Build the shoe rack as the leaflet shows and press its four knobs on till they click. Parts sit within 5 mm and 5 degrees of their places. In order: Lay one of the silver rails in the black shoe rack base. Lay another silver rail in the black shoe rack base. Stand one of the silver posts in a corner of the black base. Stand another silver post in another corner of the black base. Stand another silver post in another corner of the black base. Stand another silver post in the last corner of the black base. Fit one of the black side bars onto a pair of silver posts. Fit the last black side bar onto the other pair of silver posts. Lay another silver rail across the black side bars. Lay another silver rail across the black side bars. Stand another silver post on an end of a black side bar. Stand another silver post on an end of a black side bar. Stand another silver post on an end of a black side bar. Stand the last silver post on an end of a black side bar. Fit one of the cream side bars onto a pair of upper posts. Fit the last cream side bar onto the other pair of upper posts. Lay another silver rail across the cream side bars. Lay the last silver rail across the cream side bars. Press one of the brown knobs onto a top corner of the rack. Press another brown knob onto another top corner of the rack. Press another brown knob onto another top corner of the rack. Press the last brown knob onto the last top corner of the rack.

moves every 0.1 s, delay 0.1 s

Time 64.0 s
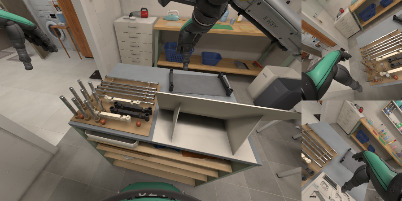C547 R526549344500600500502500600096t515488623i521606624m504606625r487607622l472604602e596539290 L411543338501600500499500400096t515512623i521394624m504394625r487393622l472396602e377553260 E500544

hold
E492500
E470499
E440498
E407497
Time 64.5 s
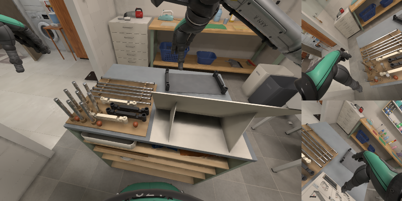C547 R519549346500600500495500600096t515488623i521606624m504606625r487607622l472604602e592539296 L404543332501600500505500400096t515512623i521394624m504394625r487393622l472396602e376553252 E497544

E379497
E359497
E349496
E351496
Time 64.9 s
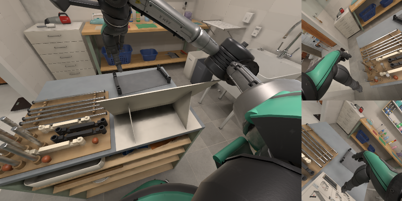C546 R459550341500600500446500584096t515488623i521606624m504606625r487607622l472604602e547540334 L366544272500600501554500416096t515512623i521394624m504394625r487393622l472396602e381553189 E467543

E365496
E388497
E420498
hold
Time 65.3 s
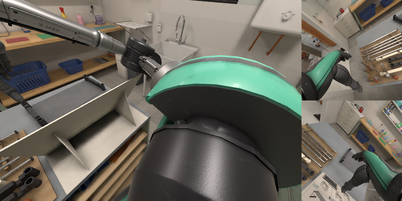C543 R406551302500600500409500542096t515488623i521606624m504606625r487607622l472604602e484540344 L365545194500600501591500458096t515512623i521394624m504394625r487393622l472396602e422554132 E434542

hold
hold
hold
hold
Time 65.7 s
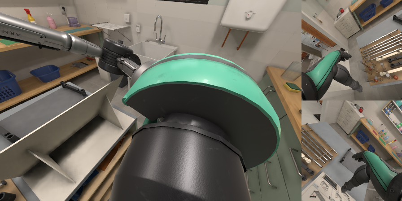C543 R398551292500600500405500532096t515488623i521606624m504606625r487607622l472604602e472541342 L370545180500600501595500468096t515512623i521394624m504394625r487393622l472396602e433554124 E428542

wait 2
E504500
E522498
E552494
E587489
E615486
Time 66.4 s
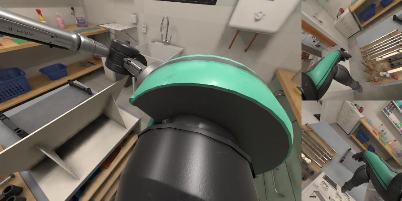C543 R404551300500600500408500539096t515488623i521606624m504606625r487607622l472604602e481541344 L366545190500600501592500461096t515512623i521394624m504394625r487393622l472396602e425554130 E433541

E629484
E627485
E610487
E579491
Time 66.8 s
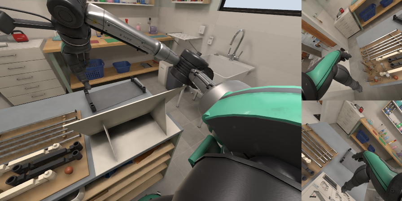C540 R450552337500600500439500580096t515488623i521606624m504606625r487607622l472604602e539541337 L363546260500600501561500421096t515512623i521394624m504394625r487393622l472396602e385555179 E462538

hold
hold
hold
hold
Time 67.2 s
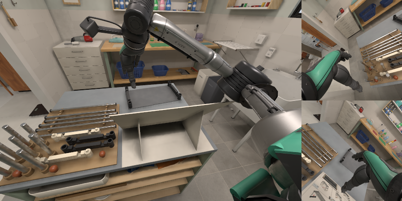C539 R480552345500600500463500593096t515488623i521606624m504606625r487607622l472604602e566542322 L376546294500600501537500407096t515512623i521394624m504394625r487393622l472396602e375555210 E478536

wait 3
B500499500
B498496502
B496492505
B494487508
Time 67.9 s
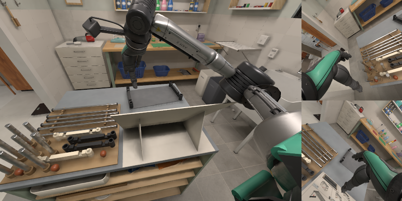C539 R481552345500600500463500593096t515488623i521606624m504606625r487607622l472604602e567542322 L377546295501600501537500407096t515512623i521394624m504394625r487393622l472396602e376555211 E478536

L503498499 B493483510
B491479512
B488474514
B486470517
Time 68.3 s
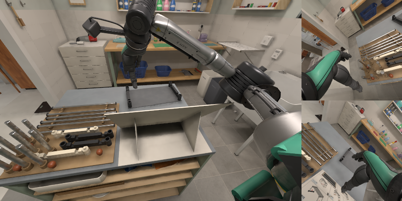C539 R481552346500600500463500593096t515488623i521606624m504606625r487607622l472604602e567542322 L377546295500600501537500407096t515512623i521394624m504394625r487393622l472396602e376555211 E478536

B486467520
B484463521
B482459523
B482457525
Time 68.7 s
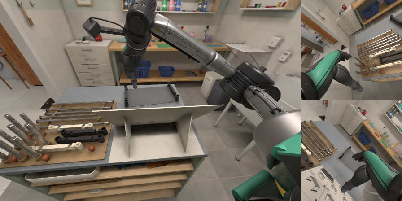C539 R481552346500600500463500593096t515488623i521606624m504606625r487607622l472604602e567542322 L377546295501600501537500407096t515512623i521394624m504394625r487393622l472396602e376555211 E478536

B481455526
B480452527
B479450528
B478450529
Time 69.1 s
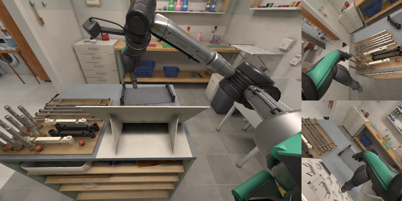C539 R481552346500600500463500593096t515488623i521606624m504606625r487607622l472604602e567542322 L377546295501600501537500407096t515512623i521394624m504394625r487393622l472396602e376555211 E478536

B478449529
B478448529
B478448529
B479449529
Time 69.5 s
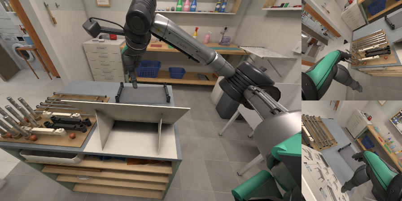C539 R481552346500600500463500593096t515488623i521606624m504606625r487607622l472604602e567542322 L377546295500600501537501407096t515512623i521394624m504394625r487393622l472396602e375556211 E478536

B479450529
B479451528
B480453527
B481455526
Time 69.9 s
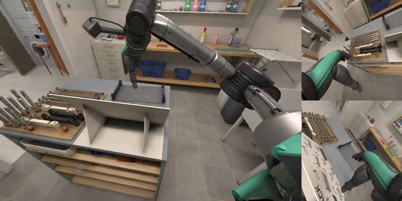C539 R481552346500600500463500593096t515488623i521606624m504606625r487607622l472604602e566542322 L377546295500600501537500407096t515512623i521394624m504394625r487393622l472396602e375555211 E478536

B481457524
B483460522
B484464521
B486467519
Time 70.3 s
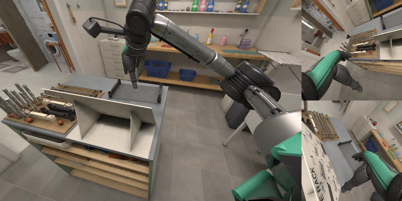C539 R481552346500600500463500593096t515488623i521606624m504606625r487607622l472604602e566542322 L377546295500600501537501407096t515512623i521394624m504394625r487393622l472396602e375556211 E478536

B487471517
B489475515
B491479512
B493483509
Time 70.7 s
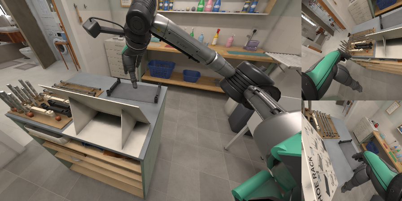C539 R481552346500600500463500593096t515488623i521606624m504606625r487607622l472604602e566542322 L377546295500600501537501407096t515512623i521394624m504394625r487393622l472396602e375555211 E478536

B494488507
B496492505
hold
B500497503
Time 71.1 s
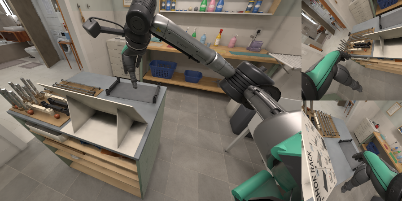C539 R481552346500600500463500593096t515488623i521606624m504606625r487607622l472604602e566542322 L377546295500600501537501407096t515512623i521394624m504394625r487393622l472396602e375555211 E478536

B501492508
B501485514
B502480519
B503474525
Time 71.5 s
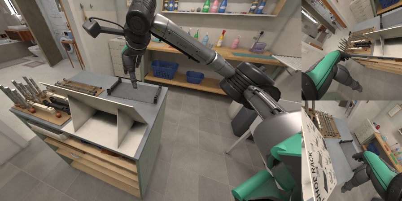C539 R481552346501600500463500593096t515488623i521606624m504606625r487607622l472604602e568542322 L377547295501600501537500407096t515512623i521394624m504394625r487393622l472396602e377555211 E478536

B503468531
B503463536
B504458541
B505453545
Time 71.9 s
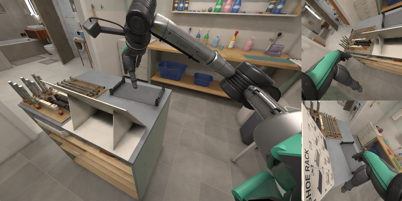C539 R481552346500600500463500593096t515488623i521606624m504606625r487607622l472604602e567542322 L377546295501600501537500407096t515512623i521394624m504394625r487393622l472396602e376556211 E478536

B506449549
B507446553
B507442557
R500500501 B507439559
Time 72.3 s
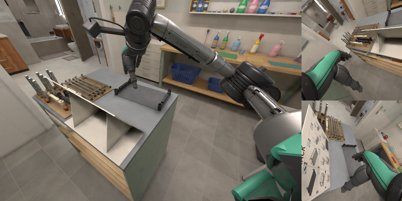C539 R481552346500600500463500593096t515488623i521606624m504606625r487607622l472604602e566542322 L377546295500600501537501407096t515512623i521394624m504394625r487393622l472396602e375556211 E478536

B508437561
B508436563
B508434565
B508433565
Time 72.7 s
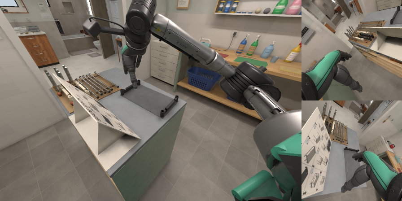C539 R481552346500600500463500593096t515488623i521606624m504606625r487607622l472604602e566542322 L377546295500600501537501407096t515512623i521394624m504394625r487393622l472396602e375556211 E478536

B508433565
B508434564
B509435563
B508437562
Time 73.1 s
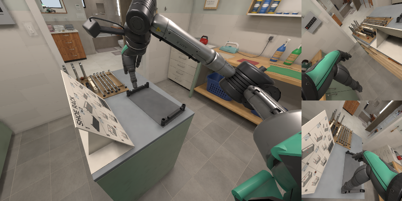C539 R481552346500600500463500593096t515488623i521606624m504606625r487607622l472604602e566542322 L377546295500600501537501407096t515512623i521394624m504394625r487393622l472396602e375556211 E478536

B507439560
B507441557
B507444554
B506448550
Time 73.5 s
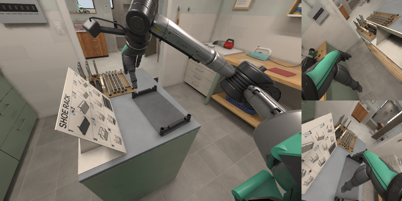C539 R481552346500600500463500593096t515488623i521606624m504606625r487607622l472604602e566542322 L377546295500600501537501407096t515512623i521394624m504394625r487393622l472396602e375556211 E478536

B505453546
B504457542
B504462538
B503467533
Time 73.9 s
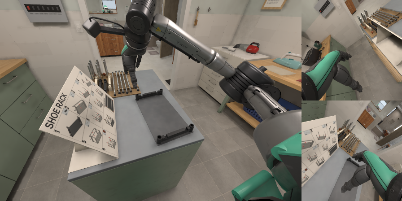C539 R481552346500600500463500593096t515488623i521606624m504606625r487607622l472604602e566542322 L377546295500600501537501407096t515512623i521394624m504394625r487393622l472396602e375555211 E478536

B503472527
B502478521
B501484515
B500490509
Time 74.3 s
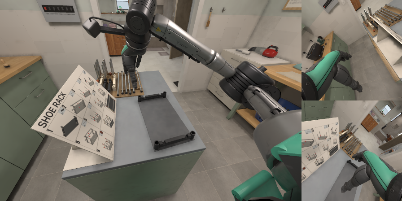C539 R481552345500600500463500593096t515488623i521606624m504606625r487607622l472604602e566542322 L377546295500600501537501407096t515512623i521394624m504394625r487393622l472396602e375555211 E478536

B500495504
B499497503
B497495505
B495490509
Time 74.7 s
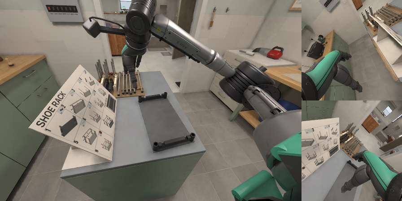C539 R481552346500600500463500593096t515488623i521606624m504606625r487607622l472604602e567542322 L377546295500600501537500407096t515512623i521394624m504394625r487393622l472396602e375555211 E478536

B493485513
B490481517
B488477520
B487473524
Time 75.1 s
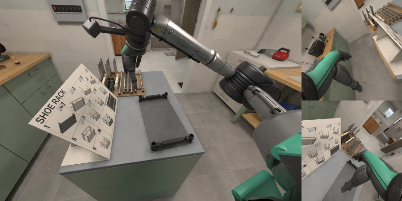C539 R481552345500600500463500593096t515488623i521606624m504606625r487607622l472604602e567542322 L377546295501600501537500407096t515512623i521394624m504394625r487393622l472396602e376555211 E478536

B485469528
B483465531
B482462533
B480459536
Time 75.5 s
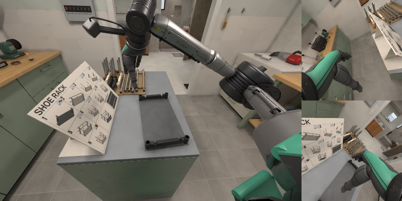C539 R481552346500600500463500593096t515488623i521606624m504606625r487607622l472604602e567542322 L377546295501600501537500407096t515512623i521394624m504394625r487393622l472396602e376555211 E478536

B479457538
B478455540
B478453541
B477451543
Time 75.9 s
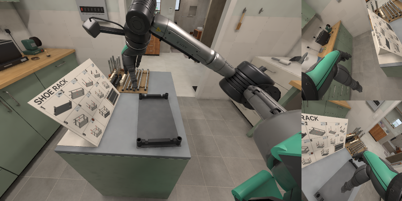C539 R481552346500600500463500593096t515488623i521606624m504606625r487607622l472604602e567542322 L377546295500600501537501407096t515512623i521394624m504394625r487393622l472396602e375555211 E478536

B477450544
B476450544
B476449544
B476449544
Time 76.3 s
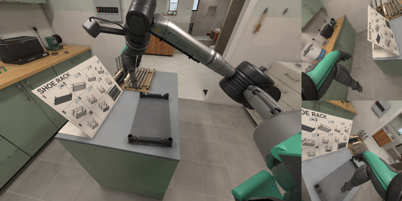C539 R481552346500600500463500593096t515488623i521606624m504606625r487607622l472604602e566542322 L377546295500600501537501407096t515512623i521394624m504394625r487393622l472396602e375556211 E478536

B477451543
B477452542
B478453541
B479455540
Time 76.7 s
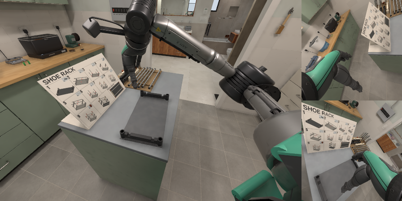C539 R481552346500600500463500593096t515488623i521606624m504606625r487607622l472604602e566542322 L377546295500600501537501407096t515512623i521394624m504394625r487393622l472396602e375555211 E478536

B480457538
B480459536
B482463533
B484466530
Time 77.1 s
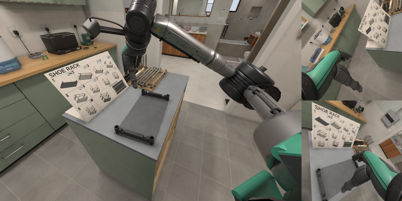C539 R481552346500600500463500593096t515488623i521606624m504606625r487607622l472604602e566542322 L377546295500600501537501407096t515512623i521394624m504394625r487393622l472396602e375555211 E478536

B485469527
B486473523
B489478520
B491482517
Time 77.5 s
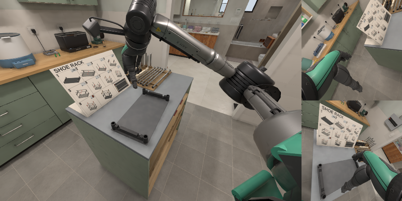C539 R481552346500600500463500593096t515488623i521606624m504606625r487607622l472604602e566542322 L377546295500600501537501407096t515512623i521394624m504394625r487393622l472396602e375555211 E478536

B493486513
B495490508
B497494505
hold
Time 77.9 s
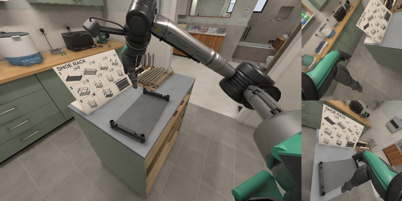C539 R481552346500600500463500593096t515488623i521606624m504606625r487607622l472604602e566542322 L377546295500600501537501407096t515512623i521394624m504394625r487393622l472396602e375555211 E478536

hold
hold
hold
hold
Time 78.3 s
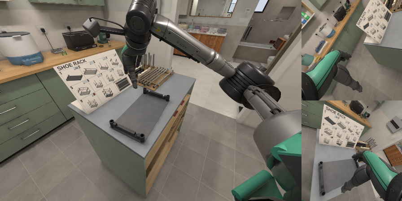C539 R481552346500600500463500593096t515488623i521606624m504606625r487607622l472604602e567542322 L377546295500600501537500407096t515512623i521394624m504394625r487393622l472396602e376555211 E478536

hold
B500499501
B499497503
B499493507
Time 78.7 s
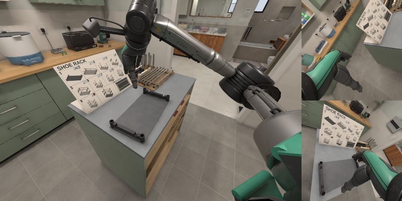C539 R481552346500600500463500593096t515488623i521606624m504606625r487607622l472604602e567542322 L377546295500600501537500407096t515512623i521394624m504394625r487393622l472396602e375555211 E478536

B499488511
B498484515
B497480518
B497476522
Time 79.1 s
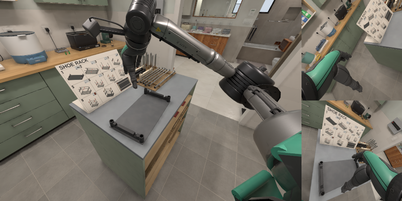C539 R481552346500600500463500593096t515488623i521606624m504606625r487607622l472604602e567542322 L377546295501600501537500407096t515512623i521394624m504394625r487393622l472396602e376555211 E478536

B496472526
B496469530
B496465533
B495462536
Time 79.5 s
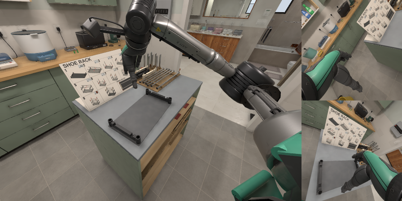C539 R481552346500600500463500593096t515488623i521606624m504606625r487607622l472604602e567542322 L377546295501600501537500407096t515512623i521394624m504394625r487393622l472396602e376556211 E478536

B494458539
B495455542
B495453544
B494450547
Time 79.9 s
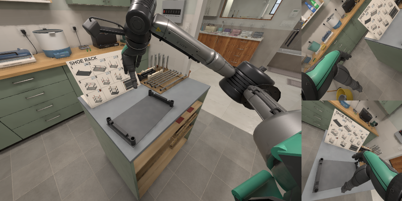C539 R481552346500600500463500593096t515488623i521606624m504606625r487607622l472604602e567542322 L377546295501600501537501407096t515512623i521394624m504394625r487393622l472396602e376556211 E478536

B494447549
B494446551
B494444552
B494442554
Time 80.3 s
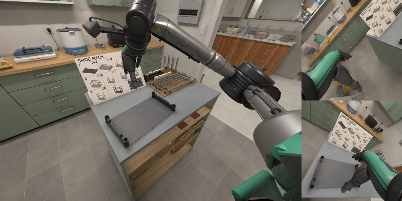C539 R481552346500600500463500593096t515488623i521606624m504606625r487607622l472604602e566542322 L377546295500600501537501407096t515512623i521394624m504394625r487393622l472396602e375556211 E478536

B494441556
B494440556
B494439556
B494439557
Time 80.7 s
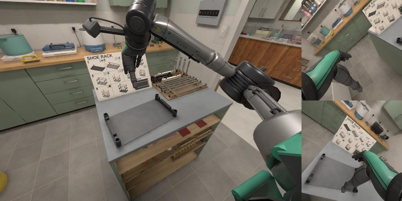C539 R481552346500600500463500593096t515488623i521606624m504606625r487607622l472604602e567542322 L377546295500600501537501407096t515512623i521394624m504394625r487393622l472396602e375556211 E478536

B494439558
B493439557
B493440556
B494441556
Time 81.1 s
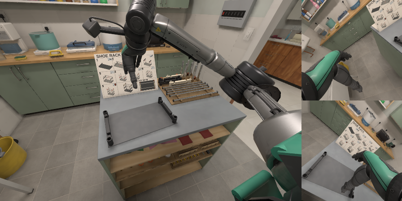C539 R481552346500600500463500593096t515488623i521606624m504606625r487607622l472604602e566542322 L377546295500600501537501407096t515512623i521394624m504394625r487393622l472396602e375556211 E478536

B494441555
B494442553
B494445552
B494447550
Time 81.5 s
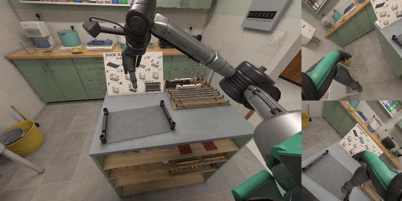C539 R481552346500600500463500593096t515488623i521606624m504606625r487607622l472604602e566542322 L377546295500600501537501407096t515512623i521394624m504394625r487393622l472396602e375556211 E478536

B494449548
B495451546
B495454543
B495456540
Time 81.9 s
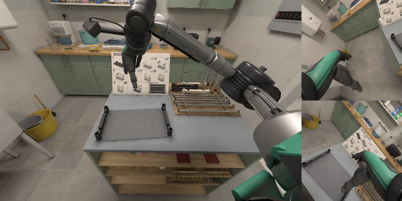C539 R481552346500600500463500593096t515488623i521606624m504606625r487607622l472604602e566542322 L377546295500600501537501407096t515512623i521394624m504394625r487393622l472396602e375556211 E478536

B495460538
B495463535
B496467531
B496470528
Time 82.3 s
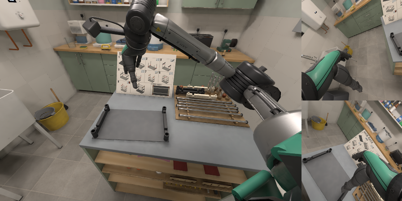C539 R481552346500600500463500593096t515488623i521606624m504606625r487607622l472604602e566542322 L377546295500600501537501407096t515512623i521394624m504394625r487393622l472396602e375555211 E478536

B496474524
B497478520
B498482517
B498486514
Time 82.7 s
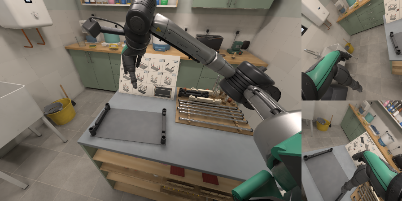C539 R481552346500600500463500593096t515488623i521606624m504606625r487607622l472604602e566542322 L377546295500600501537501407096t515512623i521394624m504394625r487393622l472396602e375555211 E478536

B499490509
B499495505
hold
hold
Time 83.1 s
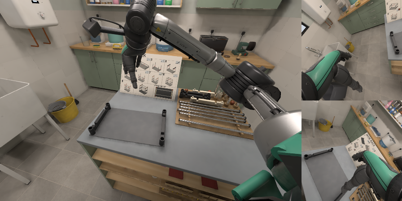C539 R481552346500600500463500593096t515488623i521606624m504606625r487607622l472604602e566542322 L377546295500600501537500407096t515512623i521394624m504394625r487393622l472396602e375555211 E478536

hold
hold
hold
hold
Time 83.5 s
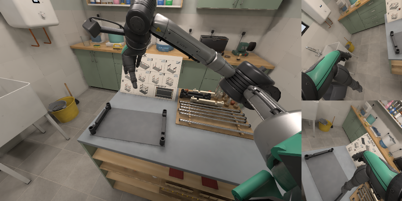C539 R481552346500600500463500593096t515488623i521606624m504606625r487607622l472604602e567542322 L377546295500600501537500407096t515512623i521394624m504394625r487393622l472396602e376555211 E478536

hold
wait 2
Ri501500500r500495501
Rm501500500r500472499l501485506
Ri502500500m502500500r501440477l505454502
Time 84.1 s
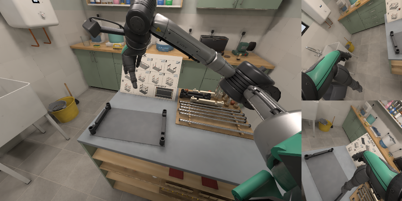C539 R481552346500600500463500593096t515488623i521606624m504606625r487606622l472604602e567542322 L377546295500600501537500407096t515512623i521394624m504394625r487393622l472396602e375555211 E478536

Rr502441452l507437478
Rr505466447l506453454
Rr503492468l504481457
Rr500499492l500500479
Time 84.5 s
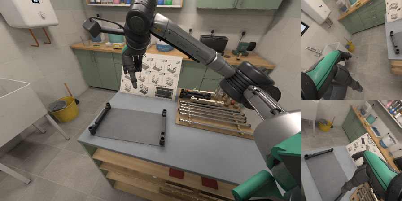C539 R481552346500600500463500593096t515488623i523606624m506606625r490540579l478540583e567542322 L377546295500600501537500407096t515512623i521394624m504394625r487393622l472396602e375555211 E478536

Rr500500498l501500496
Rr499501497l501500497
R499501499499500501500
R497502497497500503500l500500498
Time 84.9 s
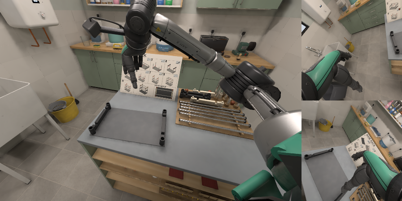C539 R481552346500600500463500593096t515488623i523606624m506606625r490540568l479538562e566542322 L377546295500600501537500407096t515512623i521394624m504394625r487393622l472396602e375555211 E478536

R495504495494500506500
R493505493491500509500e507504498
R491505491489500512500e509504497
R488504489486500515500e509507497
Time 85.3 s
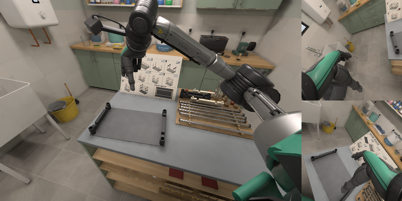C539 R479554343492599491463505593096t515488623i523606624m506606625r490541566l479539560e568544321 L377546295500600501537500407096t515512623i521394624m504394625r487393622l472396602e375555211 E478536

R486503486482501517500e511509496
R486500484478503520500e512511495
R486494483475505523500e514511494
R486490483472506524500e516512493
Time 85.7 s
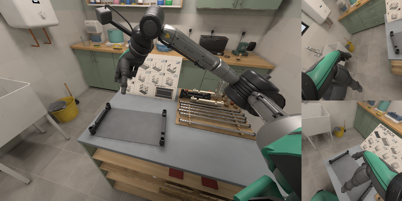C539 R472555336468589467462519590096t515488623i523606624m506606625r490541566l479539560e572547320 L377546295500600501537501407096t515512623i521394624m504394625r487393622l472396602e375556211 E478536

R488482485468508526500e517512491
R491474489464510528500e517512490
R495467496461512529500e520512488
R500460505457514530500e521511487
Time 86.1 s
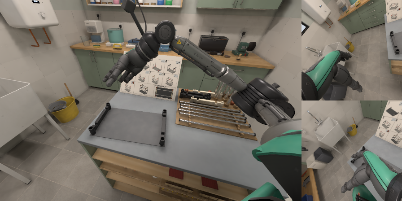C539 R465546329435547440460545580096t515488623i523606624m506606625r490541566l479539560e579552316 L377546295500600501537501407096t515512623i521394624m504394625r487393622l472396602e375556211 E478536

R507454516453515531500e521510486
R516453529450516531500e521510485
R526455542447518531500e522508483
R537461554445519532500e523506482
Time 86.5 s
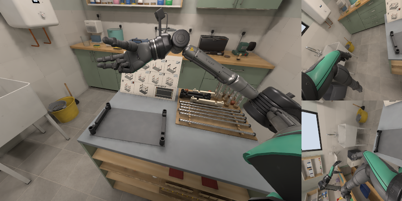C539 R467524335417473451448570549096t515488623i523606624m506606625r490541566l479539560e588556311 L377546295500600501537500407096t515512623i521394624m504394625r487393622l472396602e375555211 E478536

R547469564444520533500e522503482
R556477567446519533500e521500482
R563480562450519533500e522495481
R567485554455519531500e520492482
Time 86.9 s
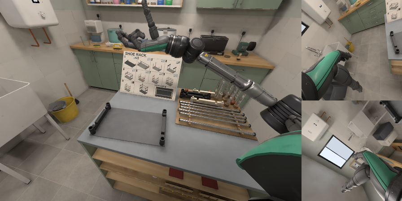C539 R486508363439423519423563509096t515488623i523606624m506606625r490541566l479539560e598557303 L377546295500600501537500407096t515512623i521394624m504394625r487393622l472396602e375555211 E478536

R568492546458518530500e520488482
R567500540459518530500
R565513535457519529500
R559521524459518527500e515483483
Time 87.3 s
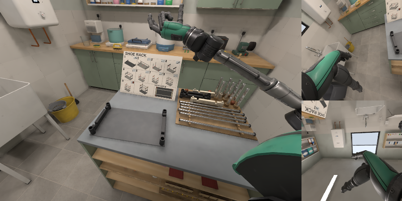C539 R516505387484439578404527502096t515488623i523606624m506606625r490541566l479539560e606551295 L377546295500600501537500407096t515512623i521394624m504394625r487393622l472396602e375555211 E478536

R552528514460518525500e512484485
R545533504461518523500e511481486
R539536494462518521500e510480486
R537536489463518520500e508480488
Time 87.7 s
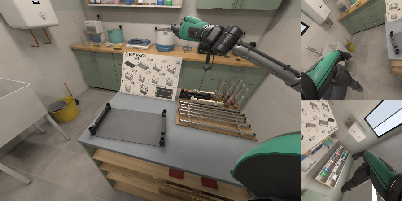C539 R540519395521495598402497521096t515488623i523606624m506606625r490541566l479539560e612543288 L377546295500600501537501407096t515512623i521394624m504394625r487393622l472396602e375556211 E478536

R539530490466519522500e505481490
R542522492468521524500e503485492
R541515491471522526500e501485495 Le500497497
R533509488473521525500e501484496 Le499498498
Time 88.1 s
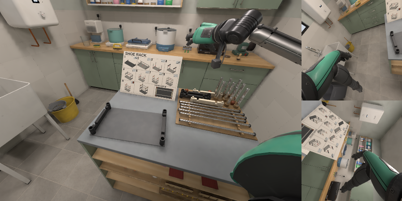C539 R558534391538553576416485552096t515488623i523606624m506606625r490541566l479539560e615535284 L377547295501600501537500407096t515512623i521394624m504394625r487393622l472396602e375556211 E478536

R523507484475518523500 Le500504503
R514500483478516521500e499484497
R509496483481514519500e498482498
R504495482482512517500e498484498
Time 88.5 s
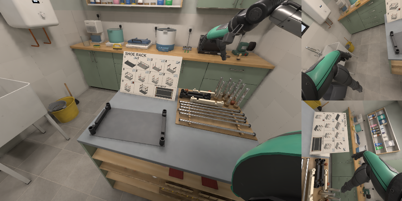C539 R568538384529587539440484579096t515488623i523606624m506606625r490541566l479539560e615529282 L377546295500600501537500407096t515512623i521394624m504394625r487393622l472396602e375556211 E478536

R500492483484510515500e497487501
R498493485486508513500
R497493488488506511500
R497493490491505509500
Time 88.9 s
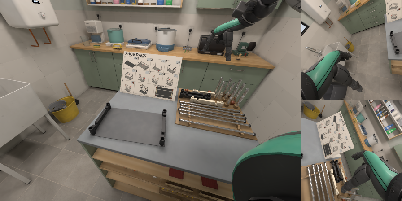C539 R568536376511598513456493589096t515488623i523606624m506606625r490541566l479539560e614524282 L377546295500600501537500407096t515512623i521394624m504394625r487393622l472396602e375556211 E478536

R497494492493504507500e498496502
R497495494495503505500e498498503
R498498497497501502500
R500499499499500501500
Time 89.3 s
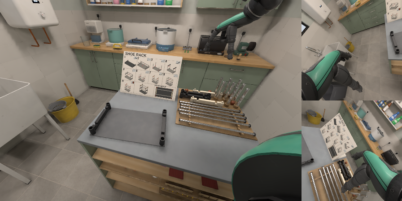C539 R566534372501600501462499592096t515488623i523606624m506606625r490541566l479539560e613521282 L377546295500600501537500407096t515512623i521394624m504394625r487393622l472396602e375556211 E478536

hold
hold
R503508501499502500500t500502501i500495501m500498500 L499500491500497500500e498491484
R507518503498505499500t500507501i500489501m500492500 L497500481500494500500e498485469
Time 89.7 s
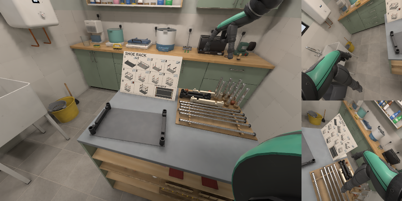C539 R566533371500600500462500592096t515488623i523606624m506606625r490541566l479539560e613521282 L377546295500600501537500407096t515512623i521394624m504394625r487393622l472396602e375556211 E478536

R511528503498507499500t500511501i501486501m500488500 L496499471500492500500e500484460
R514535504498509499500t500512501i501488500m500488500 L497498465500491500500e503494464
R516541506497510499500t500512500i500489500m500488500 L498499462499489500500e506514480
R517544507497511499500t500512500i500489500m500488500 L497500461499488500500e508524489
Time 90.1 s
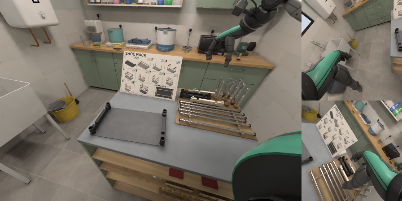C539 R571544373500600497471503596079t515499624i524591626m506595625r490541566l479539560e615530283 L375546284500600501547501412096t515512623i521394624m504394625r487393622l472396602e376550197 E478536

R517546507497512499500t500512500i500488500m500488500 L495500460499488500500e508522488
R517548506496512499500t500512500i500488500m500488500 L495501460499488499500e508518487
R518546506497512499500t500511500i500488500m500488500 L496500467499490499500e507511488
R519546506497512499500t500510500i500487500m500488500 L497499475499493500500e505504490
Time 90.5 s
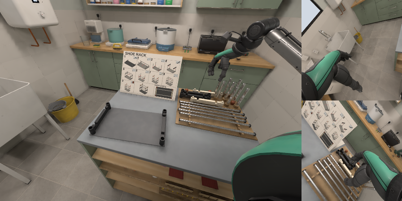C539 R578564375500600492489508599050t515513625i524577626m506580625r490541566l479539560e614548285 L374546267500600501562501421096t515512623i521394624m504394625r487393622l472396602e379561191 E478536

R519547506497511499500t500509500i500494500m500488500 L499500486498496500500e502501494
R519547507497511499500t500510500i500494500m500495500 Le500499498
R518546507497512499500t500509500m500495500 L499499500
R518546507497512499500t500507498i499493498m500496498l500501499 L499500500500500500500
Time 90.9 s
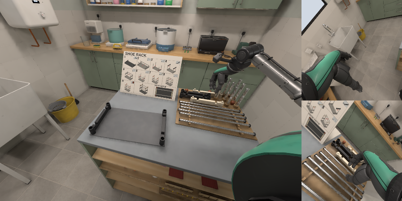C539 R587584379498599488506512599026t515525625i524566626m506566625r490541566l479539560e612557283 L373546260500600500567500426096t515512623i521394624m504394625r487393622l472396602e380562189 E478536

R517544506497511500500t500501500i500499500m500499500
R515540505498509500500t500505499i500498499m500498499e497507502
R510532503499506500500t501517495i499493498m500492498r500500498l501500498
R505523502499503500500t500500501i500501500m500499500r500500501l501500501
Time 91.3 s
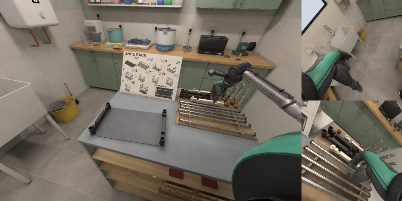C539 R594603381496599483522517596017t515530624i524562625m506564625r490541566l478539559e611561284 L373546260500600500567500426096t515512623i521394624m504394625r487393622l472396602e381563188 E478536

R502512501t500495501
R500504500
hold
hold
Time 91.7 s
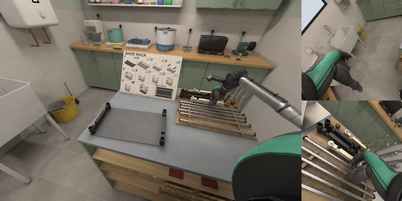C539 R595610382495598482524518595015t515532624i524562625m506563625r490541566l479539560e610563284 L373546260500600500567500426096t515512623i521394624m504394625r487393622l472396602e381562188 E478536

hold
hold
hold
R498505498501500500500
R497511495502500500500
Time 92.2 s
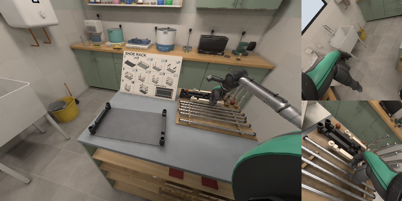C539 R595610382495598483524518595017t515531624i524562625m506563625r490541567l479539560e610563284 L373546260500600500567500426096t515512623i521394624m504394625r487393622l472396602e381562188 E478536

R497515495502500500500
R498514496
R499513497
R499511498
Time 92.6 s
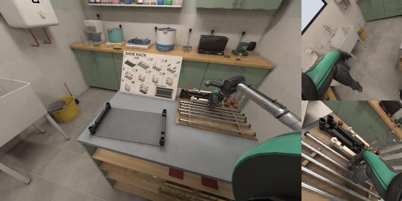C539 R594616380495599485524516596017t515531624i524562625m506563625r490541567l479539560e611565281 L373546260500600500567500426096t515512623i521394624m504394625r487393622l472396602e380562188 E478536

hold
R500502500
Rm501500501
R500501500500500500500
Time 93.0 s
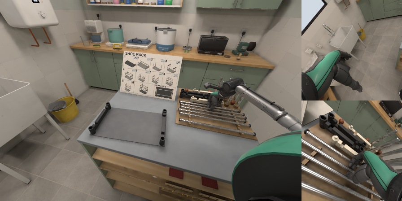C539 R594618380495599485524515596016t515531624i524562625m506562625r490541567l479539560e610567280 L373546260500600500567500426096t515512623i521394624m504394625r487393622l472396602e381562189 E478536

Rm501501501
hold
hold
hold
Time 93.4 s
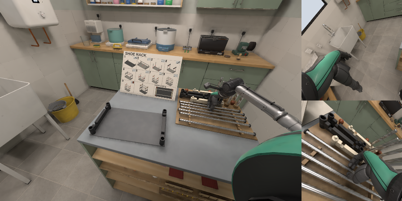C539 R594618380496599485524515596016t515531624i524562625m507562625r490541567l479539560e610567280 L373546260500600500567500426096t515512623i521394624m504394625r487393622l472396602e381562189 E478536

Rt500504500i500496500m500495500
hold
Ri500496500m500495500
Ri500496500m499500500
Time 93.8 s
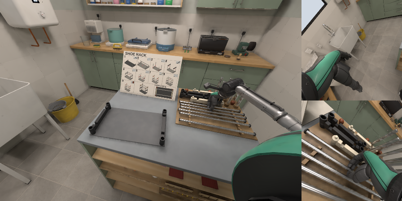C539 R594618379495599485524515596010t515533624i524559625m507558625r490541567l479539560e610567280 L373546260500600500567500426096t515512623i521394624m504394625r487393622l472396602e381562188 E478536

Rt500499500i500496500
Ri500497500
Rt500506498i499498499m500496498r500500499l500500499
Rt501513496i499495497m500493497r500500497l500500497
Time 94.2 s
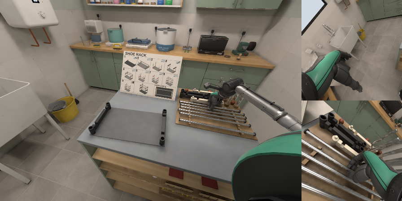C539 R594618380495599485524516596010t515532624i524557626m506559625r490541567l479539560e610567280 L373546260500600500567500426096t515512623i521394624m504394625r487393622l472396602e381562188 E478536

R500500499t501517494i498493496m500491496
Rr500500497l501500497
Rt501515495r500500497l501501498
Ri499493498l501501498
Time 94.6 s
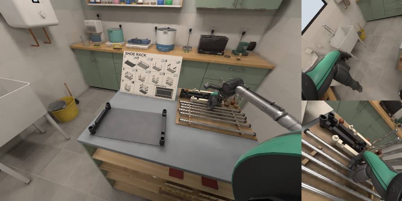C539 R594618379495599485524516596006t515535623i523557624m507557625r490541563l479539557e610567280 L373546260500600500567500426096t515512623i521394624m504394625r487393622l472396602e381562188 E478536

Rr500500497l500500498
Rl500500498
Rr500501497l500500498
Rt500511497i498493497m499493496
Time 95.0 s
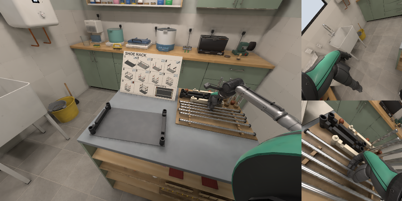C539 R594618379495599485524516596006t515535623i524557625m507557625r490540560l479540554e610567280 L373546260500600500567500426096t515512623i521394624m504394625r487393622l472396602e381562188 E478536

Rt501512497
hold
Rm499494497
hold
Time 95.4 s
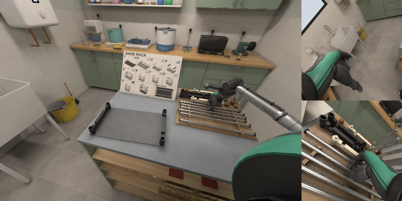C539 R594618379495599485524516596007t515535624i523556624m506556624r490541558l479540553e610567280 L373546260500600500567500426096t515512623i521394624m504394625r487393622l472396602e381562188 E478536

hold
Ri499494498
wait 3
R499491501
R494482501
R479480499500499500500
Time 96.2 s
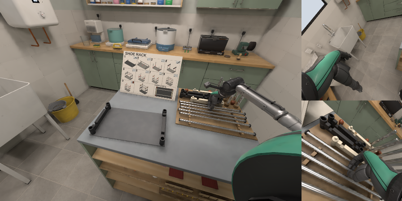C539 R593616380495599485524516596007t515535624i523557625m505557624r490541558l479540553e610566280 L373546260500600500567500426096t515512623i521394624m504394625r487393622l472396602e380562188 E478536

R463484497500498500500
R453488496500498499500
R449491495500498500500
R448493495500498500500
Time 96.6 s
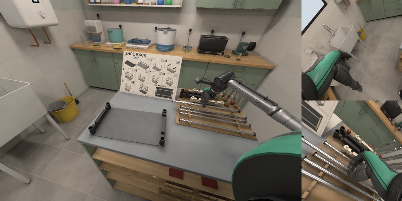C539 R577610378497599485522515596007t515535624i523557625m505557624r490541558l479540553e609565283 L373546260500600500567500426096t515512623i521394624m504394625r487393622l472396602e381562188 E478536

R449493495499498500500
R448493495499498500500
R448493494500498500500
R448493494500498500500
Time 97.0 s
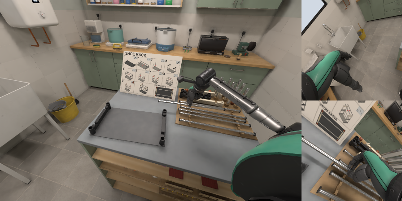C539 R554607375497599484519516597007t515535624i523557625m505557624r490541558l479540553e602571290 L373546260500600500567500426096t515512623i521394624m504394625r487393622l472396602e380562188 E478536

R448493494500498500500
R448493495500498501500
R449493495499498501500
R449493494499497500500
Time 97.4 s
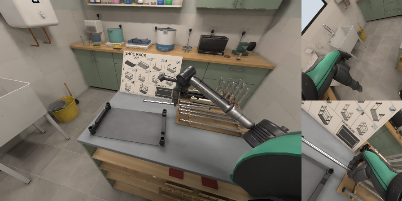C539 R532604373497599484517516597007t515535624i523557625m505557624r490541558l479540553e590577298 L373546260500600500567500426096t515512623i521394624m504394625r487393622l472396602e381562188 E478536

R449493494
R449493494500498500500
R448493494500498501500
R449493494500498501500e463498514
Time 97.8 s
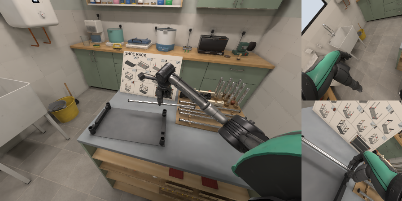C539 R510601370498599483513517598007t515535624i523557625m505557624r490541558l479540553e574580306 L373546260500600500567500426096t515512623i521394624m504394625r487393622l472396602e381562188 E478536

R449493494500498500500
R449493494501498500500
R450496494500498501500
R457507495500498501500
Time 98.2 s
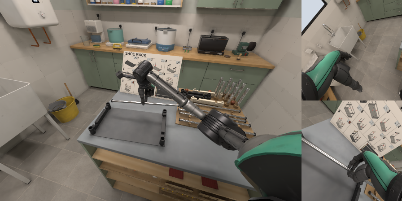C539 R487599368498599483511517598007t515535624i523557625m505557624r490541558l479540553e556579311 L373546260500600500567500426096t515512623i521394624m504394625r487393622l472396602e381563188 E478536

R467519496
R482523497
R494520499
R500511500 L501499500
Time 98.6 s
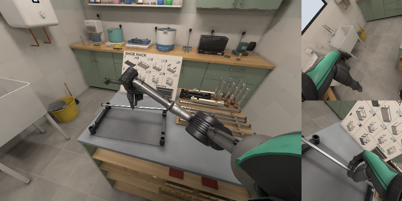C539 R475607366498598483509518598007t515535624i523557625m505557624r490541558l479540553e546580311 L373546260500600500567500426096t515512623i521394624m504394625r487393622l472396602e381563188 E478536

hold
hold
hold
hold
hold
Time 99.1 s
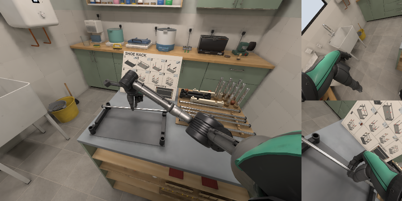C539 R475608366497598483509517598007t515535624i523557625m505557624r490541558l479540553e546581310 L373546260500600500567500426096t515512623i521394624m504394625r487393622l472396602e381562188 E478536

hold
R501506499500501502500
R501511499501502503500
R501512499501502503500
R500512499
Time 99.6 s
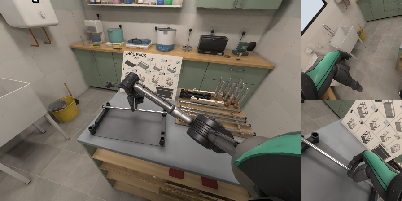C539 R475611366495598483510517598007t515535624i523557625m505557624r490541558l479540553e547583309 L373546260500600500567500426096t515512623i521394624m504394625r487393622l472396602e381562188 E478536

R500511500
R500510500
R500506500
hold
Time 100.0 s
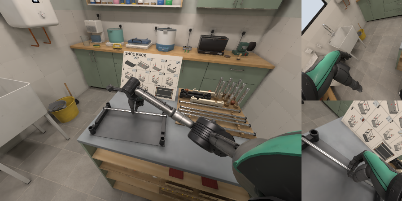C539 R475616366493598484511517598007t515535624i523557625m505557624r490541558l479540553e548585308 L373546260500600500567500426096t515512623i521394624m504394625r487393622l472396602e381562188 E478536

hold
hold
hold
Rt501506499i500497499m500497499
Rt501500500i500499500m500499500
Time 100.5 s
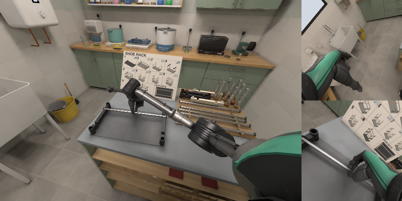C539 R475616366493598484511517598007t515535624i523557625m505556624r490541558l479540553e548585308 L373546260500600500567500426096t515512623i521394624m504394625r487393622l472396602e381562188 E478536

Rt500499500i500501500m500501500
Rt500499500i500502500m500502500
Rt500499500i500503500m500503500
Rt500498500
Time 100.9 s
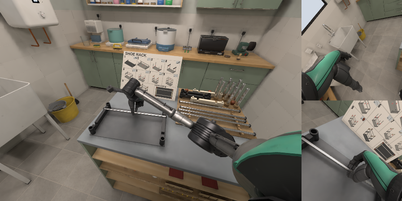C539 R475616366493598484511517598010t515533625i523559625m505558624r490541558l479540553e548585308 L373546260500600500567500426096t515512623i521394624m504394625r487393622l472396602e381562188 E478536

hold
Ri500501500m500501500r500500502l500500502
Ri500501500m501502500l500498503
Ri501502500l501498503
Rm501502501r500500502l501499503
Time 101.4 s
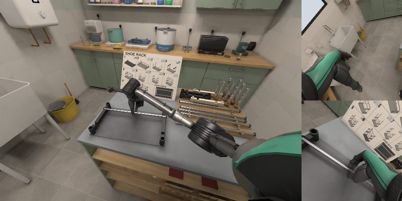C539 R475616366493598484511517598015t515531625i523561625m505561624r490541560l478540555e548585308 L373546260500600500567500426096t515512623i521394624m504394625r487393622l472396602e381562188 E478536

hold
Rr500500502l500500502
Rr500500502
Rl500500502
R500495500r500500502
R501487501
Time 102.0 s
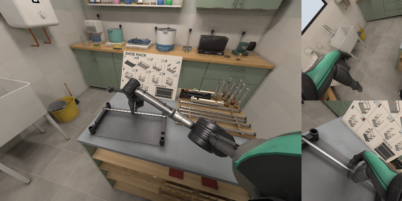C539 R475616366493598484511517598016t515531625i524563625m506563625r490541563l479538558e548585308 L373546260500600500567500426096t515512623i521394624m504394625r487393622l472396602e381562188 E478536

R504478503e502490507
R509470503r500499501
R521473503500501499500
R538486502499502499500r500499501
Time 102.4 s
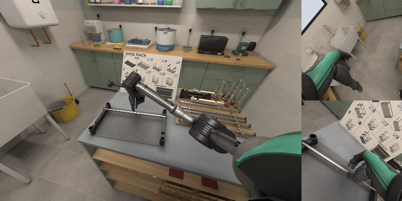C539 R477608367493598484511517598016t515531625i524563625m506563625r490541565l479539559e549582310 L373546260500600500567500426096t515512623i521394624m504394625r487393622l472396602e381563188 E478536

R549497503499502499500
R553500503499502499500
R553500503
R551500503499501498500
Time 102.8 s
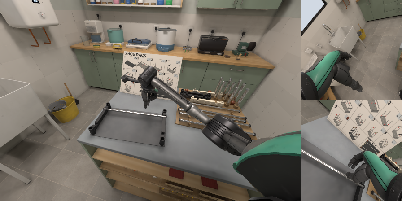C539 R496604369494598484514517598016t515531625i524563625m506563625r490540566l479539560e563582308 L373546260500600500567500426096t515512623i521394624m504394625r487393622l472396602e381563188 E478536

R551500503499502498500e539493490
R551500504
R552500503500502499500
R552500503499502499500
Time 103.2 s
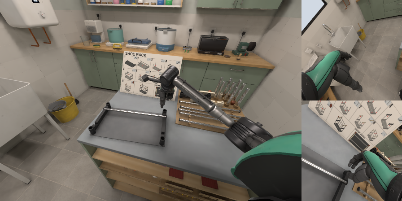C539 R519604370495599483516517597016t515531625i524563625m506563625r490540566l479539560e580580303 L373546260500600500567500426096t515512623i521394624m504394625r487393622l472396602e381562188 E478536

R552500503499502499500
R552500503
R552500503500502499500
R552500503
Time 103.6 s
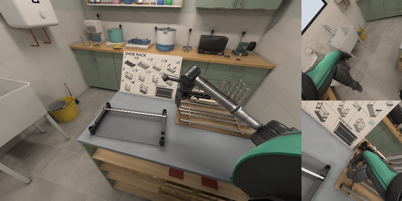C539 R541604371496598483519517597016t515531625i524563625m506563625r490540566l479539560e595575295 L373546260500600500567500426096t515512623i521394624m504394625r487393622l472396602e381562188 E478536

R552500503500502500500
R552499503500502500500
R553499503500502500500
R552500502500502500500
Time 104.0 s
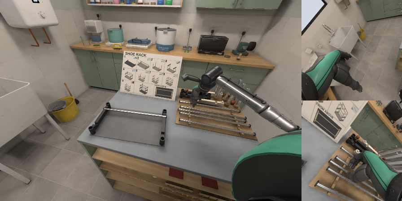C539 R564604373496598483522517596016t515531625i524563625m506563625r490540566l479539560e607566286 L373546260500600500567500426096t515512623i521394624m504394625r487393622l472396602e381562188 E478536

R550501502
R548501502499502500500
R538505502
R522511501500501499500
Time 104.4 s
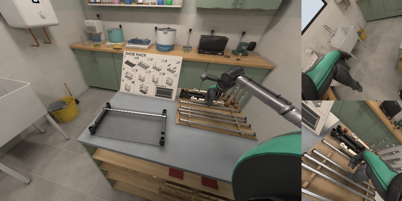C539 R586604374495598483524518596016t515531625i524563625m506563625r490540566l479539560e612563279 L373546260500600500567500426096t515512623i521394624m504394625r487393622l472396602e380562189 E478536

R509511500
R502506500
hold
hold
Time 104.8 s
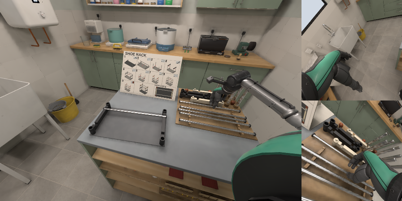C539 R592608374496598483525517595016t515531625i524563625m506563625r490540566l479539560e612565278 L373546260500600500567500426096t515512623i521394624m504394625r487393622l472396602e380562188 E478536

hold
hold
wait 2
R500507498501499500500
R500515497
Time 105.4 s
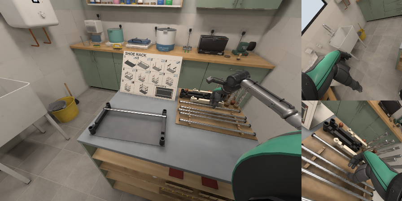C539 R592608374496599483525517595016t515531625i524563625m506563625r490540566l479539560e612565278 L373546260500600500567500426096t515512623i521394624m504394625r487393622l472396602e381562188 E478536

R500518496501499500500
R500517497
R500515498501500500500
R499513498
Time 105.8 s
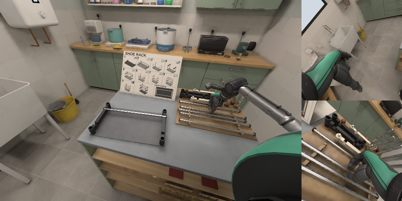C539 R592616373496599485523516596016t515531625i524563625m506563625r490540566l479539560e612568275 L373546260500600500567500426096t515512623i521394624m504394625r487393622l472396602e380562188 E478536

R499507498
R500502499
hold
R500500500
Rt499499500
hold
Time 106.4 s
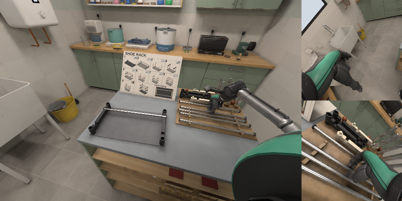C539 R592619373496599485524516596016t515531624i524563625m506563625r490540566l479539560e611570274 L373546260500600500567500426096t515512623i521394624m504394625r487393622l472396602e381562188 E478536

hold
Rt500505500i500496500m500495500
hold
Rt500505500i500496500m500495500
Rt500500499i500495500m500499500
Rt500502499i500499500m500498499
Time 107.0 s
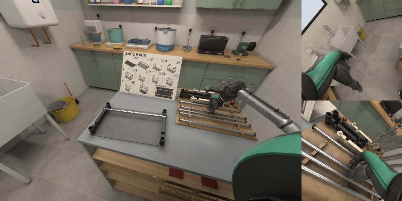C539 R592618373496599485524515596010t515534625i524559625m506559626r490540566l479539560e611570274 L373546260500600500567500426096t515512623i521394624m504394625r487393622l472396602e380562188 E478536

Rt501509497i499498499m500495498r500500499l500501499
Rt502516495i498496498m500493497r500500497l501500498
Rt502519494i498493497m499492496l501500497
Rm499491496r500500497l501500497
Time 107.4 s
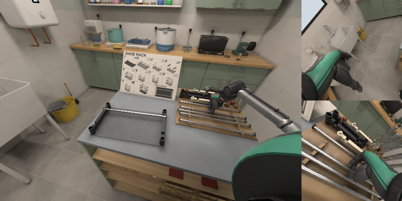C539 R592619373496599485524515596008t515536624i523559625m507558626r490540565l479539559e611570274 L373546260500600500567500426096t515512623i521394624m504394625r487393622l472396602e380562188 E478536

Ri499492497r500500497
Rt502516494r500500497l501500497
Rr500500497
hold
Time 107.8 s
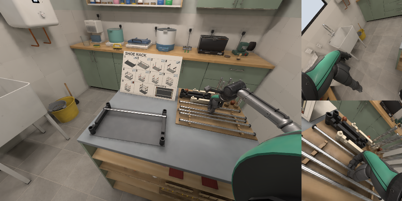C539 R592619373496599485524515596007t515536624i523558625m506558626r491540561l479539555e611570274 L373546260500600500567500426096t515512623i521394624m504394625r487393622l472396602e381562188 E478536

Rt502515495i498493498m499499500r500501498l500501499
Rt502516494
Ri498493497
Ri498492497m499497499
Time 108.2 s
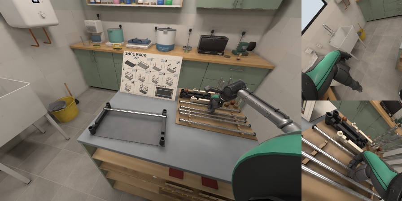C539 R592618373496599485524515596007t515537624i523559626m506560626r491540559l479540553e611570274 L373546260500600500567500426096t515512623i521394624m504394625r487393622l472396602e381562188 E478536

Rt502514495
Ri499491497
hold
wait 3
R501491501
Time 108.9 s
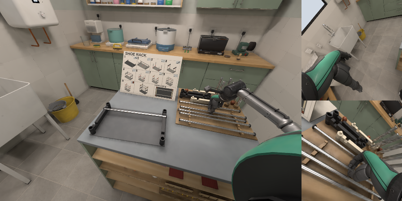C539 R592618373496599485524515596007t514538624i522559625m505560627r491541558l479540553e612570274 L373546260500600500567500426096t515512623i521394624m504394625r487393622l472396602e381562189 E478536

R501480502
R500467502
R497459500
R486461496
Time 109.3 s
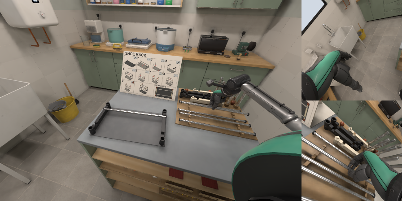C539 R592608373496599485524515596007t514538624i522560625m505560627r491541558l479540553e612568275 L373546260500600500567500426096t515512623i521394624m504394625r487393622l472396602e380562188 E478536

R473468493500499500500e503487506
R461481489500498500500
R454493487499498500500
R451499487499498500500
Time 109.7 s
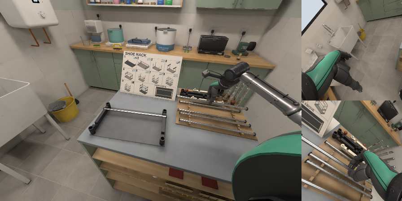C539 R579597369497599485522515596007t514538624i522560625m505560627r491541558l479540553e613563277 L373546260500600500567500426096t515512623i521394624m504394625r487393622l472396602e380562188 E478536

R450499487
R450499486500498500500
R451500486
R451500486500498501500
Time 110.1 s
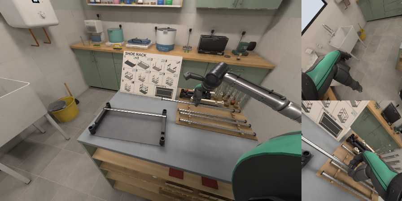C539 R557597363498599485520516597007t514538623i522560625m505561627r491541558l479540553e612558283 L373546260500600500567500426096t515512623i521394624m504394625r487393622l472396602e380562188 E478536

R450500486
R449500486499498501500
R449500486
R450500486500498500500
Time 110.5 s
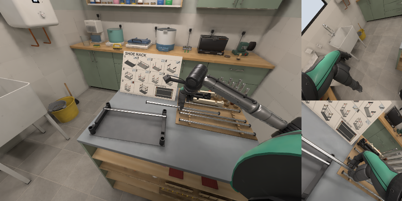C539 R536597357497599484517516597007t514538623i522560625m505561627r491541558l479540553e603567292 L373546260500600500567500426096t515512623i521394624m504394625r487393622l472396602e380562188 E478536

R450499486500497500500
R450499485
R450500485500498501500
R451500486500498501500e461509516
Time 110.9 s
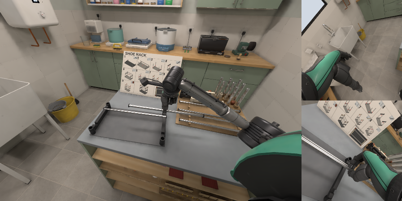C539 R514597350497599484515516598007t514538623i522560625m505561627r491541558l479540553e587577301 L373546260500600500567500426096t515512623i521394624m504394625r487393622l472396602e380562188 E478536

R451500486500498500500e464498519
R451499486500498500500e467488522
R451500486500498501500e468483522
R451500486500498501500e467480521
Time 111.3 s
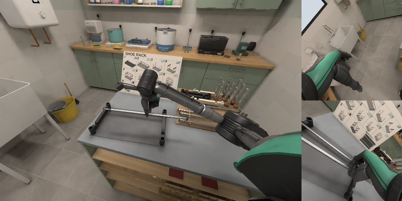C539 R493598344498599484512517598007t514538623i522560625m505561627r491541558l479540553e571577309 L373546260500600500567500426096t515512623i521394624m504394625r487393622l472396602e381563188 E478536

R453503486500498501500e467481517
R461513488e471492509
R471523491
R484525495500499501500
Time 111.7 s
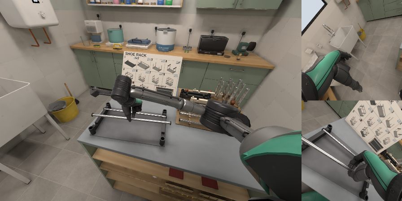C539 R474602338498599483509517598007t514538623i522560625m505561627r491541558l479540553e557570316 L373546260500600500567500426096t515512623i521394624m504394625r487393622l472396602e381562188 E478536

R495520498
R501511500
hold
hold
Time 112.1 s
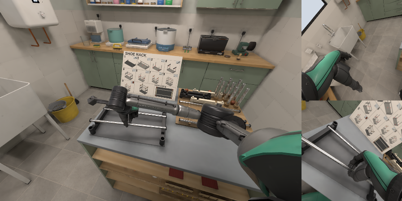C539 R471609338497599483509517598007t514538623i522560625m505561627r491541558l479540553e554574315 L373546260500600500567500426096t515512623i521394624m504394625r487393622l472396602e380562188 E478536

hold
hold
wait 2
R499504498500503498500
R498509496500506497500
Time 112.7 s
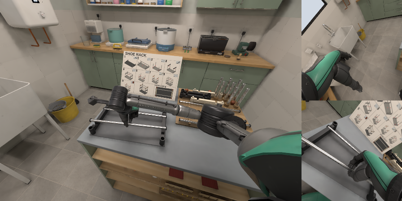C539 R471609338497599483509517598007t514538623i522560625m505561627r491541558l479540553e554574315 L373546260500600500567500426096t515512623i521394624m504394625r487393622l472396602e381562188 E478536

R498512496500505498500
R499513497
R500512499500501500500
R501510500
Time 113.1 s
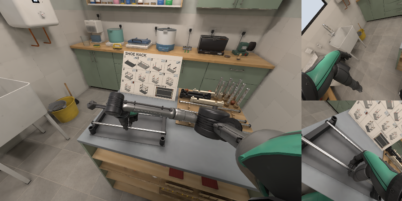C539 R471615336499599483515517597007t514538623i522560625m505561627r491541558l479540553e552576314 L373546260500600500567500426096t515512623i521394624m504394625r487393622l472396602e381562188 E478536

R500506500
R500502500
hold
hold
hold
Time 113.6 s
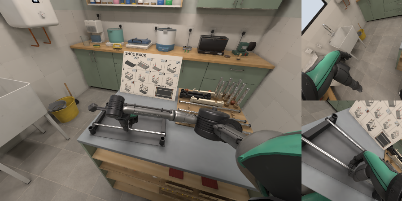C539 R471617336499599483516517597007t514538623i522560625m505561627r491541558l479540553e552577313 L373546260500600500567500426096t515512623i521394624m504394625r487393622l472396602e381562188 E478536

Rt501507498i500495499m500498500
Rt499500500i500499500m500499500
Rt500499500i500501500m500501500
Rt500498500i499502500m500502500
Rt500498500i500502500m500503500
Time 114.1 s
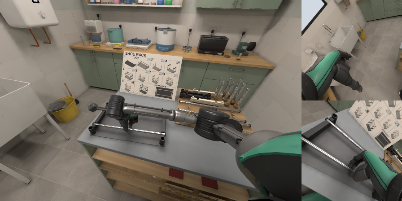C539 R471617336499599483516517597009t514537624i522561626m505561627r491541558l479540553e552577313 L373546260500600500567500426096t515512623i521394624m504394625r487393622l472396602e381562188 E478536

Rt500498500i500503500m500503500
Rt501497500i500501499m500502499r500500501l500500501
R500500500t501497500i501500499m501500498r500500504l500499504
Ri501499500
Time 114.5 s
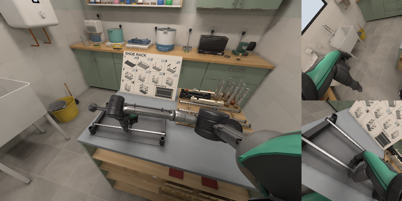C539 R471617336499599483516517597015t514534624i522563626m505564627r491541559l479540553e552577313 L373546260500600500567500426096t515512623i521394624m504394625r487393622l472396602e381562188 E478536

Rt501498500m501499499r500499503l500499504
Ri501500500r499500502l500500503
Rr499500502
Rr500500502
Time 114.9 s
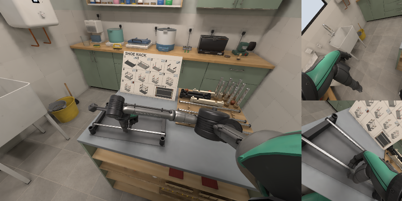C539 R471617336499599483516517597016t515531624i523563625m506563625r490540563l479539558e552577313 L373546260500600500567500426096t515512623i521394624m504394625r487393622l472396602e381562188 E478536

Rr500500502
Rr500500502
R501495501t500498500i500502500m500501500
R503485503
R512480509
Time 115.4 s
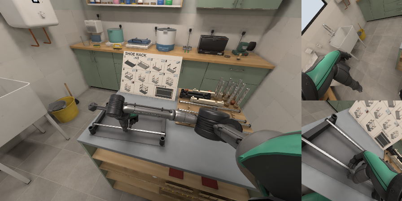C539 R471615337499599483516517597018t515530624i524564625m506564625r490540566l479539559e552577313 L373546260500600500567500426096t515512623i521394624m504394625r487393622l472396602e381562188 E478536

R527481515501501500500e524488504
R539484520501502500500e535487502
R546487521501503500500e540488498
R548489522501503500500
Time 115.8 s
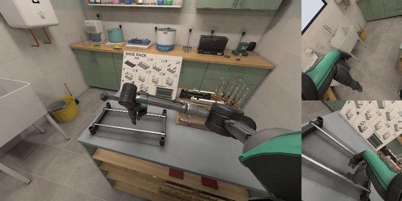C539 R484608344498599484518516597020t515529624i524565625m506564625r490540566l479539559e561572315 L373546260500600500567500426096t515512623i521394624m504394625r487393622l472396602e381563188 E478536

R548488523501502500500
R547489522501502499500
R547489522502503499500
R547489522502503500500
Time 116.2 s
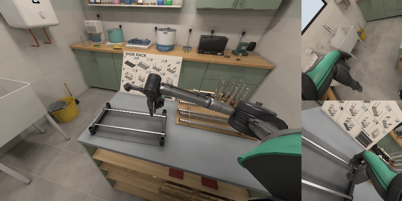C539 R504603354498599487521513597020t515529624i524565625m506564625r490540566l479539559e579568311 L373546260500600500567500426096t515512623i521394624m504394625r487393622l472396602e381563188 E478536

R548489523501502500500e535481486
R548489523501502500500e532479486
R548488523502503500500
R548488522502503500500
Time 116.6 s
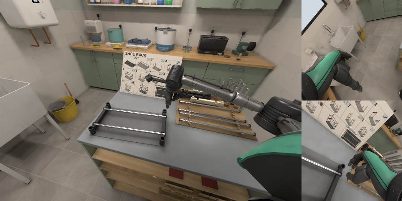C539 R525598364498599489525511596020t515529624i524565625m506564625r490540566l479539559e593559305 L373546260500600500567500426096t515512623i521394624m504394625r487393622l472396602e380562188 E478536

R548488522501502499500
R548489522501502499500
R547489522502503500500
R547489522502503500500
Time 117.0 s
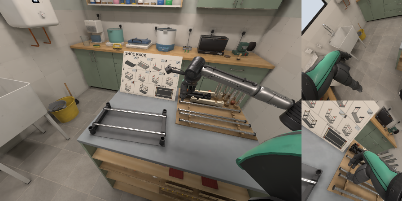C539 R546593374498600491528509596020t515529624i524565625m506564625r490540566l479539559e603552299 L373546260500600500567500426096t515512623i521394624m504394625r487393622l472396602e381562188 E478536

R548489522502502500500
R548489522502502499500
R547488522502503499500
R547489522502503499500
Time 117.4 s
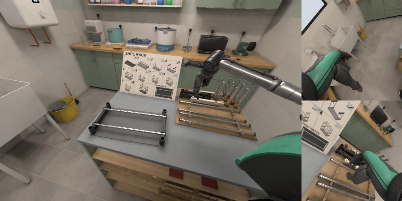C539 R567588384498600494532506595020t515529624i524565625m506564625r490540566l479539559e608547293 L373546260500600500567500426096t515512623i521394624m504394625r487393622l472396602e380562188 E478536

R547489522502503500500
R547489522502502500500
R547489522502502499500
R547489522502503499500
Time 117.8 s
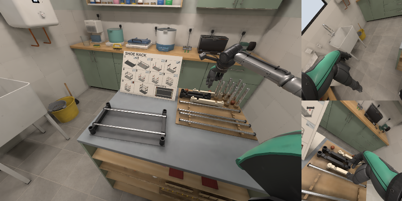C539 R587584394498600496535504594020t515529624i524565625m506564625r490540566l479539559e609545293 L373546260500600500567500426096t515512623i521394624m504394625r487393622l472396602e381562188 E478536

R546489522502503499500e492500511
R545490522502502499500
R543490521502502499500
R534496516501502499500
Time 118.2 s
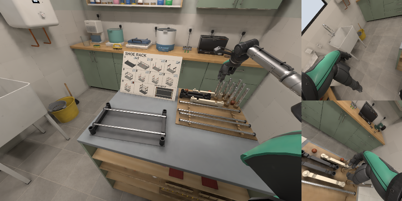C539 R608579403499600498539502592020t515529624i524565625m506564625r490540566l479539559e605546297 L373546260500600500567500426096t515512623i521394624m504394625r487393622l472396602e381563188 E478536

R521506510
R509509505
R503505502
hold
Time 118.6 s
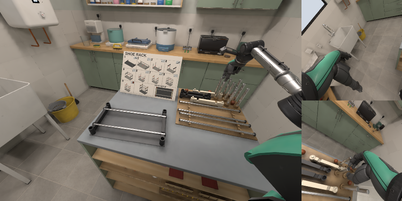C539 R616581407500600499540501592020t515529624i524565625m506564625r490540566l479539559e601547302 L373546260500600500567500426096t515512623i521394624m504394625r487393622l472396602e381563188 E478536

hold
hold
hold
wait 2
R501506500502500500500t500497500i500503500m500503500
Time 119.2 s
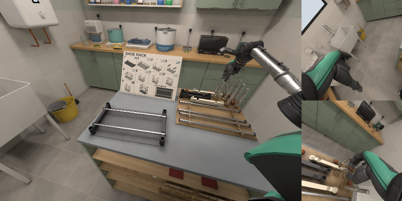C539 R616581408500600499540501592020t515529624i524565625m506564625r490540566l479539559e601547302 L373546260500600500567500426096t515512623i521394624m504394625r487393622l472396602e381563188 E478536

R502512499
R502514499502500501500
R501513500
R500512500
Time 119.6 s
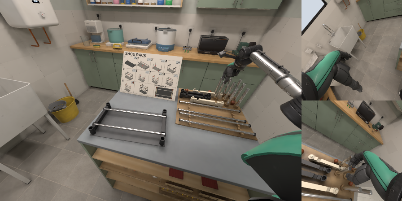C539 R616585407499600502540499592026t515527624i524567625m506567625r490540566l479539559e603548300 L373546260500600500567500426096t515512623i521394624m504394625r487393622l472396602e381563188 E478536

R499511500
hold
R500502500
hold
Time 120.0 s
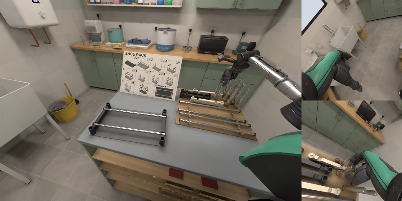C539 R616589407499600502540499592026t515526624i524568625m506567625r490540566l479539559e603549300 L373546260500600500567500426096t515512623i521394624m504394625r487393622l472396602e381563188 E478536

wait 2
Rt500502501i498498500m499497500
Rt501509498i499495498m499495498
Rt501510498i499495499m499495498
Rt501511498i500495499m499495498
Rt501508499i499495499m499495498
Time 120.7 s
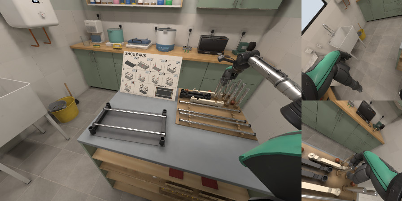C539 R616590408499600502540499592015t516533623i523563624m505563624r490540566l479539559e603549300 L373546260500600500567500426096t515512623i521394624m504394625r487393622l472396602e381563188 E478536

Rt501508498i499495498m500495497
Rt501510497m500495498
Rt501511496i500495498m500495497
hold
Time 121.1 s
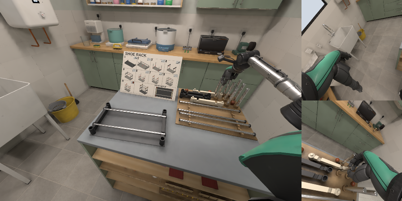C539 R616590408499600502540499592008t516538623i522562623m504560622r490540566l479539559e603549300 L373546260500600500567500426096t515512623i521394624m504394625r487393622l472396602e381563188 E478536

R500499500
Rt500509497i499494498
Rm501496499
R500498500
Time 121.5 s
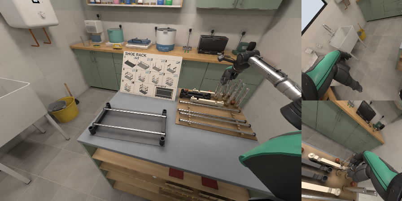C539 R616589408499600502540499592007t516538622i523562624m504559622r490540566l479539559e603549300 L373546260500600500567500426096t515512623i521394624m504394625r487393622l472396602e381563188 E478536

R500491500
R498483499500499500500
R487479495500498500500
R475479490500497499500
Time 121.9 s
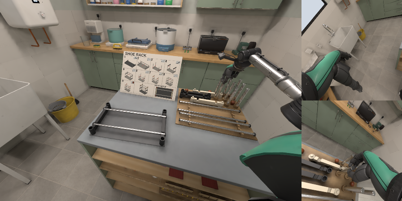C539 R616586407499600502540499592007t516538622i522562623m504560622r490540566l479539559e603549300 L373546260500600500567500426096t515512623i521394624m504394625r487393622l472396602e380563188 E478536

R463485485500496499500
R454491482500495500500
R449494481500494500500
R449495480499494500500
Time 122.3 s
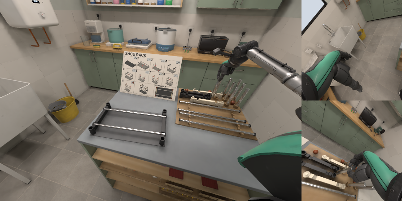C539 R601579402500600503534497594007t516538623i522562623m504560622r490540566l479539559e608546295 L373546260500600500567500426096t515512623i521394624m504394625r487393622l472396602e381563188 E478536

R449496480499494501500
R449496481499494501500
R449496481500494500500
R448495481500493500500e497501504
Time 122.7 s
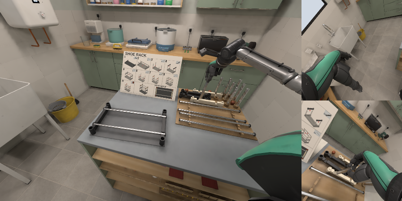C539 R579578393500600502526498597007t516538623i522562623m504560622r490540566l479539559e609545292 L373546260500600500567500426096t515512623i521394624m504394625r487393622l472396602e381563188 E478536

R449495481499493500500e494502508
R449495481499494500500
R449495480500494500500
R449495480500494500500
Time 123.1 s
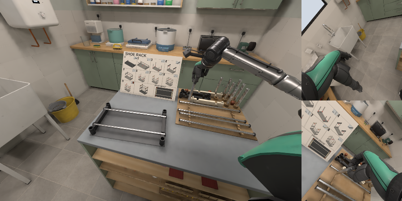C539 R557576385500600502516498599007t516538623i522562623m504560622r490540566l479539559e607546295 L373546260500600500567500426096t515512623i521394624m504394625r487393622l472396602e381563189 E478536

R449495481499494500500
R449495481499494500500
R449496481500494500500
R449495481500494500500e475508520
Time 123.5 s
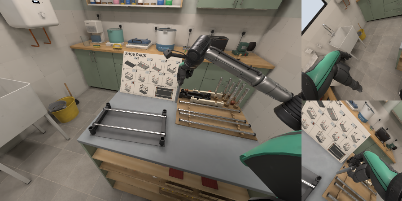C539 R535574376500600502507498600007t516538623i522562623m504560622r490540566l479539559e599551303 L373546260500600500567500426096t515512623i521394624m504394625r487393622l472396602e381563188 E478536

R449495481500494500500
R450495481500494500500
R449495480500494500500
R449495480500493500500
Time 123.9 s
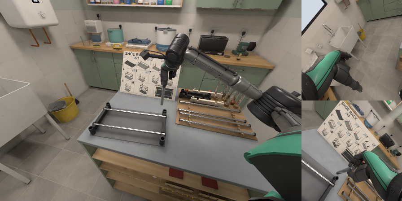C539 R513572367500600503499497600007t516538623i522562623m504560622r490540566l479539559e587555311 L373546260500600500567500426096t515512623i521394624m504394625r487393622l472396602e381562188 E478536

R449496480500493500500
R450495480500494500500e462500514
R450495481500494500500e459496513
R450495481500494500500
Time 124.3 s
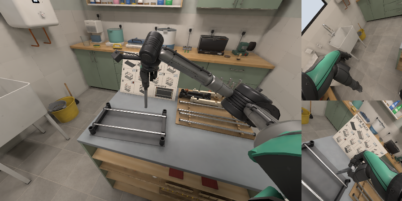C539 R491570359500600503489497599007t516538623i522562623m504560622r490540566l479539559e570557319 L373546260500600500567500426096t515512623i521394624m504394625r487393622l472396602e381563188 E478536

R449496480500494501500
R449495480500494501500
R450495480500494500500
R450495480501494500500
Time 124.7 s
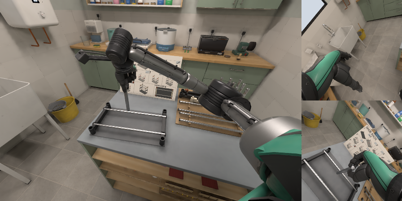C539 R468568350500600502480498598007t516538623i522562623m504560622r490540566l479539559e551555322 L373546260500600500567500426096t515512623i521394624m504394625r487393622l472396602e381562188 E478536

R450495480501494501500e458490497
R450495480500494501500e461482496
R450495481501494501500e465472496
R452499482501494501500e466474493
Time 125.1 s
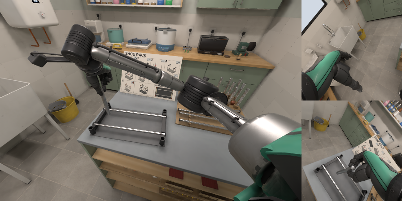C539 R446566341500600503471498596007t516538623i522562623m504560622r490540566l479539559e533550321 L373546260500600500567500426096t515512623i521394624m504394625r487393622l472396602e381563188 E478536

R460511485500495501500e471490491
R469523488500496501500
R483527493
R495522498
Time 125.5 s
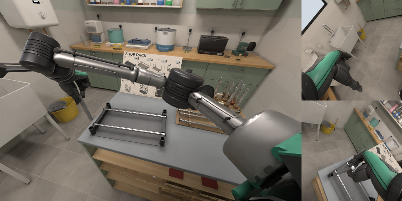C539 R428571335500600503464497593007t516538623i522562623m504560622r490540566l479539559e520545318 L373546260500600500567500426096t515512623i521394624m504394625r487393622l472396602e381563189 E478536

R500513501
hold
hold
hold
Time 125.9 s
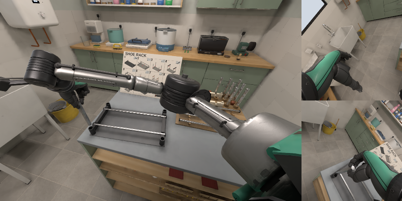C539 R427577334499600503464497593007t516538623i522562623m504560622r490540566l479539559e519548317 L373546260500600500567500426096t515512623i521394624m504394625r487393622l472396602e381563188 E478536

hold
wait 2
R501502498499500498500
R502504496498500497500
hold
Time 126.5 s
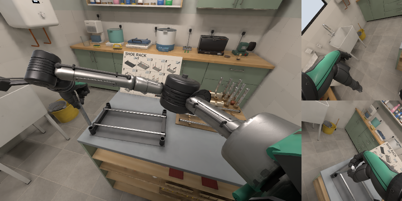C539 R427577334500600502464498593007t516538623i522562623m504560622r490540566l479539559e519548317 L373546260500600500567500426096t515512623i521394624m504394625r487393622l472396602e381563188 E478536

hold
hold
hold
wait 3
R500500498
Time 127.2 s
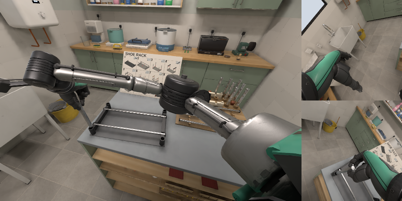C539 R427578333502600501464499593007t516538623i522562623m504560622r490540566l479539559e519549317 L373546260500600500567500426096t515512623i521394624m504394625r487393622l472396602e381563188 E478536

R500501496
R499502496
R499502498
R500502499
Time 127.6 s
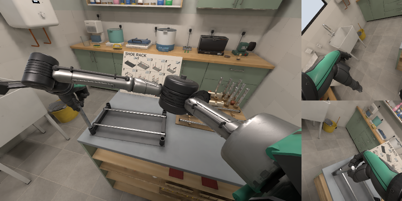C539 R427579332502600501464499593007t516538623i522562623m504560622r490540566l479539559e519549316 L373546260500600500567500426096t515512623i521394624m504394625r487393622l472396602e381563188 E478536

R501503500
R501503501
R501503501
R501503501
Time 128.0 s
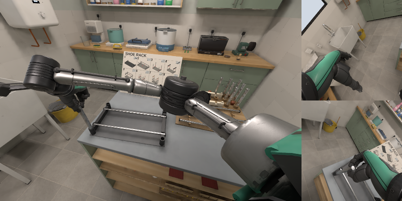C539 R427580332502600501464499593007t516538623i522562623m504560622r490540566l479539559e519550316 L373546260500600500567500426096t515512623i521394624m504394625r487393622l472396602e381563188 E478536

R500503500
R500504500
R500505500
R500505500
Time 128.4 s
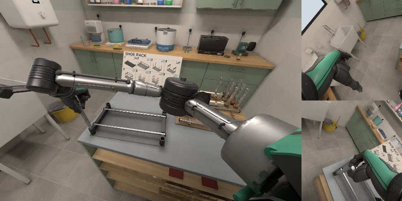C539 R427582332502600501464500593007t516538623i522562623m504560622r490540566l479539559e519551316 L373546260500600500567500426096t515512623i521394624m504394625r487393622l472396602e381563188 E478536

R500504499
R500504499
R500505500
R500505500
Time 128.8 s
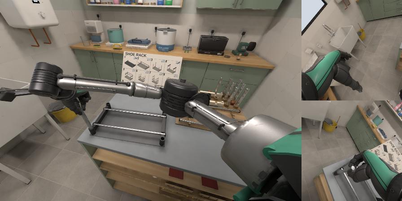C539 R427584332502600501464499593007t516538623i522562623m504560622r490540566l479539559e519552316 L373546260500600500567500426096t515512623i521394624m504394625r487393622l472396602e381563188 E478536

R501506500
R501506500
R500499500
R500498499
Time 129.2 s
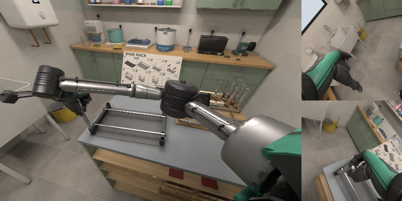C539 R427585332501600501464499593007t516538622i522561623m504560622r490540566l479539559e519553316 L373546260500600500567500426096t515512623i521394624m504394625r487393622l472396602e381563189 E478536

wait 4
Rt500508497i499495498
Rt500504499i500498499m500498499
Rt500499500i500501500m500501500
hold
Rt500498500i500501500m500502500
Rt500498500i500502500m500502500
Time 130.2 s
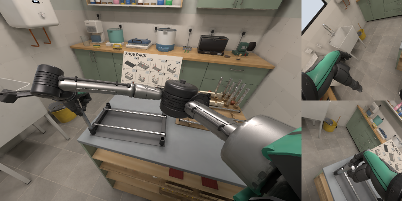C539 R427585332502600501464499593011t516537623i523564624m504562623r490540566l479539559e519552316 L373546260500600500567500426096t515512623i521394624m504394625r487393622l472396602e381563188 E478536

Rt500497500i500502500m500503500
Ri500502500
hold
Rt500498500
Rt500494501i500501501m501501501
Rt499493501m502502501
Rt499494501i501501501m502503502
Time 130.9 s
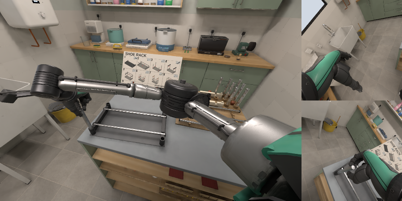C539 R427585332502600501464499593018t516532623i523567624m504565623r490540566l479539559e519552316 L373546260500600500567500426096t515512623i521394624m504394625r487393622l472396602e381563188 E478536

Rt499496501
R500493500
R500484500
R505475501
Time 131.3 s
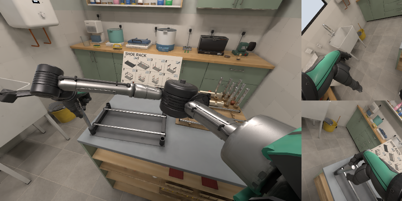C539 R427584332502600501464499593026t515526624i524568625m506568625r490540566l479539559e519552316 L373546260500600500567500426096t515512623i521394624m504394625r487393622l472396602e381563188 E478536

R512469504m500501500
R526475508e520488510
R541488512e539489515
R550497515e550494515
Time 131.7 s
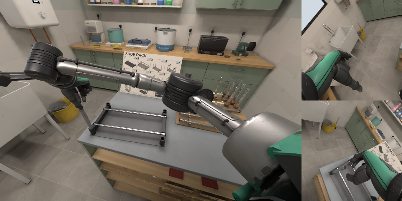C539 R433573334502600502464499593027t515526624i524568625m506568625r490540566l479539559e524547319 L373546260500600500567500426096t515512623i521394624m504394625r487393622l472396602e381563189 E478536

R553499516499501500500e552500511
R553499516
R552499515
R552499515499501500500
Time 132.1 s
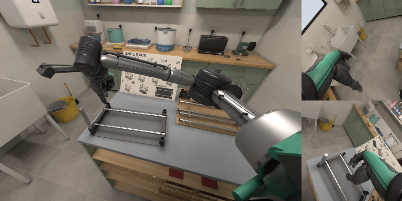C539 R455572340501600502465499594027t515526624i524568625m506569625r490540566l479539559e545547323 L373546260500600500567500426096t515512623i521394624m504394625r487393622l472396602e380563188 E478536

R552500515
R552500515e551500490
R552499515e550497487
R552498515499501500500e549497483
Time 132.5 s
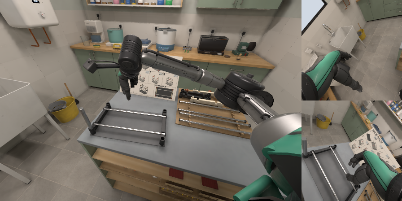C539 R477572347501600501465499594027t515526624i524568625m506569625r490540566l479539559e567548321 L373546260500600500567500426096t515512623i521394624m504394625r487393622l472396602e381563188 E478536

R552499515e546500480
R552498515e543499477
R552500515
R551499515500501500500
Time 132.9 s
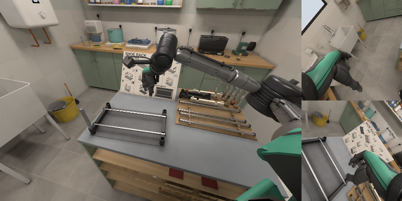C539 R500571353501600501466499594027t515526624i524568625m506569625r490540566l479539559e588548312 L373546260500600500567500426096t515512623i521394624m504394625r487393622l472396602e381563188 E478536

R551499515
R552498515499501500500
R552498515
R552499515
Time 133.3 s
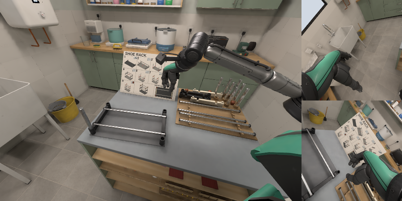C539 R522570360501600501467500594027t515526624i524568625m506569625r490540566l479539559e604544299 L373546260500600500567500426096t515512623i521394624m504394625r487393622l472396602e381563188 E478536

R552499515500501500500
R551498514
R551498514
R552499515500501500500
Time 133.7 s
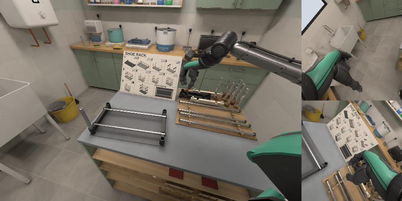C539 R544570367500600500468500595027t515526624i524568625m506569625r490540566l479539559e613538286 L373546260500600500567500426096t515512623i521394624m504394625r487393622l472396602e381563188 E478536

R552499515
R551499514
R551500514500501500500
R551499515
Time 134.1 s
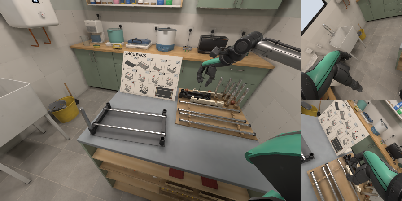C539 R567569373500600501469500595027t515526624i524568625m506569625r490540566l479539559e617534278 L373546260500600500567500426096t515512623i521394624m504394625r487393622l472396602e381563188 E478536

R551499515
R551499514
R551499514500501500500
R551499514
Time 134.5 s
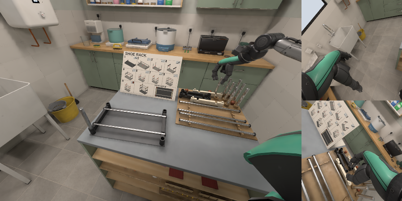C539 R589569380500600500470500595027t515526624i524568625m506569625r490540566l479539559e618533276 L373546260500600500567500426096t515512623i521394624m504394625r487393622l472396602e381563188 E478536

R550499514
R550499515
R550501515500501500500
R543512512
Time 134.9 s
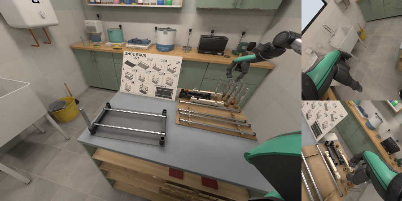C539 R612569386500600500471500596027t515526624i524568625m506569625r490540566l479539559e616536282 L373546260500600500567500426096t515512623i521394624m504394625r487393622l472396602e381563189 E478536

R533525509
R520528506
R509524503
R502514500
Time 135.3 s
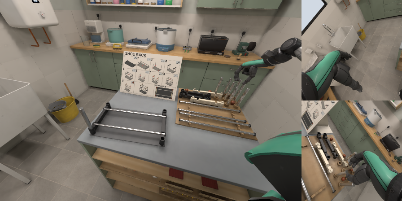C539 R627577391499600500471500596027t515526624i524568625m506569625r490540566l479539559e611540289 L373546260500600500567500426096t515512623i521394624m504394625r487393622l472396602e380563188 E478536

R500505500
hold
hold
hold
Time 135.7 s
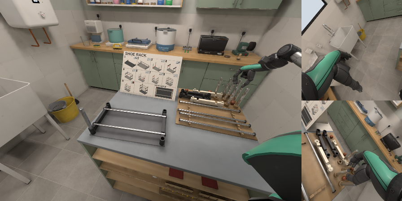C539 R627581391500600500472500596027t515526624i524568625m506569625r490540566l479539559e612541290 L373546260500600500567500426096t515512623i521394624m504394625r487393622l472396602e381563189 E478536

hold
hold
R500505499
R500512498501501500500
R500515498
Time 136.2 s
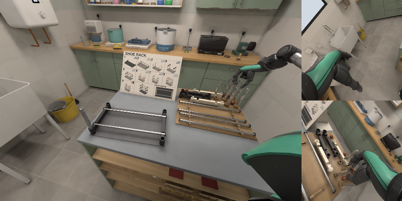C539 R627582391500600501472499596027t515526624i524568625m506569625r490540566l479539559e612541289 L373546260500600500567500426096t515512623i521394624m504394625r487393622l472396602e381563188 E478536

R500514499
R500512500
R500510500
R500506500
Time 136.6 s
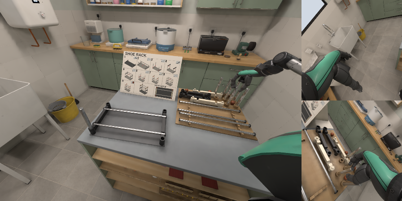C539 R627588390500600501473499596027t515526624i524568625m506569625r490540566l479539559e613541288 L373546260500600500567500426096t515512623i521394624m504394625r487393622l472396602e380563188 E478536

hold
hold
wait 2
Rt500505500i498498500m499497500
Rt501511498i499495499m499495498
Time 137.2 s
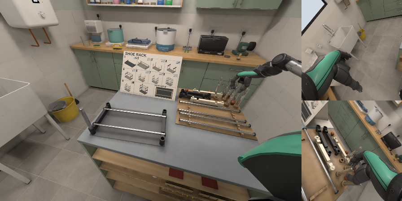C539 R627589390500600501473499596027t515526624i524568625m506569625r490540566l479539559e613541288 L373546260500600500567500426096t515512623i521394624m504394625r487393622l472396602e381563188 E478536

Rt501511498i499495499m499495498
Rt502511497i500495498m499495498
Rt502509498i499495499m499495498
Rt501509498i499495499m499495498
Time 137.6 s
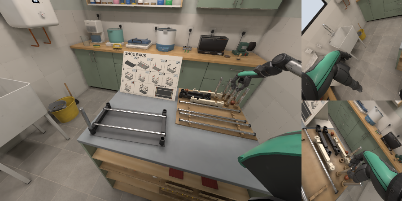C539 R627589390500600501473499596010t516537622i522562623m505563623r490540566l479539559e613541288 L373546260500600500567500426096t515512623i521394624m504394625r487393622l472396602e381563188 E478536

Rt500510497i499495498m499495498
Rt500511496
Rm500495498
Rt500510496i500496499
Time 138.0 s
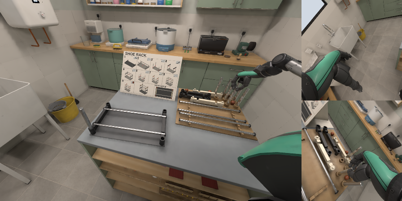C539 R627589390500600501473499596006t517540622i522560623m503562623r490540566l479539559e613541288 L373546260500600500567500426096t515512623i521394624m504394625r487393622l472396602e381563188 E478536

hold
hold
R499491500
R497482500
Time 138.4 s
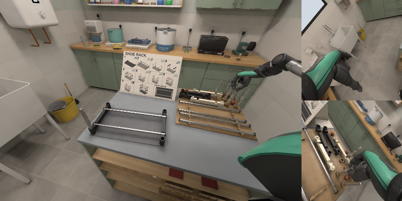C539 R627589390500600501473499596006t517540622i522560623m503562623r490540566l479539559e613541288 L373546260500600500567500426096t515512623i521394624m504394625r487393622l472396602e381563188 E478536

R487479499
R474480498
R461486497500499500500
R452494497
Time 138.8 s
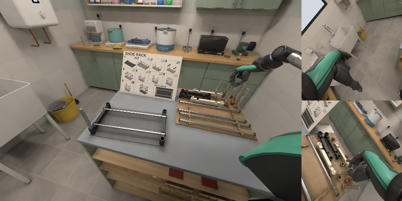C539 R619581390500600501472499596006t517541622i522560623m503562623r490540566l479539559e614539285 L373546260500600500567500426096t515512623i521394624m504394625r487393622l472396602e380563188 E478536

R447498498
R446498498
R447497497501499501500
R447497497
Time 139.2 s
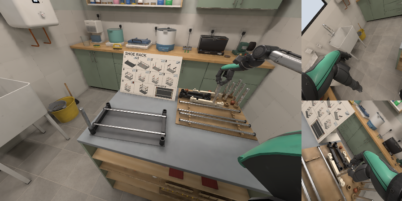C539 R596580389500600502471499596005t517541622i522560623m503562623r490540566l479539559e615537282 L373546260500600500567500426096t515512623i521394624m504394625r487393622l472396602e381562188 E478536

R447497497
R446497497500499501500
R446497498
R447498498500499500500
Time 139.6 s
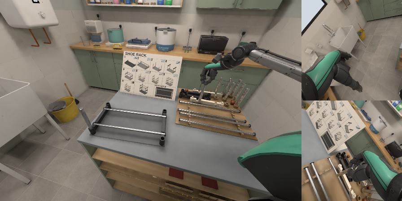C539 R573579387499600502470498595005t517541622i522560623m503562623r490540566l479539559e614538285 L373546260500600500567500426096t515512623i521394624m504394625r487393622l472396602e380562188 E478536

R447498497501499500500
R447497497
R446497497500499500500e482512523
R446497497500499500500
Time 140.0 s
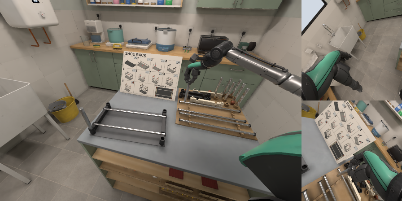C539 R550578386499600503469497595005t517541622i522560623m503562623r490540566l479539559e609544293 L373546260500600500567500426096t515512623i521394624m504394625r487393622l472396602e380563188 E478536

R446497497501499500500
R447498497
R446498496
R446498496501499499500
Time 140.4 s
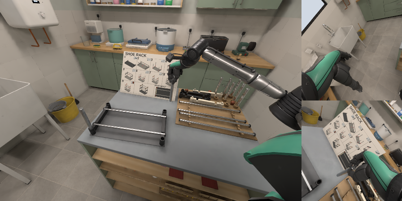C539 R526577385499600503468496595005t517541622i522560623m503562623r490540566l479539559e598550304 L373546260500600500567500426096t515512623i521394624m504394625r487393622l472396602e381563188 E478536

R446497497
R447497497501499500500e463504522
R447498496e462501520
R447497497501499500500
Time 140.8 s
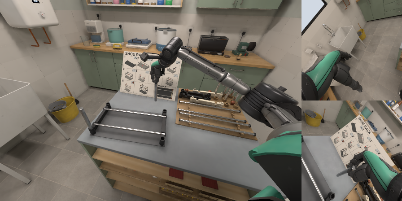C539 R503576383499600504467496594005t517541622i522560623m503562623r490540566l479539559e583553314 L373546260500600500567500426096t515512623i521394624m504394625r487393622l472396602e381562188 E478536

R446497496
R446497496501499500500
R447498496
R447498496501499499500
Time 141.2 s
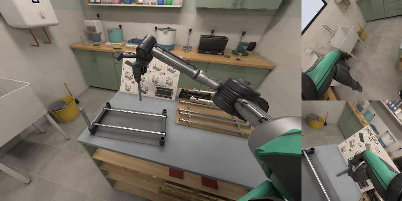C539 R479575381499600505466495594005t517541622i522560623m503562623r490540566l479539559e564554321 L373546260500600500567500426096t515512623i521394624m504394625r487393622l472396602e381562188 E478536

R447497496
R447497497502499500500e453489501
R447497497
R448497496
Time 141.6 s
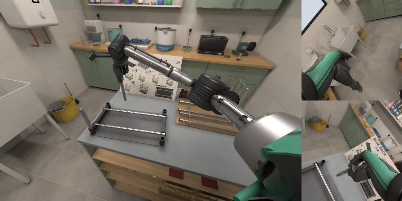C539 R456574380501600506464495593005t517541622i522560623m503562623r490540566l479539559e543551323 L373546260500600500567500426096t515512623i521394624m504394625r487393622l472396602e381563188 E478536

R449498496501499500500
R454499497
R468505498
R484511500
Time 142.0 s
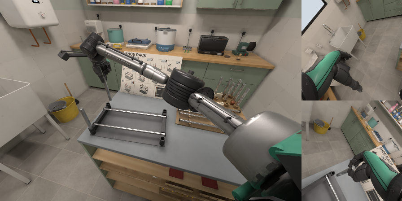C539 R435574379501600506463495593005t517541622i522560623m503562623r490540566l479539559e522546318 L373546260500600500567500426096t515512623i521394624m504394625r487393622l472396602e381563188 E478536

R496509501
hold
hold
R500500500
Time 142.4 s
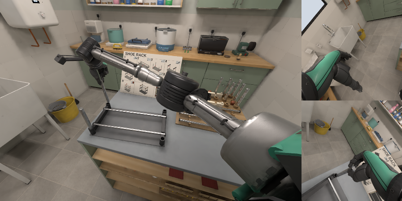C539 R433577379500600506463494593005t517541622i522560623m503562623r490540566l479539559e517546316 L373546260500600500567500426096t515512623i521394624m504394625r487393622l472396602e380563188 E478536

hold
hold
hold
hold
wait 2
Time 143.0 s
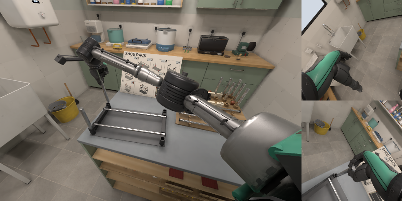C539 R433577379500600506463494593005t517541622i522560623m503562623r490540566l479539559e517546316 L373546260500600500567500426096t515512623i521394624m504394625r487393622l472396602e381563188 E478536

R499501499
R499504499
R499505498
R499505498500500501500
R500504499
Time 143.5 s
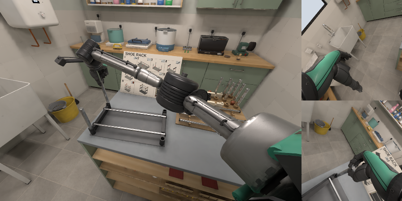C539 R432578378500600506463494593005t517541622i522560623m503562623r490540566l479539559e517547316 L373546260500600500567500426096t515512623i521394624m504394625r487393622l472396602e381563188 E478536

R500503501
R500502501
R500502501
R501503501
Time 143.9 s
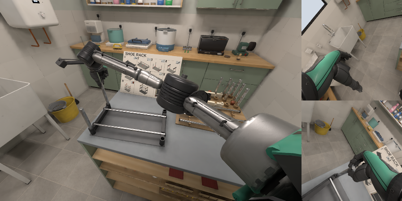C539 R432580378499600506463494593005t517541622i522560623m503562623r490540566l479539559e518548316 L373546260500600500567500426096t515512623i521394624m504394625r487393622l472396602e381563188 E478536

R501504501
R500500501
hold
hold
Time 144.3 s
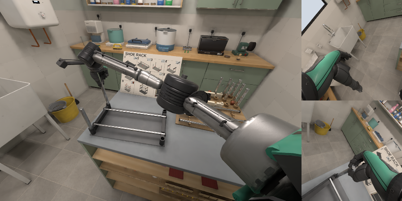C539 R432580379499600507463494593005t517541622i522560623m503563623r490540566l479539559e517548316 L373546260500600500567500426096t515512623i521394624m504394625r487393622l472396602e381563189 E478536

R501500500
hold
hold
R501497500
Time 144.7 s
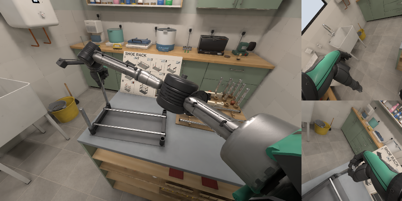C539 R432580379500600506464494593005t517541622i522560623m503563623r490540566l479539559e518548316 L373546260500600500567500426096t515512623i521394624m504394625r487393622l472396602e381563188 E478536

R501494501
R500493502
R500494501
hold
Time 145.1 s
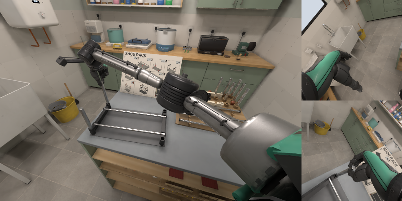C539 R432578379499600506464494593005t517541622i522560623m503563623r490540566l479539559e517547316 L373546260500600500567500426096t515512623i521394624m504394625r487393622l472396602e381563188 E478536

hold
hold
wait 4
R500500499
R500502498
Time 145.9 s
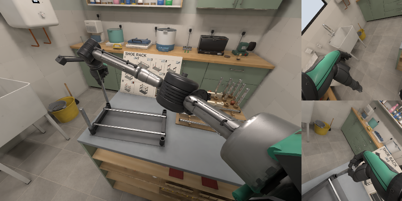C539 R432578379499600506464494593005t517541622i522560623m503563623r490540566l479539559e517547316 L373546260500600500567500426096t515512623i521394624m504394625r487393622l472396602e381563188 E478536

R500503497
R500503497
R500503498
R500503500
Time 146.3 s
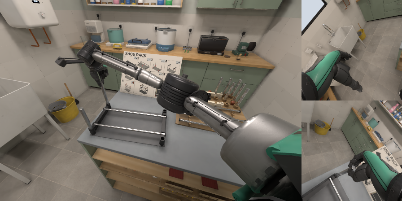C539 R432579378500600506464494593005t517541622i522560623m503563623r490540566l479539559e518548316 L373546260500600500567500426096t515512623i521394624m504394625r487393622l472396602e381563188 E478536

R500502501
R501502501
R501503501
R501503500
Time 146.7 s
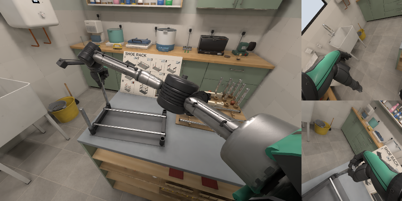C539 R433580378500600506464494593005t517541622i522560623m503563623r490540566l479539559e518548316 L373546260500600500567500426096t515512623i521394624m504394625r487393622l472396602e381563188 E478536

R500504499
R500505499
R500505500
R500505500
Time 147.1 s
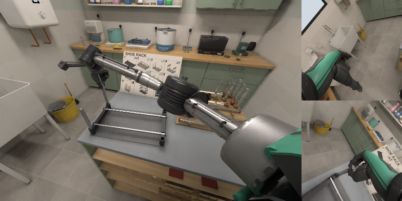C539 R432583378499600506464494593005t517541622i522560623m503563623r490540566l479539559e518549316 L373546260500600500567500426096t515512623i521394624m504394625r487393622l472396602e381563188 E478536

R500505499
R500505499
R500505500
R500505500
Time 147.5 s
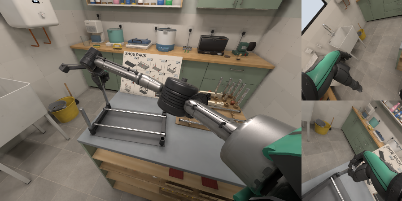C539 R432585378499600506464494593005t517541622i522560623m503563623r490540566l479539559e518551316 L373546260500600500567500426096t515512623i521394624m504394625r487393622l472396602e381563188 E478536

R500506500
R500499500
Rm501497499
R500500501
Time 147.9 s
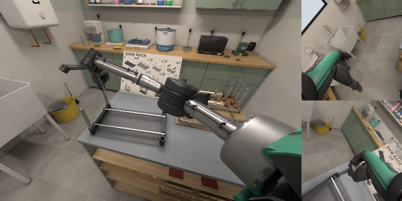C539 R432585378499600507464494593005t517541621i522560623m503563623r490540566l479539559e518551316 L373546260500600500567500426096t515512623i521394624m504394625r487393622l472396602e381563189 E478536

hold
hold
Rm500495498
Rt500504498i500498499m500498499
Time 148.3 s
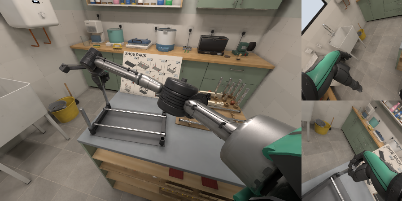C539 R432585378499600506464494593005t517542621i522560623m503564623r490540566l479539559e518551316 L373546260500600500567500426096t515512623i521394624m504394625r487393622l472396602e381563189 E478536

Rt500499500i500499500m501500500
Ri500501500m500501500
Rt500498500i500502500m500502500
Rt500498500i500503500m500502500
Rt500498500i500503500m500502500
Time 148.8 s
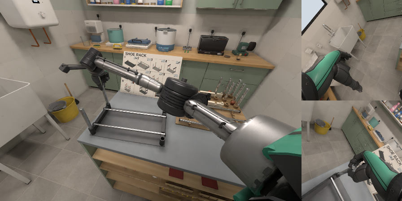C539 R432585378499600506464494593008t517540622i523561623m503565623r490540566l479539559e518551316 L373546260500600500567500426096t515512623i521394624m504394625r487393622l472396602e381563188 E478536

Rm500502500
R500495499t499492502i500502501m501502501
R500486499t499490502i501503501m502501501
R503476500t498490502i501503502m503500502
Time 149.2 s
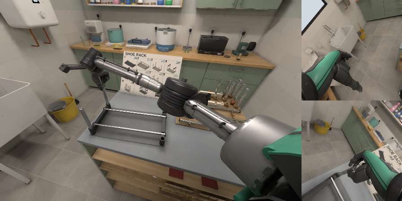C539 R432584378499600506464494593014t517537622i523564623m503568623r490540566l479539559e518551316 L373546260500600500567500426096t515512623i521394624m504394625r487393622l472396602e381563188 E478536

R509469500500501500500t499494501
R522474502499504500500t499496501i500502501
R538487505499507500500m501500500
R550498507499508500500
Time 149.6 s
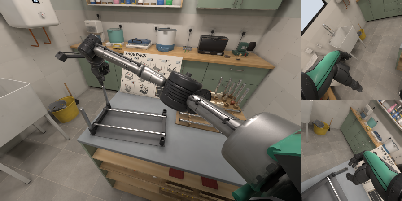C539 R437573378499600506466494594026t515527624i524567625m506568625r490540566l479539559e522547318 L373546260500600500567500426096t515512623i521394624m504394625r487393622l472396602e381563189 E478536

R554502508499509500500e546509510
R554502508499509500500
R553502507499509500500
R553502507499509500500
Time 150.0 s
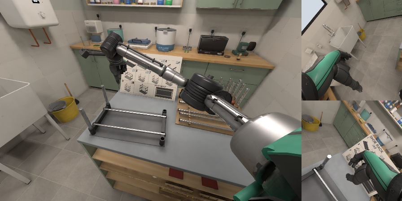C539 R459573381500600506478494597027t515525625i523568625m506568625r490540566l479539559e540551322 L373546260500600500567500426096t515512623i521394624m504394625r487393622l472396602e380563188 E478536

R553502507499509500500
R554502507499509499500
R554502507499509499500e537500496
R553501507499508500500
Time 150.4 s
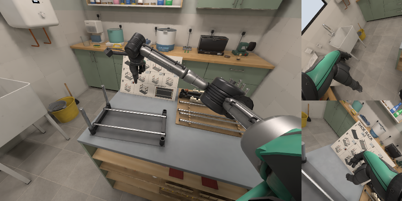C539 R482573385500600505491495599028t515525625i523568625m506568625r490540566l479539559e557554322 L373546260500600500567500426096t515512623i521394624m504394625r487393622l472396602e381563188 E478536

R552501507499508500500
R552501507499509500500
R553502507499509500500
R553501507499509500500
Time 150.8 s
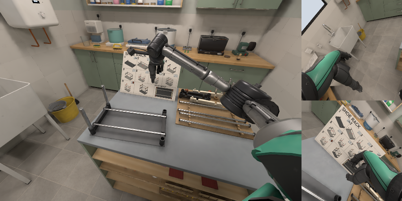C539 R505574388500600504504496600028t515525625i523568625m506568625r490540566l479539559e573554318 L373546260500600500567500426096t515512623i521394624m504394625r487393622l472396602e381563189 E478536

R553501507499509500500e530494487
R552501507499509500500
R552501507499508500500
R553501507499508500500
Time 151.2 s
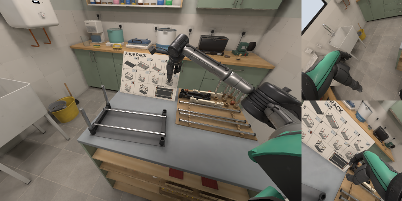C539 R528575391500600503518497598028t515525625i523568625m506568625r490540566l479539559e586553313 L373546260500600500567500426096t515512623i521394624m504394625r487393622l472396602e381563188 E478536

R553501507500509500500
R552501507500509500500
R552501506499509500500
R552500506499509500500
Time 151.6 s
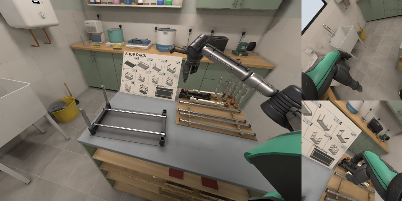C539 R551575394500600502530498595028t515525625i523568625m506568625r490540566l479539559e596551306 L373546260500600500567500426096t515512623i521394624m504394625r487393622l472396602e381563188 E478536

R553501506500509500500
R553501507500508500500
R552501507500508500500
R552501507500509500500e508492493
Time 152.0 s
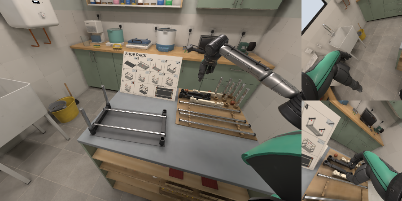C539 R574576397500600501542499591028t515525625i523568625m506568625r490540566l479539559e602548300 L373546260500600500567500426096t515512623i521394624m504394625r487393622l472396602e381563189 E478536

R552501506500509500500
R552501506500509500500
R552501507500509500500
R552501507499508500500
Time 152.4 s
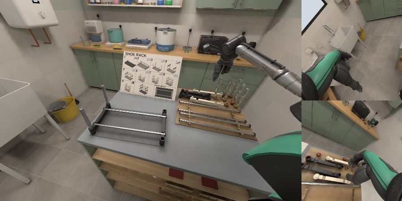C539 R596576400500600501554499584028t515525625i523568625m506568625r490540566l479539559e605546298 L373546260500600500567500426096t515512623i521394624m504394625r487393622l472396602e381563189 E478536

R551501506499508500500
R550501506500509499500
R548501507500508499500
R538505505500506499500
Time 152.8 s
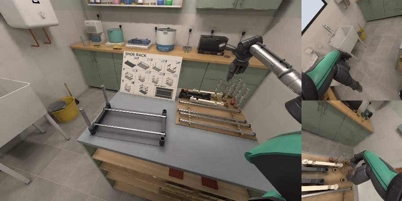C539 R619577403499600500564501577028t515525625i523568625m506568625r490540566l479539559e603546300 L373546260500600500567500426096t515512623i521394624m504394625r487393622l472396602e381563188 E478536

R522511503500504499500
R509511502
R503506501
hold
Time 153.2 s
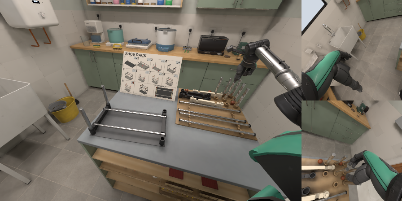C539 R631580405500600499569501572028t515525625i523568625m506568625r490540566l479539559e599546304 L373546260500600500567500426096t515512623i521394624m504394625r487393622l472396602e381563188 E478536

hold
hold
hold
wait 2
R499506501501500500500
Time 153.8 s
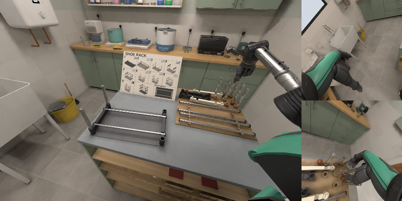C539 R631581405500600500569500572028t515525625i523568625m506568625r490540566l479539559e599546304 L373546260500600500567500426096t515512623i521394624m504394625r487393622l472396602e381563188 E478536

R498512503502501501500
R499514503502501501500
R500514501
R500512500
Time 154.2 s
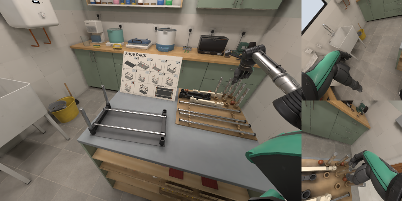C539 R630586406499600502570499572028t515525625i523568625m506568625r490540566l479539559e599548304 L373546260500600500567500426096t515512623i521394624m504394625r487393622l472396602e381563188 E478536

R500510500
R500505500
hold
R500500500
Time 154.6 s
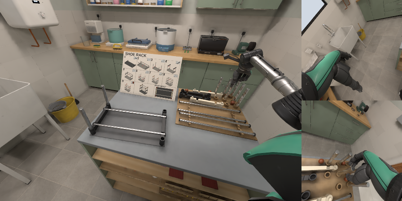C539 R630590406499600502570499572028t515525625i523568625m506568625r490540566l479539559e599549303 L373546260500600500567500426096t515512623i521394624m504394625r487393622l472396602e381563188 E478536

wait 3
Rt500505500i499498500m499497500
Rt501511498i499495499m499495498
Rt501511498i499495499m499495498
Rt501511497i499495499m499495498
Rt501510498i499495499m499495498
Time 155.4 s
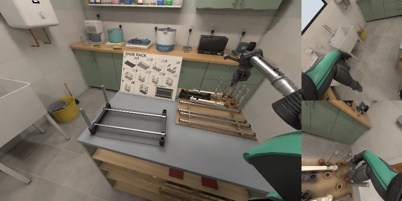C539 R630590406499600502570499572015t516534623i522564625m506564624r490540566l479539559e599549303 L373546260500600500567500426096t515512623i521394624m504394625r487393622l472396602e381563188 E478536

Rt501510497i500495498m499495498
Rt501510497i500495499
Rt500511496i500495498m499495498
hold
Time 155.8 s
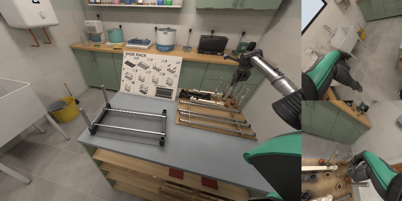C539 R630590406499600502570499572007t517539622i522560624m504563623r490540566l479539559e599549303 L373546260500600500567500426096t515512623i521394624m504394625r487393622l472396602e381563188 E478536

hold
R500491500
R500481500
R499474500
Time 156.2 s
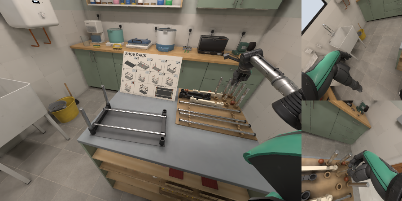C539 R630588406499600502570499572005t517540622i522559623m503563623r490540566l479539559e599549303 L373546260500600500567500426096t515512623i521394624m504394625r487393622l472396602e381563188 E478536

R499469500
R498460500
R493456498500499500500
R478466492500498500500e509491492
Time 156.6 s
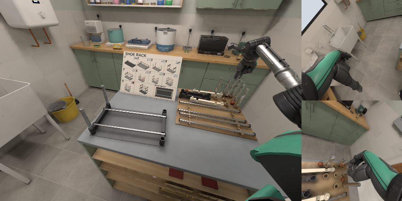C539 R630575406499600502570499572005t517540622i522559623m503563623r490540566l479539559e598545305 L373546260500600500567500426096t515512623i521394624m504394625r487393622l472396602e381563188 E478536

R463481487500496499500
R454494483500495499500
R451501482499496500500
R449505482499496500500
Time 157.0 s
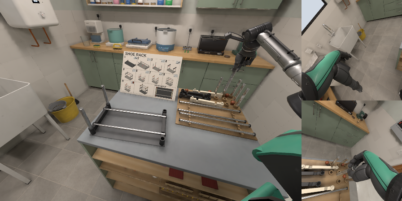C539 R616565401501600503566498575005t517541622i522559623m503563623r490540566l479539559e604543300 L373546260500600500567500426096t515512623i521394624m504394625r487393622l472396602e381563189 E478536

R448505483499495500500
R449504483499495501500
R449504482499495501500
R449504482499495500500
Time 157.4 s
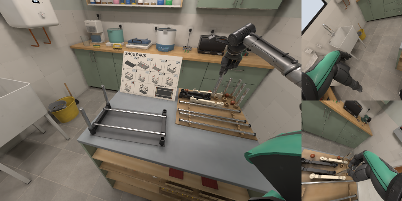C539 R594567393501600502561498579005t517541622i522559623m503563623r490540566l479539559e607543295 L373546260500600500567500426096t515512623i521394624m504394625r487393622l472396602e381563188 E478536

R449504483499495500500
R448504483499495500500e494503507
R448504483499495501500
R449504482500495501500
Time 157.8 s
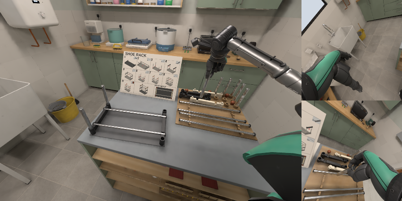C539 R572568385502600502555498584005t517541622i522559623m503563623r490540566l479539559e606545297 L373546260500600500567500426096t515512623i521394624m504394625r487393622l472396602e381563189 E478536

R449505482500495500500
R449504483499496500500
R449503483499496500500
R449504483499495500500
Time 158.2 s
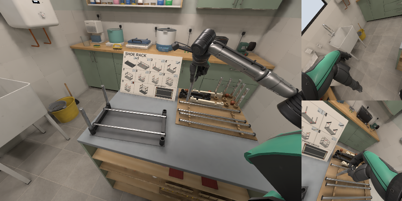C539 R550570378501600502549498587005t517541622i522559623m503563623r490540566l479539559e600548303 L373546260500600500567500426096t515512623i521394624m504394625r487393622l472396602e381563189 E478536

R449504483500495500500e476506518
R451504483500495500500e475506517
R456504484500496500500
R470509489500497500500
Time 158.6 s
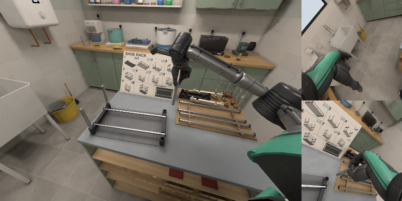C539 R528572370501600502542498591005t517541622i522559623m503563623r490540566l479539559e589552311 L373546260500600500567500426096t515512623i521394624m504394625r487393622l472396602e381563188 E478536

R485513495
R495510498
hold
hold
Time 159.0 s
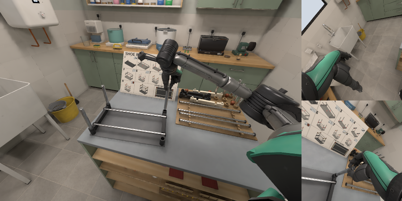C539 R519576367501600502540498592005t517541622i522559623m503563623r490540566l479539559e584555313 L373546260500600500567500426096t515512623i521394624m504394625r487393622l472396602e381563188 E478536

hold
hold
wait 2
R500501500
R499503499
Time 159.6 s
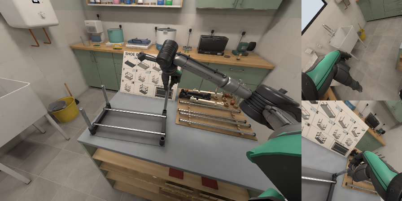C539 R519576367501600502540498592005t517541622i522559623m503563623r490540566l479539559e584555313 L373546260500600500567500426096t515512623i521394624m504394625r487393622l472396602e381563188 E478536

R499504499
R499504499
R499504500
R500504500
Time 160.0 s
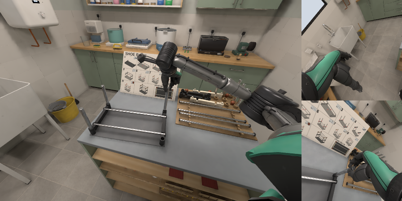C539 R519578366501600502540498592005t517541622i522559623m503563623r490540566l479539559e584555313 L373546260500600500567500426096t515512623i521394624m504394625r487393622l472396602e381563188 E478536

R501503500
R502502500
R501503501
R501504501
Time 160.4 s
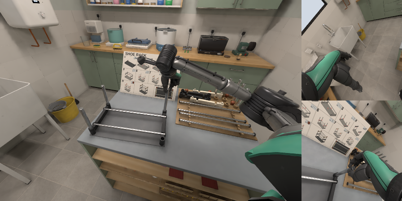C539 R519580367501600502540498592005t517541622i522559623m503563623r490540566l479539559e585556313 L373546260500600500567500426096t515512623i521394624m504394625r487393622l472396602e381563188 E478536

R500504500
R500504499
R500505499
R500505500
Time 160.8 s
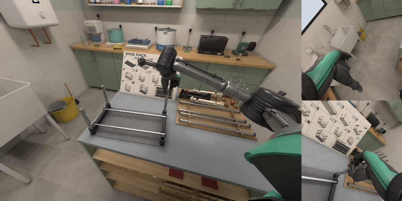C539 R519582367501600502540498592005t517541622i522559623m503563623r490540566l479539559e585557312 L373546260500600500567500426096t515512623i521394624m504394625r487393622l472396602e381563188 E478536

R500505500
R500505500
R500505500
R500505500
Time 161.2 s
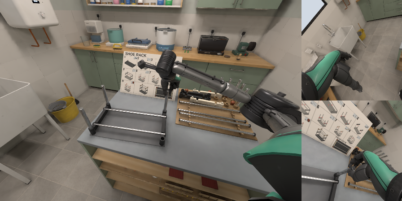C539 R519584367501600502540498592005t517541622i522559623m503563623r490540566l479539559e585557312 L373546260500600500567500426096t515512623i521394624m504394625r487393622l472396602e381563188 E478536

R500505500
R500506499
R500499500
hold
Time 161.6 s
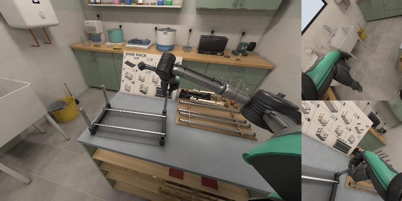C539 R519585367501600502540498592004t517541622i522559623m503563623r490540566l479539559e585558312 L373546260500600500567500426096t515512623i521394624m504394625r487393622l472396602e381563189 E478536

hold
hold
hold
Rm501496498
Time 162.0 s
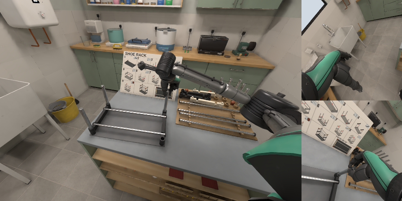C539 R519585367501600502540498592004t517541622i522558623m503563623r490540566l479539559e585558312 L373546260500600500567500426096t515512623i521394624m504394625r487393622l472396602e381563188 E478536

Rt499505498i500499500m500497499
R500500500t500502500m500499500
Rt500499500i500501500m499500500
Rt500498500i500501500m500501500
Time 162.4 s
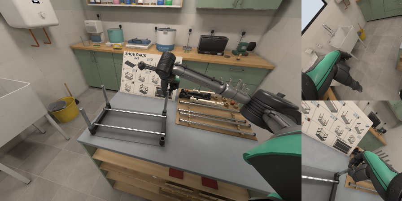C539 R519585367501600502540498592005t517541622i522559623m502564624r490540566l479539559e585558312 L373546260500600500567500426096t515512623i521394624m504394625r487393622l472396602e381563188 E478536

Rt500498500i500502500m500502500
Rt500498500i500503500m500502500
Rt500497500i500503500m500503500
Rt499492501i500503501m501502500
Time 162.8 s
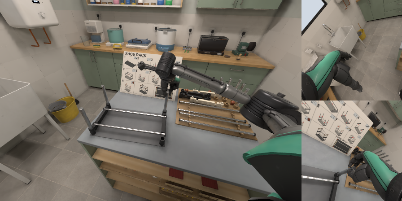C539 R519585367501600502540498592009t517539622i522561623m502566624r490540566l479539559e585558312 L373546260500600500567500426096t515512623i521394624m504394625r487393622l472396602e381563189 E478536

Rt499490502i501504502m503502501
Rt498491502i501504502m503500501
Rt499494501i501503501m503500501
Rt499496500i500502500
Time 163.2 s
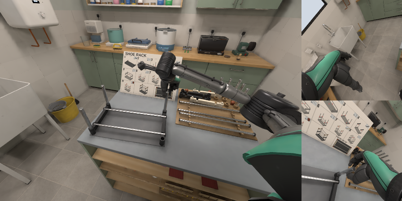C539 R519585367501600502540498592022t516529624i523565625m504568625r490540566l479539559e585558312 L373546260500600500567500426096t515512623i521394624m504394625r487393622l472396602e381563188 E478536

Ri500502500
hold
R500498500
R500489500
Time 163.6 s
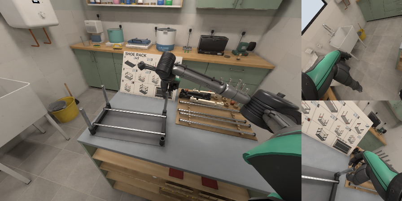C539 R519585367501600502540498592027t515526624i523568625m506568625r490540566l479539559e585558312 L373546260500600500567500426096t515512623i521394624m504394625r487393622l472396602e381563188 E478536

R502480500
R509472501500502500500
R519471503500505500500
R535483506499509500500
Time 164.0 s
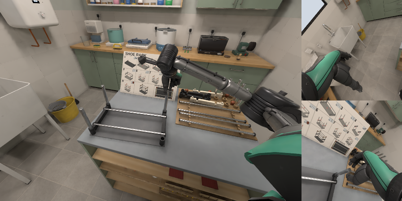C539 R520577367501600502541498591027t515525624i523568625m506568625r490540566l479539559e585556312 L373546260500600500567500426096t515512623i521394624m504394625r487393622l472396602e381563188 E478536

R548496508499511500500
R555501509500513500500
R555502509500513500500e528489480
R554502510500513500500e524488481
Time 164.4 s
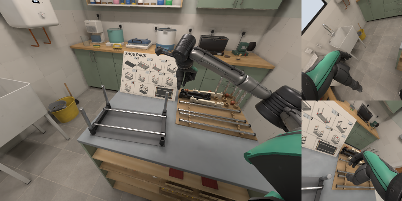C539 R539573370501600501555498584027t515525624i523568625m506568625r490540566l479539559e594552307 L373546260500600500567500426096t515512623i521394624m504394625r487393622l472396602e381563188 E478536

R554501510500514500500e521489482
R554501509500514500500
R554502509500513500500
R554502509500513500500
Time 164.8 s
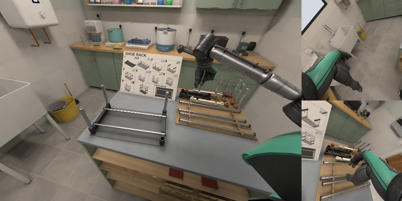C539 R563574375501600501571499571027t515525624i523568625m506568625r490540566l479539559e604547299 L373546260500600500567500426096t515512623i521394624m504394625r487393622l472396602e381563189 E478536

R554502509500513500500
R554501509500513499500
R553501509500513499500
R553502509500514500500
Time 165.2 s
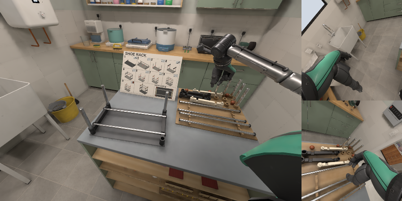C539 R586575379501600500583500556027t515525624i523568625m506568625r490540566l479539559e609544293 L373546260500600500567500426096t515512623i521394624m504394625r487393622l472396602e380562189 E478536

R554502509500514500500
R554502509500513499500
R553502509501513499500
R553502510501513500500
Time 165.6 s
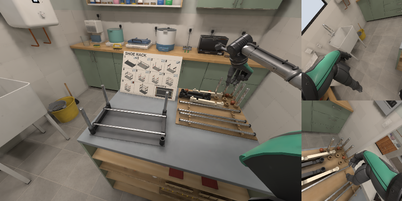C539 R610576383500600499593500537027t515525624i523568625m506568625r490540566l479539559e609543293 L373546260500600500567500426096t515512623i521394624m504394625r487393622l472396602e381563188 E478536

R552501510501513500500
R550502509500513499500e485500518
R545504508500511499500
R529508506500507499500
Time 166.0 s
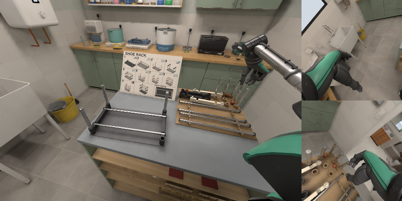C539 R633577387499600499598501518027t515525624i523568625m506568625r490540566l479539559e604545299 L373546260500600500567500426096t515512623i521394624m504394625r487393622l472396602e380563188 E478536

R514513503500504499500
R505508502
hold
R499500500501500499500
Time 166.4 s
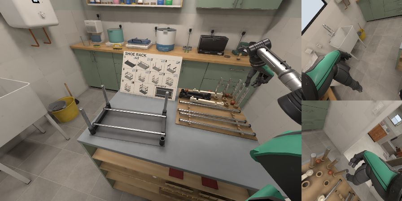C539 R642581389499600499599501511027t515525624i523568625m506568625r490540566l479539559e600545303 L373546260500600500567500426096t515512623i521394624m504394625r487393622l472396602e381563188 E478536

R499500500
hold
hold
hold
R499506501501500500500
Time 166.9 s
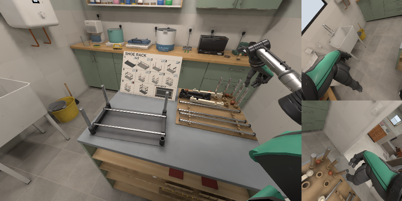C539 R642581389500600500599500511027t515525624i523568625m506568625r490540566l479539559e601545303 L373546260500600500567500426096t515512623i521394624m504394625r487393622l472396602e381563188 E478536

R498512501502500500500
R498514501502500500500
R499513500
R500512500
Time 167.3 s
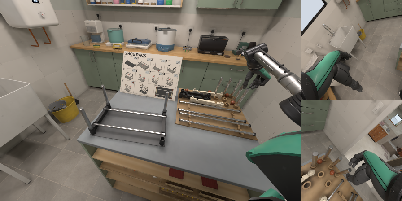C539 R641585389500600502599500511027t515525624i523568625m506568625r490540566l479539559e602547301 L373546260500600500567500426096t515512623i521394624m504394625r487393622l472396602e381563188 E478536

R500511500
hold
R500502500
hold
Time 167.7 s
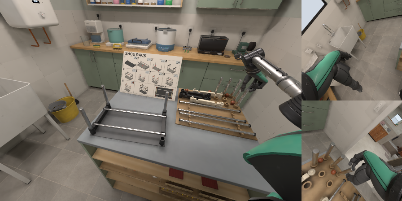C539 R641589389500600502599500511027t515525624i523568625m506568625r490540566l479539559e602548301 L373546260500600500567500426096t515512623i521394624m504394625r487393622l472396602e381563188 E478536

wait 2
Rt499502501i499498500m499497500
Rt501509499i499495499m499495498
Rt501510498i499495499m499495498
Rt501511498i499495499m499495498
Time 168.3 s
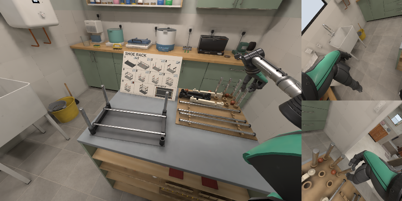C539 R641590389500600502599500511019t515530624i523565625m505564624r490540566l479539559e602548301 L373546260500600500567500426096t515512623i521394624m504394625r487393622l472396602e381563188 E478536

Rt501509498i499495499m499495498
Rt501508498i500495498m499495498
Rt501510497i500495498
Rt500511496i500495498m500495498
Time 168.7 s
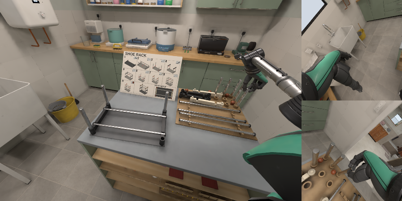C539 R641590389500600502599500511008t517538622i522560623m504561623r490540566l479539559e602548301 L373546260500600500567500426096t515512623i521394624m504394625r487393622l472396602e381563188 E478536

Ri499495498
R500499500t499509497
Rt499508497
Ri500496499
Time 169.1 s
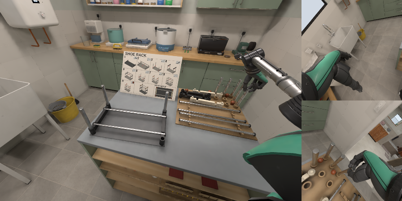C539 R641589389500600502599500511006t517539622i522558623m503562623r490540566l479539559e602548301 L373546260500600500567500426096t515512623i521394624m504394625r487393622l472396602e381563188 E478536

R500498500
R500491500
R500483500
R499475500
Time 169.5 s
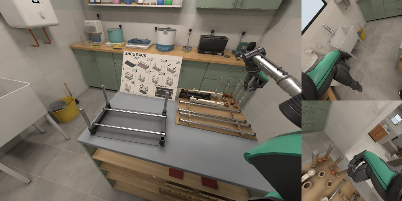C539 R641587389500600502599500511006t517539622i522558623m503562623r490540566l479539559e602548301 L373546260500600500567500426096t515512623i521394624m504394625r487393622l472396602e380563188 E478536

R499469500
R498460499500499501500
R496456498500496501500
R488466494500490500500
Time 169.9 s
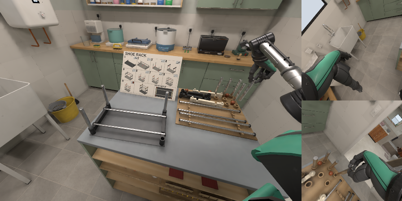C539 R641572389499600502599500512006t517539622i522558623m503562623r490540566l479539559e601544303 L373546260500600500567500426096t515512623i521394624m504394625r487393622l472396602e381563188 E478536

R481480490501485500500
R479492487500482500500
R478498487500481500500
R476501487500481500500
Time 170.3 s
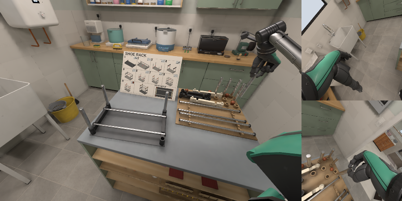C539 R633564385500600503594499534006t517539622i522558623m503562623r490540566l479539559e608541295 L373546260500600500567500426096t515512623i521394624m504394625r487393622l472396602e380563189 E478536

R475502487500482500500
R476502487499482501500
R476502487499481501500
R476502488500481501500
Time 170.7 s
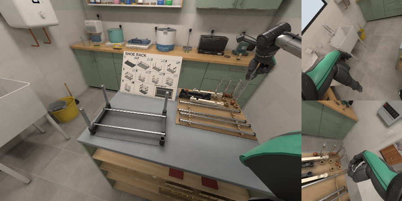C539 R622565379500600502581499559006t517539622i522558623m503562623r490540566l479539559e616535282 L373546260500600500567500426096t515512623i521394624m504394625r487393622l472396602e381563188 E478536

R476502487500481501500
R476502487500481501500
R476501487500481501500e505493481
R476501488500482501500e504495483
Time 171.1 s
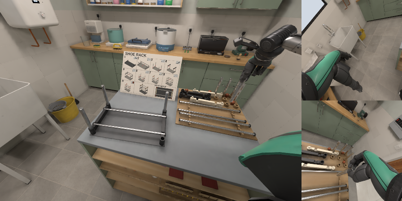C539 R611566374500600502561498579006t517539622i522558623m503562623r490540566l479539559e619529272 L373546260500600500567500426096t515512623i521394624m504394625r487393622l472396602e381563189 E478536

R476502488500482501500
R476503487499481500500
R476501487500481500500
R477501488500482501500
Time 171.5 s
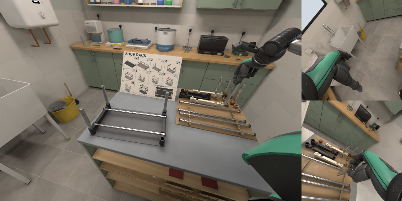C539 R601567368500600502537499593006t517539622i522558623m503562623r490540566l479539559e620526265 L373546260500600500567500426096t515512623i521394624m504394625r487393622l472396602e381563189 E478536

R477500488500482501500
R476501488500481500500
R476501488500481500500
R476501488499482500500
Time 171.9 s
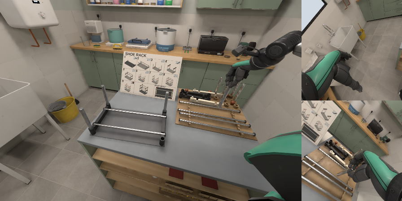C539 R590568363500600502510498600006t517539622i522558623m503562623r490540566l479539559e621525259 L373546260500600500567500426096t515512623i521394624m504394625r487393622l472396602e381563189 E478536

R476501487499482500500
R476502487500481501500
R477501488500481501500
R477501488500482500500
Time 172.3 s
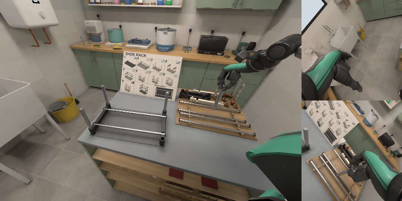C539 R580568357499600502482498598006t517539622i522558623m503562623r490540566l479539559e621524256 L373546260500600500567500426096t515512623i521394624m504394625r487393622l472396602e381563189 E478536

R478501488500483500500
R486501493500489501500
R495500498
hold
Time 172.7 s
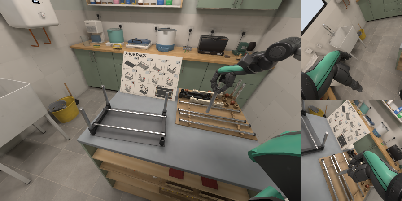C539 R572569353499600502463498593006t517539622i522558623m503562623r490540566l479539559e621525255 L373546260500600500567500426096t515512623i521394624m504394625r487393622l472396602e381563189 E478536

hold
R490500494500492500500
R480501489500484500500
R476501487500482500500
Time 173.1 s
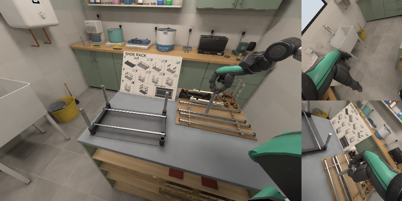C539 R569569351499600501455498589006t517539622i522558623m503562623r490540566l479539559e621526255 L373546260500600500567500426096t515512623i521394624m504394625r487393622l472396602e380563188 E478536

R476501488500482500500
R475502488500481500500
R476502488500481500500
R476501488500482500500
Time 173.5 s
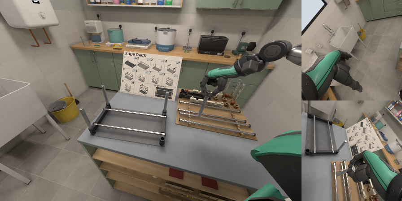C539 R559570346499600501432498574006t517539622i522558623m503562623r490540566l479539559e621527258 L373546260500600500567500426096t515512623i521394624m504394625r487393622l472396602e381563189 E478536

R476501487499482501500
R476501487499481501500
R476501488500481500500
R476501488500482500500
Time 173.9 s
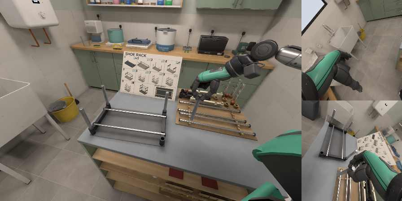C539 R548570340498600501415498552006t517539622i522558623m503562623r490540566l479539559e621530262 L373546260500600500567500426096t515512623i521394624m504394625r487393622l472396602e381563189 E478536

R476501488500482501500
R476501487500482501500
R476501487500482500500
R476501488500481500500
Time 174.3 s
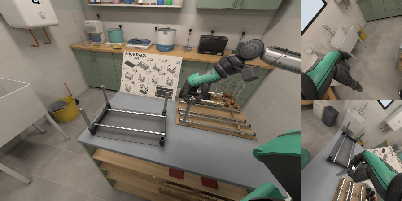C539 R538571335498600501404498527006t517539622i522558623m503562623r490540566l479539559e620532269 L373546260500600500567500426096t515512623i521394624m504394625r487393622l472396602e381563189 E478536

R476502488500481500500
R476502488500482500500
R476501488500482501500
R476501487500482501500
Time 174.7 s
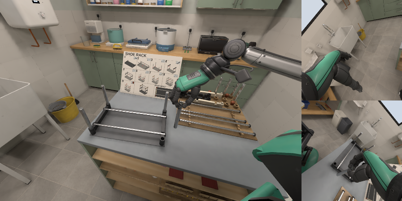C539 R527572329498600501400498499006t517539622i522558623m503562623r490540566l479539559e617535279 L373546260500600500567500426096t515512623i521394624m504394625r487393622l472396602e381563188 E478536

R476501487500482500500
R477502488499482500500
R479504489499484500500
R484509492500489500500
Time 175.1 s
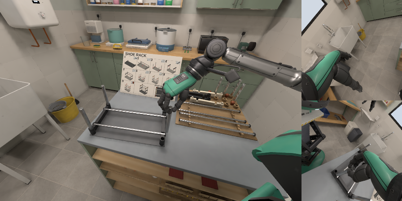C539 R517573324498600500404498472006t517539622i522558623m503562623r490540566l479539559e611540290 L373546260500600500567500426096t515512623i521394624m504394625r487393622l472396602e381563189 E478536

R491512496500493500500
R497508498500497501500
hold
hold
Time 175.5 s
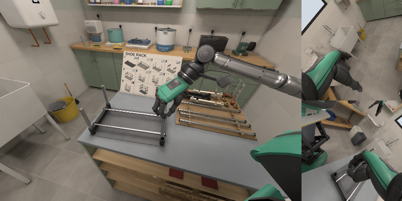C539 R514576322497600500407497463006t517539622i522558623m503562623r490540566l479539559e608542295 L373546260500600500567500426096t515512623i521394624m504394625r487393622l472396602e381563188 E478536

hold
hold
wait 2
R500500499
R501502497
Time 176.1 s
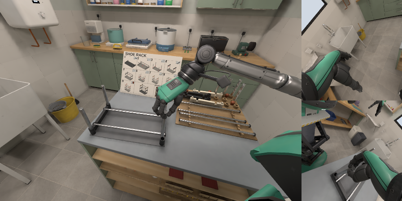C539 R514576322497600500407497464006t517539622i522558623m503562623r490540566l479539559e608542294 L373546260500600500567500426096t515512623i521394624m504394625r487393622l472396602e381563189 E478536

R502504496
R502504496
R501503497
R501503498
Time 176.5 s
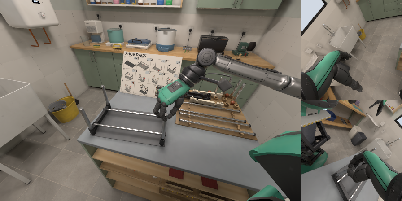C539 R515578321497600500407497464006t517539622i522558623m503562623r490540566l479539559e609542293 L373546260500600500567500426096t515512623i521394624m504394625r487393622l472396602e381563189 E478536

R501503499
R500503500
R499503500
R499503500
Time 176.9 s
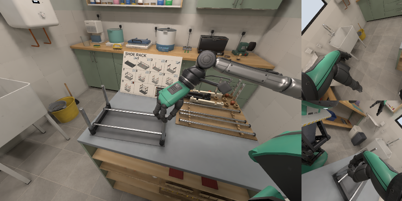C539 R515579320497600500407497464006t517539622i522558623m503562623r490540566l479539559e610542292 L373546260500600500567500426096t515512623i521394624m504394625r487393622l472396602e381563189 E478536

R499503500
R499503500
R500504500
R501504500
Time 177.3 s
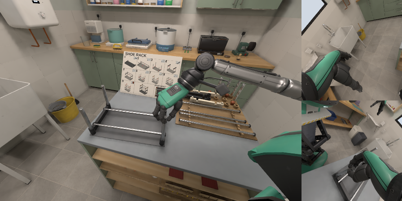C539 R514581320497600500407497464006t517539622i522558623m503562623r490540566l479539559e609542293 L373546260500600500567500426096t515512623i521394624m504394625r487393622l472396602e381563189 E478536

R501505500
R500505500
R500505499
R500505499
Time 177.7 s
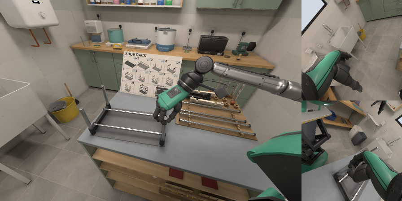C539 R514583320497600500407497464006t517539622i522558623m503562623r490540566l479539559e610542292 L373546260500600500567500426096t515512623i521394624m504394625r487393622l472396602e381563189 E478536

R500505500
R500505500
R500505500
R500500500
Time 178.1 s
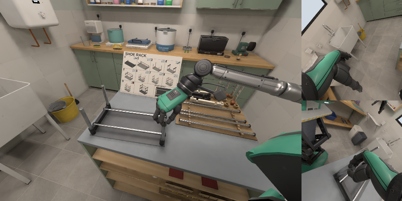C539 R514585320497600500407497464005t517539622i522558623m503562623r490540566l479539559e610543292 L373546260500600500567500426096t515512623i521394624m504394625r487393622l472396602e381563189 E478536

hold
hold
hold
hold
hold
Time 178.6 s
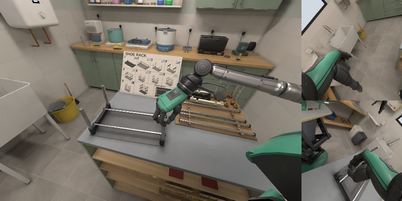C539 R514585320497600500407497464005t517539622i522557623m503562623r490540566l479539559e610543292 L373546260500600500567500426096t515512623i521394624m504394625r487393622l472396602e381563189 E478536

Rt499507497m501496498
Rt500503499i500499499m500498499
Rt500499500i500501500m500501500
Rt500499500
Rt500498500i500502500m500502500
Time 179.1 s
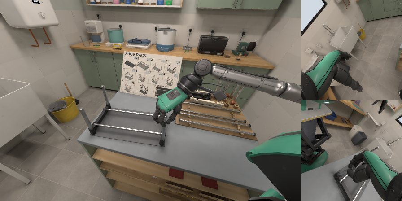C539 R514585320497600500407497464007t517538622i522558623m503563623r490540566l479539559e610543292 L373546260500600500567500426096t515512623i521394624m504394625r487393622l472396602e381563189 E478536

Rt500498500i500503500m500502500
Rt500497500i500503500m500503500
Rt500497500
Rt499493501i501503501m501502501
Rt499492502i501505502m502501502
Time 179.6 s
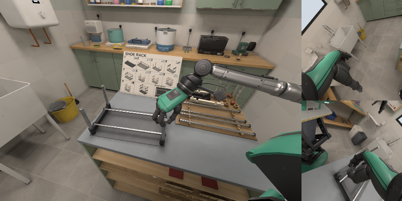C539 R514585320497600500407497464014t517535622i522561623m503566623r490540566l479539559e610543292 L373546260500600500567500426096t515512623i521394624m504394625r487393622l472396602e381563189 E478536

Rt499493502i501505502m502501502
Rt499495501m502501501
Ri500502501
R501498500
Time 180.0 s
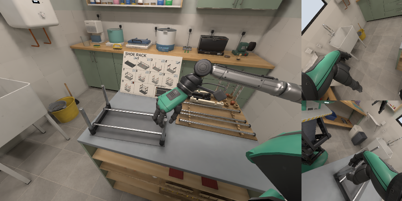C539 R514585320497600500407497464026t515526624i524567625m506568625r490540566l479539559e610543292 L373546260500600500567500426096t515512623i521394624m504394625r487393622l472396602e381563189 E478536

R501490500
R501481501i500501500
R503474504500503499500
R506472510500506499500
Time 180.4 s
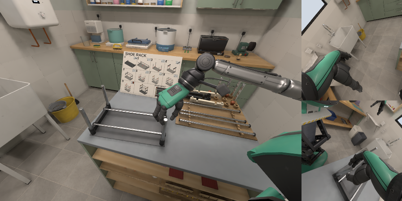C539 R515580321497600500407497464027t515526624i523568625m506568625r490540566l479539559e610542292 L373546260500600500567500426096t515512623i521394624m504394625r487393622l472396602e381563189 E478536

R511485518500512500500
R515500525500517500500
R517508529499518500500
R518509529500518500500
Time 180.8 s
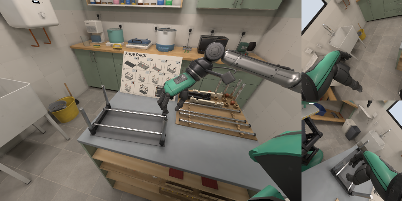C539 R520575329498600500401498483028t515526624i524569625m506568625r490540566l479539559e611540290 L373546260500600500567500426096t515512623i521394624m504394625r487393622l472396602e381563189 E478536

R518509529500519499500
R517509529500519499500
R517509529501519500500
R517509529501519500500
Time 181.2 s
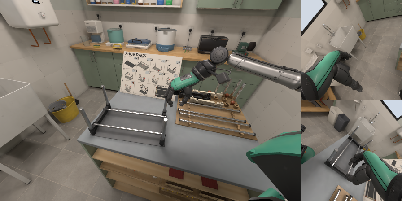C539 R528579342498600500401498511028t515526624i524569625m506568625r490540566l479539559e613539287 L373546260500600500567500426096t515512623i521394624m504394625r487393622l472396602e381563189 E478536

R517508528500518499500
R517508528500518499500
R517509529501519499500
R518509529501519499500
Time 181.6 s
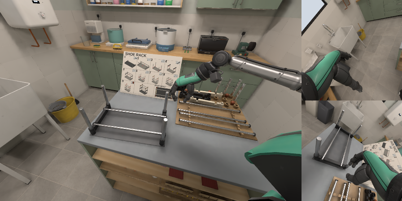C539 R535583355499600500408499538028t515526624i524569625m506568625r490540566l479539559e614539286 L373546260500600500567500426096t515512623i521394624m504394625r487393622l472396602e381563189 E478536

R517508529500519500500
R517508529500519500500
R517509528501518499500
R517509528501518499500
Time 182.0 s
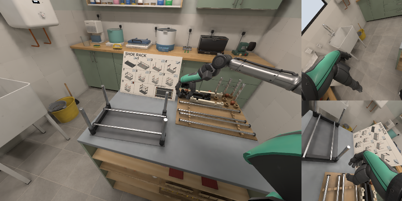C539 R543587368499600500422499563028t515526624i524569625m506568625r490540566l479539559e613540287 L373546260500600500567500426096t515512623i521394624m504394625r487393622l472396602e381563189 E478536

R517508529500519499500
R516508529500519500500
R516508529501519499500
R517509529501519499500
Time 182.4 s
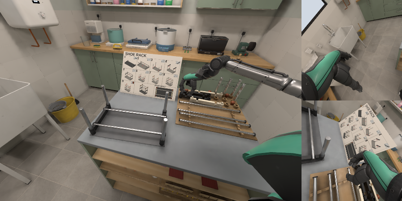C539 R550590381499600499443500582028t515526624i523569625m506568625r490540566l479539559e611542290 L373546260500600500567500426096t515512623i521394624m504394625r487393622l472396602e381563189 E478536

R517508529501518499500
R517508528501518499500
R516508529500519499500e488504514
R516508529500519500500
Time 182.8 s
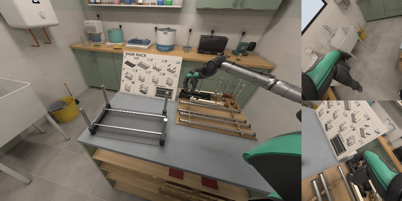C539 R557594393500600500468500595028t515526624i523569625m506568625r490540566l479539559e607546296 L373546260500600500567500426096t515512623i521394624m504394625r487393622l472396602e381563189 E478536

R516507529501519499500
R516509528501519499500
R516508529501519499500
R516508529500518499500
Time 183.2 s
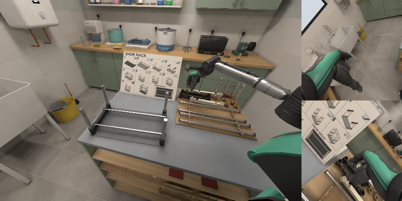C539 R565598406499600500496500600028t515526624i524569625m506568625r490540566l479539559e600548303 L373546260500600500567500426096t515512623i521394624m504394625r487393622l472396602e381563189 E478536

R515508528500518499500
R514509525500517499500
R510512518501512499500
R505514510501506499500
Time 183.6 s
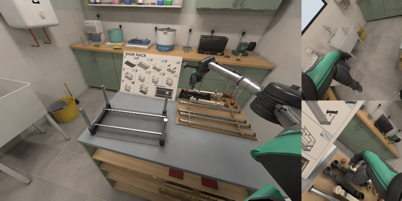C539 R572602418499600499521501598028t515526624i524569625m506568625r490540566l479539559e589551311 L373546260500600500567500426096t515512623i521394624m504394625r487393622l472396602e381563188 E478536

R502509504
hold
hold
hold
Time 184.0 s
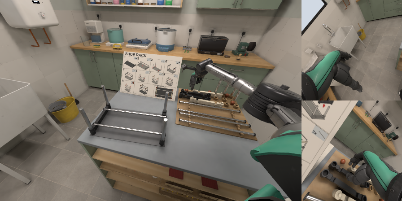C539 R572606419500600499524501597028t515526624i524569625m506568625r490540566l479539559e585553313 L373546260500600500567500426096t515512623i521394624m504394625r487393622l472396602e381563189 E478536

R500500500500501500500
hold
R500500500500500500500
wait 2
R500508499501500500500
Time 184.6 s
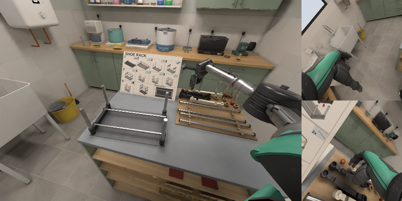C539 R572606419500600499525501597028t515526624i524569625m506568625r490540566l479539559e585553313 L373546260500600500567500426096t515512623i521394624m504394625r487393622l472396602e381563189 E478536

R500517499501500501500t500506499i500497499m500498499r500500499
R500521499501500501500t500501500i500498500m500498500r500501500
R500519500t500503500r500500499
R500517500501500500500t501509498i499496499m500495499r500500498l500500498
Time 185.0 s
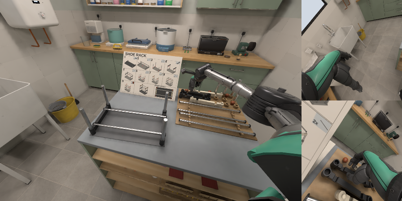C539 R572613419499600501525500597023t515528624i524567625m506566625r490540566l479539559e585555312 L373546260500600500567500426096t515512623i521394624m504394625r487393622l472396602e381563188 E478536

R500514500t500499500i501500500m500500501r500499500l500500501
R500508499t500506498i500496499m500497499r500500499l500500499
Rt501511497i500494499m500494498r500501498l501501498
Rt501516496i499492498m500492497r500500497
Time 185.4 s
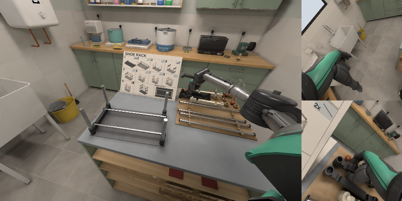C539 R572618419499600501525499597016t515533623i524564624m506564625r490540565l478539559e585557312 L373546260500600500567500426096t515512623i521394624m504394625r487393622l472396602e381563188 E478536

Rt499493502i500503501m500503501r500500502l500500502
Rt499491502r500500502l500499502
Rt499490502i500504501m500504501r500500502l500500502
Rt500495501i500501501m500502501r500500501l500500501
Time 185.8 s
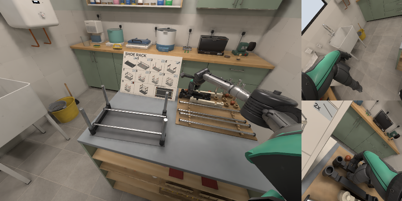C539 R572618419499600501525499597021t515529624i524565625m506565625r490540565l479539559e585557312 L373546260500600500567500426096t515512623i521394624m504394625r487393622l472396602e381563189 E478536

Rt501500500m500500501
Rt500505500i500497500m500497500
Rt500507500i500493500m500494500
Rm500494500
Rt500505500i500493500m500494500
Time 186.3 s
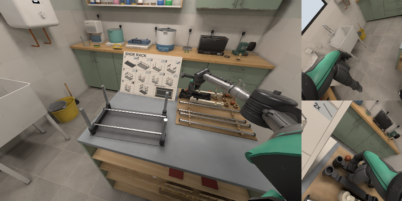C539 R572618419499600501525499597018t515530625i524563626m506563626r490540566l478539560e585557312 L373546260500600500567500426096t515512623i521394624m504394625r487393622l472396602e381563189 E478536

Rt500500499i500498499m500494499
Rt501508497i499495498m500496498r500500499l500500499
Rt502517494i498492496m500494496r500500497l501500497
Rt503524491i498489496m499492495
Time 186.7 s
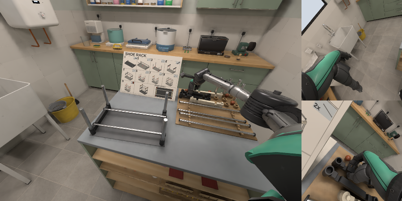C539 R572618419499600501525499597013t515531624i524559626m506559626r490540566l478539560e585557312 L373546260500600500567500426096t515512623i521394624m504394625r487393622l472396602e381563189 E478536

Rt502523492r500500497
Rr500500497l501500498
Rt502521493m500491496l501500498
Rr500500497l500500498
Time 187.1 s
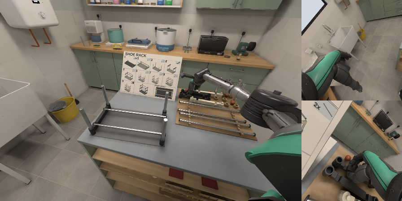C539 R572618419499600501525499597010t515534624i524559625m506559625r490540562l479539556e585557312 L373546260500600500567500426096t515512623i521394624m504394625r487393622l472396602e381563188 E478536

Rr500500497l500500498
Rt499508500i497494499m498493498l500500498
Rt501515496i497491497m498492496
hold
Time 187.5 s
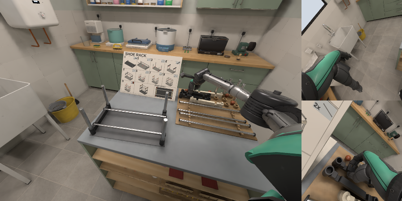C539 R572618419499600502525499597011t514533625i522559626m505559625r491540559l479539553e585557312 L373546260500600500567500426096t515512623i521394624m504394625r487393622l472396602e381563189 E478536

Ri499492497
hold
Rt502516496i499492497
R500500500
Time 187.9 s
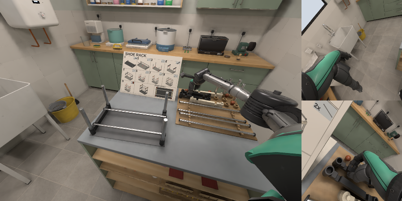C539 R572618419499600501525499597011t514533625i521559626m505559625r491540558l479539553e585557312 L373546260500600500567500426096t515512623i521394624m504394625r487393622l472396602e381563188 E478536

hold
hold
hold
R500490500
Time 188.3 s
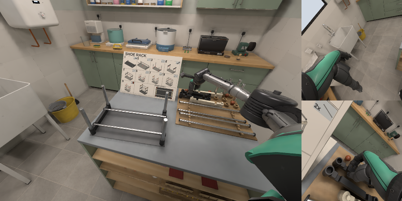C539 R572618419499600501525499597011t514533625i521559625m505559625r491540558l479539553e585557312 L373546260500600500567500426096t515512623i521394624m504394625r487393622l472396602e381563189 E478536

R500478500
R500464501
R499454500e507481500
R499448499
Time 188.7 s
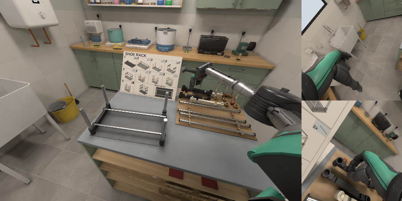C539 R572607419499600502525499597011t514533626i521559625m504559625r491540558l479539553e586554312 L373546260500600500567500426096t515512623i521394624m504394625r487393622l472396602e381563188 E478536

R495448497499499500500
R481458491499493500500
R466470484500488500500
R456481480500485500500
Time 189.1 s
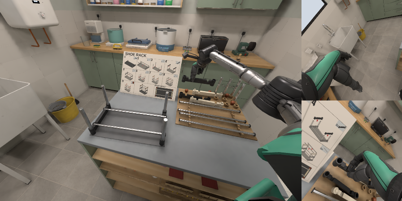C539 R566587416499600501518499598011t514533626i521559625m504559625r491540558l479539553e589547311 L373546260500600500567500426096t515512623i521394624m504394625r487393622l472396602e381563188 E478536

R452488478499483500500
R451491477499483500500
R451492477499483500500
R451492477499483500500e498496502
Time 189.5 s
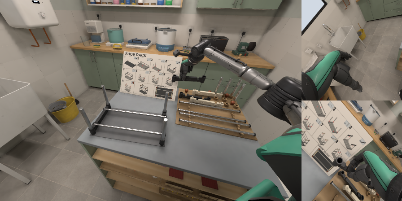C539 R546581407499600501494499600011t514533626i521559625m504559625r491540558l479539553e592547310 L373546260500600500567500426096t515512623i521394624m504394625r487393622l472396602e381563188 E478536

R451491477500483500500
R451490476500483500500
R450490476499483500500
R450491477499483500500
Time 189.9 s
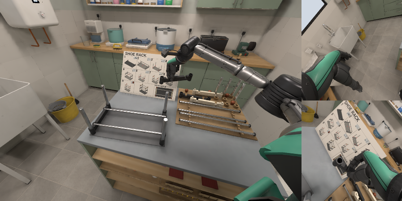C539 R525577396500600501469499595011t514533626i521559625m504559625r491540558l479539553e590546311 L373546260500600500567500426096t515512623i521394624m504394625r487393622l472396602e381563188 E478536

R451491477499483500500
R451490477500483500500
R452490477500483501500
R451490477500483501500e479497510
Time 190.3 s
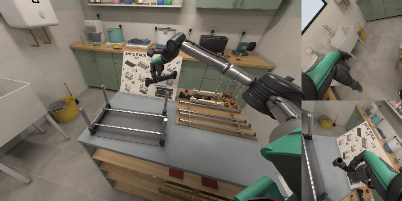C539 R504573386500600501446499584011t514533626i521559625m504559625r491540558l479539553e583546315 L373546260500600500567500426096t515512623i521394624m504394625r487393622l472396602e381563188 E478536

R451490477500483500500e475496511
R451490477499483500500e472497511
R452491476499483500500e471498510
R452491477500483500500e469497509
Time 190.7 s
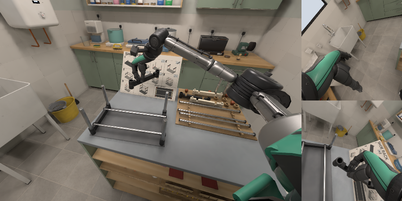C539 R482569376500600500426500568011t514533626i521559625m504559625r491540558l479539553e573546320 L373546260500600500567500426096t515512623i521394624m504394625r487393622l472396602e381563189 E478536

R452490477500483500500e466496508
R451490476500483500500e465496506
R451491476500483501500e462495505
R451491476500484501500
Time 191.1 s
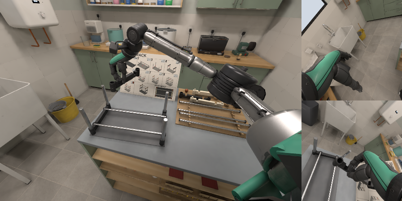C539 R461566365500600500411500546011t514533626i521559625m504559625r491540558l479539553e558544323 L373546260500600500567500426096t515512623i521394624m504394625r487393622l472396602e381563188 E478536

R452490477500484500500
R452490476500483500500
R453493477500483501500
R460505480500486501500
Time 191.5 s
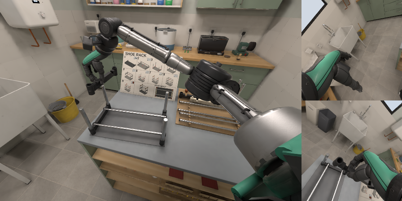C539 R440562355501600499403501522011t514533626i521559625m504559625r491540558l479539553e539541323 L373546260500600500567500426096t515512623i521394624m504394625r487393622l472396602e381563188 E478536

R469516484501489500500
R483522492501494500500
R495520498
R501512500e505504501
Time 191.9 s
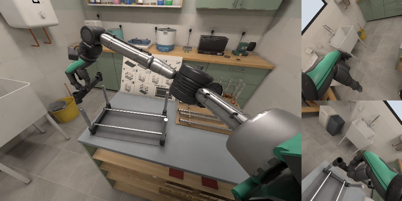C539 R429569350501600500400501509011t514533626i521559625m504559625r491540558l479539553e527543320 L373546260500600500567500426096t515512623i521394624m504394625r487393622l472396602e381563189 E478536

hold
hold
R500500500
R500500500
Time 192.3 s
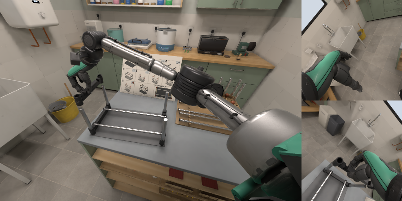C539 R429571350500600500400500509011t514533626i521559625m504559625r491540558l479539553e528544321 L373546260500600500567500426096t515512623i521394624m504394625r487393622l472396602e381563189 E478536

hold
hold
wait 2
R500500499
R499502498500501498500
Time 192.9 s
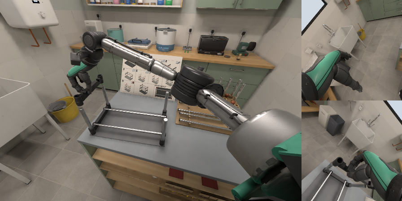C539 R429571350500600500400500509011t514533626i521559625m504559625r491540558l479539553e528544321 L373546260500600500567500426096t515512623i521394624m504394625r487393622l472396602e381563189 E478536

R499503497500502496500
R499503497500502496500
R499503497500502497500
R499504497500501497500
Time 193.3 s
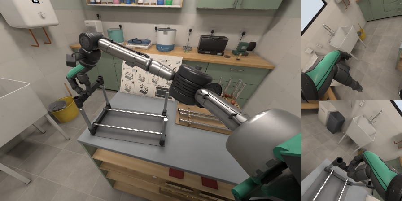C539 R429572349505600500401505512011t514533626i521559625m504559625r491540558l479539553e527543320 L373546260500600500567500426096t515512623i521394624m504394625r487393622l472396602e381563189 E478536

R500504498
R500503500
R500503501
R500503500
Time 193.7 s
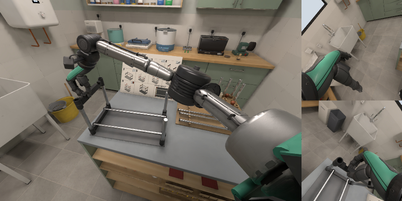C539 R428574348507600500401507513011t514533626i521559625m504559625r491540558l479539553e526543320 L373546260500600500567500426096t515512623i521394624m504394625r487393622l472396602e381563188 E478536

R500504500
R500504500
R500504500
R500504500
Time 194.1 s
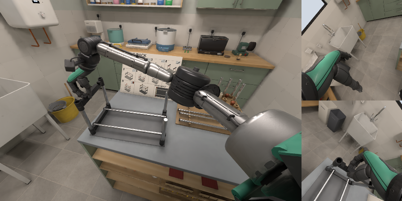C539 R428576348507600500401507513011t514533626i521559625m504559625r491540558l479539553e526544320 L373546260500600500567500426096t515512623i521394624m504394625r487393622l472396602e381563189 E478536

R501505500
R501507500
R500499500
hold
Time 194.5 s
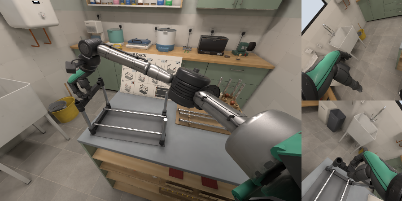C539 R428577348507600500401507513011t514533626i521559625m504558624r491540558l479539553e526545320 L373546260500600500567500426096t515512623i521394624m504394625r487393622l472396602e380563189 E478536

hold
hold
hold
hold
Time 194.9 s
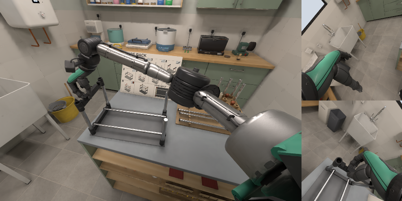C539 R428577348507600500401507513011t514532626i521559625m504558624r491540558l479539553e526545320 L373546260500600500567500426096t515512623i521394624m504394625r487393622l472396602e381563188 E478536

R501497500
R501495500
R500495500
hold
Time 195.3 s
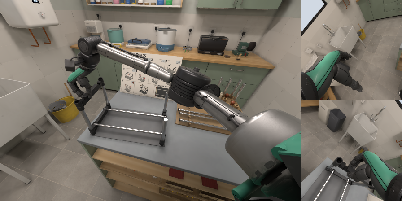C539 R428576348507600500401507513011t514532626i521559625m504558624r491540558l479539553e526544320 L373546260500600500567500426096t515512623i521394624m504394625r487393622l472396602e381563188 E478536

hold
hold
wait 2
R501500502499501500500
R501502502498501500500
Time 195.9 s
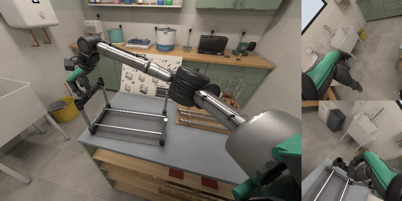C539 R428575348507600500401507513011t514532626i521559625m504558624r491540558l479539553e526544320 L373546260500600500567500426096t515512623i521394624m504394625r487393622l472396602e381563188 E478536

R500503501498501500500
R500504501
R500505500499500500500
R501506500
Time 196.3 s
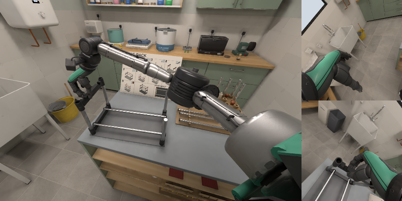C539 R428576349507600497401507514011t514532626i521559625m504558624r491540558l479539553e525545320 L373546260500600500567500426096t515512623i521394624m504394625r487393622l472396602e381563189 E478536

R500499500500500500500
hold
hold
hold
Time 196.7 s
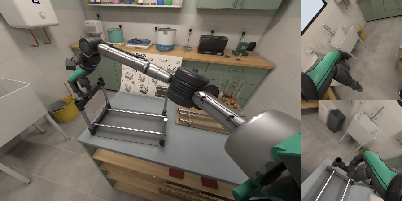C539 R428576349507600497401507514011t514532626i521559625m504558624r491540558l479539553e525545319 L373546260500600500567500426096t515512623i521394624m504394625r487393622l472396602e381563188 E478536

hold
hold
R501497501
R501495501
R500495500
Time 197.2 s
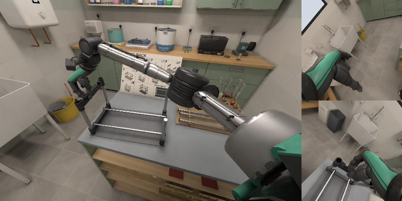C539 R428576349507600497401507514011t514532626i521559625m504558624r491540558l479539553e525545320 L373546260500600500567500426096t515512623i521394624m504394625r487393622l472396602e381563189 E478536

hold
hold
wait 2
R501500501
R501500501499499500500
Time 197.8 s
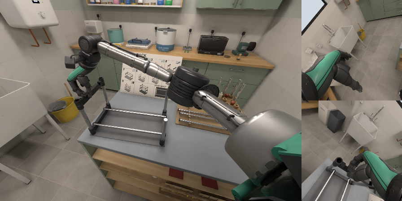C539 R428575349507600497401507514011t514532626i521559625m504558624r491540558l479539553e525544319 L373546260500600500567500426096t515512623i521394624m504394625r487393622l472396602e381563188 E478536

R501502502498499500500
R501504501498500500500
R501505500
R500506501
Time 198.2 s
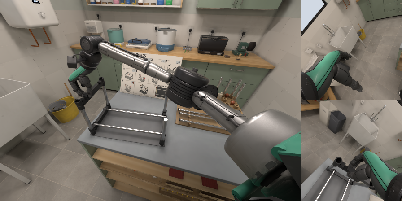C539 R429576349507600495401508513011t514532626i521559625m505558624r491540558l479539553e524545319 L373546260500600500567500426096t515512623i521394624m504394625r487393622l472396602e381563189 E478536

R500506501
R501499500
R501499501
hold
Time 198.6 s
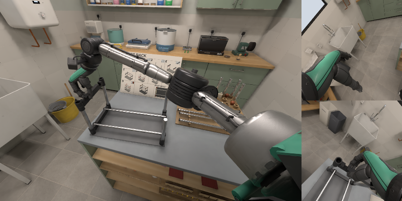C539 R429576349507600495401508513011t514532626i521559625m505558624r491540558l479539553e524545320 L373546260500600500567500426096t515512623i521394624m504394625r487393622l472396602e381563189 E478536

hold
hold
hold
R500498501
R500495501
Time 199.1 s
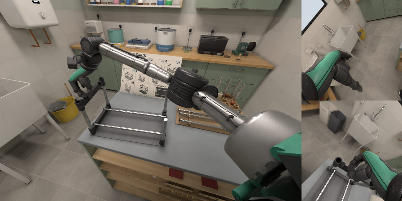C539 R429576349507600495401508513011t514532626i521559625m505558624r491540558l479539553e524545319 L373546260500600500567500426096t515512623i521394624m504394625r487393622l472396602e381563189 E478536

R500495501
R500496501500500501500
hold
hold
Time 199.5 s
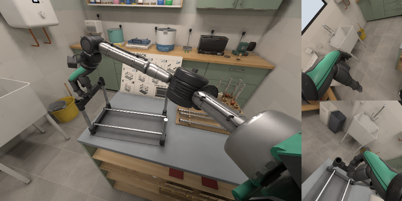C539 R429576349507600494401508513011t515533626i521559625m505558624r491540558l479539553e525545319 L373546260500600500567500426096t515512623i521394624m504394625r487393622l472396602e381563188 E478536

hold
hold
hold
R500499501
R501500501500499500500
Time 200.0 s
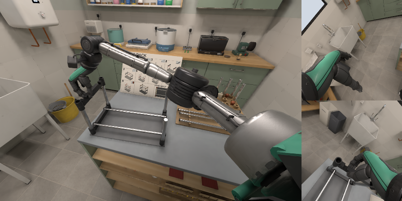C539 R429576349507600494401507513011t515533626i521559625m505558624r491540558l479539553e525545319 L373546260500600500567500426096t515512623i521394624m504394625r487393622l472396602e381563188 E478536

R502500500499498500500
R502501501498498500500
R501502502496499501500
R501503502495500501500
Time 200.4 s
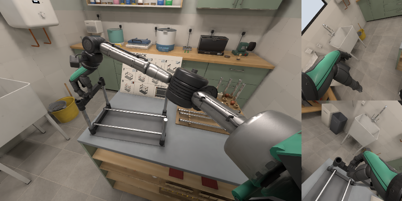C539 R429576349506599492401507510011t515533626i521559625m505558624r491540558l479539553e524545319 L373546260500600500567500426096t515512623i521394624m504394625r487393622l472396602e381563189 E478536

R501505502
R500500501500500500500
hold
hold
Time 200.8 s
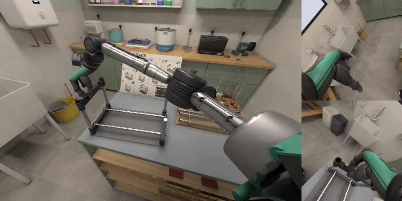C539 R429576350506599490401507510011t515532626i521559625m505558624r491540558l479539553e523545319 L373546260500600500567500426096t515512623i521394624m504394625r487393622l472396602e381563189 E478536

R501500501
hold
hold
R501497501499500500500
R501495501
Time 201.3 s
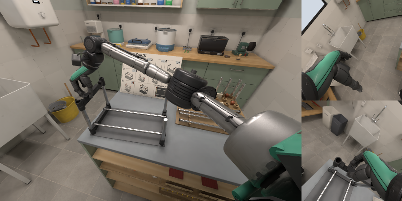C539 R429576350506599489401507510011t515532626i521559625m505558624r491540558l479539553e523545319 L373546260500600500567500426096t515512623i521394624m504394625r487393622l472396602e381563189 E478536

R500495501499500500500
hold
hold
hold
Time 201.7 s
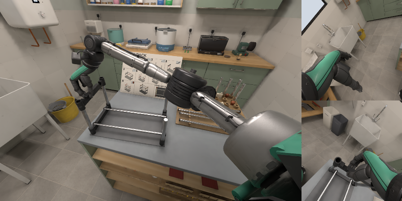C539 R429576350506599488401508510011t515533626i521559626m505558624r491540558l479539553e523545319 L373546260500600500567500426096t515512623i521394624m504394625r487393622l472396602e381563188 E478536

hold
R500497501
R500500501
hold
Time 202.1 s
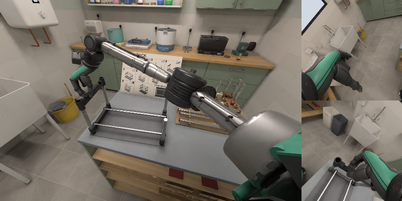C539 R429576350506599488401507510011t515533626i521559626m505558624r491540558l479539553e523545319 L373546260500600500567500426096t515512623i521394624m504394625r487393622l472396602e381563188 E478536

R499500500500499500500
R499500500499498500500
R499501501498498501500
R499502501497499501500
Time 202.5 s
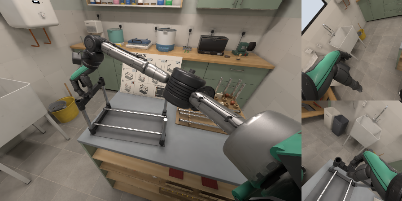C539 R429576350506599487401507508011t515533626i521559626m505558624r491540558l479539553e522545318 L373546260500600500567500426096t515512623i521394624m504394625r487393622l472396602e381563189 E478536

R500504502496500500500
R500505502497500500500
R500499500500500500500
hold
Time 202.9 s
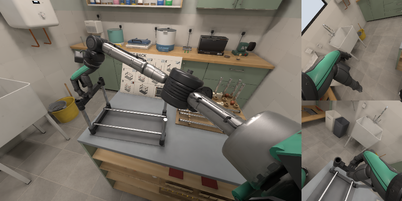C539 R428576350505599484400506507011t515533626i521559625m505558624r491540558l479539553e520545318 L373546260500600500567500426096t515512623i521394624m504394625r487393622l472396602e380563189 E478536

R500500501
hold
hold
hold
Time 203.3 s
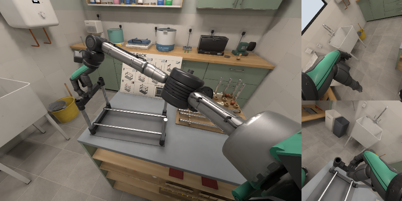C539 R428576350505599484401507507011t515533626i521559625m505558624r491540558l479539553e521545318 L373546260500600500567500426096t515512623i521394624m504394625r487393622l472396602e381563189 E478536

R500498501498500500500
R500495501
R500495501
hold
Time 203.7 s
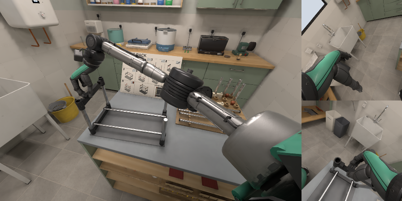C539 R429575350506598483401507507011t515533626i521559625m505558624r491540558l479539553e520544318 L373546260500600500567500426096t515512623i521394624m504394625r487393622l472396602e381563188 E478536

hold
hold
hold
R500498500
R500499501
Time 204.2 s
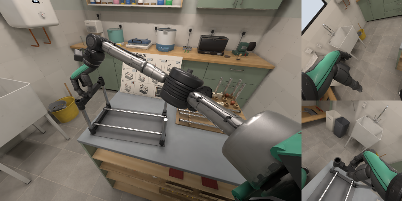C539 R429575350506598483401507507011t515533626i521559625m505558624r491540558l479539553e520544318 L373546260500600500567500426096t515512623i521394624m504394625r487393622l472396602e381563188 E478536

R500500501
R500500500499501501500
R500501501497501501500
R500503501496500500500
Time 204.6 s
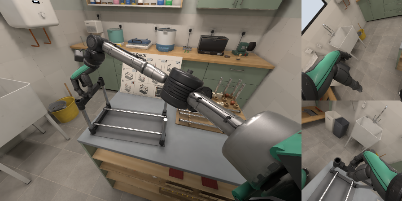C539 R428576350505598482401506508011t515533626i521559625m505558624r491540558l479539553e520545318 L373546260500600500567500426096t515512623i521394624m504394625r487393622l472396602e381563189 E478536

R500505501496500500500
R500506501
R500499500500500500500
R500499501
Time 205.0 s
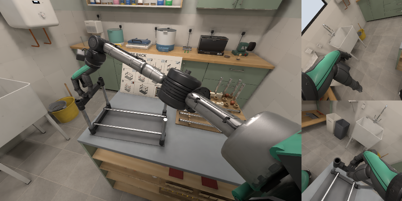C539 R428576350504597478400506508011t515532626i521559625m505558624r491540558l479539553e518545317 L373546260500600500567500426096t515512623i521394624m504394625r487393622l472396602e381563189 E478536

hold
hold
R501500500
hold
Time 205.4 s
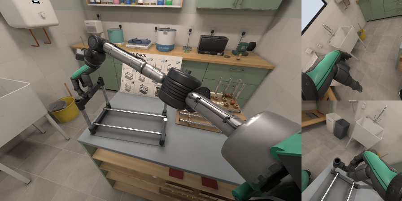C539 R428576350504598478400506508011t515532626i521559625m505558624r491540558l479539553e519545317 L373546260500600500567500426096t515512623i521394624m504394625r487393622l472396602e381563189 E478536

R501499501499500500500
R501496501
R500495501
hold
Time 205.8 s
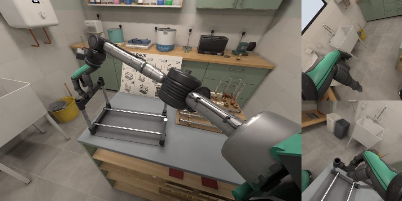C539 R429576350505597478400506508011t515532626i521559625m505558624r491540558l479539553e519544317 L373546260500600500567500426096t515512623i521394624m504394625r487393622l472396602e381563188 E478536

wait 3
R500496500
hold
hold
R501497500
R501499501
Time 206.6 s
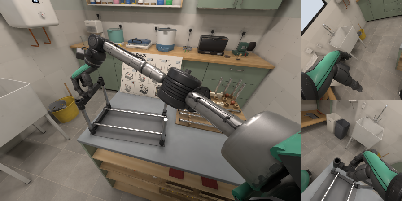C539 R428575350505597478401506508011t515532626i521559625m505558624r491540558l479539553e519544317 L373546260500600500567500426096t515512623i521394624m504394625r487393622l472396602e381563188 E478536

R501500501499501500500
R501501501497501500500
R501503501496501501500
R500504501497501501500
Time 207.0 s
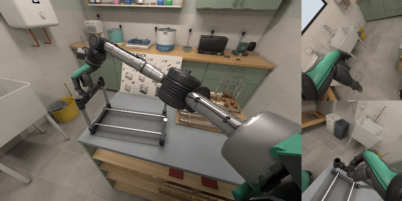C539 R429576351504597476401506508011t515532626i521559625m505558624r491540558l479539553e518544317 L373546260500600500567500426096t515512623i521394624m504394625r487393622l472396602e381563189 E478536

R501505502498501500500
R501499501500500500500
R500499500
hold
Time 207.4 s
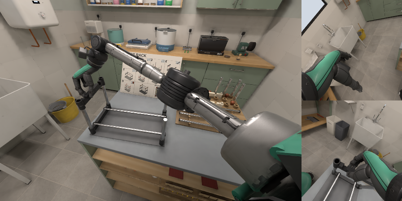C539 R429576351503596473401505509011t515532626i521559625m505558624r491540558l479539553e518545317 L373546260500600500567500426096t515512623i521394624m504394625r487393622l472396602e381563189 E478536

hold
hold
hold
R500497501499500499500
R500495501
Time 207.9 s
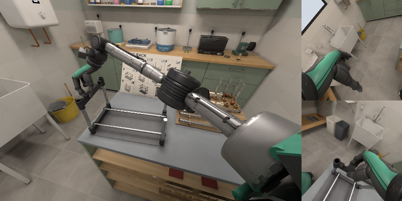C539 R429576351503596474401506509011t515532626i521559625m505558624r491540558l479539553e518545317 L373546260500600500567500426096t515512623i521394624m504394625r487393622l472396602e381563189 E478536

R500495501
hold
hold
hold
hold
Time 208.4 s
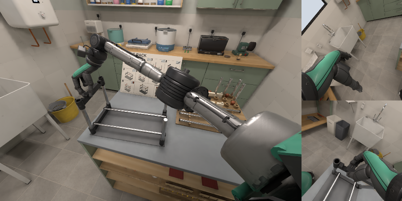C539 R429575351504596473401507509011t515532626i521559625m505558624r491540558l479539553e517544316 L373546260500600500567500426096t515512623i521394624m504394625r487393622l472396602e381563188 E478536

hold
R501498500
R501500501
R501500501498501501500
R500500500497501501500
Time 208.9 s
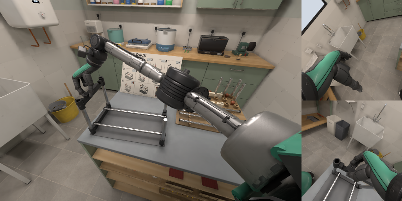C539 R429575351504596473401506509011t515532626i521559625m505558624r491540558l479539553e517544316 L373546260500600500567500426096t515512623i521394624m504394625r487393622l472396602e381563189 E478536

R500502501497501500500
R500504501496500500500
R500506500
R500500501500500500500
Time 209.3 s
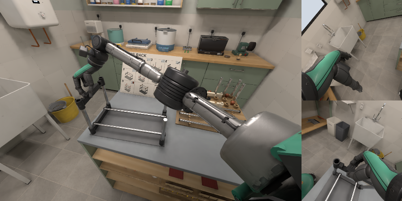C539 R428576351502595468401506509011t515532626i521559625m505558624r491540558l479539553e515544316 L373546260500600500567500426096t515512623i521394624m504394625r487393622l472396602e381563189 E478536

hold
R501499501
hold
hold
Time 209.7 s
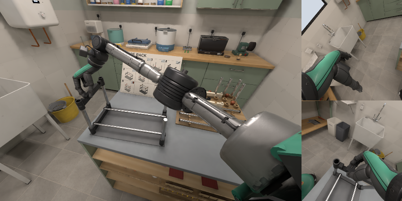C539 R428576351503595468401506509011t515532626i521559625m505558624r491540558l479539553e516544316 L373546260500600500567500426096t515512623i521394624m504394625r487393622l472396602e381563189 E478536

hold
R500497501499500500500
R500494501
hold
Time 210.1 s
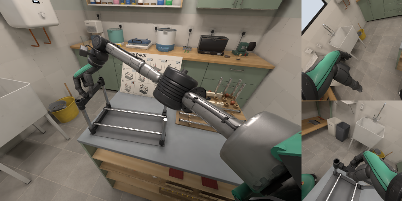C539 R428576351503595468401506509011t515532626i521559625m505558624r491540558l479539553e515544315 L373546260500600500567500426096t515512623i521394624m504394625r487393622l472396602e381563189 E478536

hold
hold
hold
hold
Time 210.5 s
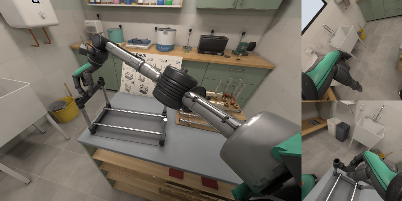C539 R428574351502595468401506509011t515532626i521559625m505558624r491540558l479539553e515543315 L373546260500600500567500426096t515512623i521394624m504394625r487393622l472396602e381563188 E478536

hold
hold
R500498500
R501495499499501500500
R500495498
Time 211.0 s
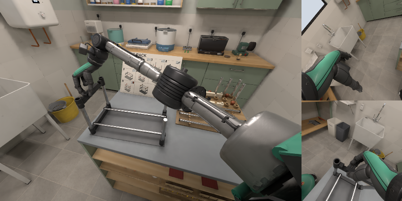C539 R428574351503595468401506509011t515532626i521559625m505558624r491540558l479539553e515542315 L373546260500600500567500426096t515512623i521394624m504394625r487393622l472396602e381563188 E478536

R500497498
R500498499499500499500
hold
R500499499500500500500
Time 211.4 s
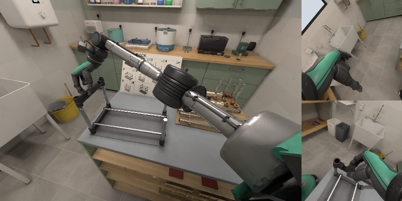C539 R428573351503594466401506510011t515532626i521559625m505558624r491540558l479539553e515542315 L373546260500600500567500426096t515512623i521394624m504394625r487393622l472396602e381563189 E478536

hold
hold
hold
hold
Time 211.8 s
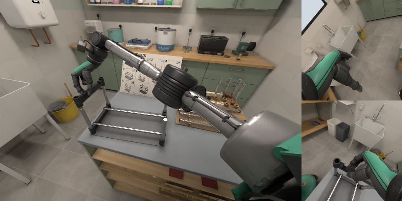C539 R428573350503594466401506510011t515532626i521559625m505558624r491540558l479539553e515542315 L373546260500600500567500426096t515512623i521394624m504394625r487393622l472396602e381563188 E478536

R500500499
R500500498
R500501498
hold
R500501500
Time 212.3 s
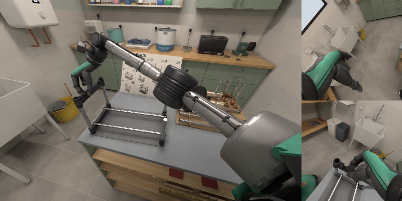C539 R428573350503594466401507510011t515532626i521559625m505558624r491540558l479539553e515543315 L373546260500600500567500426096t515512623i521394624m504394625r487393622l472396602e381563189 E478536

R500501501
hold
hold
hold
hold
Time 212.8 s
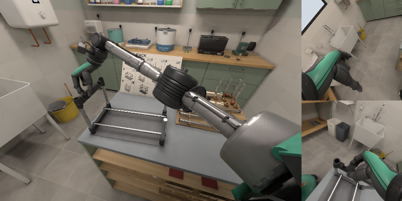C539 R428574350503594466401506510011t515532626i521559625m505558624r491540558l479539553e515543315 L373546260500600500567500426096t515512623i521394624m504394625r487393622l472396602e381563189 E478536

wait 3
R500497499
R500495499501500500500
R501494499503500501500
R501496498504500501500
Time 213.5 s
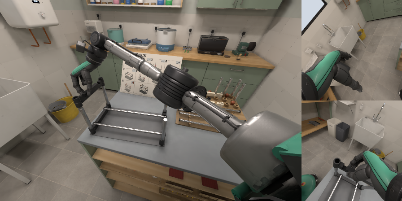C539 R428572350503595468401506510011t515532626i521559625m505558624r491540558l479539553e515542315 L373546260500600500567500426096t515512623i521394624m504394625r487393622l472396602e381563188 E478536

R501497498504500501500
R501498498504500501500
hold
R500499499
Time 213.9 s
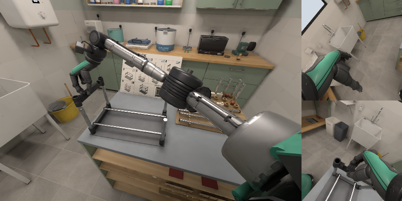C539 R428571349501596473401504511011t515532626i521559625m505558624r491540558l479539553e519544317 L373546260500600500567500426096t515512623i521394624m504394625r487393622l472396602e381563188 E478536

hold
hold
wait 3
R501499500502500499500
R501498500504500499500
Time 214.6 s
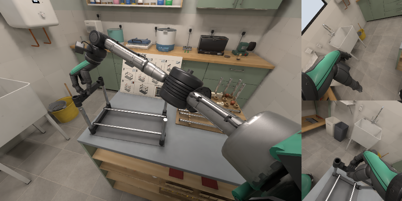C539 R428571349501596473401504511011t515532626i521559625m505558624r491540558l479539553e520544317 L373546260500600500567500426096t515512623i521394624m504394625r487393622l472396602e381563188 E478536

R500498499505500499500
R500499499504500499500
R500499499503500499500
hold
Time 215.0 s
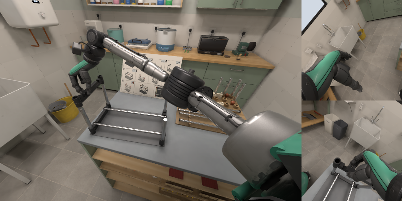C539 R429571349503598479401505511011t515532626i521559625m505558624r491540558l479539553e521544318 L373546260500600500567500426096t515512623i521394624m504394625r487393622l472396602e381563188 E478536

hold
hold
hold
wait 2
R500501500
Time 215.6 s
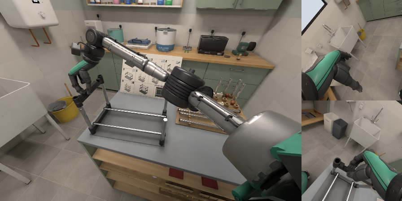C539 R429571349503598480401505511011t515532626i521559625m505558624r491540558l479539553e521544318 L373546260500600500567500426096t515512623i521394624m504394625r487393622l472396602e381563188 E478536

R501503500499501501500
R501504500
R501504500
R500503500
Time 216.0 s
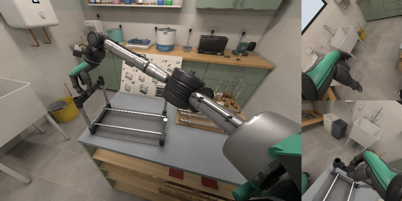C539 R429572349502598479401505512011t515532626i521559625m505558624r491540558l479539553e522545318 L373546260500600500567500426096t515512623i521394624m504394625r487393622l472396602e381563188 E478536

R500503500
R500503500
R500503500
R501503500
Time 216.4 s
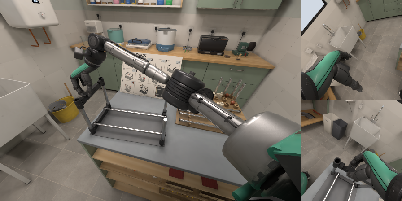C539 R429574349502598479401505512011t515532626i521559625m505558624r491540558l479539553e522546318 L373546260500600500567500426096t515512623i521394624m504394625r487393622l472396602e381563189 E478536

R501503500
R500503500
R500503500
R500503499
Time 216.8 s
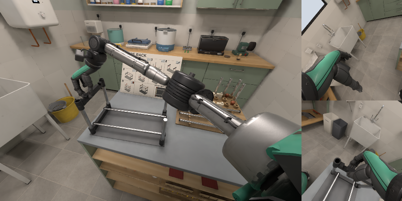C539 R429576349502598479401505512011t515532626i521559625m505558624r491540558l479539553e522547318 L373546260500600500567500426096t515512623i521394624m504394625r487393622l472396602e381563188 E478536

R500504500
R500504500
R500504499
R500504499
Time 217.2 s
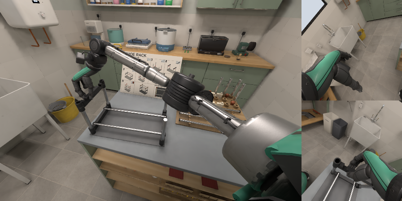C539 R429578349502598479401505512011t515532626i521559625m505558624r491540558l479539553e522548318 L373546260500600500567500426096t515512623i521394624m504394625r487393622l472396602e381563188 E478536

R500505500
hold
R500501500
hold
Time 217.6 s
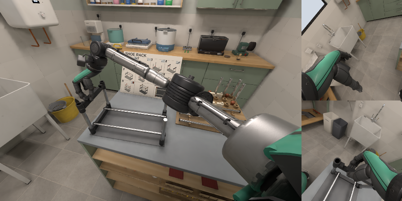C539 R429579349502598479401505512011t515532626i521559625m505558624r491540558l479539553e522549318 L373546260500600500567500426096t515512623i521394624m504394625r487393622l472396602e381563188 E478536

hold
Rt500508498i500496499m500496499
Rt500501500i500499500m500499500
Rt500499500i500501500m500501500
Rt500499500i500502500m500502500
Rt500499500i500503500m500503500
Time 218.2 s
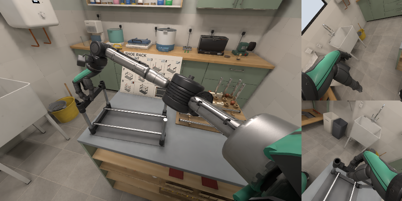C539 R429579349502598479401505512013t515530626i521559625m504559625r491540558l479539553e522549318 L373546260500600500567500426096t515512623i521394624m504394625r487393622l472396602e381563189 E478536

Rt500498500i499503500m500503500
Rt500495499i501506500m500506500r500500502l500500502
Rt500497499i502504500m501504500r500500504l500500503
Rt500499499i503502500r500499504l500499503
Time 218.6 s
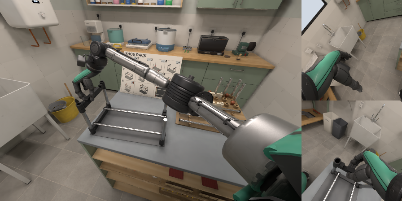C539 R429579349502598479401505512020t514528626i520563625m504563625r491540559l479539553e522549318 L373546260500600500567500426096t515512623i521394624m504394625r487393622l472396602e381563189 E478536

Rl500500502
Rt501501499m501500500r500500502l500500502
hold
Rr499500502l500500502
Rr499500502
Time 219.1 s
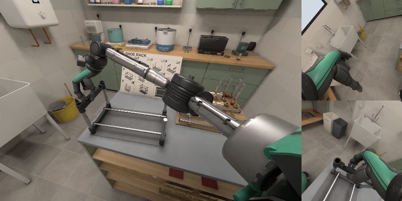C539 R429579349502598479401505512022t515528624i523565625m506565625r490539564l478539558e522549318 L373546260500600500567500426096t515512623i521394624m504394625r487393622l472396602e381563189 E478536

Rl500500502
R501495500r500501501
R500487502r500501501
R503478505500501500500
R509471506500503500500
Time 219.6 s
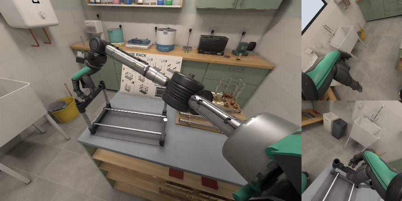C539 R429576350502598479401504512022t515528624i523565625m506565625r490540566l478539560e522548318 L373546260500600500567500426096t515512623i521394624m504394625r487393622l472396602e381563188 E478536

R521477510502508500500e523493509
R536495515503513499500e542502513
R547509519503516498500e551511511
R550513520503518498500
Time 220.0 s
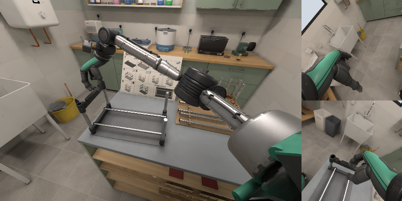C539 R440570355500598482404505526022t515528624i523565625m506565625r490540566l478539560e532545322 L373546260500600500567500426096t515512623i521394624m504394625r487393622l472396602e381563189 E478536

R549512520504518498500
R548512519504517498500
R547511519503517497500
R548511519503518497500
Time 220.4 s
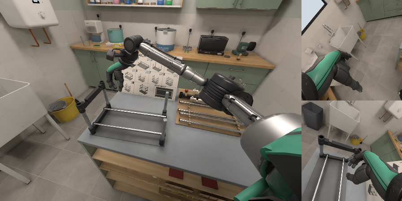C539 R461575364498599488414505551022t515528624i523565625m506565625r490540566l478539560e553551323 L373546260500600500567500426096t515512623i521394624m504394625r487393622l472396602e381563189 E478536

R548512519503518498500e539501493
R548512519503517498500
R548512520503517498500
R548512519503517498500
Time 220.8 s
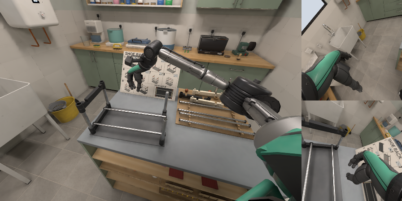C539 R482580373499600493431504572022t515528624i523565625m506565625r490540566l478539560e570552320 L373546260500600500567500426096t515512623i521394624m504394625r487393622l472396602e380563188 E478536

R548512519503518498500
R548512519502518498500
R548511519502517498500
R548511520502517499500e522496488
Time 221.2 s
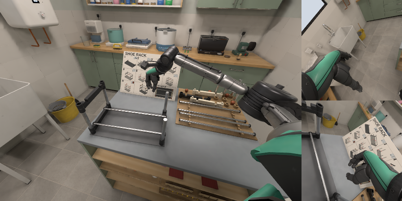C539 R503586381499600497453503588022t515528624i523565625m506565625r490540566l478539560e583553315 L373546260500600500567500426096t515512623i521394624m504394625r487393622l472396602e381563189 E478536

R548512520501518499500
R549512519501518499500
R548512519501518499500
R548512519501518499500
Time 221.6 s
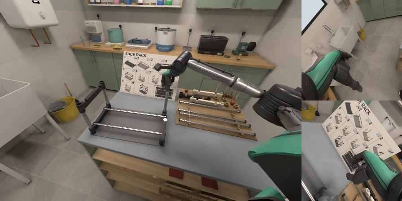C539 R524591390500600498478501598022t515528624i523565625m506565625r490540566l478539560e591552310 L373546260500600500567500426096t515512623i521394624m504394625r487393622l472396602e381563189 E478536

R548512519501518499500
R548512519501517500500
R548511519501517500500
R548512519501518499500
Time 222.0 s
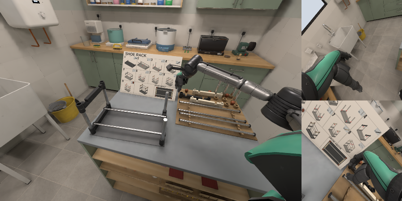C539 R545597399499600499504501600022t515528624i523565625m506565625r490540566l478539560e595552306 L373546260500600500567500426096t515512623i521394624m504394625r487393622l472396602e381563189 E478536

R547512519501517499500e500498501
R544511518501516500500
R535512514501513500500
R520516508500508499500
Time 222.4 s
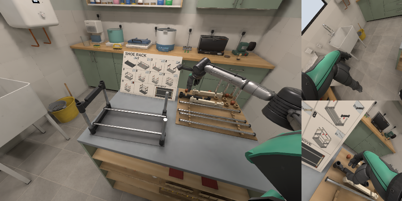C539 R565602407499600500529500596022t515528624i523565625m506565625r490540566l478539560e596552306 L373546260500600500567500426096t515512623i521394624m504394625r487393622l472396602e381563188 E478536

R508513503500503499500
R502506501
hold
hold
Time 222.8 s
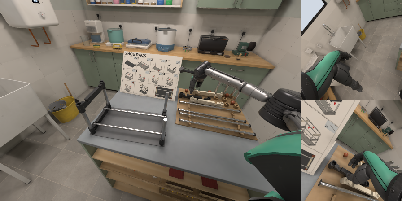C539 R569606409500600500533500594022t515528624i523565625m506565625r490540566l478539560e594553307 L373546260500600500567500426096t515512623i521394624m504394625r487393622l472396602e381563188 E478536

hold
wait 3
R499508500
R498516500501500500500
R498519500
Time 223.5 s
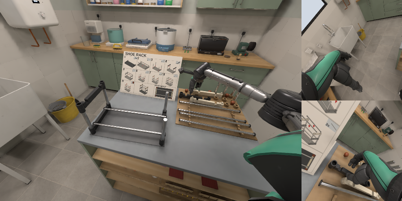C539 R568608409500600500533500594022t515528624i523565625m506565625r490540566l478539560e594554307 L373546260500600500567500426096t515512623i521394624m504394625r487393622l472396602e381563189 E478536

R498518501
R499515501
R499513500
R500507499
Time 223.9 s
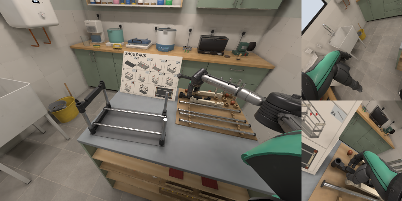C539 R568616409500600501533499594022t515528624i523565625m506565625r490540566l478539560e593556307 L373546260500600500567500426096t515512623i521394624m504394625r487393622l472396602e381563188 E478536

hold
hold
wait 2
Rt500504500i500495500m500496500
hold
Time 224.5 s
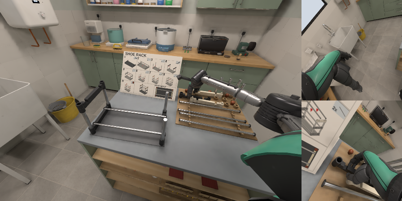C539 R567617409500600501533499594022t515528624i523565625m506565625r490540566l478539560e593557307 L373546260500600500567500426096t515512623i521394624m504394625r487393622l472396602e381563189 E478536

Rt500504500i500495500
Rt500504500i500494500m500496500
Rm500496500
Rt500499500i500500499m500496500
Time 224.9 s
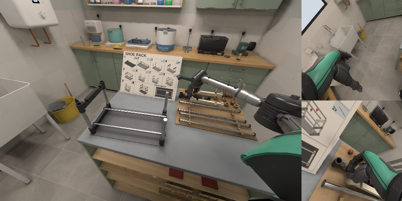C539 R567617409500600501533499594013t515531625i524560626m506561625r490540566l478539560e593557307 L373546260500600500567500426096t515512623i521394624m504394625r487393622l472396602e381563189 E478536

Rt500505498i499497498m500499499
Rt501514496i499493498m500497498r500500497l501500498
Rt502522492i498489497m500493496
Rt502522492m499492496r500500497l501501497
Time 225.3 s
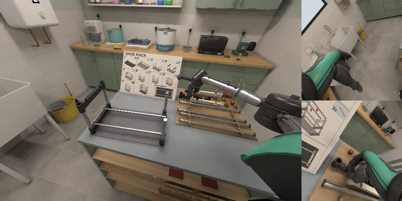C539 R567617409500600501533499594012t515532624i524559626m506560625r490540565l479539559e593557307 L373546260500600500567500426096t515512623i521394624m504394625r487393622l472396602e381563188 E478536

Ri498488496m499491496r500500497l501500497
Rt502520493r500500497l501500497
Rr500500497l500500498
Rr500500497l500500498
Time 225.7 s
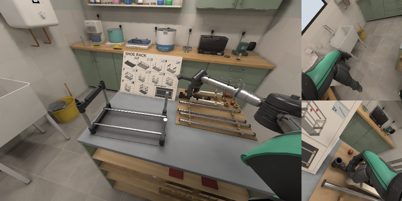C539 R567617409500600501533499594010t515533624i524558626m506559625r490540561l479539555e593557307 L373546260500600500567500426096t515512623i521394624m504394625r487393622l472396602e381563189 E478536

hold
Rt500513498i498500500m499492496l500500498
Rt501514497r500501499
hold
Rt501513496i499498499
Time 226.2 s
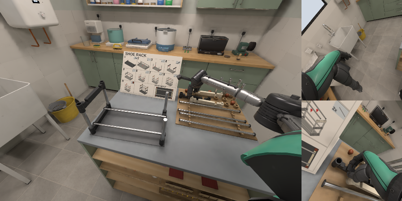C539 R567617409500600501533499594011t515533625i523560626m505560625r490540559l479540553e593557307 L373546260500600500567500426096t515512623i521394624m504394625r487393622l472396602e381563189 E478536

Rt501512497m500491496
Ri499497499
Ri499498499
hold
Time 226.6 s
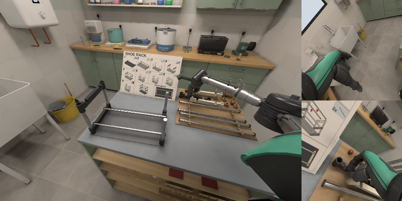C539 R567617409500600501533499594011t515534625i522561626m505560625r490540558l479540553e593557307 L373546260500600500567500426096t515512623i521394624m504394625r487393622l472396602e381563189 E478536

hold
hold
R500491500
R500479500500500501500
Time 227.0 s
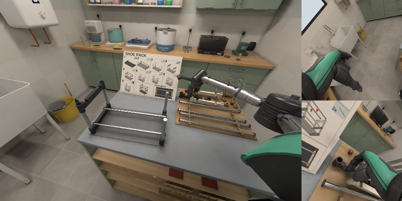C539 R567617409500600501533499594011t515534625i521561626m505560625r490540558l479540553e593557307 L373546260500600500567500426096t515512623i521394624m504394625r487393622l472396602e381563189 E478536

R500465500
R499456500
R498450498500498500500
R496449494500496500500
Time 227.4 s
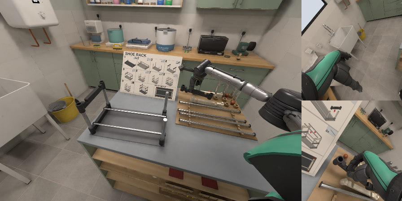C539 R567601409499600501533499594011t516534625i521562626m505559625r490540558l479540553e594553307 L373546260500600500567500426096t515512623i521394624m504394625r487393622l472396602e380563188 E478536

R490456486500490500500e512484493
R485466479499485500500
R483477475499482500500
R482485474499482500500
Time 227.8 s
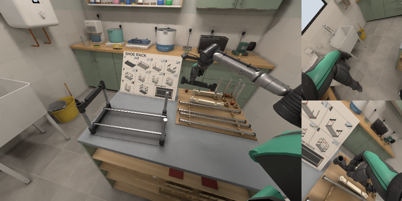C539 R562584402499600501517499599011t516534625i521562626m505559625r490540558l479540553e599547304 L373546260500600500567500426096t515512623i521394624m504394625r487393622l472396602e381563188 E478536

R482490474499482500500
R481491475499481500500
R481491475499481501500
R482491475499481501500
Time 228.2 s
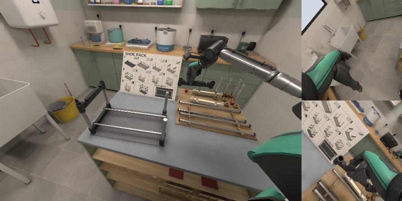C539 R554579390500600501489499599011t516534625i521562626m505559625r490540558l479540553e605544298 L373546260500600500567500426096t515512623i521394624m504394625r487393622l472396602e381563188 E478536

R482490474500481500500
R481490474500482500500
R481491475499482501500
R481491475499481501500
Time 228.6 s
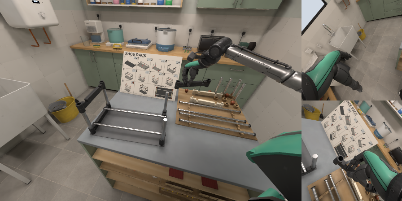C539 R546575379500600501462499593011t516534625i521562626m505559625r490540558l479540553e609542293 L373546260500600500567500426096t515512623i521394624m504394625r487393622l472396602e381563189 E478536

R482491475499481500500
R482491474499482500500
R482490474499482500500
R481490474499481501500
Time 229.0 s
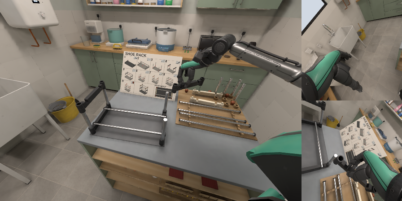C539 R539571368500600500438500579011t516534625i521562626m505559625r490540558l479540553e611540290 L373546260500600500567500426096t515512623i521394624m504394625r487393622l472396602e381563188 E478536

R481490475499481501500
R482490475500482500500
R481490475500482500500
R481490475499482500500
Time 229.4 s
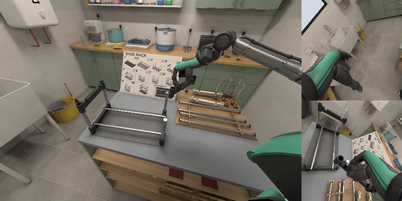C539 R531567357500600501419500559011t516534625i521562626m505559625r490540558l479540553e612539289 L373546260500600500567500426096t515512623i521394624m504394625r487393622l472396602e381563188 E478536

R481490475499482501500
R482490474499481501500
R482491474500481500500
R482494475500482500500
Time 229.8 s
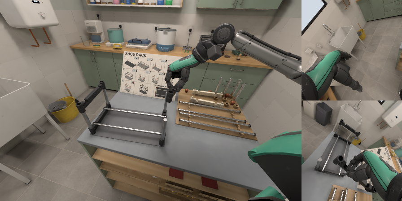C539 R523563345500600500406500534011t516534625i521562626m505559625r490540558l479540553e610540291 L373546260500600500567500426096t515512623i521394624m504394625r487393622l472396602e381563188 E478536

R483504477499484500500
R485515480499486500500e497501504
R491520487500491500500
R497518495500496500500
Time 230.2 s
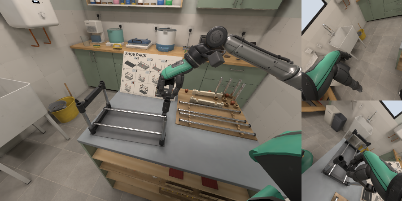C539 R516566336500600499401500512011t516534625i521562626m505559625r490540558l479540553e608541294 L373546260500600500567500426096t515512623i521394624m504394625r487393622l472396602e381563189 E478536

R500512498
hold
hold
hold
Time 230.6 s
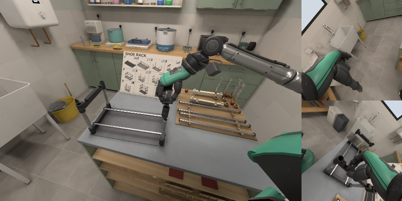C539 R516570335500600499400500510011t516534625i521562626m505559625r490540558l479540553e609542293 L373546260500600500567500426096t515512623i521394624m504394625r487393622l472396602e381563189 E478536

hold
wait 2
R499501499502498499500
R498503499503496497500
R498503498503495497500
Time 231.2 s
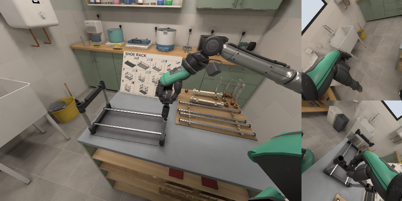C539 R515571335501600500400501509011t516534625i521562626m505559625r490540558l479540553e609542294 L373546260500600500567500426096t515512623i521394624m504394625r487393622l472396602e381563189 E478536

R499502498503495497500
hold
R500500499
hold
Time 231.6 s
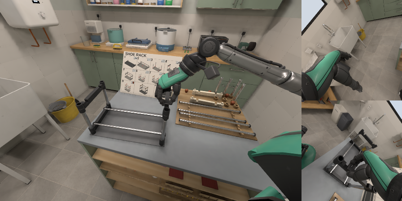C539 R515572335505600504400504503011t516534625i521562626m505559625r490540558l479540553e608542295 L373546260500600500567500426096t515512623i521394624m504394625r487393622l472396602e381563188 E478536

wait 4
R500501499
R500503499500500499500
R500504499
R500504499
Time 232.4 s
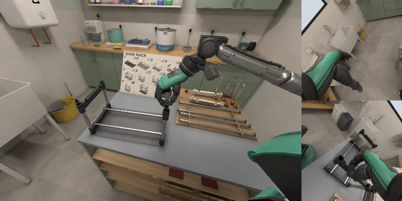C539 R515573334505600504400505503011t516534625i521562626m505559625r490540558l479540553e608542295 L373546260500600500567500426096t515512623i521394624m504394625r487393622l472396602e381563189 E478536

R500503500
R500503500
R500504500
R500504500
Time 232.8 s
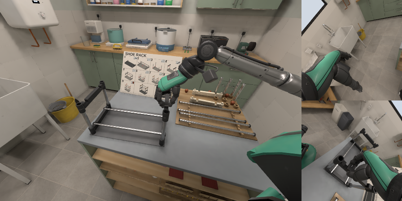C539 R515574334505600504400505503011t516534625i521562626m505559625r490540558l479540553e608543295 L373546260500600500567500426096t515512623i521394624m504394625r487393622l472396602e381563189 E478536

R500504500
R500505500
R500505499
R500505499
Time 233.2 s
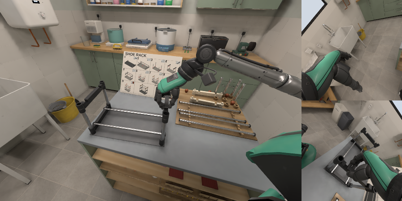C539 R515577334505600504400505503011t516534625i521562626m505559625r490540558l479540553e608543295 L373546260500600500567500426096t515512623i521394624m504394625r487393622l472396602e381563189 E478536

R500505500
R500505500
R501505500
R501504500
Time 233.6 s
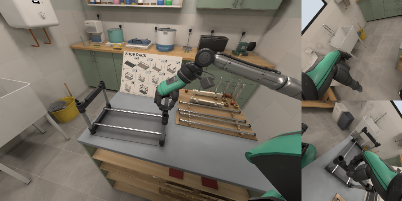C539 R515579334505600504400505503011t516534625i521562626m505559625r490540558l479540553e608543294 L373546260500600500567500426096t515512623i521394624m504394625r487393622l472396602e381563189 E478536

R500504500
R500499500
hold
hold
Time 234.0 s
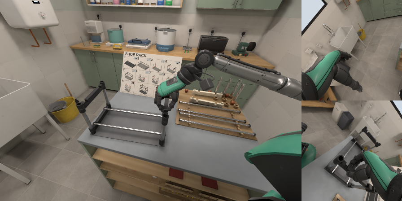C539 R515579334505600504400505503011t516534625i521562626m505559624r490540558l479540553e608543294 L373546260500600500567500426096t515512623i521394624m504394625r487393622l472396602e381563189 E478536

R500500500
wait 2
R500500500t500509497i500497499m500493497
Rt500504499i500499500m500497499
Rt500499500i500501500m500501500
Rt500499500
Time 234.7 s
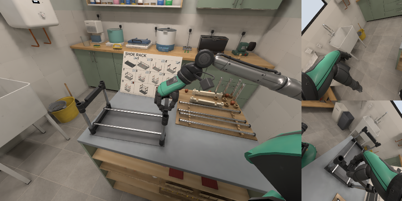C539 R515579334505600504400505503012t517533625i521562626m505559625r490540558l479540553e608543294 L373546260500600500567500426096t515512623i521394624m504394625r487393622l472396602e381563189 E478536

Rt500498500i500502500m500502500
Rt500498500i500503500m500502500
Rt500495500i500505500m500505500r500500501l500500501
Rt499496499i501502499m501504500r500500503l500499502
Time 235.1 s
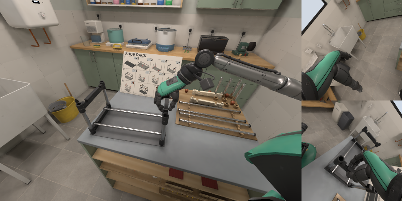C539 R515579334505600504400505503017t517531625i521565626m505562625r490540558l479540553e608543294 L373546260500600500567500426096t515512623i521394624m504394625r487393622l472396602e381563189 E478536

Rr500500504l500499505
Ri502499500
Rt499500500i501499500r500500502l501500503
Ri501499500r500500502l501500502
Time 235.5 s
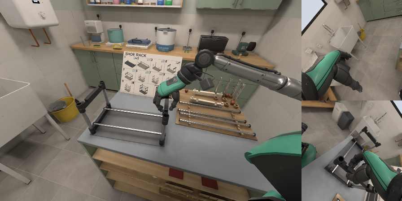C539 R515579334505600504400505503023t516527624i523566626m506565625r490540562l478538557e608543294 L373546260500600500567500426096t515512623i521394624m504394625r487393622l472396602e381563189 E478536

Rr500500502
Rr500500502
Rr500500502l500501501
R500499500
R500492499
R500483499
R502475500500502500500
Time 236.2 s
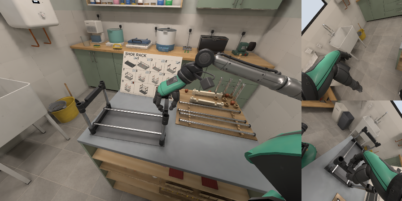C539 R515578334505600504400505503023t515528625i524565625m506565625r490540566l479539559e608543294 L373546260500600500567500426096t515512623i521394624m504394625r487393622l472396602e381563189 E478536

R506472502500505501500
R514485504501510502500
R522502505501515503500
R526511506501517504500
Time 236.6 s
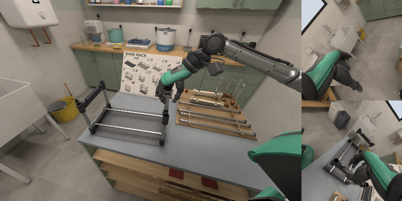C539 R518569335504600505401504511023t515528625i524565625m506565625r490540566l479539559e610541292 L373546260500600500567500426096t515512623i521394624m504394625r487393622l472396602e381563188 E478536

R526513506501517504500
R525513507501518504500
R525513507501518504500
R525513507502517504500
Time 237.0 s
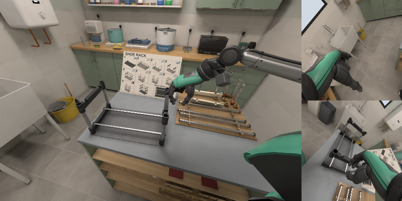C539 R529574338499600505407498536023t515528625i524565625m506565625r490540566l479539559e617533277 L373546260500600500567500426096t515512623i521394624m504394625r487393622l472396602e380563189 E478536

R526513506502517504500
R526513506502518503500
R526513506502518503500e503490476
R525513506502517503500
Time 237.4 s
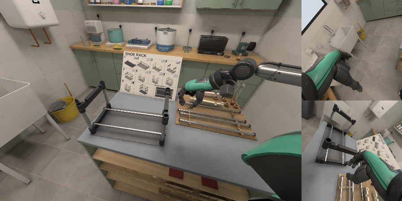C539 R540580341495600508420491560022t515528625i524565625m506565625r490540566l479539559e620526264 L373546260500600500567500426096t515512623i521394624m504394625r487393622l472396602e381563189 E478536

R525513507502517503500
R525513506503518502500
R526512506504518502500
R526513506503517502500
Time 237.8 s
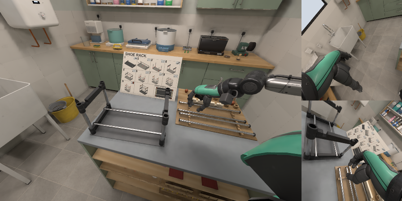C539 R550586344493599513439486578022t515528625i524565625m506565625r490540566l479539559e621522256 L373547260500600500567500426096t515512623i521394624m504394625r487393622l472396602e381563189 E478536

R525513506503517502500
R525513507504518501500
R525513507504518501500
R525512506504518501500
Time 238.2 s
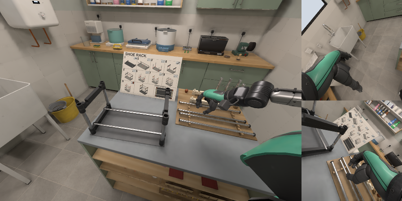C539 R561592347494598519462480590022t515528625i524565625m506565625r490540566l479539559e621521252 L373547260500600500567500426096t515512623i521394624m504394625r487393622l472396602e381563189 E478536

R524512506505518500500
R524513506505518500500e503521495
R524513507504518500500e503520497
R524512507504518500500
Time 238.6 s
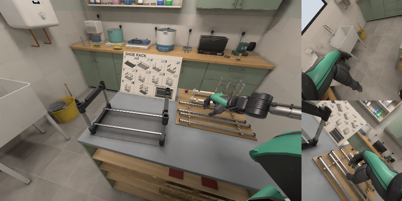C539 R572597350498597526487474596022t515528625i524565625m506565625r490540566l479539559e622528249 L373546260500600500567500426096t515512623i521394624m504394625r487393622l472396602e381563189 E478536

R524512506504517500500
R523513506505517500500
R521514505504516500500
R515515504503511500500
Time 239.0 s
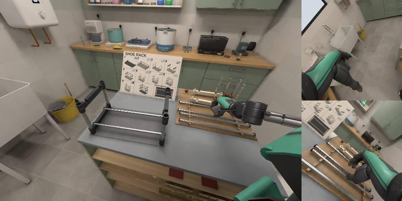C539 R583603353505595531512468594022t515528625i524565625m506565625r490540566l479539559e623534249 L373546260500600500567500426096t515512623i521394624m504394625r487393622l472396602e381563189 E478536

R509516502502506500500
R503511501
hold
hold
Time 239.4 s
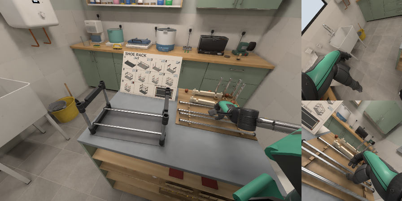C539 R587609355508594533523466591022t515528625i524565625m506565625r490540566l479539559e623537252 L373546260500600500567500426096t515512623i521394624m504394625r487393622l472396602e381563188 E478536

hold
hold
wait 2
R501508501t500501500
R501516502500500501500t500506499i500498500m500499500
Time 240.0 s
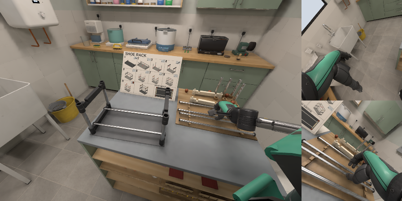C539 R587609355508594533523466591022t515528625i524565625m506565625r490540566l479539559e623537252 L373546260500600500567500426096t515512623i521394624m504394625r487393622l472396602e381563189 E478536

R500520504t500503500
R500519505t500504499
R500516505t501509498i499496499m500496499r500500498l500500498
R501512504t499500500i500499500m501501500r500500501l500499500
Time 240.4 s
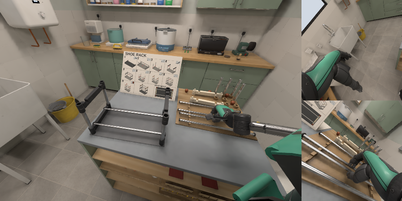C539 R588618356507594533523466591017t515532624i524564625m506564625r490540566l479539559e622538257 L373546260500600500567500426096t515512623i521394624m504394625r487393622l472396602e381563188 E478536

R501507502t500504499i500497499m500498499r500500499l500500499
Rt499494501i501501500m500500501r500500501l500500501
Rt500496501
Ri500502501
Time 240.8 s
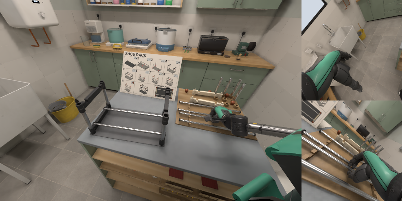C539 R588620357507594533523466591013t515534624i524562625m506563625r490540565l479539559e622539260 L373546260500600500567500426096t515512623i521394624m504394625r487393622l472396602e381563189 E478536

Ri500501501
hold
hold
Rt500503500i500496500m500497500
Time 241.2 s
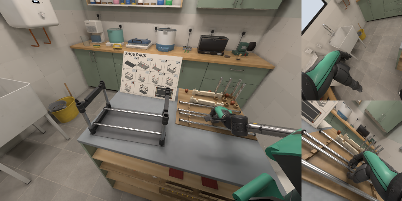C539 R588620357507594533523466591016t515531624i524563626m506563625r490540566l478539559e622539260 L373546260500600500567500426096t515512623i521394624m504394625r487393622l472396602e381563189 E478536

Rt500505500i500494500m500495500
Ri500494500
Rt500505500i500493500m500495500
Rt500503499i499497499m500499499
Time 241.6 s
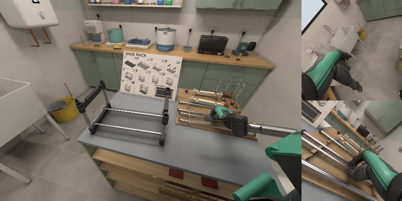C539 R588620357507594533523466591009t515534625i524559626m506559626r490540566l478539559e622539260 L373546260500600500567500426096t515512623i521394624m504394625r487393622l472396602e381563189 E478536

Rt501510497i498495498m500496498r500500498l500500498
Rt502516494i498492496m500494496r500500497l501500497
Rt502517493m500493496
Rt502517494i499490497m500492497r500500497l501501497
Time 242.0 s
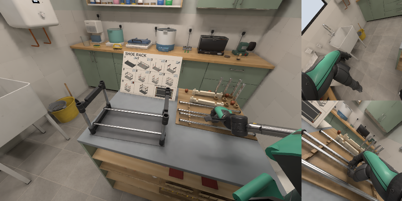C539 R588620357507594533523466591006t515536624i524557626m506558625r490540563l479539557e622539260 L373546260500600500567500426096t515512623i521394624m504394625r487393622l472396602e381563188 E478536

Ri498490497r500500497
Rm499492497l500500498
Rr500500497l500500498
hold
Rt500509498i499500499l500501498
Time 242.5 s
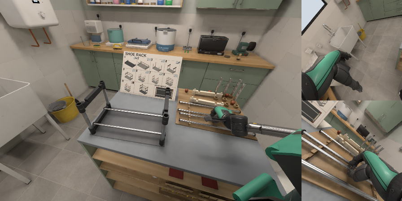C539 R588620357507594533523466591006t515536624i524557626m506558625r491540559l479540554e622539260 L373546260500600500567500426096t515512623i521394624m504394625r487393622l472396602e381563188 E478536

Rt502516494
Rm499493497
Rt502516494
Rt502514495i499497499m499491496r499500499
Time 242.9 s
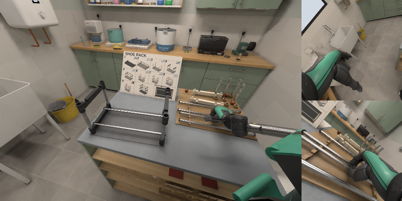C539 R588620357507594533523466591007t515537624i523560626m506559625r491540558l479541552e622539260 L373546260500600500567500426096t515512623i521394624m504394625r487393622l472396602e381563189 E478536

hold
hold
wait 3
R500490499
R499480497e502498485
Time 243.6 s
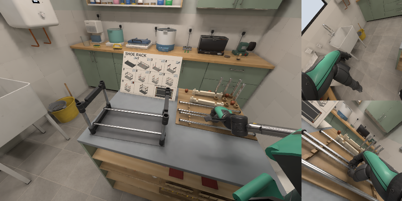C539 R588620357507594533523466591007t515538624i523560626m505559625r490540558l479541552e622539260 L373546260500600500567500426096t515512623i521394624m504394625r487393622l472396602e381563188 E478536

R499468496e502496479
R498459499500500501500
R489458505498500501500
R478461512497500501500
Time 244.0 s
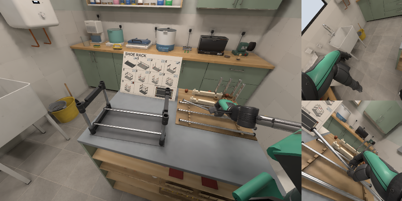C539 R587605357507594533523466591006t517538624i523561626m505557625r490540558l479541552e623537253 L373546260500600500567500426096t515512623i521394624m504394625r487393622l472396602e381563189 E478536

R468470520495499501500t500514495i499497499
R460479525494498501500
R457483526494498501500i499498499
R457483525495499501500
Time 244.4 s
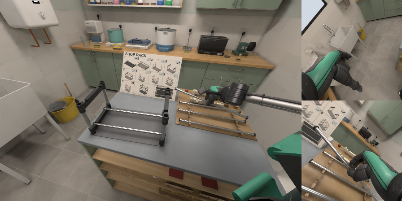C539 R572594365505596526522474594006t517538624i522562626m505557625r490540558l479541552e621537264 L373546260500600500567500426096t515512623i521394624m504394625r487393622l472396602e381563188 E478536

R457483524495499501500i499497499
R456483523494498501500
R455483521494498501500
R455482518494498501500
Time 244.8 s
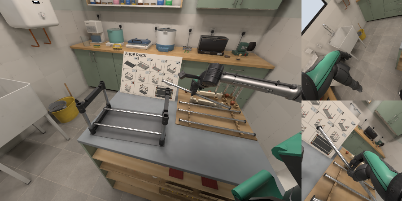C539 R553587375503598517520483596006t518539623i521563626m505557625r490540558l479541552e614539285 L373546260500600500567500426096t515512623i521394624m504394625r487393622l472396602e381563189 E478536

R454482514495498501500
R453482510495498501500e467494537
R452482506494498501500e467490533
R451481503494498501500e465492530
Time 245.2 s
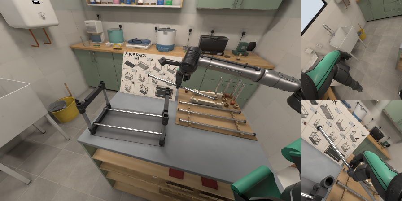C539 R533579380501600508517491598006t518539623i521563626m505557625r490540558l479541552e601539302 L373546260500600500567500426096t515512623i521394624m504394625r487393622l472396602e381563188 E478536

R451482498494499501500e464495527
R452482494494499502500e466492522
R453484490494498502500
R454482488495498501500
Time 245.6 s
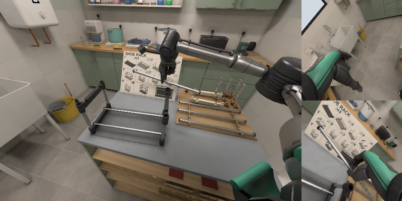C539 R512572378499600499515501599006t518539623i521563626m505557625r490540558l479541552e586535314 L373546260500600500567500426096t515512623i521394624m504394625r487393622l472396602e381563188 E478536

R454484486495498501500
R454483485494498501500
R454484484494499501500e461488510
R455487485495499501500
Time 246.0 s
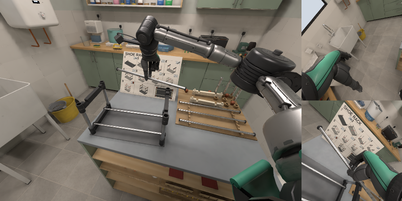C539 R492565372498599490512510599006t518539623i521563626m505557625r490540558l479541552e570532321 L373546260500600500567500426096t515512623i521394624m504394625r487393622l472396602e381563188 E478536

R461501487495498501500
R468515489496499502500
R482521494498500501500
R495518498
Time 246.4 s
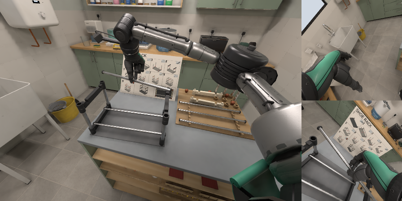C539 R476567366497599483511517598006t518539623i521563626m505557625r490540558l479541552e556531323 L373546260500600500567500426096t515512623i521394624m504394625r487393622l472396602e381563189 E478536

R501511500
R501503500
hold
hold
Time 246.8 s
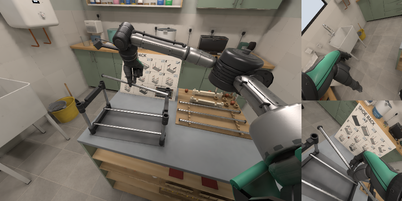C539 R476571366497599483511517598006t518539623i521563626m505557625r490540558l479541552e555533323 L373546260500600500567500426096t515512623i521394624m504394625r487393622l472396602e380563189 E478536

hold
hold
hold
R500500500500497500500
R500501499500493500500
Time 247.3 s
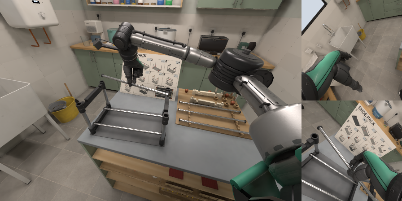C539 R475571366497599483510517598006t518539623i521563626m505557625r490540558l479541552e555533323 L373546260500600500567500426096t515512623i521394624m504394625r487393622l472396602e381563188 E478536

R500502498500490501500
R500502498500487501500
R500502499500486501500e509499499
R500502498500486501500
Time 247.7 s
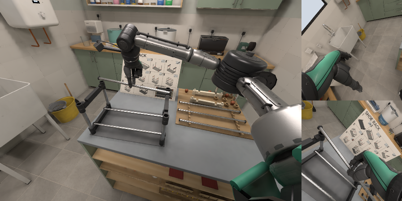C539 R475572366499599483493517598006t518539623i521563626m505557625r490540558l479541552e558534323 L373546260500600500567500426096t515512623i521394624m504394625r487393622l472396602e381563189 E478536

R500501498500489501500
R500501499500493500500
R500500499500497500500
hold
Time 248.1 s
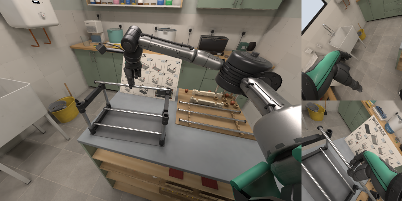C539 R475573365501599483480517596006t518539623i521563626m505557625r490540558l479541552e561534323 L373546260500600500567500426096t515512623i521394624m504394625r487393622l472396602e381563189 E478536

hold
hold
hold
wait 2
R501505500
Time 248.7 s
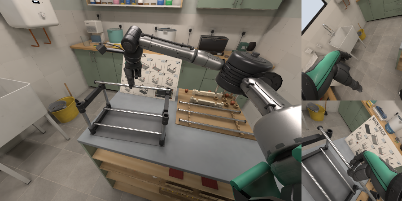C539 R475573365501599483480517596006t518539623i521563626m505557625r490540558l479541552e561535323 L373546260500600500567500426096t515512623i521394624m504394625r487393622l472396602e381563189 E478536

R501511499500499500500
R501513499
R501511500
R500509500
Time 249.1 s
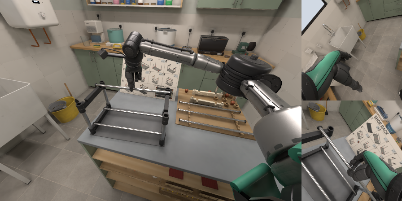C539 R476577365501599483479517596006t518539623i521563626m505557625r490540558l479541552e562536323 L373546260500600500567500426096t515512623i521394624m504394625r487393622l472396602e381563189 E478536

R500508500
R500506500
R500502500
hold
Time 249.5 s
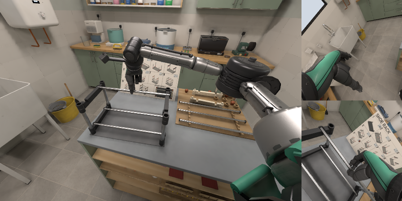C539 R476580365501599483479517596006t518539623i521563626m505557625r490540558l479541552e562538323 L373546260500600500567500426096t515512623i521394624m504394625r487393622l472396602e381563189 E478536

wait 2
Rt500507498i500498500m500496499
Rt501500500i500499500m500499500
Rt500499500i500501500m500501500
Rt499498500i500502500m500502500
Rt499498500i500503500m500503500
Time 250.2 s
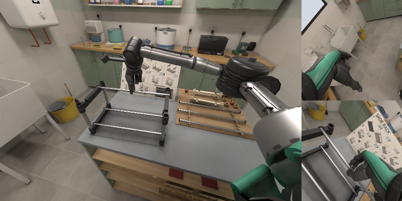C539 R476580365501599483479517596009t518537624i521564626m505558625r490540558l479541552e562538323 L373546260500600500567500426096t515512623i521394624m504394625r487393622l472396602e381563189 E478536

hold
Ri500501500
Rt499497500i501498500m500501500r500500502l500500502
Rt498497500i501497499m501502500l500500503
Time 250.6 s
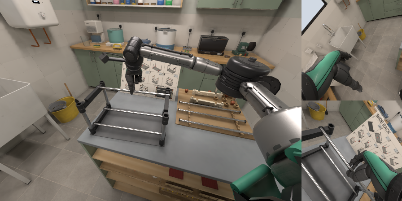C539 R476580365501599483479517596013t518536624i521566627m505561625r490540558l479541552e562538323 L373546260500600500567500426096t515512623i521394624m504394625r487393622l472396602e381563189 E478536

Rt498496500i502497499r500501505l500499503
Rm501501500r500500504l501498503
Rr500499503l501498503
Rr500500502
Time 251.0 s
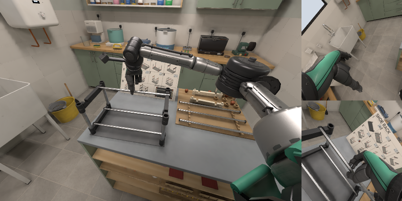C539 R476580365501599483479517596016t516531624i523563626m506562625r490540563l479539556e562538323 L373546260500600500567500426096t515512623i521394624m504394625r487393622l472396602e381563189 E478536

R500495500r500500502
R500486502l500501501
R504476502500501500500
R511469499
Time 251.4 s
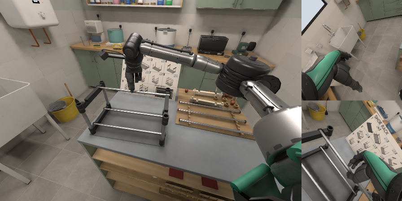C539 R476576365501599483479517596016t516531624i524563626m506562625r490540565l479539558e561537323 L373546260500600500567500426096t515512623i521394624m504394625r487393622l472396602e381563188 E478536

R525473496501503500500r500500501l500500501
R541487492502505500500e535495491
R552496489502506499500e545499486
R555500488502507499500e546501482
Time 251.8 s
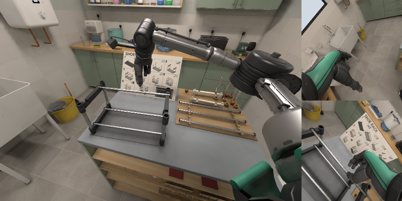C539 R489568363500599486484514598016t516531624i524563626m506562625r490540566l478539559e570534321 L373546260500600500567500426096t515512623i521394624m504394625r487393622l472396602e381563189 E478536

R554500489502507499500e546502478
R554500489502507499500e545502474
R554500488502507499500
R554500488502506499500
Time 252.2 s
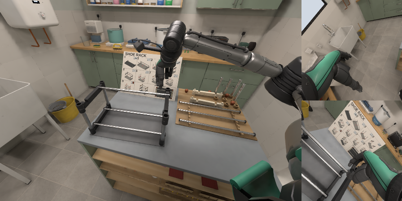C539 R512568358499599490495510599016t516531624i524563626m506562625r490540566l478539559e590534311 L373546260500600500567500426096t515512623i521394624m504394625r487393622l472396602e381563189 E478536

R554500488501506499500
R555500488501507499500
R554500489502507499500
R554500489502507499500
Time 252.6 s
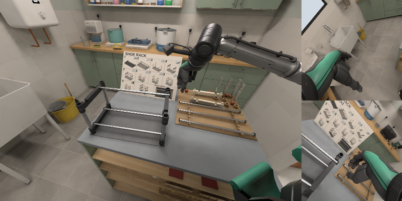C539 R536568353499600493505507600016t516531624i524563626m506562625r490540566l478539559e607536295 L373546260500600500567500426096t515512623i521394624m504394625r487393622l472396602e381563189 E478536

R554500488502506499500
R554500488502506499500
R553501488502507500500e516506452
R553502488501507500500
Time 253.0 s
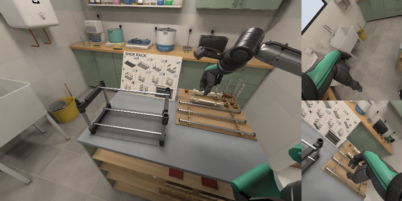C539 R559568349500600497515503599016t516531624i524563626m506562625r490540566l478539559e619537274 L373546260500600500567500426096t515512623i521394624m504394625r487393622l472396602e381563189 E478536

R550509489501506499500
R544519491502505499500
R534531493502504500500
R521540495501503500500
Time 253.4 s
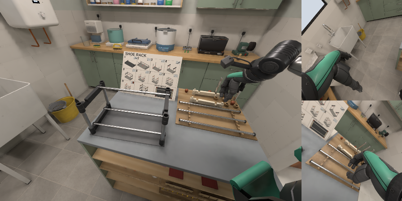C539 R580574345500600500523500597016t516531624i524563626m506562625r490540566l478539559e623539254 L373546260500600500567500426096t515512623i521394624m504394625r487393622l472396602e381563189 E478536

R510544498e500501487
R504545500e500500496
R501545500500500499500e500500502
R500545500
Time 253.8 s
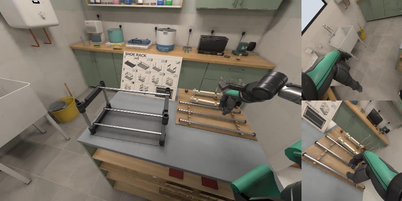C539 R584593344500600500525500597016t516531624i524563626m506562625r490540566l478539559e623539247 L373546260500600500567500426096t515512623i521394624m504394625r487393622l472396602e381563189 E478536

R500539500
R500529499
R500518499
R500507500
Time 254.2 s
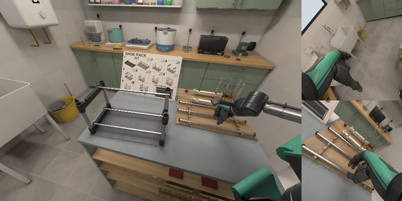C539 R584608344500600499525501597016t516531624i524563626m506562625r490540566l478539559e623539250 L373546260500600500567500426096t515512623i521394624m504394625r487393622l472396602e381563189 E478536

R500501500
hold
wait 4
R501507501501500500500
R501515502
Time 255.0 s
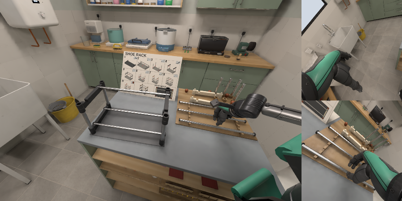C539 R584609344500600500525500597016t516531624i524563626m506562625r490540566l478539559e623538250 L373546260500600500567500426096t515512623i521394624m504394625r487393622l472396602e381563189 E478536

R501518502501500500500
R501518502
R501516501e500504505
R500512500
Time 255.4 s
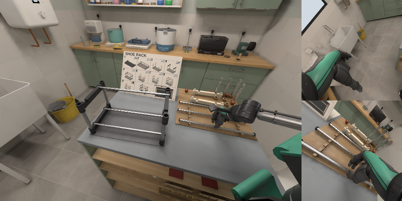C539 R584616345500600501525499597016t516531624i524563626m506562625r490540566l478539559e623539253 L373546260500600500567500426096t515512623i521394624m504394625r487393622l472396602e381563189 E478536

R500506500
R500502500
hold
R500500500500499500500
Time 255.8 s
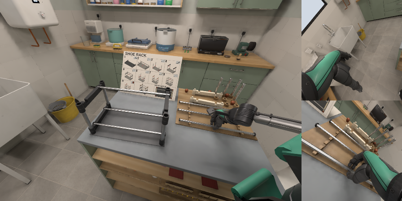C539 R584619345499600501525499597016t516531624i524563626m506562625r490540566l478539559e623540254 L373546260500600500567500426096t515512623i521394624m504394625r487393622l472396602e381563189 E478536

hold
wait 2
Rt499503501i500494500m500495500
hold
Rt499504500i500494500m500495500
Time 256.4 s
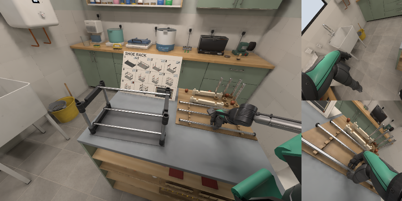C539 R584619345499600501524499597015t516532624i524562626m506562625r490540566l478539559e623540254 L373546260500600500567500426096t515512623i521394624m504394625r487393622l472396602e381563189 E478536

Rt500506500i500494500m500495500
Rt500504499i500498499m500499499
Rt501511497i499495498m500496498r500501499l501500499
Rt502517494i498493497m500494496r500500497l501500497
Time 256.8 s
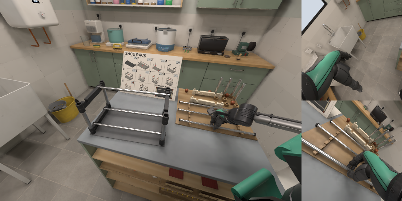C539 R584619345500600501524499597008t515534625i524557626m506557626r490540566l478539559e623540254 L373546260500600500567500426096t515512623i521394624m504394625r487393622l472396602e381563189 E478536

Rt502518493i498491496m500492496
Rt502518493i498490496m500491496r500500497
Rr500500497l501501498
Rm499491496l501501498
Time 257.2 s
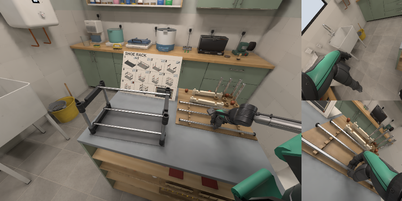C539 R584620345499600501524499597006t515536624i524557625m507557625r490540563l479539556e623540254 L373546260500600500567500426096t515512623i521394624m504394625r487393622l472396602e381563189 E478536

Rr500500497l500501498
hold
Rt499501500i498500500m499493497l500500498
hold
Rt499502500
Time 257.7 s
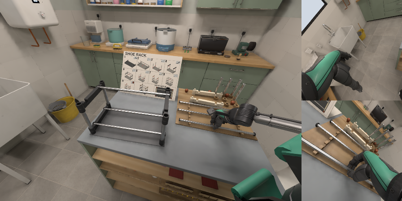C539 R584619345500600501524499597007t515535624i523557625m506557625r490540559l479540554e623540254 L373546260500600500567500426096t515512623i521394624m504394625r487393622l472396602e381563189 E478536

Rm499495497r500501499
hold
hold
hold
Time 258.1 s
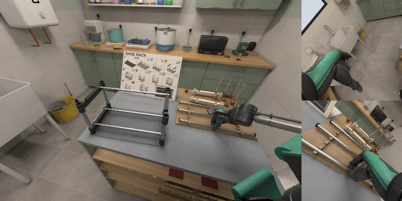C539 R584619345499600501524499597009t514533625i522557625m505556624r490541558l479540553e623540254 L373546260500600500567500426096t515512623i521394624m504394625r487393622l472396602e381563189 E478536

hold
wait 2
R500490499
R500478499
R500464500
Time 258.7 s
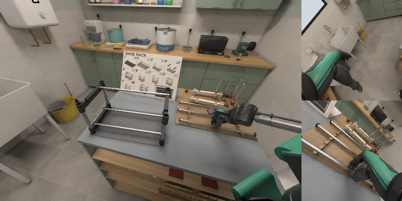C539 R584618345499600501524499597009t514533625i522557625m505556624r490541558l479540552e623539253 L373546260500600500567500426096t515512623i521394624m504394625r487393622l472396602e380563188 E478536

R500455500e500500486
R499449500t499504499m500496498e500502487
R499446500t499503500i499499500m500495498
R500446500m500495497
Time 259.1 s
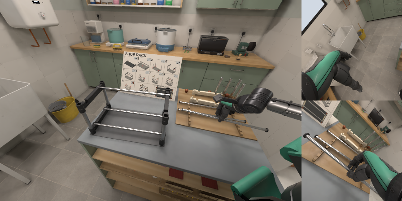C539 R584600345500600502524498597009t515532625i522558626m505555624r490541558l479540552e623539248 L373546260500600500567500426096t515512623i521394624m504394625r487393622l472396602e381563189 E478536

R498446501
R493446501499500501500t499503499e501503509
R486449500e500504519
R472458499499499500500
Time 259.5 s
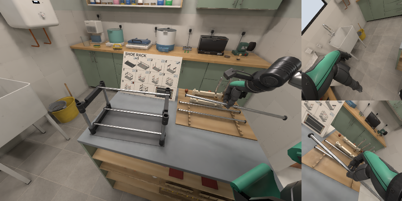C539 R583577345500600501524499597009t515531626i521557626m505553622r490541558l479540552e623539248 L373546260500600500567500426096t515512623i521394624m504394625r487393622l472396602e381563189 E478536

R459469499498499500500
R451481498497498500500
R447491498497498500500
R445496498497498501500
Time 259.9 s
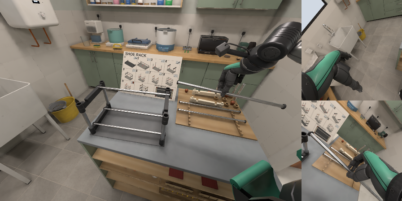C539 R568563343500600499522501597009t514531626i521557626m505553622r490541558l479540552e622538263 L373546260500600500567500426096t515512623i521394624m504394625r487393622l472396602e381563189 E478536

R445497497497498501500
R446497497498498500500
R446498497498498500500
R445498497498498501500e467494549
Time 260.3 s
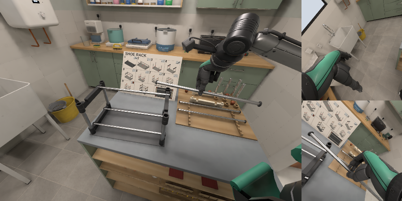C539 R544562342499600495520505598009t514531626i521557626m505553622r490541558l479540552e614536285 L373546260500600500567500426096t515512623i521394624m504394625r487393622l472396602e380563189 E478536

R445497497497498501500e463492546
R446497497497498501500e458492542
R446498497498498501500e455495538
R446497497498498501500e453494533
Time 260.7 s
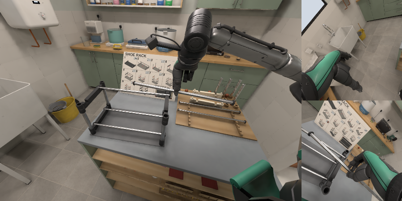C539 R520561340499600491517510598009t514531626i521557626m505553622r490541558l479540552e598534305 L373547260500600500567500426096t515512623i521394624m504394625r487393622l472396602e381563189 E478536

R446498496498498501500e455484526
R446497496498498501500e455475519 Le500500500
R447497496498498501500e455475514
R447498497498498501500e455477510
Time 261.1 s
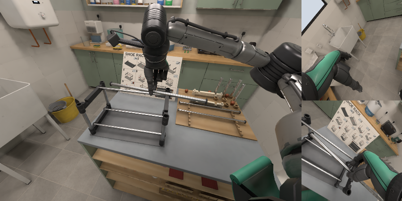C539 R497560339498599487514513598009t514531626i521557626m505553622r490541558l479540552e577527317 L373547260500600500567500426096t515512623i521394624m504394625r487393622l472396602e381563188 E478536

R449501497498498501500
R457513498
R468526498499499501500
R482527499
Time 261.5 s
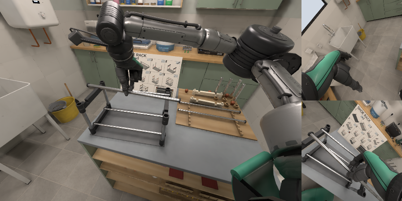C539 R475562337499599484512516598009t514531626i521557626m505553622r490541558l479540552e558521321 L373546260500600500567500426096t515512623i521394624m504394625r487393622l472396602e381563189 E478536

R495522500
R500512500
R501503500
hold
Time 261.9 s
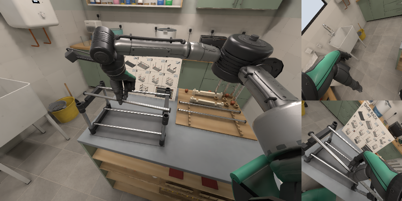C539 R470571337498599483511517598009t514531626i521557626m505553622r490541558l479540552e554525322 L373546260500600500567500426096t515512623i521394624m504394625r487393622l472396602e381563188 E478536

hold
hold
hold
hold
R500500500500497501500
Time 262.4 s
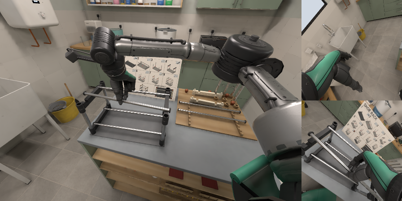C539 R470571337498599483511517598009t514531626i521557626m505553622r490541558l479540552e554525323 L373546260500600500567500426096t515512623i521394624m504394625r487393622l472396602e381563189 E478536

R500500500500495502500
R500500500500494502500
R500500499501493502500
R500500499501493502500
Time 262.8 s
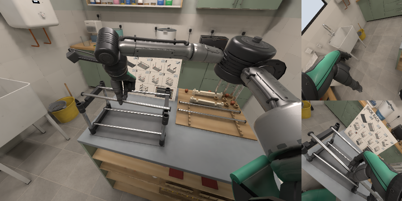C539 R470571337497599483503517599009t514531626i521557626m505553622r490541558l479540552e556526323 L373546260500600500567500426096t515512623i521394624m504394625r487393622l472396602e381563189 E478536

R500500500500495502500
R500500500500497501500
hold
hold
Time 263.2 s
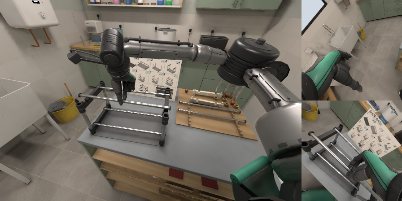C539 R470572337496599484496516599009t514531626i521557626m505553622r490541558l479540552e559527322 L373546260500600500567500426096t515512623i521394624m504394625r487393622l472396602e381563189 E478536

hold
hold
hold
hold
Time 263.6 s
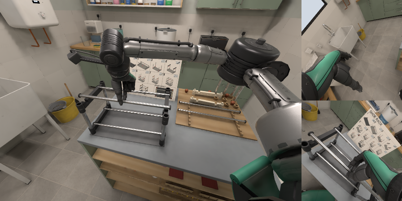C539 R470572337496599484496516599009t514531626i521557626m505553622r490541558l479540552e559527322 L373546260500600500567500426096t515512623i521394624m504394625r487393622l472396602e381563189 E478536

R500505501e500500500
R500511503500499499500e501500500
R500512502
R500511501
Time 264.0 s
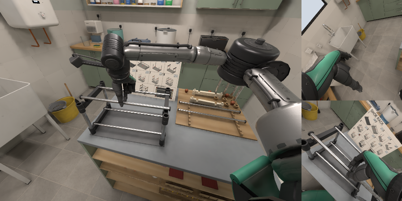C539 R470575337497599484495516599009t514531626i521557626m505553622r490541558l479540552e559527322 L373546260500600500567500426096t515512623i521394624m504394625r487393622l472396602e381563189 E478536

R500511500
R500509500
R500505499
hold
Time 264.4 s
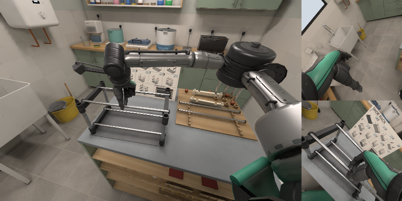C539 R470579337497599484495516599009t514531626i521557626m505553622r490541558l479540552e559529323 L373546260500600500567500426096t515512623i521394624m504394625r487393622l472396602e381563189 E478536

hold
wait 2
Rt500502500m500498499
Rt500501500m500499500
R500500500t500499500i500501500m500501500
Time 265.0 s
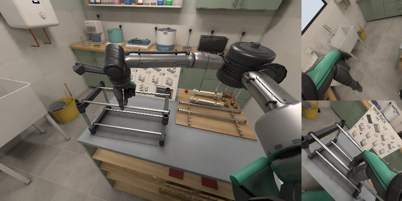C539 R470579337497599484495516599009t515531626i521557626m505553622r490541558l479540552e559529323 L373546260500600500567500426096t515512623i521394624m504394625r487393622l472396602e381563189 E478536

Rt500498500i500502500m500502500
Rt500497500i500503500m500503500
Rt500497500i499504500m500503500
Rt500498499i501504500m500505501r500500502l500500502
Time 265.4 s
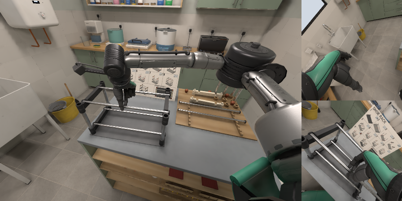C539 R470579337497599484495516599013t515529626i521559626m505555622r490541558l479540552e559529323 L373546260500600500567500426096t515512623i521394624m504394625r487393622l472396602e381563189 E478536

Rt500501499i502503500m501505502l500498503
Rt500502499m501505502r500501504l500499505
Rt500503499i502500500r500500504
Rm501502501l500501503
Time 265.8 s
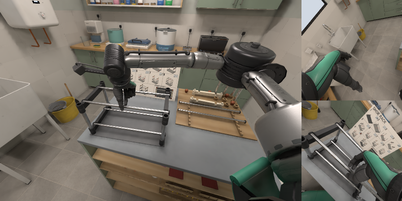C539 R470579337497599484495516599019t515528625i522563626m505561624r490541561l479539556e559529323 L373546260500600500567500426096t515512623i521394624m504394625r487393622l472396602e381563189 E478536

Rl500500502
Rr500500502
hold
hold
R501492501r500499501
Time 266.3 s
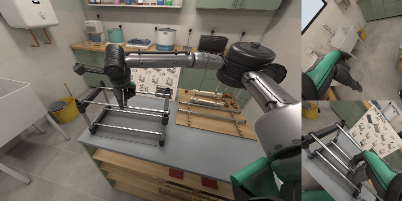C539 R470579337497599484495516599017t515530624i524563626m506562625r490541565l478539559e559529323 L373546260500600500567500426096t515512623i521394624m504394625r487393622l472396602e381563189 E478536

R501483502
R501474503
R500467502
R500460500
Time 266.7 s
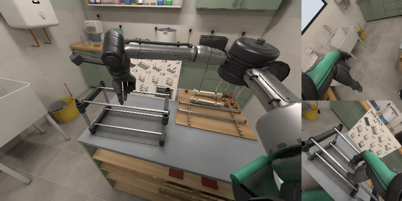C539 R470571338497599484496516599017t515530624i524563626m506562625r490540566l478539559e559527322 L373546260500600500567500426096t515512623i521394624m504394625r487393622l472396602e381563189 E478536

R500457500e496480496
R500459500e497482496
R500464499e496484496
R500472500499500500500
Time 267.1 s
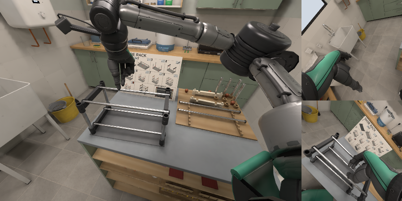C539 R470553338497599484495516599017t515530624i524563626m506562625r490540566l478539559e557520321 L373546260500600500567500426096t515512623i521394624m504394625r487393622l472396602e381563189 E478536

R500481500
R500491500
hold
hold
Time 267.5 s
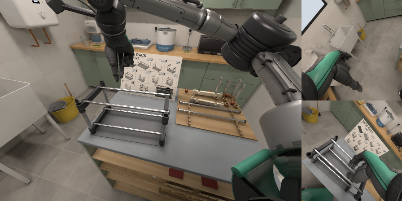C539 R470547338497599483495517598017t515530624i524563626m506562625r490540566l478539559e556516320 L373546260500600500567500426096t515512623i521394624m504394625r487393622l472396602e381563189 E478536

hold
B499499503
B497498512
B494495526
B490492539
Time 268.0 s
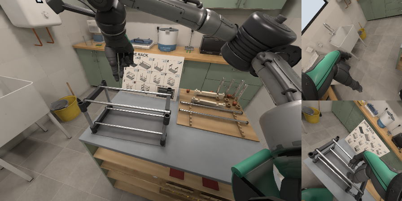C539 R470547338497598483495517598017t515530624i524563626m506562625r490540566l478539559e557516319 L373546260500600500567500426096t515512623i521394624m504394625r487393622l472396602e380563189 E478536

B487490550
B486488559
B484486567
B483485573
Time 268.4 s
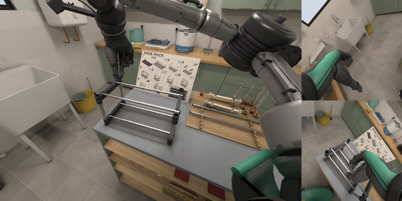C539 R470547338497599483495517599017t515530624i524563626m506562625r490540566l478539559e558516319 L373546260500600500567500426096t515512623i521394624m504394625r487393622l472396602e379563193 E478536

B482485575
B482485574
B483486571
B484487566
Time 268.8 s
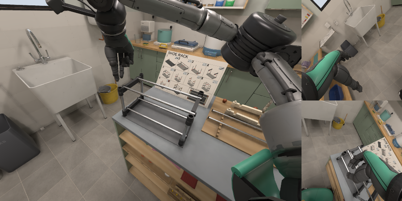C539 R470547338497599483495517599017t515530624i524563626m506562625r490540566l478539559e558516319 L373546260500600500567500426096t515512623i521394624m504394625r487393622l472396602e379563193 E478536

B486488557
B489490547
B492493535
B494496522
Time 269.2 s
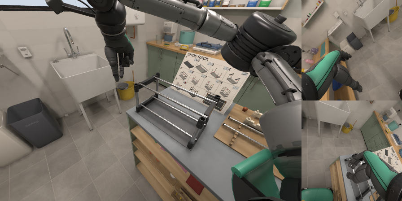C539 R470547338497599483495516599017t515530624i524563626m506562625r490540566l478539559e556516320 L373546260500600500567500426096t515512623i521394624m504394625r487393622l472396602e379563191 E478536

hold
hold
hold
hold
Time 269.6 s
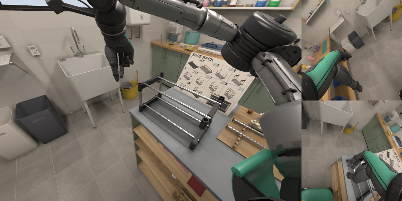C539 R470547338497599483495516599017t515530624i524563626m506562625r490540566l478539559e556516320 L373546260500600500567500426096t515512623i521394624m504394625r487393622l472396602e381563189 E478536

hold
hold
hold
hold
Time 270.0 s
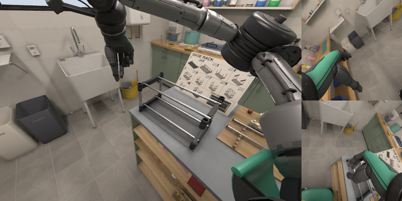C539 R470547338497599483495517599017t515530624i524563626m506562625r490540566l478539559e556516320 L373546260500600500567500426096t515512623i521394624m504394625r487393622l472396602e380563189 E478536

R501500500m500501500
R510501500500501500500t500495500i500505500m500505500
R521503500500502500500m500505500
R535504500501503500500
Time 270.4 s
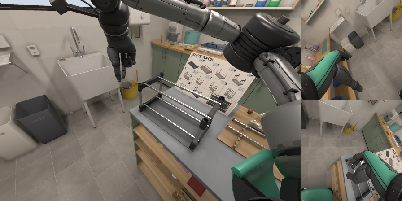C539 R473547338496599483496516599022t515528625i524565626m506565625r490540566l478539559e558516320 L373546260500600500567500426096t515512623i521394624m504394625r487393622l472396602e381563188 E478536

R545505500501504499500
R551506500501504499500
R552507500500504499500e546509485
R552508499500505499500e546509481
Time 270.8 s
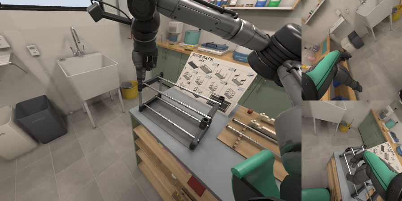C539 R492550339496599486502514599027t515526624i524567626m506568625r490540566l478539559e574520317 L373546260500600500567500426096t515512623i521394624m504394625r487393622l472396602e381563189 E478536

R552507499501505499500
R552506500501505498500
R553507500500505498500
R553508500500505499500
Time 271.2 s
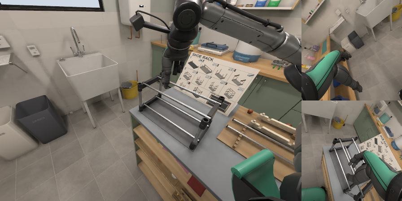C539 R515553339496599487510513599027t515525624i524568626m506568625r490540566l478539559e593525308 L373546260500600500567500426096t515512623i521394624m504394625r487393622l472396602e381563189 E478536

R552508500500504499500
R552507500501504499500
R552506500501505499500
R552507499501505498500
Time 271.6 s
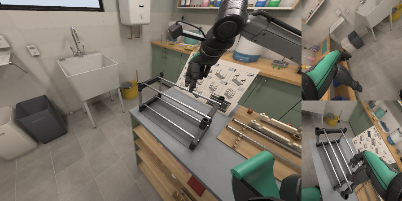C539 R538556339496599489517511598027t515525624i524568626m506568625r490540566l478539559e609533292 L373546260500600500567500426096t515512623i521394624m504394625r487393622l472396602e381563189 E478536

R552508499500505498500
R552507500501505499500e518515458
R552507500501505499500e514516459
R552507499501505499500e510515459
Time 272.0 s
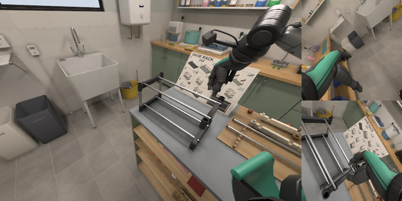C539 R561559339497600491524510596027t515525624i524568626m506568625r490540566l478539559e619539273 L373546260500600500567500426096t515512623i521394624m504394625r487393622l472396602e381563189 E478536

R552507500501505499500e506514461
R552507500501504499500e504512464
R552508500501504499500e501511469
R552508499501505499500
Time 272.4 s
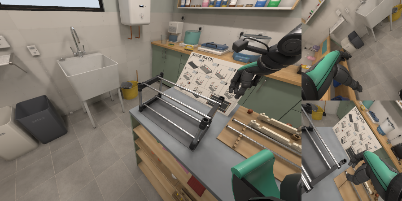C539 R584563339497600492531508595027t515525624i524568626m506568625r490540566l478539559e622545257 L373546260500600500567500426096t515512623i521394624m504394625r487393622l472396602e381563189 E478536

R552508499501505499500
R552507500501505499500
R552508500501505499500e498505483
R552507499501505499500e498506486
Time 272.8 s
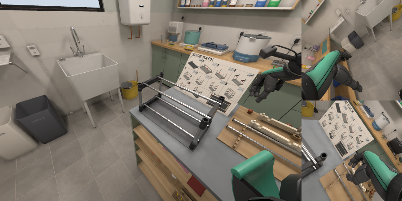C539 R606566339497600494538507592027t515525624i524568626m506568625r490540566l478539559e622548245 L373546260500600500567500426096t515512623i521394624m504394625r487393622l472396602e381563189 E478536

R552507499501505499500e498505490
R551507500501505499500e499502493
R551508500501505499500e499502496
R551508500501505499500e499504498
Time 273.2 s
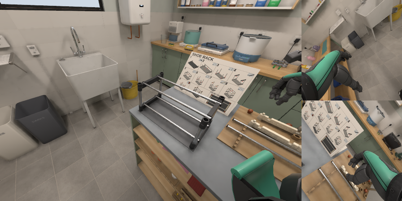C539 R629569339498600495545506589027t515525624i524568626m506568625r490540566l478539559e621549241 L373546260500600500567500426096t515512623i521394624m504394625r487393622l472396602e380562189 E478536

R551506500502505499500
R552508500501505499500
R552508500501505499500
R551507501502504499500
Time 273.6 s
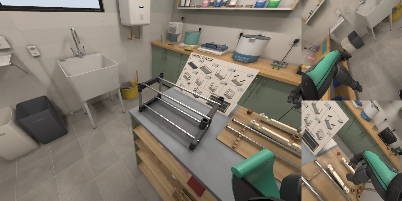C539 R652573340498600497551504586027t515525624i524568626m506568625r490540566l478539559e621550242 L373547260500600500567500426096t515512623i521394624m504394625r487393622l472396602e381563189 E478536

R550507501502505498500e501500513
R551507500501505498500e502499520
R551507500501505499500
R548507501501505499500
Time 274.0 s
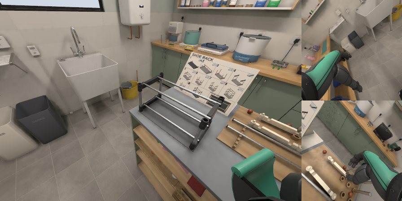C539 R675576339499600498557502582027t515525624i524568626m506568625r490540566l478539559e622549248 L373546260500600500567500426096t515512623i521394624m504394625r487393622l472396602e381563189 E478536

R543508502501504498500
R529511501501503498500
R515513501
R505508501
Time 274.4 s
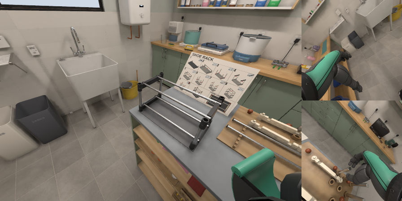C539 R691581339499600499562501579027t515525624i524568626m506568625r490540566l478539559e622546258 L373546260500600500567500426096t515512623i521394624m504394625r487393622l472396602e380563188 E478536

R501502501
hold
hold
hold
hold
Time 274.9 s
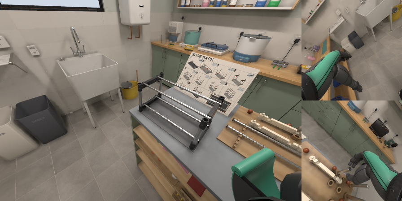C539 R692582340500600500562500579027t515525624i524568626m506568625r490540566l478539559e622546259 L373546260500600500567500426096t515512623i521394624m504394625r487393622l472396602e381563189 E478536

hold
R502504501501500500500
R505509503
R504512503501500500500
R502512502
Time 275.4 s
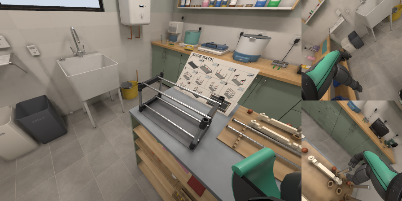C539 R693584341500600501562499579027t515525624i524568626m506568625r490540566l478539559e622546260 L373546260500600500567500426096t515512623i521394624m504394625r487393622l472396602e381563189 E478536

R501511500
R501509499
R500505500
R500502500
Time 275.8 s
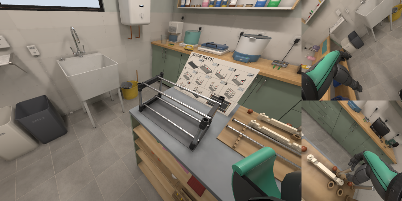C539 R693589341500600501562499579027t515525624i524568626m506568625r490540566l478539559e622547260 L373546260500600500567500426096t515512623i521394624m504394625r487393622l472396602e381563189 E478536

hold
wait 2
Rt500505500i498498500m499497500
Rt501511498i499495499m499495498
Rt501511498i499495499m499495498
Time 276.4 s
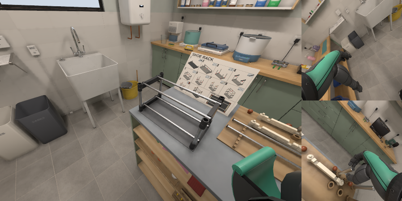C539 R693589341500600501562499579024t515528624i523567626m506566625r490540566l478539559e622547260 L373546260500600500567500426096t515512623i521394624m504394625r487393622l472396602e381563189 E478536

Rt502511497i500495499m499495498
Rt502510498i499495499m499495498
Rt501510497i499495498m499495498
Rt501511497i499495499m499495498
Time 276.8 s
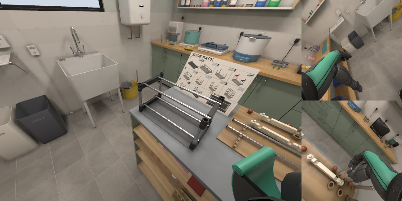C539 R693589341500600501562499579008t517538623i522561625m504562623r490540566l478539559e622547260 L373546260500600500567500426096t515512623i521394624m504394625r487393622l472396602e381563189 E478536

Rt500511496
Ri500495499m500495498
hold
Ri500495498
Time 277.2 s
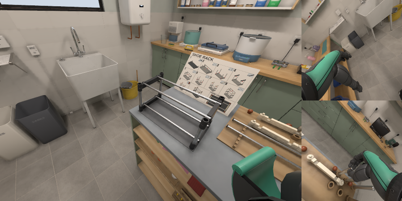C539 R693589341500600501562499579006t517540622i522561625m503562623r490540566l478539559e622547260 L373546260500600500567500426096t515512623i521394624m504394625r487393622l472396602e381563189 E478536

hold
R500498500
R500491500
R499483500
R499476500
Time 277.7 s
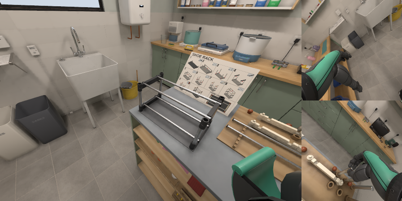C539 R693587341500600501562499579006t517540622i522561624m503562623r490540566l478539559e622547260 L373546260500600500567500426096t515512623i521394624m504394625r487393622l472396602e380563189 E478536

R498473501
R490470504
R480469508500499500500
R467476513500498500500
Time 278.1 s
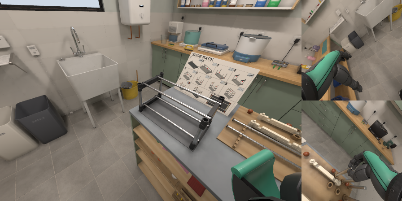C539 R690575342500600501561499579006t517540622i522561624m503562623r490540566l478539559e622544260 L373546260500600500567500426096t515512623i521394624m504394625r487393622l472396602e380563189 E478536

R457484518500497500500e500505492
R452488520500496500500
R451490520500496500500
R451490520500497500500
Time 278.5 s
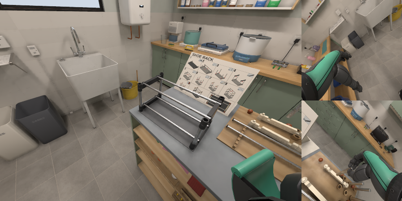C539 R672568349501600502558498582006t517540622i522561624m503562623r490540566l478539559e622545257 L373546260500600500567500426096t515512623i521394624m504394625r487393622l472396602e381563189 E478536

R451489520500497501500
R451489520500496501500
R451489520500496501500
R451489520500496500500
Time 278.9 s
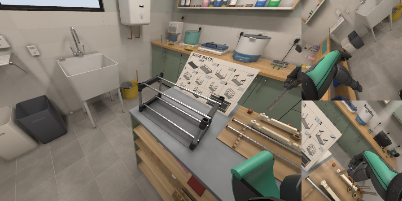C539 R650563358501600502553498585006t517540622i522561624m503562623r490540566l478539559e622544257 L373546260500600500567500426096t515512623i521394624m504394625r487393622l472396602e381563189 E478536

R451489520499497500500e497496518
R451489520499497500500e496496521
R451489520500496500500e496495521
R451488520500496500500
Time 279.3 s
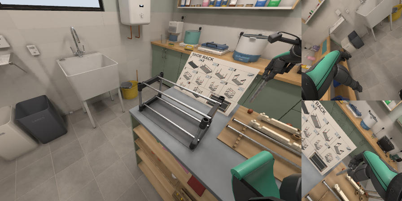C539 R629558366501600501549498587006t517540622i522561624m503562623r490540566l478539559e621542264 L373546260500600500567500426096t515512623i521394624m504394625r487393622l472396602e381563189 E478536

R451488520500497501500
R451489520500497501500
R452489520500496500500
R452489520500496500500
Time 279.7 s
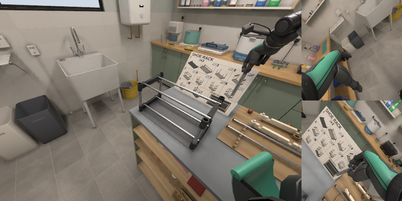C539 R607554375501600501544499590006t517540622i522561624m503562623r490540566l478539559e619539275 L373546260500600500567500426096t515512623i521394624m504394625r487393622l472396602e380563189 E478536

R451489520501497500500
R451489519501497500500
R451488519500496500500
R451488519500496500500
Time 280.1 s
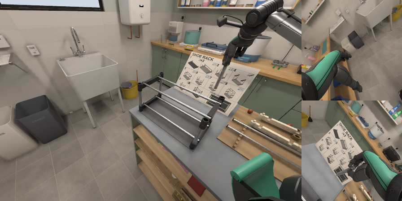C539 R586549383501600502540498592006t517540622i522561624m503562623r490540566l478539559e612535288 L373546260500600500567500426096t515512623i521394624m504394625r487393622l472396602e381563189 E478536

R451489520501497500500e476486528
R451489520500497500500
R451488519500496500500
R451489519501496500500
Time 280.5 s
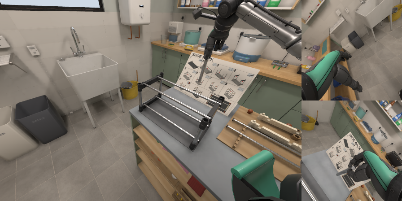C539 R564545392501600501535499594006t517540622i522561624m503562623r490540566l478539559e602529301 L373546260500600500567500426096t515512623i521394624m504394625r487393622l472396602e381563189 E478536

R452489519501497500500
R451489519501497499500
R451489519501496499500
R451489519501496500500
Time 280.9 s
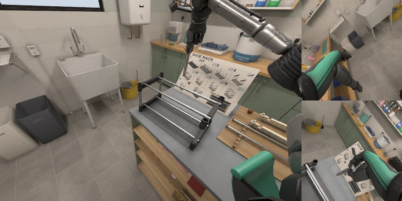C539 R543540400501600502530498595006t517540622i522561624m503562623r490540566l478539559e586525312 L373546260500600500567500426096t515512623i521394624m504394625r487393622l472396602e381563189 E478536

R452489519501497500500e454485515
R453489518501497500500
R457491516501497500500
R470500512501498500500
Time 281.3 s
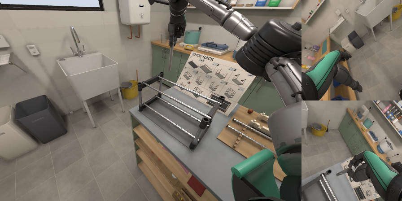C539 R522535408501600502525498597006t517540622i522561624m503562623r490540566l478539559e566519319 L373546260500600500567500426096t515512623i521394624m504394625r487393622l472396602e381562188 E478536

R485508507
R496508503
hold
hold
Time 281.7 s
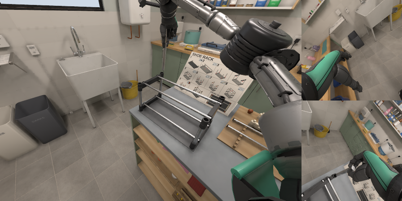C539 R516538411501600502524497597006t517540622i522561624m503562623r490540566l478539559e557518321 L373546260500600500567500426096t515512623i521394624m504394625r487393622l472396602e381562188 E478536

hold
hold
hold
hold
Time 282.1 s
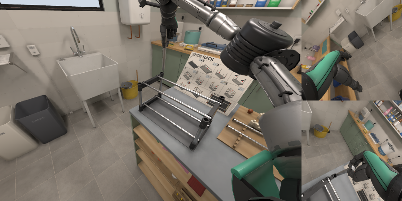C539 R516538411501600503524497597006t517540622i522561624m503562623r490540566l478539559e557519321 L373546260500600500567500426096t515512623i521394624m504394625r487393622l472396602e381562189 E478536

hold
hold
R499503498
R497505496
R498504497
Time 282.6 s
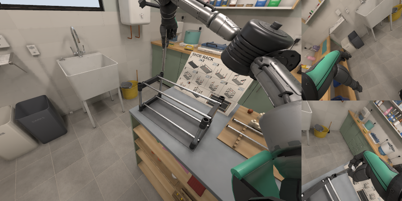C539 R516538411501600503524497597006t517540622i522561624m503562623r490540566l478539559e558519321 L373546260500600500567500426096t515512623i521394624m504394625r487393622l472396602e381562189 E478536

hold
hold
hold
hold
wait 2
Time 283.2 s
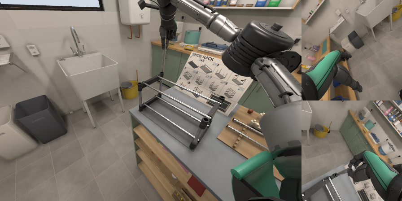C539 R515539410501600503524497597006t517540622i522561624m503562623r490540566l478539559e558519321 L373546260500600500567500426096t515512623i521394624m504394625r487393622l472396602e381562189 E478536

R499500499
R497502499
R496503499
R498503499
R500503500
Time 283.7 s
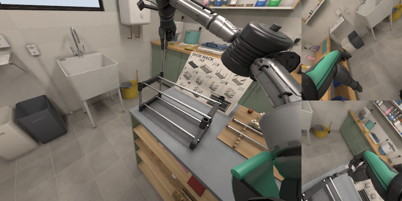C539 R514540410501600503524497597006t517540622i522561624m503562623r490540566l478539559e558520321 L373546260500600500567500426096t515512623i521394624m504394625r487393622l472396602e380562189 E478536

R501502501
R501502501
R501502500
R501503500
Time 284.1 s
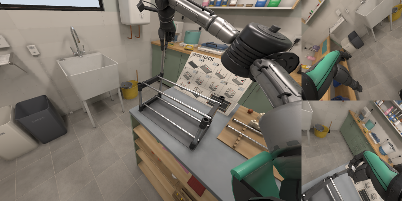C539 R514541410501600503524497597006t517540622i522561624m503562623r490540566l478539559e558520321 L373546260500600500567500426096t515512623i521394624m504394625r487393622l472396602e380562189 E478536

R500503500
R500504500
R500505499
R500505499
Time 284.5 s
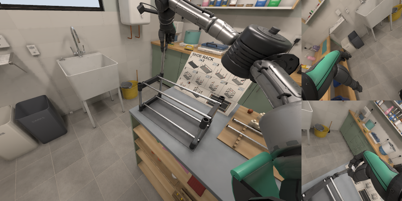C539 R514543410501600503524497597006t517540622i522561624m503562623r490540566l478539559e559521321 L373546260500600500567500426096t515512623i521394624m504394625r487393622l472396602e381562189 E478536

R500505500
R500505500
R500505500
R500505500
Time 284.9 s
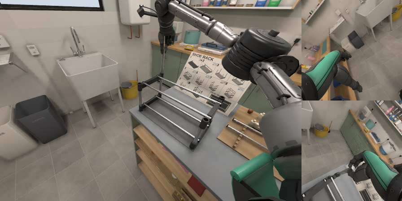C539 R514545410501600503524497597006t517540622i522561624m503562623r490540566l478539559e560522321 L373546260500600500567500426096t515512623i521394624m504394625r487393622l472396602e381562189 E478536

R500505500
R500505500
R500499500
hold
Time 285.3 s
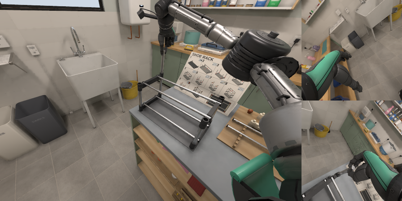C539 R514547410501600503524497597006t517540622i522560624m503562623r490540566l478539559e561523322 L373546260500600500567500426096t515512623i521394624m504394625r487393622l472396602e381563189 E478536

R500500501
hold
hold
hold
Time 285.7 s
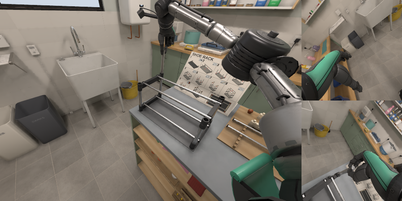C539 R514546410501600503524497597006t517540622i522561624m503562623r490540566l478539559e560523321 L373546260500600500567500426096t515512623i521394624m504394625r487393622l472396602e381562188 E478536

Rt500507498i500497499m500496499
Rt500502500i500499500m500499500
Rt500499500i500501500m500501500
Rt500499500i500502500m500501500
Rt500498500i500502500m500502500
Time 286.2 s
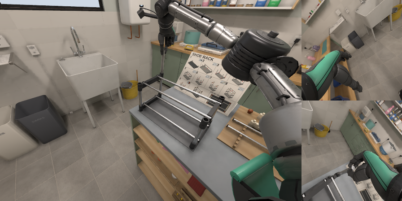C539 R514546410501600503524497597008t517539623i523561625m503563624r490540566l478539559e560523321 L373546260500600500567500426096t515512623i521394624m504394625r487393622l472396602e381562189 E478536

Rt500498500i500503500m500503500
Rt500496500i500503500m500504500
Rt500494500
Rt499492501i500502501m502502501
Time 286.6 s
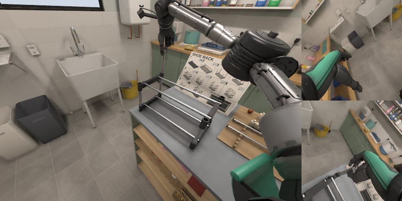C539 R514546410501600503524497597015t517536623i523565625m503567624r490540566l478539559e560523321 L373546260500600500567500426096t515512623i521394624m504394625r487393622l472396602e381562189 E478536

Rt499492501i501502500
Rt499494501i501502500m503500501
Rt499496501i501502500m502500501
hold
hold
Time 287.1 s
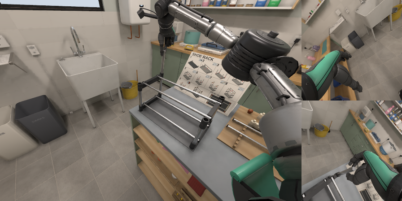C539 R514546410501600503524497597027t516526624i524568625m506568625r490540566l478539559e560523321 L373546260500600500567500426096t515512623i521394624m504394625r487393622l472396602e381562189 E478536

R503490499
R508483498
R524488496500501500500
R541498494500502500500
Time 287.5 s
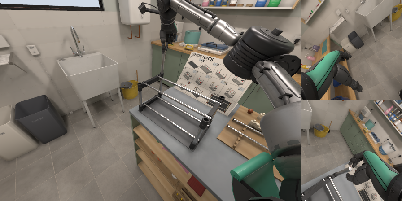C539 R517542410501600503524497597027t515526624i524568625m506568625r490540566l478539559e561522321 L373546260500600500567500426096t515512623i521394624m504394625r487393622l472396602e381562189 E478536

R551505493499503500500
R554509492499503500500
R553510492499503500500e540507484
R552509492499503500500
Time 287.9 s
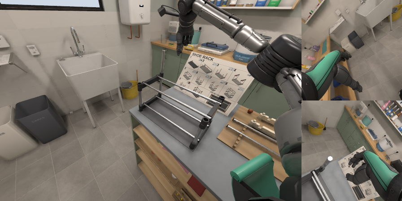C539 R539545406501600502528497596027t515526624i524568625m506568625r490540566l478539559e576525317 L373546260500600500567500426096t515512623i521394624m504394625r487393622l472396602e380562188 E478536

R552508492500503500500
R552509492500503500500
R553509492499503500500
R553509493499503500500
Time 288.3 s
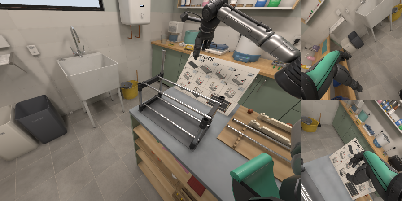C539 R561548403502600502532497595027t515526624i524568625m506568625r490540566l478539559e592528310 L373546260500600500567500426096t515512623i521394624m504394625r487393622l472396602e381563189 E478536

R553509492499503501500
R552509490500503501500
R551509489500503500500
R551509487500503500500
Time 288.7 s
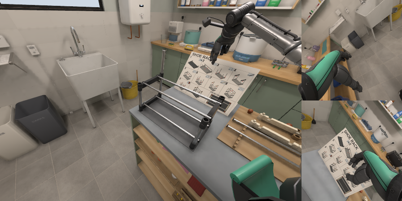C539 R584552399501600502537498593027t515526624i524568625m506568625r490540566l478539559e602532301 L373546260500600500567500426096t515512623i521394624m504394625r487393622l472396602e380562188 E478536

R551509486500503500500
R551509484499503500500
R550510483499503500500
R550510481500504500500
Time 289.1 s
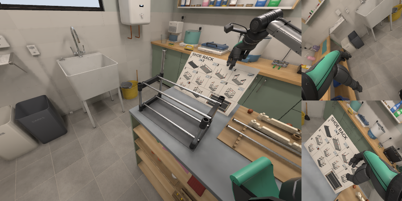C539 R607556393501600501541499591027t515526624i524568625m506568625r490540566l478539559e610535292 L373546260500600500567500426096t515512623i521394624m504394625r487393622l472396602e380562189 E478536

R549509479500504500500
R548509478500503500500
R547509477500503500500
R547509475500503500500
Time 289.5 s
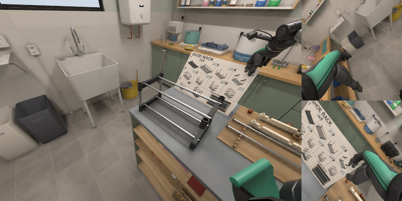C539 R628561384501600501545499589027t515526624i524568625m506568625r490540566l478539559e616537282 L373546260500600500567500426096t515512623i521394624m504394625r487393622l472396602e380562189 E478536

R546509473500503500500e508507479 Le500500501
R545510472499503500500
R543509471499503500500
R543509469500503500500
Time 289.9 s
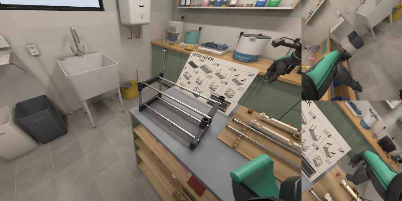C539 R648565373501600500549499587027t515526624i524568625m506568625r490540566l478539559e619539272 L373546260500600500567500426096t515512623i521394624m504394625r487393622l472396602e380563189 E478536

R542509468500503500500
R542509467500503500500
R542509467500503500500e503506484
R542509468500503500500e502506489
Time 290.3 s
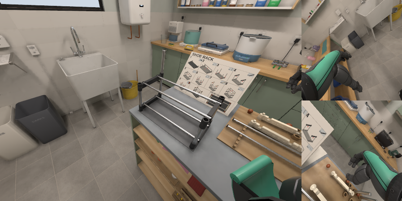C539 R667569359501600500553499585027t515526624i524568625m506568625r490540566l478539559e622541263 L373546260500600500567500426096t515512623i521394624m504394625r487393622l472396602e380563189 E478536

R541510468499503500500e501504492
R541509468499503500500e501502495
R542509468500503500500
R541509468500503500500
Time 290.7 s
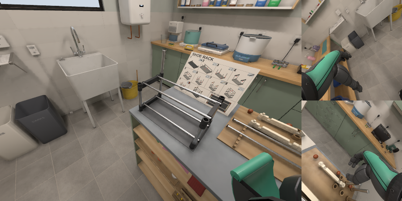C539 R685573345500600500557500582027t515526624i524568625m506568625r490540566l478539559e622543260 L373546260500600500567500426096t515512623i521394624m504394625r487393622l472396602e380563189 E478536

R539509469500503500500
R536509472500503500500
R524512481
R512514491500501499500
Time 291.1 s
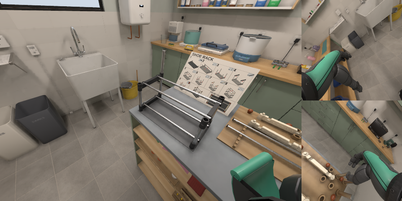C539 R702577332499600500561501580027t515526624i524568625m506568625r490540566l478539559e622542263 L373546260500600500567500426096t515512623i521394624m504394625r487393622l472396602e380563189 E478536

R505509497
R501503499
hold
hold
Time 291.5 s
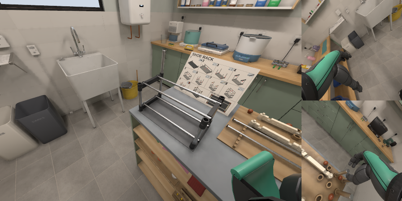C539 R703581330500600500561500579027t515526624i524568625m506568625r490540566l478539559e621542264 L373546260500600500567500426096t515512623i521394624m504394625r487393622l472396602e380563189 E478536

hold
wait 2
R500505500500501500500
R500511499501501500500
R500513499
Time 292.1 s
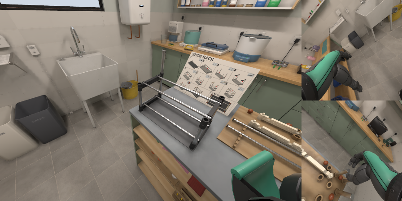C539 R703582330500600500562500579027t515526624i524568625m506568625r490540566l478539559e621542264 L373546260500600500567500426096t515512623i521394624m504394625r487393622l472396602e381563189 E478536

R500513499501501500500
R500512500
R499510500
R499505500
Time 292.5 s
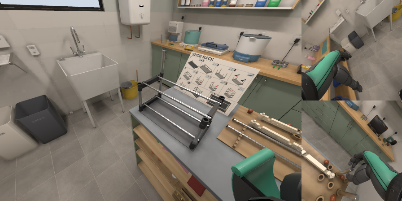C539 R703588330500600501562499578027t515526624i524568625m506568625r490540566l478539559e622545262 L373546260500600500567500426096t515512623i521394624m504394625r487393622l472396602e380563189 E478536

R500501500
hold
hold
R500500500
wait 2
Rt500505500i498498500m499497500
Rt500509499i498495499m499495498
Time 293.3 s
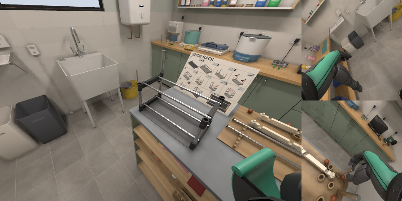C539 R703589330500600501562499578027t515526624i524568625m506568625r490540566l478539559e622546261 L373546260500600500567500426096t515512623i521394624m504394625r487393622l472396602e380563189 E478536

Rt501511498i499495499m499495498
Rt501511497i500495499m499495498
Rt502511497i500495499m499495498
Rt501510497i499495498m499495498
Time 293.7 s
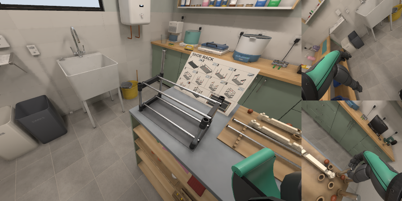C539 R703589330500600501562499578010t516537622i522562624m505563623r490540566l478539559e622546261 L373546260500600500567500426096t515512623i521394624m504394625r487393622l472396602e380563189 E478536

Rt501510497i499495499
Rt500511496i499495498m499495498
hold
Rm500495498
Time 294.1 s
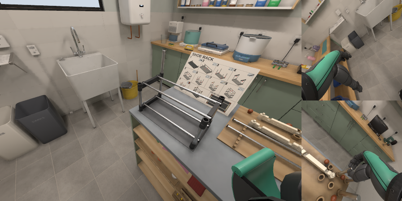C539 R703589330500600501562499578007t517540622i522561624m503562623r490540566l478539559e622546261 L373546260500600500567500426096t515512623i521394624m504394625r487393622l472396602e380563189 E478536

hold
hold
R500491500
R500482500
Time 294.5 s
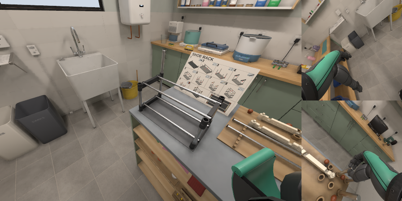C539 R703589330500600501562499578006t517540622i522561623m503562623r490540566l478539559e622546261 L373546260500600500567500426096t515512623i521394624m504394625r487393622l472396602e380563189 E478536

R499476500
R498473501
R491470505500499500500
R481469509
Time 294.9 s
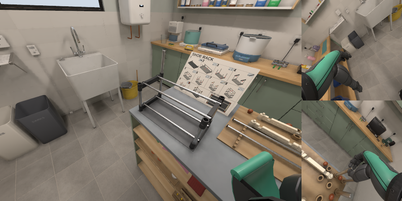C539 R703578331500600501562499578006t517540622i522561623m503562623r490540566l478539559e622542262 L373546260500600500567500426096t515512623i521394624m504394625r487393622l472396602e380563189 E478536

R469476515499498499500
R459484520499497499500
R454489522500497500500
R453490523500497501500e500505491
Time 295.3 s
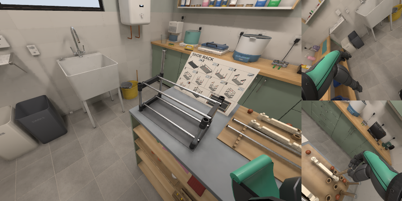C539 R688568338502600501559498580006t517540622i522561623m503562623r490540566l478539559e622542255 L373546260500600500567500426096t515512623i521394624m504394625r487393622l472396602e380563189 E478536

R453490523500497501500
R453489523500497501500
R453489522500497500500
R453489523500497500500
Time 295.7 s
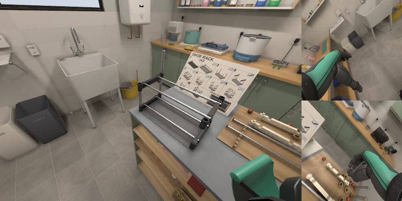C539 R667564347501600501556498583006t517540622i522561623m503562623r490540566l478539559e622543252 L373546260500600500567500426096t515512623i521394624m504394625r487393622l472396602e380563189 E478536

R453489523500497501500
R453489523500497501500
R453489523500497500500
R453489522500497500500e498499519
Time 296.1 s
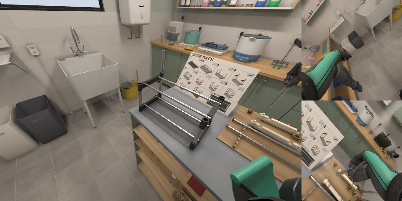C539 R647560357501600501552498585006t517540622i522561623m503562623r490540566l478539559e622541256 L373546260500600500567500426096t515512623i521394624m504394625r487393622l472396602e381563189 E478536

R453488521500497500500
R452488520500497500500
R451488519500497500500
R451489518500497500500
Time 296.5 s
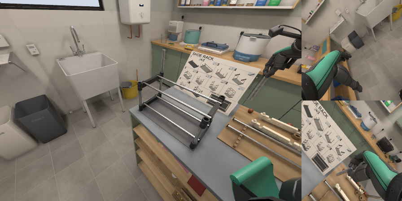C539 R626554366502600501548498587006t517540622i522561623m503562623r490540566l478539559e621539264 L373545260500600500567500426096t515512623i521394624m504394625r487393622l472396602e380562189 E478536

R451489516500497501500
R450489514500497501500
R449488513501497500500
R449488512501497500500
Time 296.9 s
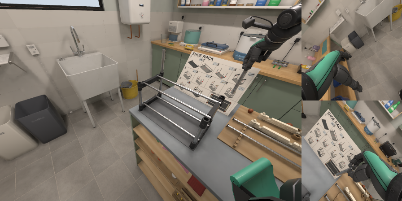C539 R604549372501600502545498590006t517540622i522561623m503562623r490540566l478539559e619537275 L373545260500600500567500426096t515512623i521394624m504394625r487393622l472396602e380562189 E478536

R449489510500497500500
R449489508500497500500
R448489507500497500500e483492527
R448488506500497500500e481490527
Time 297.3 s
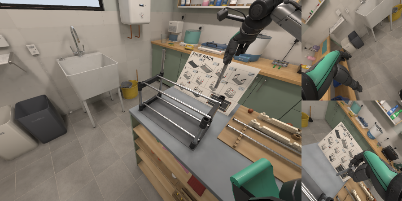C539 R581545376501600502541497591006t517540622i522561623m503562623r490540566l478539559e613535287 L373545260500600500567500426096t515512623i521394624m504394625r487393622l472396602e380562189 E478536

R448488504500497500500e479489526
R448489502500497500500
R448489501500497500500
R448489500500497500500
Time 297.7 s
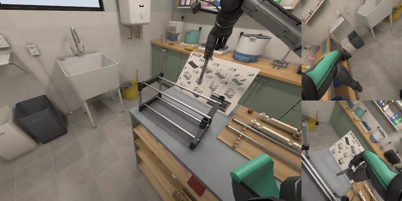C539 R559540378501600502536497593006t517540622i522561623m503562623r490540566l478539559e604531298 L373546260500600500567500426096t515512623i521394624m504394625r487393622l472396602e380563189 E478536

R448489499500497500500
R448489499500497500500
R448489499501497500500e467487521
R448489498501497500500e467486518
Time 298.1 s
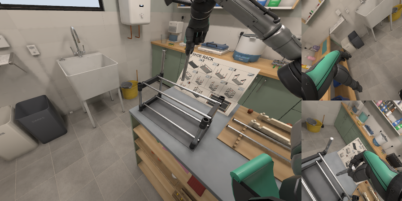C539 R536536378502600502532497595006t517540622i522561623m503562623r490540566l478539559e592528309 L373546260500600500567500426096t515512623i521394624m504394625r487393622l472396602e380563189 E478536

R448488498500497500500
R448488498500497500500
R448489498501497500500
R448489498501498500500
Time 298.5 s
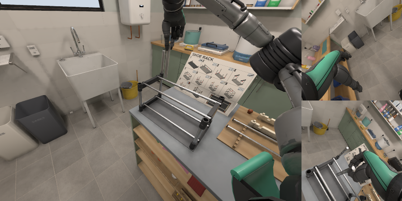C539 R513531377502600503528497596006t517540622i522561623m503562623r490540566l478539559e576522317 L373546260500600500567500426096t515512623i521394624m504394625r487393622l472396602e381563189 E478536

R448490499501497500500e458485506
R450493499
R457506498501498501500
R467520498500498501500
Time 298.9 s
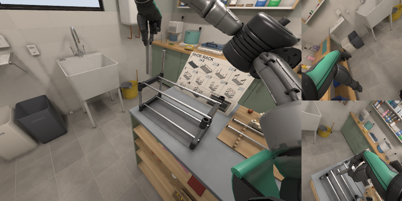C539 R491528376502600503525496597006t517540622i522561623m503562623r490540566l478539559e557516320 L373546260500600500567500426096t515512623i521394624m504394625r487393622l472396602e381563189 E478536

R482525500500498500500
R494521501
R500512500
hold
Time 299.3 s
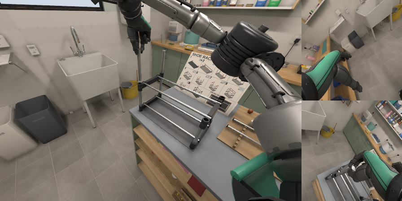C539 R484538376502600503523497597006t517540622i522561623m503562623r490540566l478539559e552520321 L373546260500600500567500426096t515512623i521394624m504394625r487393622l472396602e381563189 E478536

hold
hold
hold
hold
hold
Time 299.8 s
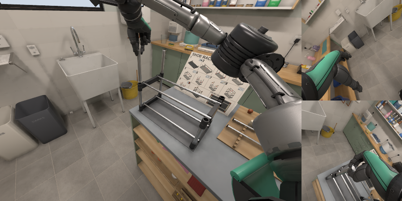C539 R484538376502600503523497597006t517540622i522561623m503562623r490540566l478539559e552521322 L373546260500600500567500426096t515512623i521394624m504394625r487393622l472396602e381563189 E478536

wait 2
R498501500
R497502499
R497503499
R498503500
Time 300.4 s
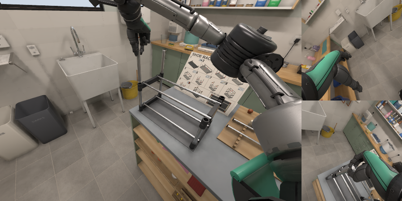C539 R483538376501600503523497597006t517540622i522561623m503562623r490540566l478539559e552521322 L373546260500600500567500426096t515512623i521394624m504394625r487393622l472396602e381563189 E478536

R500503500
R501503500
R501503501
R501503501
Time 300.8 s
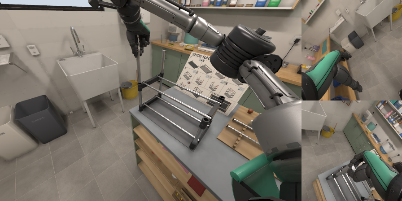C539 R483540376501600503523497597006t517540622i522561623m503562623r490540566l478539559e552522322 L373546260500600500567500426096t515512623i521394624m504394625r487393622l472396602e381563189 E478536

R501503500
R501504499
R500505499
R500505500
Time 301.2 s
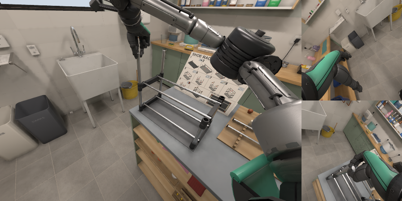C539 R483541376501600503523497597006t517540622i522561623m503562623r490540566l478539559e553523322 L373546260500600500567500426096t515512623i521394624m504394625r487393622l472396602e381563189 E478536

R500504500
R500504500
R500505500
R500505500
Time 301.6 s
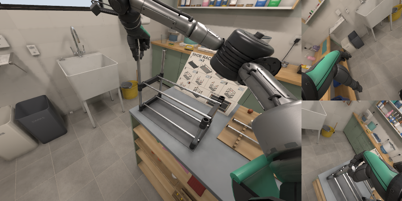C539 R483544376501600503523497597006t517540622i522561623m503562623r490540566l478539559e553524322 L373546260500600500567500426096t515512623i521394624m504394625r487393622l472396602e381563189 E478536

R500505500
R500505500
R500505500
R500505500
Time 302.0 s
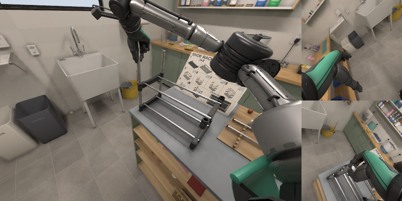C539 R483546376502600503523497597006t517540622i522561623m503562623r490540566l478539559e553525322 L373546260500600500567500426096t515512623i521394624m504394625r487393622l472396602e381563189 E478536

hold
R500499500
hold
hold
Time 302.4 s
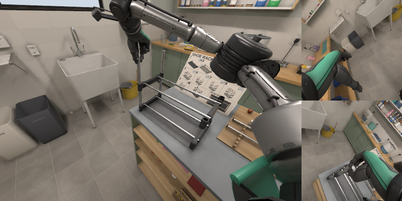C539 R483546376501600503523496597006t517540622i522561623m503562623r490540566l478539559e553525323 L373546260500600500567500426096t515512623i521394624m504394625r487393622l472396602e380563189 E478536

hold
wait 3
R500500500t500506498i500497499m500497499
Rt500501500i500499500m500499500
Rt500499500i500501500m500501500
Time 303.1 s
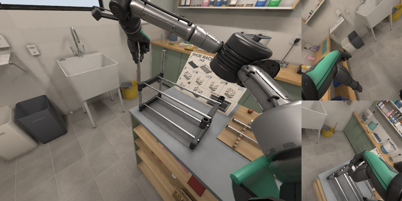C539 R483546376501600503523497597006t517540622i522561623m503562623r490540566l478539559e553525323 L373546260500600500567500426096t515512623i521394624m504394625r487393622l472396602e381563189 E478536

Rt500499500i500502500m500502500
Rt500498500i500502500m500502500
Rt500498500i500503500m500503500
Rt500498500
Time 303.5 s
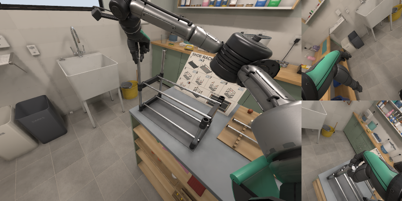C539 R483546376501600503523497597011t517538622i522563623m502564623r490540566l478539559e553525323 L373546260500600500567500426096t515512623i521394624m504394625r487393622l472396602e381563189 E478536

Rt500495500m501502500
Rt499492501i501502501m502501501
Rt499491502m503501502
Rt499493502i501502502m502501502
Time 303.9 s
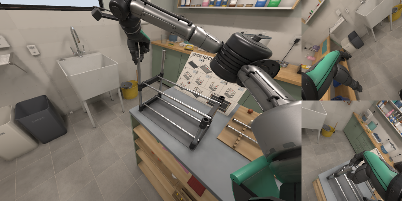C539 R483546376501600503523497597020t516532623i523566624m504567624r490540566l478539559e553525323 L373546260500600500567500426096t515512623i521394624m504394625r487393622l472396602e381563189 E478536

hold
Rt499498500m501501500
R500498500i500501500
R500491499
R501482499t500499500
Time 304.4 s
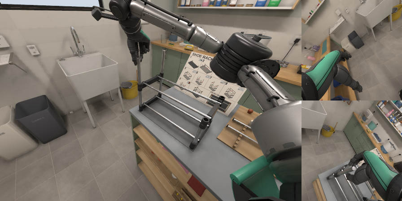C539 R483546376501600503523497597026t515526624i523568626m506568625r490540566l478539559e553525322 L373546260500600500567500426096t515512623i521394624m504394625r487393622l472396602e381563189 E478536

R506473498
R515471495500501500500
R530483491e528492495
R544500487e547496492
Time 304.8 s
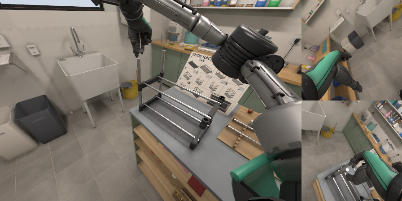C539 R486536375501600503523496597028t515525624i523568625m506568625r490540566l478539559e554521322 L373546260500600500567500426096t515512623i521394624m504394625r487393622l472396602e381563189 E478536

R551508485e552504490
R552509485499501500500e550508487
R551509485e548511484
R550509485
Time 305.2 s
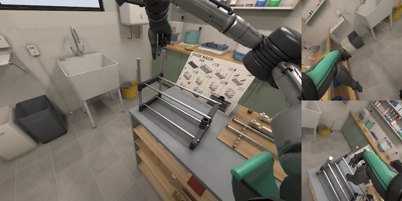C539 R506538369501600504524496597028t515525624i523568625m506568625r490540566l478539559e574522317 L373546260500600500567500426096t515512623i521394624m504394625r487393622l472396602e380563189 E478536

R551509484499500500500
R551509484
R551508485499501500500
R551508485
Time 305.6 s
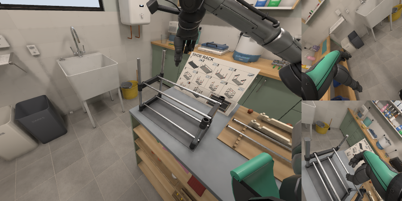C539 R528542363501600504524496597028t515525624i523568626m506568625r490540566l478539559e595528307 L373546260500600500567500426096t515512623i521394624m504394625r487393622l472396602e381563189 E478536

R551509485
R551509485499501500500
R550508484
R550508484
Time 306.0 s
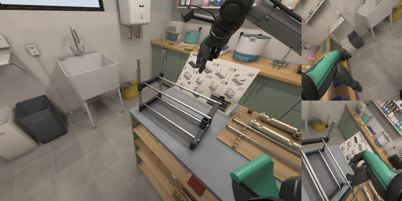C539 R550546356501600503526497597028t515525624i523568626m506568625r490540566l478539559e611533291 L373546260500600500567500426096t515512623i521394624m504394625r487393622l472396602e381563189 E478536

R550508485499500500500
R551508485
R551508485499501500500
R550509484e508512456
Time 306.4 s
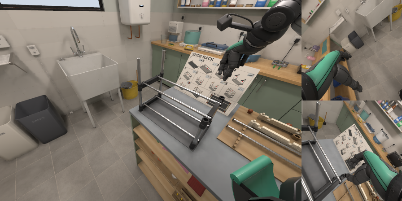C539 R572549350501600503526497597028t515525624i523568626m506568625r490540566l478539559e620538270 L373546260500600500567500426096t515512623i521394624m504394625r487393622l472396602e380563189 E478536

R550509484e505515457
R550508484e501513462
R550508485499501500500
R550509485
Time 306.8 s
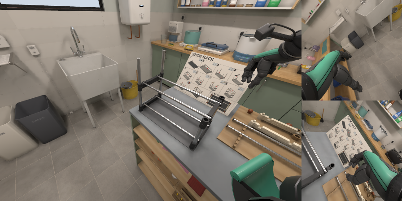C539 R594553343501600502527498596028t515525624i523568625m506568625r491540566l478539559e623544251 L373546260500600500567500426096t515512623i521394624m504394625r487393622l472396602e380563189 E478536

R550509484
R550509484500501500500e495509475
R550508485e495512482
R550508485e495515486
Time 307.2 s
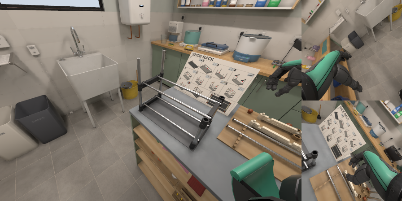C539 R616557336501600501528498596028t515525624i523568625m506568625r490540566l478539559e621547238 L373546260500600500567500426096t515512623i521394624m504394625r487393622l472396602e380563189 E478536

R550509485e496510490
R550510485499501500500e497507493
R550509484
R549508485
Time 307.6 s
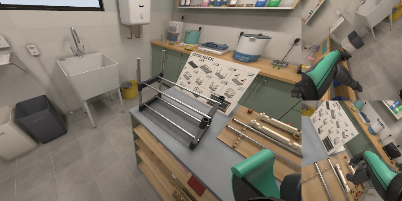C539 R638561330500600501529499596028t515525624i523568626m506568625r490540566l478539559e619552233 L373546260500600500567500426096t515512623i521394624m504394625r487393622l472396602e380563189 E478536

R549508485
R550508485500501500500
R550508485
R549508485
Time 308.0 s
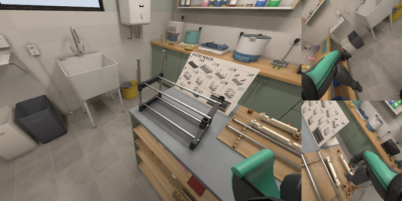C539 R660564323500600501530499596028t515525624i523568626m506568625r490540566l478539559e619552233 L373546260500600500567500426096t515512623i521394624m504394625r487393622l472396602e381563189 E478536

R549508485
R549508485
R550508485
R549509486500501500500
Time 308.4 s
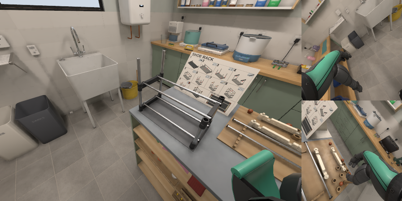C539 R682568316500600501530499595028t515525624i523568626m506568625r490540566l478539559e621549239 L373546260500600500567500426096t515512623i521394624m504394625r487393622l472396602e380563189 E478536

R542516488
R533523491
R519524495
R507520499
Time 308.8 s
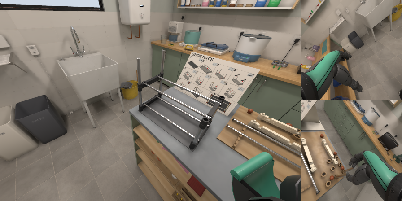C539 R701575311499600501531499595028t515525624i523568626m506568625r490540566l478539559e622543253 L373546260500600500567500426096t515512623i521394624m504394625r487393622l472396602e380563189 E478536

R502511500
hold
hold
hold
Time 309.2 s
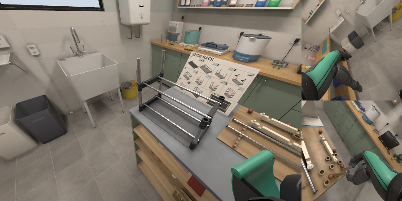C539 R703581310500600501531500595028t515525624i523568625m506568625r490540566l478539559e622544255 L373546260500600500567500426096t515512623i521394624m504394625r487393622l472396602e380563189 E478536

hold
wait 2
R500505498500501499500
R500511497
R500514497
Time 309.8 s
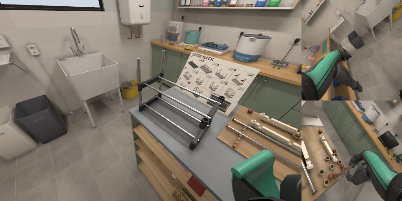C539 R703582310501600501532499595028t515525624i523568625m506568625r490540566l478539559e622545253 L373546260500600500567500426096t515512623i521394624m504394625r487393622l472396602e381563189 E478536

R500514499
R500512500
R499510500
R499506500
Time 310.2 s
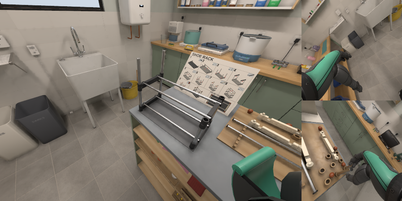C539 R703588309501600501532499595028t515525624i523568625m506568625r490540566l478539559e622548252 L373546260500600500567500426096t515512623i521394624m504394625r487393622l472396602e380563189 E478536

R500501500
hold
hold
R500500500
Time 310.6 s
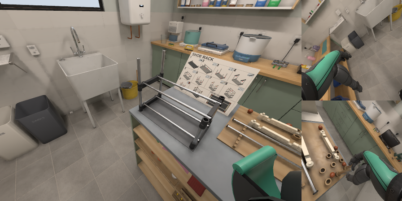C539 R703589309501600501532499595028t515525624i523568626m506568625r490540566l478539559e622549252 L373546260500600500567500426096t515512623i521394624m504394625r487393622l472396602e380563189 E478536

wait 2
Rt500505500i498498500m499497500
Rt500508499i499495498m499495498
Rt501511498i500495499m499495498
Rt502511498i500495499m499495498
Rt502510498i500495499m499495498
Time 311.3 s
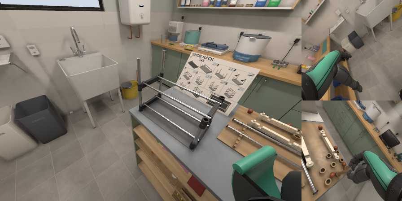C539 R703589309501600501532499595014t516534623i522564624m505563623r490540566l478539559e622549252 L373546260500600500567500426096t515512623i521394624m504394625r487393622l472396602e380563189 E478536

Rt501509498i499495499m499495498
Rt501511497i499495499m499495498
Rt500511496i499495498
Rm500495498
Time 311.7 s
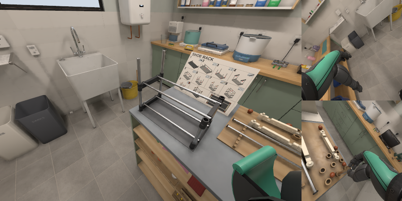C539 R703589309501600501532499595007t517539623i522562624m503561623r490540566l478539559e622549252 L373546260500600500567500426096t515512623i521394624m504394625r487393622l472396602e380563189 E478536

hold
hold
R500490500t499508497
R499481500
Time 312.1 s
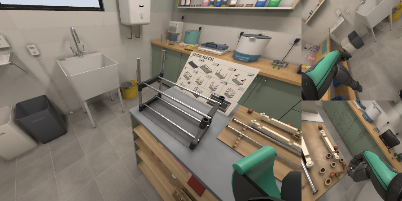C539 R703589309501600501532499595007t517540622i522562624m503561623r490540566l478539559e622549252 L373546260500600500567500426096t515512623i521394624m504394625r487393622l472396602e380563189 E478536

R495475502500499500500
R489473504500496500500
R474475509500491500500
R460478513500487500500
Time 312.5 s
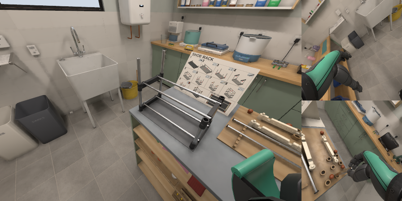C539 R699578311501600501528499596007t517540622i522562624m503561623r490540566l478539559e622546250 L373546260500600500567500426096t515512623i521394624m504394625r487393622l472396602e380563189 E478536

R453481516500485501500
R451482517500484501500
R451482517500483501500
R451481517500483501500
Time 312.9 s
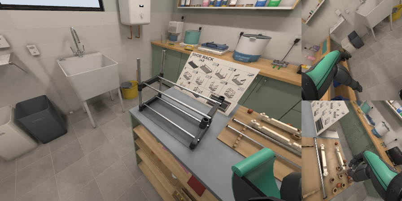C539 R679570318501600501505499600007t517540622i522562624m503561623r490540566l478539559e621550242 L373546260500600500567500426096t515512623i521394624m504394625r487393622l472396602e380563189 E478536

R451481517501483501500
R450481517501483502500
R450481517500484502500e500504508
R451481518500484501500e501502512
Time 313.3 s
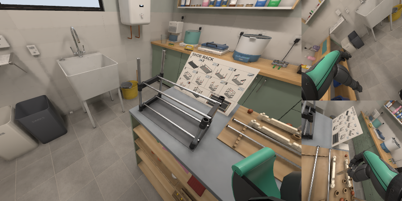C539 R657562325501600501480499598007t517540622i522562624m503561623r490540566l478539559e621551241 L373546260500600500567500426096t515512623i521394624m504394625r487393622l472396602e380563189 E478536

R451481518501483501500
R451482518500483501500
R450481518500483501500
R450481517500483501500
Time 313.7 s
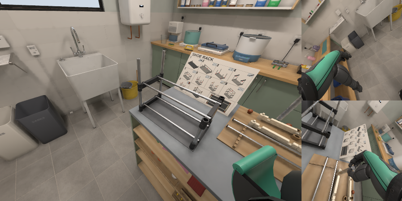C539 R636554332500600501457499590007t517540622i522562624m503561623r490540566l478539559e622551246 L373546260500600500567500426096t515512623i521394624m504394625r487393622l472396602e380563189 E478536

R451481517501484501500
R451481518501484501500
R451481517500484501500
R451482517500484501500
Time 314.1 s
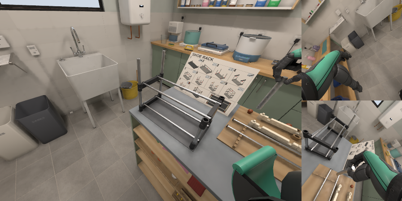C539 R614546339499600502436498577007t517540622i522562624m503561623r490540566l478539559e622547254 L373546260500600500567500426096t515512623i521394624m504394625r487393622l472396602e381563189 E478536

R451482517500484501500
R451481517501484500500
R453482516501484500500
R457485515500485501500
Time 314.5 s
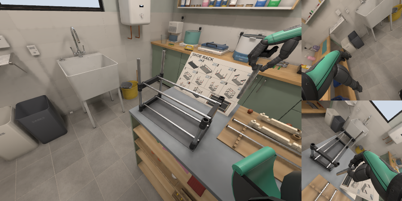C539 R593538347499600502420498559007t517540622i522562624m503561623r490540566l478539559e621541267 L373546260500600500567500426096t515512623i521394624m504394625r487393622l472396602e381563189 E478536

R470496511500490501500
R483506506501495500500
R494507501
R499502500500499501500
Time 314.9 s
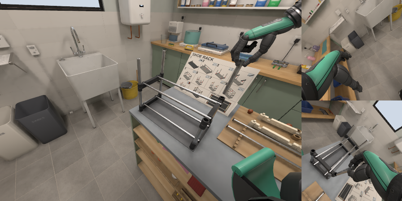C539 R581537350499600502412498548007t517540622i522562624m503561623r490540566l478539559e619538275 L373546260500600500567500426096t515512623i521394624m504394625r487393622l472396602e381563189 E478536

hold
hold
hold
hold
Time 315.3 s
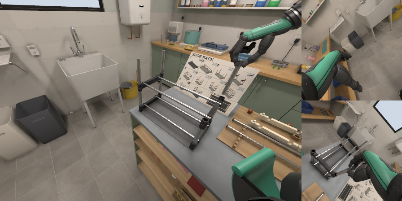C539 R581538351498600502412497548007t517540622i522562624m503561623r490540566l478539559e618538275 L373546260500600500567500426096t515512623i521394624m504394625r487393622l472396602e381563189 E478536

hold
R500500499
R500502498
R500504498
R500504498
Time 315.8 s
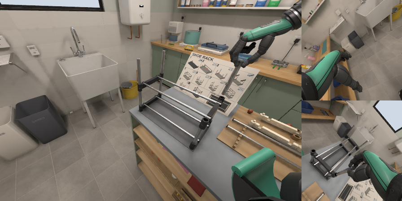C539 R581538350498600502412497548007t517540622i522562624m503561623r490540566l478539559e619538275 L373546260500600500567500426096t515512623i521394624m504394625r487393622l472396602e381563189 E478536

R500504497
R499504498
R499504499
R500504500
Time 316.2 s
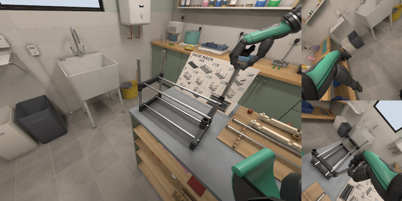C539 R581540349498600502412497548007t517540622i522562624m503561623r491540566l478539559e619539273 L373546260500600500567500426096t515512623i521394624m504394625r487393622l472396602e381563189 E478536

R500503501
R500503501
R500503501
R500503501
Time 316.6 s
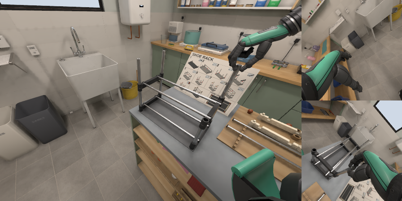C539 R581542350498600502412497548007t517540622i522562624m503561623r490540566l478539559e619539272 L373546260500600500567500426096t515512623i521394624m504394625r487393622l472396602e381563189 E478536

R499503500e501503500
R500504500e501504499
R500505499e502503498
R500505499e501502497
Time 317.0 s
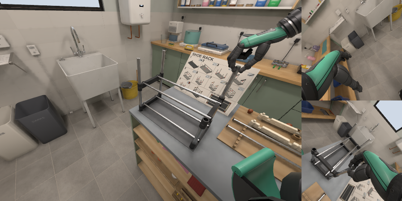C539 R581543350498600502412497548007t517540622i522562624m503561623r490540566l478539559e620540272 L373546260500600500567500426096t515512623i521394624m504394625r487393622l472396602e380563189 E478536

R500505499
R500505500
R500505500
R500505500
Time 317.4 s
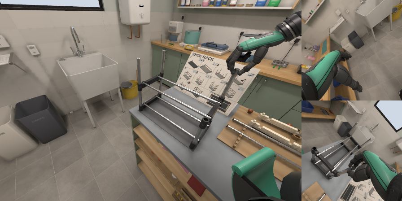C539 R581545350498600502412497548007t517540622i522562624m503561623r490540566l478539559e620540271 L373546260500600500567500426096t515512623i521394624m504394625r487393622l472396602e380563189 E478536

R500505500
R500500500
hold
hold
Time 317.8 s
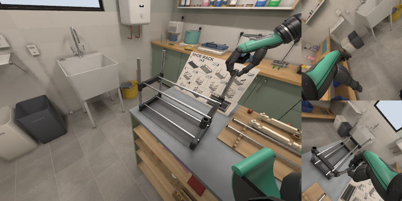C539 R581546350498600502412497548006t517540622i522561623m503561623r491540566l478539559e620541271 L373546260500600500567500426096t515512623i521394624m504394625r487393622l472396602e381563189 E478536

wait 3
Rt499507498i500496499m500496499
Rt500503499i500498500m500498500
Rt500499500i500501500m500501500
Rt500499500
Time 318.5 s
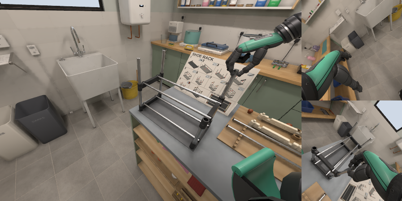C539 R581546350498600502412497548008t517539623i522562624m503562623r490540566l478539559e620540270 L373546260500600500567500426096t515512623i521394624m504394625r487393622l472396602e380563189 E478536

Rt500498500i500502500m500502500
Rt500498500i500503500m500502500
Rt500497500i500503500m500503500
Rt500497500
Rt499492501i501502501m502503501
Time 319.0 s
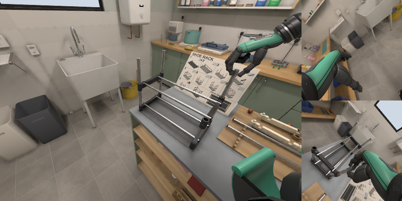C539 R581546350498600502412497548014t517536623i522565624m503565623r491540566l478539559e620540270 L373546260500600500567500426096t515512623i521394624m504394625r487393622l472396602e380563189 E478536

Rt499492501m502502502
Rt499493501m502502502
Rt499496501i501501501m502501501
hold
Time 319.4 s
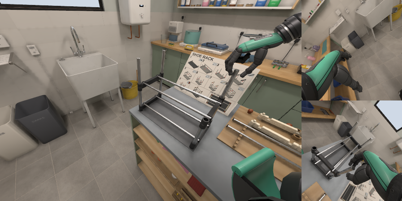C539 R581546350498600502412497548025t515527624i523567625m505568625r490540566l478539559e620540270 L373546260500600500567500426096t515512623i521394624m504394625r487393622l472396602e380563189 E478536

R500498500t500498500
R500491500t500499500
R501482499
R505474499500502500500
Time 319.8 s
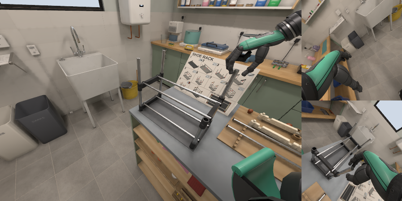C539 R581544349498600502412497548027t515525624i524568626m506568625r491540566l478539559e620540271 L373546260500600500567500426096t515512623i521394624m504394625r487393622l472396602e380563189 E478536

R511472498500505500500
R523486494500511500500
R534503492500516499500
R540512490500517500500
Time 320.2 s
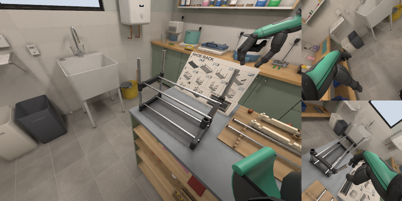C539 R588536348498600502418497558027t515525624i524568626m506568625r490540566l478539559e620539272 L373546260500600500567500426096t515512623i521394624m504394625r487393622l472396602e381563189 E478536

R540513490499517500500
R539513491499518500500e503510477
R539513491500518499500e502512480
R539513491500518499500e502509478
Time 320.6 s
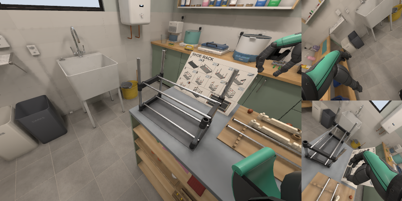C539 R605542344498600502437497577027t515525624i524568626m506568625r491540566l478539559e622543262 L373546260500600500567500426096t515512623i521394624m504394625r487393622l472396602e380563189 E478536

R539512491500518499500e501507480
R539512490499518500500
R539512491499518500500
R539513491500518499500
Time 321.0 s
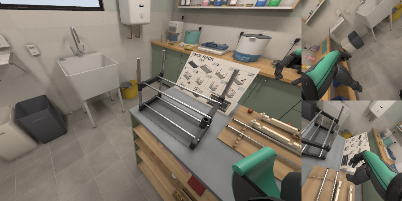C539 R623547340499600501460498592027t515525624i524568626m506568625r490540566l478539559e622547253 L373546260500600500567500426096t515512623i521394624m504394625r487393622l472396602e380562189 E478536

R539513491500518499500
R539513491500518499500
R539513491500518499500
R539513491499518500500e499503493
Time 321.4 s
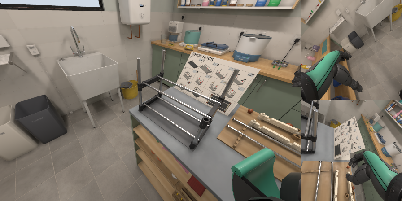C539 R640553336500600502486498599027t515525624i524568626m506568625r491540566l478539559e622548246 L373546260500600500567500426096t515512623i521394624m504394625r487393622l472396602e380562189 E478536

R539512491499518500500e499504496
R539513491500518499500
R539513491500518499500
R539512491500517499500
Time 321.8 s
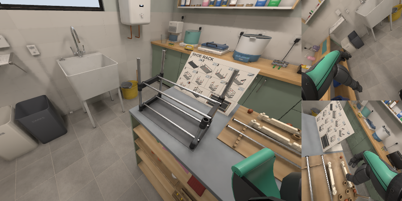C539 R657559332500600501513499599027t515525624i524568626m506568625r490540566l478539559e622549243 L373546260500600500567500426096t515512623i521394624m504394625r487393622l472396602e380563189 E478536

R539513491500518499500
R539513491499518499500
R539512491499518499500
R539512492500518499500
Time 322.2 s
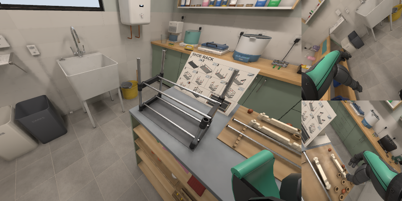C539 R675564328500600500539500592027t515525624i524568626m506568625r490540566l478539559e622548243 L373546260500600500567500426096t515512623i521394624m504394625r487393622l472396602e380563189 E478536

R539513492500518499500
R539513492500518500500
R538512492500518500500
R538512492499518499500
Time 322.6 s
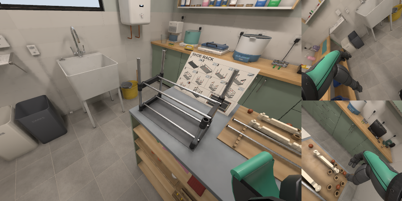C539 R692570325499600500563500578027t515525624i524568626m506568625r491540566l478539559e622546246 L373546260500600500567500426096t515512623i521394624m504394625r487393622l472396602e380563189 E478536

R539512492499518499500
R538512493500517499500
R533513494500515499500
R522514496499511499500
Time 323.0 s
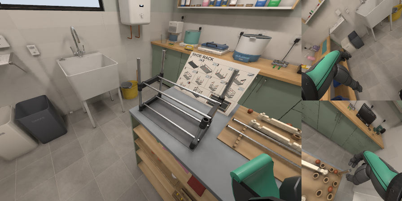C539 R709575321499600500580501559027t515525624i524568626m506568625r491540566l478539559e622542257 L373546260500600500567500426096t515512623i521394624m504394625r487393622l472396602e380563189 E478536

R512514498499506498500
R505509500500502498500
R501503500
hold
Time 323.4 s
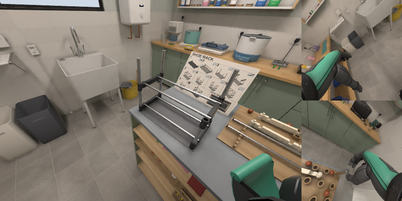C539 R713580320500600500585500553027t515525624i524568626m506568625r490540566l478539559e621541264 L373546260500600500567500426096t515512623i521394624m504394625r487393622l472396602e380563189 E478536

hold
hold
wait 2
R500506500501500500500
R499512500
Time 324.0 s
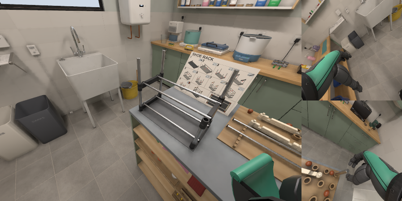C539 R713580320500600500585500553027t515525624i524568626m506568625r490540566l478539559e622541263 L373546260500600500567500426096t515512623i521394624m504394625r487393622l472396602e380563189 E478536

R499514500501500500500
R500513500
R500512500
R499510500
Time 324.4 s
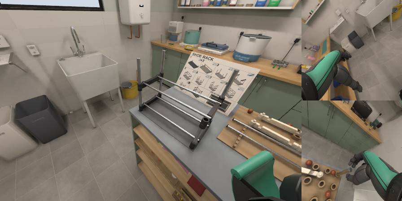C539 R713586320500600501585499553027t515525624i524568626m506568625r490540566l478539559e622544261 L373546260500600500567500426096t515512623i521394624m504394625r487393622l472396602e380563189 E478536

R500506500
hold
hold
hold
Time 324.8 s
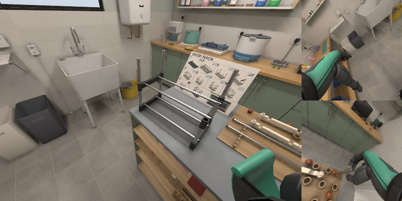C539 R713589320500600501585499553027t515525624i524568626m506568625r491540566l478539559e622545261 L373546260500600500567500426096t515512623i521394624m504394625r487393622l472396602e380563189 E478536

hold
Rt499504501i498498500m499497501
Rt501511498i499495499m499495498
Rt501511498i499495499m499495498
Rt502511497i500495498m499495498
Rt502510498i499495499m499495498
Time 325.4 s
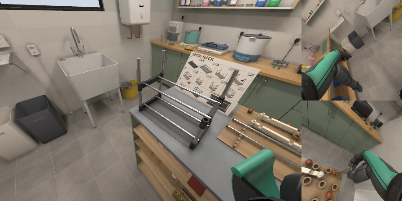C539 R713589320500600501585499553013t516535623i522563625m505563623r490540566l478539559e622545261 L373546260500600500567500426096t515512623i521394624m504394625r487393622l472396602e380563189 E478536

Rt501509498i499495499m499495498
Rt500510497i499495499m499495498
Rt500511496
Rm500495498
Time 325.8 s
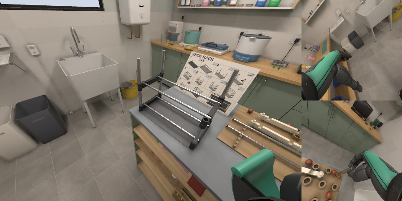C539 R713589320500600501585499553007t517539623i522560624m503562623r491540566l478539559e622545261 L373546260500600500567500426096t515512623i521394624m504394625r487393622l472396602e380563189 E478536

hold
hold
R499491500
R499481500
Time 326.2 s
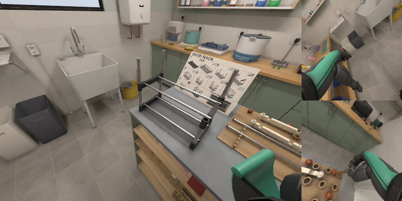C539 R713589320500600501585499553007t517539622i522560624m503562623r490540566l478539559e622545261 L373546260500600500567500426096t515512623i521394624m504394625r487393622l472396602e380563189 E478536

R495475499500498500500
R487473500501495500500
R474478499501490500500
R462484499500484500500e500513461
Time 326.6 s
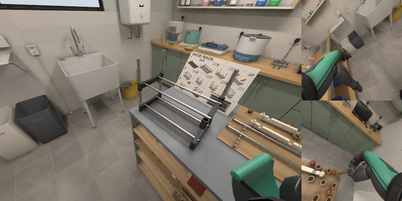C539 R709578320501600502582498557006t517539622i522560624m503562623r491540566l478539559e622543257 L373546260500600500567500426096t515512623i521394624m504394625r487393622l472396602e380563189 E478536

R455487499500481500500e498516465
R454487499500481501500
R454487500500481501500
R454489499500480501500
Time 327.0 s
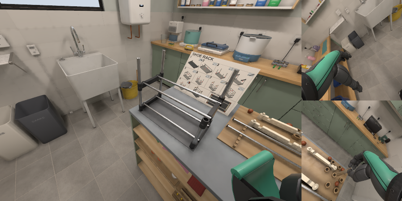C539 R690572319502600502564498577006t517539622i522560624m503562623r491540566l478539559e621548241 L373546260500600500567500426096t515512623i521394624m504394625r487393622l472396602e380562189 E478536

R453488500500480502500
R453487500500480502500
R453487500500480501500
R454488499500481501500
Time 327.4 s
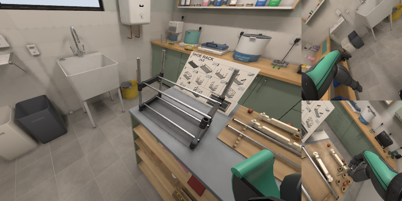C539 R670567319501600502539498592006t517539622i522560624m503562623r491540566l478539559e619551232 L373546260500600500567500426096t515512623i521394624m504394625r487393622l472396602e380562189 E478536

R454488499500481502500
R454488500500480502500e497509497
R454487500501480501500
R454487500501480501500
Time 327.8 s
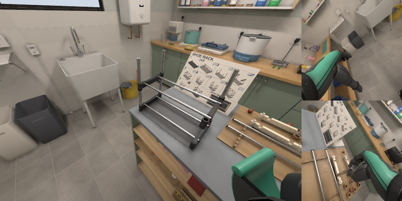C539 R650561318501600502512498599006t517539622i522560624m503562623r491540566l478539559e618554228 L373546260500600500567500426096t515512623i521394624m504394625r487393622l472396602e380562189 E478536

R453488500500480501500
R453487500500481501500
R453487500500481502500
R454487500500480502500e502503508
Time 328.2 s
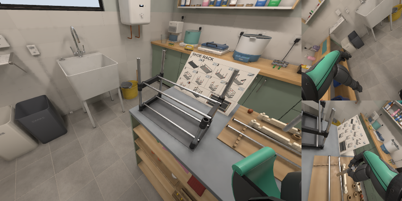C539 R630556318501600503483498599006t517539622i522560624m503562623r490540566l478539559e617556228 L373546260500600500567500426096t515512623i521394624m504394625r487393622l472396602e380563189 E478536

R454487500500480501500e503502512
R453487500500481501500e504499514
R453487500500481501500e504499513
R453487500500480501500e505496516
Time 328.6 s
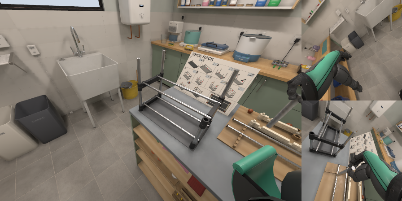C539 R610551318500600502456498590006t517539622i522560624m503562623r490540566l478539559e618556232 L373546260500600500567500426096t515512623i521394624m504394625r487393622l472396602e380562189 E478536

R454486500500480501500e505495519
R454488500500481501500
R453487500500481501500
R453488500500480501500
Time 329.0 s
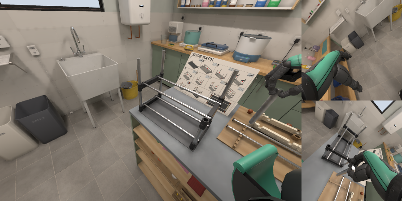C539 R590546317499600502433498574006t517539622i522560624m503562623r490540566l478539559e620554239 L373546260500600500567500426096t515512623i521394624m504394625r487393622l472396602e380563189 E478536

R454487500500481501500
R454487500500481501500e503490531
R454487500500481501500e501489535
R454487500500481501500
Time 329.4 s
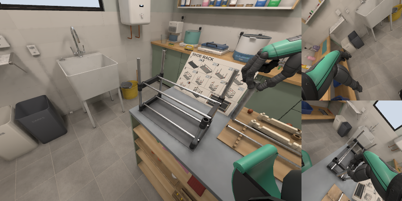C539 R569540317498600502414498551006t517539622i522560624m503562623r491540566l478539559e622549251 L373546260500600500567500426096t515512623i521394624m504394625r487393622l472396602e380562189 E478536

R455488500500482501500
R459491499500483501500
R471499499500488501500
R484507500500494501500
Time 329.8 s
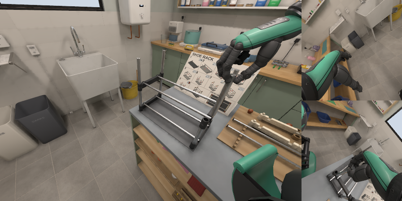C539 R551536316498600501404498527006t517539622i522560624m503562623r491540566l478539559e621542266 L373546260500600500567500426096t515512623i521394624m504394625r487393622l472396602e381563189 E478536

R494507500500497501500
hold
hold
R500500500
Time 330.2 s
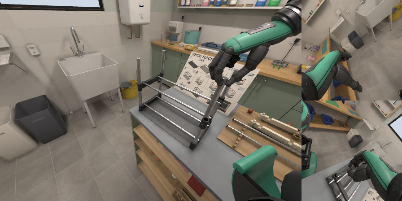C539 R548538316497600501403497523006t517539622i522560624m503562623r491540566l478539559e621541267 L373546260500600500567500426096t515512623i521394624m504394625r487393622l472396602e380563189 E478536

hold
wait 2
R501500499
R501502497
R501503497
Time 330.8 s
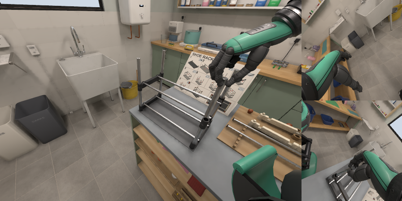C539 R549539316497600501403497523006t517539622i522560624m503562623r491540566l478539559e621542267 L373546260500600500567500426096t515512623i521394624m504394625r487393622l472396602e380563189 E478536

R500504497
R500504498
R500503500
R500502501
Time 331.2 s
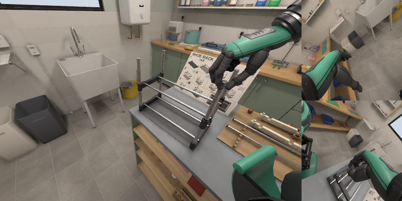C539 R549540315497600501403497523006t517539622i522560624m503562623r491540566l478539559e621543265 L373546260500600500567500426096t515512623i521394624m504394625r487393622l472396602e380563189 E478536

R499503501
R499503501
R500503501
R500504500
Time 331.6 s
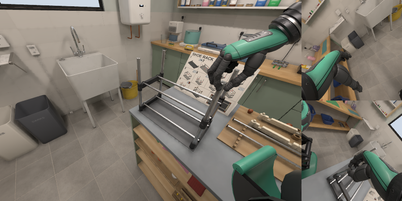C539 R548542316497600501403497523006t517539622i522560624m503562623r491540566l478539559e621543265 L373546260500600500567500426096t515512623i521394624m504394625r487393622l472396602e380563189 E478536

R500505499
R500505499
R500505499
R500505500
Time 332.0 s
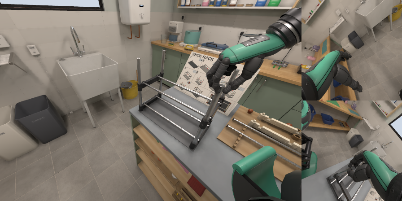C539 R548544315497600501403497523006t517540622i522560624m503562623r490540566l478539559e621543263 L373546260500600500567500426096t515512623i521394624m504394625r487393622l472396602e380563189 E478536

R500505500
R500505500
R501505500
R501505500
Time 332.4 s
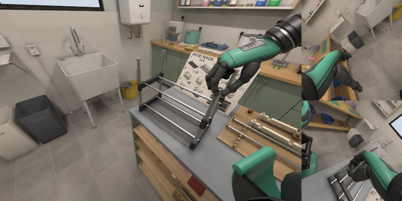C539 R548546315497600501403497523006t517540622i522560624m503562623r491540566l478539559e622544262 L373546260500600500567500426096t515512623i521394624m504394625r487393622l472396602e380563189 E478536

R500506500
R500499500
hold
hold
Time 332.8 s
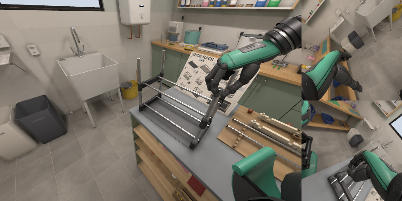C539 R549546315497600501403497523006t518540622i522560624m503562623r491540566l478539559e622544261 L373546260500600500567500426096t515512623i521394624m504394625r487393622l472396602e381563189 E478536

hold
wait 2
Rt499505498i500498499m500497499
Rt500501500i500499500m500499500
Rt500499500i500501500m500501500
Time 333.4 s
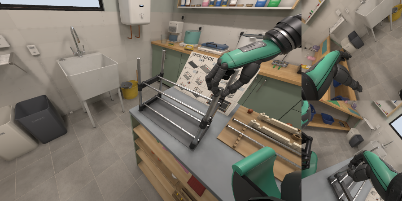C539 R549546315497600501403497523006t517540622i522560624m503562623r490540566l478539559e622544261 L373546260500600500567500426096t515512623i521394624m504394625r487393622l472396602e380563189 E478536

Rt500498500i500502500m500502500
Rt500498500i500503500m500502500
Rt500498500i500503500m500503500
Rt500497500i500503500m500503500
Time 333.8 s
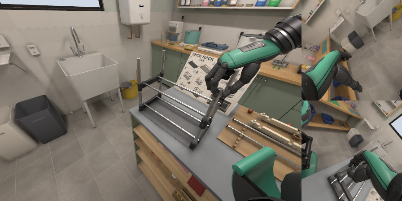C539 R549546315497600501403497523011t517537622i522563624m503564623r490540566l478539559e622544261 L373546260500600500567500426096t515512623i521394624m504394625r487393622l472396602e380563189 E478536

Rt499493501m501503501
Rt498491501i501503501m502502501
Rt498492501m503501501
Rt499495501i501502501
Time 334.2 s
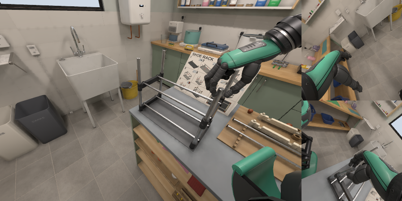C539 R549546315497600501403497523022t516530623i523566625m504568624r490540566l478539559e622544261 L373546260500600500567500426096t515512623i521394624m504394625r487393622l472396602e380563189 E478536

Rt499497501
Ri501501500
R500499500
R500492500
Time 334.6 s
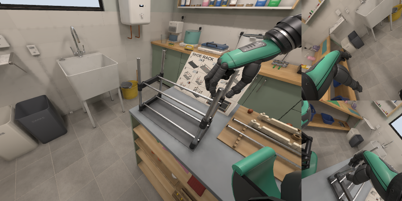C539 R549546315497600501403497523027t515526624i524568625m506568625r491540566l478539559e622544261 L373546260500600500567500426096t515512623i521394624m504394625r487393622l472396602e380563189 E478536

R501483500l500500501
R506476501500503500500m501501501
R512475503500506500500
R523490506500511500500
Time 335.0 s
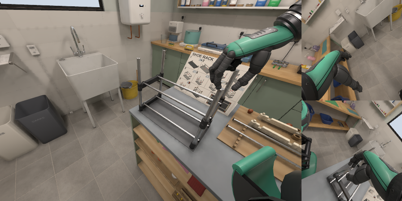C539 R550539316497600501404497526027t515526624i524568625m506568625r490540566l478539560e621542264 L373546260500600500567500426096t515512623i521394624m504394625r487393622l472396602e381563189 E478536

R533510508500516499500
R539519508500518499500e502515469
R539520508500518500500
R539520509500519500500
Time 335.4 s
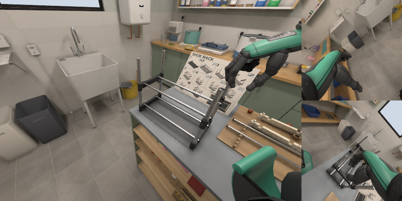C539 R565542319498600502412497548028t515526624i524568625m507569626r490540566l478539560e622546256 L373546260500600500567500426096t515512623i521394624m504394625r487393622l472396602e380563189 E478536

R538521509499519499500
R538520509499518499500
R538520509500518499500e496508479
R539520509500518499500
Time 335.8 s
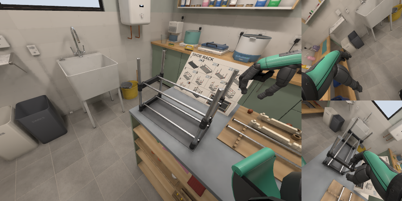C539 R581552324498600501429498570028t515526624i524568625m507569626r490540566l478539560e622550243 L373546260500600500567500426096t515512623i521394624m504394625r487393622l472396602e381563189 E478536

R539520509500518499500
R538521509500519499500
R538520510500519499500
R538519509500518499500e497503488
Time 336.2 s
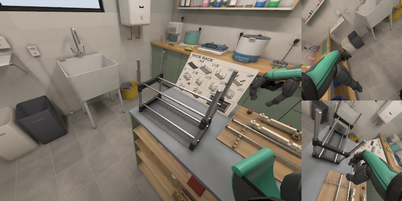C539 R598561328499600501451498587028t515526624i524568625m507569626r490540566l478539560e620553236 L373547260500600500567500426096t515512623i521394624m504394625r487393622l472396602e381564189 E478536

R538520509500518499500e498502493
R538520510500519499500e498502493
R538520510500519499500
R538518510501518499500
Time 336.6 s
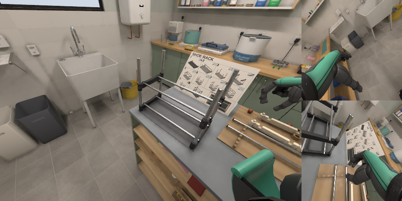C539 R615570332500600501477499597028t515526624i524568625m507569626r490540566l478539560e619553232 L373546260500600500567500426096t515512623i521394624m504394625r487393622l472396602e381564189 E478536

R538521509500518499500
R538519509500519499500
R538520510500519499500e502499506
R538520510500518499500e502501508
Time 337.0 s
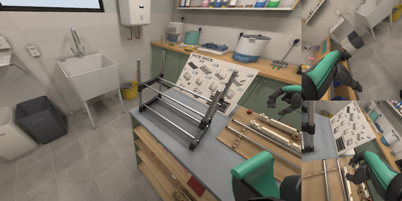C539 R632579336500600500505500600028t515526624i524568625m507569626r490540566l478539560e619552232 L373547260500600500567500426096t515512623i521394624m504394625r487393622l472396602e381564189 E478536

R537520510500518499500
R537518511501519499500
R538519510501519499500
R538519510500519499500
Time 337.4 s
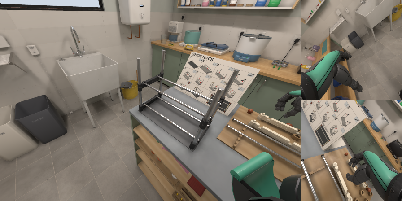C539 R649587340500600500532500595027t515526624i524568625m507569626r490540566l478539560e620550235 L373546260500600500567500426096t515512623i521394624m504394625r487393622l472396602e380563189 E478536

R538520510500518500500e503500520
R538519511500518499500e503501524
R538519511500519499500
R536519510500518499500
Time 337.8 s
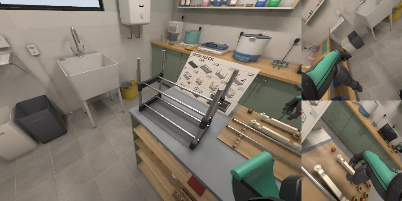C539 R666595344500600499557501582027t515526624i524568625m507569626r490540566l478539560e622549244 L373546260500600500567500426096t515512623i521394624m504394625r487393622l472396602e380563189 E478536

R533518510500517499500
R523517508501512499500
R512516505501506499500
R504511502
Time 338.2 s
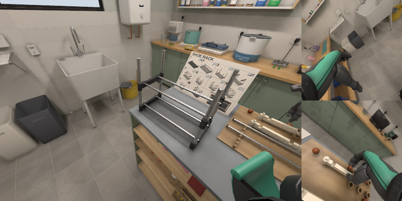C539 R678604347499600499573501569027t515526624i524568625m507569626r490540566l478539560e622548255 L373546260500600500567500426096t515512623i521394624m504394625r487393622l472396602e380563189 E478536

R500503501500501499500
R500500500
hold
hold
hold
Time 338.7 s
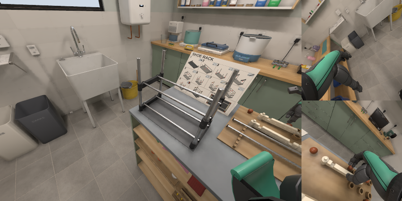C539 R679606347500600499573500568027t515526624i524568625m507569626r490540566l478539560e622548256 L373546260500600500567500426096t515512623i521394624m504394625r487393622l472396602e380563189 E478536

hold
R499507501501500500500t500501500m500499500
R498516501502500501500t500507499i499497500m499496499l501500499
R499519501t500502500i500498500m500497500l501500500
R499518500t500505499i500498500m500497499l500500499
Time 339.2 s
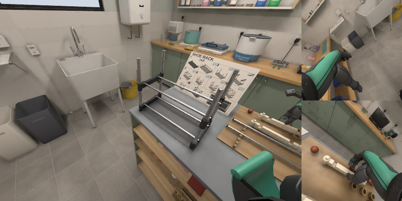C539 R678610348499600501574500568022t515529624i524567625m506567625r490540566l479539560e622548257 L373546260500600500567500426096t515512623i521394624m504394625r487393622l472396602e381563189 E478536

R499515500501499500500t501511497i499494499m500494498r500501498l500501498
R500512500t500499500i500499500m500499500r499500500l500501500
R500507500t500496501m500501501l500500501
Rt499493502i501503501
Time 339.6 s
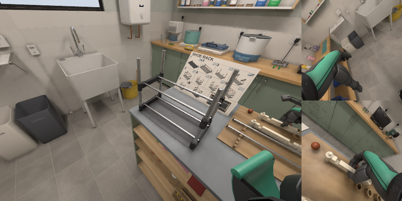C539 R678616348499600502573500568016t515533623i523564625m506563625r490540565l479540559e622549258 L373546260500600500567500426096t515512623i521394624m504394625r487393622l472396602e380563189 E478536

Rr500500501
Rt500499500i500501500m500501500
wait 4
Rt500505500i500495500m500495500
hold
Ri500495500m500495500
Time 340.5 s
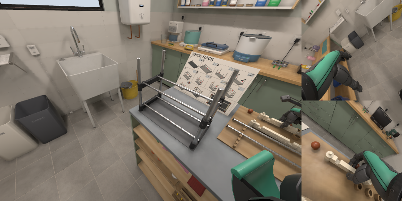C539 R678617348499600502573500568021t515529624i524565625m506565625r490540566l478539560e622549258 L373546260500600500567500426096t515512623i521394624m504394625r487393622l472396602e380563189 E478536

Rt500504500i500495500m500495500
Rt500501500i500499500m500499500
Rt501509497i499496498m500496498r500501499l501500499
Rt502517494i498493497m499493496r500500497l501500497
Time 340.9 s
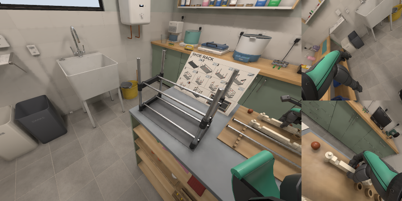C539 R678617348499600502573500568013t515532625i524560626m507560626r490540566l479539560e622549258 L373546260500600500567500426096t515512623i521394624m504394625r487393622l472396602e380563189 E478536

Rt502522492i498490496m499490495
Rt502520493r500500497l501500497
Rr500500497l501500497
hold
Rr500500497l500500498
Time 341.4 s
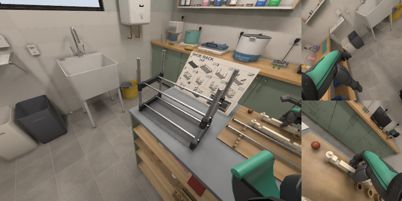C539 R678617348499600502573500568011t515534624i523560625m506560625r490540562l479539556e622549258 L373546260500600500567500426096t515512623i521394624m504394625r487393622l472396602e380563189 E478536

Rr500501497l500500498
Rt501514496i498491497m499491496
Rt501515496
hold
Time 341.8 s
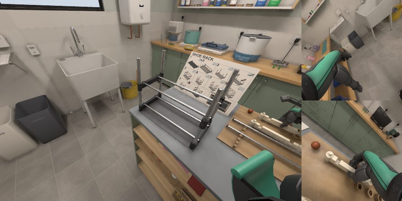C539 R678617348499600502573500568011t515534624i523560625m506559625r490540559l479539553e622549258 L373546260500600500567500426096t515512623i521394624m504394625r487393622l472396602e380563189 E478536

Ri498492497m499492496
hold
hold
hold
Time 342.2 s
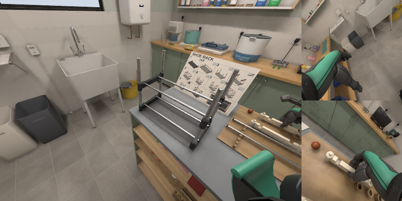C539 R678617348499600502573500568011t514533625i521560625m504559625r490541559l479539553e622549258 L373546260500600500567500426096t515512623i521394624m504394625r487393622l472396602e380563189 E478536

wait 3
R500491500e500503497
R499480500
R494470502500499500500
R487464503499497500500
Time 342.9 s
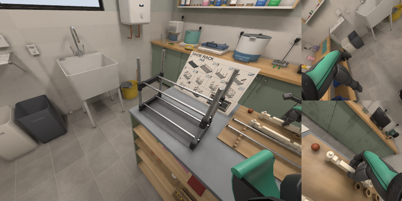C539 R678612348499600502573499568011t514533625i521560625m504559624r490541559l479539553e622549256 L373545260500600500567500426096t515512623i521394624m504394625r487393622l472396602e380562189 E478536

R473466507499493500500
R459473511500489500500
R453477513500487500500e500501491
R452478514500486501500e500501496
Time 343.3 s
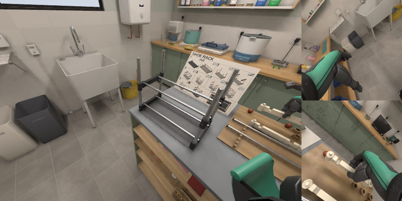C539 R667599351500600501566499575011t514533625i521560625m504559624r490541559l479539553e622547252 L373545260500600500567500426096t515512623i521394624m504394625r487393622l472396602e380562189 E478536

R452477514500486501500e500500499
R452477513499487500500e500499501
R452477513499487500500
R451478514500486501500
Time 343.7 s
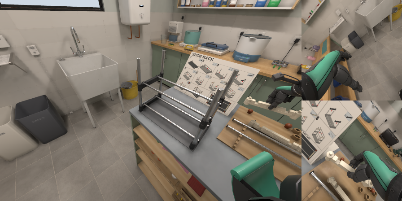C539 R646589356500600501550499587011t514533625i521560625m504559624r490541559l479539553e622548251 L373546260500600500567500426096t515512623i521394624m504394625r487393622l472396602e380563189 E478536

R451477514500486501500
R452477513499487500500
R452477513499487500500
R453477513500487501500
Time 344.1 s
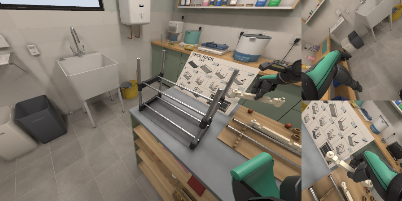C539 R625579362500600501531499595011t514533625i521560625m504559624r490541559l479539553e622545255 L373546260500600500567500426096t515512623i521394624m504394625r487393622l472396602e380562189 E478536

R453477513500487501500e498497519
R452477513500487500500e497496522
R452477513500487500500e496494525
R452477513500487500500e494493527
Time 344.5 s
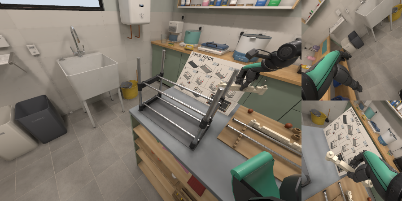C539 R605570367500600500512500599011t514533625i521560625m504559624r490541559l479539553e621543263 L373546260500600500567500426096t515512623i521394624m504394625r487393622l472396602e380562189 E478536

R453477513499487500500
R453476513500487501500
R452477513500487501500
R452477513500487500500
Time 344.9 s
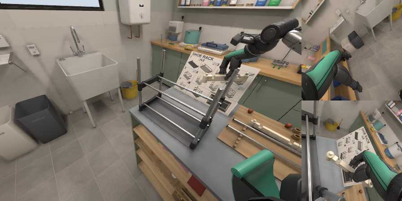C539 R584560373500600500492500600011t514533625i521560625m504559624r490541559l479539553e618539275 L373546260500600500567500426096t515512623i521394624m504394625r487393622l472396602e380562189 E478536

R453477513500487500500
R453477512500487500500
R452477512500487500500
R452477513500487501500e477484529
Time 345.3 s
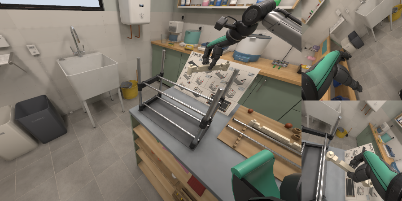C539 R563550378501600500473501596011t514533625i521560625m504559624r490541559l479539553e612534289 L373546260500600500567500426096t515512623i521394624m504394625r487393622l472396602e380562189 E478536

R452477513501487501500e475482528
R453476512501487500500e473483526
R453477512500487500500e469483526
R452477512500487500500
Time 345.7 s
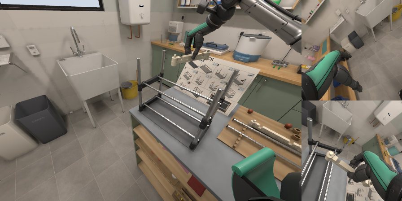C539 R542540384501600500454501589011t514533625i521560625m504559624r490541559l479539553e600527302 L373546260500600500567500426096t515512623i521394624m504394625r487393622l472396602e380563189 E478536

R452477512501487500500
R453478512501487501500
R453478512500487501500
R453480512500488500500
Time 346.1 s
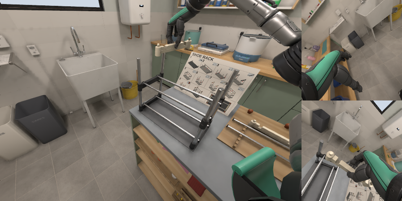C539 R521531389500600500437501578011t514533625i521560625m504559624r490541559l479539553e584520312 L373546260500600500567500426096t515512623i521394624m504394625r487393622l472396602e381563189 E478536

R456491511501488500500
R463505509501490500500
R478515506501494500500e487504503
R493517502e503506501
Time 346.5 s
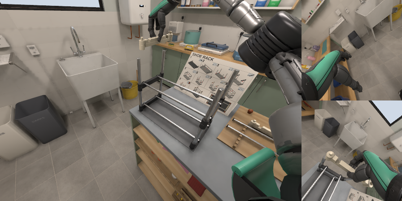C539 R503527394501600499425501566011t514533625i521560625m504559624r490541559l479539553e565516319 L373546260500600500567500426096t515512623i521394624m504394625r487393622l472396602e381563189 E478536

R501512500500500501500e507505500
hold
hold
hold
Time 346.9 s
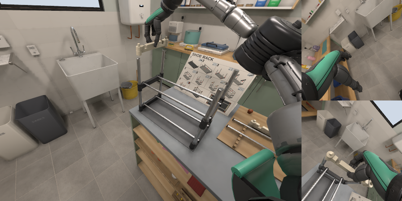C539 R500532394500600500423500564011t514533625i521560625m504559624r490541559l479539553e565518319 L373546260500600500567500426096t515512623i521394624m504394625r487393622l472396602e380563189 E478536

hold
hold
hold
hold
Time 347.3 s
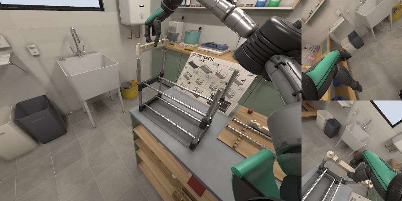C539 R501532394500600500424500564011t514533625i521560625m504559624r490541559l479539553e565518319 L373546260500600500567500426096t515512623i521394624m504394625r487393622l472396602e381563189 E478536

hold
R499501499498499499500
R497503498496499499500
R497504498496499499500
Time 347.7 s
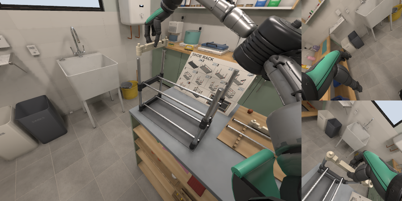C539 R500533394501600498423502564011t514533625i521560625m504559624r490541559l479539553e564518319 L373546260500600500567500426096t515512623i521394624m504394625r487393622l472396602e381563189 E478536

R497504499497499499500
R498502499498499499500
hold
hold
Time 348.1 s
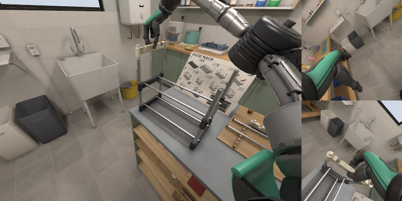C539 R499534393502600493422506563011t514533625i521560625m504559624r490541559l479539553e561518320 L373546260500600500567500426096t515512623i521394624m504394625r487393622l472396602e381563189 E478536

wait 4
R500501500499500500500
R500503500498500499500
R500504500498499499500
R500503500
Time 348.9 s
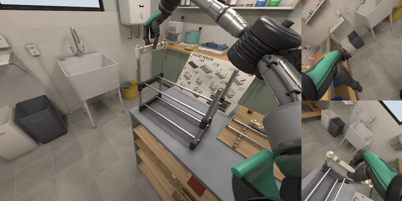C539 R499535393503600492422507563011t514533625i521560625m504559624r490541559l479539553e560518320 L373546260500600500567500426096t515512623i521394624m504394625r487393622l472396602e381563189 E478536

R500503500
R500503500
R501504500
R501504500
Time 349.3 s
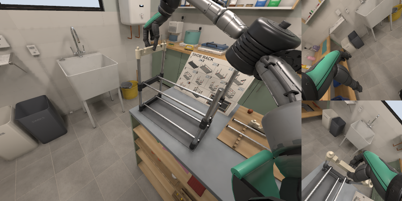C539 R499537393503600491422508562011t514533625i521560625m504559624r490541559l479539553e560518320 L373546260500600500567500426096t515512623i521394624m504394625r487393622l472396602e381563189 E478536

R500504500
R500504500
R500505499
R500505499
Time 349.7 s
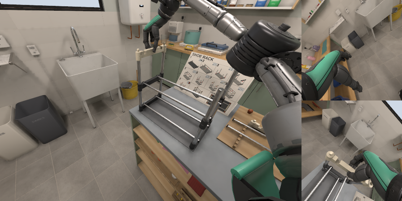C539 R499539394503600491422508562011t514533625i521560625m504559624r490541559l479539553e561519320 L373546260500600500567500426096t515512623i521394624m504394625r487393622l472396602e381563189 E478536

R500505500
R500505500
R500505500
R500505500
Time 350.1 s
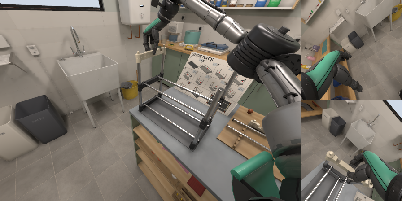C539 R499541394503600491422508562011t514533625i521560625m504559624r490541559l479539553e562521320 L373546260500600500567500426096t515512623i521394624m504394625r487393622l472396602e381563189 E478536

R500499500
hold
R500500501
hold
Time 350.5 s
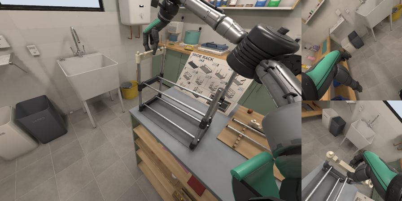C539 R499541394503600491422508562011t514533625i521560625m504558624r490541559l479539553e562521321 L373546260500600500567500426096t515512623i521394624m504394625r487393622l472396602e381563189 E478536

hold
hold
Rt501515495
Rt501507498i500496499m500497499
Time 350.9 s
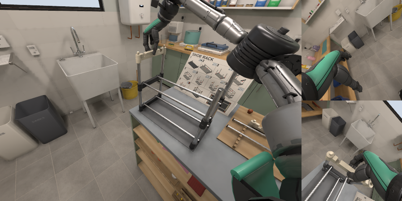C539 R499541394503600491422508562011t514533625i521560625m504558624r490541559l479539553e562521321 L373546260500600500567500426096t515512623i521394624m504394625r487393622l472396602e381563189 E478536

Rt500499500i500501500m500501500
hold
Rt500499500i500502500m500502500
Rt500498500i500502500m500502500
Rt500497500i500503500m500503500
hold
Rt500498499i501502500m501502500r500500502l500500503
Rm501502501
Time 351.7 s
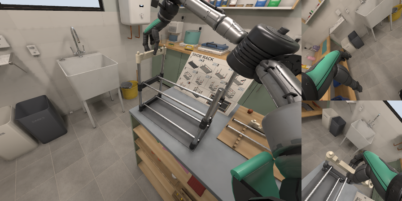C539 R499541394503600491422508562019t514528625i521564625m504562624r490541559l479539553e562521320 L373546260500600500567500426096t515512623i521394624m504394625r487393622l472396602e381563189 E478536

Rt501500500i502501501m502502501r500501504l500499503
Rr500500504l500500502
Rm501501500r500500503
Rr500500502l501500502
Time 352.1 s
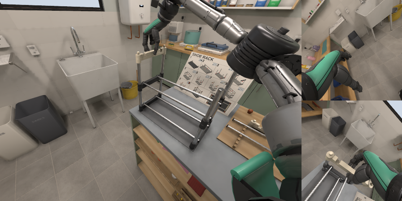C539 R499541394503600491422508562022t515528625i523565626m506565625r490541562l478539557e562521321 L373546260500600500567500426096t515512623i521394624m504394625r487393622l472396602e381563189 E478536

Rr500500502
Rl500500502
R500494500
R500485501
R504477500
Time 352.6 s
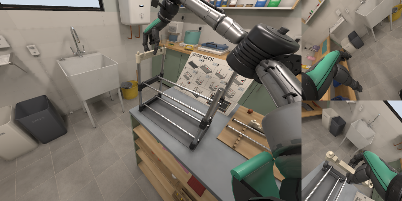C539 R499541394503600491422508562022t515528625i523565626m506565625r490541565l478539559e562520320 L373546260500600500567500426096t515512623i521394624m504394625r487393622l472396602e381563189 E478536

R512473499500501500500
R526482498
R541500497500501499500
R552513496500501499500
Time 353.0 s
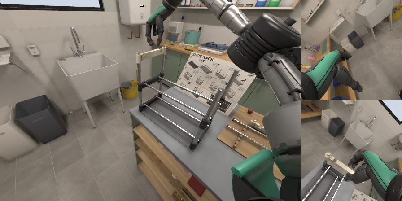C539 R505531394503600491423508563022t515528625i523565626m506565625r490541566l478539559e562517320 L373546260500600500567500426096t515512623i521394624m504394625r487393622l472396602e381563189 E478536

R554516496500502500500e544512490
R553516496500502500500e541511486
R552515495e536510485
R551516494500501499500
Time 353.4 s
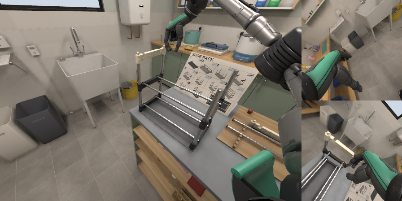C539 R527538392504600492424508565022t515528625i523565626m506565625r490541566l478539559e580522315 L373546260500600500567500426096t515512623i521394624m504394625r487393622l472396602e380563189 E478536

R551515495501502499500
R552515494
R552516493500502500500
R551516490500503500500
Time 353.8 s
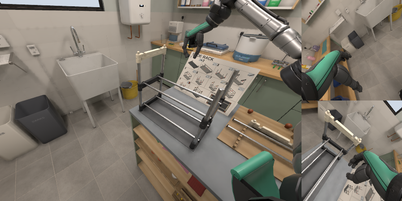C539 R550544390504600493426508566022t515528625i523565626m506565625r490541566l478539559e594527307 L373546260500600500567500426096t515512623i521394624m504394625r487393622l472396602e381563189 E478536

R551516488500503499500
R550516486500503499500
R549516485500504500500
R549516483500504500500
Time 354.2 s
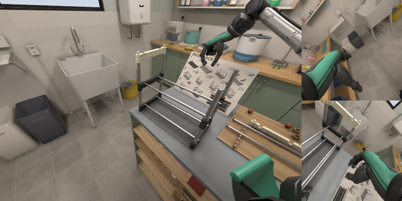C539 R572551385505600494429508570022t515528625i523565626m506565625r490541566l478539559e605532298 L373546260500600500567500426096t515512623i521394624m504394625r487393622l472396602e380563189 E478536

R548516481500505500500
R547516478500505500500
R546516476500505500500
R546516475500506500500
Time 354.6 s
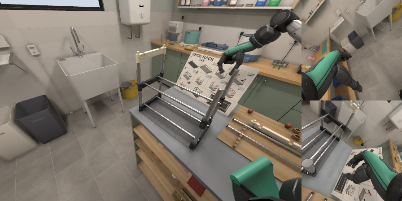C539 R593558377504600494434507575022t515528625i523565626m506565625r490541566l478539559e614536285 L373546260500600500567500426096t515512623i521394624m504394625r487393622l472396602e380563189 E478536

R545515473500507500500
R543516471500507500500e512508467
R542516470500507500500e510511467
R542516469500507500500
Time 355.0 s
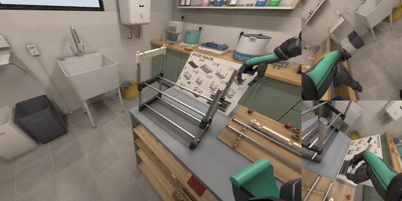C539 R613565365504600494442507581022t515528625i523565626m506565625r490541566l478539559e620539271 L373546260500600500567500426096t515512623i521394624m504394625r487393622l472396602e380563189 E478536

R541515468500508500500
R540516467500508500500
R540515467500507500500
R540516467500509500500
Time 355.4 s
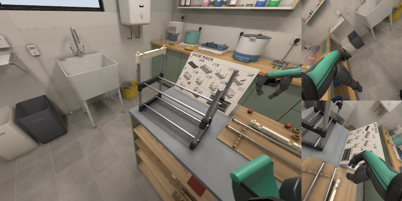C539 R631573351503600495452506587022t515528625i523565626m506565625r490541566l478539559e622543257 L373546260500600500567500426096t515512623i521394624m504394625r487393622l472396602e381563189 E478536

R540517468500511500500
R534516472500514500500
R526514479500517500500e498507478
R518513486501518499500
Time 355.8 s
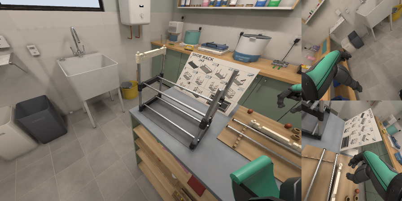C539 R647580338501600495467505594022t515528625i523565626m506565625r490541566l478539559e622545245 L373546260500600500567500426096t515512623i521394624m504394625r487393622l472396602e380563189 E478536

R512511491501518499500
R507510494500519499500
R504509496500519499500
R502508498501519499500
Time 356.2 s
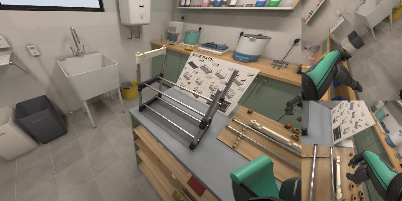C539 R653585333500600495494505600022t515528625i523565626m506565625r490541566l478539559e621546237 L373546260500600500567500426096t515512623i521394624m504394625r487393622l472396602e381563189 E478536

R501507499501519499500
R501507500501519499500
R500507500501518499500
R500508500501518500500e498498493
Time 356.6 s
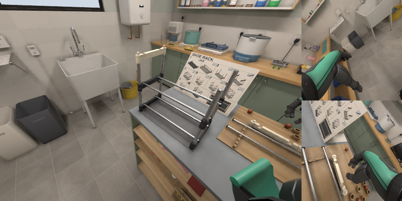C539 R654589333500600496523503597022t515528625i523565626m506565625r490541566l478539559e620544233 L373546260500600500567500426096t515512623i521394624m504394625r487393622l472396602e381563189 E478536

R500508500501519500500e499498496
R500507500501519499500e500497499
R501506500501519499500e500496499
R500508499501519499500e501498503
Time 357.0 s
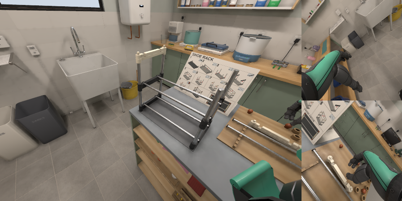C539 R654592333499600498549502587022t515528625i523565626m506565625r490541566l478539559e620543231 L373546260500600500567500426096t515512623i521394624m504394625r487393622l472396602e381563189 E478536

R499509500501519499500
R500514500501518500500
R500523500500517500500
R501526500500512499500
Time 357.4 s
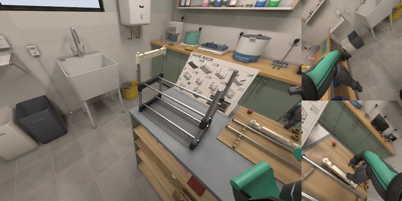C539 R654597333499600500571501571022t515528625i523565626m506565625r490541566l478539559e620542232 L373546260500600500567500426096t515512623i521394624m504394625r487393622l472396602e381563189 E478536

R500524500500506499500
R500516500
hold
hold
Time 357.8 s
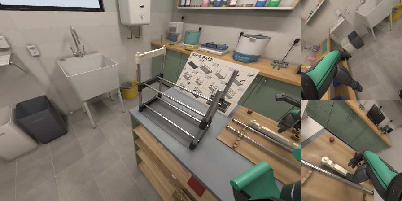C539 R654607333500600500579500562022t515528625i523565626m506565625r490541566l478539559e621543234 L373546260500600500567500426096t515512623i521394624m504394625r487393622l472396602e381563189 E478536

hold
hold
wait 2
R499507499502500500500
R497515499503500499500e498509495
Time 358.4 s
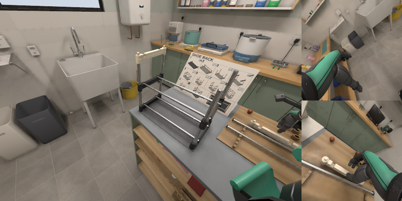C539 R654607333500600500578500562022t515528625i523565626m506565625r490541566l478539559e621543235 L373546260500600500567500426096t515512623i521394624m504394625r487393622l472396602e381563189 E478536

R497517499503500499500e499507498
R498517500e499506498
R500514501501499500500e500502500
R500513500
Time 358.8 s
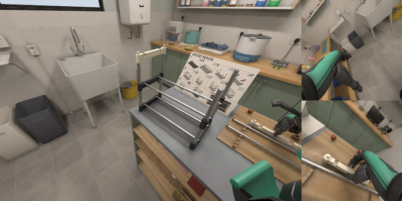C539 R653613333501600504579497562022t515528625i523565626m506565625r490541566l478539559e620545233 L373546260500600500567500426096t515512623i521394624m504394625r487393622l472396602e380562189 E478536

R500506500
hold
hold
hold
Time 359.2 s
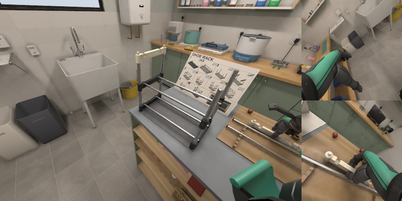C539 R653617333500600504578497563022t515528625i523565626m506565625r490541566l478539559e621546234 L373546260500600500567500426096t515512623i521394624m504394625r487393622l472396602e381563189 E478536

hold
Rt500507499i500494499m500495500
hold
Rt500506500i500494500m500495500
Rt500499500i500501500
Rt501507498i499497499m500497499
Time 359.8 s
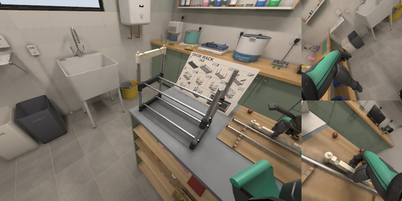C539 R653617333500600504578497563013t515532625i524561626m506561626r490541566l478539559e620546234 L373546260500600500567500426096t515512623i521394624m504394625r487393622l472396602e381563189 E478536

Rt501515494i499493497m500494496r500500497l501501498
Rt502522492i499490497m499491496
Rt502520493m499491496l501501497
Ri498490497m499490496r500500497
Rl500500498
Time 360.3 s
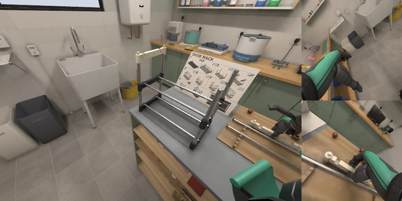C539 R653617333500600504578497563011t515535624i524560625m506561625r490541563l479540557e620546234 L373546260500600500567500426096t515512623i521394624m504394625r487393622l472396602e380563189 E478536

Rr500500497l500500498
hold
Rr499500497l500501498
Rt501514497i498491497m499491496
Rt501515496
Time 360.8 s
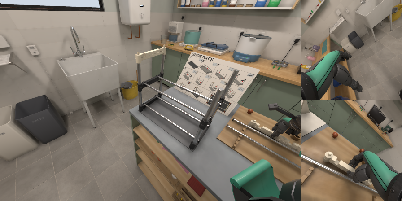C539 R653617333500600504578497563011t515534624i523560625m506560625r490541559l479540554e620546234 L373546260500600500567500426096t515512623i521394624m504394625r487393622l472396602e380563189 E478536

Rm499492496
Ri499492497
hold
hold
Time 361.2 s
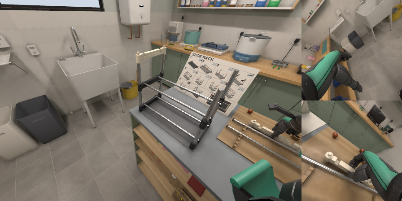C539 R653617333500600504578497563011t514534625i522560625m505560625r490541558l478541553e621546234 L373546260500600500567500426096t515512623i521394624m504394625r487393622l472396602e381563189 E478536

Rt501515496
hold
hold
hold
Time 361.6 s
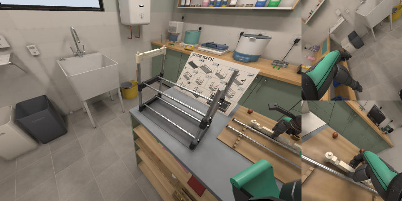C539 R653617333500600504578497563011t514533625i522560625m504559625r490541558l478541553e621546234 L373546260500600500567500426096t515512623i521394624m504394625r487393622l472396602e381563189 E478536

R499491500
R496480500500498500500
R487471501500493500500
R478467501500488500500
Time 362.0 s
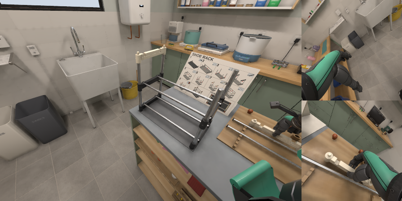C539 R652613332500600504577497563011t514533625i522559625m504559624r490541558l478541553e620544233 L373546260500600500567500426096t515512623i521394624m504394625r487393622l472396602e380563189 E478536

R472466500500484500500e496493486
R469467501499482500500e496495486
R468467501499481500500
R468467501499481500500
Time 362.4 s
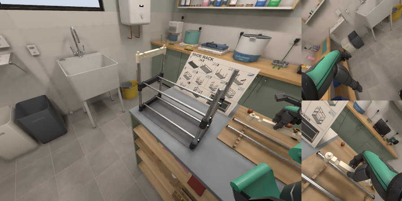C539 R641598333501600503562497579011t514533625i522559625m504559624r490541558l478541553e619541227 L373546260500600500567500426096t515512623i521394624m504394625r487393622l472396602e381563189 E478536

R468468501499482501500
R468468501499482501500
R467467502500481501500e499501497
R467467501500481501500e500503501
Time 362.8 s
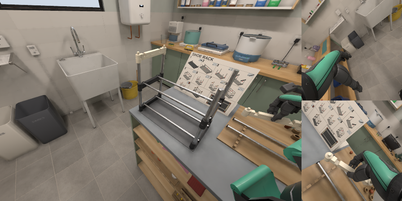C539 R627584333501600502538498592011t514533625i522559625m504559624r490541558l478541553e618538224 L373546260500600500567500426096t515512623i521394624m504394625r487393622l472396602e380563189 E478536

R467467501499481501500e502502504
R468467502499481500500e503499507
R468468502500482500500e504502511
R467468501499482501500
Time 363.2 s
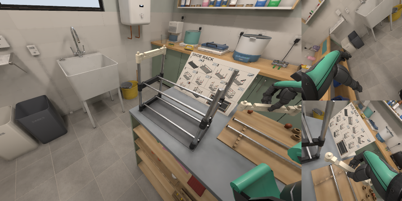C539 R613570333501600502511498599011t514533625i522559625m504559624r490541558l478541553e618538225 L373546260500600500567500426096t515512623i521394624m504394625r487393622l472396602e380563189 E478536

R467466501499481501500
R468468501500481501500
R468467502500482501500
R468467502499482501500
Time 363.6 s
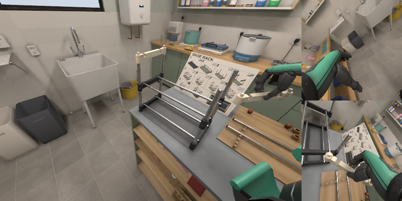C539 R599557333500600502483498599011t514533625i522559625m504559624r490541558l478541553e620539232 L373546260500600500567500426096t515512623i521394624m504394625r487393622l472396602e381563189 E478536

R468467502499481501500
R468467501500481501500
R467467501500482500500
R468468501499482500500
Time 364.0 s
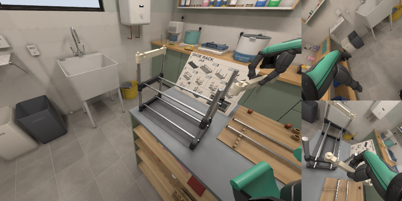C539 R585543333500600501457499590011t514533625i522559625m504559624r490541558l478541553e622537244 L373546260500600500567500426096t515512623i521394624m504394625r487393622l472396602e381563189 E478536

R468468501499482500500
R468470501500482500500
R470483501500483501500
R474498501499485501500
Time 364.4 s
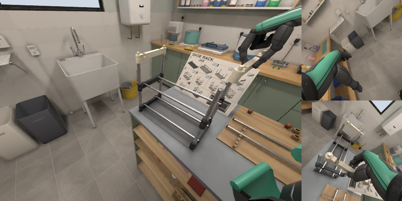C539 R571529334500600501434500575011t514533625i522559625m504559624r490541558l478541553e622535262 L373546260500600500567500426096t515512623i521394624m504394625r487393622l472396602e381563189 E478536

R484509500499491500500
R494515500e502504494
R500511499
hold
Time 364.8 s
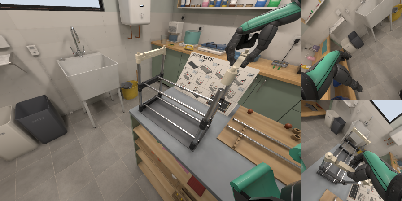C539 R564532334500600500424500565011t514533625i522559625m504559624r490541558l478541553e621535266 L373546260500600500567500426096t515512623i521394624m504394625r487393622l472396602e381563189 E478536

R500500500
hold
hold
hold
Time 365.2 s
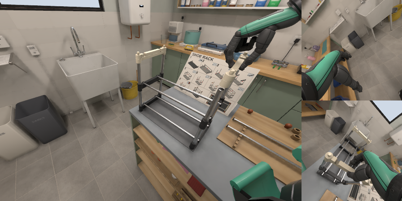C539 R564533334500600500424500565011t514533625i522559625m504559624r490541558l478541553e621535266 L373546260500600500567500426096t515512623i521394624m504394625r487393622l472396602e381563189 E478536

hold
R499501500498500500500
R499502500496501499500
R498503500495501499500
R498502500496501499500
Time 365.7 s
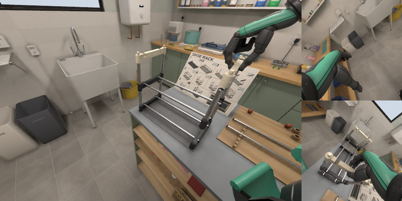C539 R564533334501600497424503565011t514533625i522559625m504559624r490541558l478541553e621535267 L373546260500600500567500426096t515512623i521394624m504394625r487393622l472396602e380563189 E478536

R499501500497501499500
hold
hold
hold
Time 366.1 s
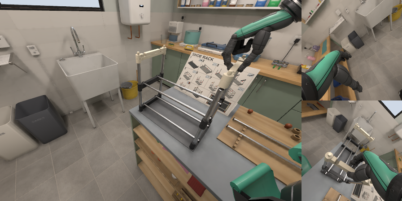C539 R563534333502600492425506566011t514533625i522559625m504559624r490541558l478541553e620534269 L373546260500600500567500426096t515512623i521394624m504394625r487393622l472396602e381563189 E478536

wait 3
R500501499
R500502499499501498500
R499503499498501498500
R499503500
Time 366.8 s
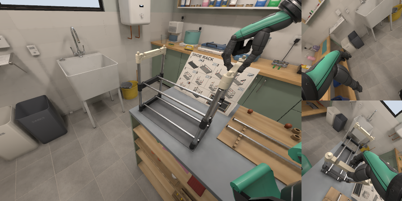C539 R563535333503600491426508567011t514533625i522559625m504559624r490541558l478541553e620534269 L373546260500600500567500426096t515512623i521394624m504394625r487393622l472396602e380563189 E478536

R500504500
R500504500
R500504499
R500504499
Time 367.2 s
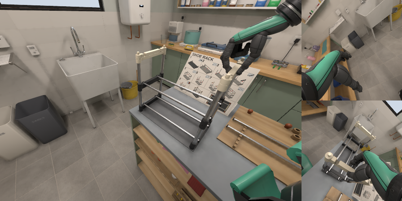C539 R563537333503599491426509567011t514533625i522559625m504559624r490541558l478541553e620534268 L373546260500600500567500426096t515512623i521394624m504394625r487393622l472396602e381563189 E478536

R500504500
R500505500
R500505500
R500505500
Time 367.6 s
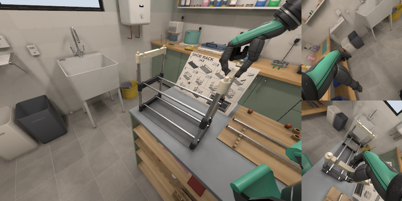C539 R563539333503599490426509567011t514533625i522559625m504559624r490541558l478541553e621534267 L373546260500600500567500426096t515512623i521394624m504394625r487393622l472396602e381563189 E478536

R500505500
R500505500
R500504500
R500504500
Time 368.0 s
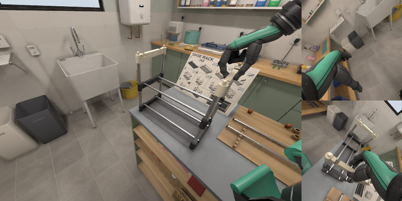C539 R563541333503600491426509567011t514533625i522559625m504559624r490541558l478541553e621534265 L373546260500600500567500426096t515512623i521394624m504394625r487393622l472396602e381563189 E478536

R500505500
R500499500
hold
hold
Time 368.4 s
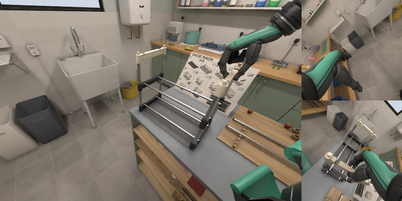C539 R563541333503600491426509567011t514533625i522559625m504559624r490541558l478541553e621534265 L373546260500600500567500426096t515512623i521394624m504394625r487393622l472396602e381563189 E478536

hold
hold
hold
Rt501510497i500495498m500496498
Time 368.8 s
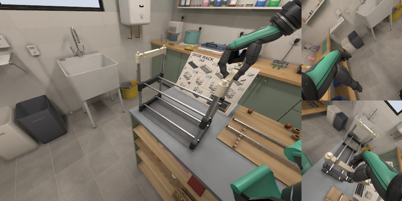C539 R563541333503599490426509567011t514533625i522559625m504559624r490541558l478541553e621534265 L373546260500600500567500426096t515512623i521394624m504394625r487393622l472396602e381563189 E478536

R501500500t500502500i500499500m500499500
Rt500499500i500501500m500501500
Rt500499500i500502500m500502500
Rt500498500i500502500m500502500
Rt500498500i500503500m500503500
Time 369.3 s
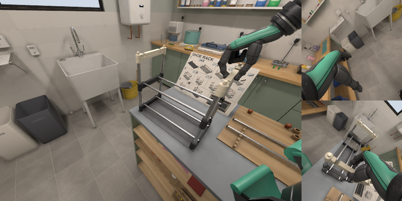C539 R563541333503599490426509567015t514531626i522561625m504561624r490541558l478541553e621534265 L373546260500600500567500426096t515512623i521394624m504394625r487393622l472396602e381563189 E478536

Rt500496499i499504500m500504500
Ri500503500r500500502l500500502
Rt501498499i501501500m501501500r500500504
Rt501500500m502501501r500499504l501498503
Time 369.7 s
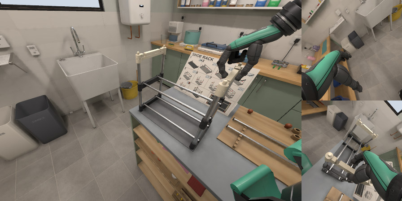C539 R563541333503599490426509567022t514527625i522565625m504565624r490540559l478541554e621534265 L373546260500600500567500426096t515512623i521394624m504394625r487393622l472396602e381563189 E478536

Ri502500501r500498503l501498503
Rr500499503l501499503
hold
Rl500500502
Rr500501501
R500496500r500501501
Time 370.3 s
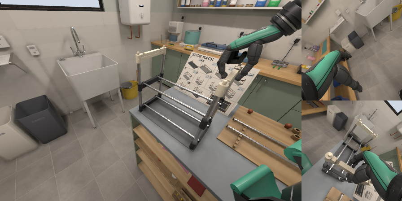C539 R563541333503599490426509567022t515528625i524565626m506565625r490539564l479539558e621534265 L373546260500600500567500426096t515512623i521394624m504394625r487393622l472396602e381563189 E478536

R499488501r500501501
R499477502r500500501
R499467501r500500501
R499464501
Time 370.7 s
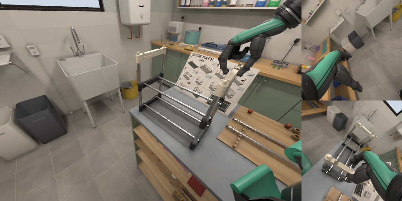C539 R563536334503600491426509567022t515528625i524565626m506565625r490540565l478539559e620534269 L373546260500600500567500426096t515512623i521394624m504394625r487393622l472396602e380563189 E478536

R500470501
R500480500
R500490499
hold
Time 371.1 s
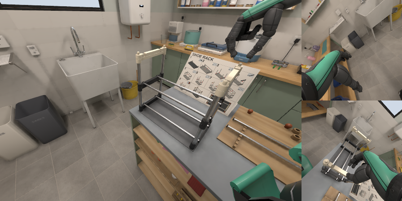C539 R563523334503600491426508567022t515528625i524565626m506565625r490540566l478539559e617533279 L373546260500600500567500426096t515512623i521394624m504394625r487393622l472396602e381563189 E478536

hold
hold
B498499500
B490497500
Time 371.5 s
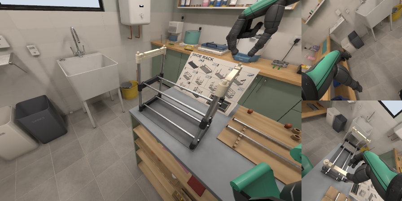C539 R563523334503600491426509567022t515528625i524565626m506565625r490540566l478539559e616533280 L373546260500600500567500426096t515512623i521394624m504394625r487393622l472396602e381563189 E478536

B477493500
B465488500
B456485500
B450484501
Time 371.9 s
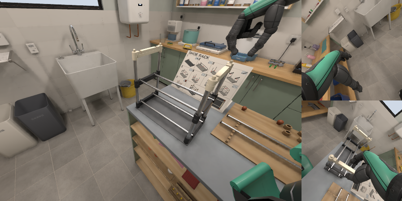C539 R563523334504599490426509567022t515528625i524565626m506565625r490540566l478539559e616533281 L373547260501600500567499426096t515512623i521394624m504394625r487393622l472396602e380563190 E478536

B449483501
B452484500
B458486500
B468490500
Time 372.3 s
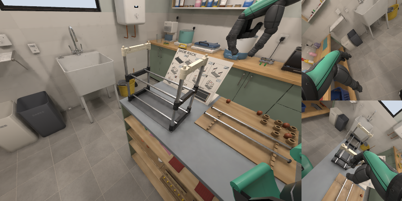C539 R563523334503600491426508567022t515528625i524565626m506565625r490540566l478539559e614533282 L373546260500600500567500426096t515512623i521394624m504394625r487393622l472396602e378563191 E478536

B481494500
hold
hold
hold
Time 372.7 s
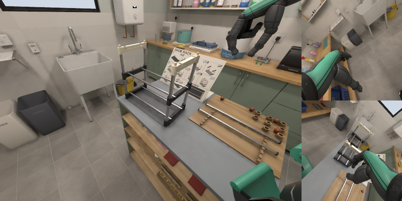C539 R563523334503600491426508567022t515528625i524565626m506565625r490540566l478539559e616533281 L373546260500600500567500426096t515512623i521394624m504394625r487393622l472396602e380563190 E478536

hold
hold
R506505497501503500500t500503499i500498499m500499500
R507512500501507500500t500505499i500497499
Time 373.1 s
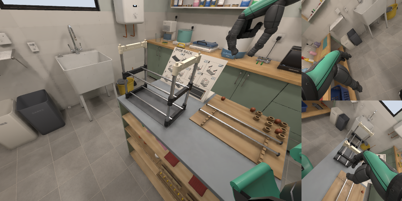C539 R563523334503600491426508567022t515528625i524565626m506565625r490540566l478539559e616533280 L373546260500600500567500426096t515512623i521394624m504394625r487393622l472396602e380563189 E478536

R510520503502512500500t501511497i499494498m500496498r500501498l501500499
R513525503503515500500t500501500i499500500m500499500r500501500l501500500
R516528501503517500500t501507498i499497499m500496499r500500499l500500499
R517529500503518500500t501512496i499495498m500494498r500500497l500500498
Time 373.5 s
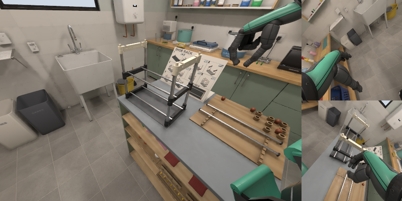C539 R568532334502600493440507580012t515534623i523561625m506563624r490541565l479539559e621534268 L373546260500600500567500426096t515512623i521394624m504394625r487393622l472396602e381563189 E478536

R517529501504518501500t500496501i501502501m500500501r500500501l500500501
R516529502504518500500
R516530502503518500500i501505502r500500502e500503469
R516530502503518500500r500500501
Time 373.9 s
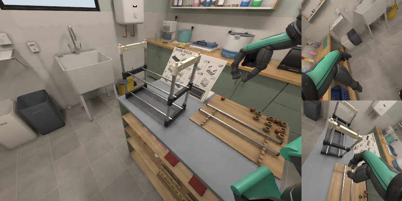C539 R575545336500600498464502593014t515533624i524562625m506562625r490540566l479539559e622534251 L373546260500600500567500426096t515512623i521394624m504394625r487393622l472396602e380563189 E478536

R516529502504518500500
R516529501504518499500
R516530501503517499500
R516530501503517499500
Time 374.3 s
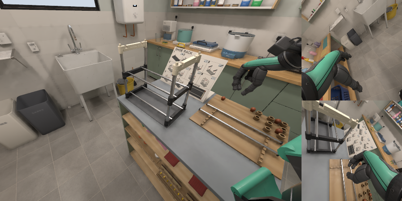C539 R582558336500600503490497599017t515531624i524563625m506562625r490540566l479539560e622533239 L373546260500600500567500426096t515512623i521394624m504394625r487393622l472396602e380563189 E478536

R516530502503518499500e497497488
R516530502503518499500e498498492
R516530502503518498500e499497495
R516530502503518498500e500497499
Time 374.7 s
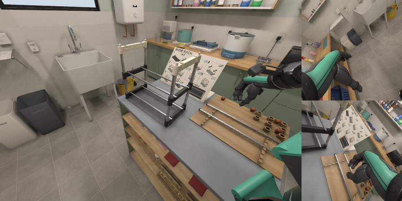C539 R589572337502600506517493598017t515531624i524563625m506562625r490540566l479539560e620532233 L373546260500600500567500426096t515512623i521394624m504394625r487393622l472396602e381563189 E478536

R516530502503518498500
R516529502503518498500
R515530502503518498500
R515530502503518498500
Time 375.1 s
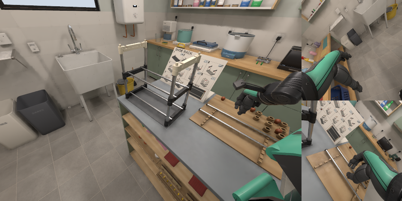C539 R596585339506599509542489590017t515531624i524563625m506562625r490540566l479539560e620531234 L373546260500600500567500426096t515512623i521394624m504394625r487393622l472396602e381563189 E478536

R516530502503518498500
R516529502503518498500e503507520
R515529502503517498500e503509520
R513528502503515498500
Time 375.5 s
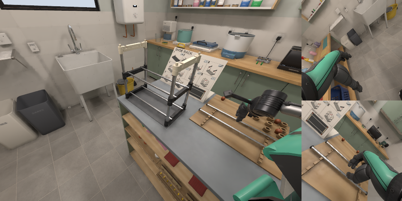C539 R603598340511599511564484575017t515531624i524563625m506562625r490540566l479539560e622532241 L373546260500600500567500426096t515512623i521394624m504394625r487393622l472396602e381563189 E478536

R508525501502510499500
R504520501501506500500
R502511500
hold
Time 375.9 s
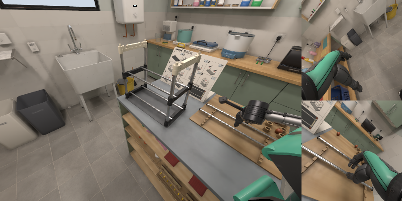C539 R606608340513598512574482565017t515531624i524563625m506562625r490540566l479539560e623534248 L373546260500600500567500426096t515512623i521394624m504394625r487393622l472396602e380563189 E478536

hold
hold
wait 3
R499508503
R499516506500499500500
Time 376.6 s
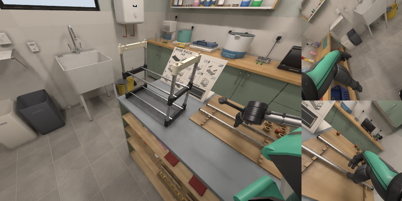C539 R606608340513598512574482565017t515531624i524563625m506562625r490540566l479539560e623534249 L373546260500600500567500426096t515512623i521394624m504394625r487393622l472396602e380563189 E478536

R500520507
R500519506
R501516504
R501513502
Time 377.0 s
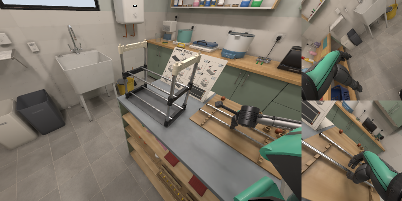C539 R606616343513598512573483566017t515531624i524563625m506562625r490540566l479539560e622535255 L373546260500600500567500426096t515512623i521394624m504394625r487393622l472396602e380563189 E478536

R501507500
hold
R500500500
hold
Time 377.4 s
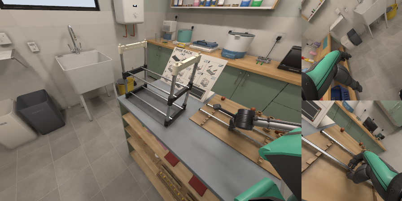C539 R606620343513598512573483566017t515531624i524563625m506562625r490540566l479539560e622536257 L373546260500600500567500426096t515512623i521394624m504394625r487393622l472396602e380563189 E478536

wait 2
Rt500505500i500495500m500495500
hold
Rt500505500i500494500m500494500
Rt500504500i500498500m500499500
Rt500503499i499497499m500497499
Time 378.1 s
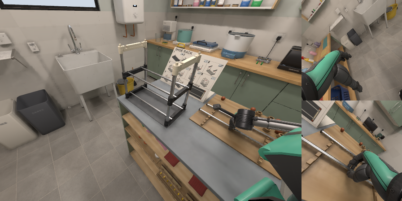C539 R606620343513598512573483566010t515534624i524559626m506559626r490540566l479539560e622536257 L373546260500600500567500426096t515512623i521394624m504394625r487393622l472396602e380563189 E478536

Rt501510497i499495498m500494497r500500498l500500498
Rt501515494i498491496m499491495r500500497l501500497
Rt501516494
Rt501516494i498491497m499491496r500500497l501501497
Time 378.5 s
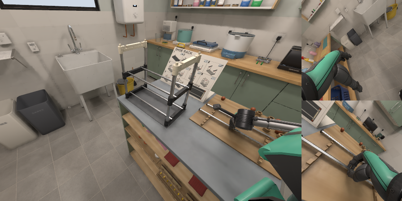C539 R606620343513598512573483566007t515536624i523558625m506558625r490540564l479539558e622536257 L373546260500600500567500426096t515512623i521394624m504394625r487393622l472396602e380563189 E478536

Rr500500497
Rl500500498
Ri499491497r500500497l500500498
hold
Rt502514495i498493497m499493496l500501498
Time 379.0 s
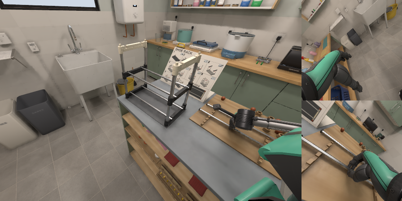C539 R606620343513598512573483566007t515536624i523558625m506558625r490540560l479540554e622536257 L373546260500600500567500426096t515512623i521394624m504394625r487393622l472396602e380563189 E478536

Rt502516494
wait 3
Rt502515495
hold
hold
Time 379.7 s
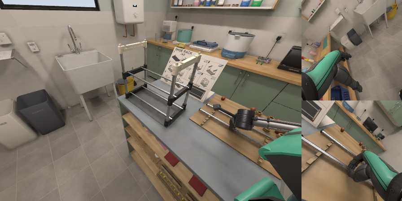C539 R606620343513598512573483566007t515536624i522558625m505558625r490540559l479540553e622536257 L373546260500600500567500426096t515512623i521394624m504394625r487393622l472396602e380563189 E478536

hold
hold
R500489499
R499478499
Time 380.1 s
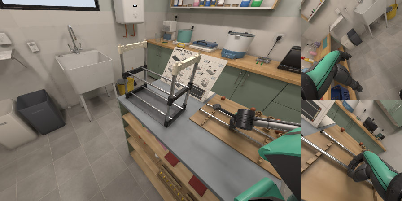C539 R606619343513598512573483566007t515536624i522558625m505558625r490540559l479540553e622536257 L373546260500600500567500426096t515512623i521394624m504394625r487393622l472396602e380563189 E478536

R499465499500500501500
R499456499e500498480
R499450499e500501479
R499447500
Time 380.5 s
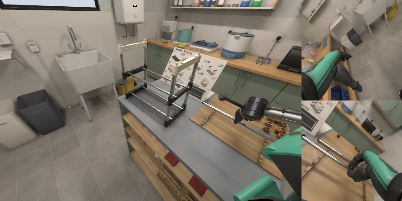C539 R606603343512599512573483566007t515536624i522558625m505558625r490540559l479540553e623534250 L373546260500600500567500426096t515512623i521394624m504394625r487393622l472396602e380563189 E478536

R500447500
R500446501
R499446501
R499446501e501506503
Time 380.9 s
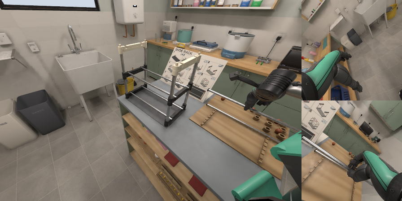C539 R606580343512598513573482566007t515536624i522558625m505558625r490540559l479540553e622534245 L373546260500600500567500426096t515512623i521394624m504394625r487393622l472396602e381563189 E478536

R498447502
R496448506499500501500
R491452514
R484457524500499500500
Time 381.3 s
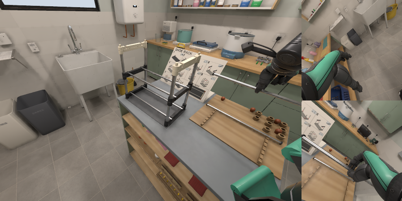C539 R605557345512599512573483566007t515536624i522558625m505558625r490540559l479540553e623536249 L373546260500600500567500426096t515512623i521394624m504394625r487393622l472396602e380563189 E478536

R478467533
R474477539500498500500
R471483543
R470486543500498499500
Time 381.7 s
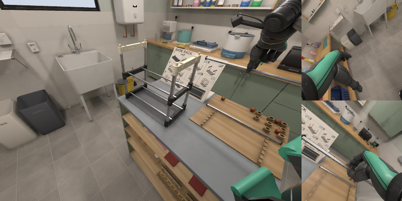C539 R595544359511599512572483568007t515536624i522558625m505558625r490540559l479540553e620535271 L373546260500600500567500426096t515512623i521394624m504394625r487393622l472396602e381563189 E478536

R469487542500498499500
R468487541
R466486539501498500500
R463486536501498499500e465494539
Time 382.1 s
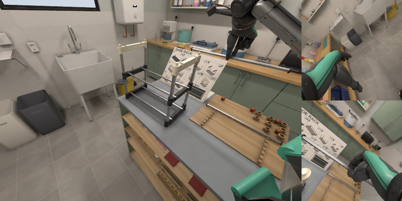C539 R582538378511599511570484569007t515536624i522558625m505558625r490540559l479540553e608536295 L373546260500600500567500426096t515512623i521394624m504394625r487393622l472396602e381563189 E478536

R460486533501498499500
R458485530501498499500
R456486526
R454486523501498500500
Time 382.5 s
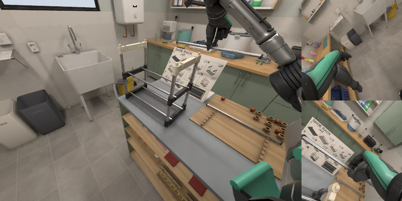C539 R564532392512599511568484572007t515536624i522558625m505558625r490540559l479540553e591533311 L373546260500600500567500426096t515512623i521394624m504394625r487393622l472396602e381563189 E478536

R452486519501498500500
R451486516501498499500
R450486513501498499500
R450486512501498500500e454480507
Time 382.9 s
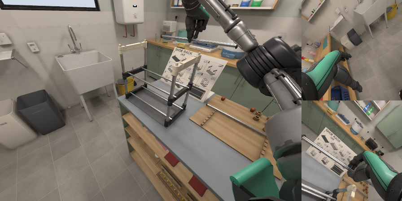C539 R543526400512599512566484573007t515536624i522558625m505558625r490540559l479540553e571527320 L373546260500600500567500426096t515512623i521394624m504394625r487393622l472396602e381563189 E478536

R450486511501498500500
R451489511
R457504509501498500500
R466518508
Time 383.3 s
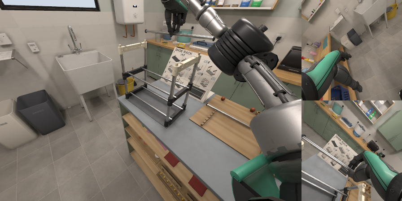C539 R521522405511599512564484575007t515536624i522558625m505558625r490540559l479540553e549519321 L373546260500600500567500426096t515512623i521394624m504394625r487393622l472396602e381563189 E478536

R482524506
R494520502
R501512500
hold
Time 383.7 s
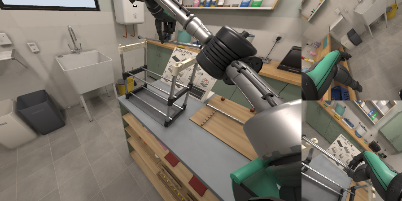C539 R514531407511599513563483575007t515536624i522558625m505558625r490540559l479540553e543522322 L373546260500600500567500426096t515512623i521394624m504394625r487393622l472396602e381563189 E478536

hold
hold
hold
hold
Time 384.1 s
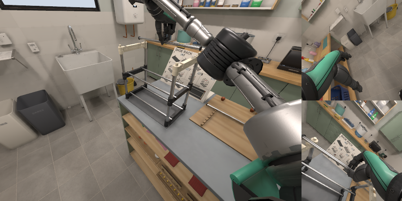C539 R514532407511599513563483576007t515536624i522558625m505558625r490540559l479540553e544523322 L373546260500600500567500426096t515512623i521394624m504394625r487393622l472396602e381563189 E478536

hold
hold
R501507501501500501500
R501514502502500502500
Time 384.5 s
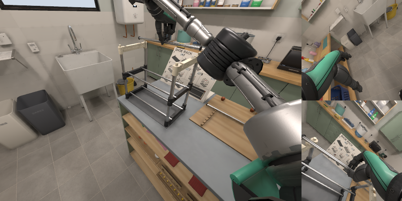C539 R514532407511599513563483575007t515536624i522558625m505558625r490540559l479540553e544523322 L373546260500600500567500426096t515512623i521394624m504394625r487393622l472396602e381563189 E478536

R501516502502500502500
R501514501
R501513500
R500510500
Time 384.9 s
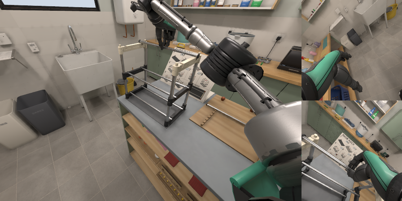C539 R515539407509598515564483575007t515536624i522558625m505558625r490540559l479540553e548528323 L373546260500600500567500426096t515512623i521394624m504394625r487393622l472396602e381563189 E478536

R500506500
hold
hold
hold
hold
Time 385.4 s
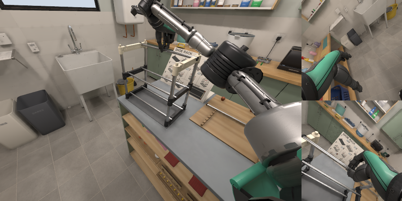C539 R515541408509598515564483575007t515536624i522558625m505558625r490540559l479540553e549530323 L373546260500600500567500426096t515512623i521394624m504394625r487393622l472396602e381563189 E478536

Rt501508498i500496499m500496499
Rt500501500i500499500m500499500
Rt500499500i500501500m500501500
Rt500499500i500502500m500502500
Rt500499500i500503500m500503500
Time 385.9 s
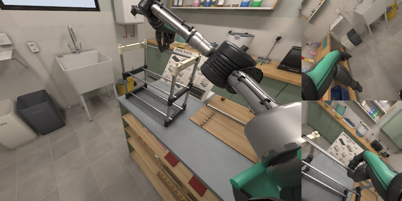C539 R515541408509598515564483575010t515534624i522559625m505559625r490540559l479540553e549530323 L373546260500600500567500426096t515512623i521394624m504394625r487393622l472396602e381563189 E478536

Rt500499500
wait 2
Rt500499500r500500502l500500502
Rt500498500i501500500m501501500r500500503l500500503
Rr500500504
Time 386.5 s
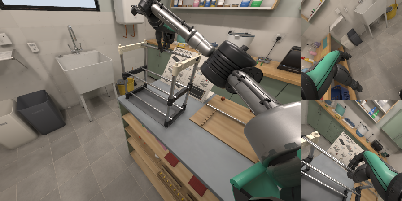C539 R515541408509598515564483575014t515533624i522562626m505561625r490540560l478540554e549530323 L373546260500600500567500426096t515512623i521394624m504394625r487393622l472396602e381563189 E478536

Ri501501500r500500504l500500503
Rm500501500r500501503
Rr500500502
Rr500500502l500500501
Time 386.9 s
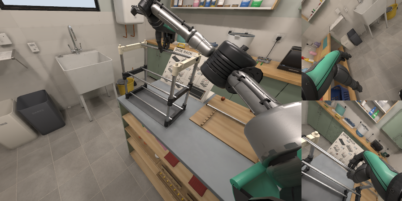C539 R515541408509598515564483575017t515531624i523563626m506563625r490541565l478540557e549530323 L373546260500600500567500426096t515512623i521394624m504394625r487393622l472396602e381563189 E478536

R500495499l500500501
R499486498
R503478497l501499502
R511475497
R524485497499501500500l500499501e518492499
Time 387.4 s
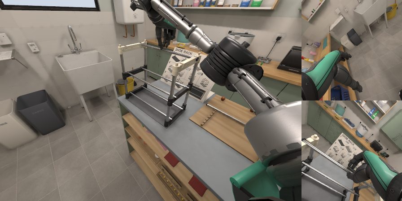C539 R515536407509598515564483575017t515531624i523563626m506563625r490540566l478540559e548527323 L373546260500600500567500426096t515512623i521394624m504394625r487393622l472396602e381563189 E478536

R539505498498501501500
R549518499498501501500
R552522499498501501500
R551522497498502501500l501500500
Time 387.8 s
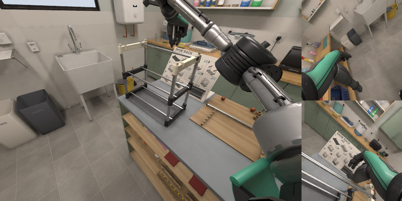C539 R530535406508599513565485575017t515531624i523563626m506563625r490540566l478539560e560528322 L373546260500600500567500426096t515512623i521394624m504394625r487393622l472396602e381563189 E478536

R550522496498502501500
R549521496498502501500
R549522494498502501500e537509485
R549523491498502501500
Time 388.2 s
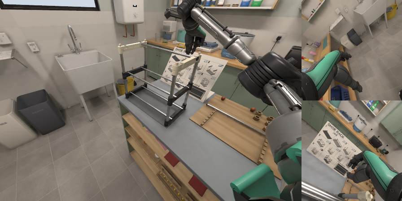C539 R552545404507599511567487573017t515531624i523563626m506563625r490540566l479539560e578536318 L373546260500600500567500426096t515512623i521394624m504394625r487393622l472396602e381563189 E478536

R549523488498501501500
R548522485498501501500
R546522482498502501500
R544523479498502501500
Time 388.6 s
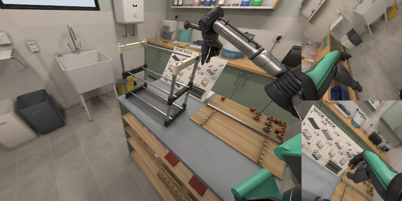C539 R573555399506600508569490572017t515531624i523563626m506563625r490540566l479539560e594539309 L373546260500600500567500426096t515512623i521394624m504394625r487393622l472396602e380562189 E478536

R543522476498502501500
R542522473498502502500
R541522471498502502500
R539521468
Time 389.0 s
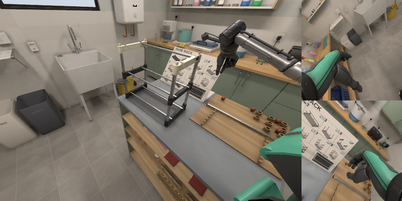C539 R592565389505600505571493570017t515531624i523563626m506563625r490540566l479539560e608540294 L373546260500600500567500426096t515512623i521394624m504394625r487393622l472396602e380562189 E478536

R537521466498501501500
R536521465498502502500
R535521465499502502500
R534524466499502502500
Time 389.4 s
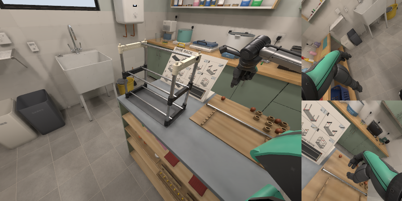C539 R608574374503600503573496569017t515531624i523563626m506563625r490540566l479539560e618534276 L373546260500600500567500426096t515512623i521394624m504394625r487393622l472396602e380562189 E478536

R532528469e507491466
R527533474498501501500
R520539480
R513544487
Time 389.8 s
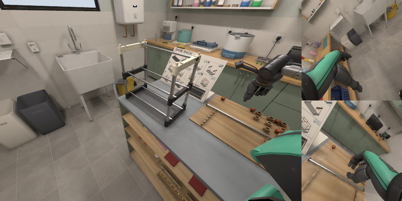C539 R621587361501600501574499567017t515531624i523563626m506563625r490540566l479539560e621530261 L373546260500600500567500426096t515512623i521394624m504394625r487393622l472396602e381563189 E478536

R507544494
R503539498
R501529500
R500517500
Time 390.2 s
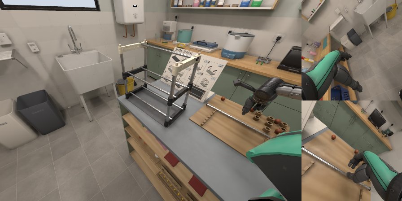C539 R625606357500600500574500567017t515531624i523563626m506563625r490540566l479539560e621530261 L373546260500600500567500426096t515512623i521394624m504394625r487393622l472396602e381563189 E478536

R500507499
hold
hold
hold
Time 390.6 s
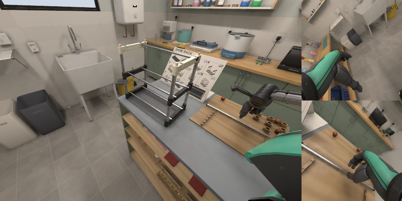C539 R625611357500600500574500567017t515531624i523563626m506563625r490540566l479539560e621530262 L373546260500600500567500426096t515512623i521394624m504394625r487393622l472396602e381563189 E478536

hold
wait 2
R500507501501501500500
R500515502
R499518502501500500500
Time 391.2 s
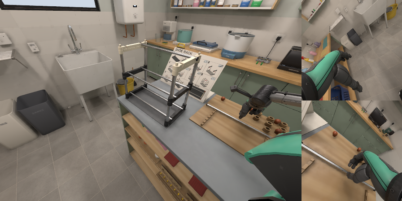C539 R625613358500600501575499566017t515531624i523563626m506563625r490540566l479539560e621531263 L373546260500600500567500426096t515512623i521394624m504394625r487393622l472396602e381563189 E478536

R500517501
R500515500501500500500
R500512500
R500507500
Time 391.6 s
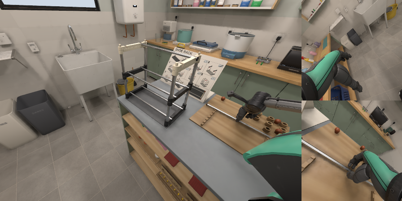C539 R625620358500600502575499567017t515531624i523563626m506563625r490540566l479539560e621532266 L373546260500600500567500426096t515512623i521394624m504394625r487393622l472396602e381563189 E478536

R500502500
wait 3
Rt500505500i500495500m500495500
hold
Rt500505500i500494500m500495500
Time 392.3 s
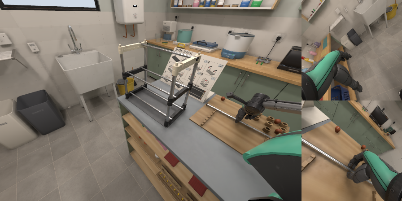C539 R625621358500600502575499566015t515532624i523562626m506562625r490540566l479539560e621533267 L373546260500600500567500426096t515512623i521394624m504394625r487393622l472396602e381563189 E478536

Rt500501500i500494500
Rt501504499i500498499
Rt501511496i499496498m500496498r500500498l500500498
Rt502518494i498494497m500494497r500500497
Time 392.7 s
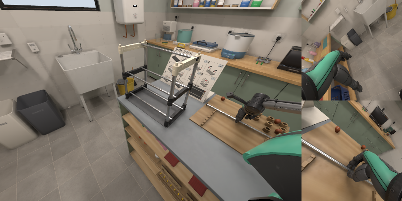C539 R625621358500600502575499566009t515533625i524557626m506558625r490540566l479539560e621532267 L373546260500600500567500426096t515512623i521394624m504394625r487393622l472396602e381563189 E478536

Rt502518493i498492497m500493496l501500497
Rt502517494i499491497m499492496r500500497
Rr500500497l501500497
hold
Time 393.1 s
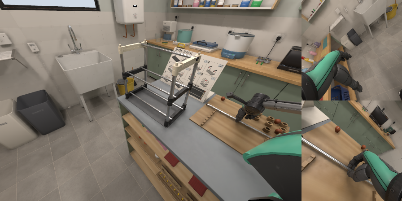C539 R625621358500600502575499566007t515536624i523558626m506558625r491540563l479539557e621533267 L373546260500600500567500426096t515512623i521394624m504394625r487393622l472396602e381563189 E478536

Rr500500497l500500498
Rl500500498
Rt502515495i497493498m499493497
Rt502516494
Rr499501499
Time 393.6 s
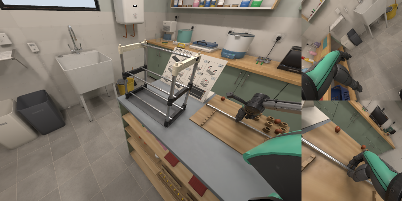C539 R625621358500600502575499566007t515536624i524558626m505558625r491540559l479539553e621533267 L373546260500600500567500426096t515512623i521394624m504394625r487393622l472396602e381563189 E478536

hold
Ri499492497
hold
hold
hold
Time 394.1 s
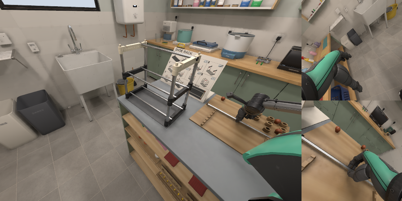C539 R625621358500600502575499567007t514537624i522559626m504558625r490541558l479539553e621533267 L373546260500600500567500426096t515512623i521394624m504394625r487393622l472396602e381563189 E478536

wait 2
R500490500
R500479500
R500467499e502496487
R500458499e502496485
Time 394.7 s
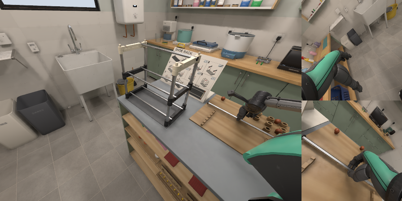C539 R625617358500600502575498567007t515537624i522559626m504558625r490541558l479539553e621531265 L373546260500600500567500426096t515512623i521394624m504394625r487393622l472396602e380563189 E478536

R499451499
R499448500
R500447500
R500447500
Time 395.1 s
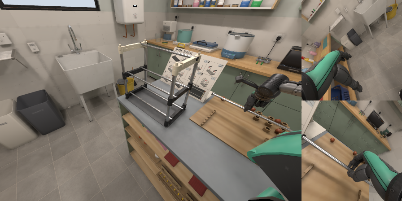C539 R625597358501600502575498567007t515537624i522559626m504558625r490541558l479539553e622529258 L373546260500600500567500426096t515512623i521394624m504394625r487393622l472396602e380563189 E478536

R500448500
R499448501500500501500
R498448501e500503504
R496449503e500505510
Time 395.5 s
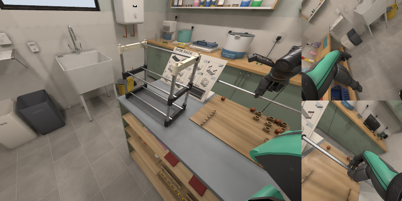C539 R625574358501600503575498567007t515537624i522559626m504558625r490541558l479539553e622527256 L373546260500600500567500426096t515512623i521394624m504394625r487393622l472396602e380563189 E478536

R489451507
R480455512500499499500
R470464518
R463472523500499499500
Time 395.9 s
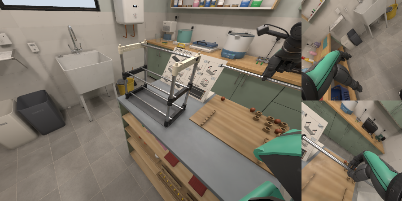C539 R620552361501600503574497567007t515537624i522559626m504558625r490541558l479539553e621529263 L373546260500600500567500426096t515512623i521394624m504394625r487393622l472396602e380563189 E478536

R458480526500499499500
R457485527501498498500
R456486526501498498500
R456486525501498498500
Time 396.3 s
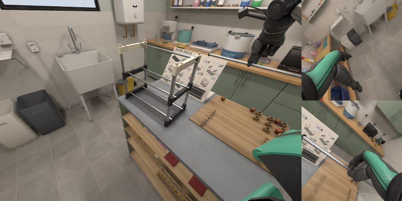C539 R603543371503600504573496568006t515537624i522559626m504558625r490541558l479539553e615535283 L373546260500600500567500426096t515512623i521394624m504394625r487393622l472396602e381563189 E478536

R455486524
R454485523501499498500
R453485521501498498500e467494532
R452485518502498498500e471482525
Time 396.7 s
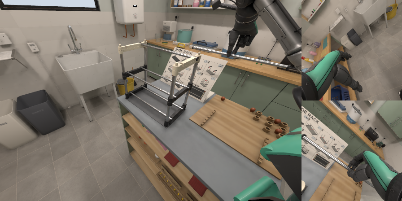C539 R584536382505600505571493570006t515537624i522559626m504558625r490541558l479539553e600539303 L373546260500600500567500426096t515512623i521394624m504394625r487393622l472396602e381563189 E478536

R452484514e474476519
R452483511502499499500e473476517
R452483509502498498500e472475514 Le500500500
R451484507e472475510
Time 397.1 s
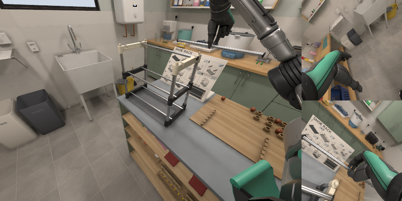C539 R563529389507600507570491571007t515537624i522559626m504558625r490541558l479539553e588530312 L373546260500600500567500426096t515512623i521394624m504394625r487393622l472396602e380563189 E478536

R450485504501498499500e471476508
R450484501502498499500e469475507
R450486498502499499500e468479505
R450483496502499499500e465476503
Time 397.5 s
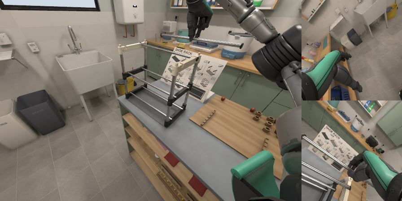C539 R541524391509599508567488573007t515537624i522559626m504558625r490541558l479539553e574519317 L373546260500600500567500426096t515512623i521394624m504394625r487393622l472396602e381563189 E478536

R450484494501498499500e464478501
R450485493501498499500e462481499
R450486493502498499500e459483498
R451489493e458488497
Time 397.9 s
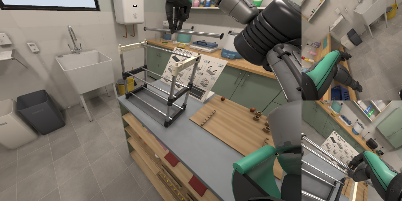C539 R519517389510599510566486574007t515537624i522559626m504558625r490541558l479539553e558510317 L373546260500600500567500426096t515512623i521394624m504394625r487393622l472396602e381563189 E478536

R453499493501499499500e462495497
R458513494501499498500e470501498
R471527497501499499500
R485535499501499500500e502510505
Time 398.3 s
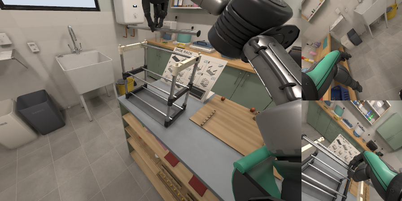C539 R499517386512598512564483575007t515537624i522559626m504558625r490541558l479539553e542507316 L373546260500600500567500426096t515512623i521394624m504394625r487393622l472396602e381563189 E478536

R496532500e511505503
R501522500e509501501
R501510499e505500500
hold
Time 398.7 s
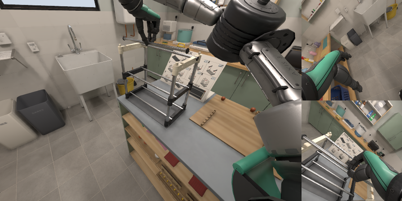C539 R495530385512598513563482575006t515537624i522559626m504558625r490541558l479539553e544510317 L373546260500600500567500426096t515512623i521394624m504394625r487393622l472396602e380563189 E478536

hold
hold
hold
hold
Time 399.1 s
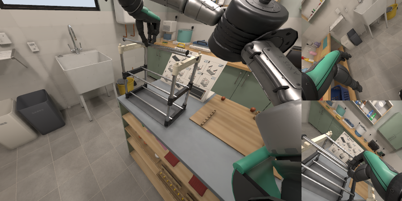C539 R495531385512598513563482575006t515537624i522559626m504558625r490541558l479539553e544509318 L373546260500600500567500426096t515512623i521394624m504394625r487393622l472396602e381563189 E478536

R500500500
hold
hold
hold
R500505500501499501500
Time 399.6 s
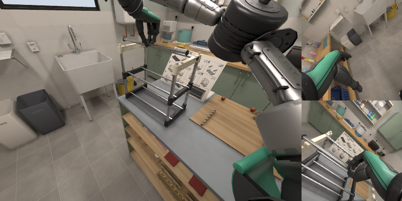C539 R495531385512598513563482575006t515537624i522559626m504558625r490541558l479539553e544510318 L373546260500600500567500426096t515512623i521394624m504394625r487393622l472396602e381563189 E478536

R499511500502499502500
R500513501502499502500
R500513501501499501500
R500512500
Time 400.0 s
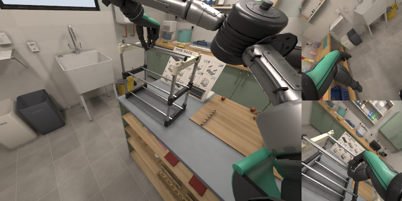C539 R495535386510598515562482576006t515537624i522559626m504558625r490541558l479539553e547512319 L373546260500600500567500426096t515512623i521394624m504394625r487393622l472396602e380563189 E478536

R500510500
R500509500
R500508500
hold
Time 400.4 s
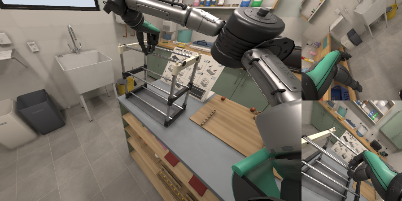C539 R495540386510598515562482576006t515537624i522559626m504558625r490541558l479539553e548514320 L373546260500600500567500426096t515512623i521394624m504394625r487393622l472396602e381563189 E478536

hold
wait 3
R500500500t501508498i500496499m500496499
Rt500499500i500499500m500499500
Ri500501500m500501500
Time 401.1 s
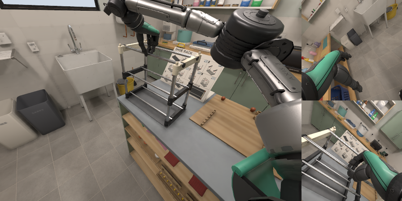C539 R495541386510598515562482576007t515536624i522559626m504558626r490541558l479539553e548514320 L373546260500600500567500426096t515512623i521394624m504394625r487393622l472396602e380563189 E478536

Rt500499500i500502500m500502500
Rt500499500i500503500m500503500
Rt500498500i499503500m500503500
hold
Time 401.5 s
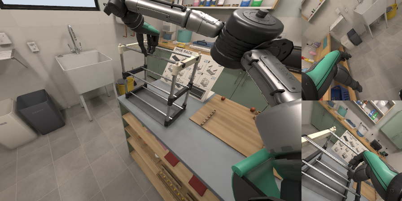C539 R495541386510598515562482576012t515534624i522562626m504561626r490541558l479539553e548514320 L373546260500600500567500426096t515512623i521394624m504394625r487393622l472396602e381563189 E478536

Rt500498500i500501500r500500502l500500502
Ri501500500m501501500r500500504
Rt500498500i502500499m502500500r500499504l500500504
Rr500499503
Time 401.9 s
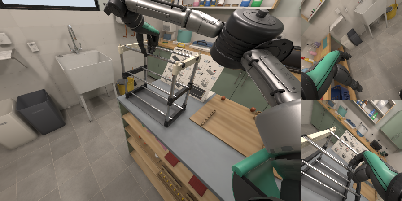C539 R495541386510598515562482576016t514532624i522563626m505563626r490540561l479539555e548514320 L373546260500600500567500426096t515512623i521394624m504394625r487393622l472396602e380563189 E478536

Rr500500502l500500503
Rt501500500r500500502
Rr500500502l500500502
Rr500500502
R500494499t500498500i500502500m500503500
R499485498
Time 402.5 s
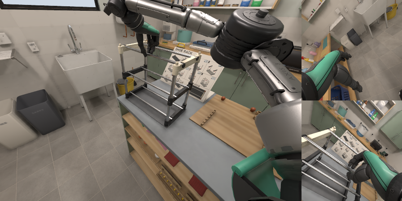C539 R495541386510598515562482576017t515531624i524563625m506562626r490540565l478539559e548514320 L373546260500600500567500426096t515512623i521394624m504394625r487393622l472396602e380563189 E478536

R499473497m500502500
R499462497e491482492
R509461495e502478490
R526470492500499500500e522483493
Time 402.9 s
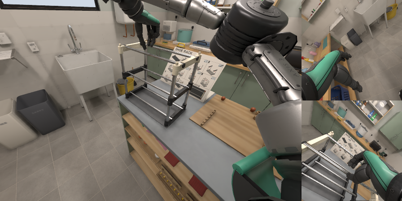C539 R494530385510598515562482576021t515529624i524565625m506565626r490540566l478539559e546510318 L373546260500600500567500426096t515512623i521394624m504394625r487393622l472396602e381563189 E478536

R541486490e542495496
R549501488e552504496
R552509487499499500500e554509494
R551511487e553511490
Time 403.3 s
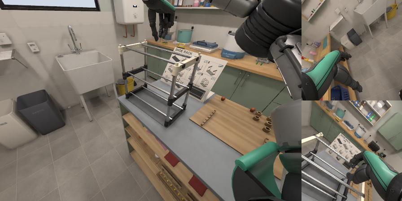C539 R509523381509598516561482577021t515529624i524565625m506565626r490540566l478539559e561507316 L373546260500600500567500426096t515512623i521394624m504394625r487393622l472396602e381563189 E478536

R550511487
R550511486499499500500
R551511486
R552511486499499499500
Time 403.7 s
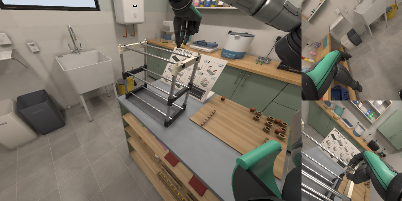C539 R531528375509598515560482578021t515529624i524565625m506565626r490540566l478539559e583513310 L373546260500600500567500426096t515512623i521394624m504394625r487393622l472396602e381563189 E478536

R551511487
R550511487499499500500
R550511486498498500500
R551511486
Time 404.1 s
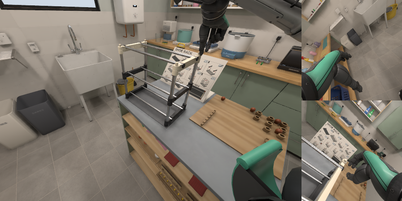C539 R553533369509598515559482579021t515529624i524565625m506565626r490540566l478539559e601522300 L373546260500600500567500426096t515512623i521394624m504394625r487393622l472396602e380563189 E478536

R551511486499498500500
R551511486499498500500
R551511486499498500500
R550511487499497500500
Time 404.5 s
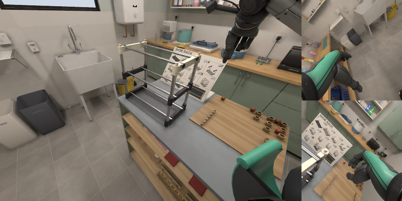C539 R576538363509599514556483581021t515529624i524565625m506565626r490540566l478539559e614534285 L373546260500600500567500426096t515512623i521394624m504394625r487393622l472396602e381563189 E478536

R550511486499497500500e512527466
R550511486499497500500e509529468
R550511486499496500500
R551511486499496500500
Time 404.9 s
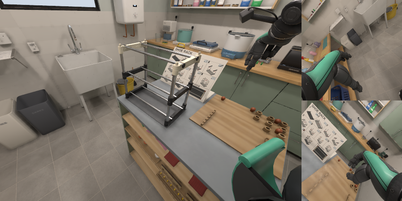C539 R598542357508599514553484584021t515529624i524565625m506565626r490540566l478539559e620545270 L373546260500600500567500426096t515512623i521394624m504394625r487393622l472396602e380563189 E478536

R551511486500496501500
R550511486500496501500e499520476
R550511486499496500500e498518481
R550512487499495500500e498513483
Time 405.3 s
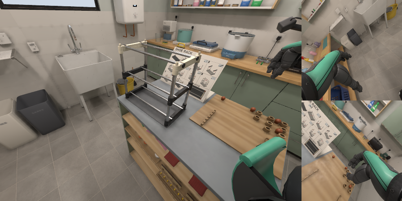C539 R620547351506599513547485587021t515529624i524565625m506565626r490540566l478539559e621555258 L373546260500600500567500426096t515512623i521394624m504394625r487393622l472396602e380563189 E478536

R551512487499495500500e498511486
R550510487500496500500e498508489
R550512486500495500500e498507492
R549515486499494500500
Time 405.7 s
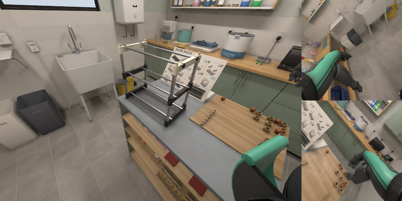C539 R642552345505599512541486590021t515529624i524565625m506565626r490540566l478539559e620559252 L373546260500600500567500426096t515512623i521394624m504394625r487393622l472396602e381563189 E478536

R544520488499491500500
R537527490498486500500
R528532493498483500500
R517534496498482500500e499503504
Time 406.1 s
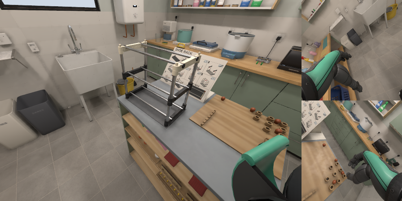C539 R661561340503599511528489595021t515529624i524565625m506565626r490540566l478539559e619560251 L373546260500600500567500426096t515512623i521394624m504394625r487393622l472396602e381563189 E478536

R509534498497482500500e498504505
R503533499497482499500e499503506
R501532500497482499500
R500532500497482500500
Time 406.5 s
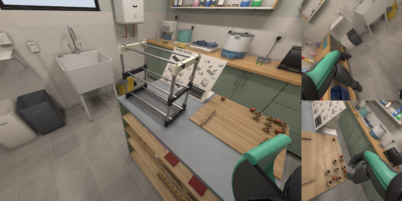C539 R667576339501600507501493600021t515529624i524565625m506565626r490540566l478539559e619561253 L373546260500600500567500426096t515512623i521394624m504394625r487393622l472396602e380563189 E478536

R500534500497482500500
R500534500498482500500
R500536500498483500500
R500541500498486500500
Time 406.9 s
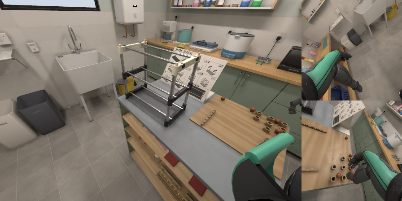C539 R667591339500600503474497597021t515529624i524565625m506565626r490540566l478539559e619560258 L373546260500600500567500426096t515512623i521394624m504394625r487393622l472396602e380563189 E478536

R500538500499490500500
R500529500
R500517499500499500500
R500507499
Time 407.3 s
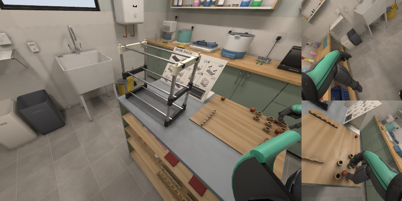C539 R667607339500600500460500591021t515529624i524565625m506565626r490540566l478539559e618560263 L373546260500600500567500426096t515512623i521394624m504394625r487393622l472396602e380563189 E478536

hold
hold
hold
hold
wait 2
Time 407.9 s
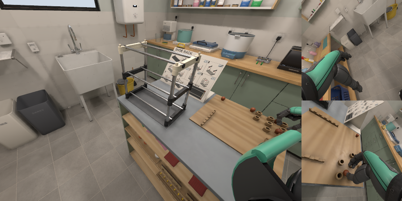C539 R667609339500600500460500591021t515529624i524565625m506565626r490540566l478539559e618561263 L373546260500600500567500426096t515512623i521394624m504394625r487393622l472396602e381563189 E478536

R501507500501501500500t500494500i500505500m500506500
R503515500502501500500i500506500
R503518499502501500500
R503516500501501499500i500502500
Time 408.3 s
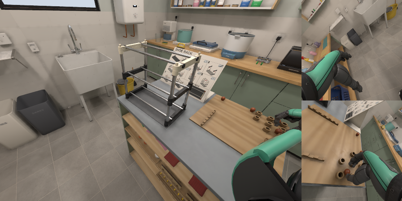C539 R667613339499600502461498592031t515524624i524570625m506570626r490540566l478539559e618562263 L373546260500600500567500426096t515512623i521394624m504394625r487393622l472396602e381563189 E478536

R501514500
R500512500
hold
R500502500
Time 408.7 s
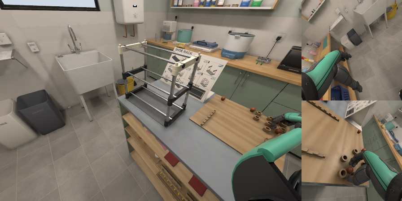C539 R668619339500600502461498592033t514523624i524571625m506571626r490540566l478539559e617564264 L373546260500600500567500426096t515512623i521394624m504394625r487393622l472396602e381563189 E478536

Rt501500500
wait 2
Rt501506500i500495500m500494500
Rt501512500i500489500m500489500
Rt501503500i500499500m500498499
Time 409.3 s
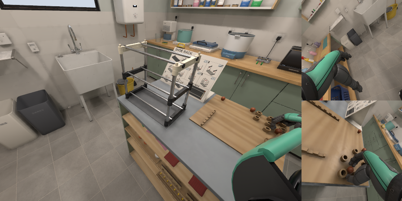C539 R668619339500600503461498592031t514523624i524570625m506570626r490540566l478539559e617564264 L373546260500600500567500426096t515512623i521394624m504394625r487393622l472396602e380563189 E478536

Rt502509498i500496499m500496498r500501498l501500499
Rt502513496i499496498m500494497r500500497l501500497
Rt502508498i500497499m500496499
Rm500495499r500500497
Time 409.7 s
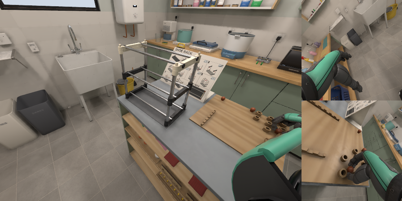C539 R668619339500600503461498592019t514530624i524564625m506565625r490540564l479539558e617564264 L373546260500600500567500426096t515512623i521394624m504394625r487393622l472396602e380563189 E478536

Rt501508498i500497499r500500497l501500498
Rt501510498m499494498l501501498
Rr500500497l501501498
Ri499496499m500493497l500500498
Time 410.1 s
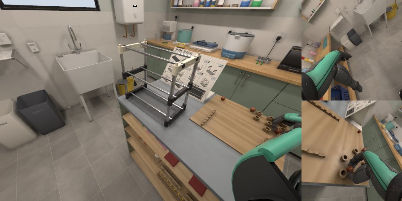C539 R668619339500600503461498592018t514531624i524564624m506565625r490540561l479539555e617564264 L373546260500600500567500426096t515512623i521394624m504394625r487393622l472396602e380563189 E478536

Rt501505499i499498500m500496499r500500499l500500499
Rt500499500i501500500m501500500r500500501l500500501
Ri500501500m500501500
Rt500498500i500502500m500502500
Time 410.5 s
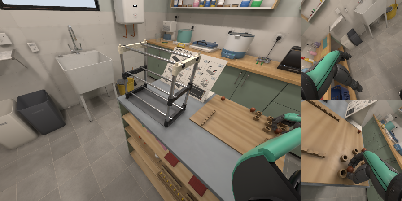C539 R668619339500600503461498592019t514530624i524564625m506565625r490540559l479540554e617564264 L373546260500600500567500426096t515512623i521394624m504394625r487393622l472396602e381563189 E478536

Rt500498500i500503500m500502500
Rt500497500i500503500m500503500
Rt500495500i500503500m500504500
Rt501495500i500501500m500503500
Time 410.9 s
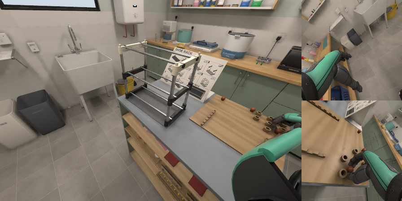C539 R668619339500600503461498592023t514528624i524567625m506568626r490540560l479540555e617564264 L373546260500600500567500426096t515512623i521394624m504394625r487393622l472396602e381563189 E478536

Rt501495500
hold
R500500500
R500501500
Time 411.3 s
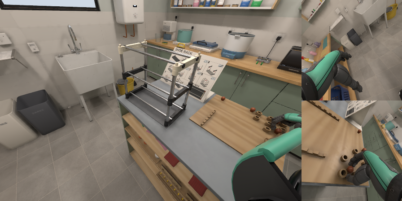C539 R668619339500600503461498592031t514523624i524568625m506571626r490540560l479540555e617564264 L373546260500600500567500426096t515512623i521394624m504394625r487393622l472396602e381563189 E478536

R500501500501500501500t501500500
Rt501501500
R500501500500500500500
Rt501502500
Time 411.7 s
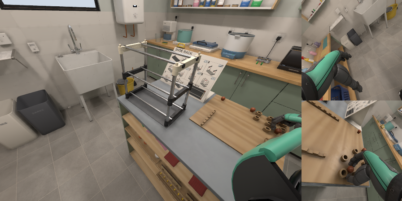C539 R668619339499600503461497592031t514523624i524568625m506571626r490540560l479540555e617564265 L373546260500600500567500426096t515512623i521394624m504394625r487393622l472396602e381563189 E478536

hold
Rt501505500i500497501m500494500r500500506l500499505
Rt501510501i500492501m500489500
Rt501504500i499500500m500498499
Rt502511498i499496499m500495498r499501499l500500499
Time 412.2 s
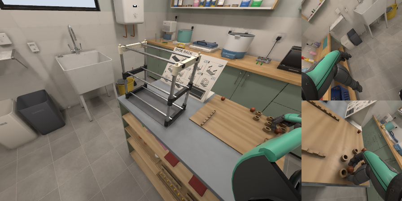C539 R668620339500600503461497592024t514526624i524565626m506566626r491540565l479539559e617564265 L373546260500600500567500426096t515512623i521394624m504394625r487393622l472396602e381563189 E478536

R499499500t502514496i499495498m500495497r500500497l501500497
Rt502510498i500495499m500495499
Rt502510498i499495499m499495499r500500497l501501497
Rt503511497m499494498r500500497
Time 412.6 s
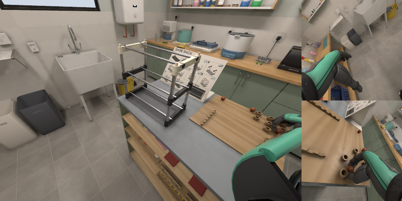C539 R668620339500600503461497592018t514530624i524563625m507564625r490540563l479539557e617564264 L373546260500600500567500426096t515512623i521394624m504394625r487393622l472396602e380563189 E478536

Rt503512497i499494499m500493498l500500498
Rt503513496i499493498m500493498r500500497l500500498
Rl500500498
R500495500r500501497l500501498
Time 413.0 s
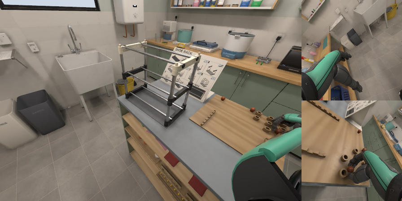C539 R668620339500600503461497592018t514530624i524563625m506564625r490540560l479540554e617564264 L373546260500600500567500426096t515512623i521394624m504394625r487393622l472396602e380563189 E478536

R500486500t503514496l500501498
R497474501m500493497
R493464502t501512497i499494498m500494498r499501498
R483462506500501500500e503501487
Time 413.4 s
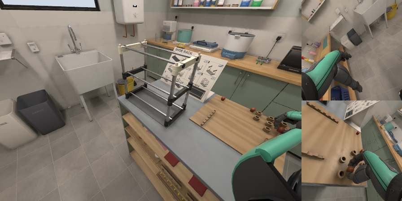C539 R667614339500600503461497592017t515530624i524563625m506563625r491541558l479541552e617563263 L373546260500600500567500426096t515512623i521394624m504394625r487393622l472396602e380563189 E478536

R470466512499501500500r499501499l500501499e499507486
R461468516499501500500t501515496i499493498m500493497r500502499
R458469517499501500500t502516495i499492498m500492497
R458470516500502501500t502517495
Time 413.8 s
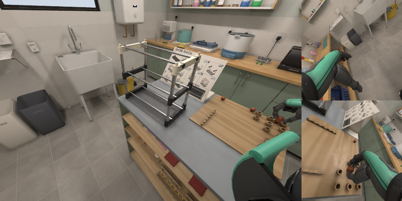C539 R656598343500600503462498593017t514530624i524563625m506563625r490542556l478542551e618564257 L373546260500600500567500426096t515512623i521394624m504394625r487393622l472396602e380563189 E478536

R458469516
R458469517500501500500
R458470517499501500500 L500500500
R458470517e501494511
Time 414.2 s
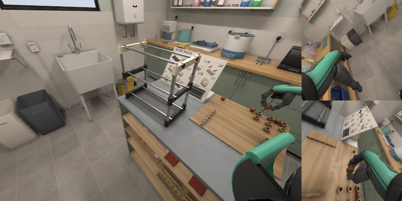C539 R637585350500600503464498593017t514530624i524563625m507563625r490543556l478542551e618563255 L373546260500600500567500426096t515512623i521394624m504394625r487393622l472396602e380563189 E478536

R459469517500501501500
R459469517t501514496i499493498m499493497
R458469516500501500500t501511497i499494498m499494498
R458469516500502500500
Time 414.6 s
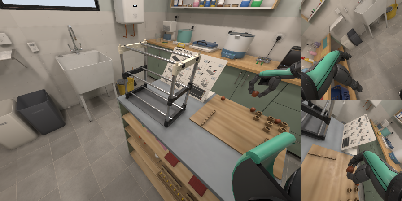C539 R619571358500600502466498594017t514530624i524563625m507563625r490543556l478542551e619559260 L373546260500600500567500426096t515512623i521394624m504394625r487393622l472396602e381563189 E478536

R458469517
R458469517500501500500
R458469516499501500500
R458469516500502500500
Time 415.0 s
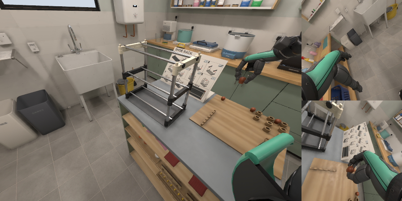C539 R600558365500600501467499595017t514530624i524563625m506563625r490543556l478542551e619550269 L373546260500600500567500426096t515512623i521394624m504394625r487393622l472396602e381563189 E478536

R458469517
R458469517500501500500
R458469516
R458469516500501500500
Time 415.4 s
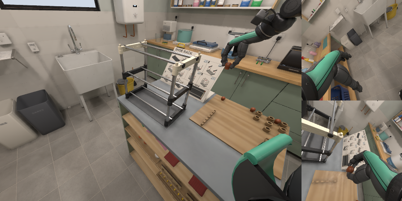C539 R582545372500600501469499595017t514530624i524563625m506563625r490543556l478542551e616538281 L373546260500600500567500426096t515512623i521394624m504394625r487393622l472396602e380563189 E478536

R458469516500502500500
R459470516e479468523
R460471515501501500500e477466520
R468479512501501500500t501512497m500493497e481476515
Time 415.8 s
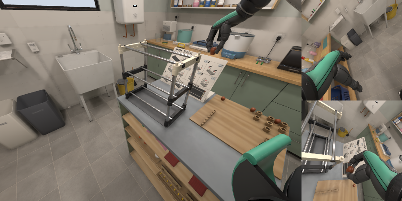C539 R563532379500600499471501596017t514530624i524563625m506563625r490543556l478542551e608524292 L373546260500600500567500426096t515512623i521394624m504394625r487393622l472396602e381563189 E478536

R479495508t501511497m500494497
R490504504t501513496i499493498m500493497
R498504501t501512497i499494499m500494498
hold
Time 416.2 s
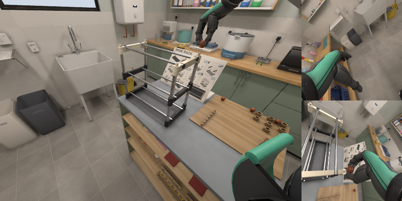C539 R553528383501600500472500596017t514530624i524562625m506563625r490543556l478542551e602518297 L373547260500600500567500426096t515512623i521394624m504394625r487393622l472396602e381563189 E478536

R500500500
hold
hold
R500499500
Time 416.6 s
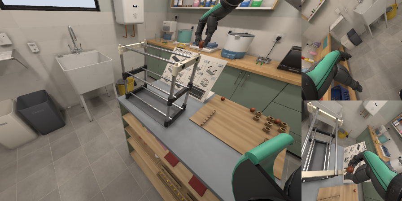C539 R553528383500600500472500596018t514530624i524562626m507563625r490543556l478542551e602518297 L373546260500600500567500426096t515512623i521394624m504394625r487393622l472396602e381563189 E478536

hold
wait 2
R500501499
R499503499
R499505499
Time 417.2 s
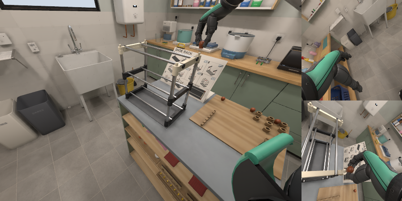C539 R553528382500600500472500596018t514530624i524562626m507563625r490543556l478542551e602519297 L373546260500600500567500426096t515512623i521394624m504394625r487393622l472396602e381563189 E478536

R500505499
R500505499
R500505499
R500506500
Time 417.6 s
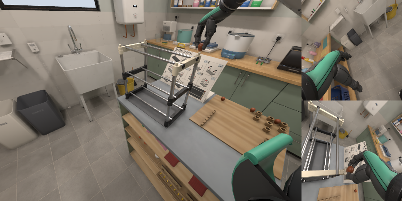C539 R553531382500600500472500596018t514530624i524562626m507563625r490543556l478542551e603520297 L373546260500600500567500426096t515512623i521394624m504394625r487393622l472396602e381563189 E478536

R500506500
R500505500
R500505500
R500505500
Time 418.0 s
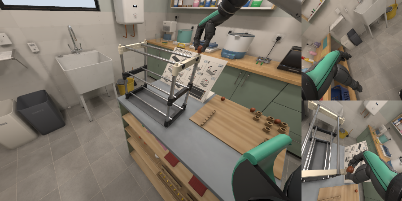C539 R553533382500600500472500596018t514530624i524562626m507563625r490543556l478542551e604521296 L373546260500600500567500426096t515512623i521394624m504394625r487393622l472396602e381563189 E478536

R500505500
R500505499
R500505499
R500505500i499494497
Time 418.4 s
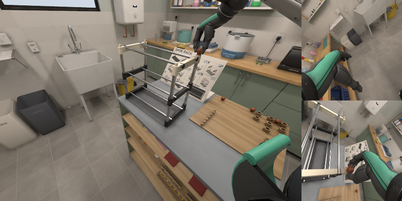C539 R553535382500600501472500596017t514530624i524562626m507563625r490543556l478542551e604522296 L373546260500600500567500426096t515512623i521394624m504394625r487393622l472396602e381563189 E478536

R500499500t501515496i498493497m500493497
hold
R500500501
Rt502515496
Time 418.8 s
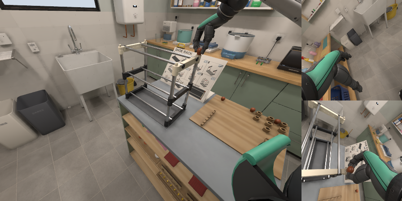C539 R553535382500600500472500596017t514530624i523562625m507563625r490543556l478542551e604522296 L373546260500600500567500426096t515512623i521394624m504394625r487393622l472396602e381563189 E478536

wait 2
Rt502518494i499491497m499491496
Rt503524492i499489496m499489495
Ri499488496
hold
R500500500m499489495
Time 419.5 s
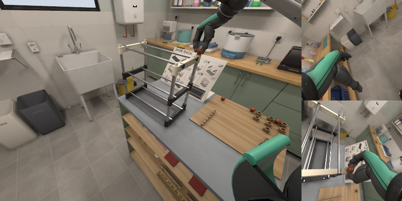C539 R552535382500600500472500596016t514531624i524561625m506562625r490543556l478542551e604522296 L373546260500600500567500426096t515512623i521394624m504394625r487393622l472396602e381563189 E478536

R500502500
R500504500
R500505500t503524491i497488496m500488495
R501506500t504528489i497487495m500487494
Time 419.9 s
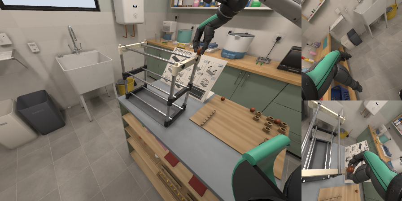C539 R552535382500600501472499596016t514531624i524561625m506562624r490543556l478542551e604522296 L373546260500600500567500426096t515512623i521394624m504394625r487393622l472396602e381563189 E478536

R501507501t504531487i497485494m500485494
R501509501t505533486i497484494m499484493
R501510501
R501511501t505532486
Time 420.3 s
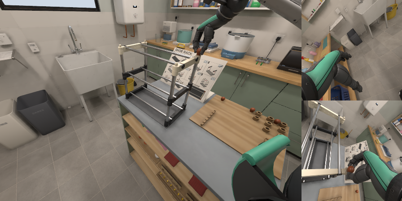C539 R552536382500600501472499596015t513531624i524561625m506562624r490543556l478542551e605522296 L373546260500600500567500426096t515512623i521394624m504394625r487393622l472396602e381563189 E478536

hold
hold
R501504501t505529488i498485494m500486494
R500501500t502513496i499493498m501493498
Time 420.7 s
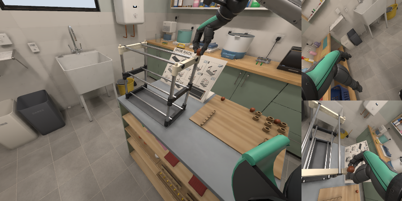C539 R552536382500600501472499596015t513532624i523561625m505562624r490543556l478542551e605523296 L373546260500600500567500426096t515512623i521394624m504394625r487393622l472396602e381563190 E478536

R500501500t500499500i499500500m501500500
R500501500i500501500m500501500
Rt500499500i500502500m499502500
Rt500499500i500502500m499502500
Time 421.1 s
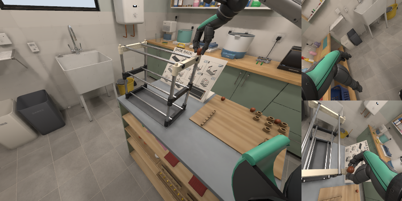C539 R552536382500600500472500596019t513529624i523563625m505564625r490543556l478542551e605522296 L373546260500600500567500426096t515512623i521394624m504394625r487393622l472396602e381563189 E478536

Rt500497500i500504500m500504500
Rt501493500i500507500m501508500r500498504l500498504
Rt502495500m501506500r500499504l500499503
Rm501503500r500498507l501498506
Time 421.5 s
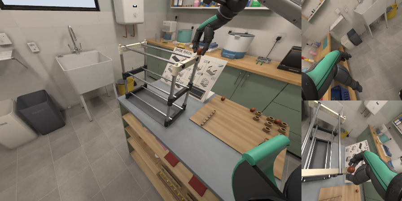C539 R552536382500600500472500596029t513524624i524568625m505570625r490542558l478541553e605522296 L373546260500600500567500426096t515512623i521394624m504394625r487393622l472396602e381563189 E478536

Rr500500504
Rr500500504l500500503
Rr500500502l500500502
Rr500500502l500500502
hold
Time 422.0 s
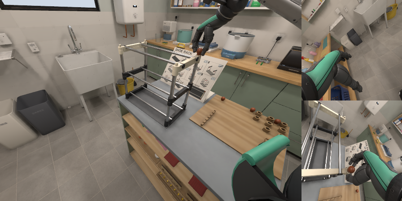C539 R552536382500600500472500596033t515523624i524571625m506571625r490541564l478539558e605522296 L373546260500600500567500426096t515512623i521394624m504394625r487393622l472396602e381563189 E478536

R500498499r500499501
R500491499r500499501
R500483499501501500500
R506477499
R514476497500503501500
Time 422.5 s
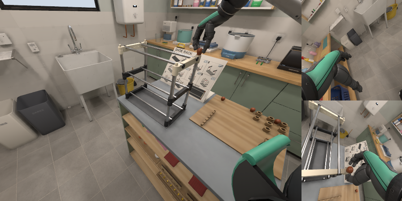C539 R552532381500600501472499596033t515523624i524571625m506571625r490540566l478539559e604521296 L373546260500600500567500426096t515512623i521394624m504394625r487393622l472396602e381563189 E478536

R527493494500505501500
R540514492500508500500
R547526491500509500500
R547527491500509500500
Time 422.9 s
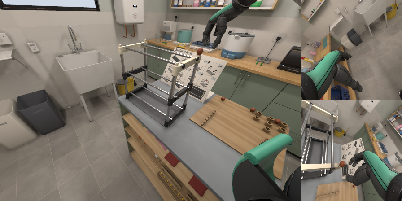C539 R564530379500600501479499598033t515523624i524571625m506571625r490540566l478539559e608524293 L373547260500600500567500426096t515512623i521394624m504394625r487393622l472396602e381563189 E478536

R546526490500509500500
R545526490499509499500
R546526491499509499500
R546526491499509500500
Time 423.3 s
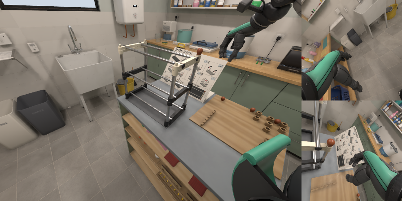C539 R584541375500600501493499600033t515523624i524571625m506571625r490540566l478539559e615535283 L373546260500600500567500426096t515512623i521394624m504394625r487393622l472396602e381563189 E478536

R546526490500509500500e507523480
R546526490500508500500e506524480
R545526491500508500500e504522482
R546526491499509499500
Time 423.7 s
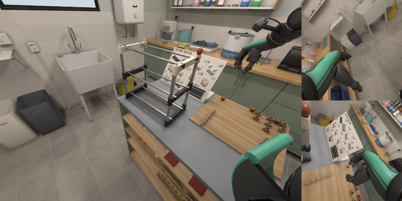C539 R604552371499600501506499600033t515523624i524571625m506571625r490540566l478539559e618545274 L373546260500600500567500426096t515512623i521394624m504394625r487393622l472396602e380563189 E478536

R546527491499509499500
R545526490500509500500
R545526490500509500500
R546526491500509499500e500511489
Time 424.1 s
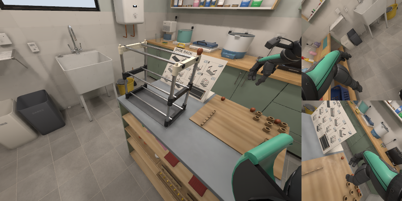C539 R624564367499600501520500598033t515523624i524571625m506571625r490540566l478539559e620552267 L373546260500600500567500426096t515512623i521394624m504394625r487393622l472396602e381563189 E478536

R546526491500509499500e500509491
R546526491500509500500e499509493
R545526490500509500500
R545525490500509499500
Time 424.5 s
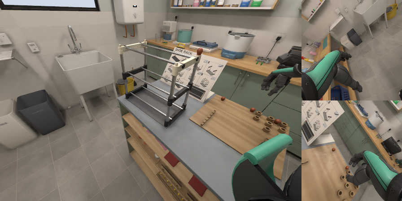C539 R644576364499600500533500594033t515523624i524571625m506571625r490540566l478539559e620556263 L373546260500600500567500426096t515512623i521394624m504394625r487393622l472396602e381563189 E478536

R546526490500509499500
R545526491500509500500
R544527491500509500500
R542528492500508499500
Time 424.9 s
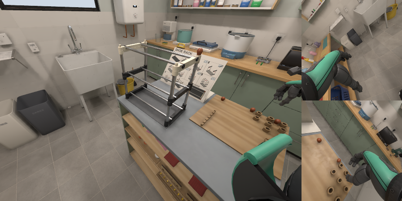C539 R664587359499600500545500589033t515523624i524571625m506571625r490540566l478539559e620556263 L373546260500600500567500426096t515512623i521394624m504394625r487393622l472396602e381563189 E478536

R533533494500507499500e497502510
R523537496501505499500
R512532498
R504523499500501499500
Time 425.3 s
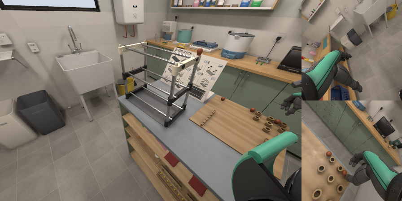C539 R679602357499600500554501584033t515523624i524571625m506571625r490540566l478539559e619556267 L373546260500600500567500426096t515512623i521394624m504394625r487393622l472396602e381563189 E478536

R500513500
hold
hold
hold
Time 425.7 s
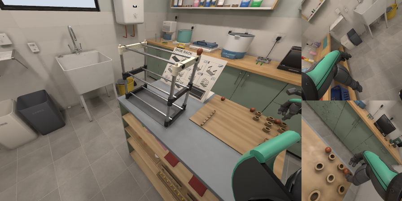C539 R680609356500600500555500584033t515523624i524571625m506571625r490540566l478539559e618557268 L373547260500600500567500426096t515512623i521394624m504394625r487393622l472396602e381563189 E478536

hold
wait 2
R502507501501500500500
R503515502502500500500
R503519502
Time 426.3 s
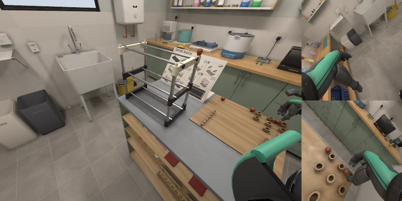C539 R681611357500600501555500584033t515523624i524571625m506571625r490540566l478539559e618557268 L373547260500600500567500426096t515512623i521394624m504394625r487393622l472396602e381563189 E478536

R503518501501500499500
R502515500
R500512500
R500507500
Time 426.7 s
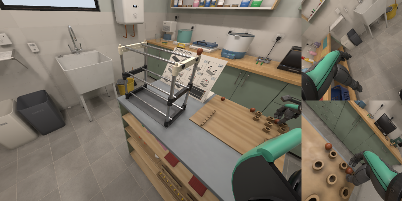C539 R681618357500600502555498584033t515523624i524571625m506571625r490540566l478539559e617559270 L373546260500600500567500426096t515512623i521394624m504394625r487393622l472396602e381563189 E478536

hold
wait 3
Rt500505500i500496500m500496500
Rt500511500i500490500m500490500
Ri500489500m500489500
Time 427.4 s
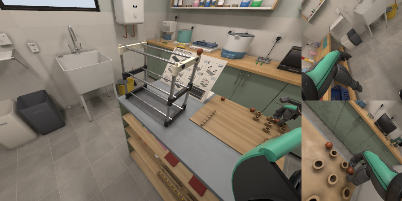C539 R682619357500600502555498584031t515524624i524570625m506570625r490540566l478539559e617559271 L373546260500600500567500426096t515512623i521394624m504394625r487393622l472396602e381563189 E478536

Rt500503499i500499500m501500500
Rt501507497i499500499m500499498r500500498l501500499
Rt502514495i499497498m500496497r500500497l501500497
Rt501514496i499494498m500493497
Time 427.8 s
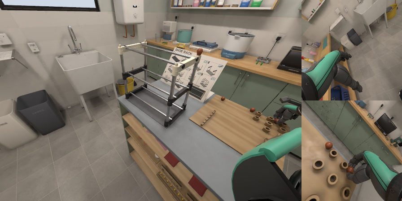C539 R682619357500600502555498584020t515530624i524564625m506566625r490540565l479539559e617559271 L373546260500600500567500426096t515512623i521394624m504394625r487393622l472396602e381563189 E478536

Rt500507499i500496499m500494499r500500497
Rr500500497l500500498
Rt500507498l500500498
Rt500510497i499495499m500494498r500500497l500501498
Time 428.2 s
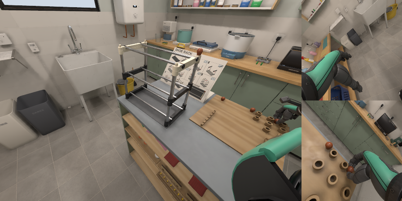C539 R682619357500600502555498584018t515531624i524564625m506565625r490540562l479539556e617559271 L373547260500600500567500426096t515512623i521394624m504394625r487393622l472396602e381563189 E478536

R499495500
R497486500r500501497l500501498
R488479500500499501500
R475475499500497501500
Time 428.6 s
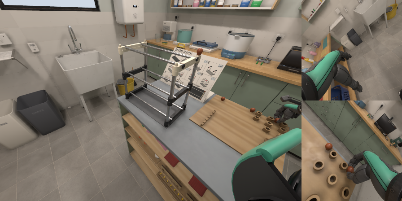C539 R681617357501600502555498584018t515531624i524563625m506565625r490540559l479540554e617558269 L373546260500600500567500426096t515512623i521394624m504394625r487393622l472396602e381563189 E478536

R464473498500496500500m500493498r499501499l500501498e504507472
R458473498500495500500t501512496i499495498m499492497e501509473
R455474498499495500500t501514496i499494498m499491497e500507478
R454474498499495501500t501515495r500501499e500504482
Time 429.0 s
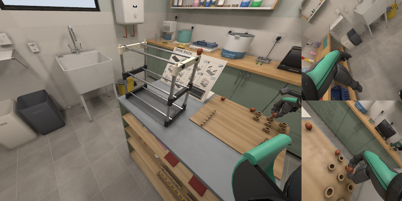C539 R667605357501600503550497586018t515531624i523563625m506565625r490541557l478541551e619561258 L373546260500600500567500426096t515512623i521394624m504394625r487393622l472396602e381563189 E478536

R453475498499495501500t501515496e500503486
R453475498499495501500r500502499e500501490
R453474499499495501500e500500493
R454474498499495501500e500499496
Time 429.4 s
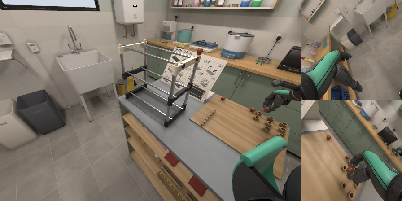C539 R647594355501600502544498590017t515532624i523563625m505565625r490542556l478542551e619562251 L373546260500600500567500426096t515512623i521394624m504394625r487393622l472396602e381563189 E478536

R454475498499494501500e500500499
R453474499500494501500
R453475499500495501500
R453474499499495501500
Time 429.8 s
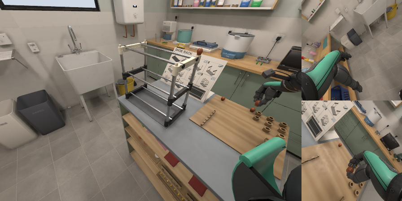C539 R627583354501600502537498593017t515532624i523563625m505565625r490543556l478542551e619562250 L373546260500600500567500426096t515512623i521394624m504394625r487393622l472396602e381563189 E478536

R453474499499494501500e501495514
R453474499499494501500
R453474499499495501500
R453474499499495500500
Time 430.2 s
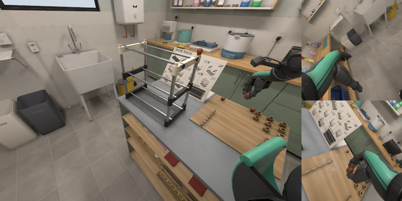C539 R607572353500600502530498595017t515532624i523563625m505565625r490543556l478542551e620559254 L373546260500600500567500426096t515512623i521394624m504394625r487393622l472396602e381563189 E478536

R453474498500495500500
R454474498500495501500e499487524
R454474498499495501500e498485527
R454473499499494500500e497479529
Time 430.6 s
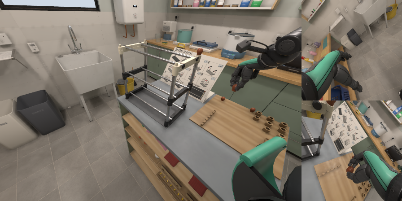C539 R587561352500600501523499597017t515532624i523563625m505565625r490543556l478542551e620553263 L373546260500600500567500426096t515512623i521394624m504394625r487393622l472396602e381563189 E478536

R454474499500495500500
R454474498500495501500t500514496m500491496
R454474498500495501500t499513496m500492496
R454474498500495500500t500514496m500491496
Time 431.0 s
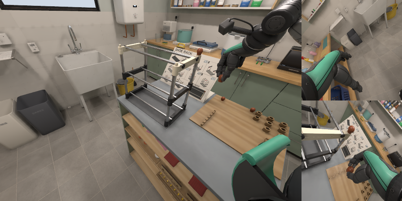C539 R567550351500600501515499599017t515532624i523563625m505565625r490543556l478542551e618543276 L373546260500600500567500426096t515512623i521394624m504394625r487393622l472396602e381563189 E478536

R454474498500495500500t500515495
R454474498500495500500t500512496i500496499m500492497
R455474498499495501500t500510497m500493497
R454474498500495501500t500509497i500497499e477467522
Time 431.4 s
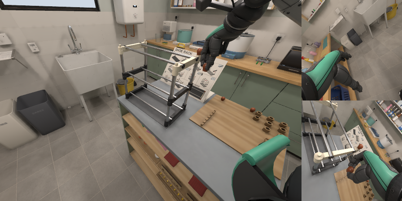C539 R547539350500600501508499600017t515531624i523563625m506564625r490543556l478542551e611529289 L373546260500600500567500426096t515512623i521394624m504394625r487393622l472396602e381563189 E478536

R455475498500495500500t500511496i499496499
R457475498500495500500t500510497i499497499
R465484498500496501500i499497500m500494498
R479499499
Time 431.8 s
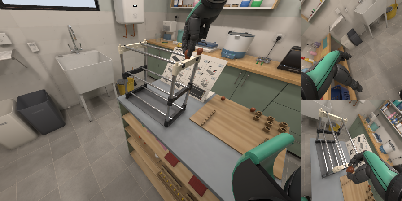C539 R527527349500600500500500600018t515531624i524563625m506564624r490543556l478542551e600515298 L373546260500600500567500426096t515512623i521394624m504394625r487393622l472396602e381563189 E478536

R491506500500499501500
R498504500
Ri500497499
hold
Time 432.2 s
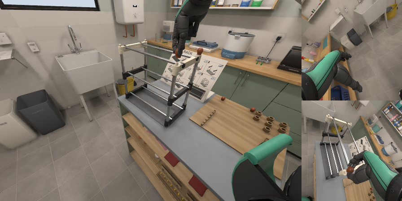C539 R521528349499600499498501600018t515531624i523563625m506565625r490543556l478542551e597513300 L373546260500600500567500426096t515512623i521394624m504394625r487393622l472396602e381563189 E478536

hold
hold
hold
hold
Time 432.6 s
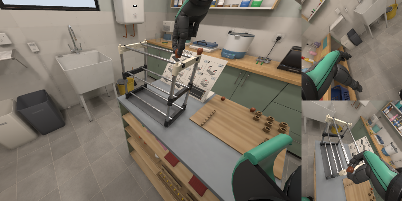C539 R521528349499600499498500600018t515531624i524563625m506565625r490543556l478542551e597513300 L373546260500600500567500426096t515512623i521394624m504394625r487393622l472396602e381563189 E478536

R500501500
R499503500
R499505499
R500505499
R500505499
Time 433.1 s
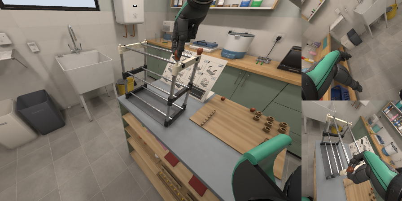C539 R521529348499600499498501600018t515531624i524563625m506565625r490543556l478542551e597513300 L373546260500600500567500426096t515512623i521394624m504394625r487393622l472396602e381563189 E478536

R500505500
R500505500
R500506500
R500506500
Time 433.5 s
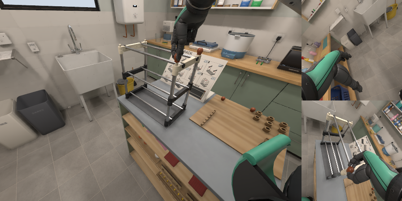C539 R521532348499600500498500600018t515531624i524563625m506565625r490543556l478542551e598514300 L373546260500600500567500426096t515512623i521394624m504394625r487393622l472396602e381563189 E478536

R500505500
R500505500
R500505500
R500505500
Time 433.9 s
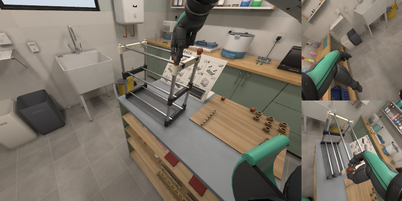C539 R521534348499600499498501600018t515531624i524563625m506565625r490543556l478542551e598515300 L373546260500600500567500426096t515512623i521394624m504394625r487393622l472396602e381563189 E478536

R500506500i499496499m500493497
R500499500t500513497m500492497
hold
hold
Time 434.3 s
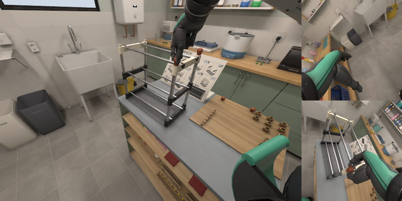C539 R521534349499600500498500600017t514531624i524563625m506564624r490543556l478542551e598516300 L373546260500600500567500426096t515512623i521394624m504394625r487393622l472396602e381563189 E478536

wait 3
Rt501516495i499493498m500490496
Rt502522492i499490497m500488495
hold
Rt502523492i498490497m500487495
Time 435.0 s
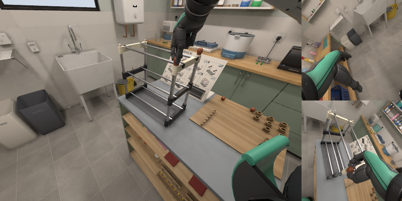C539 R521534348499600499498501600017t515531624i524562625m506564624r490543556l478542551e598516300 L373546260500600500567500426096t515512623i521394624m504394625r487393622l472396602e381563189 E478536

R500501500
R500503500
R500504500t502525490i498489496m500486494
R500505500t503528488i498487495m500484493
R500507500t503531486i498486494m499483492
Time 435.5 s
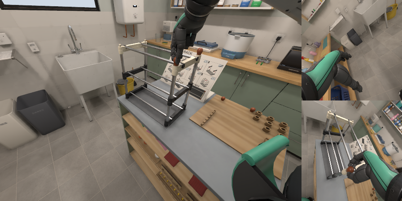C539 R521534349499600500498500600016t515532624i523562625m506564624r490543556l478542551e598516300 L373546260500600500567500426096t515512623i521394624m504394625r487393622l472396602e381563189 E478536

R501508501t504533485i498485494m499482492
R501509501
R500510501t504532486
R500510501
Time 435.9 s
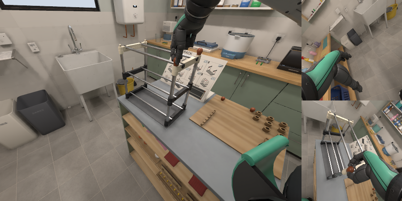C539 R521535349499600500498500600016t515532624i524562625m506564624r490543556l478542551e599516301 L373546260500600500567500426096t515512623i521394624m504394625r487393622l472396602e381563189 E478536

R501511502
R500501502500500500500t504533485m499484494
hold
hold
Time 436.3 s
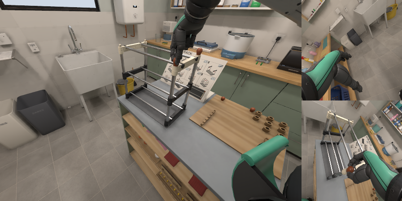C539 R520535349499600501498499600016t515532624i524562625m507564624r490543556l478542551e599516301 L373546260500600500567500426096t515512623i521394624m504394625r487393622l472396602e381563189 E478536

R501502500
hold
hold
R500500501
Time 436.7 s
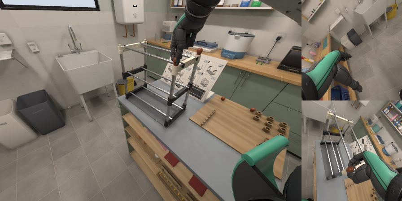C539 R521535348499600501498499600015t515532624i524562625m506564625r490543556l478542551e599516300 L373546260500600500567500426096t515512623i521394624m504394625r487393622l472396602e381563189 E478536

R500500501
hold
hold
hold
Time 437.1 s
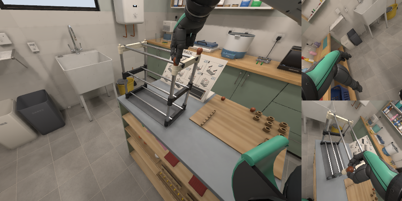C539 R521535348499600501498499600015t515532624i524562625m506564625r490543556l478542551e599516300 L373546260500600500567500426096t515512623i521394624m504394625r487393622l472396602e381563189 E478536

R500500500
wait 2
Rm499483492
Rt502521493i498491497m499489496
Rt500504499i500498499m500498499
Rt500499500i500501500m500501500
Rt500499500i500502500m501502500
Rt500499500i500502500m500502500
Rt500498500i500502500m500502500
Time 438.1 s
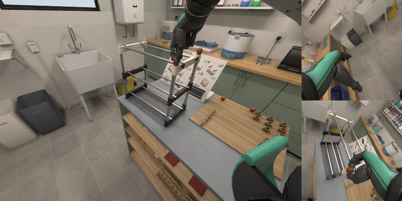C539 R521535348499600501498499600021t515530624i524564625m506566625r490543556l478542551e598516300 L373546260500600500567500426096t515512623i521394624m504394625r487393622l472396602e381563189 E478536

Rt500492500i500507500m500507500r500498502l500499502
Rr500499503l500499503
Rt500495500i499504500m500503500r500498507l501497504
Rm500499500r500500504l501499505
Rr500499503
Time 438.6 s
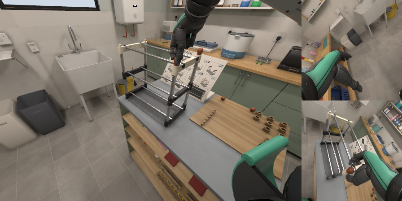C539 R521535348499600500498499600034t515522624i524571625m506573625r490542559l478540554e599516300 L373546260500600500567500426096t515512623i521394624m504394625r487393622l472396602e381563189 E478536

Rr500500502l500500503
hold
Rr500500502l500500502
Rr500500502
R500497500
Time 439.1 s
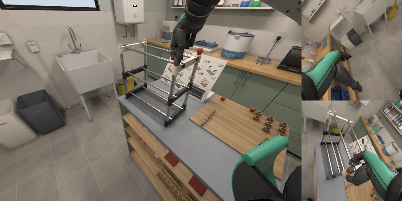C539 R521535348499600501498499600033t515522624i524570625m506571625r490541564l478539558e599516300 L373546260500600500567500426096t515512623i521394624m504394625r487393622l472396602e381563189 E478536

R500491500499500499500r500499501
R500483499r500499501
R500473499
R500468499
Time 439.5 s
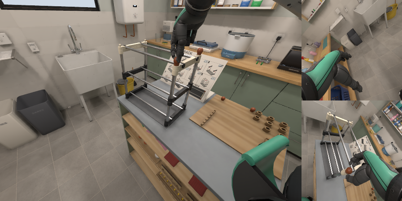C539 R521531348500600500498500600033t515522624i524570625m506571625r490540565l478539559e597515301 L373546260500600500567500426096t515512623i521394624m504394625r487393622l472396602e381563189 E478536

R500473500
R500482500
R501491500
hold
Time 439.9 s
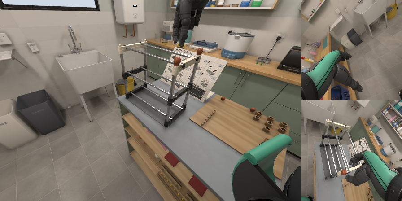C539 R521520348500600500498500600033t515522624i524570625m506571625r490540566l478539559e594510302 L373546260500600500567500426096t515512623i521394624m504394625r487393622l472396602e381563189 E478536

hold
R500500500
B503501500
B508503500
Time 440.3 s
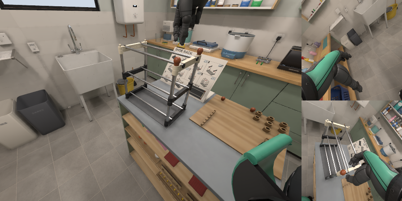C539 R521519348500600500498500600033t515522624i524570625m506571625r490540566l478539559e594510301 L373546260500600500567500426096t515512623i521394624m504394625r487393622l472396602e381563189 E478536

B516505501
B523507501
B530508501
B534510501
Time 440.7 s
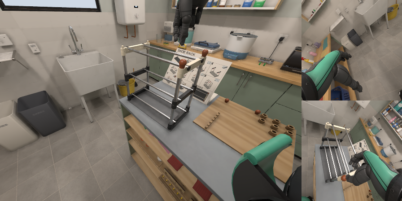C539 R521519348500600500498500600033t515522624i524570625m506571625r490540566l478539559e594510301 L373546260500600500567500426096t515512623i521394624m504394625r487393622l472396602e381563188 E478536

B538511502
B540512502
B540512501
B538512501
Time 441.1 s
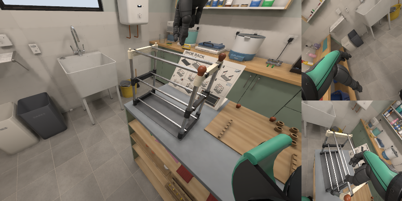C539 R521519348500600500498500600033t515522624i524570625m506571625r490540566l478539559e595510300 L373546260500600500567500426096t515512623i521394624m504394625r487393622l472396602e382563187 E478536

B536511501
B532510501
B527508501
B520506501
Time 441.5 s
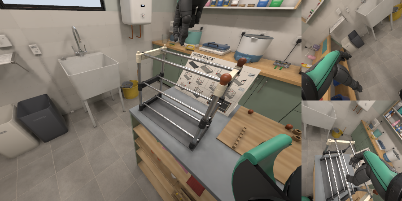C539 R521519348500600500498500600033t515522624i524570625m506571625r490540566l478539559e595510300 L373546260500600500567500426096t515512623i521394624m504394625r487393622l472396602e382563187 E478536

B512503501
hold
hold
hold
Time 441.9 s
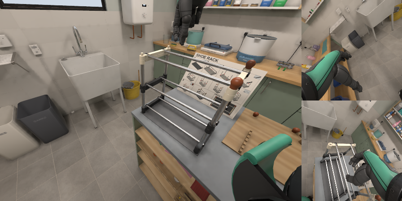C539 R521519348500600500498500600033t515522624i524570625m506571625r490540566l478539559e594510301 L373546260500600500567500426096t515512623i521394624m504394625r487393622l472396602e381563188 E478536

hold
hold
hold
hold
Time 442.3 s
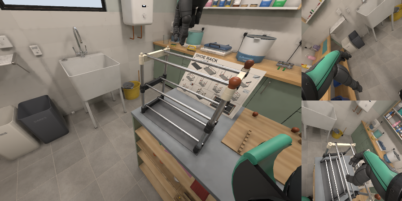C539 R521519348500600500498500600033t515522624i524570625m506571625r490540566l478539559e594510301 L373546260500600500567500426096t515512623i521394624m504394625r487393622l472396602e381563189 E478536

hold
hold
hold
R509501505
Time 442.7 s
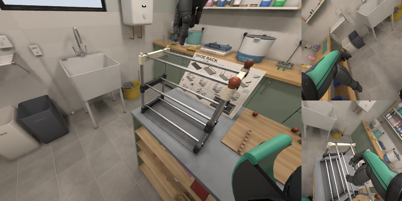C539 R521519348500600500498500600033t515522624i524570625m506571625r490540566l478539559e594510302 L373546260500600500567500426096t515512623i521394624m504394625r487393622l472396602e380563189 E478536

R520503511
R533505517500501500500
R543505521
R548506523
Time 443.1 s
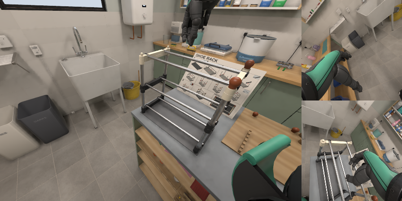C539 R531521354500600500499500600033t515522624i524570625m506571625r490540566l478539559e598514300 L373546260500600500567500426096t515512623i521394624m504394625r487393622l472396602e381563189 E478536

R549507524500501500500
R548507524
R548506524500501500500
R549507522
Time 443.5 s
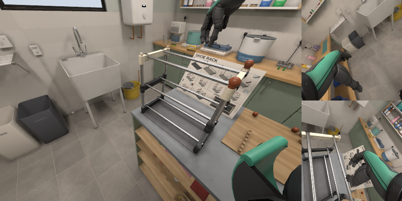C539 R552523365500600500500500600033t515522624i524570625m506571625r490540566l478539559e605522295 L373546260500600500567500426096t515512623i521394624m504394625r487393622l472396602e381563189 E478536

R550507520500501500500
R551507518
R552506516
R553506512501501499500
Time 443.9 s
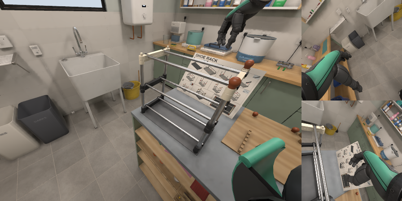C539 R574526373499600499501501600033t515522624i524570625m506571625r490540566l478539559e609527291 L373546260500600500567500426096t515512623i521394624m504394625r487393622l472396602e381563189 E478536

R553507509501502499500
R553507507
R554507504500501500500
R554507500
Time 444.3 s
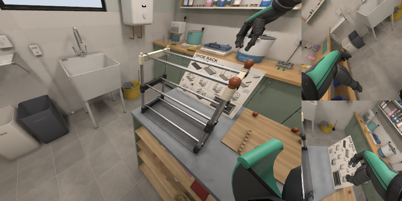C539 R598529377500600500503500600033t515522624i524570625m506571625r490540566l478539559e612530288 L373546260500600500567500426096t515512623i521394624m504394625r487393622l472396602e381563189 E478536

R554506497500501500500
R553506495
R553506493
R553507491500501500500
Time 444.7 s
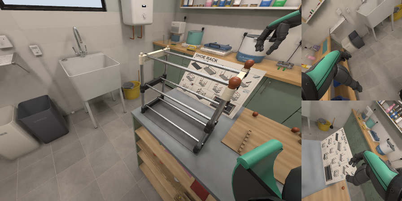C539 R621532376500600500504500600033t515522624i524570625m506571625r490540566l478539559e614532285 L373546260500600500567500426096t515512623i521394624m504394625r487393622l472396602e381563189 E478536

R553506491
R552508491501501499500
R550511492501501499500
R544520492
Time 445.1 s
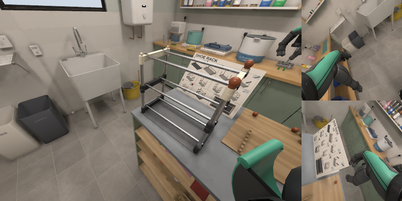C539 R645535372499600500505500600033t515522624i524570625m506571625r490540566l478539559e613531286 L373546260500600500567500426096t515512623i521394624m504394625r487393622l472396602e381563189 E478536

R535530494500501499500
R525539496
R514543498
R506545499
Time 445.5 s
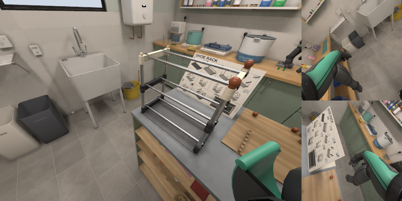C539 R659550370500600500506500600033t515522624i524570625m506571625r490540566l478539559e614532285 L373546260500600500567500426096t515512623i521394624m504394625r487393622l472396602e381563189 E478536

R502545500e508520483 Le500500501
R500545500e506519485
R498545501e505517487
R499546500
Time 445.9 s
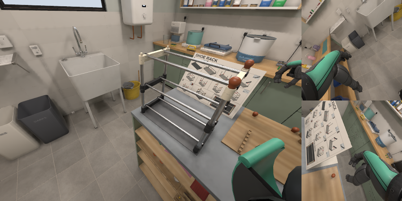C539 R660569370500600500506500600033t515522624i524570625m506571625r490540566l478539559e617540278 L373546260500600500567500426096t515512623i521394624m504394625r487393622l472396602e380563189 E478536

R499545500
R500545500
R500545500
R500545500
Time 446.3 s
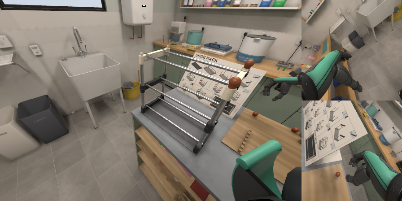C539 R659589370500600500506500600033t515522624i524570625m506571625r490540566l478539559e619544274 L373546260500600500567500426096t515512623i521394624m504394625r487393622l472396602e380563189 E478536

R500542500
R500534500
R500524500
R500512500
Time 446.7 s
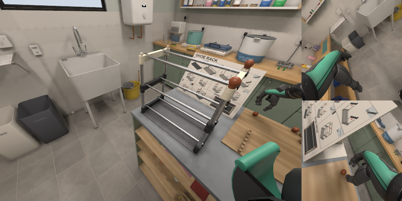C539 R659606370500600500506500600033t515522624i524570625m506571625r490540566l478539559e618546275 L373546260500600500567500426096t515512623i521394624m504394625r487393622l472396602e380563189 E478536

hold
hold
hold
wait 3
R499508500500500499500
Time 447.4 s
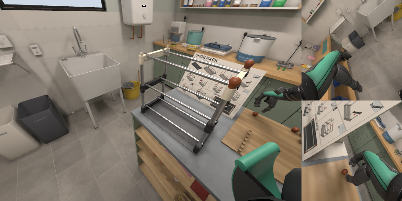C539 R659608370500600500506500600033t515522624i524570625m506571625r490540566l478539559e618546275 L373546260500600500567500426096t515512623i521394624m504394625r487393622l472396602e380563189 E478536

R499516501
R499519501501501500500
R500518501501501500500
R500516501e497495509
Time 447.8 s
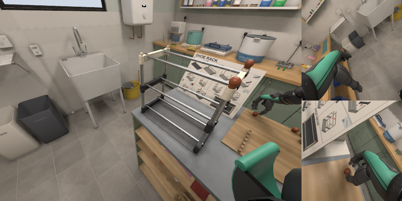C539 R659615370500600500507500600033t515522624i524570625m506571625r490540566l478539559e618546277 L373546260500600500567500426096t515512623i521394624m504394625r487393622l472396602e381563189 E478536

R500512501e497494509
R500507500
hold
hold
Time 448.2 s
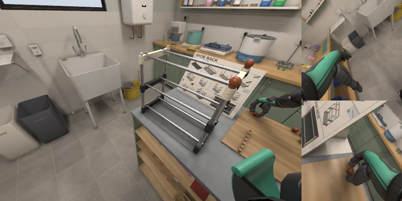C539 R659619370500600500507500600033t515522624i524570625m506571625r490540566l478539559e616544280 L373546260500600500567500426096t515512623i521394624m504394625r487393622l472396602e381563189 E478536

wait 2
Rt500505500i500496500m500495500
Rt500511500i500491500m500490500
Rt500511500i500490500m500490500
Rt501503499i500500501m500499499
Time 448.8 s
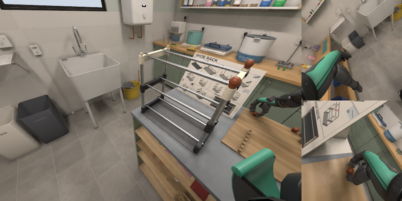C539 R659619370500600500507500600025t515527624i524567625m506566625r490540566l478539559e616544280 L373546260500600500567500426096t515512623i521394624m504394625r487393622l472396602e380563189 E478536

Rt501508497i499500499m500498498r500500498l501500498
Rt501514495i499498498m500494497r500500497
Rt501514496i499495498m500492497l501500497
Ri500494499m499491497r500500497
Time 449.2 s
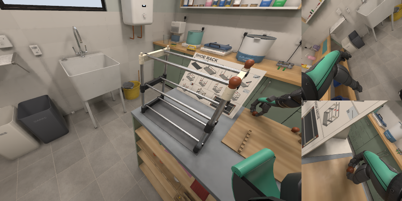C539 R659619370500600500507500600019t516531623i523564625m506566625r490540564l479540558e616544280 L373546260500600500567500426096t515512623i521394624m504394625r487393622l472396602e380563189 E478536

Rr500500497l500500498
Rt499508498i500497499m500493498l500500498
Rr500500497l500501498
Rt500504499i500499500m500497499r500500499l500500499
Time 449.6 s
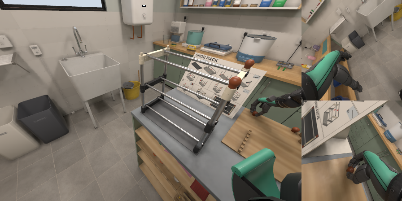C539 R659619370500600500507500600017t516531624i524562625m506565625r490540561l479540555e616544280 L373546260500600500567500426096t515512623i521394624m504394625r487393622l472396602e380563189 E478536

Rt500501500i500500501m499500500r500500501l500500501
Rt501500500i500501501m499501500
Rt500499500i500502500m500502500
Rt500498500i500503500m500502500
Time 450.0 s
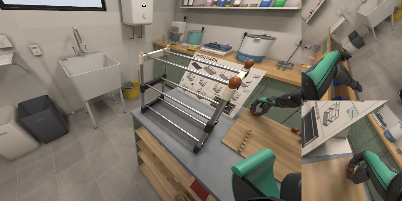C539 R659619370500600500507500600020t515530624i524563625m506566625r490540561l478540555e616544280 L373546260500600500567500426096t515512623i521394624m504394625r487393622l472396602e380563189 E478536

Rt500497500m500503500
Rt500497500i500503500m500503500
Rt500496500i500504500r500500502l500500502
Ri500504500
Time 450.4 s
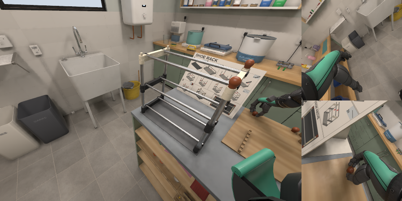C539 R659619370500600500507500600026t515527624i524567625m506570625r490540561l478540555e616544280 L373546260500600500567500426096t515512623i521394624m504394625r487393622l472396602e380563189 E478536

Rt500497500r500500502
R500501499r500500502l500500502
R501502499m501501500r500500502
R501502499r500500502
hold
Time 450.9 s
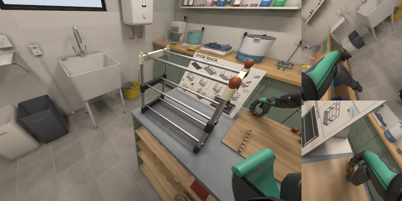C539 R659620370500600500507500600032t515523624i524570625m506570625r490540565l478540558e616544280 L373546260500600500567500426096t515512623i521394624m504394625r487393622l472396602e380563189 E478536

Rl501499501
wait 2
Rt500504500i500495500m500494500
Rt500510500i500489500m500489500
Rt500508500i500492500m500492500
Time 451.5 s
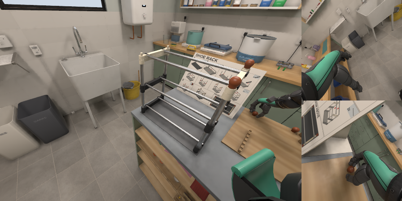C539 R659620370500600500507500600028t515525624i524568625m507568625r490540566l479539560e616544280 L373546260500600500567500426096t515512623i521394624m504394625r487393622l472396602e380563189 E478536

Rt500504499i499498499m500498499l500500499
Rt500509497i499498498m499497497r500501498l500500498
Rt501515495i499495498m499494496r500500497l501500497
hold
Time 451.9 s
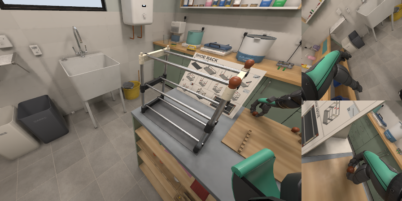C539 R659620370500600500507500600019t515530623i523563625m506565625r490540565l479539558e616544280 L373546260500600500567500426096t515512623i521394624m504394625r487393622l472396602e380563189 E478536

Ri499494498m500492497r500500497l501501497
Ri499493498r500500497
Rt500510498i499495499m500493498l500500498
Rt500508498i499497499m500495498r500500497l500500498
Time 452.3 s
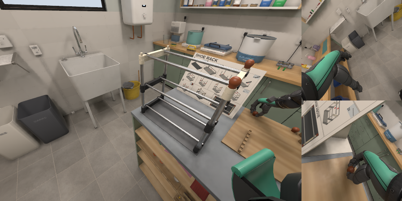C539 R659620370500600500507500600017t516531623i524562625m506564624r491540561l479540555e616544280 L373546260500600500567500426096t515512623i521394624m504394625r487393622l472396602e380563189 E478536

R499495500l500500498
R499486500m500495499r500501497l500501498
R500473499l500501498
R500460499
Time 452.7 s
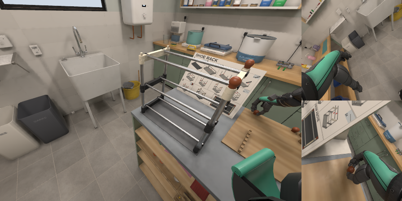C539 R659616370500600500507500600018t515530624i523563625m506565625r491540558l479540553e617544278 L373546260500600500567500426096t515512623i521394624m504394625r487393622l472396602e380563189 E478536

R500452499t500509498i500496499m500494498r499501499l500501499
R500448499t500511497i500495499m500493497
R496447500499500501500t500513497i499494499m500492497r499501499l500501499
R491447500t500514496r500501499
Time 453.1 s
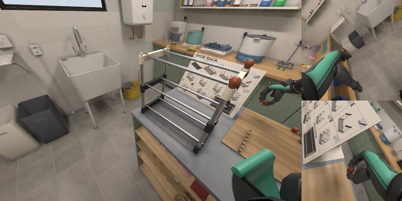C539 R659594370501600501507499600018t515531624i524562625m507564625r490541557l478541551e619544273 L373546260500600500567500426096t515512623i521394624m504394625r487393622l472396602e380563189 E478536

R482450499t501515496i499493498m499491497r500502499
R472455499500498500500
R462461499500497500500
R455468498499496501500
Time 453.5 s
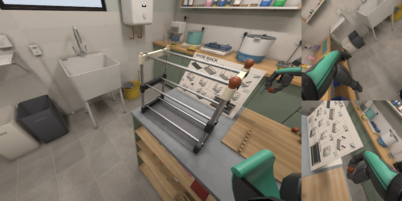C539 R650573369501600501506499600017t515531624i524562625m506564625r490543556l478542551e620542269 L373546260500600500567500426096t515512623i521394624m504394625r487393622l472396602e380563189 E478536

R451474498499496501500
R450476498499496500500
R450477498499496501500
R449477499499496501500
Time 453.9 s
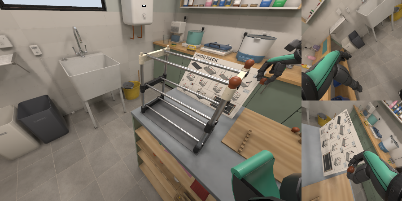C539 R630561368501600501501499600017t515531624i524562625m506564625r490543556l478542551e621542266 L373546260500600500567500426096t515512623i521394624m504394625r487393622l472396602e380563189 E478536

R448476500499496501500
R449476501499496501500
R450476503500497501500
R451475505500497500500
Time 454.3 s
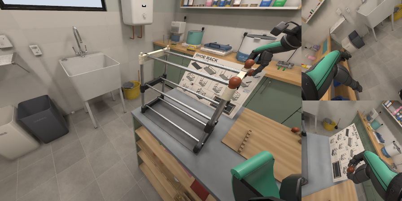C539 R608551368500600501496499600017t515531624i524562625m506564625r490543556l478542551e621540268 L373546260500600500567500426096t515512623i521394624m504394625r487393622l472396602e380563189 E478536

R451475507499496500500
R451475509499496501500
R452475511500496501500t500510497i499497499m500493497
R453475514500496500500
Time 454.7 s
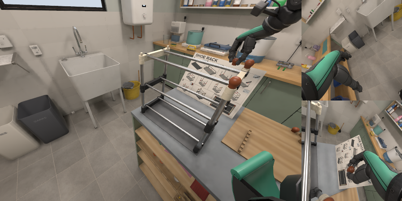C539 R587540371500600500490500600017t515531624i524562625m506564625r490543556l478542551e617537279 L373546260500600500567500426096t515512623i521394624m504394625r487393622l472396602e380563189 E478536

R454475516500497500500e479484533
R455475518500497500500e477480532
R455474520500497500500
R456476522500496500500
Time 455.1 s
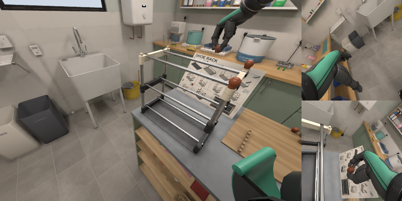C539 R567530378500600500485500599018t515531624i523562625m506564625r490543556l478542551e608530293 L373546260500600500567500426096t515512623i521394624m504394625r487393622l472396602e381563189 E478536

R457476524501496500500t501511497i499496499
R458476525501497500500t501513496i499495498m500492497
R458476526501497500500t501514496i499494499m500491497
R459476526501497500500t501515495i499494498
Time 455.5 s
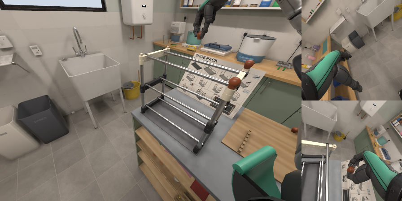C539 R548519389500600499480500598017t515531624i523562625m506564625r490543556l478542551e593521307 L373546260500600500567500426096t515512623i521394624m504394625r487393622l472396602e381563189 E478536

R459476526501497500500e449474518
R459477527501497500500e442472513
R460489526501497500500
R464507523501497500500
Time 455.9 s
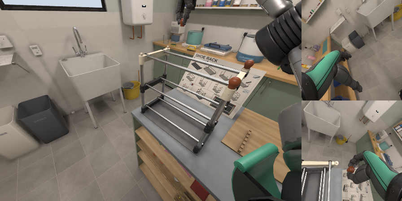C539 R530510400500600499475501597017t515531624i523562625m506564625r490543556l478542551e570510315 L373546260500600500567500426096t515512623i521394624m504394625r487393622l472396602e381563189 E478536

R474525518
R488538511501499500500
R498538505t500512497i500495499
R502530502t501514496i499494498
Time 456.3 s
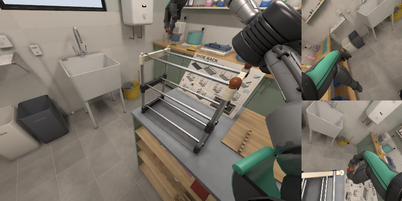C539 R520521407500600499473501596017t515531624i523562625m506564625r490543556l478542551e560512318 L373546260500600500567500426096t515512623i521394624m504394625r487393622l472396602e381563189 E478536

R501518500t500512497i499495499
R499507499t500510497i499497499m500493497
R499501499
hold
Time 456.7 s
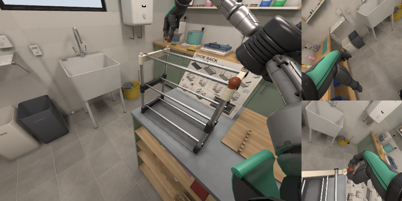C539 R520528407500600500473500596018t515530624i523562625m506564625r490543556l478542551e566518319 L373546260500600500567500426096t515512623i521394624m504394625r487393622l472396602e381563189 E478536

hold
hold
hold
hold
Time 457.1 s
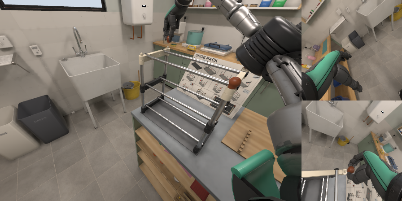C539 R520528407500600500473500596018t515530624i523562625m507564625r490543556l478542551e566518319 L373546260500600500567500426096t515512623i521394624m504394625r487393622l472396602e380563189 E478536

hold
R500501500
R500503500
R499505499
R499505499
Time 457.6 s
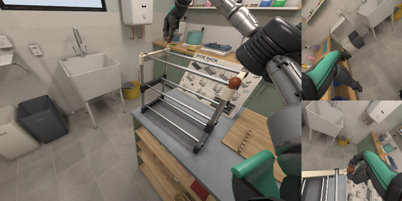C539 R520529407500600500473500596018t515530624i523562625m507564625r490543556l478542551e566518319 L373546260500600500567500426096t515512623i521394624m504394625r487393622l472396602e381563189 E478536

R499505499
R499505499e504499499
R500505499
R500504499
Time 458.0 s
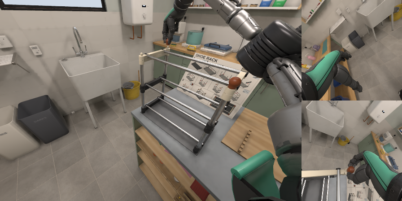C539 R520531406500600500473500596018t515530624i523562625m507564625r490543556l478542551e568519319 L373546260500600500567500426096t515512623i521394624m504394625r487393622l472396602e381563189 E478536

R500505500
R500505500
R500506500
R500505500
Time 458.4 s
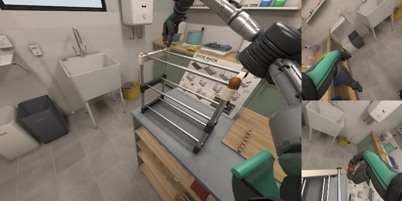C539 R519534406500600500473500596018t515530624i523562625m507564625r490543556l478542551e569520319 L373546260500600500567500426096t515512623i521394624m504394625r487393622l472396602e381563189 E478536

R501505500
R501506500
R500506500t501512496m499492497
R500499500t502514496i500496499
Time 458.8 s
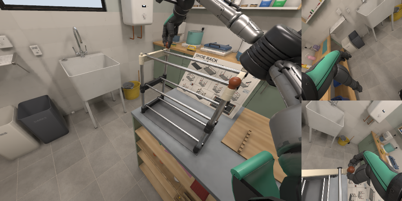C539 R520535406499600500473499596017t515530624i523562625m506564625r490543556l478542551e570521319 L373546260500600500567500426096t515512623i521394624m504394625r487393622l472396602e381563189 E478536

R500499501
hold
Rt501513496
hold
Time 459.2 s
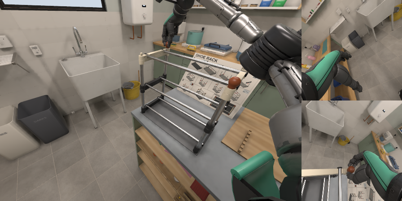C539 R519535406500600500473500596017t515531624i524562625m506564625r490543556l478542551e570521319 L373546260500600500567500426096t515512623i521394624m504394625r487393622l472396602e381563189 E478536

hold
Rt501521493i498491498m500488495l500500501
Rm500487495
Rt501522492i498491497
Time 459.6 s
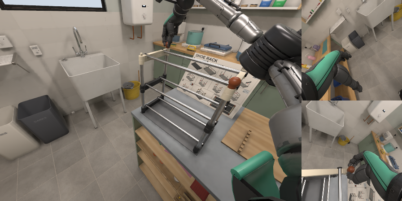C539 R519535406500600500473500596016t515531623i524562625m506564625r490543556l478542551e569521319 L373546260500600500567500426096t515512623i521394624m504394625r487393622l472396602e381563189 E478536

hold
R500501500t502522492
R500503500m500486494l500500499
R500504500
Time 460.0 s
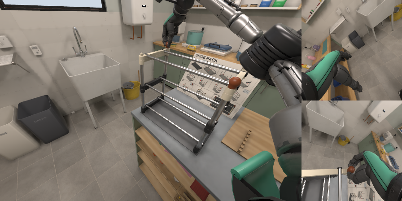C539 R519535406500600500473500596016t515532623i523561625m506564625r490543556l478542551e569521319 L373546260500600500567500426096t515512623i521394624m504394625r487393622l472396602e381563189 E478536

R501505500t502525490i498490496m499485493
R501506501t503529488i498488496m499484493
R500507501t503532486i498487495m499482492
R500507501t504531486
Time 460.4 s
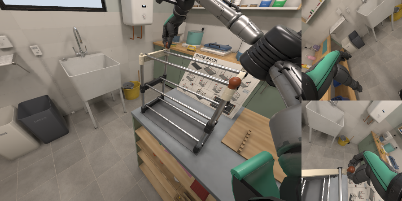C539 R520535407499600500473499596015t515532623i523561625m505564625r490543556l478542551e570521319 L373546260500600500567500426096t515512623i521394624m504394625r487393622l472396602e381563190 E478536

R501508501
R501509501
R500510502
R500511502
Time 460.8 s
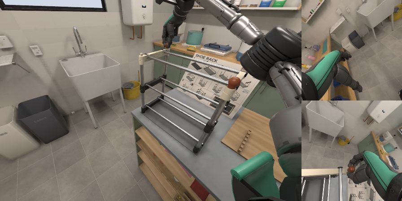C539 R519536406499600501473499596014t515533623i524561624m505564625r490543556l478542551e571521319 L373546260500600500567500426096t515512623i521394624m504394625r487393622l472396602e381563190 E478536

R501510502499500499500
hold
hold
R501505501t502523491i498490497m500486494
R500501500t501508498i499497499m500495498
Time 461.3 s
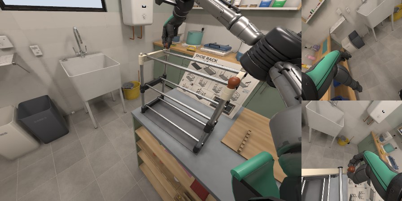C539 R519536407499600501472499596014t515533623i524561624m505564625r490543556l478542551e571522319 L373546260500600500567500426096t515512623i521394624m504394625r487393622l472396602e381563190 E478536

R500501500t500499500i500501500m500501500
Rt500499500i500501500
Rt500499500i500502500m500502500
Rt500499500i500502500m500502500
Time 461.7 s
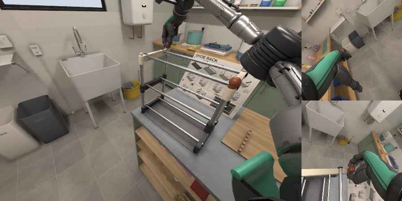C539 R519536406500600500473500596018t515530623i524562625m505566625r490543556l478542551e570521319 L373546260500600500567500426096t515512623i521394624m504394625r487393622l472396602e381563189 E478536

R500500500t500494500i500506500m500506500r500499501l500499501
Rt500493500i500506500m501506500r500500503l501497503
Ri500505500m501504500r500499505l501499504
Rt500497501i500503501m501500501r500497505l501498504
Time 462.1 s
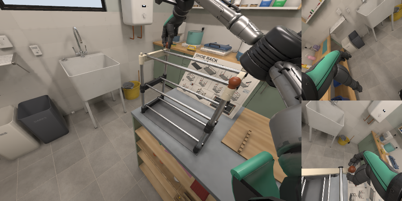C539 R519536406500600500473500596028t514526624i524567625m505571625r490543557l478540552e570521319 L373546260500600500567500426096t515512623i521394624m504394625r487393622l472396602e381563189 E478536

Rr500498506l501500505
Rm501499500
Rt501500500r500501503
Rr500500502l500500502
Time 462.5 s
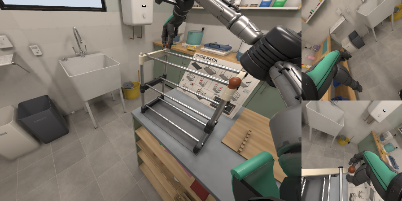C539 R519536406500600500473500596033t514523624i524571626m506571626r490540564l479539557e570521319 L373546260500600500567500426096t515512623i521394624m504394625r487393622l472396602e381563189 E478536

hold
R500498500
R500491500
R501482499501500501500
R507475497501502501500
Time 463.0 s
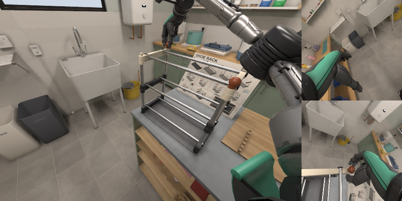C539 R519534406500600500473500596033t515523624i524570626m507571625r490540566l479539559e569521319 L373546260500600500567500426096t515512623i521394624m504394625r487393622l472396602e381563189 E478536

R516475494501505500500
R529491489501510500500
R542510484500514500500
R549520483499515500500e544512483
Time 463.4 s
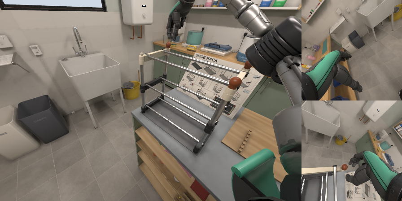C539 R526526403499600502480498598033t515523624i524570626m507571625r490540566l479539559e574518317 L373546260500600500567500426096t515512623i521394624m504394625r487393622l472396602e381563189 E478536

R549520483499515500500
R548520482499515500500
R547519482499515499500
R547519482499515499500
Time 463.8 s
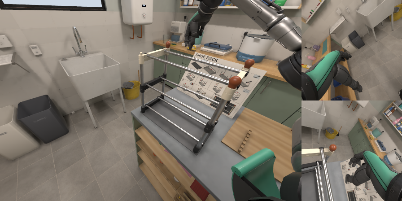C539 R547534396499600502503498600033t515523624i524570626m507571625r490540566l479539559e592524308 L373546260500600500567500426096t515512623i521394624m504394625r487393622l472396602e380563189 E478536

R547519483500515500500
R548520483500515500500
R548520482499514500500
R547520482499514500500
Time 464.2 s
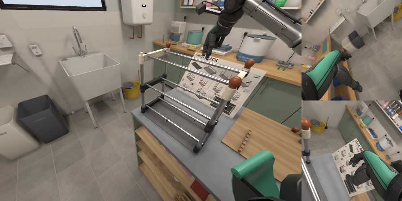C539 R568543388500600502526498597033t515523624i524570626m507571625r490540566l479539559e604530298 L373546260500600500567500426096t515512623i521394624m504394625r487393622l472396602e380563189 E478536

R547520482499515500500
R547519482499515499500
R547519482499515499500
R547520483500515500500
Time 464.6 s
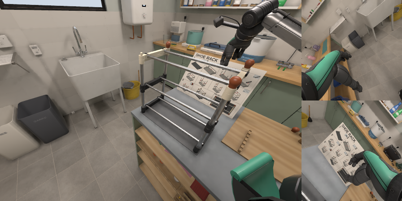C539 R589552380500600501546499589033t515523624i524570626m507571625r490540566l479539559e613535287 L373546260500600500567500426096t515512623i521394624m504394625r487393622l472396602e380563189 E478536

R547520483500515500500
R547519482499515500500
R547519482499515500500
R547519482500515499500
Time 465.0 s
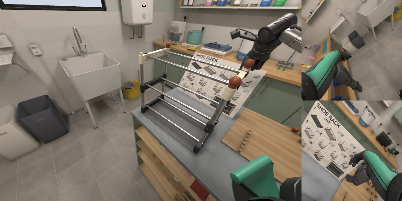C539 R609561373500600501565500576033t515523624i524570626m507571625r490540566l479539559e618538276 L373546260500600500567500426096t515512623i521394624m504394625r487393622l472396602e380563189 E478536

R547519482500515499500e506506482
R547520482500515500500e505506484
R547520483500515500500e504504486
R547519483500515499500e504503488
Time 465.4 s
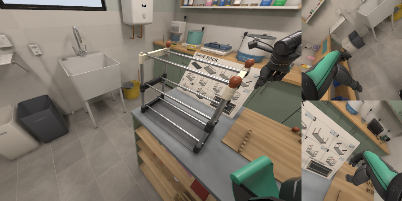C539 R630569365500600501581500559033t515523624i524570626m507571625r490540566l479539559e621540267 L373546260500600500567500426096t515512623i521394624m504394625r487393622l472396602e380563189 E478536

R547520482500515499500e502503490
R547519482500515500500e502502492
R547519482500515500500e502501495
R547519482500515499500e501500498
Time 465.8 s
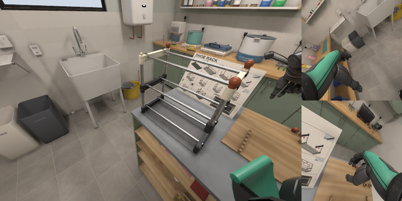C539 R651578358500600500592500539033t515523624i524570626m507571625r490540566l479539559e622542263 L373546260500600500567500426096t515512623i521394624m504394625r487393622l472396602e381563189 E478536

R547520482500515499500e501500501
R547519482500515499500e500500505
R546519482500515499500e499499510
R545520483500515499500e497499514
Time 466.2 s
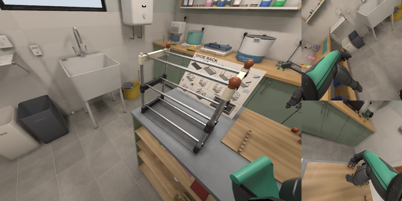C539 R671587350500600500598500518033t515523624i524570626m507571625r490540566l479539559e621542263 L373546260500600500567500426096t515512623i521394624m504394625r487393622l472396602e381563189 E478536

R543523484500514500500e495499519
R534530488500511500500e494500521
R523534492500507499500
R512530496500504498500
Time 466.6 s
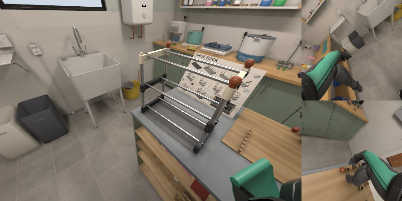C539 R690598343499600500600501497033t515523624i524570626m507571625r490540566l479539559e620541271 L373546260500600500567500426096t515512623i521394624m504394625r487393622l472396602e380563189 E478536

R505521499
R501511501
hold
hold
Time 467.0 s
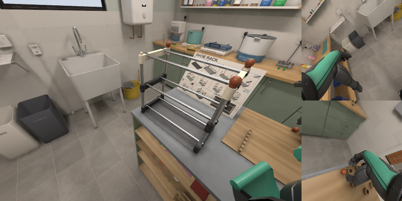C539 R693608342500600500600500494033t515523624i524570626m507571625r490540566l479539559e618542276 L373545260500600500567500426096t515512623i521394624m504394625r487393622l472396602e380563189 E478536

hold
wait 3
R500509501501500500500
R500517502
R500520503501500500500
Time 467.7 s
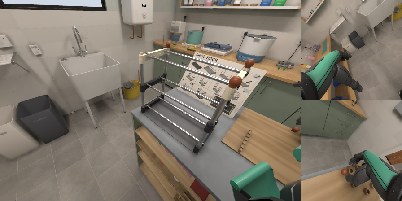C539 R693609342500600500600500494033t515523624i524570626m507571625r490540566l479539559e618542276 L373546260500600500567500426096t515512623i521394624m504394625r487393622l472396602e380563189 E478536

R500519502
R500516501
R500513501
R500508500
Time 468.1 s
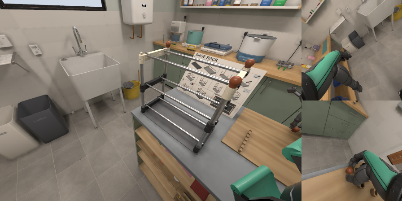C539 R693618343500600501600500494033t515523624i524570626m507571625r490540566l479539559e616543281 L373545260500600500567500426096t515512623i521394624m504394625r487393622l472396602e380563189 E478536

R500502500
hold
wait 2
Rt500505500i500494499m500495500
Rt500511500m500489500
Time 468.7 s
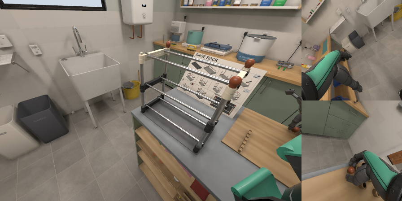C539 R693620343500600501600500494033t515523624i524570626m507571625r490540566l479539559e615543282 L373546260500600500567500426096t515512623i521394624m504394625r487393622l472396602e380563189 E478536

Ri500494500m500489500
Rt500504500i500496500m500495500
Rt500498499i500496500m500501499
Rt500504499i500499500m499496499
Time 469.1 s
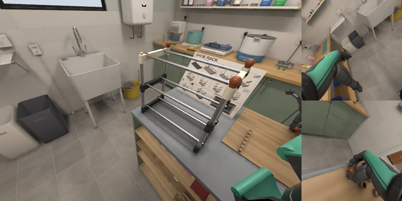C539 R693620343500600501600500494020t515529625i524564625m507564626r490540566l479539559e615543282 L373546260500600500567500426096t515512623i521394624m504394625r487393622l472396602e380563189 E478536

Rt500512497i499497499m499493498r500500499l500500499
Rt501518495i499495498m499490497r500500497l501500497
Rt501519495i499494498m500489496
Rm500488495r500500497
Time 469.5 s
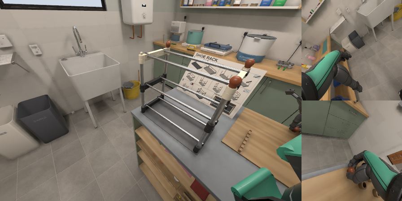C539 R693620343500600501600500494017t516530624i523561625m506564626r490540565l479539558e615543282 L373546260500600500567500426096t515512623i521394624m504394625r487393622l472396602e380563189 E478536

Rt500514496i499496499m500489496r500500497l501500498
Rt499511497i499497499m500491496l501500498
Rr500500497l500500498
R500495500r500500497l500500498
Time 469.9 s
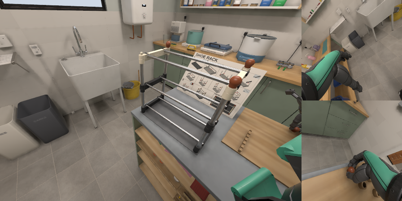C539 R693620343500600501600500494016t516531624i523561625m506564626r490540561l479539555e615543282 L373545260500600500567500426096t515512623i521394624m504394625r487393622l472396602e380563189 E478536

R500485499t498511497l500500498
R499473499500499501500i500497499r500501497l500501498
R499462499500498501500t498512496
R500459499500494500500t499514496i500496499m499490496l500501499
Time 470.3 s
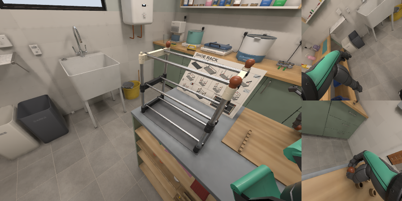C539 R693613343500600501600500494017t516531625i523561625m507564626r490540558l479540553e617542278 L373545260500600500567500426096t515512623i521394624m504394625r487393622l472396602e380563189 E478536

R500465499500487500500t500516495m499489496r499501499l500501499
R500471500500482501500t500517495i499495499m499488496
R500476500500481501500m500488495r500501499l500501499
R500478500500481500500r500502499
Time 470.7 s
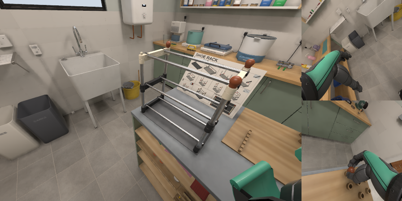C539 R693597343500600501599500511016t516531624i524560625m506565626r490542556l478541551e620541269 L373546260500600500567500426096t515512623i521394624m504394625r487393622l472396602e380563189 E478536

R500478500500481500500
R500478500500482501500t499511497i499498499m499490496
R500478500500482501500
R499478501500481500500
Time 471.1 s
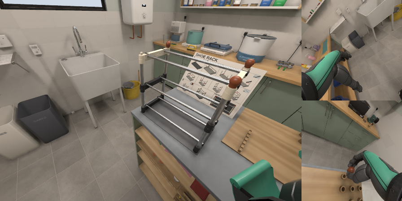C539 R693588343499600501592500538016t516531624i523560625m507564626r490543556l478542551e622541263 L373545260500600500567500426096t515512623i521394624m504394625r487393622l472396602e380563189 E478536

R499478501500481500500
R499478500500481501500
R498478501500481501500
R495478502500482500500t499512496i500497499
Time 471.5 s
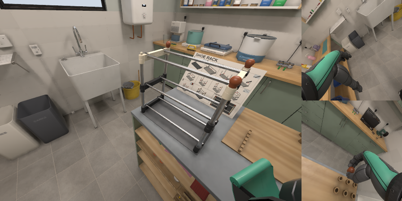C539 R693578343499600500578500563017t516531624i523561625m506564626r490543556l478542551e622540262 L373545260500600500567500426096t515512623i521394624m504394625r487393622l472396602e380563189 E478536

R492478503500482500500t499514496i500496499m500489496
R487477505500481500500t498511496i500498499m500491496
R481476509500481500500
R472477512500483500500
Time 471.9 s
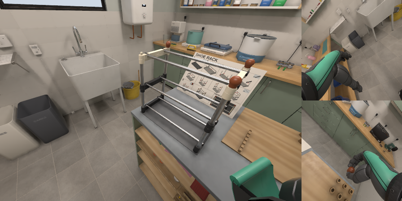C539 R689568344500600500557500582016t515531624i524560625m506564626r490543556l478542551e621539264 L373545260500600500567500426096t515512623i521394624m504394625r487393622l472396602e380563189 E478536

R462480516500486501500e501502499
R455483519500490501500t499512497m500490497e501505498
R452485520500493500500t499514496i499497499m500489496
R452488519500494500500t500516496i499496499
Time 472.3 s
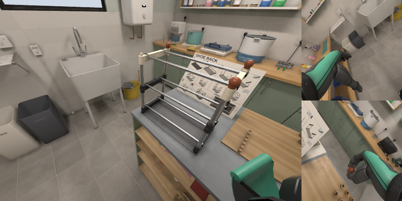C539 R674560351500600500539500592017t515531624i524560624m506564626r490543556l478542551e621540264 L373546260500600500567500426096t515512623i521394624m504394625r487393622l472396602e380563189 E478536

R452488520500494501500t500516495m500488495
R451488521500495501500
R451488521500495501500
R451488520500494501500
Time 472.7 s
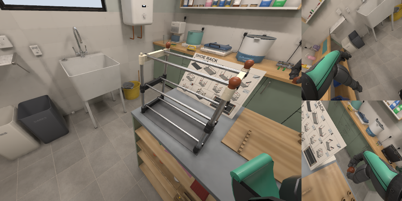C539 R652554360500600500530500595016t515531624i523560624m507565626r490543556l478542551e621540264 L373546260500600500567500426096t515512623i521394624m504394625r487393622l472396602e381563189 E478536

R451488520500494500500
R451488519500494500500
R451487518500494501500
R462490513500496501500t500514496
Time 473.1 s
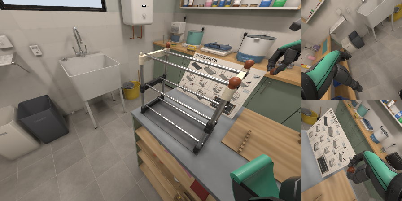C539 R631549368500600500522500598016t515531624i523560624m507565626r490543556l478542551e620538269 L373546260500600500567500426096t515512623i521394624m504394625r487393622l472396602e381563189 E478536

R482495506t499511497i500498499m499490496
hold
hold
R501500500
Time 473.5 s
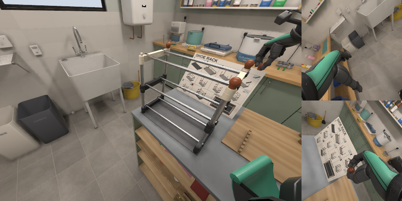C539 R621546371500600500518500598017t515531624i524560624m506565626r490543556l478542551e619537273 L373546260500600500567500426096t515512623i521394624m504394625r487393622l472396602e381563189 E478536

hold
R488497504500499500500
R468492509500497500500
R453488512500496499500
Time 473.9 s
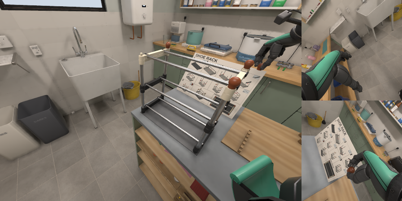C539 R619546372499600500518500598017t515531624i524560624m506565626r490543556l478542551e619537274 L373546260500600500567500426096t515512623i521394624m504394625r487393622l472396602e380563189 E478536

R448487512500496499500
R448487511499496500500t500512497m500489496
R448487509500496501500t500514496i499497499m500489495
R448487508500496500500
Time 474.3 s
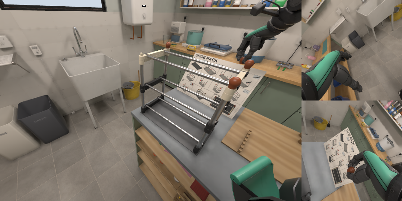C539 R598541377500600500512500599017t515531624i524560624m506565626r490543556l478542551e615535283 L373546260500600500567500426096t515512623i521394624m504394625r487393622l472396602e381563189 E478536

R449487506500496500500
R448487504500497500500t500515496m499489496e484492522
R447487503500498500500e483490521
R447487501500498500500e481489522
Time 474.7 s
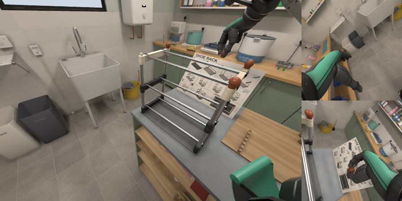C539 R575536380500600500506500600016t515531624i523560624m506564626r490543556l478542551e609533293 L373546260500600500567500426096t515512623i521394624m504394625r487393622l472396602e381563189 E478536

R447488500500498500500t499513497e480490521
R448487498500498500500t499511497i500498500m500490496
R448487497500498500500
R448487496
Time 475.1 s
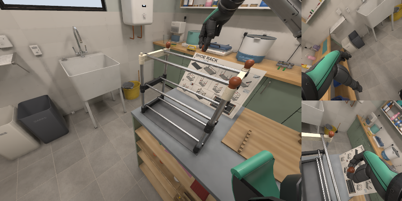C539 R552530379500600500503500600017t515531625i523561624m506565626r490543556l478542551e600527302 L373546260500600500567500426096t515512623i521394624m504394625r487393622l472396602e381563189 E478536

R448488495500499501500t499512496m500489496
R447488495
R447487496500499500500
R448487496500498500500e465483514
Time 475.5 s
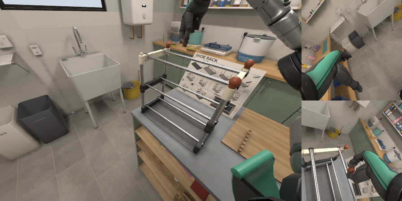C539 R529525377499600500502500600017t515531624i524560625m506565626r490543556l478542551e587523311 L373546260500600500567500426096t515512623i521394624m504394625r487393622l472396602e381563189 E478536

R448488495501498500500
R448488494501499500500
R448489495500499500500
R452497496
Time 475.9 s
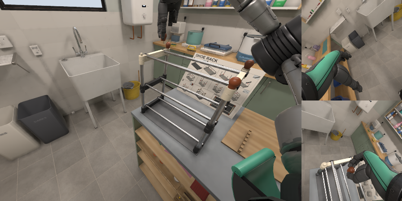C539 R506520375500600500500500600017t515531624i524560625m506565626r490543556l478542551e571516317 L373546260500600500567500426096t515512623i521394624m504394625r487393622l472396602e381563189 E478536

R460513496501499500500
R473523497
R488523499e500506502
R498516500e505506501
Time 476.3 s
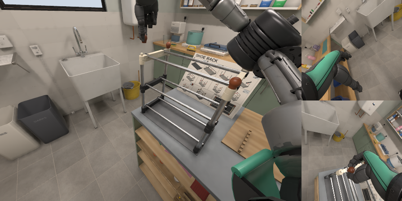C539 R489524374500600500498500600017t515531624i524560625m506565626r490543556l478542551e559516320 L373546260500600500567500426096t515512623i521394624m504394625r487393622l472396602e381563189 E478536

R501507500t500514496i499497499m500488495e503504501
Rt500515496i499496499
hold
R500500500
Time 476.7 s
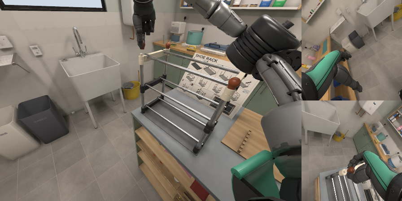C539 R488528374500600500498500600016t515531624i523560625m507564626r490543556l478542551e560517320 L373546260500600500567500426096t515512623i521394624m504394625r487393622l472396602e380563189 E478536

Rt499511497i500499499m499490496
hold
hold
hold
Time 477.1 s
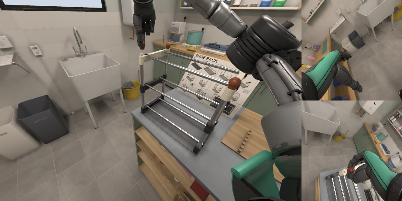C539 R488528374500600500498500600017t515531624i524560624m507565626r490543556l478542551e560517320 L373546260500600500567500426096t515512623i521394624m504394625r487393622l472396602e381563189 E478536

hold
R500502499
R499504499
R498505500
R498505500
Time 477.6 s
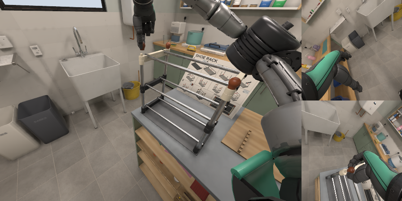C539 R488529374500600500498500600017t515531624i524561624m506565626r490543556l478542551e560518320 L373546260500600500567500426096t515512623i521394624m504394625r487393622l472396602e381563189 E478536

R499505500
R500505500
R500505500
R500506500
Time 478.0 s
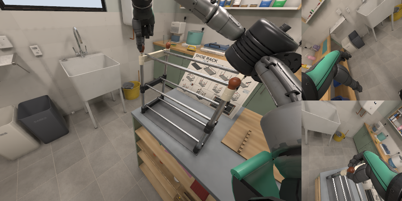C539 R487532374500600500498500600017t515531624i524561624m506565626r490543556l478542551e560519320 L373546260500600500567500426096t515512623i521394624m504394625r487393622l472396602e381563189 E478536

R500506500
R500505500
R500505500
R500505499
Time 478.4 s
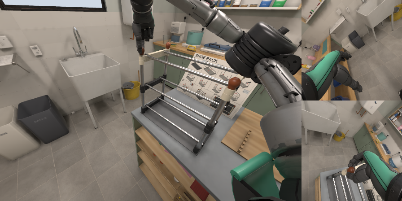C539 R487534374500600500498500600017t515531624i524561624m506565626r490543556l478542551e561520321 L373546260500600500567500426096t515512623i521394624m504394625r487393622l472396602e381563189 E478536

R500505499
R500506500t500512497i499498500m500489496
R500499500t500514496i499497500
Rt500515495i499497499
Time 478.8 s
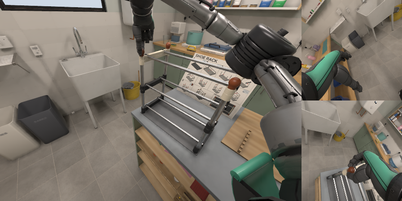C539 R487535374499600500498500600016t515531624i524560624m507564625r490543556l478542551e561521321 L373546260500600500567500426096t515512623i521394624m504394625r487393622l472396602e381563189 E478536

Rm499488495
hold
hold
hold
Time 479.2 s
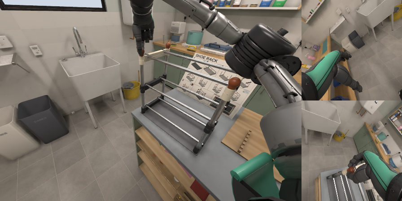C539 R487535373500600500498500600016t515531624i523560624m507564626r490543556l478542551e561521321 L373546260500600500567500426096t515512623i521394624m504394625r487393622l472396602e381563189 E478536

Rt500519494i499495499m499486494
Rt502529489i498490497m499482492r500500501l500500501
Rt502530488i498489496m499481491
R501500500t501526490i499491497m499482492r499500500
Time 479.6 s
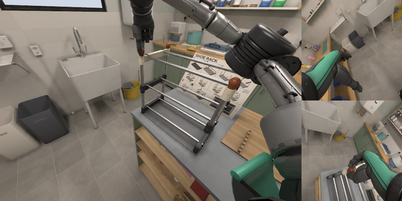C539 R487535373500600500498500600015t515531624i523560624m506564626r490543556l478542551e561521321 L373546260500600500567500426096t515512623i521394624m504394625r487393622l472396602e381563189 E478536

Rt501523492i499493498m499483493r500500499l500500499
R500502500
R500504500t501523491
R500505500t501525490i499492497m499483492l501500500
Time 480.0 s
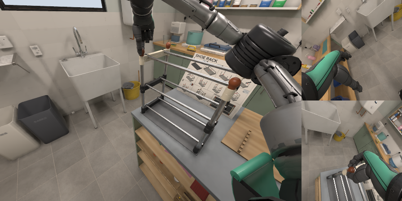C539 R487535374499600500498500600015t515531624i523560625m506564626r490543556l478542551e561521321 L373546260500600500567500426096t515512623i521394624m504394625r487393622l472396602e381563189 E478536

R500506501t501528488i499490496m499482491
R500506501t502531486i498489495m499480490
R501507501t502532485i498489495m500479490
R501508501t502532486i498489496
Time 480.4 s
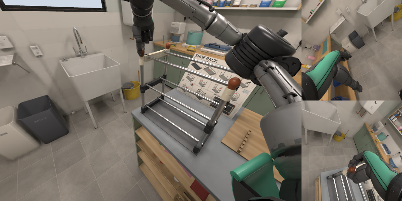C539 R487536374499600501498499600014t516532624i523559624m505564625r490543556l478542551e561521321 L373546260500600500567500426096t515512623i521394624m504394625r487393622l472396602e381563190 E478536

R500509501
R500510502m497480491
R500510502
hold
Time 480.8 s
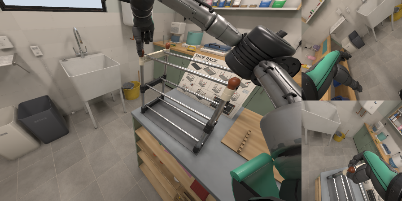C539 R487536374499600501498499600014t516532624i523558624m509563625r490543556l478542551e562522322 L373546260500600500567500426096t515512623i521394624m504394625r487393622l472396602e381564190 E478536

R501510502
hold
R500501502500500500500
R500501502499500500500t504534485i498489495m496482492 L500500502
hold
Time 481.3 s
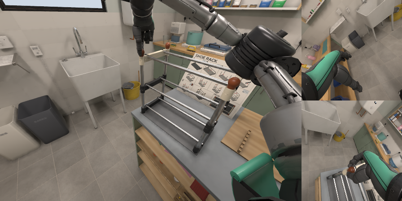C539 R487536374499600501498499600014t516532624i523559624m509564625r490543556l478542551e562522321 L373546260500600500567500426096t515512623i521394624m504394625r487393622l472396602e381563190 E478536

hold
hold
hold
hold
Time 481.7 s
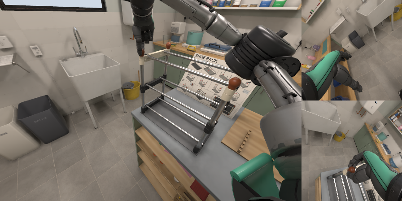C539 R487536374499600500498500600014t516532624i523559624m506564625r490543556l478542551e561522321 L373546260500600500567500426096t515512623i521394624m504394625r487393622l472396602e381563189 E478536

Rt503532485i498488495m499481491
R500500501 Le500498497
hold
hold
hold
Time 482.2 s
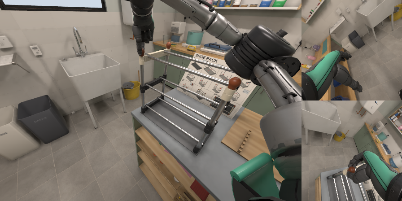C539 R487535374499600500498500600014t516532624i523559624m506564625r490543556l478542551e561521321 L373546260500600500567500426096t515512623i521394624m504394625r487393622l472396602e381563188 E478536

Rt502529488i499489496m500482493
Rt500514496i499495498m500492497
Rt500499500i499500500m499500500
Ri499501500m499501500
Rt500499500i500502500m500502500
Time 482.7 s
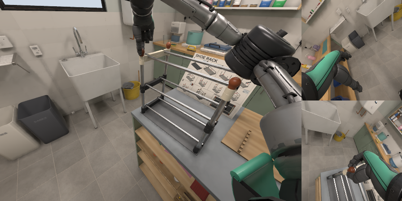C539 R487535374499600500498500600016t516531624i523560624m506565626r490543556l478542551e561521321 L373546260500600500567500426096t515512623i521394624m504394625r487393622l472396602e381563189 E478536

Rt500499500i500502500m500502500
Rt500497500i500504500m500504500
Rt500492500i501509501m500506500r500498504l500499504
Rt500494500m501504500l500499503
Ri501505501r500498507l501498506
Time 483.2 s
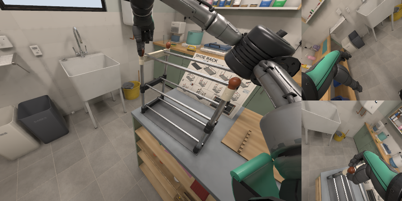C539 R487536374499600500498500600026t515527624i523565624m505570626r490543556l478541551e561522321 L373546260500600500567500426096t515512623i521394624m504394625r487393622l472396602e381563188 E478536

Rl500500503
Rr500500504l500500503
Rr500500502l500500502
Rr500500502
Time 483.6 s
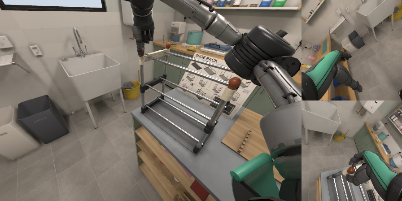C539 R487536374499600500498500600033t515523624i524570625m506572626r490541564l478540557e561522321 L373546260500600500567500426096t515512623i521394624m504394625r487393622l472396602e381563188 E478536

Rr500500502
Ri500501500l500500501
R501495499
R501488498500500499500
R504480491l501499501
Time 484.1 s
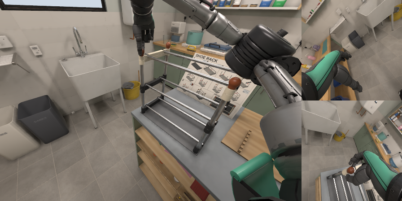C539 R487534373499600500498500600033t515523624i524571625m506572626r490541566l478540559e561521321 L373546260500600500567500426096t515512623i521394624m504394625r487393622l472396602e381563188 E478536

R509475482
R514473473e512487494
R517474467e519479489
R518474465e523473484
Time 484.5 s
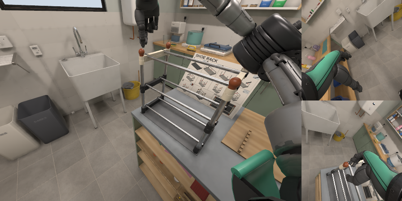C539 R492524365500600500498500600033t515523624i524571625m506572626r490541566l479539560e564517319 L373547260500600500567500426096t515512623i521394624m504394625r487393622l472396602e381563188 E478536

R518475465e523472481
R517476466e521474480
R516478468e519477480
R512489476e516485484
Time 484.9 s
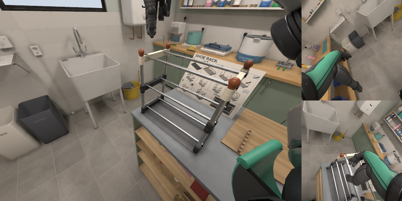C539 R499514350500600501498499600033t515523624i524571625m506572626r490541566l479539560e573506312 L373547260500600500567500426096t515512623i521394624m504394625r487393622l472396602e381563189 E478536

R507502487e512495491
R503506495e507500496
hold
hold
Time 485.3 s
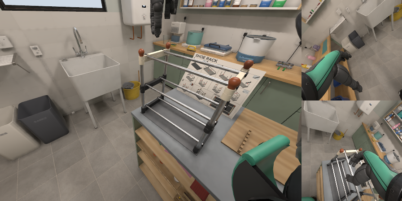C539 R502513344500600500498500600033t515523624i524571625m506572626r490541566l479539560e578502307 L373546260500600500567500426096t515512623i521394624m504394625r487393622l472396602e381563188 E478536

hold
R500500499
hold
hold
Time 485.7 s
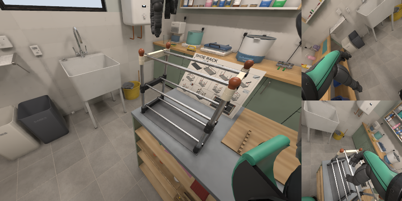C539 R502513344500600500498500600033t515523624i524571625m506572626r490541566l479539560e579502307 L373546260500600500567500426096t515512623i521394624m504394625r487393622l472396602e381563189 E478536

hold
hold
R500500500
hold
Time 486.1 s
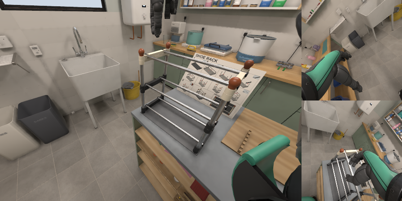C539 R502514344500600500498500600033t515523624i524571625m506572626r490541566l479539560e579502307 L373546260500600500567500426096t515512623i521394624m504394625r487393622l472396602e381563188 E478536

hold
hold
hold
hold
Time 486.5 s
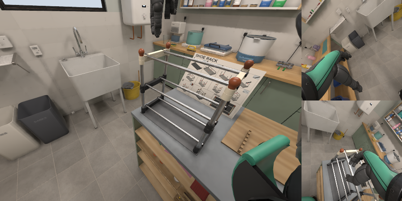C539 R502514344500600500498500600033t515523624i524571625m506572626r490541566l479539560e579502307 L373546260500600500567500426096t515512623i521394624m504394625r487393622l472396602e381563188 E478536

done
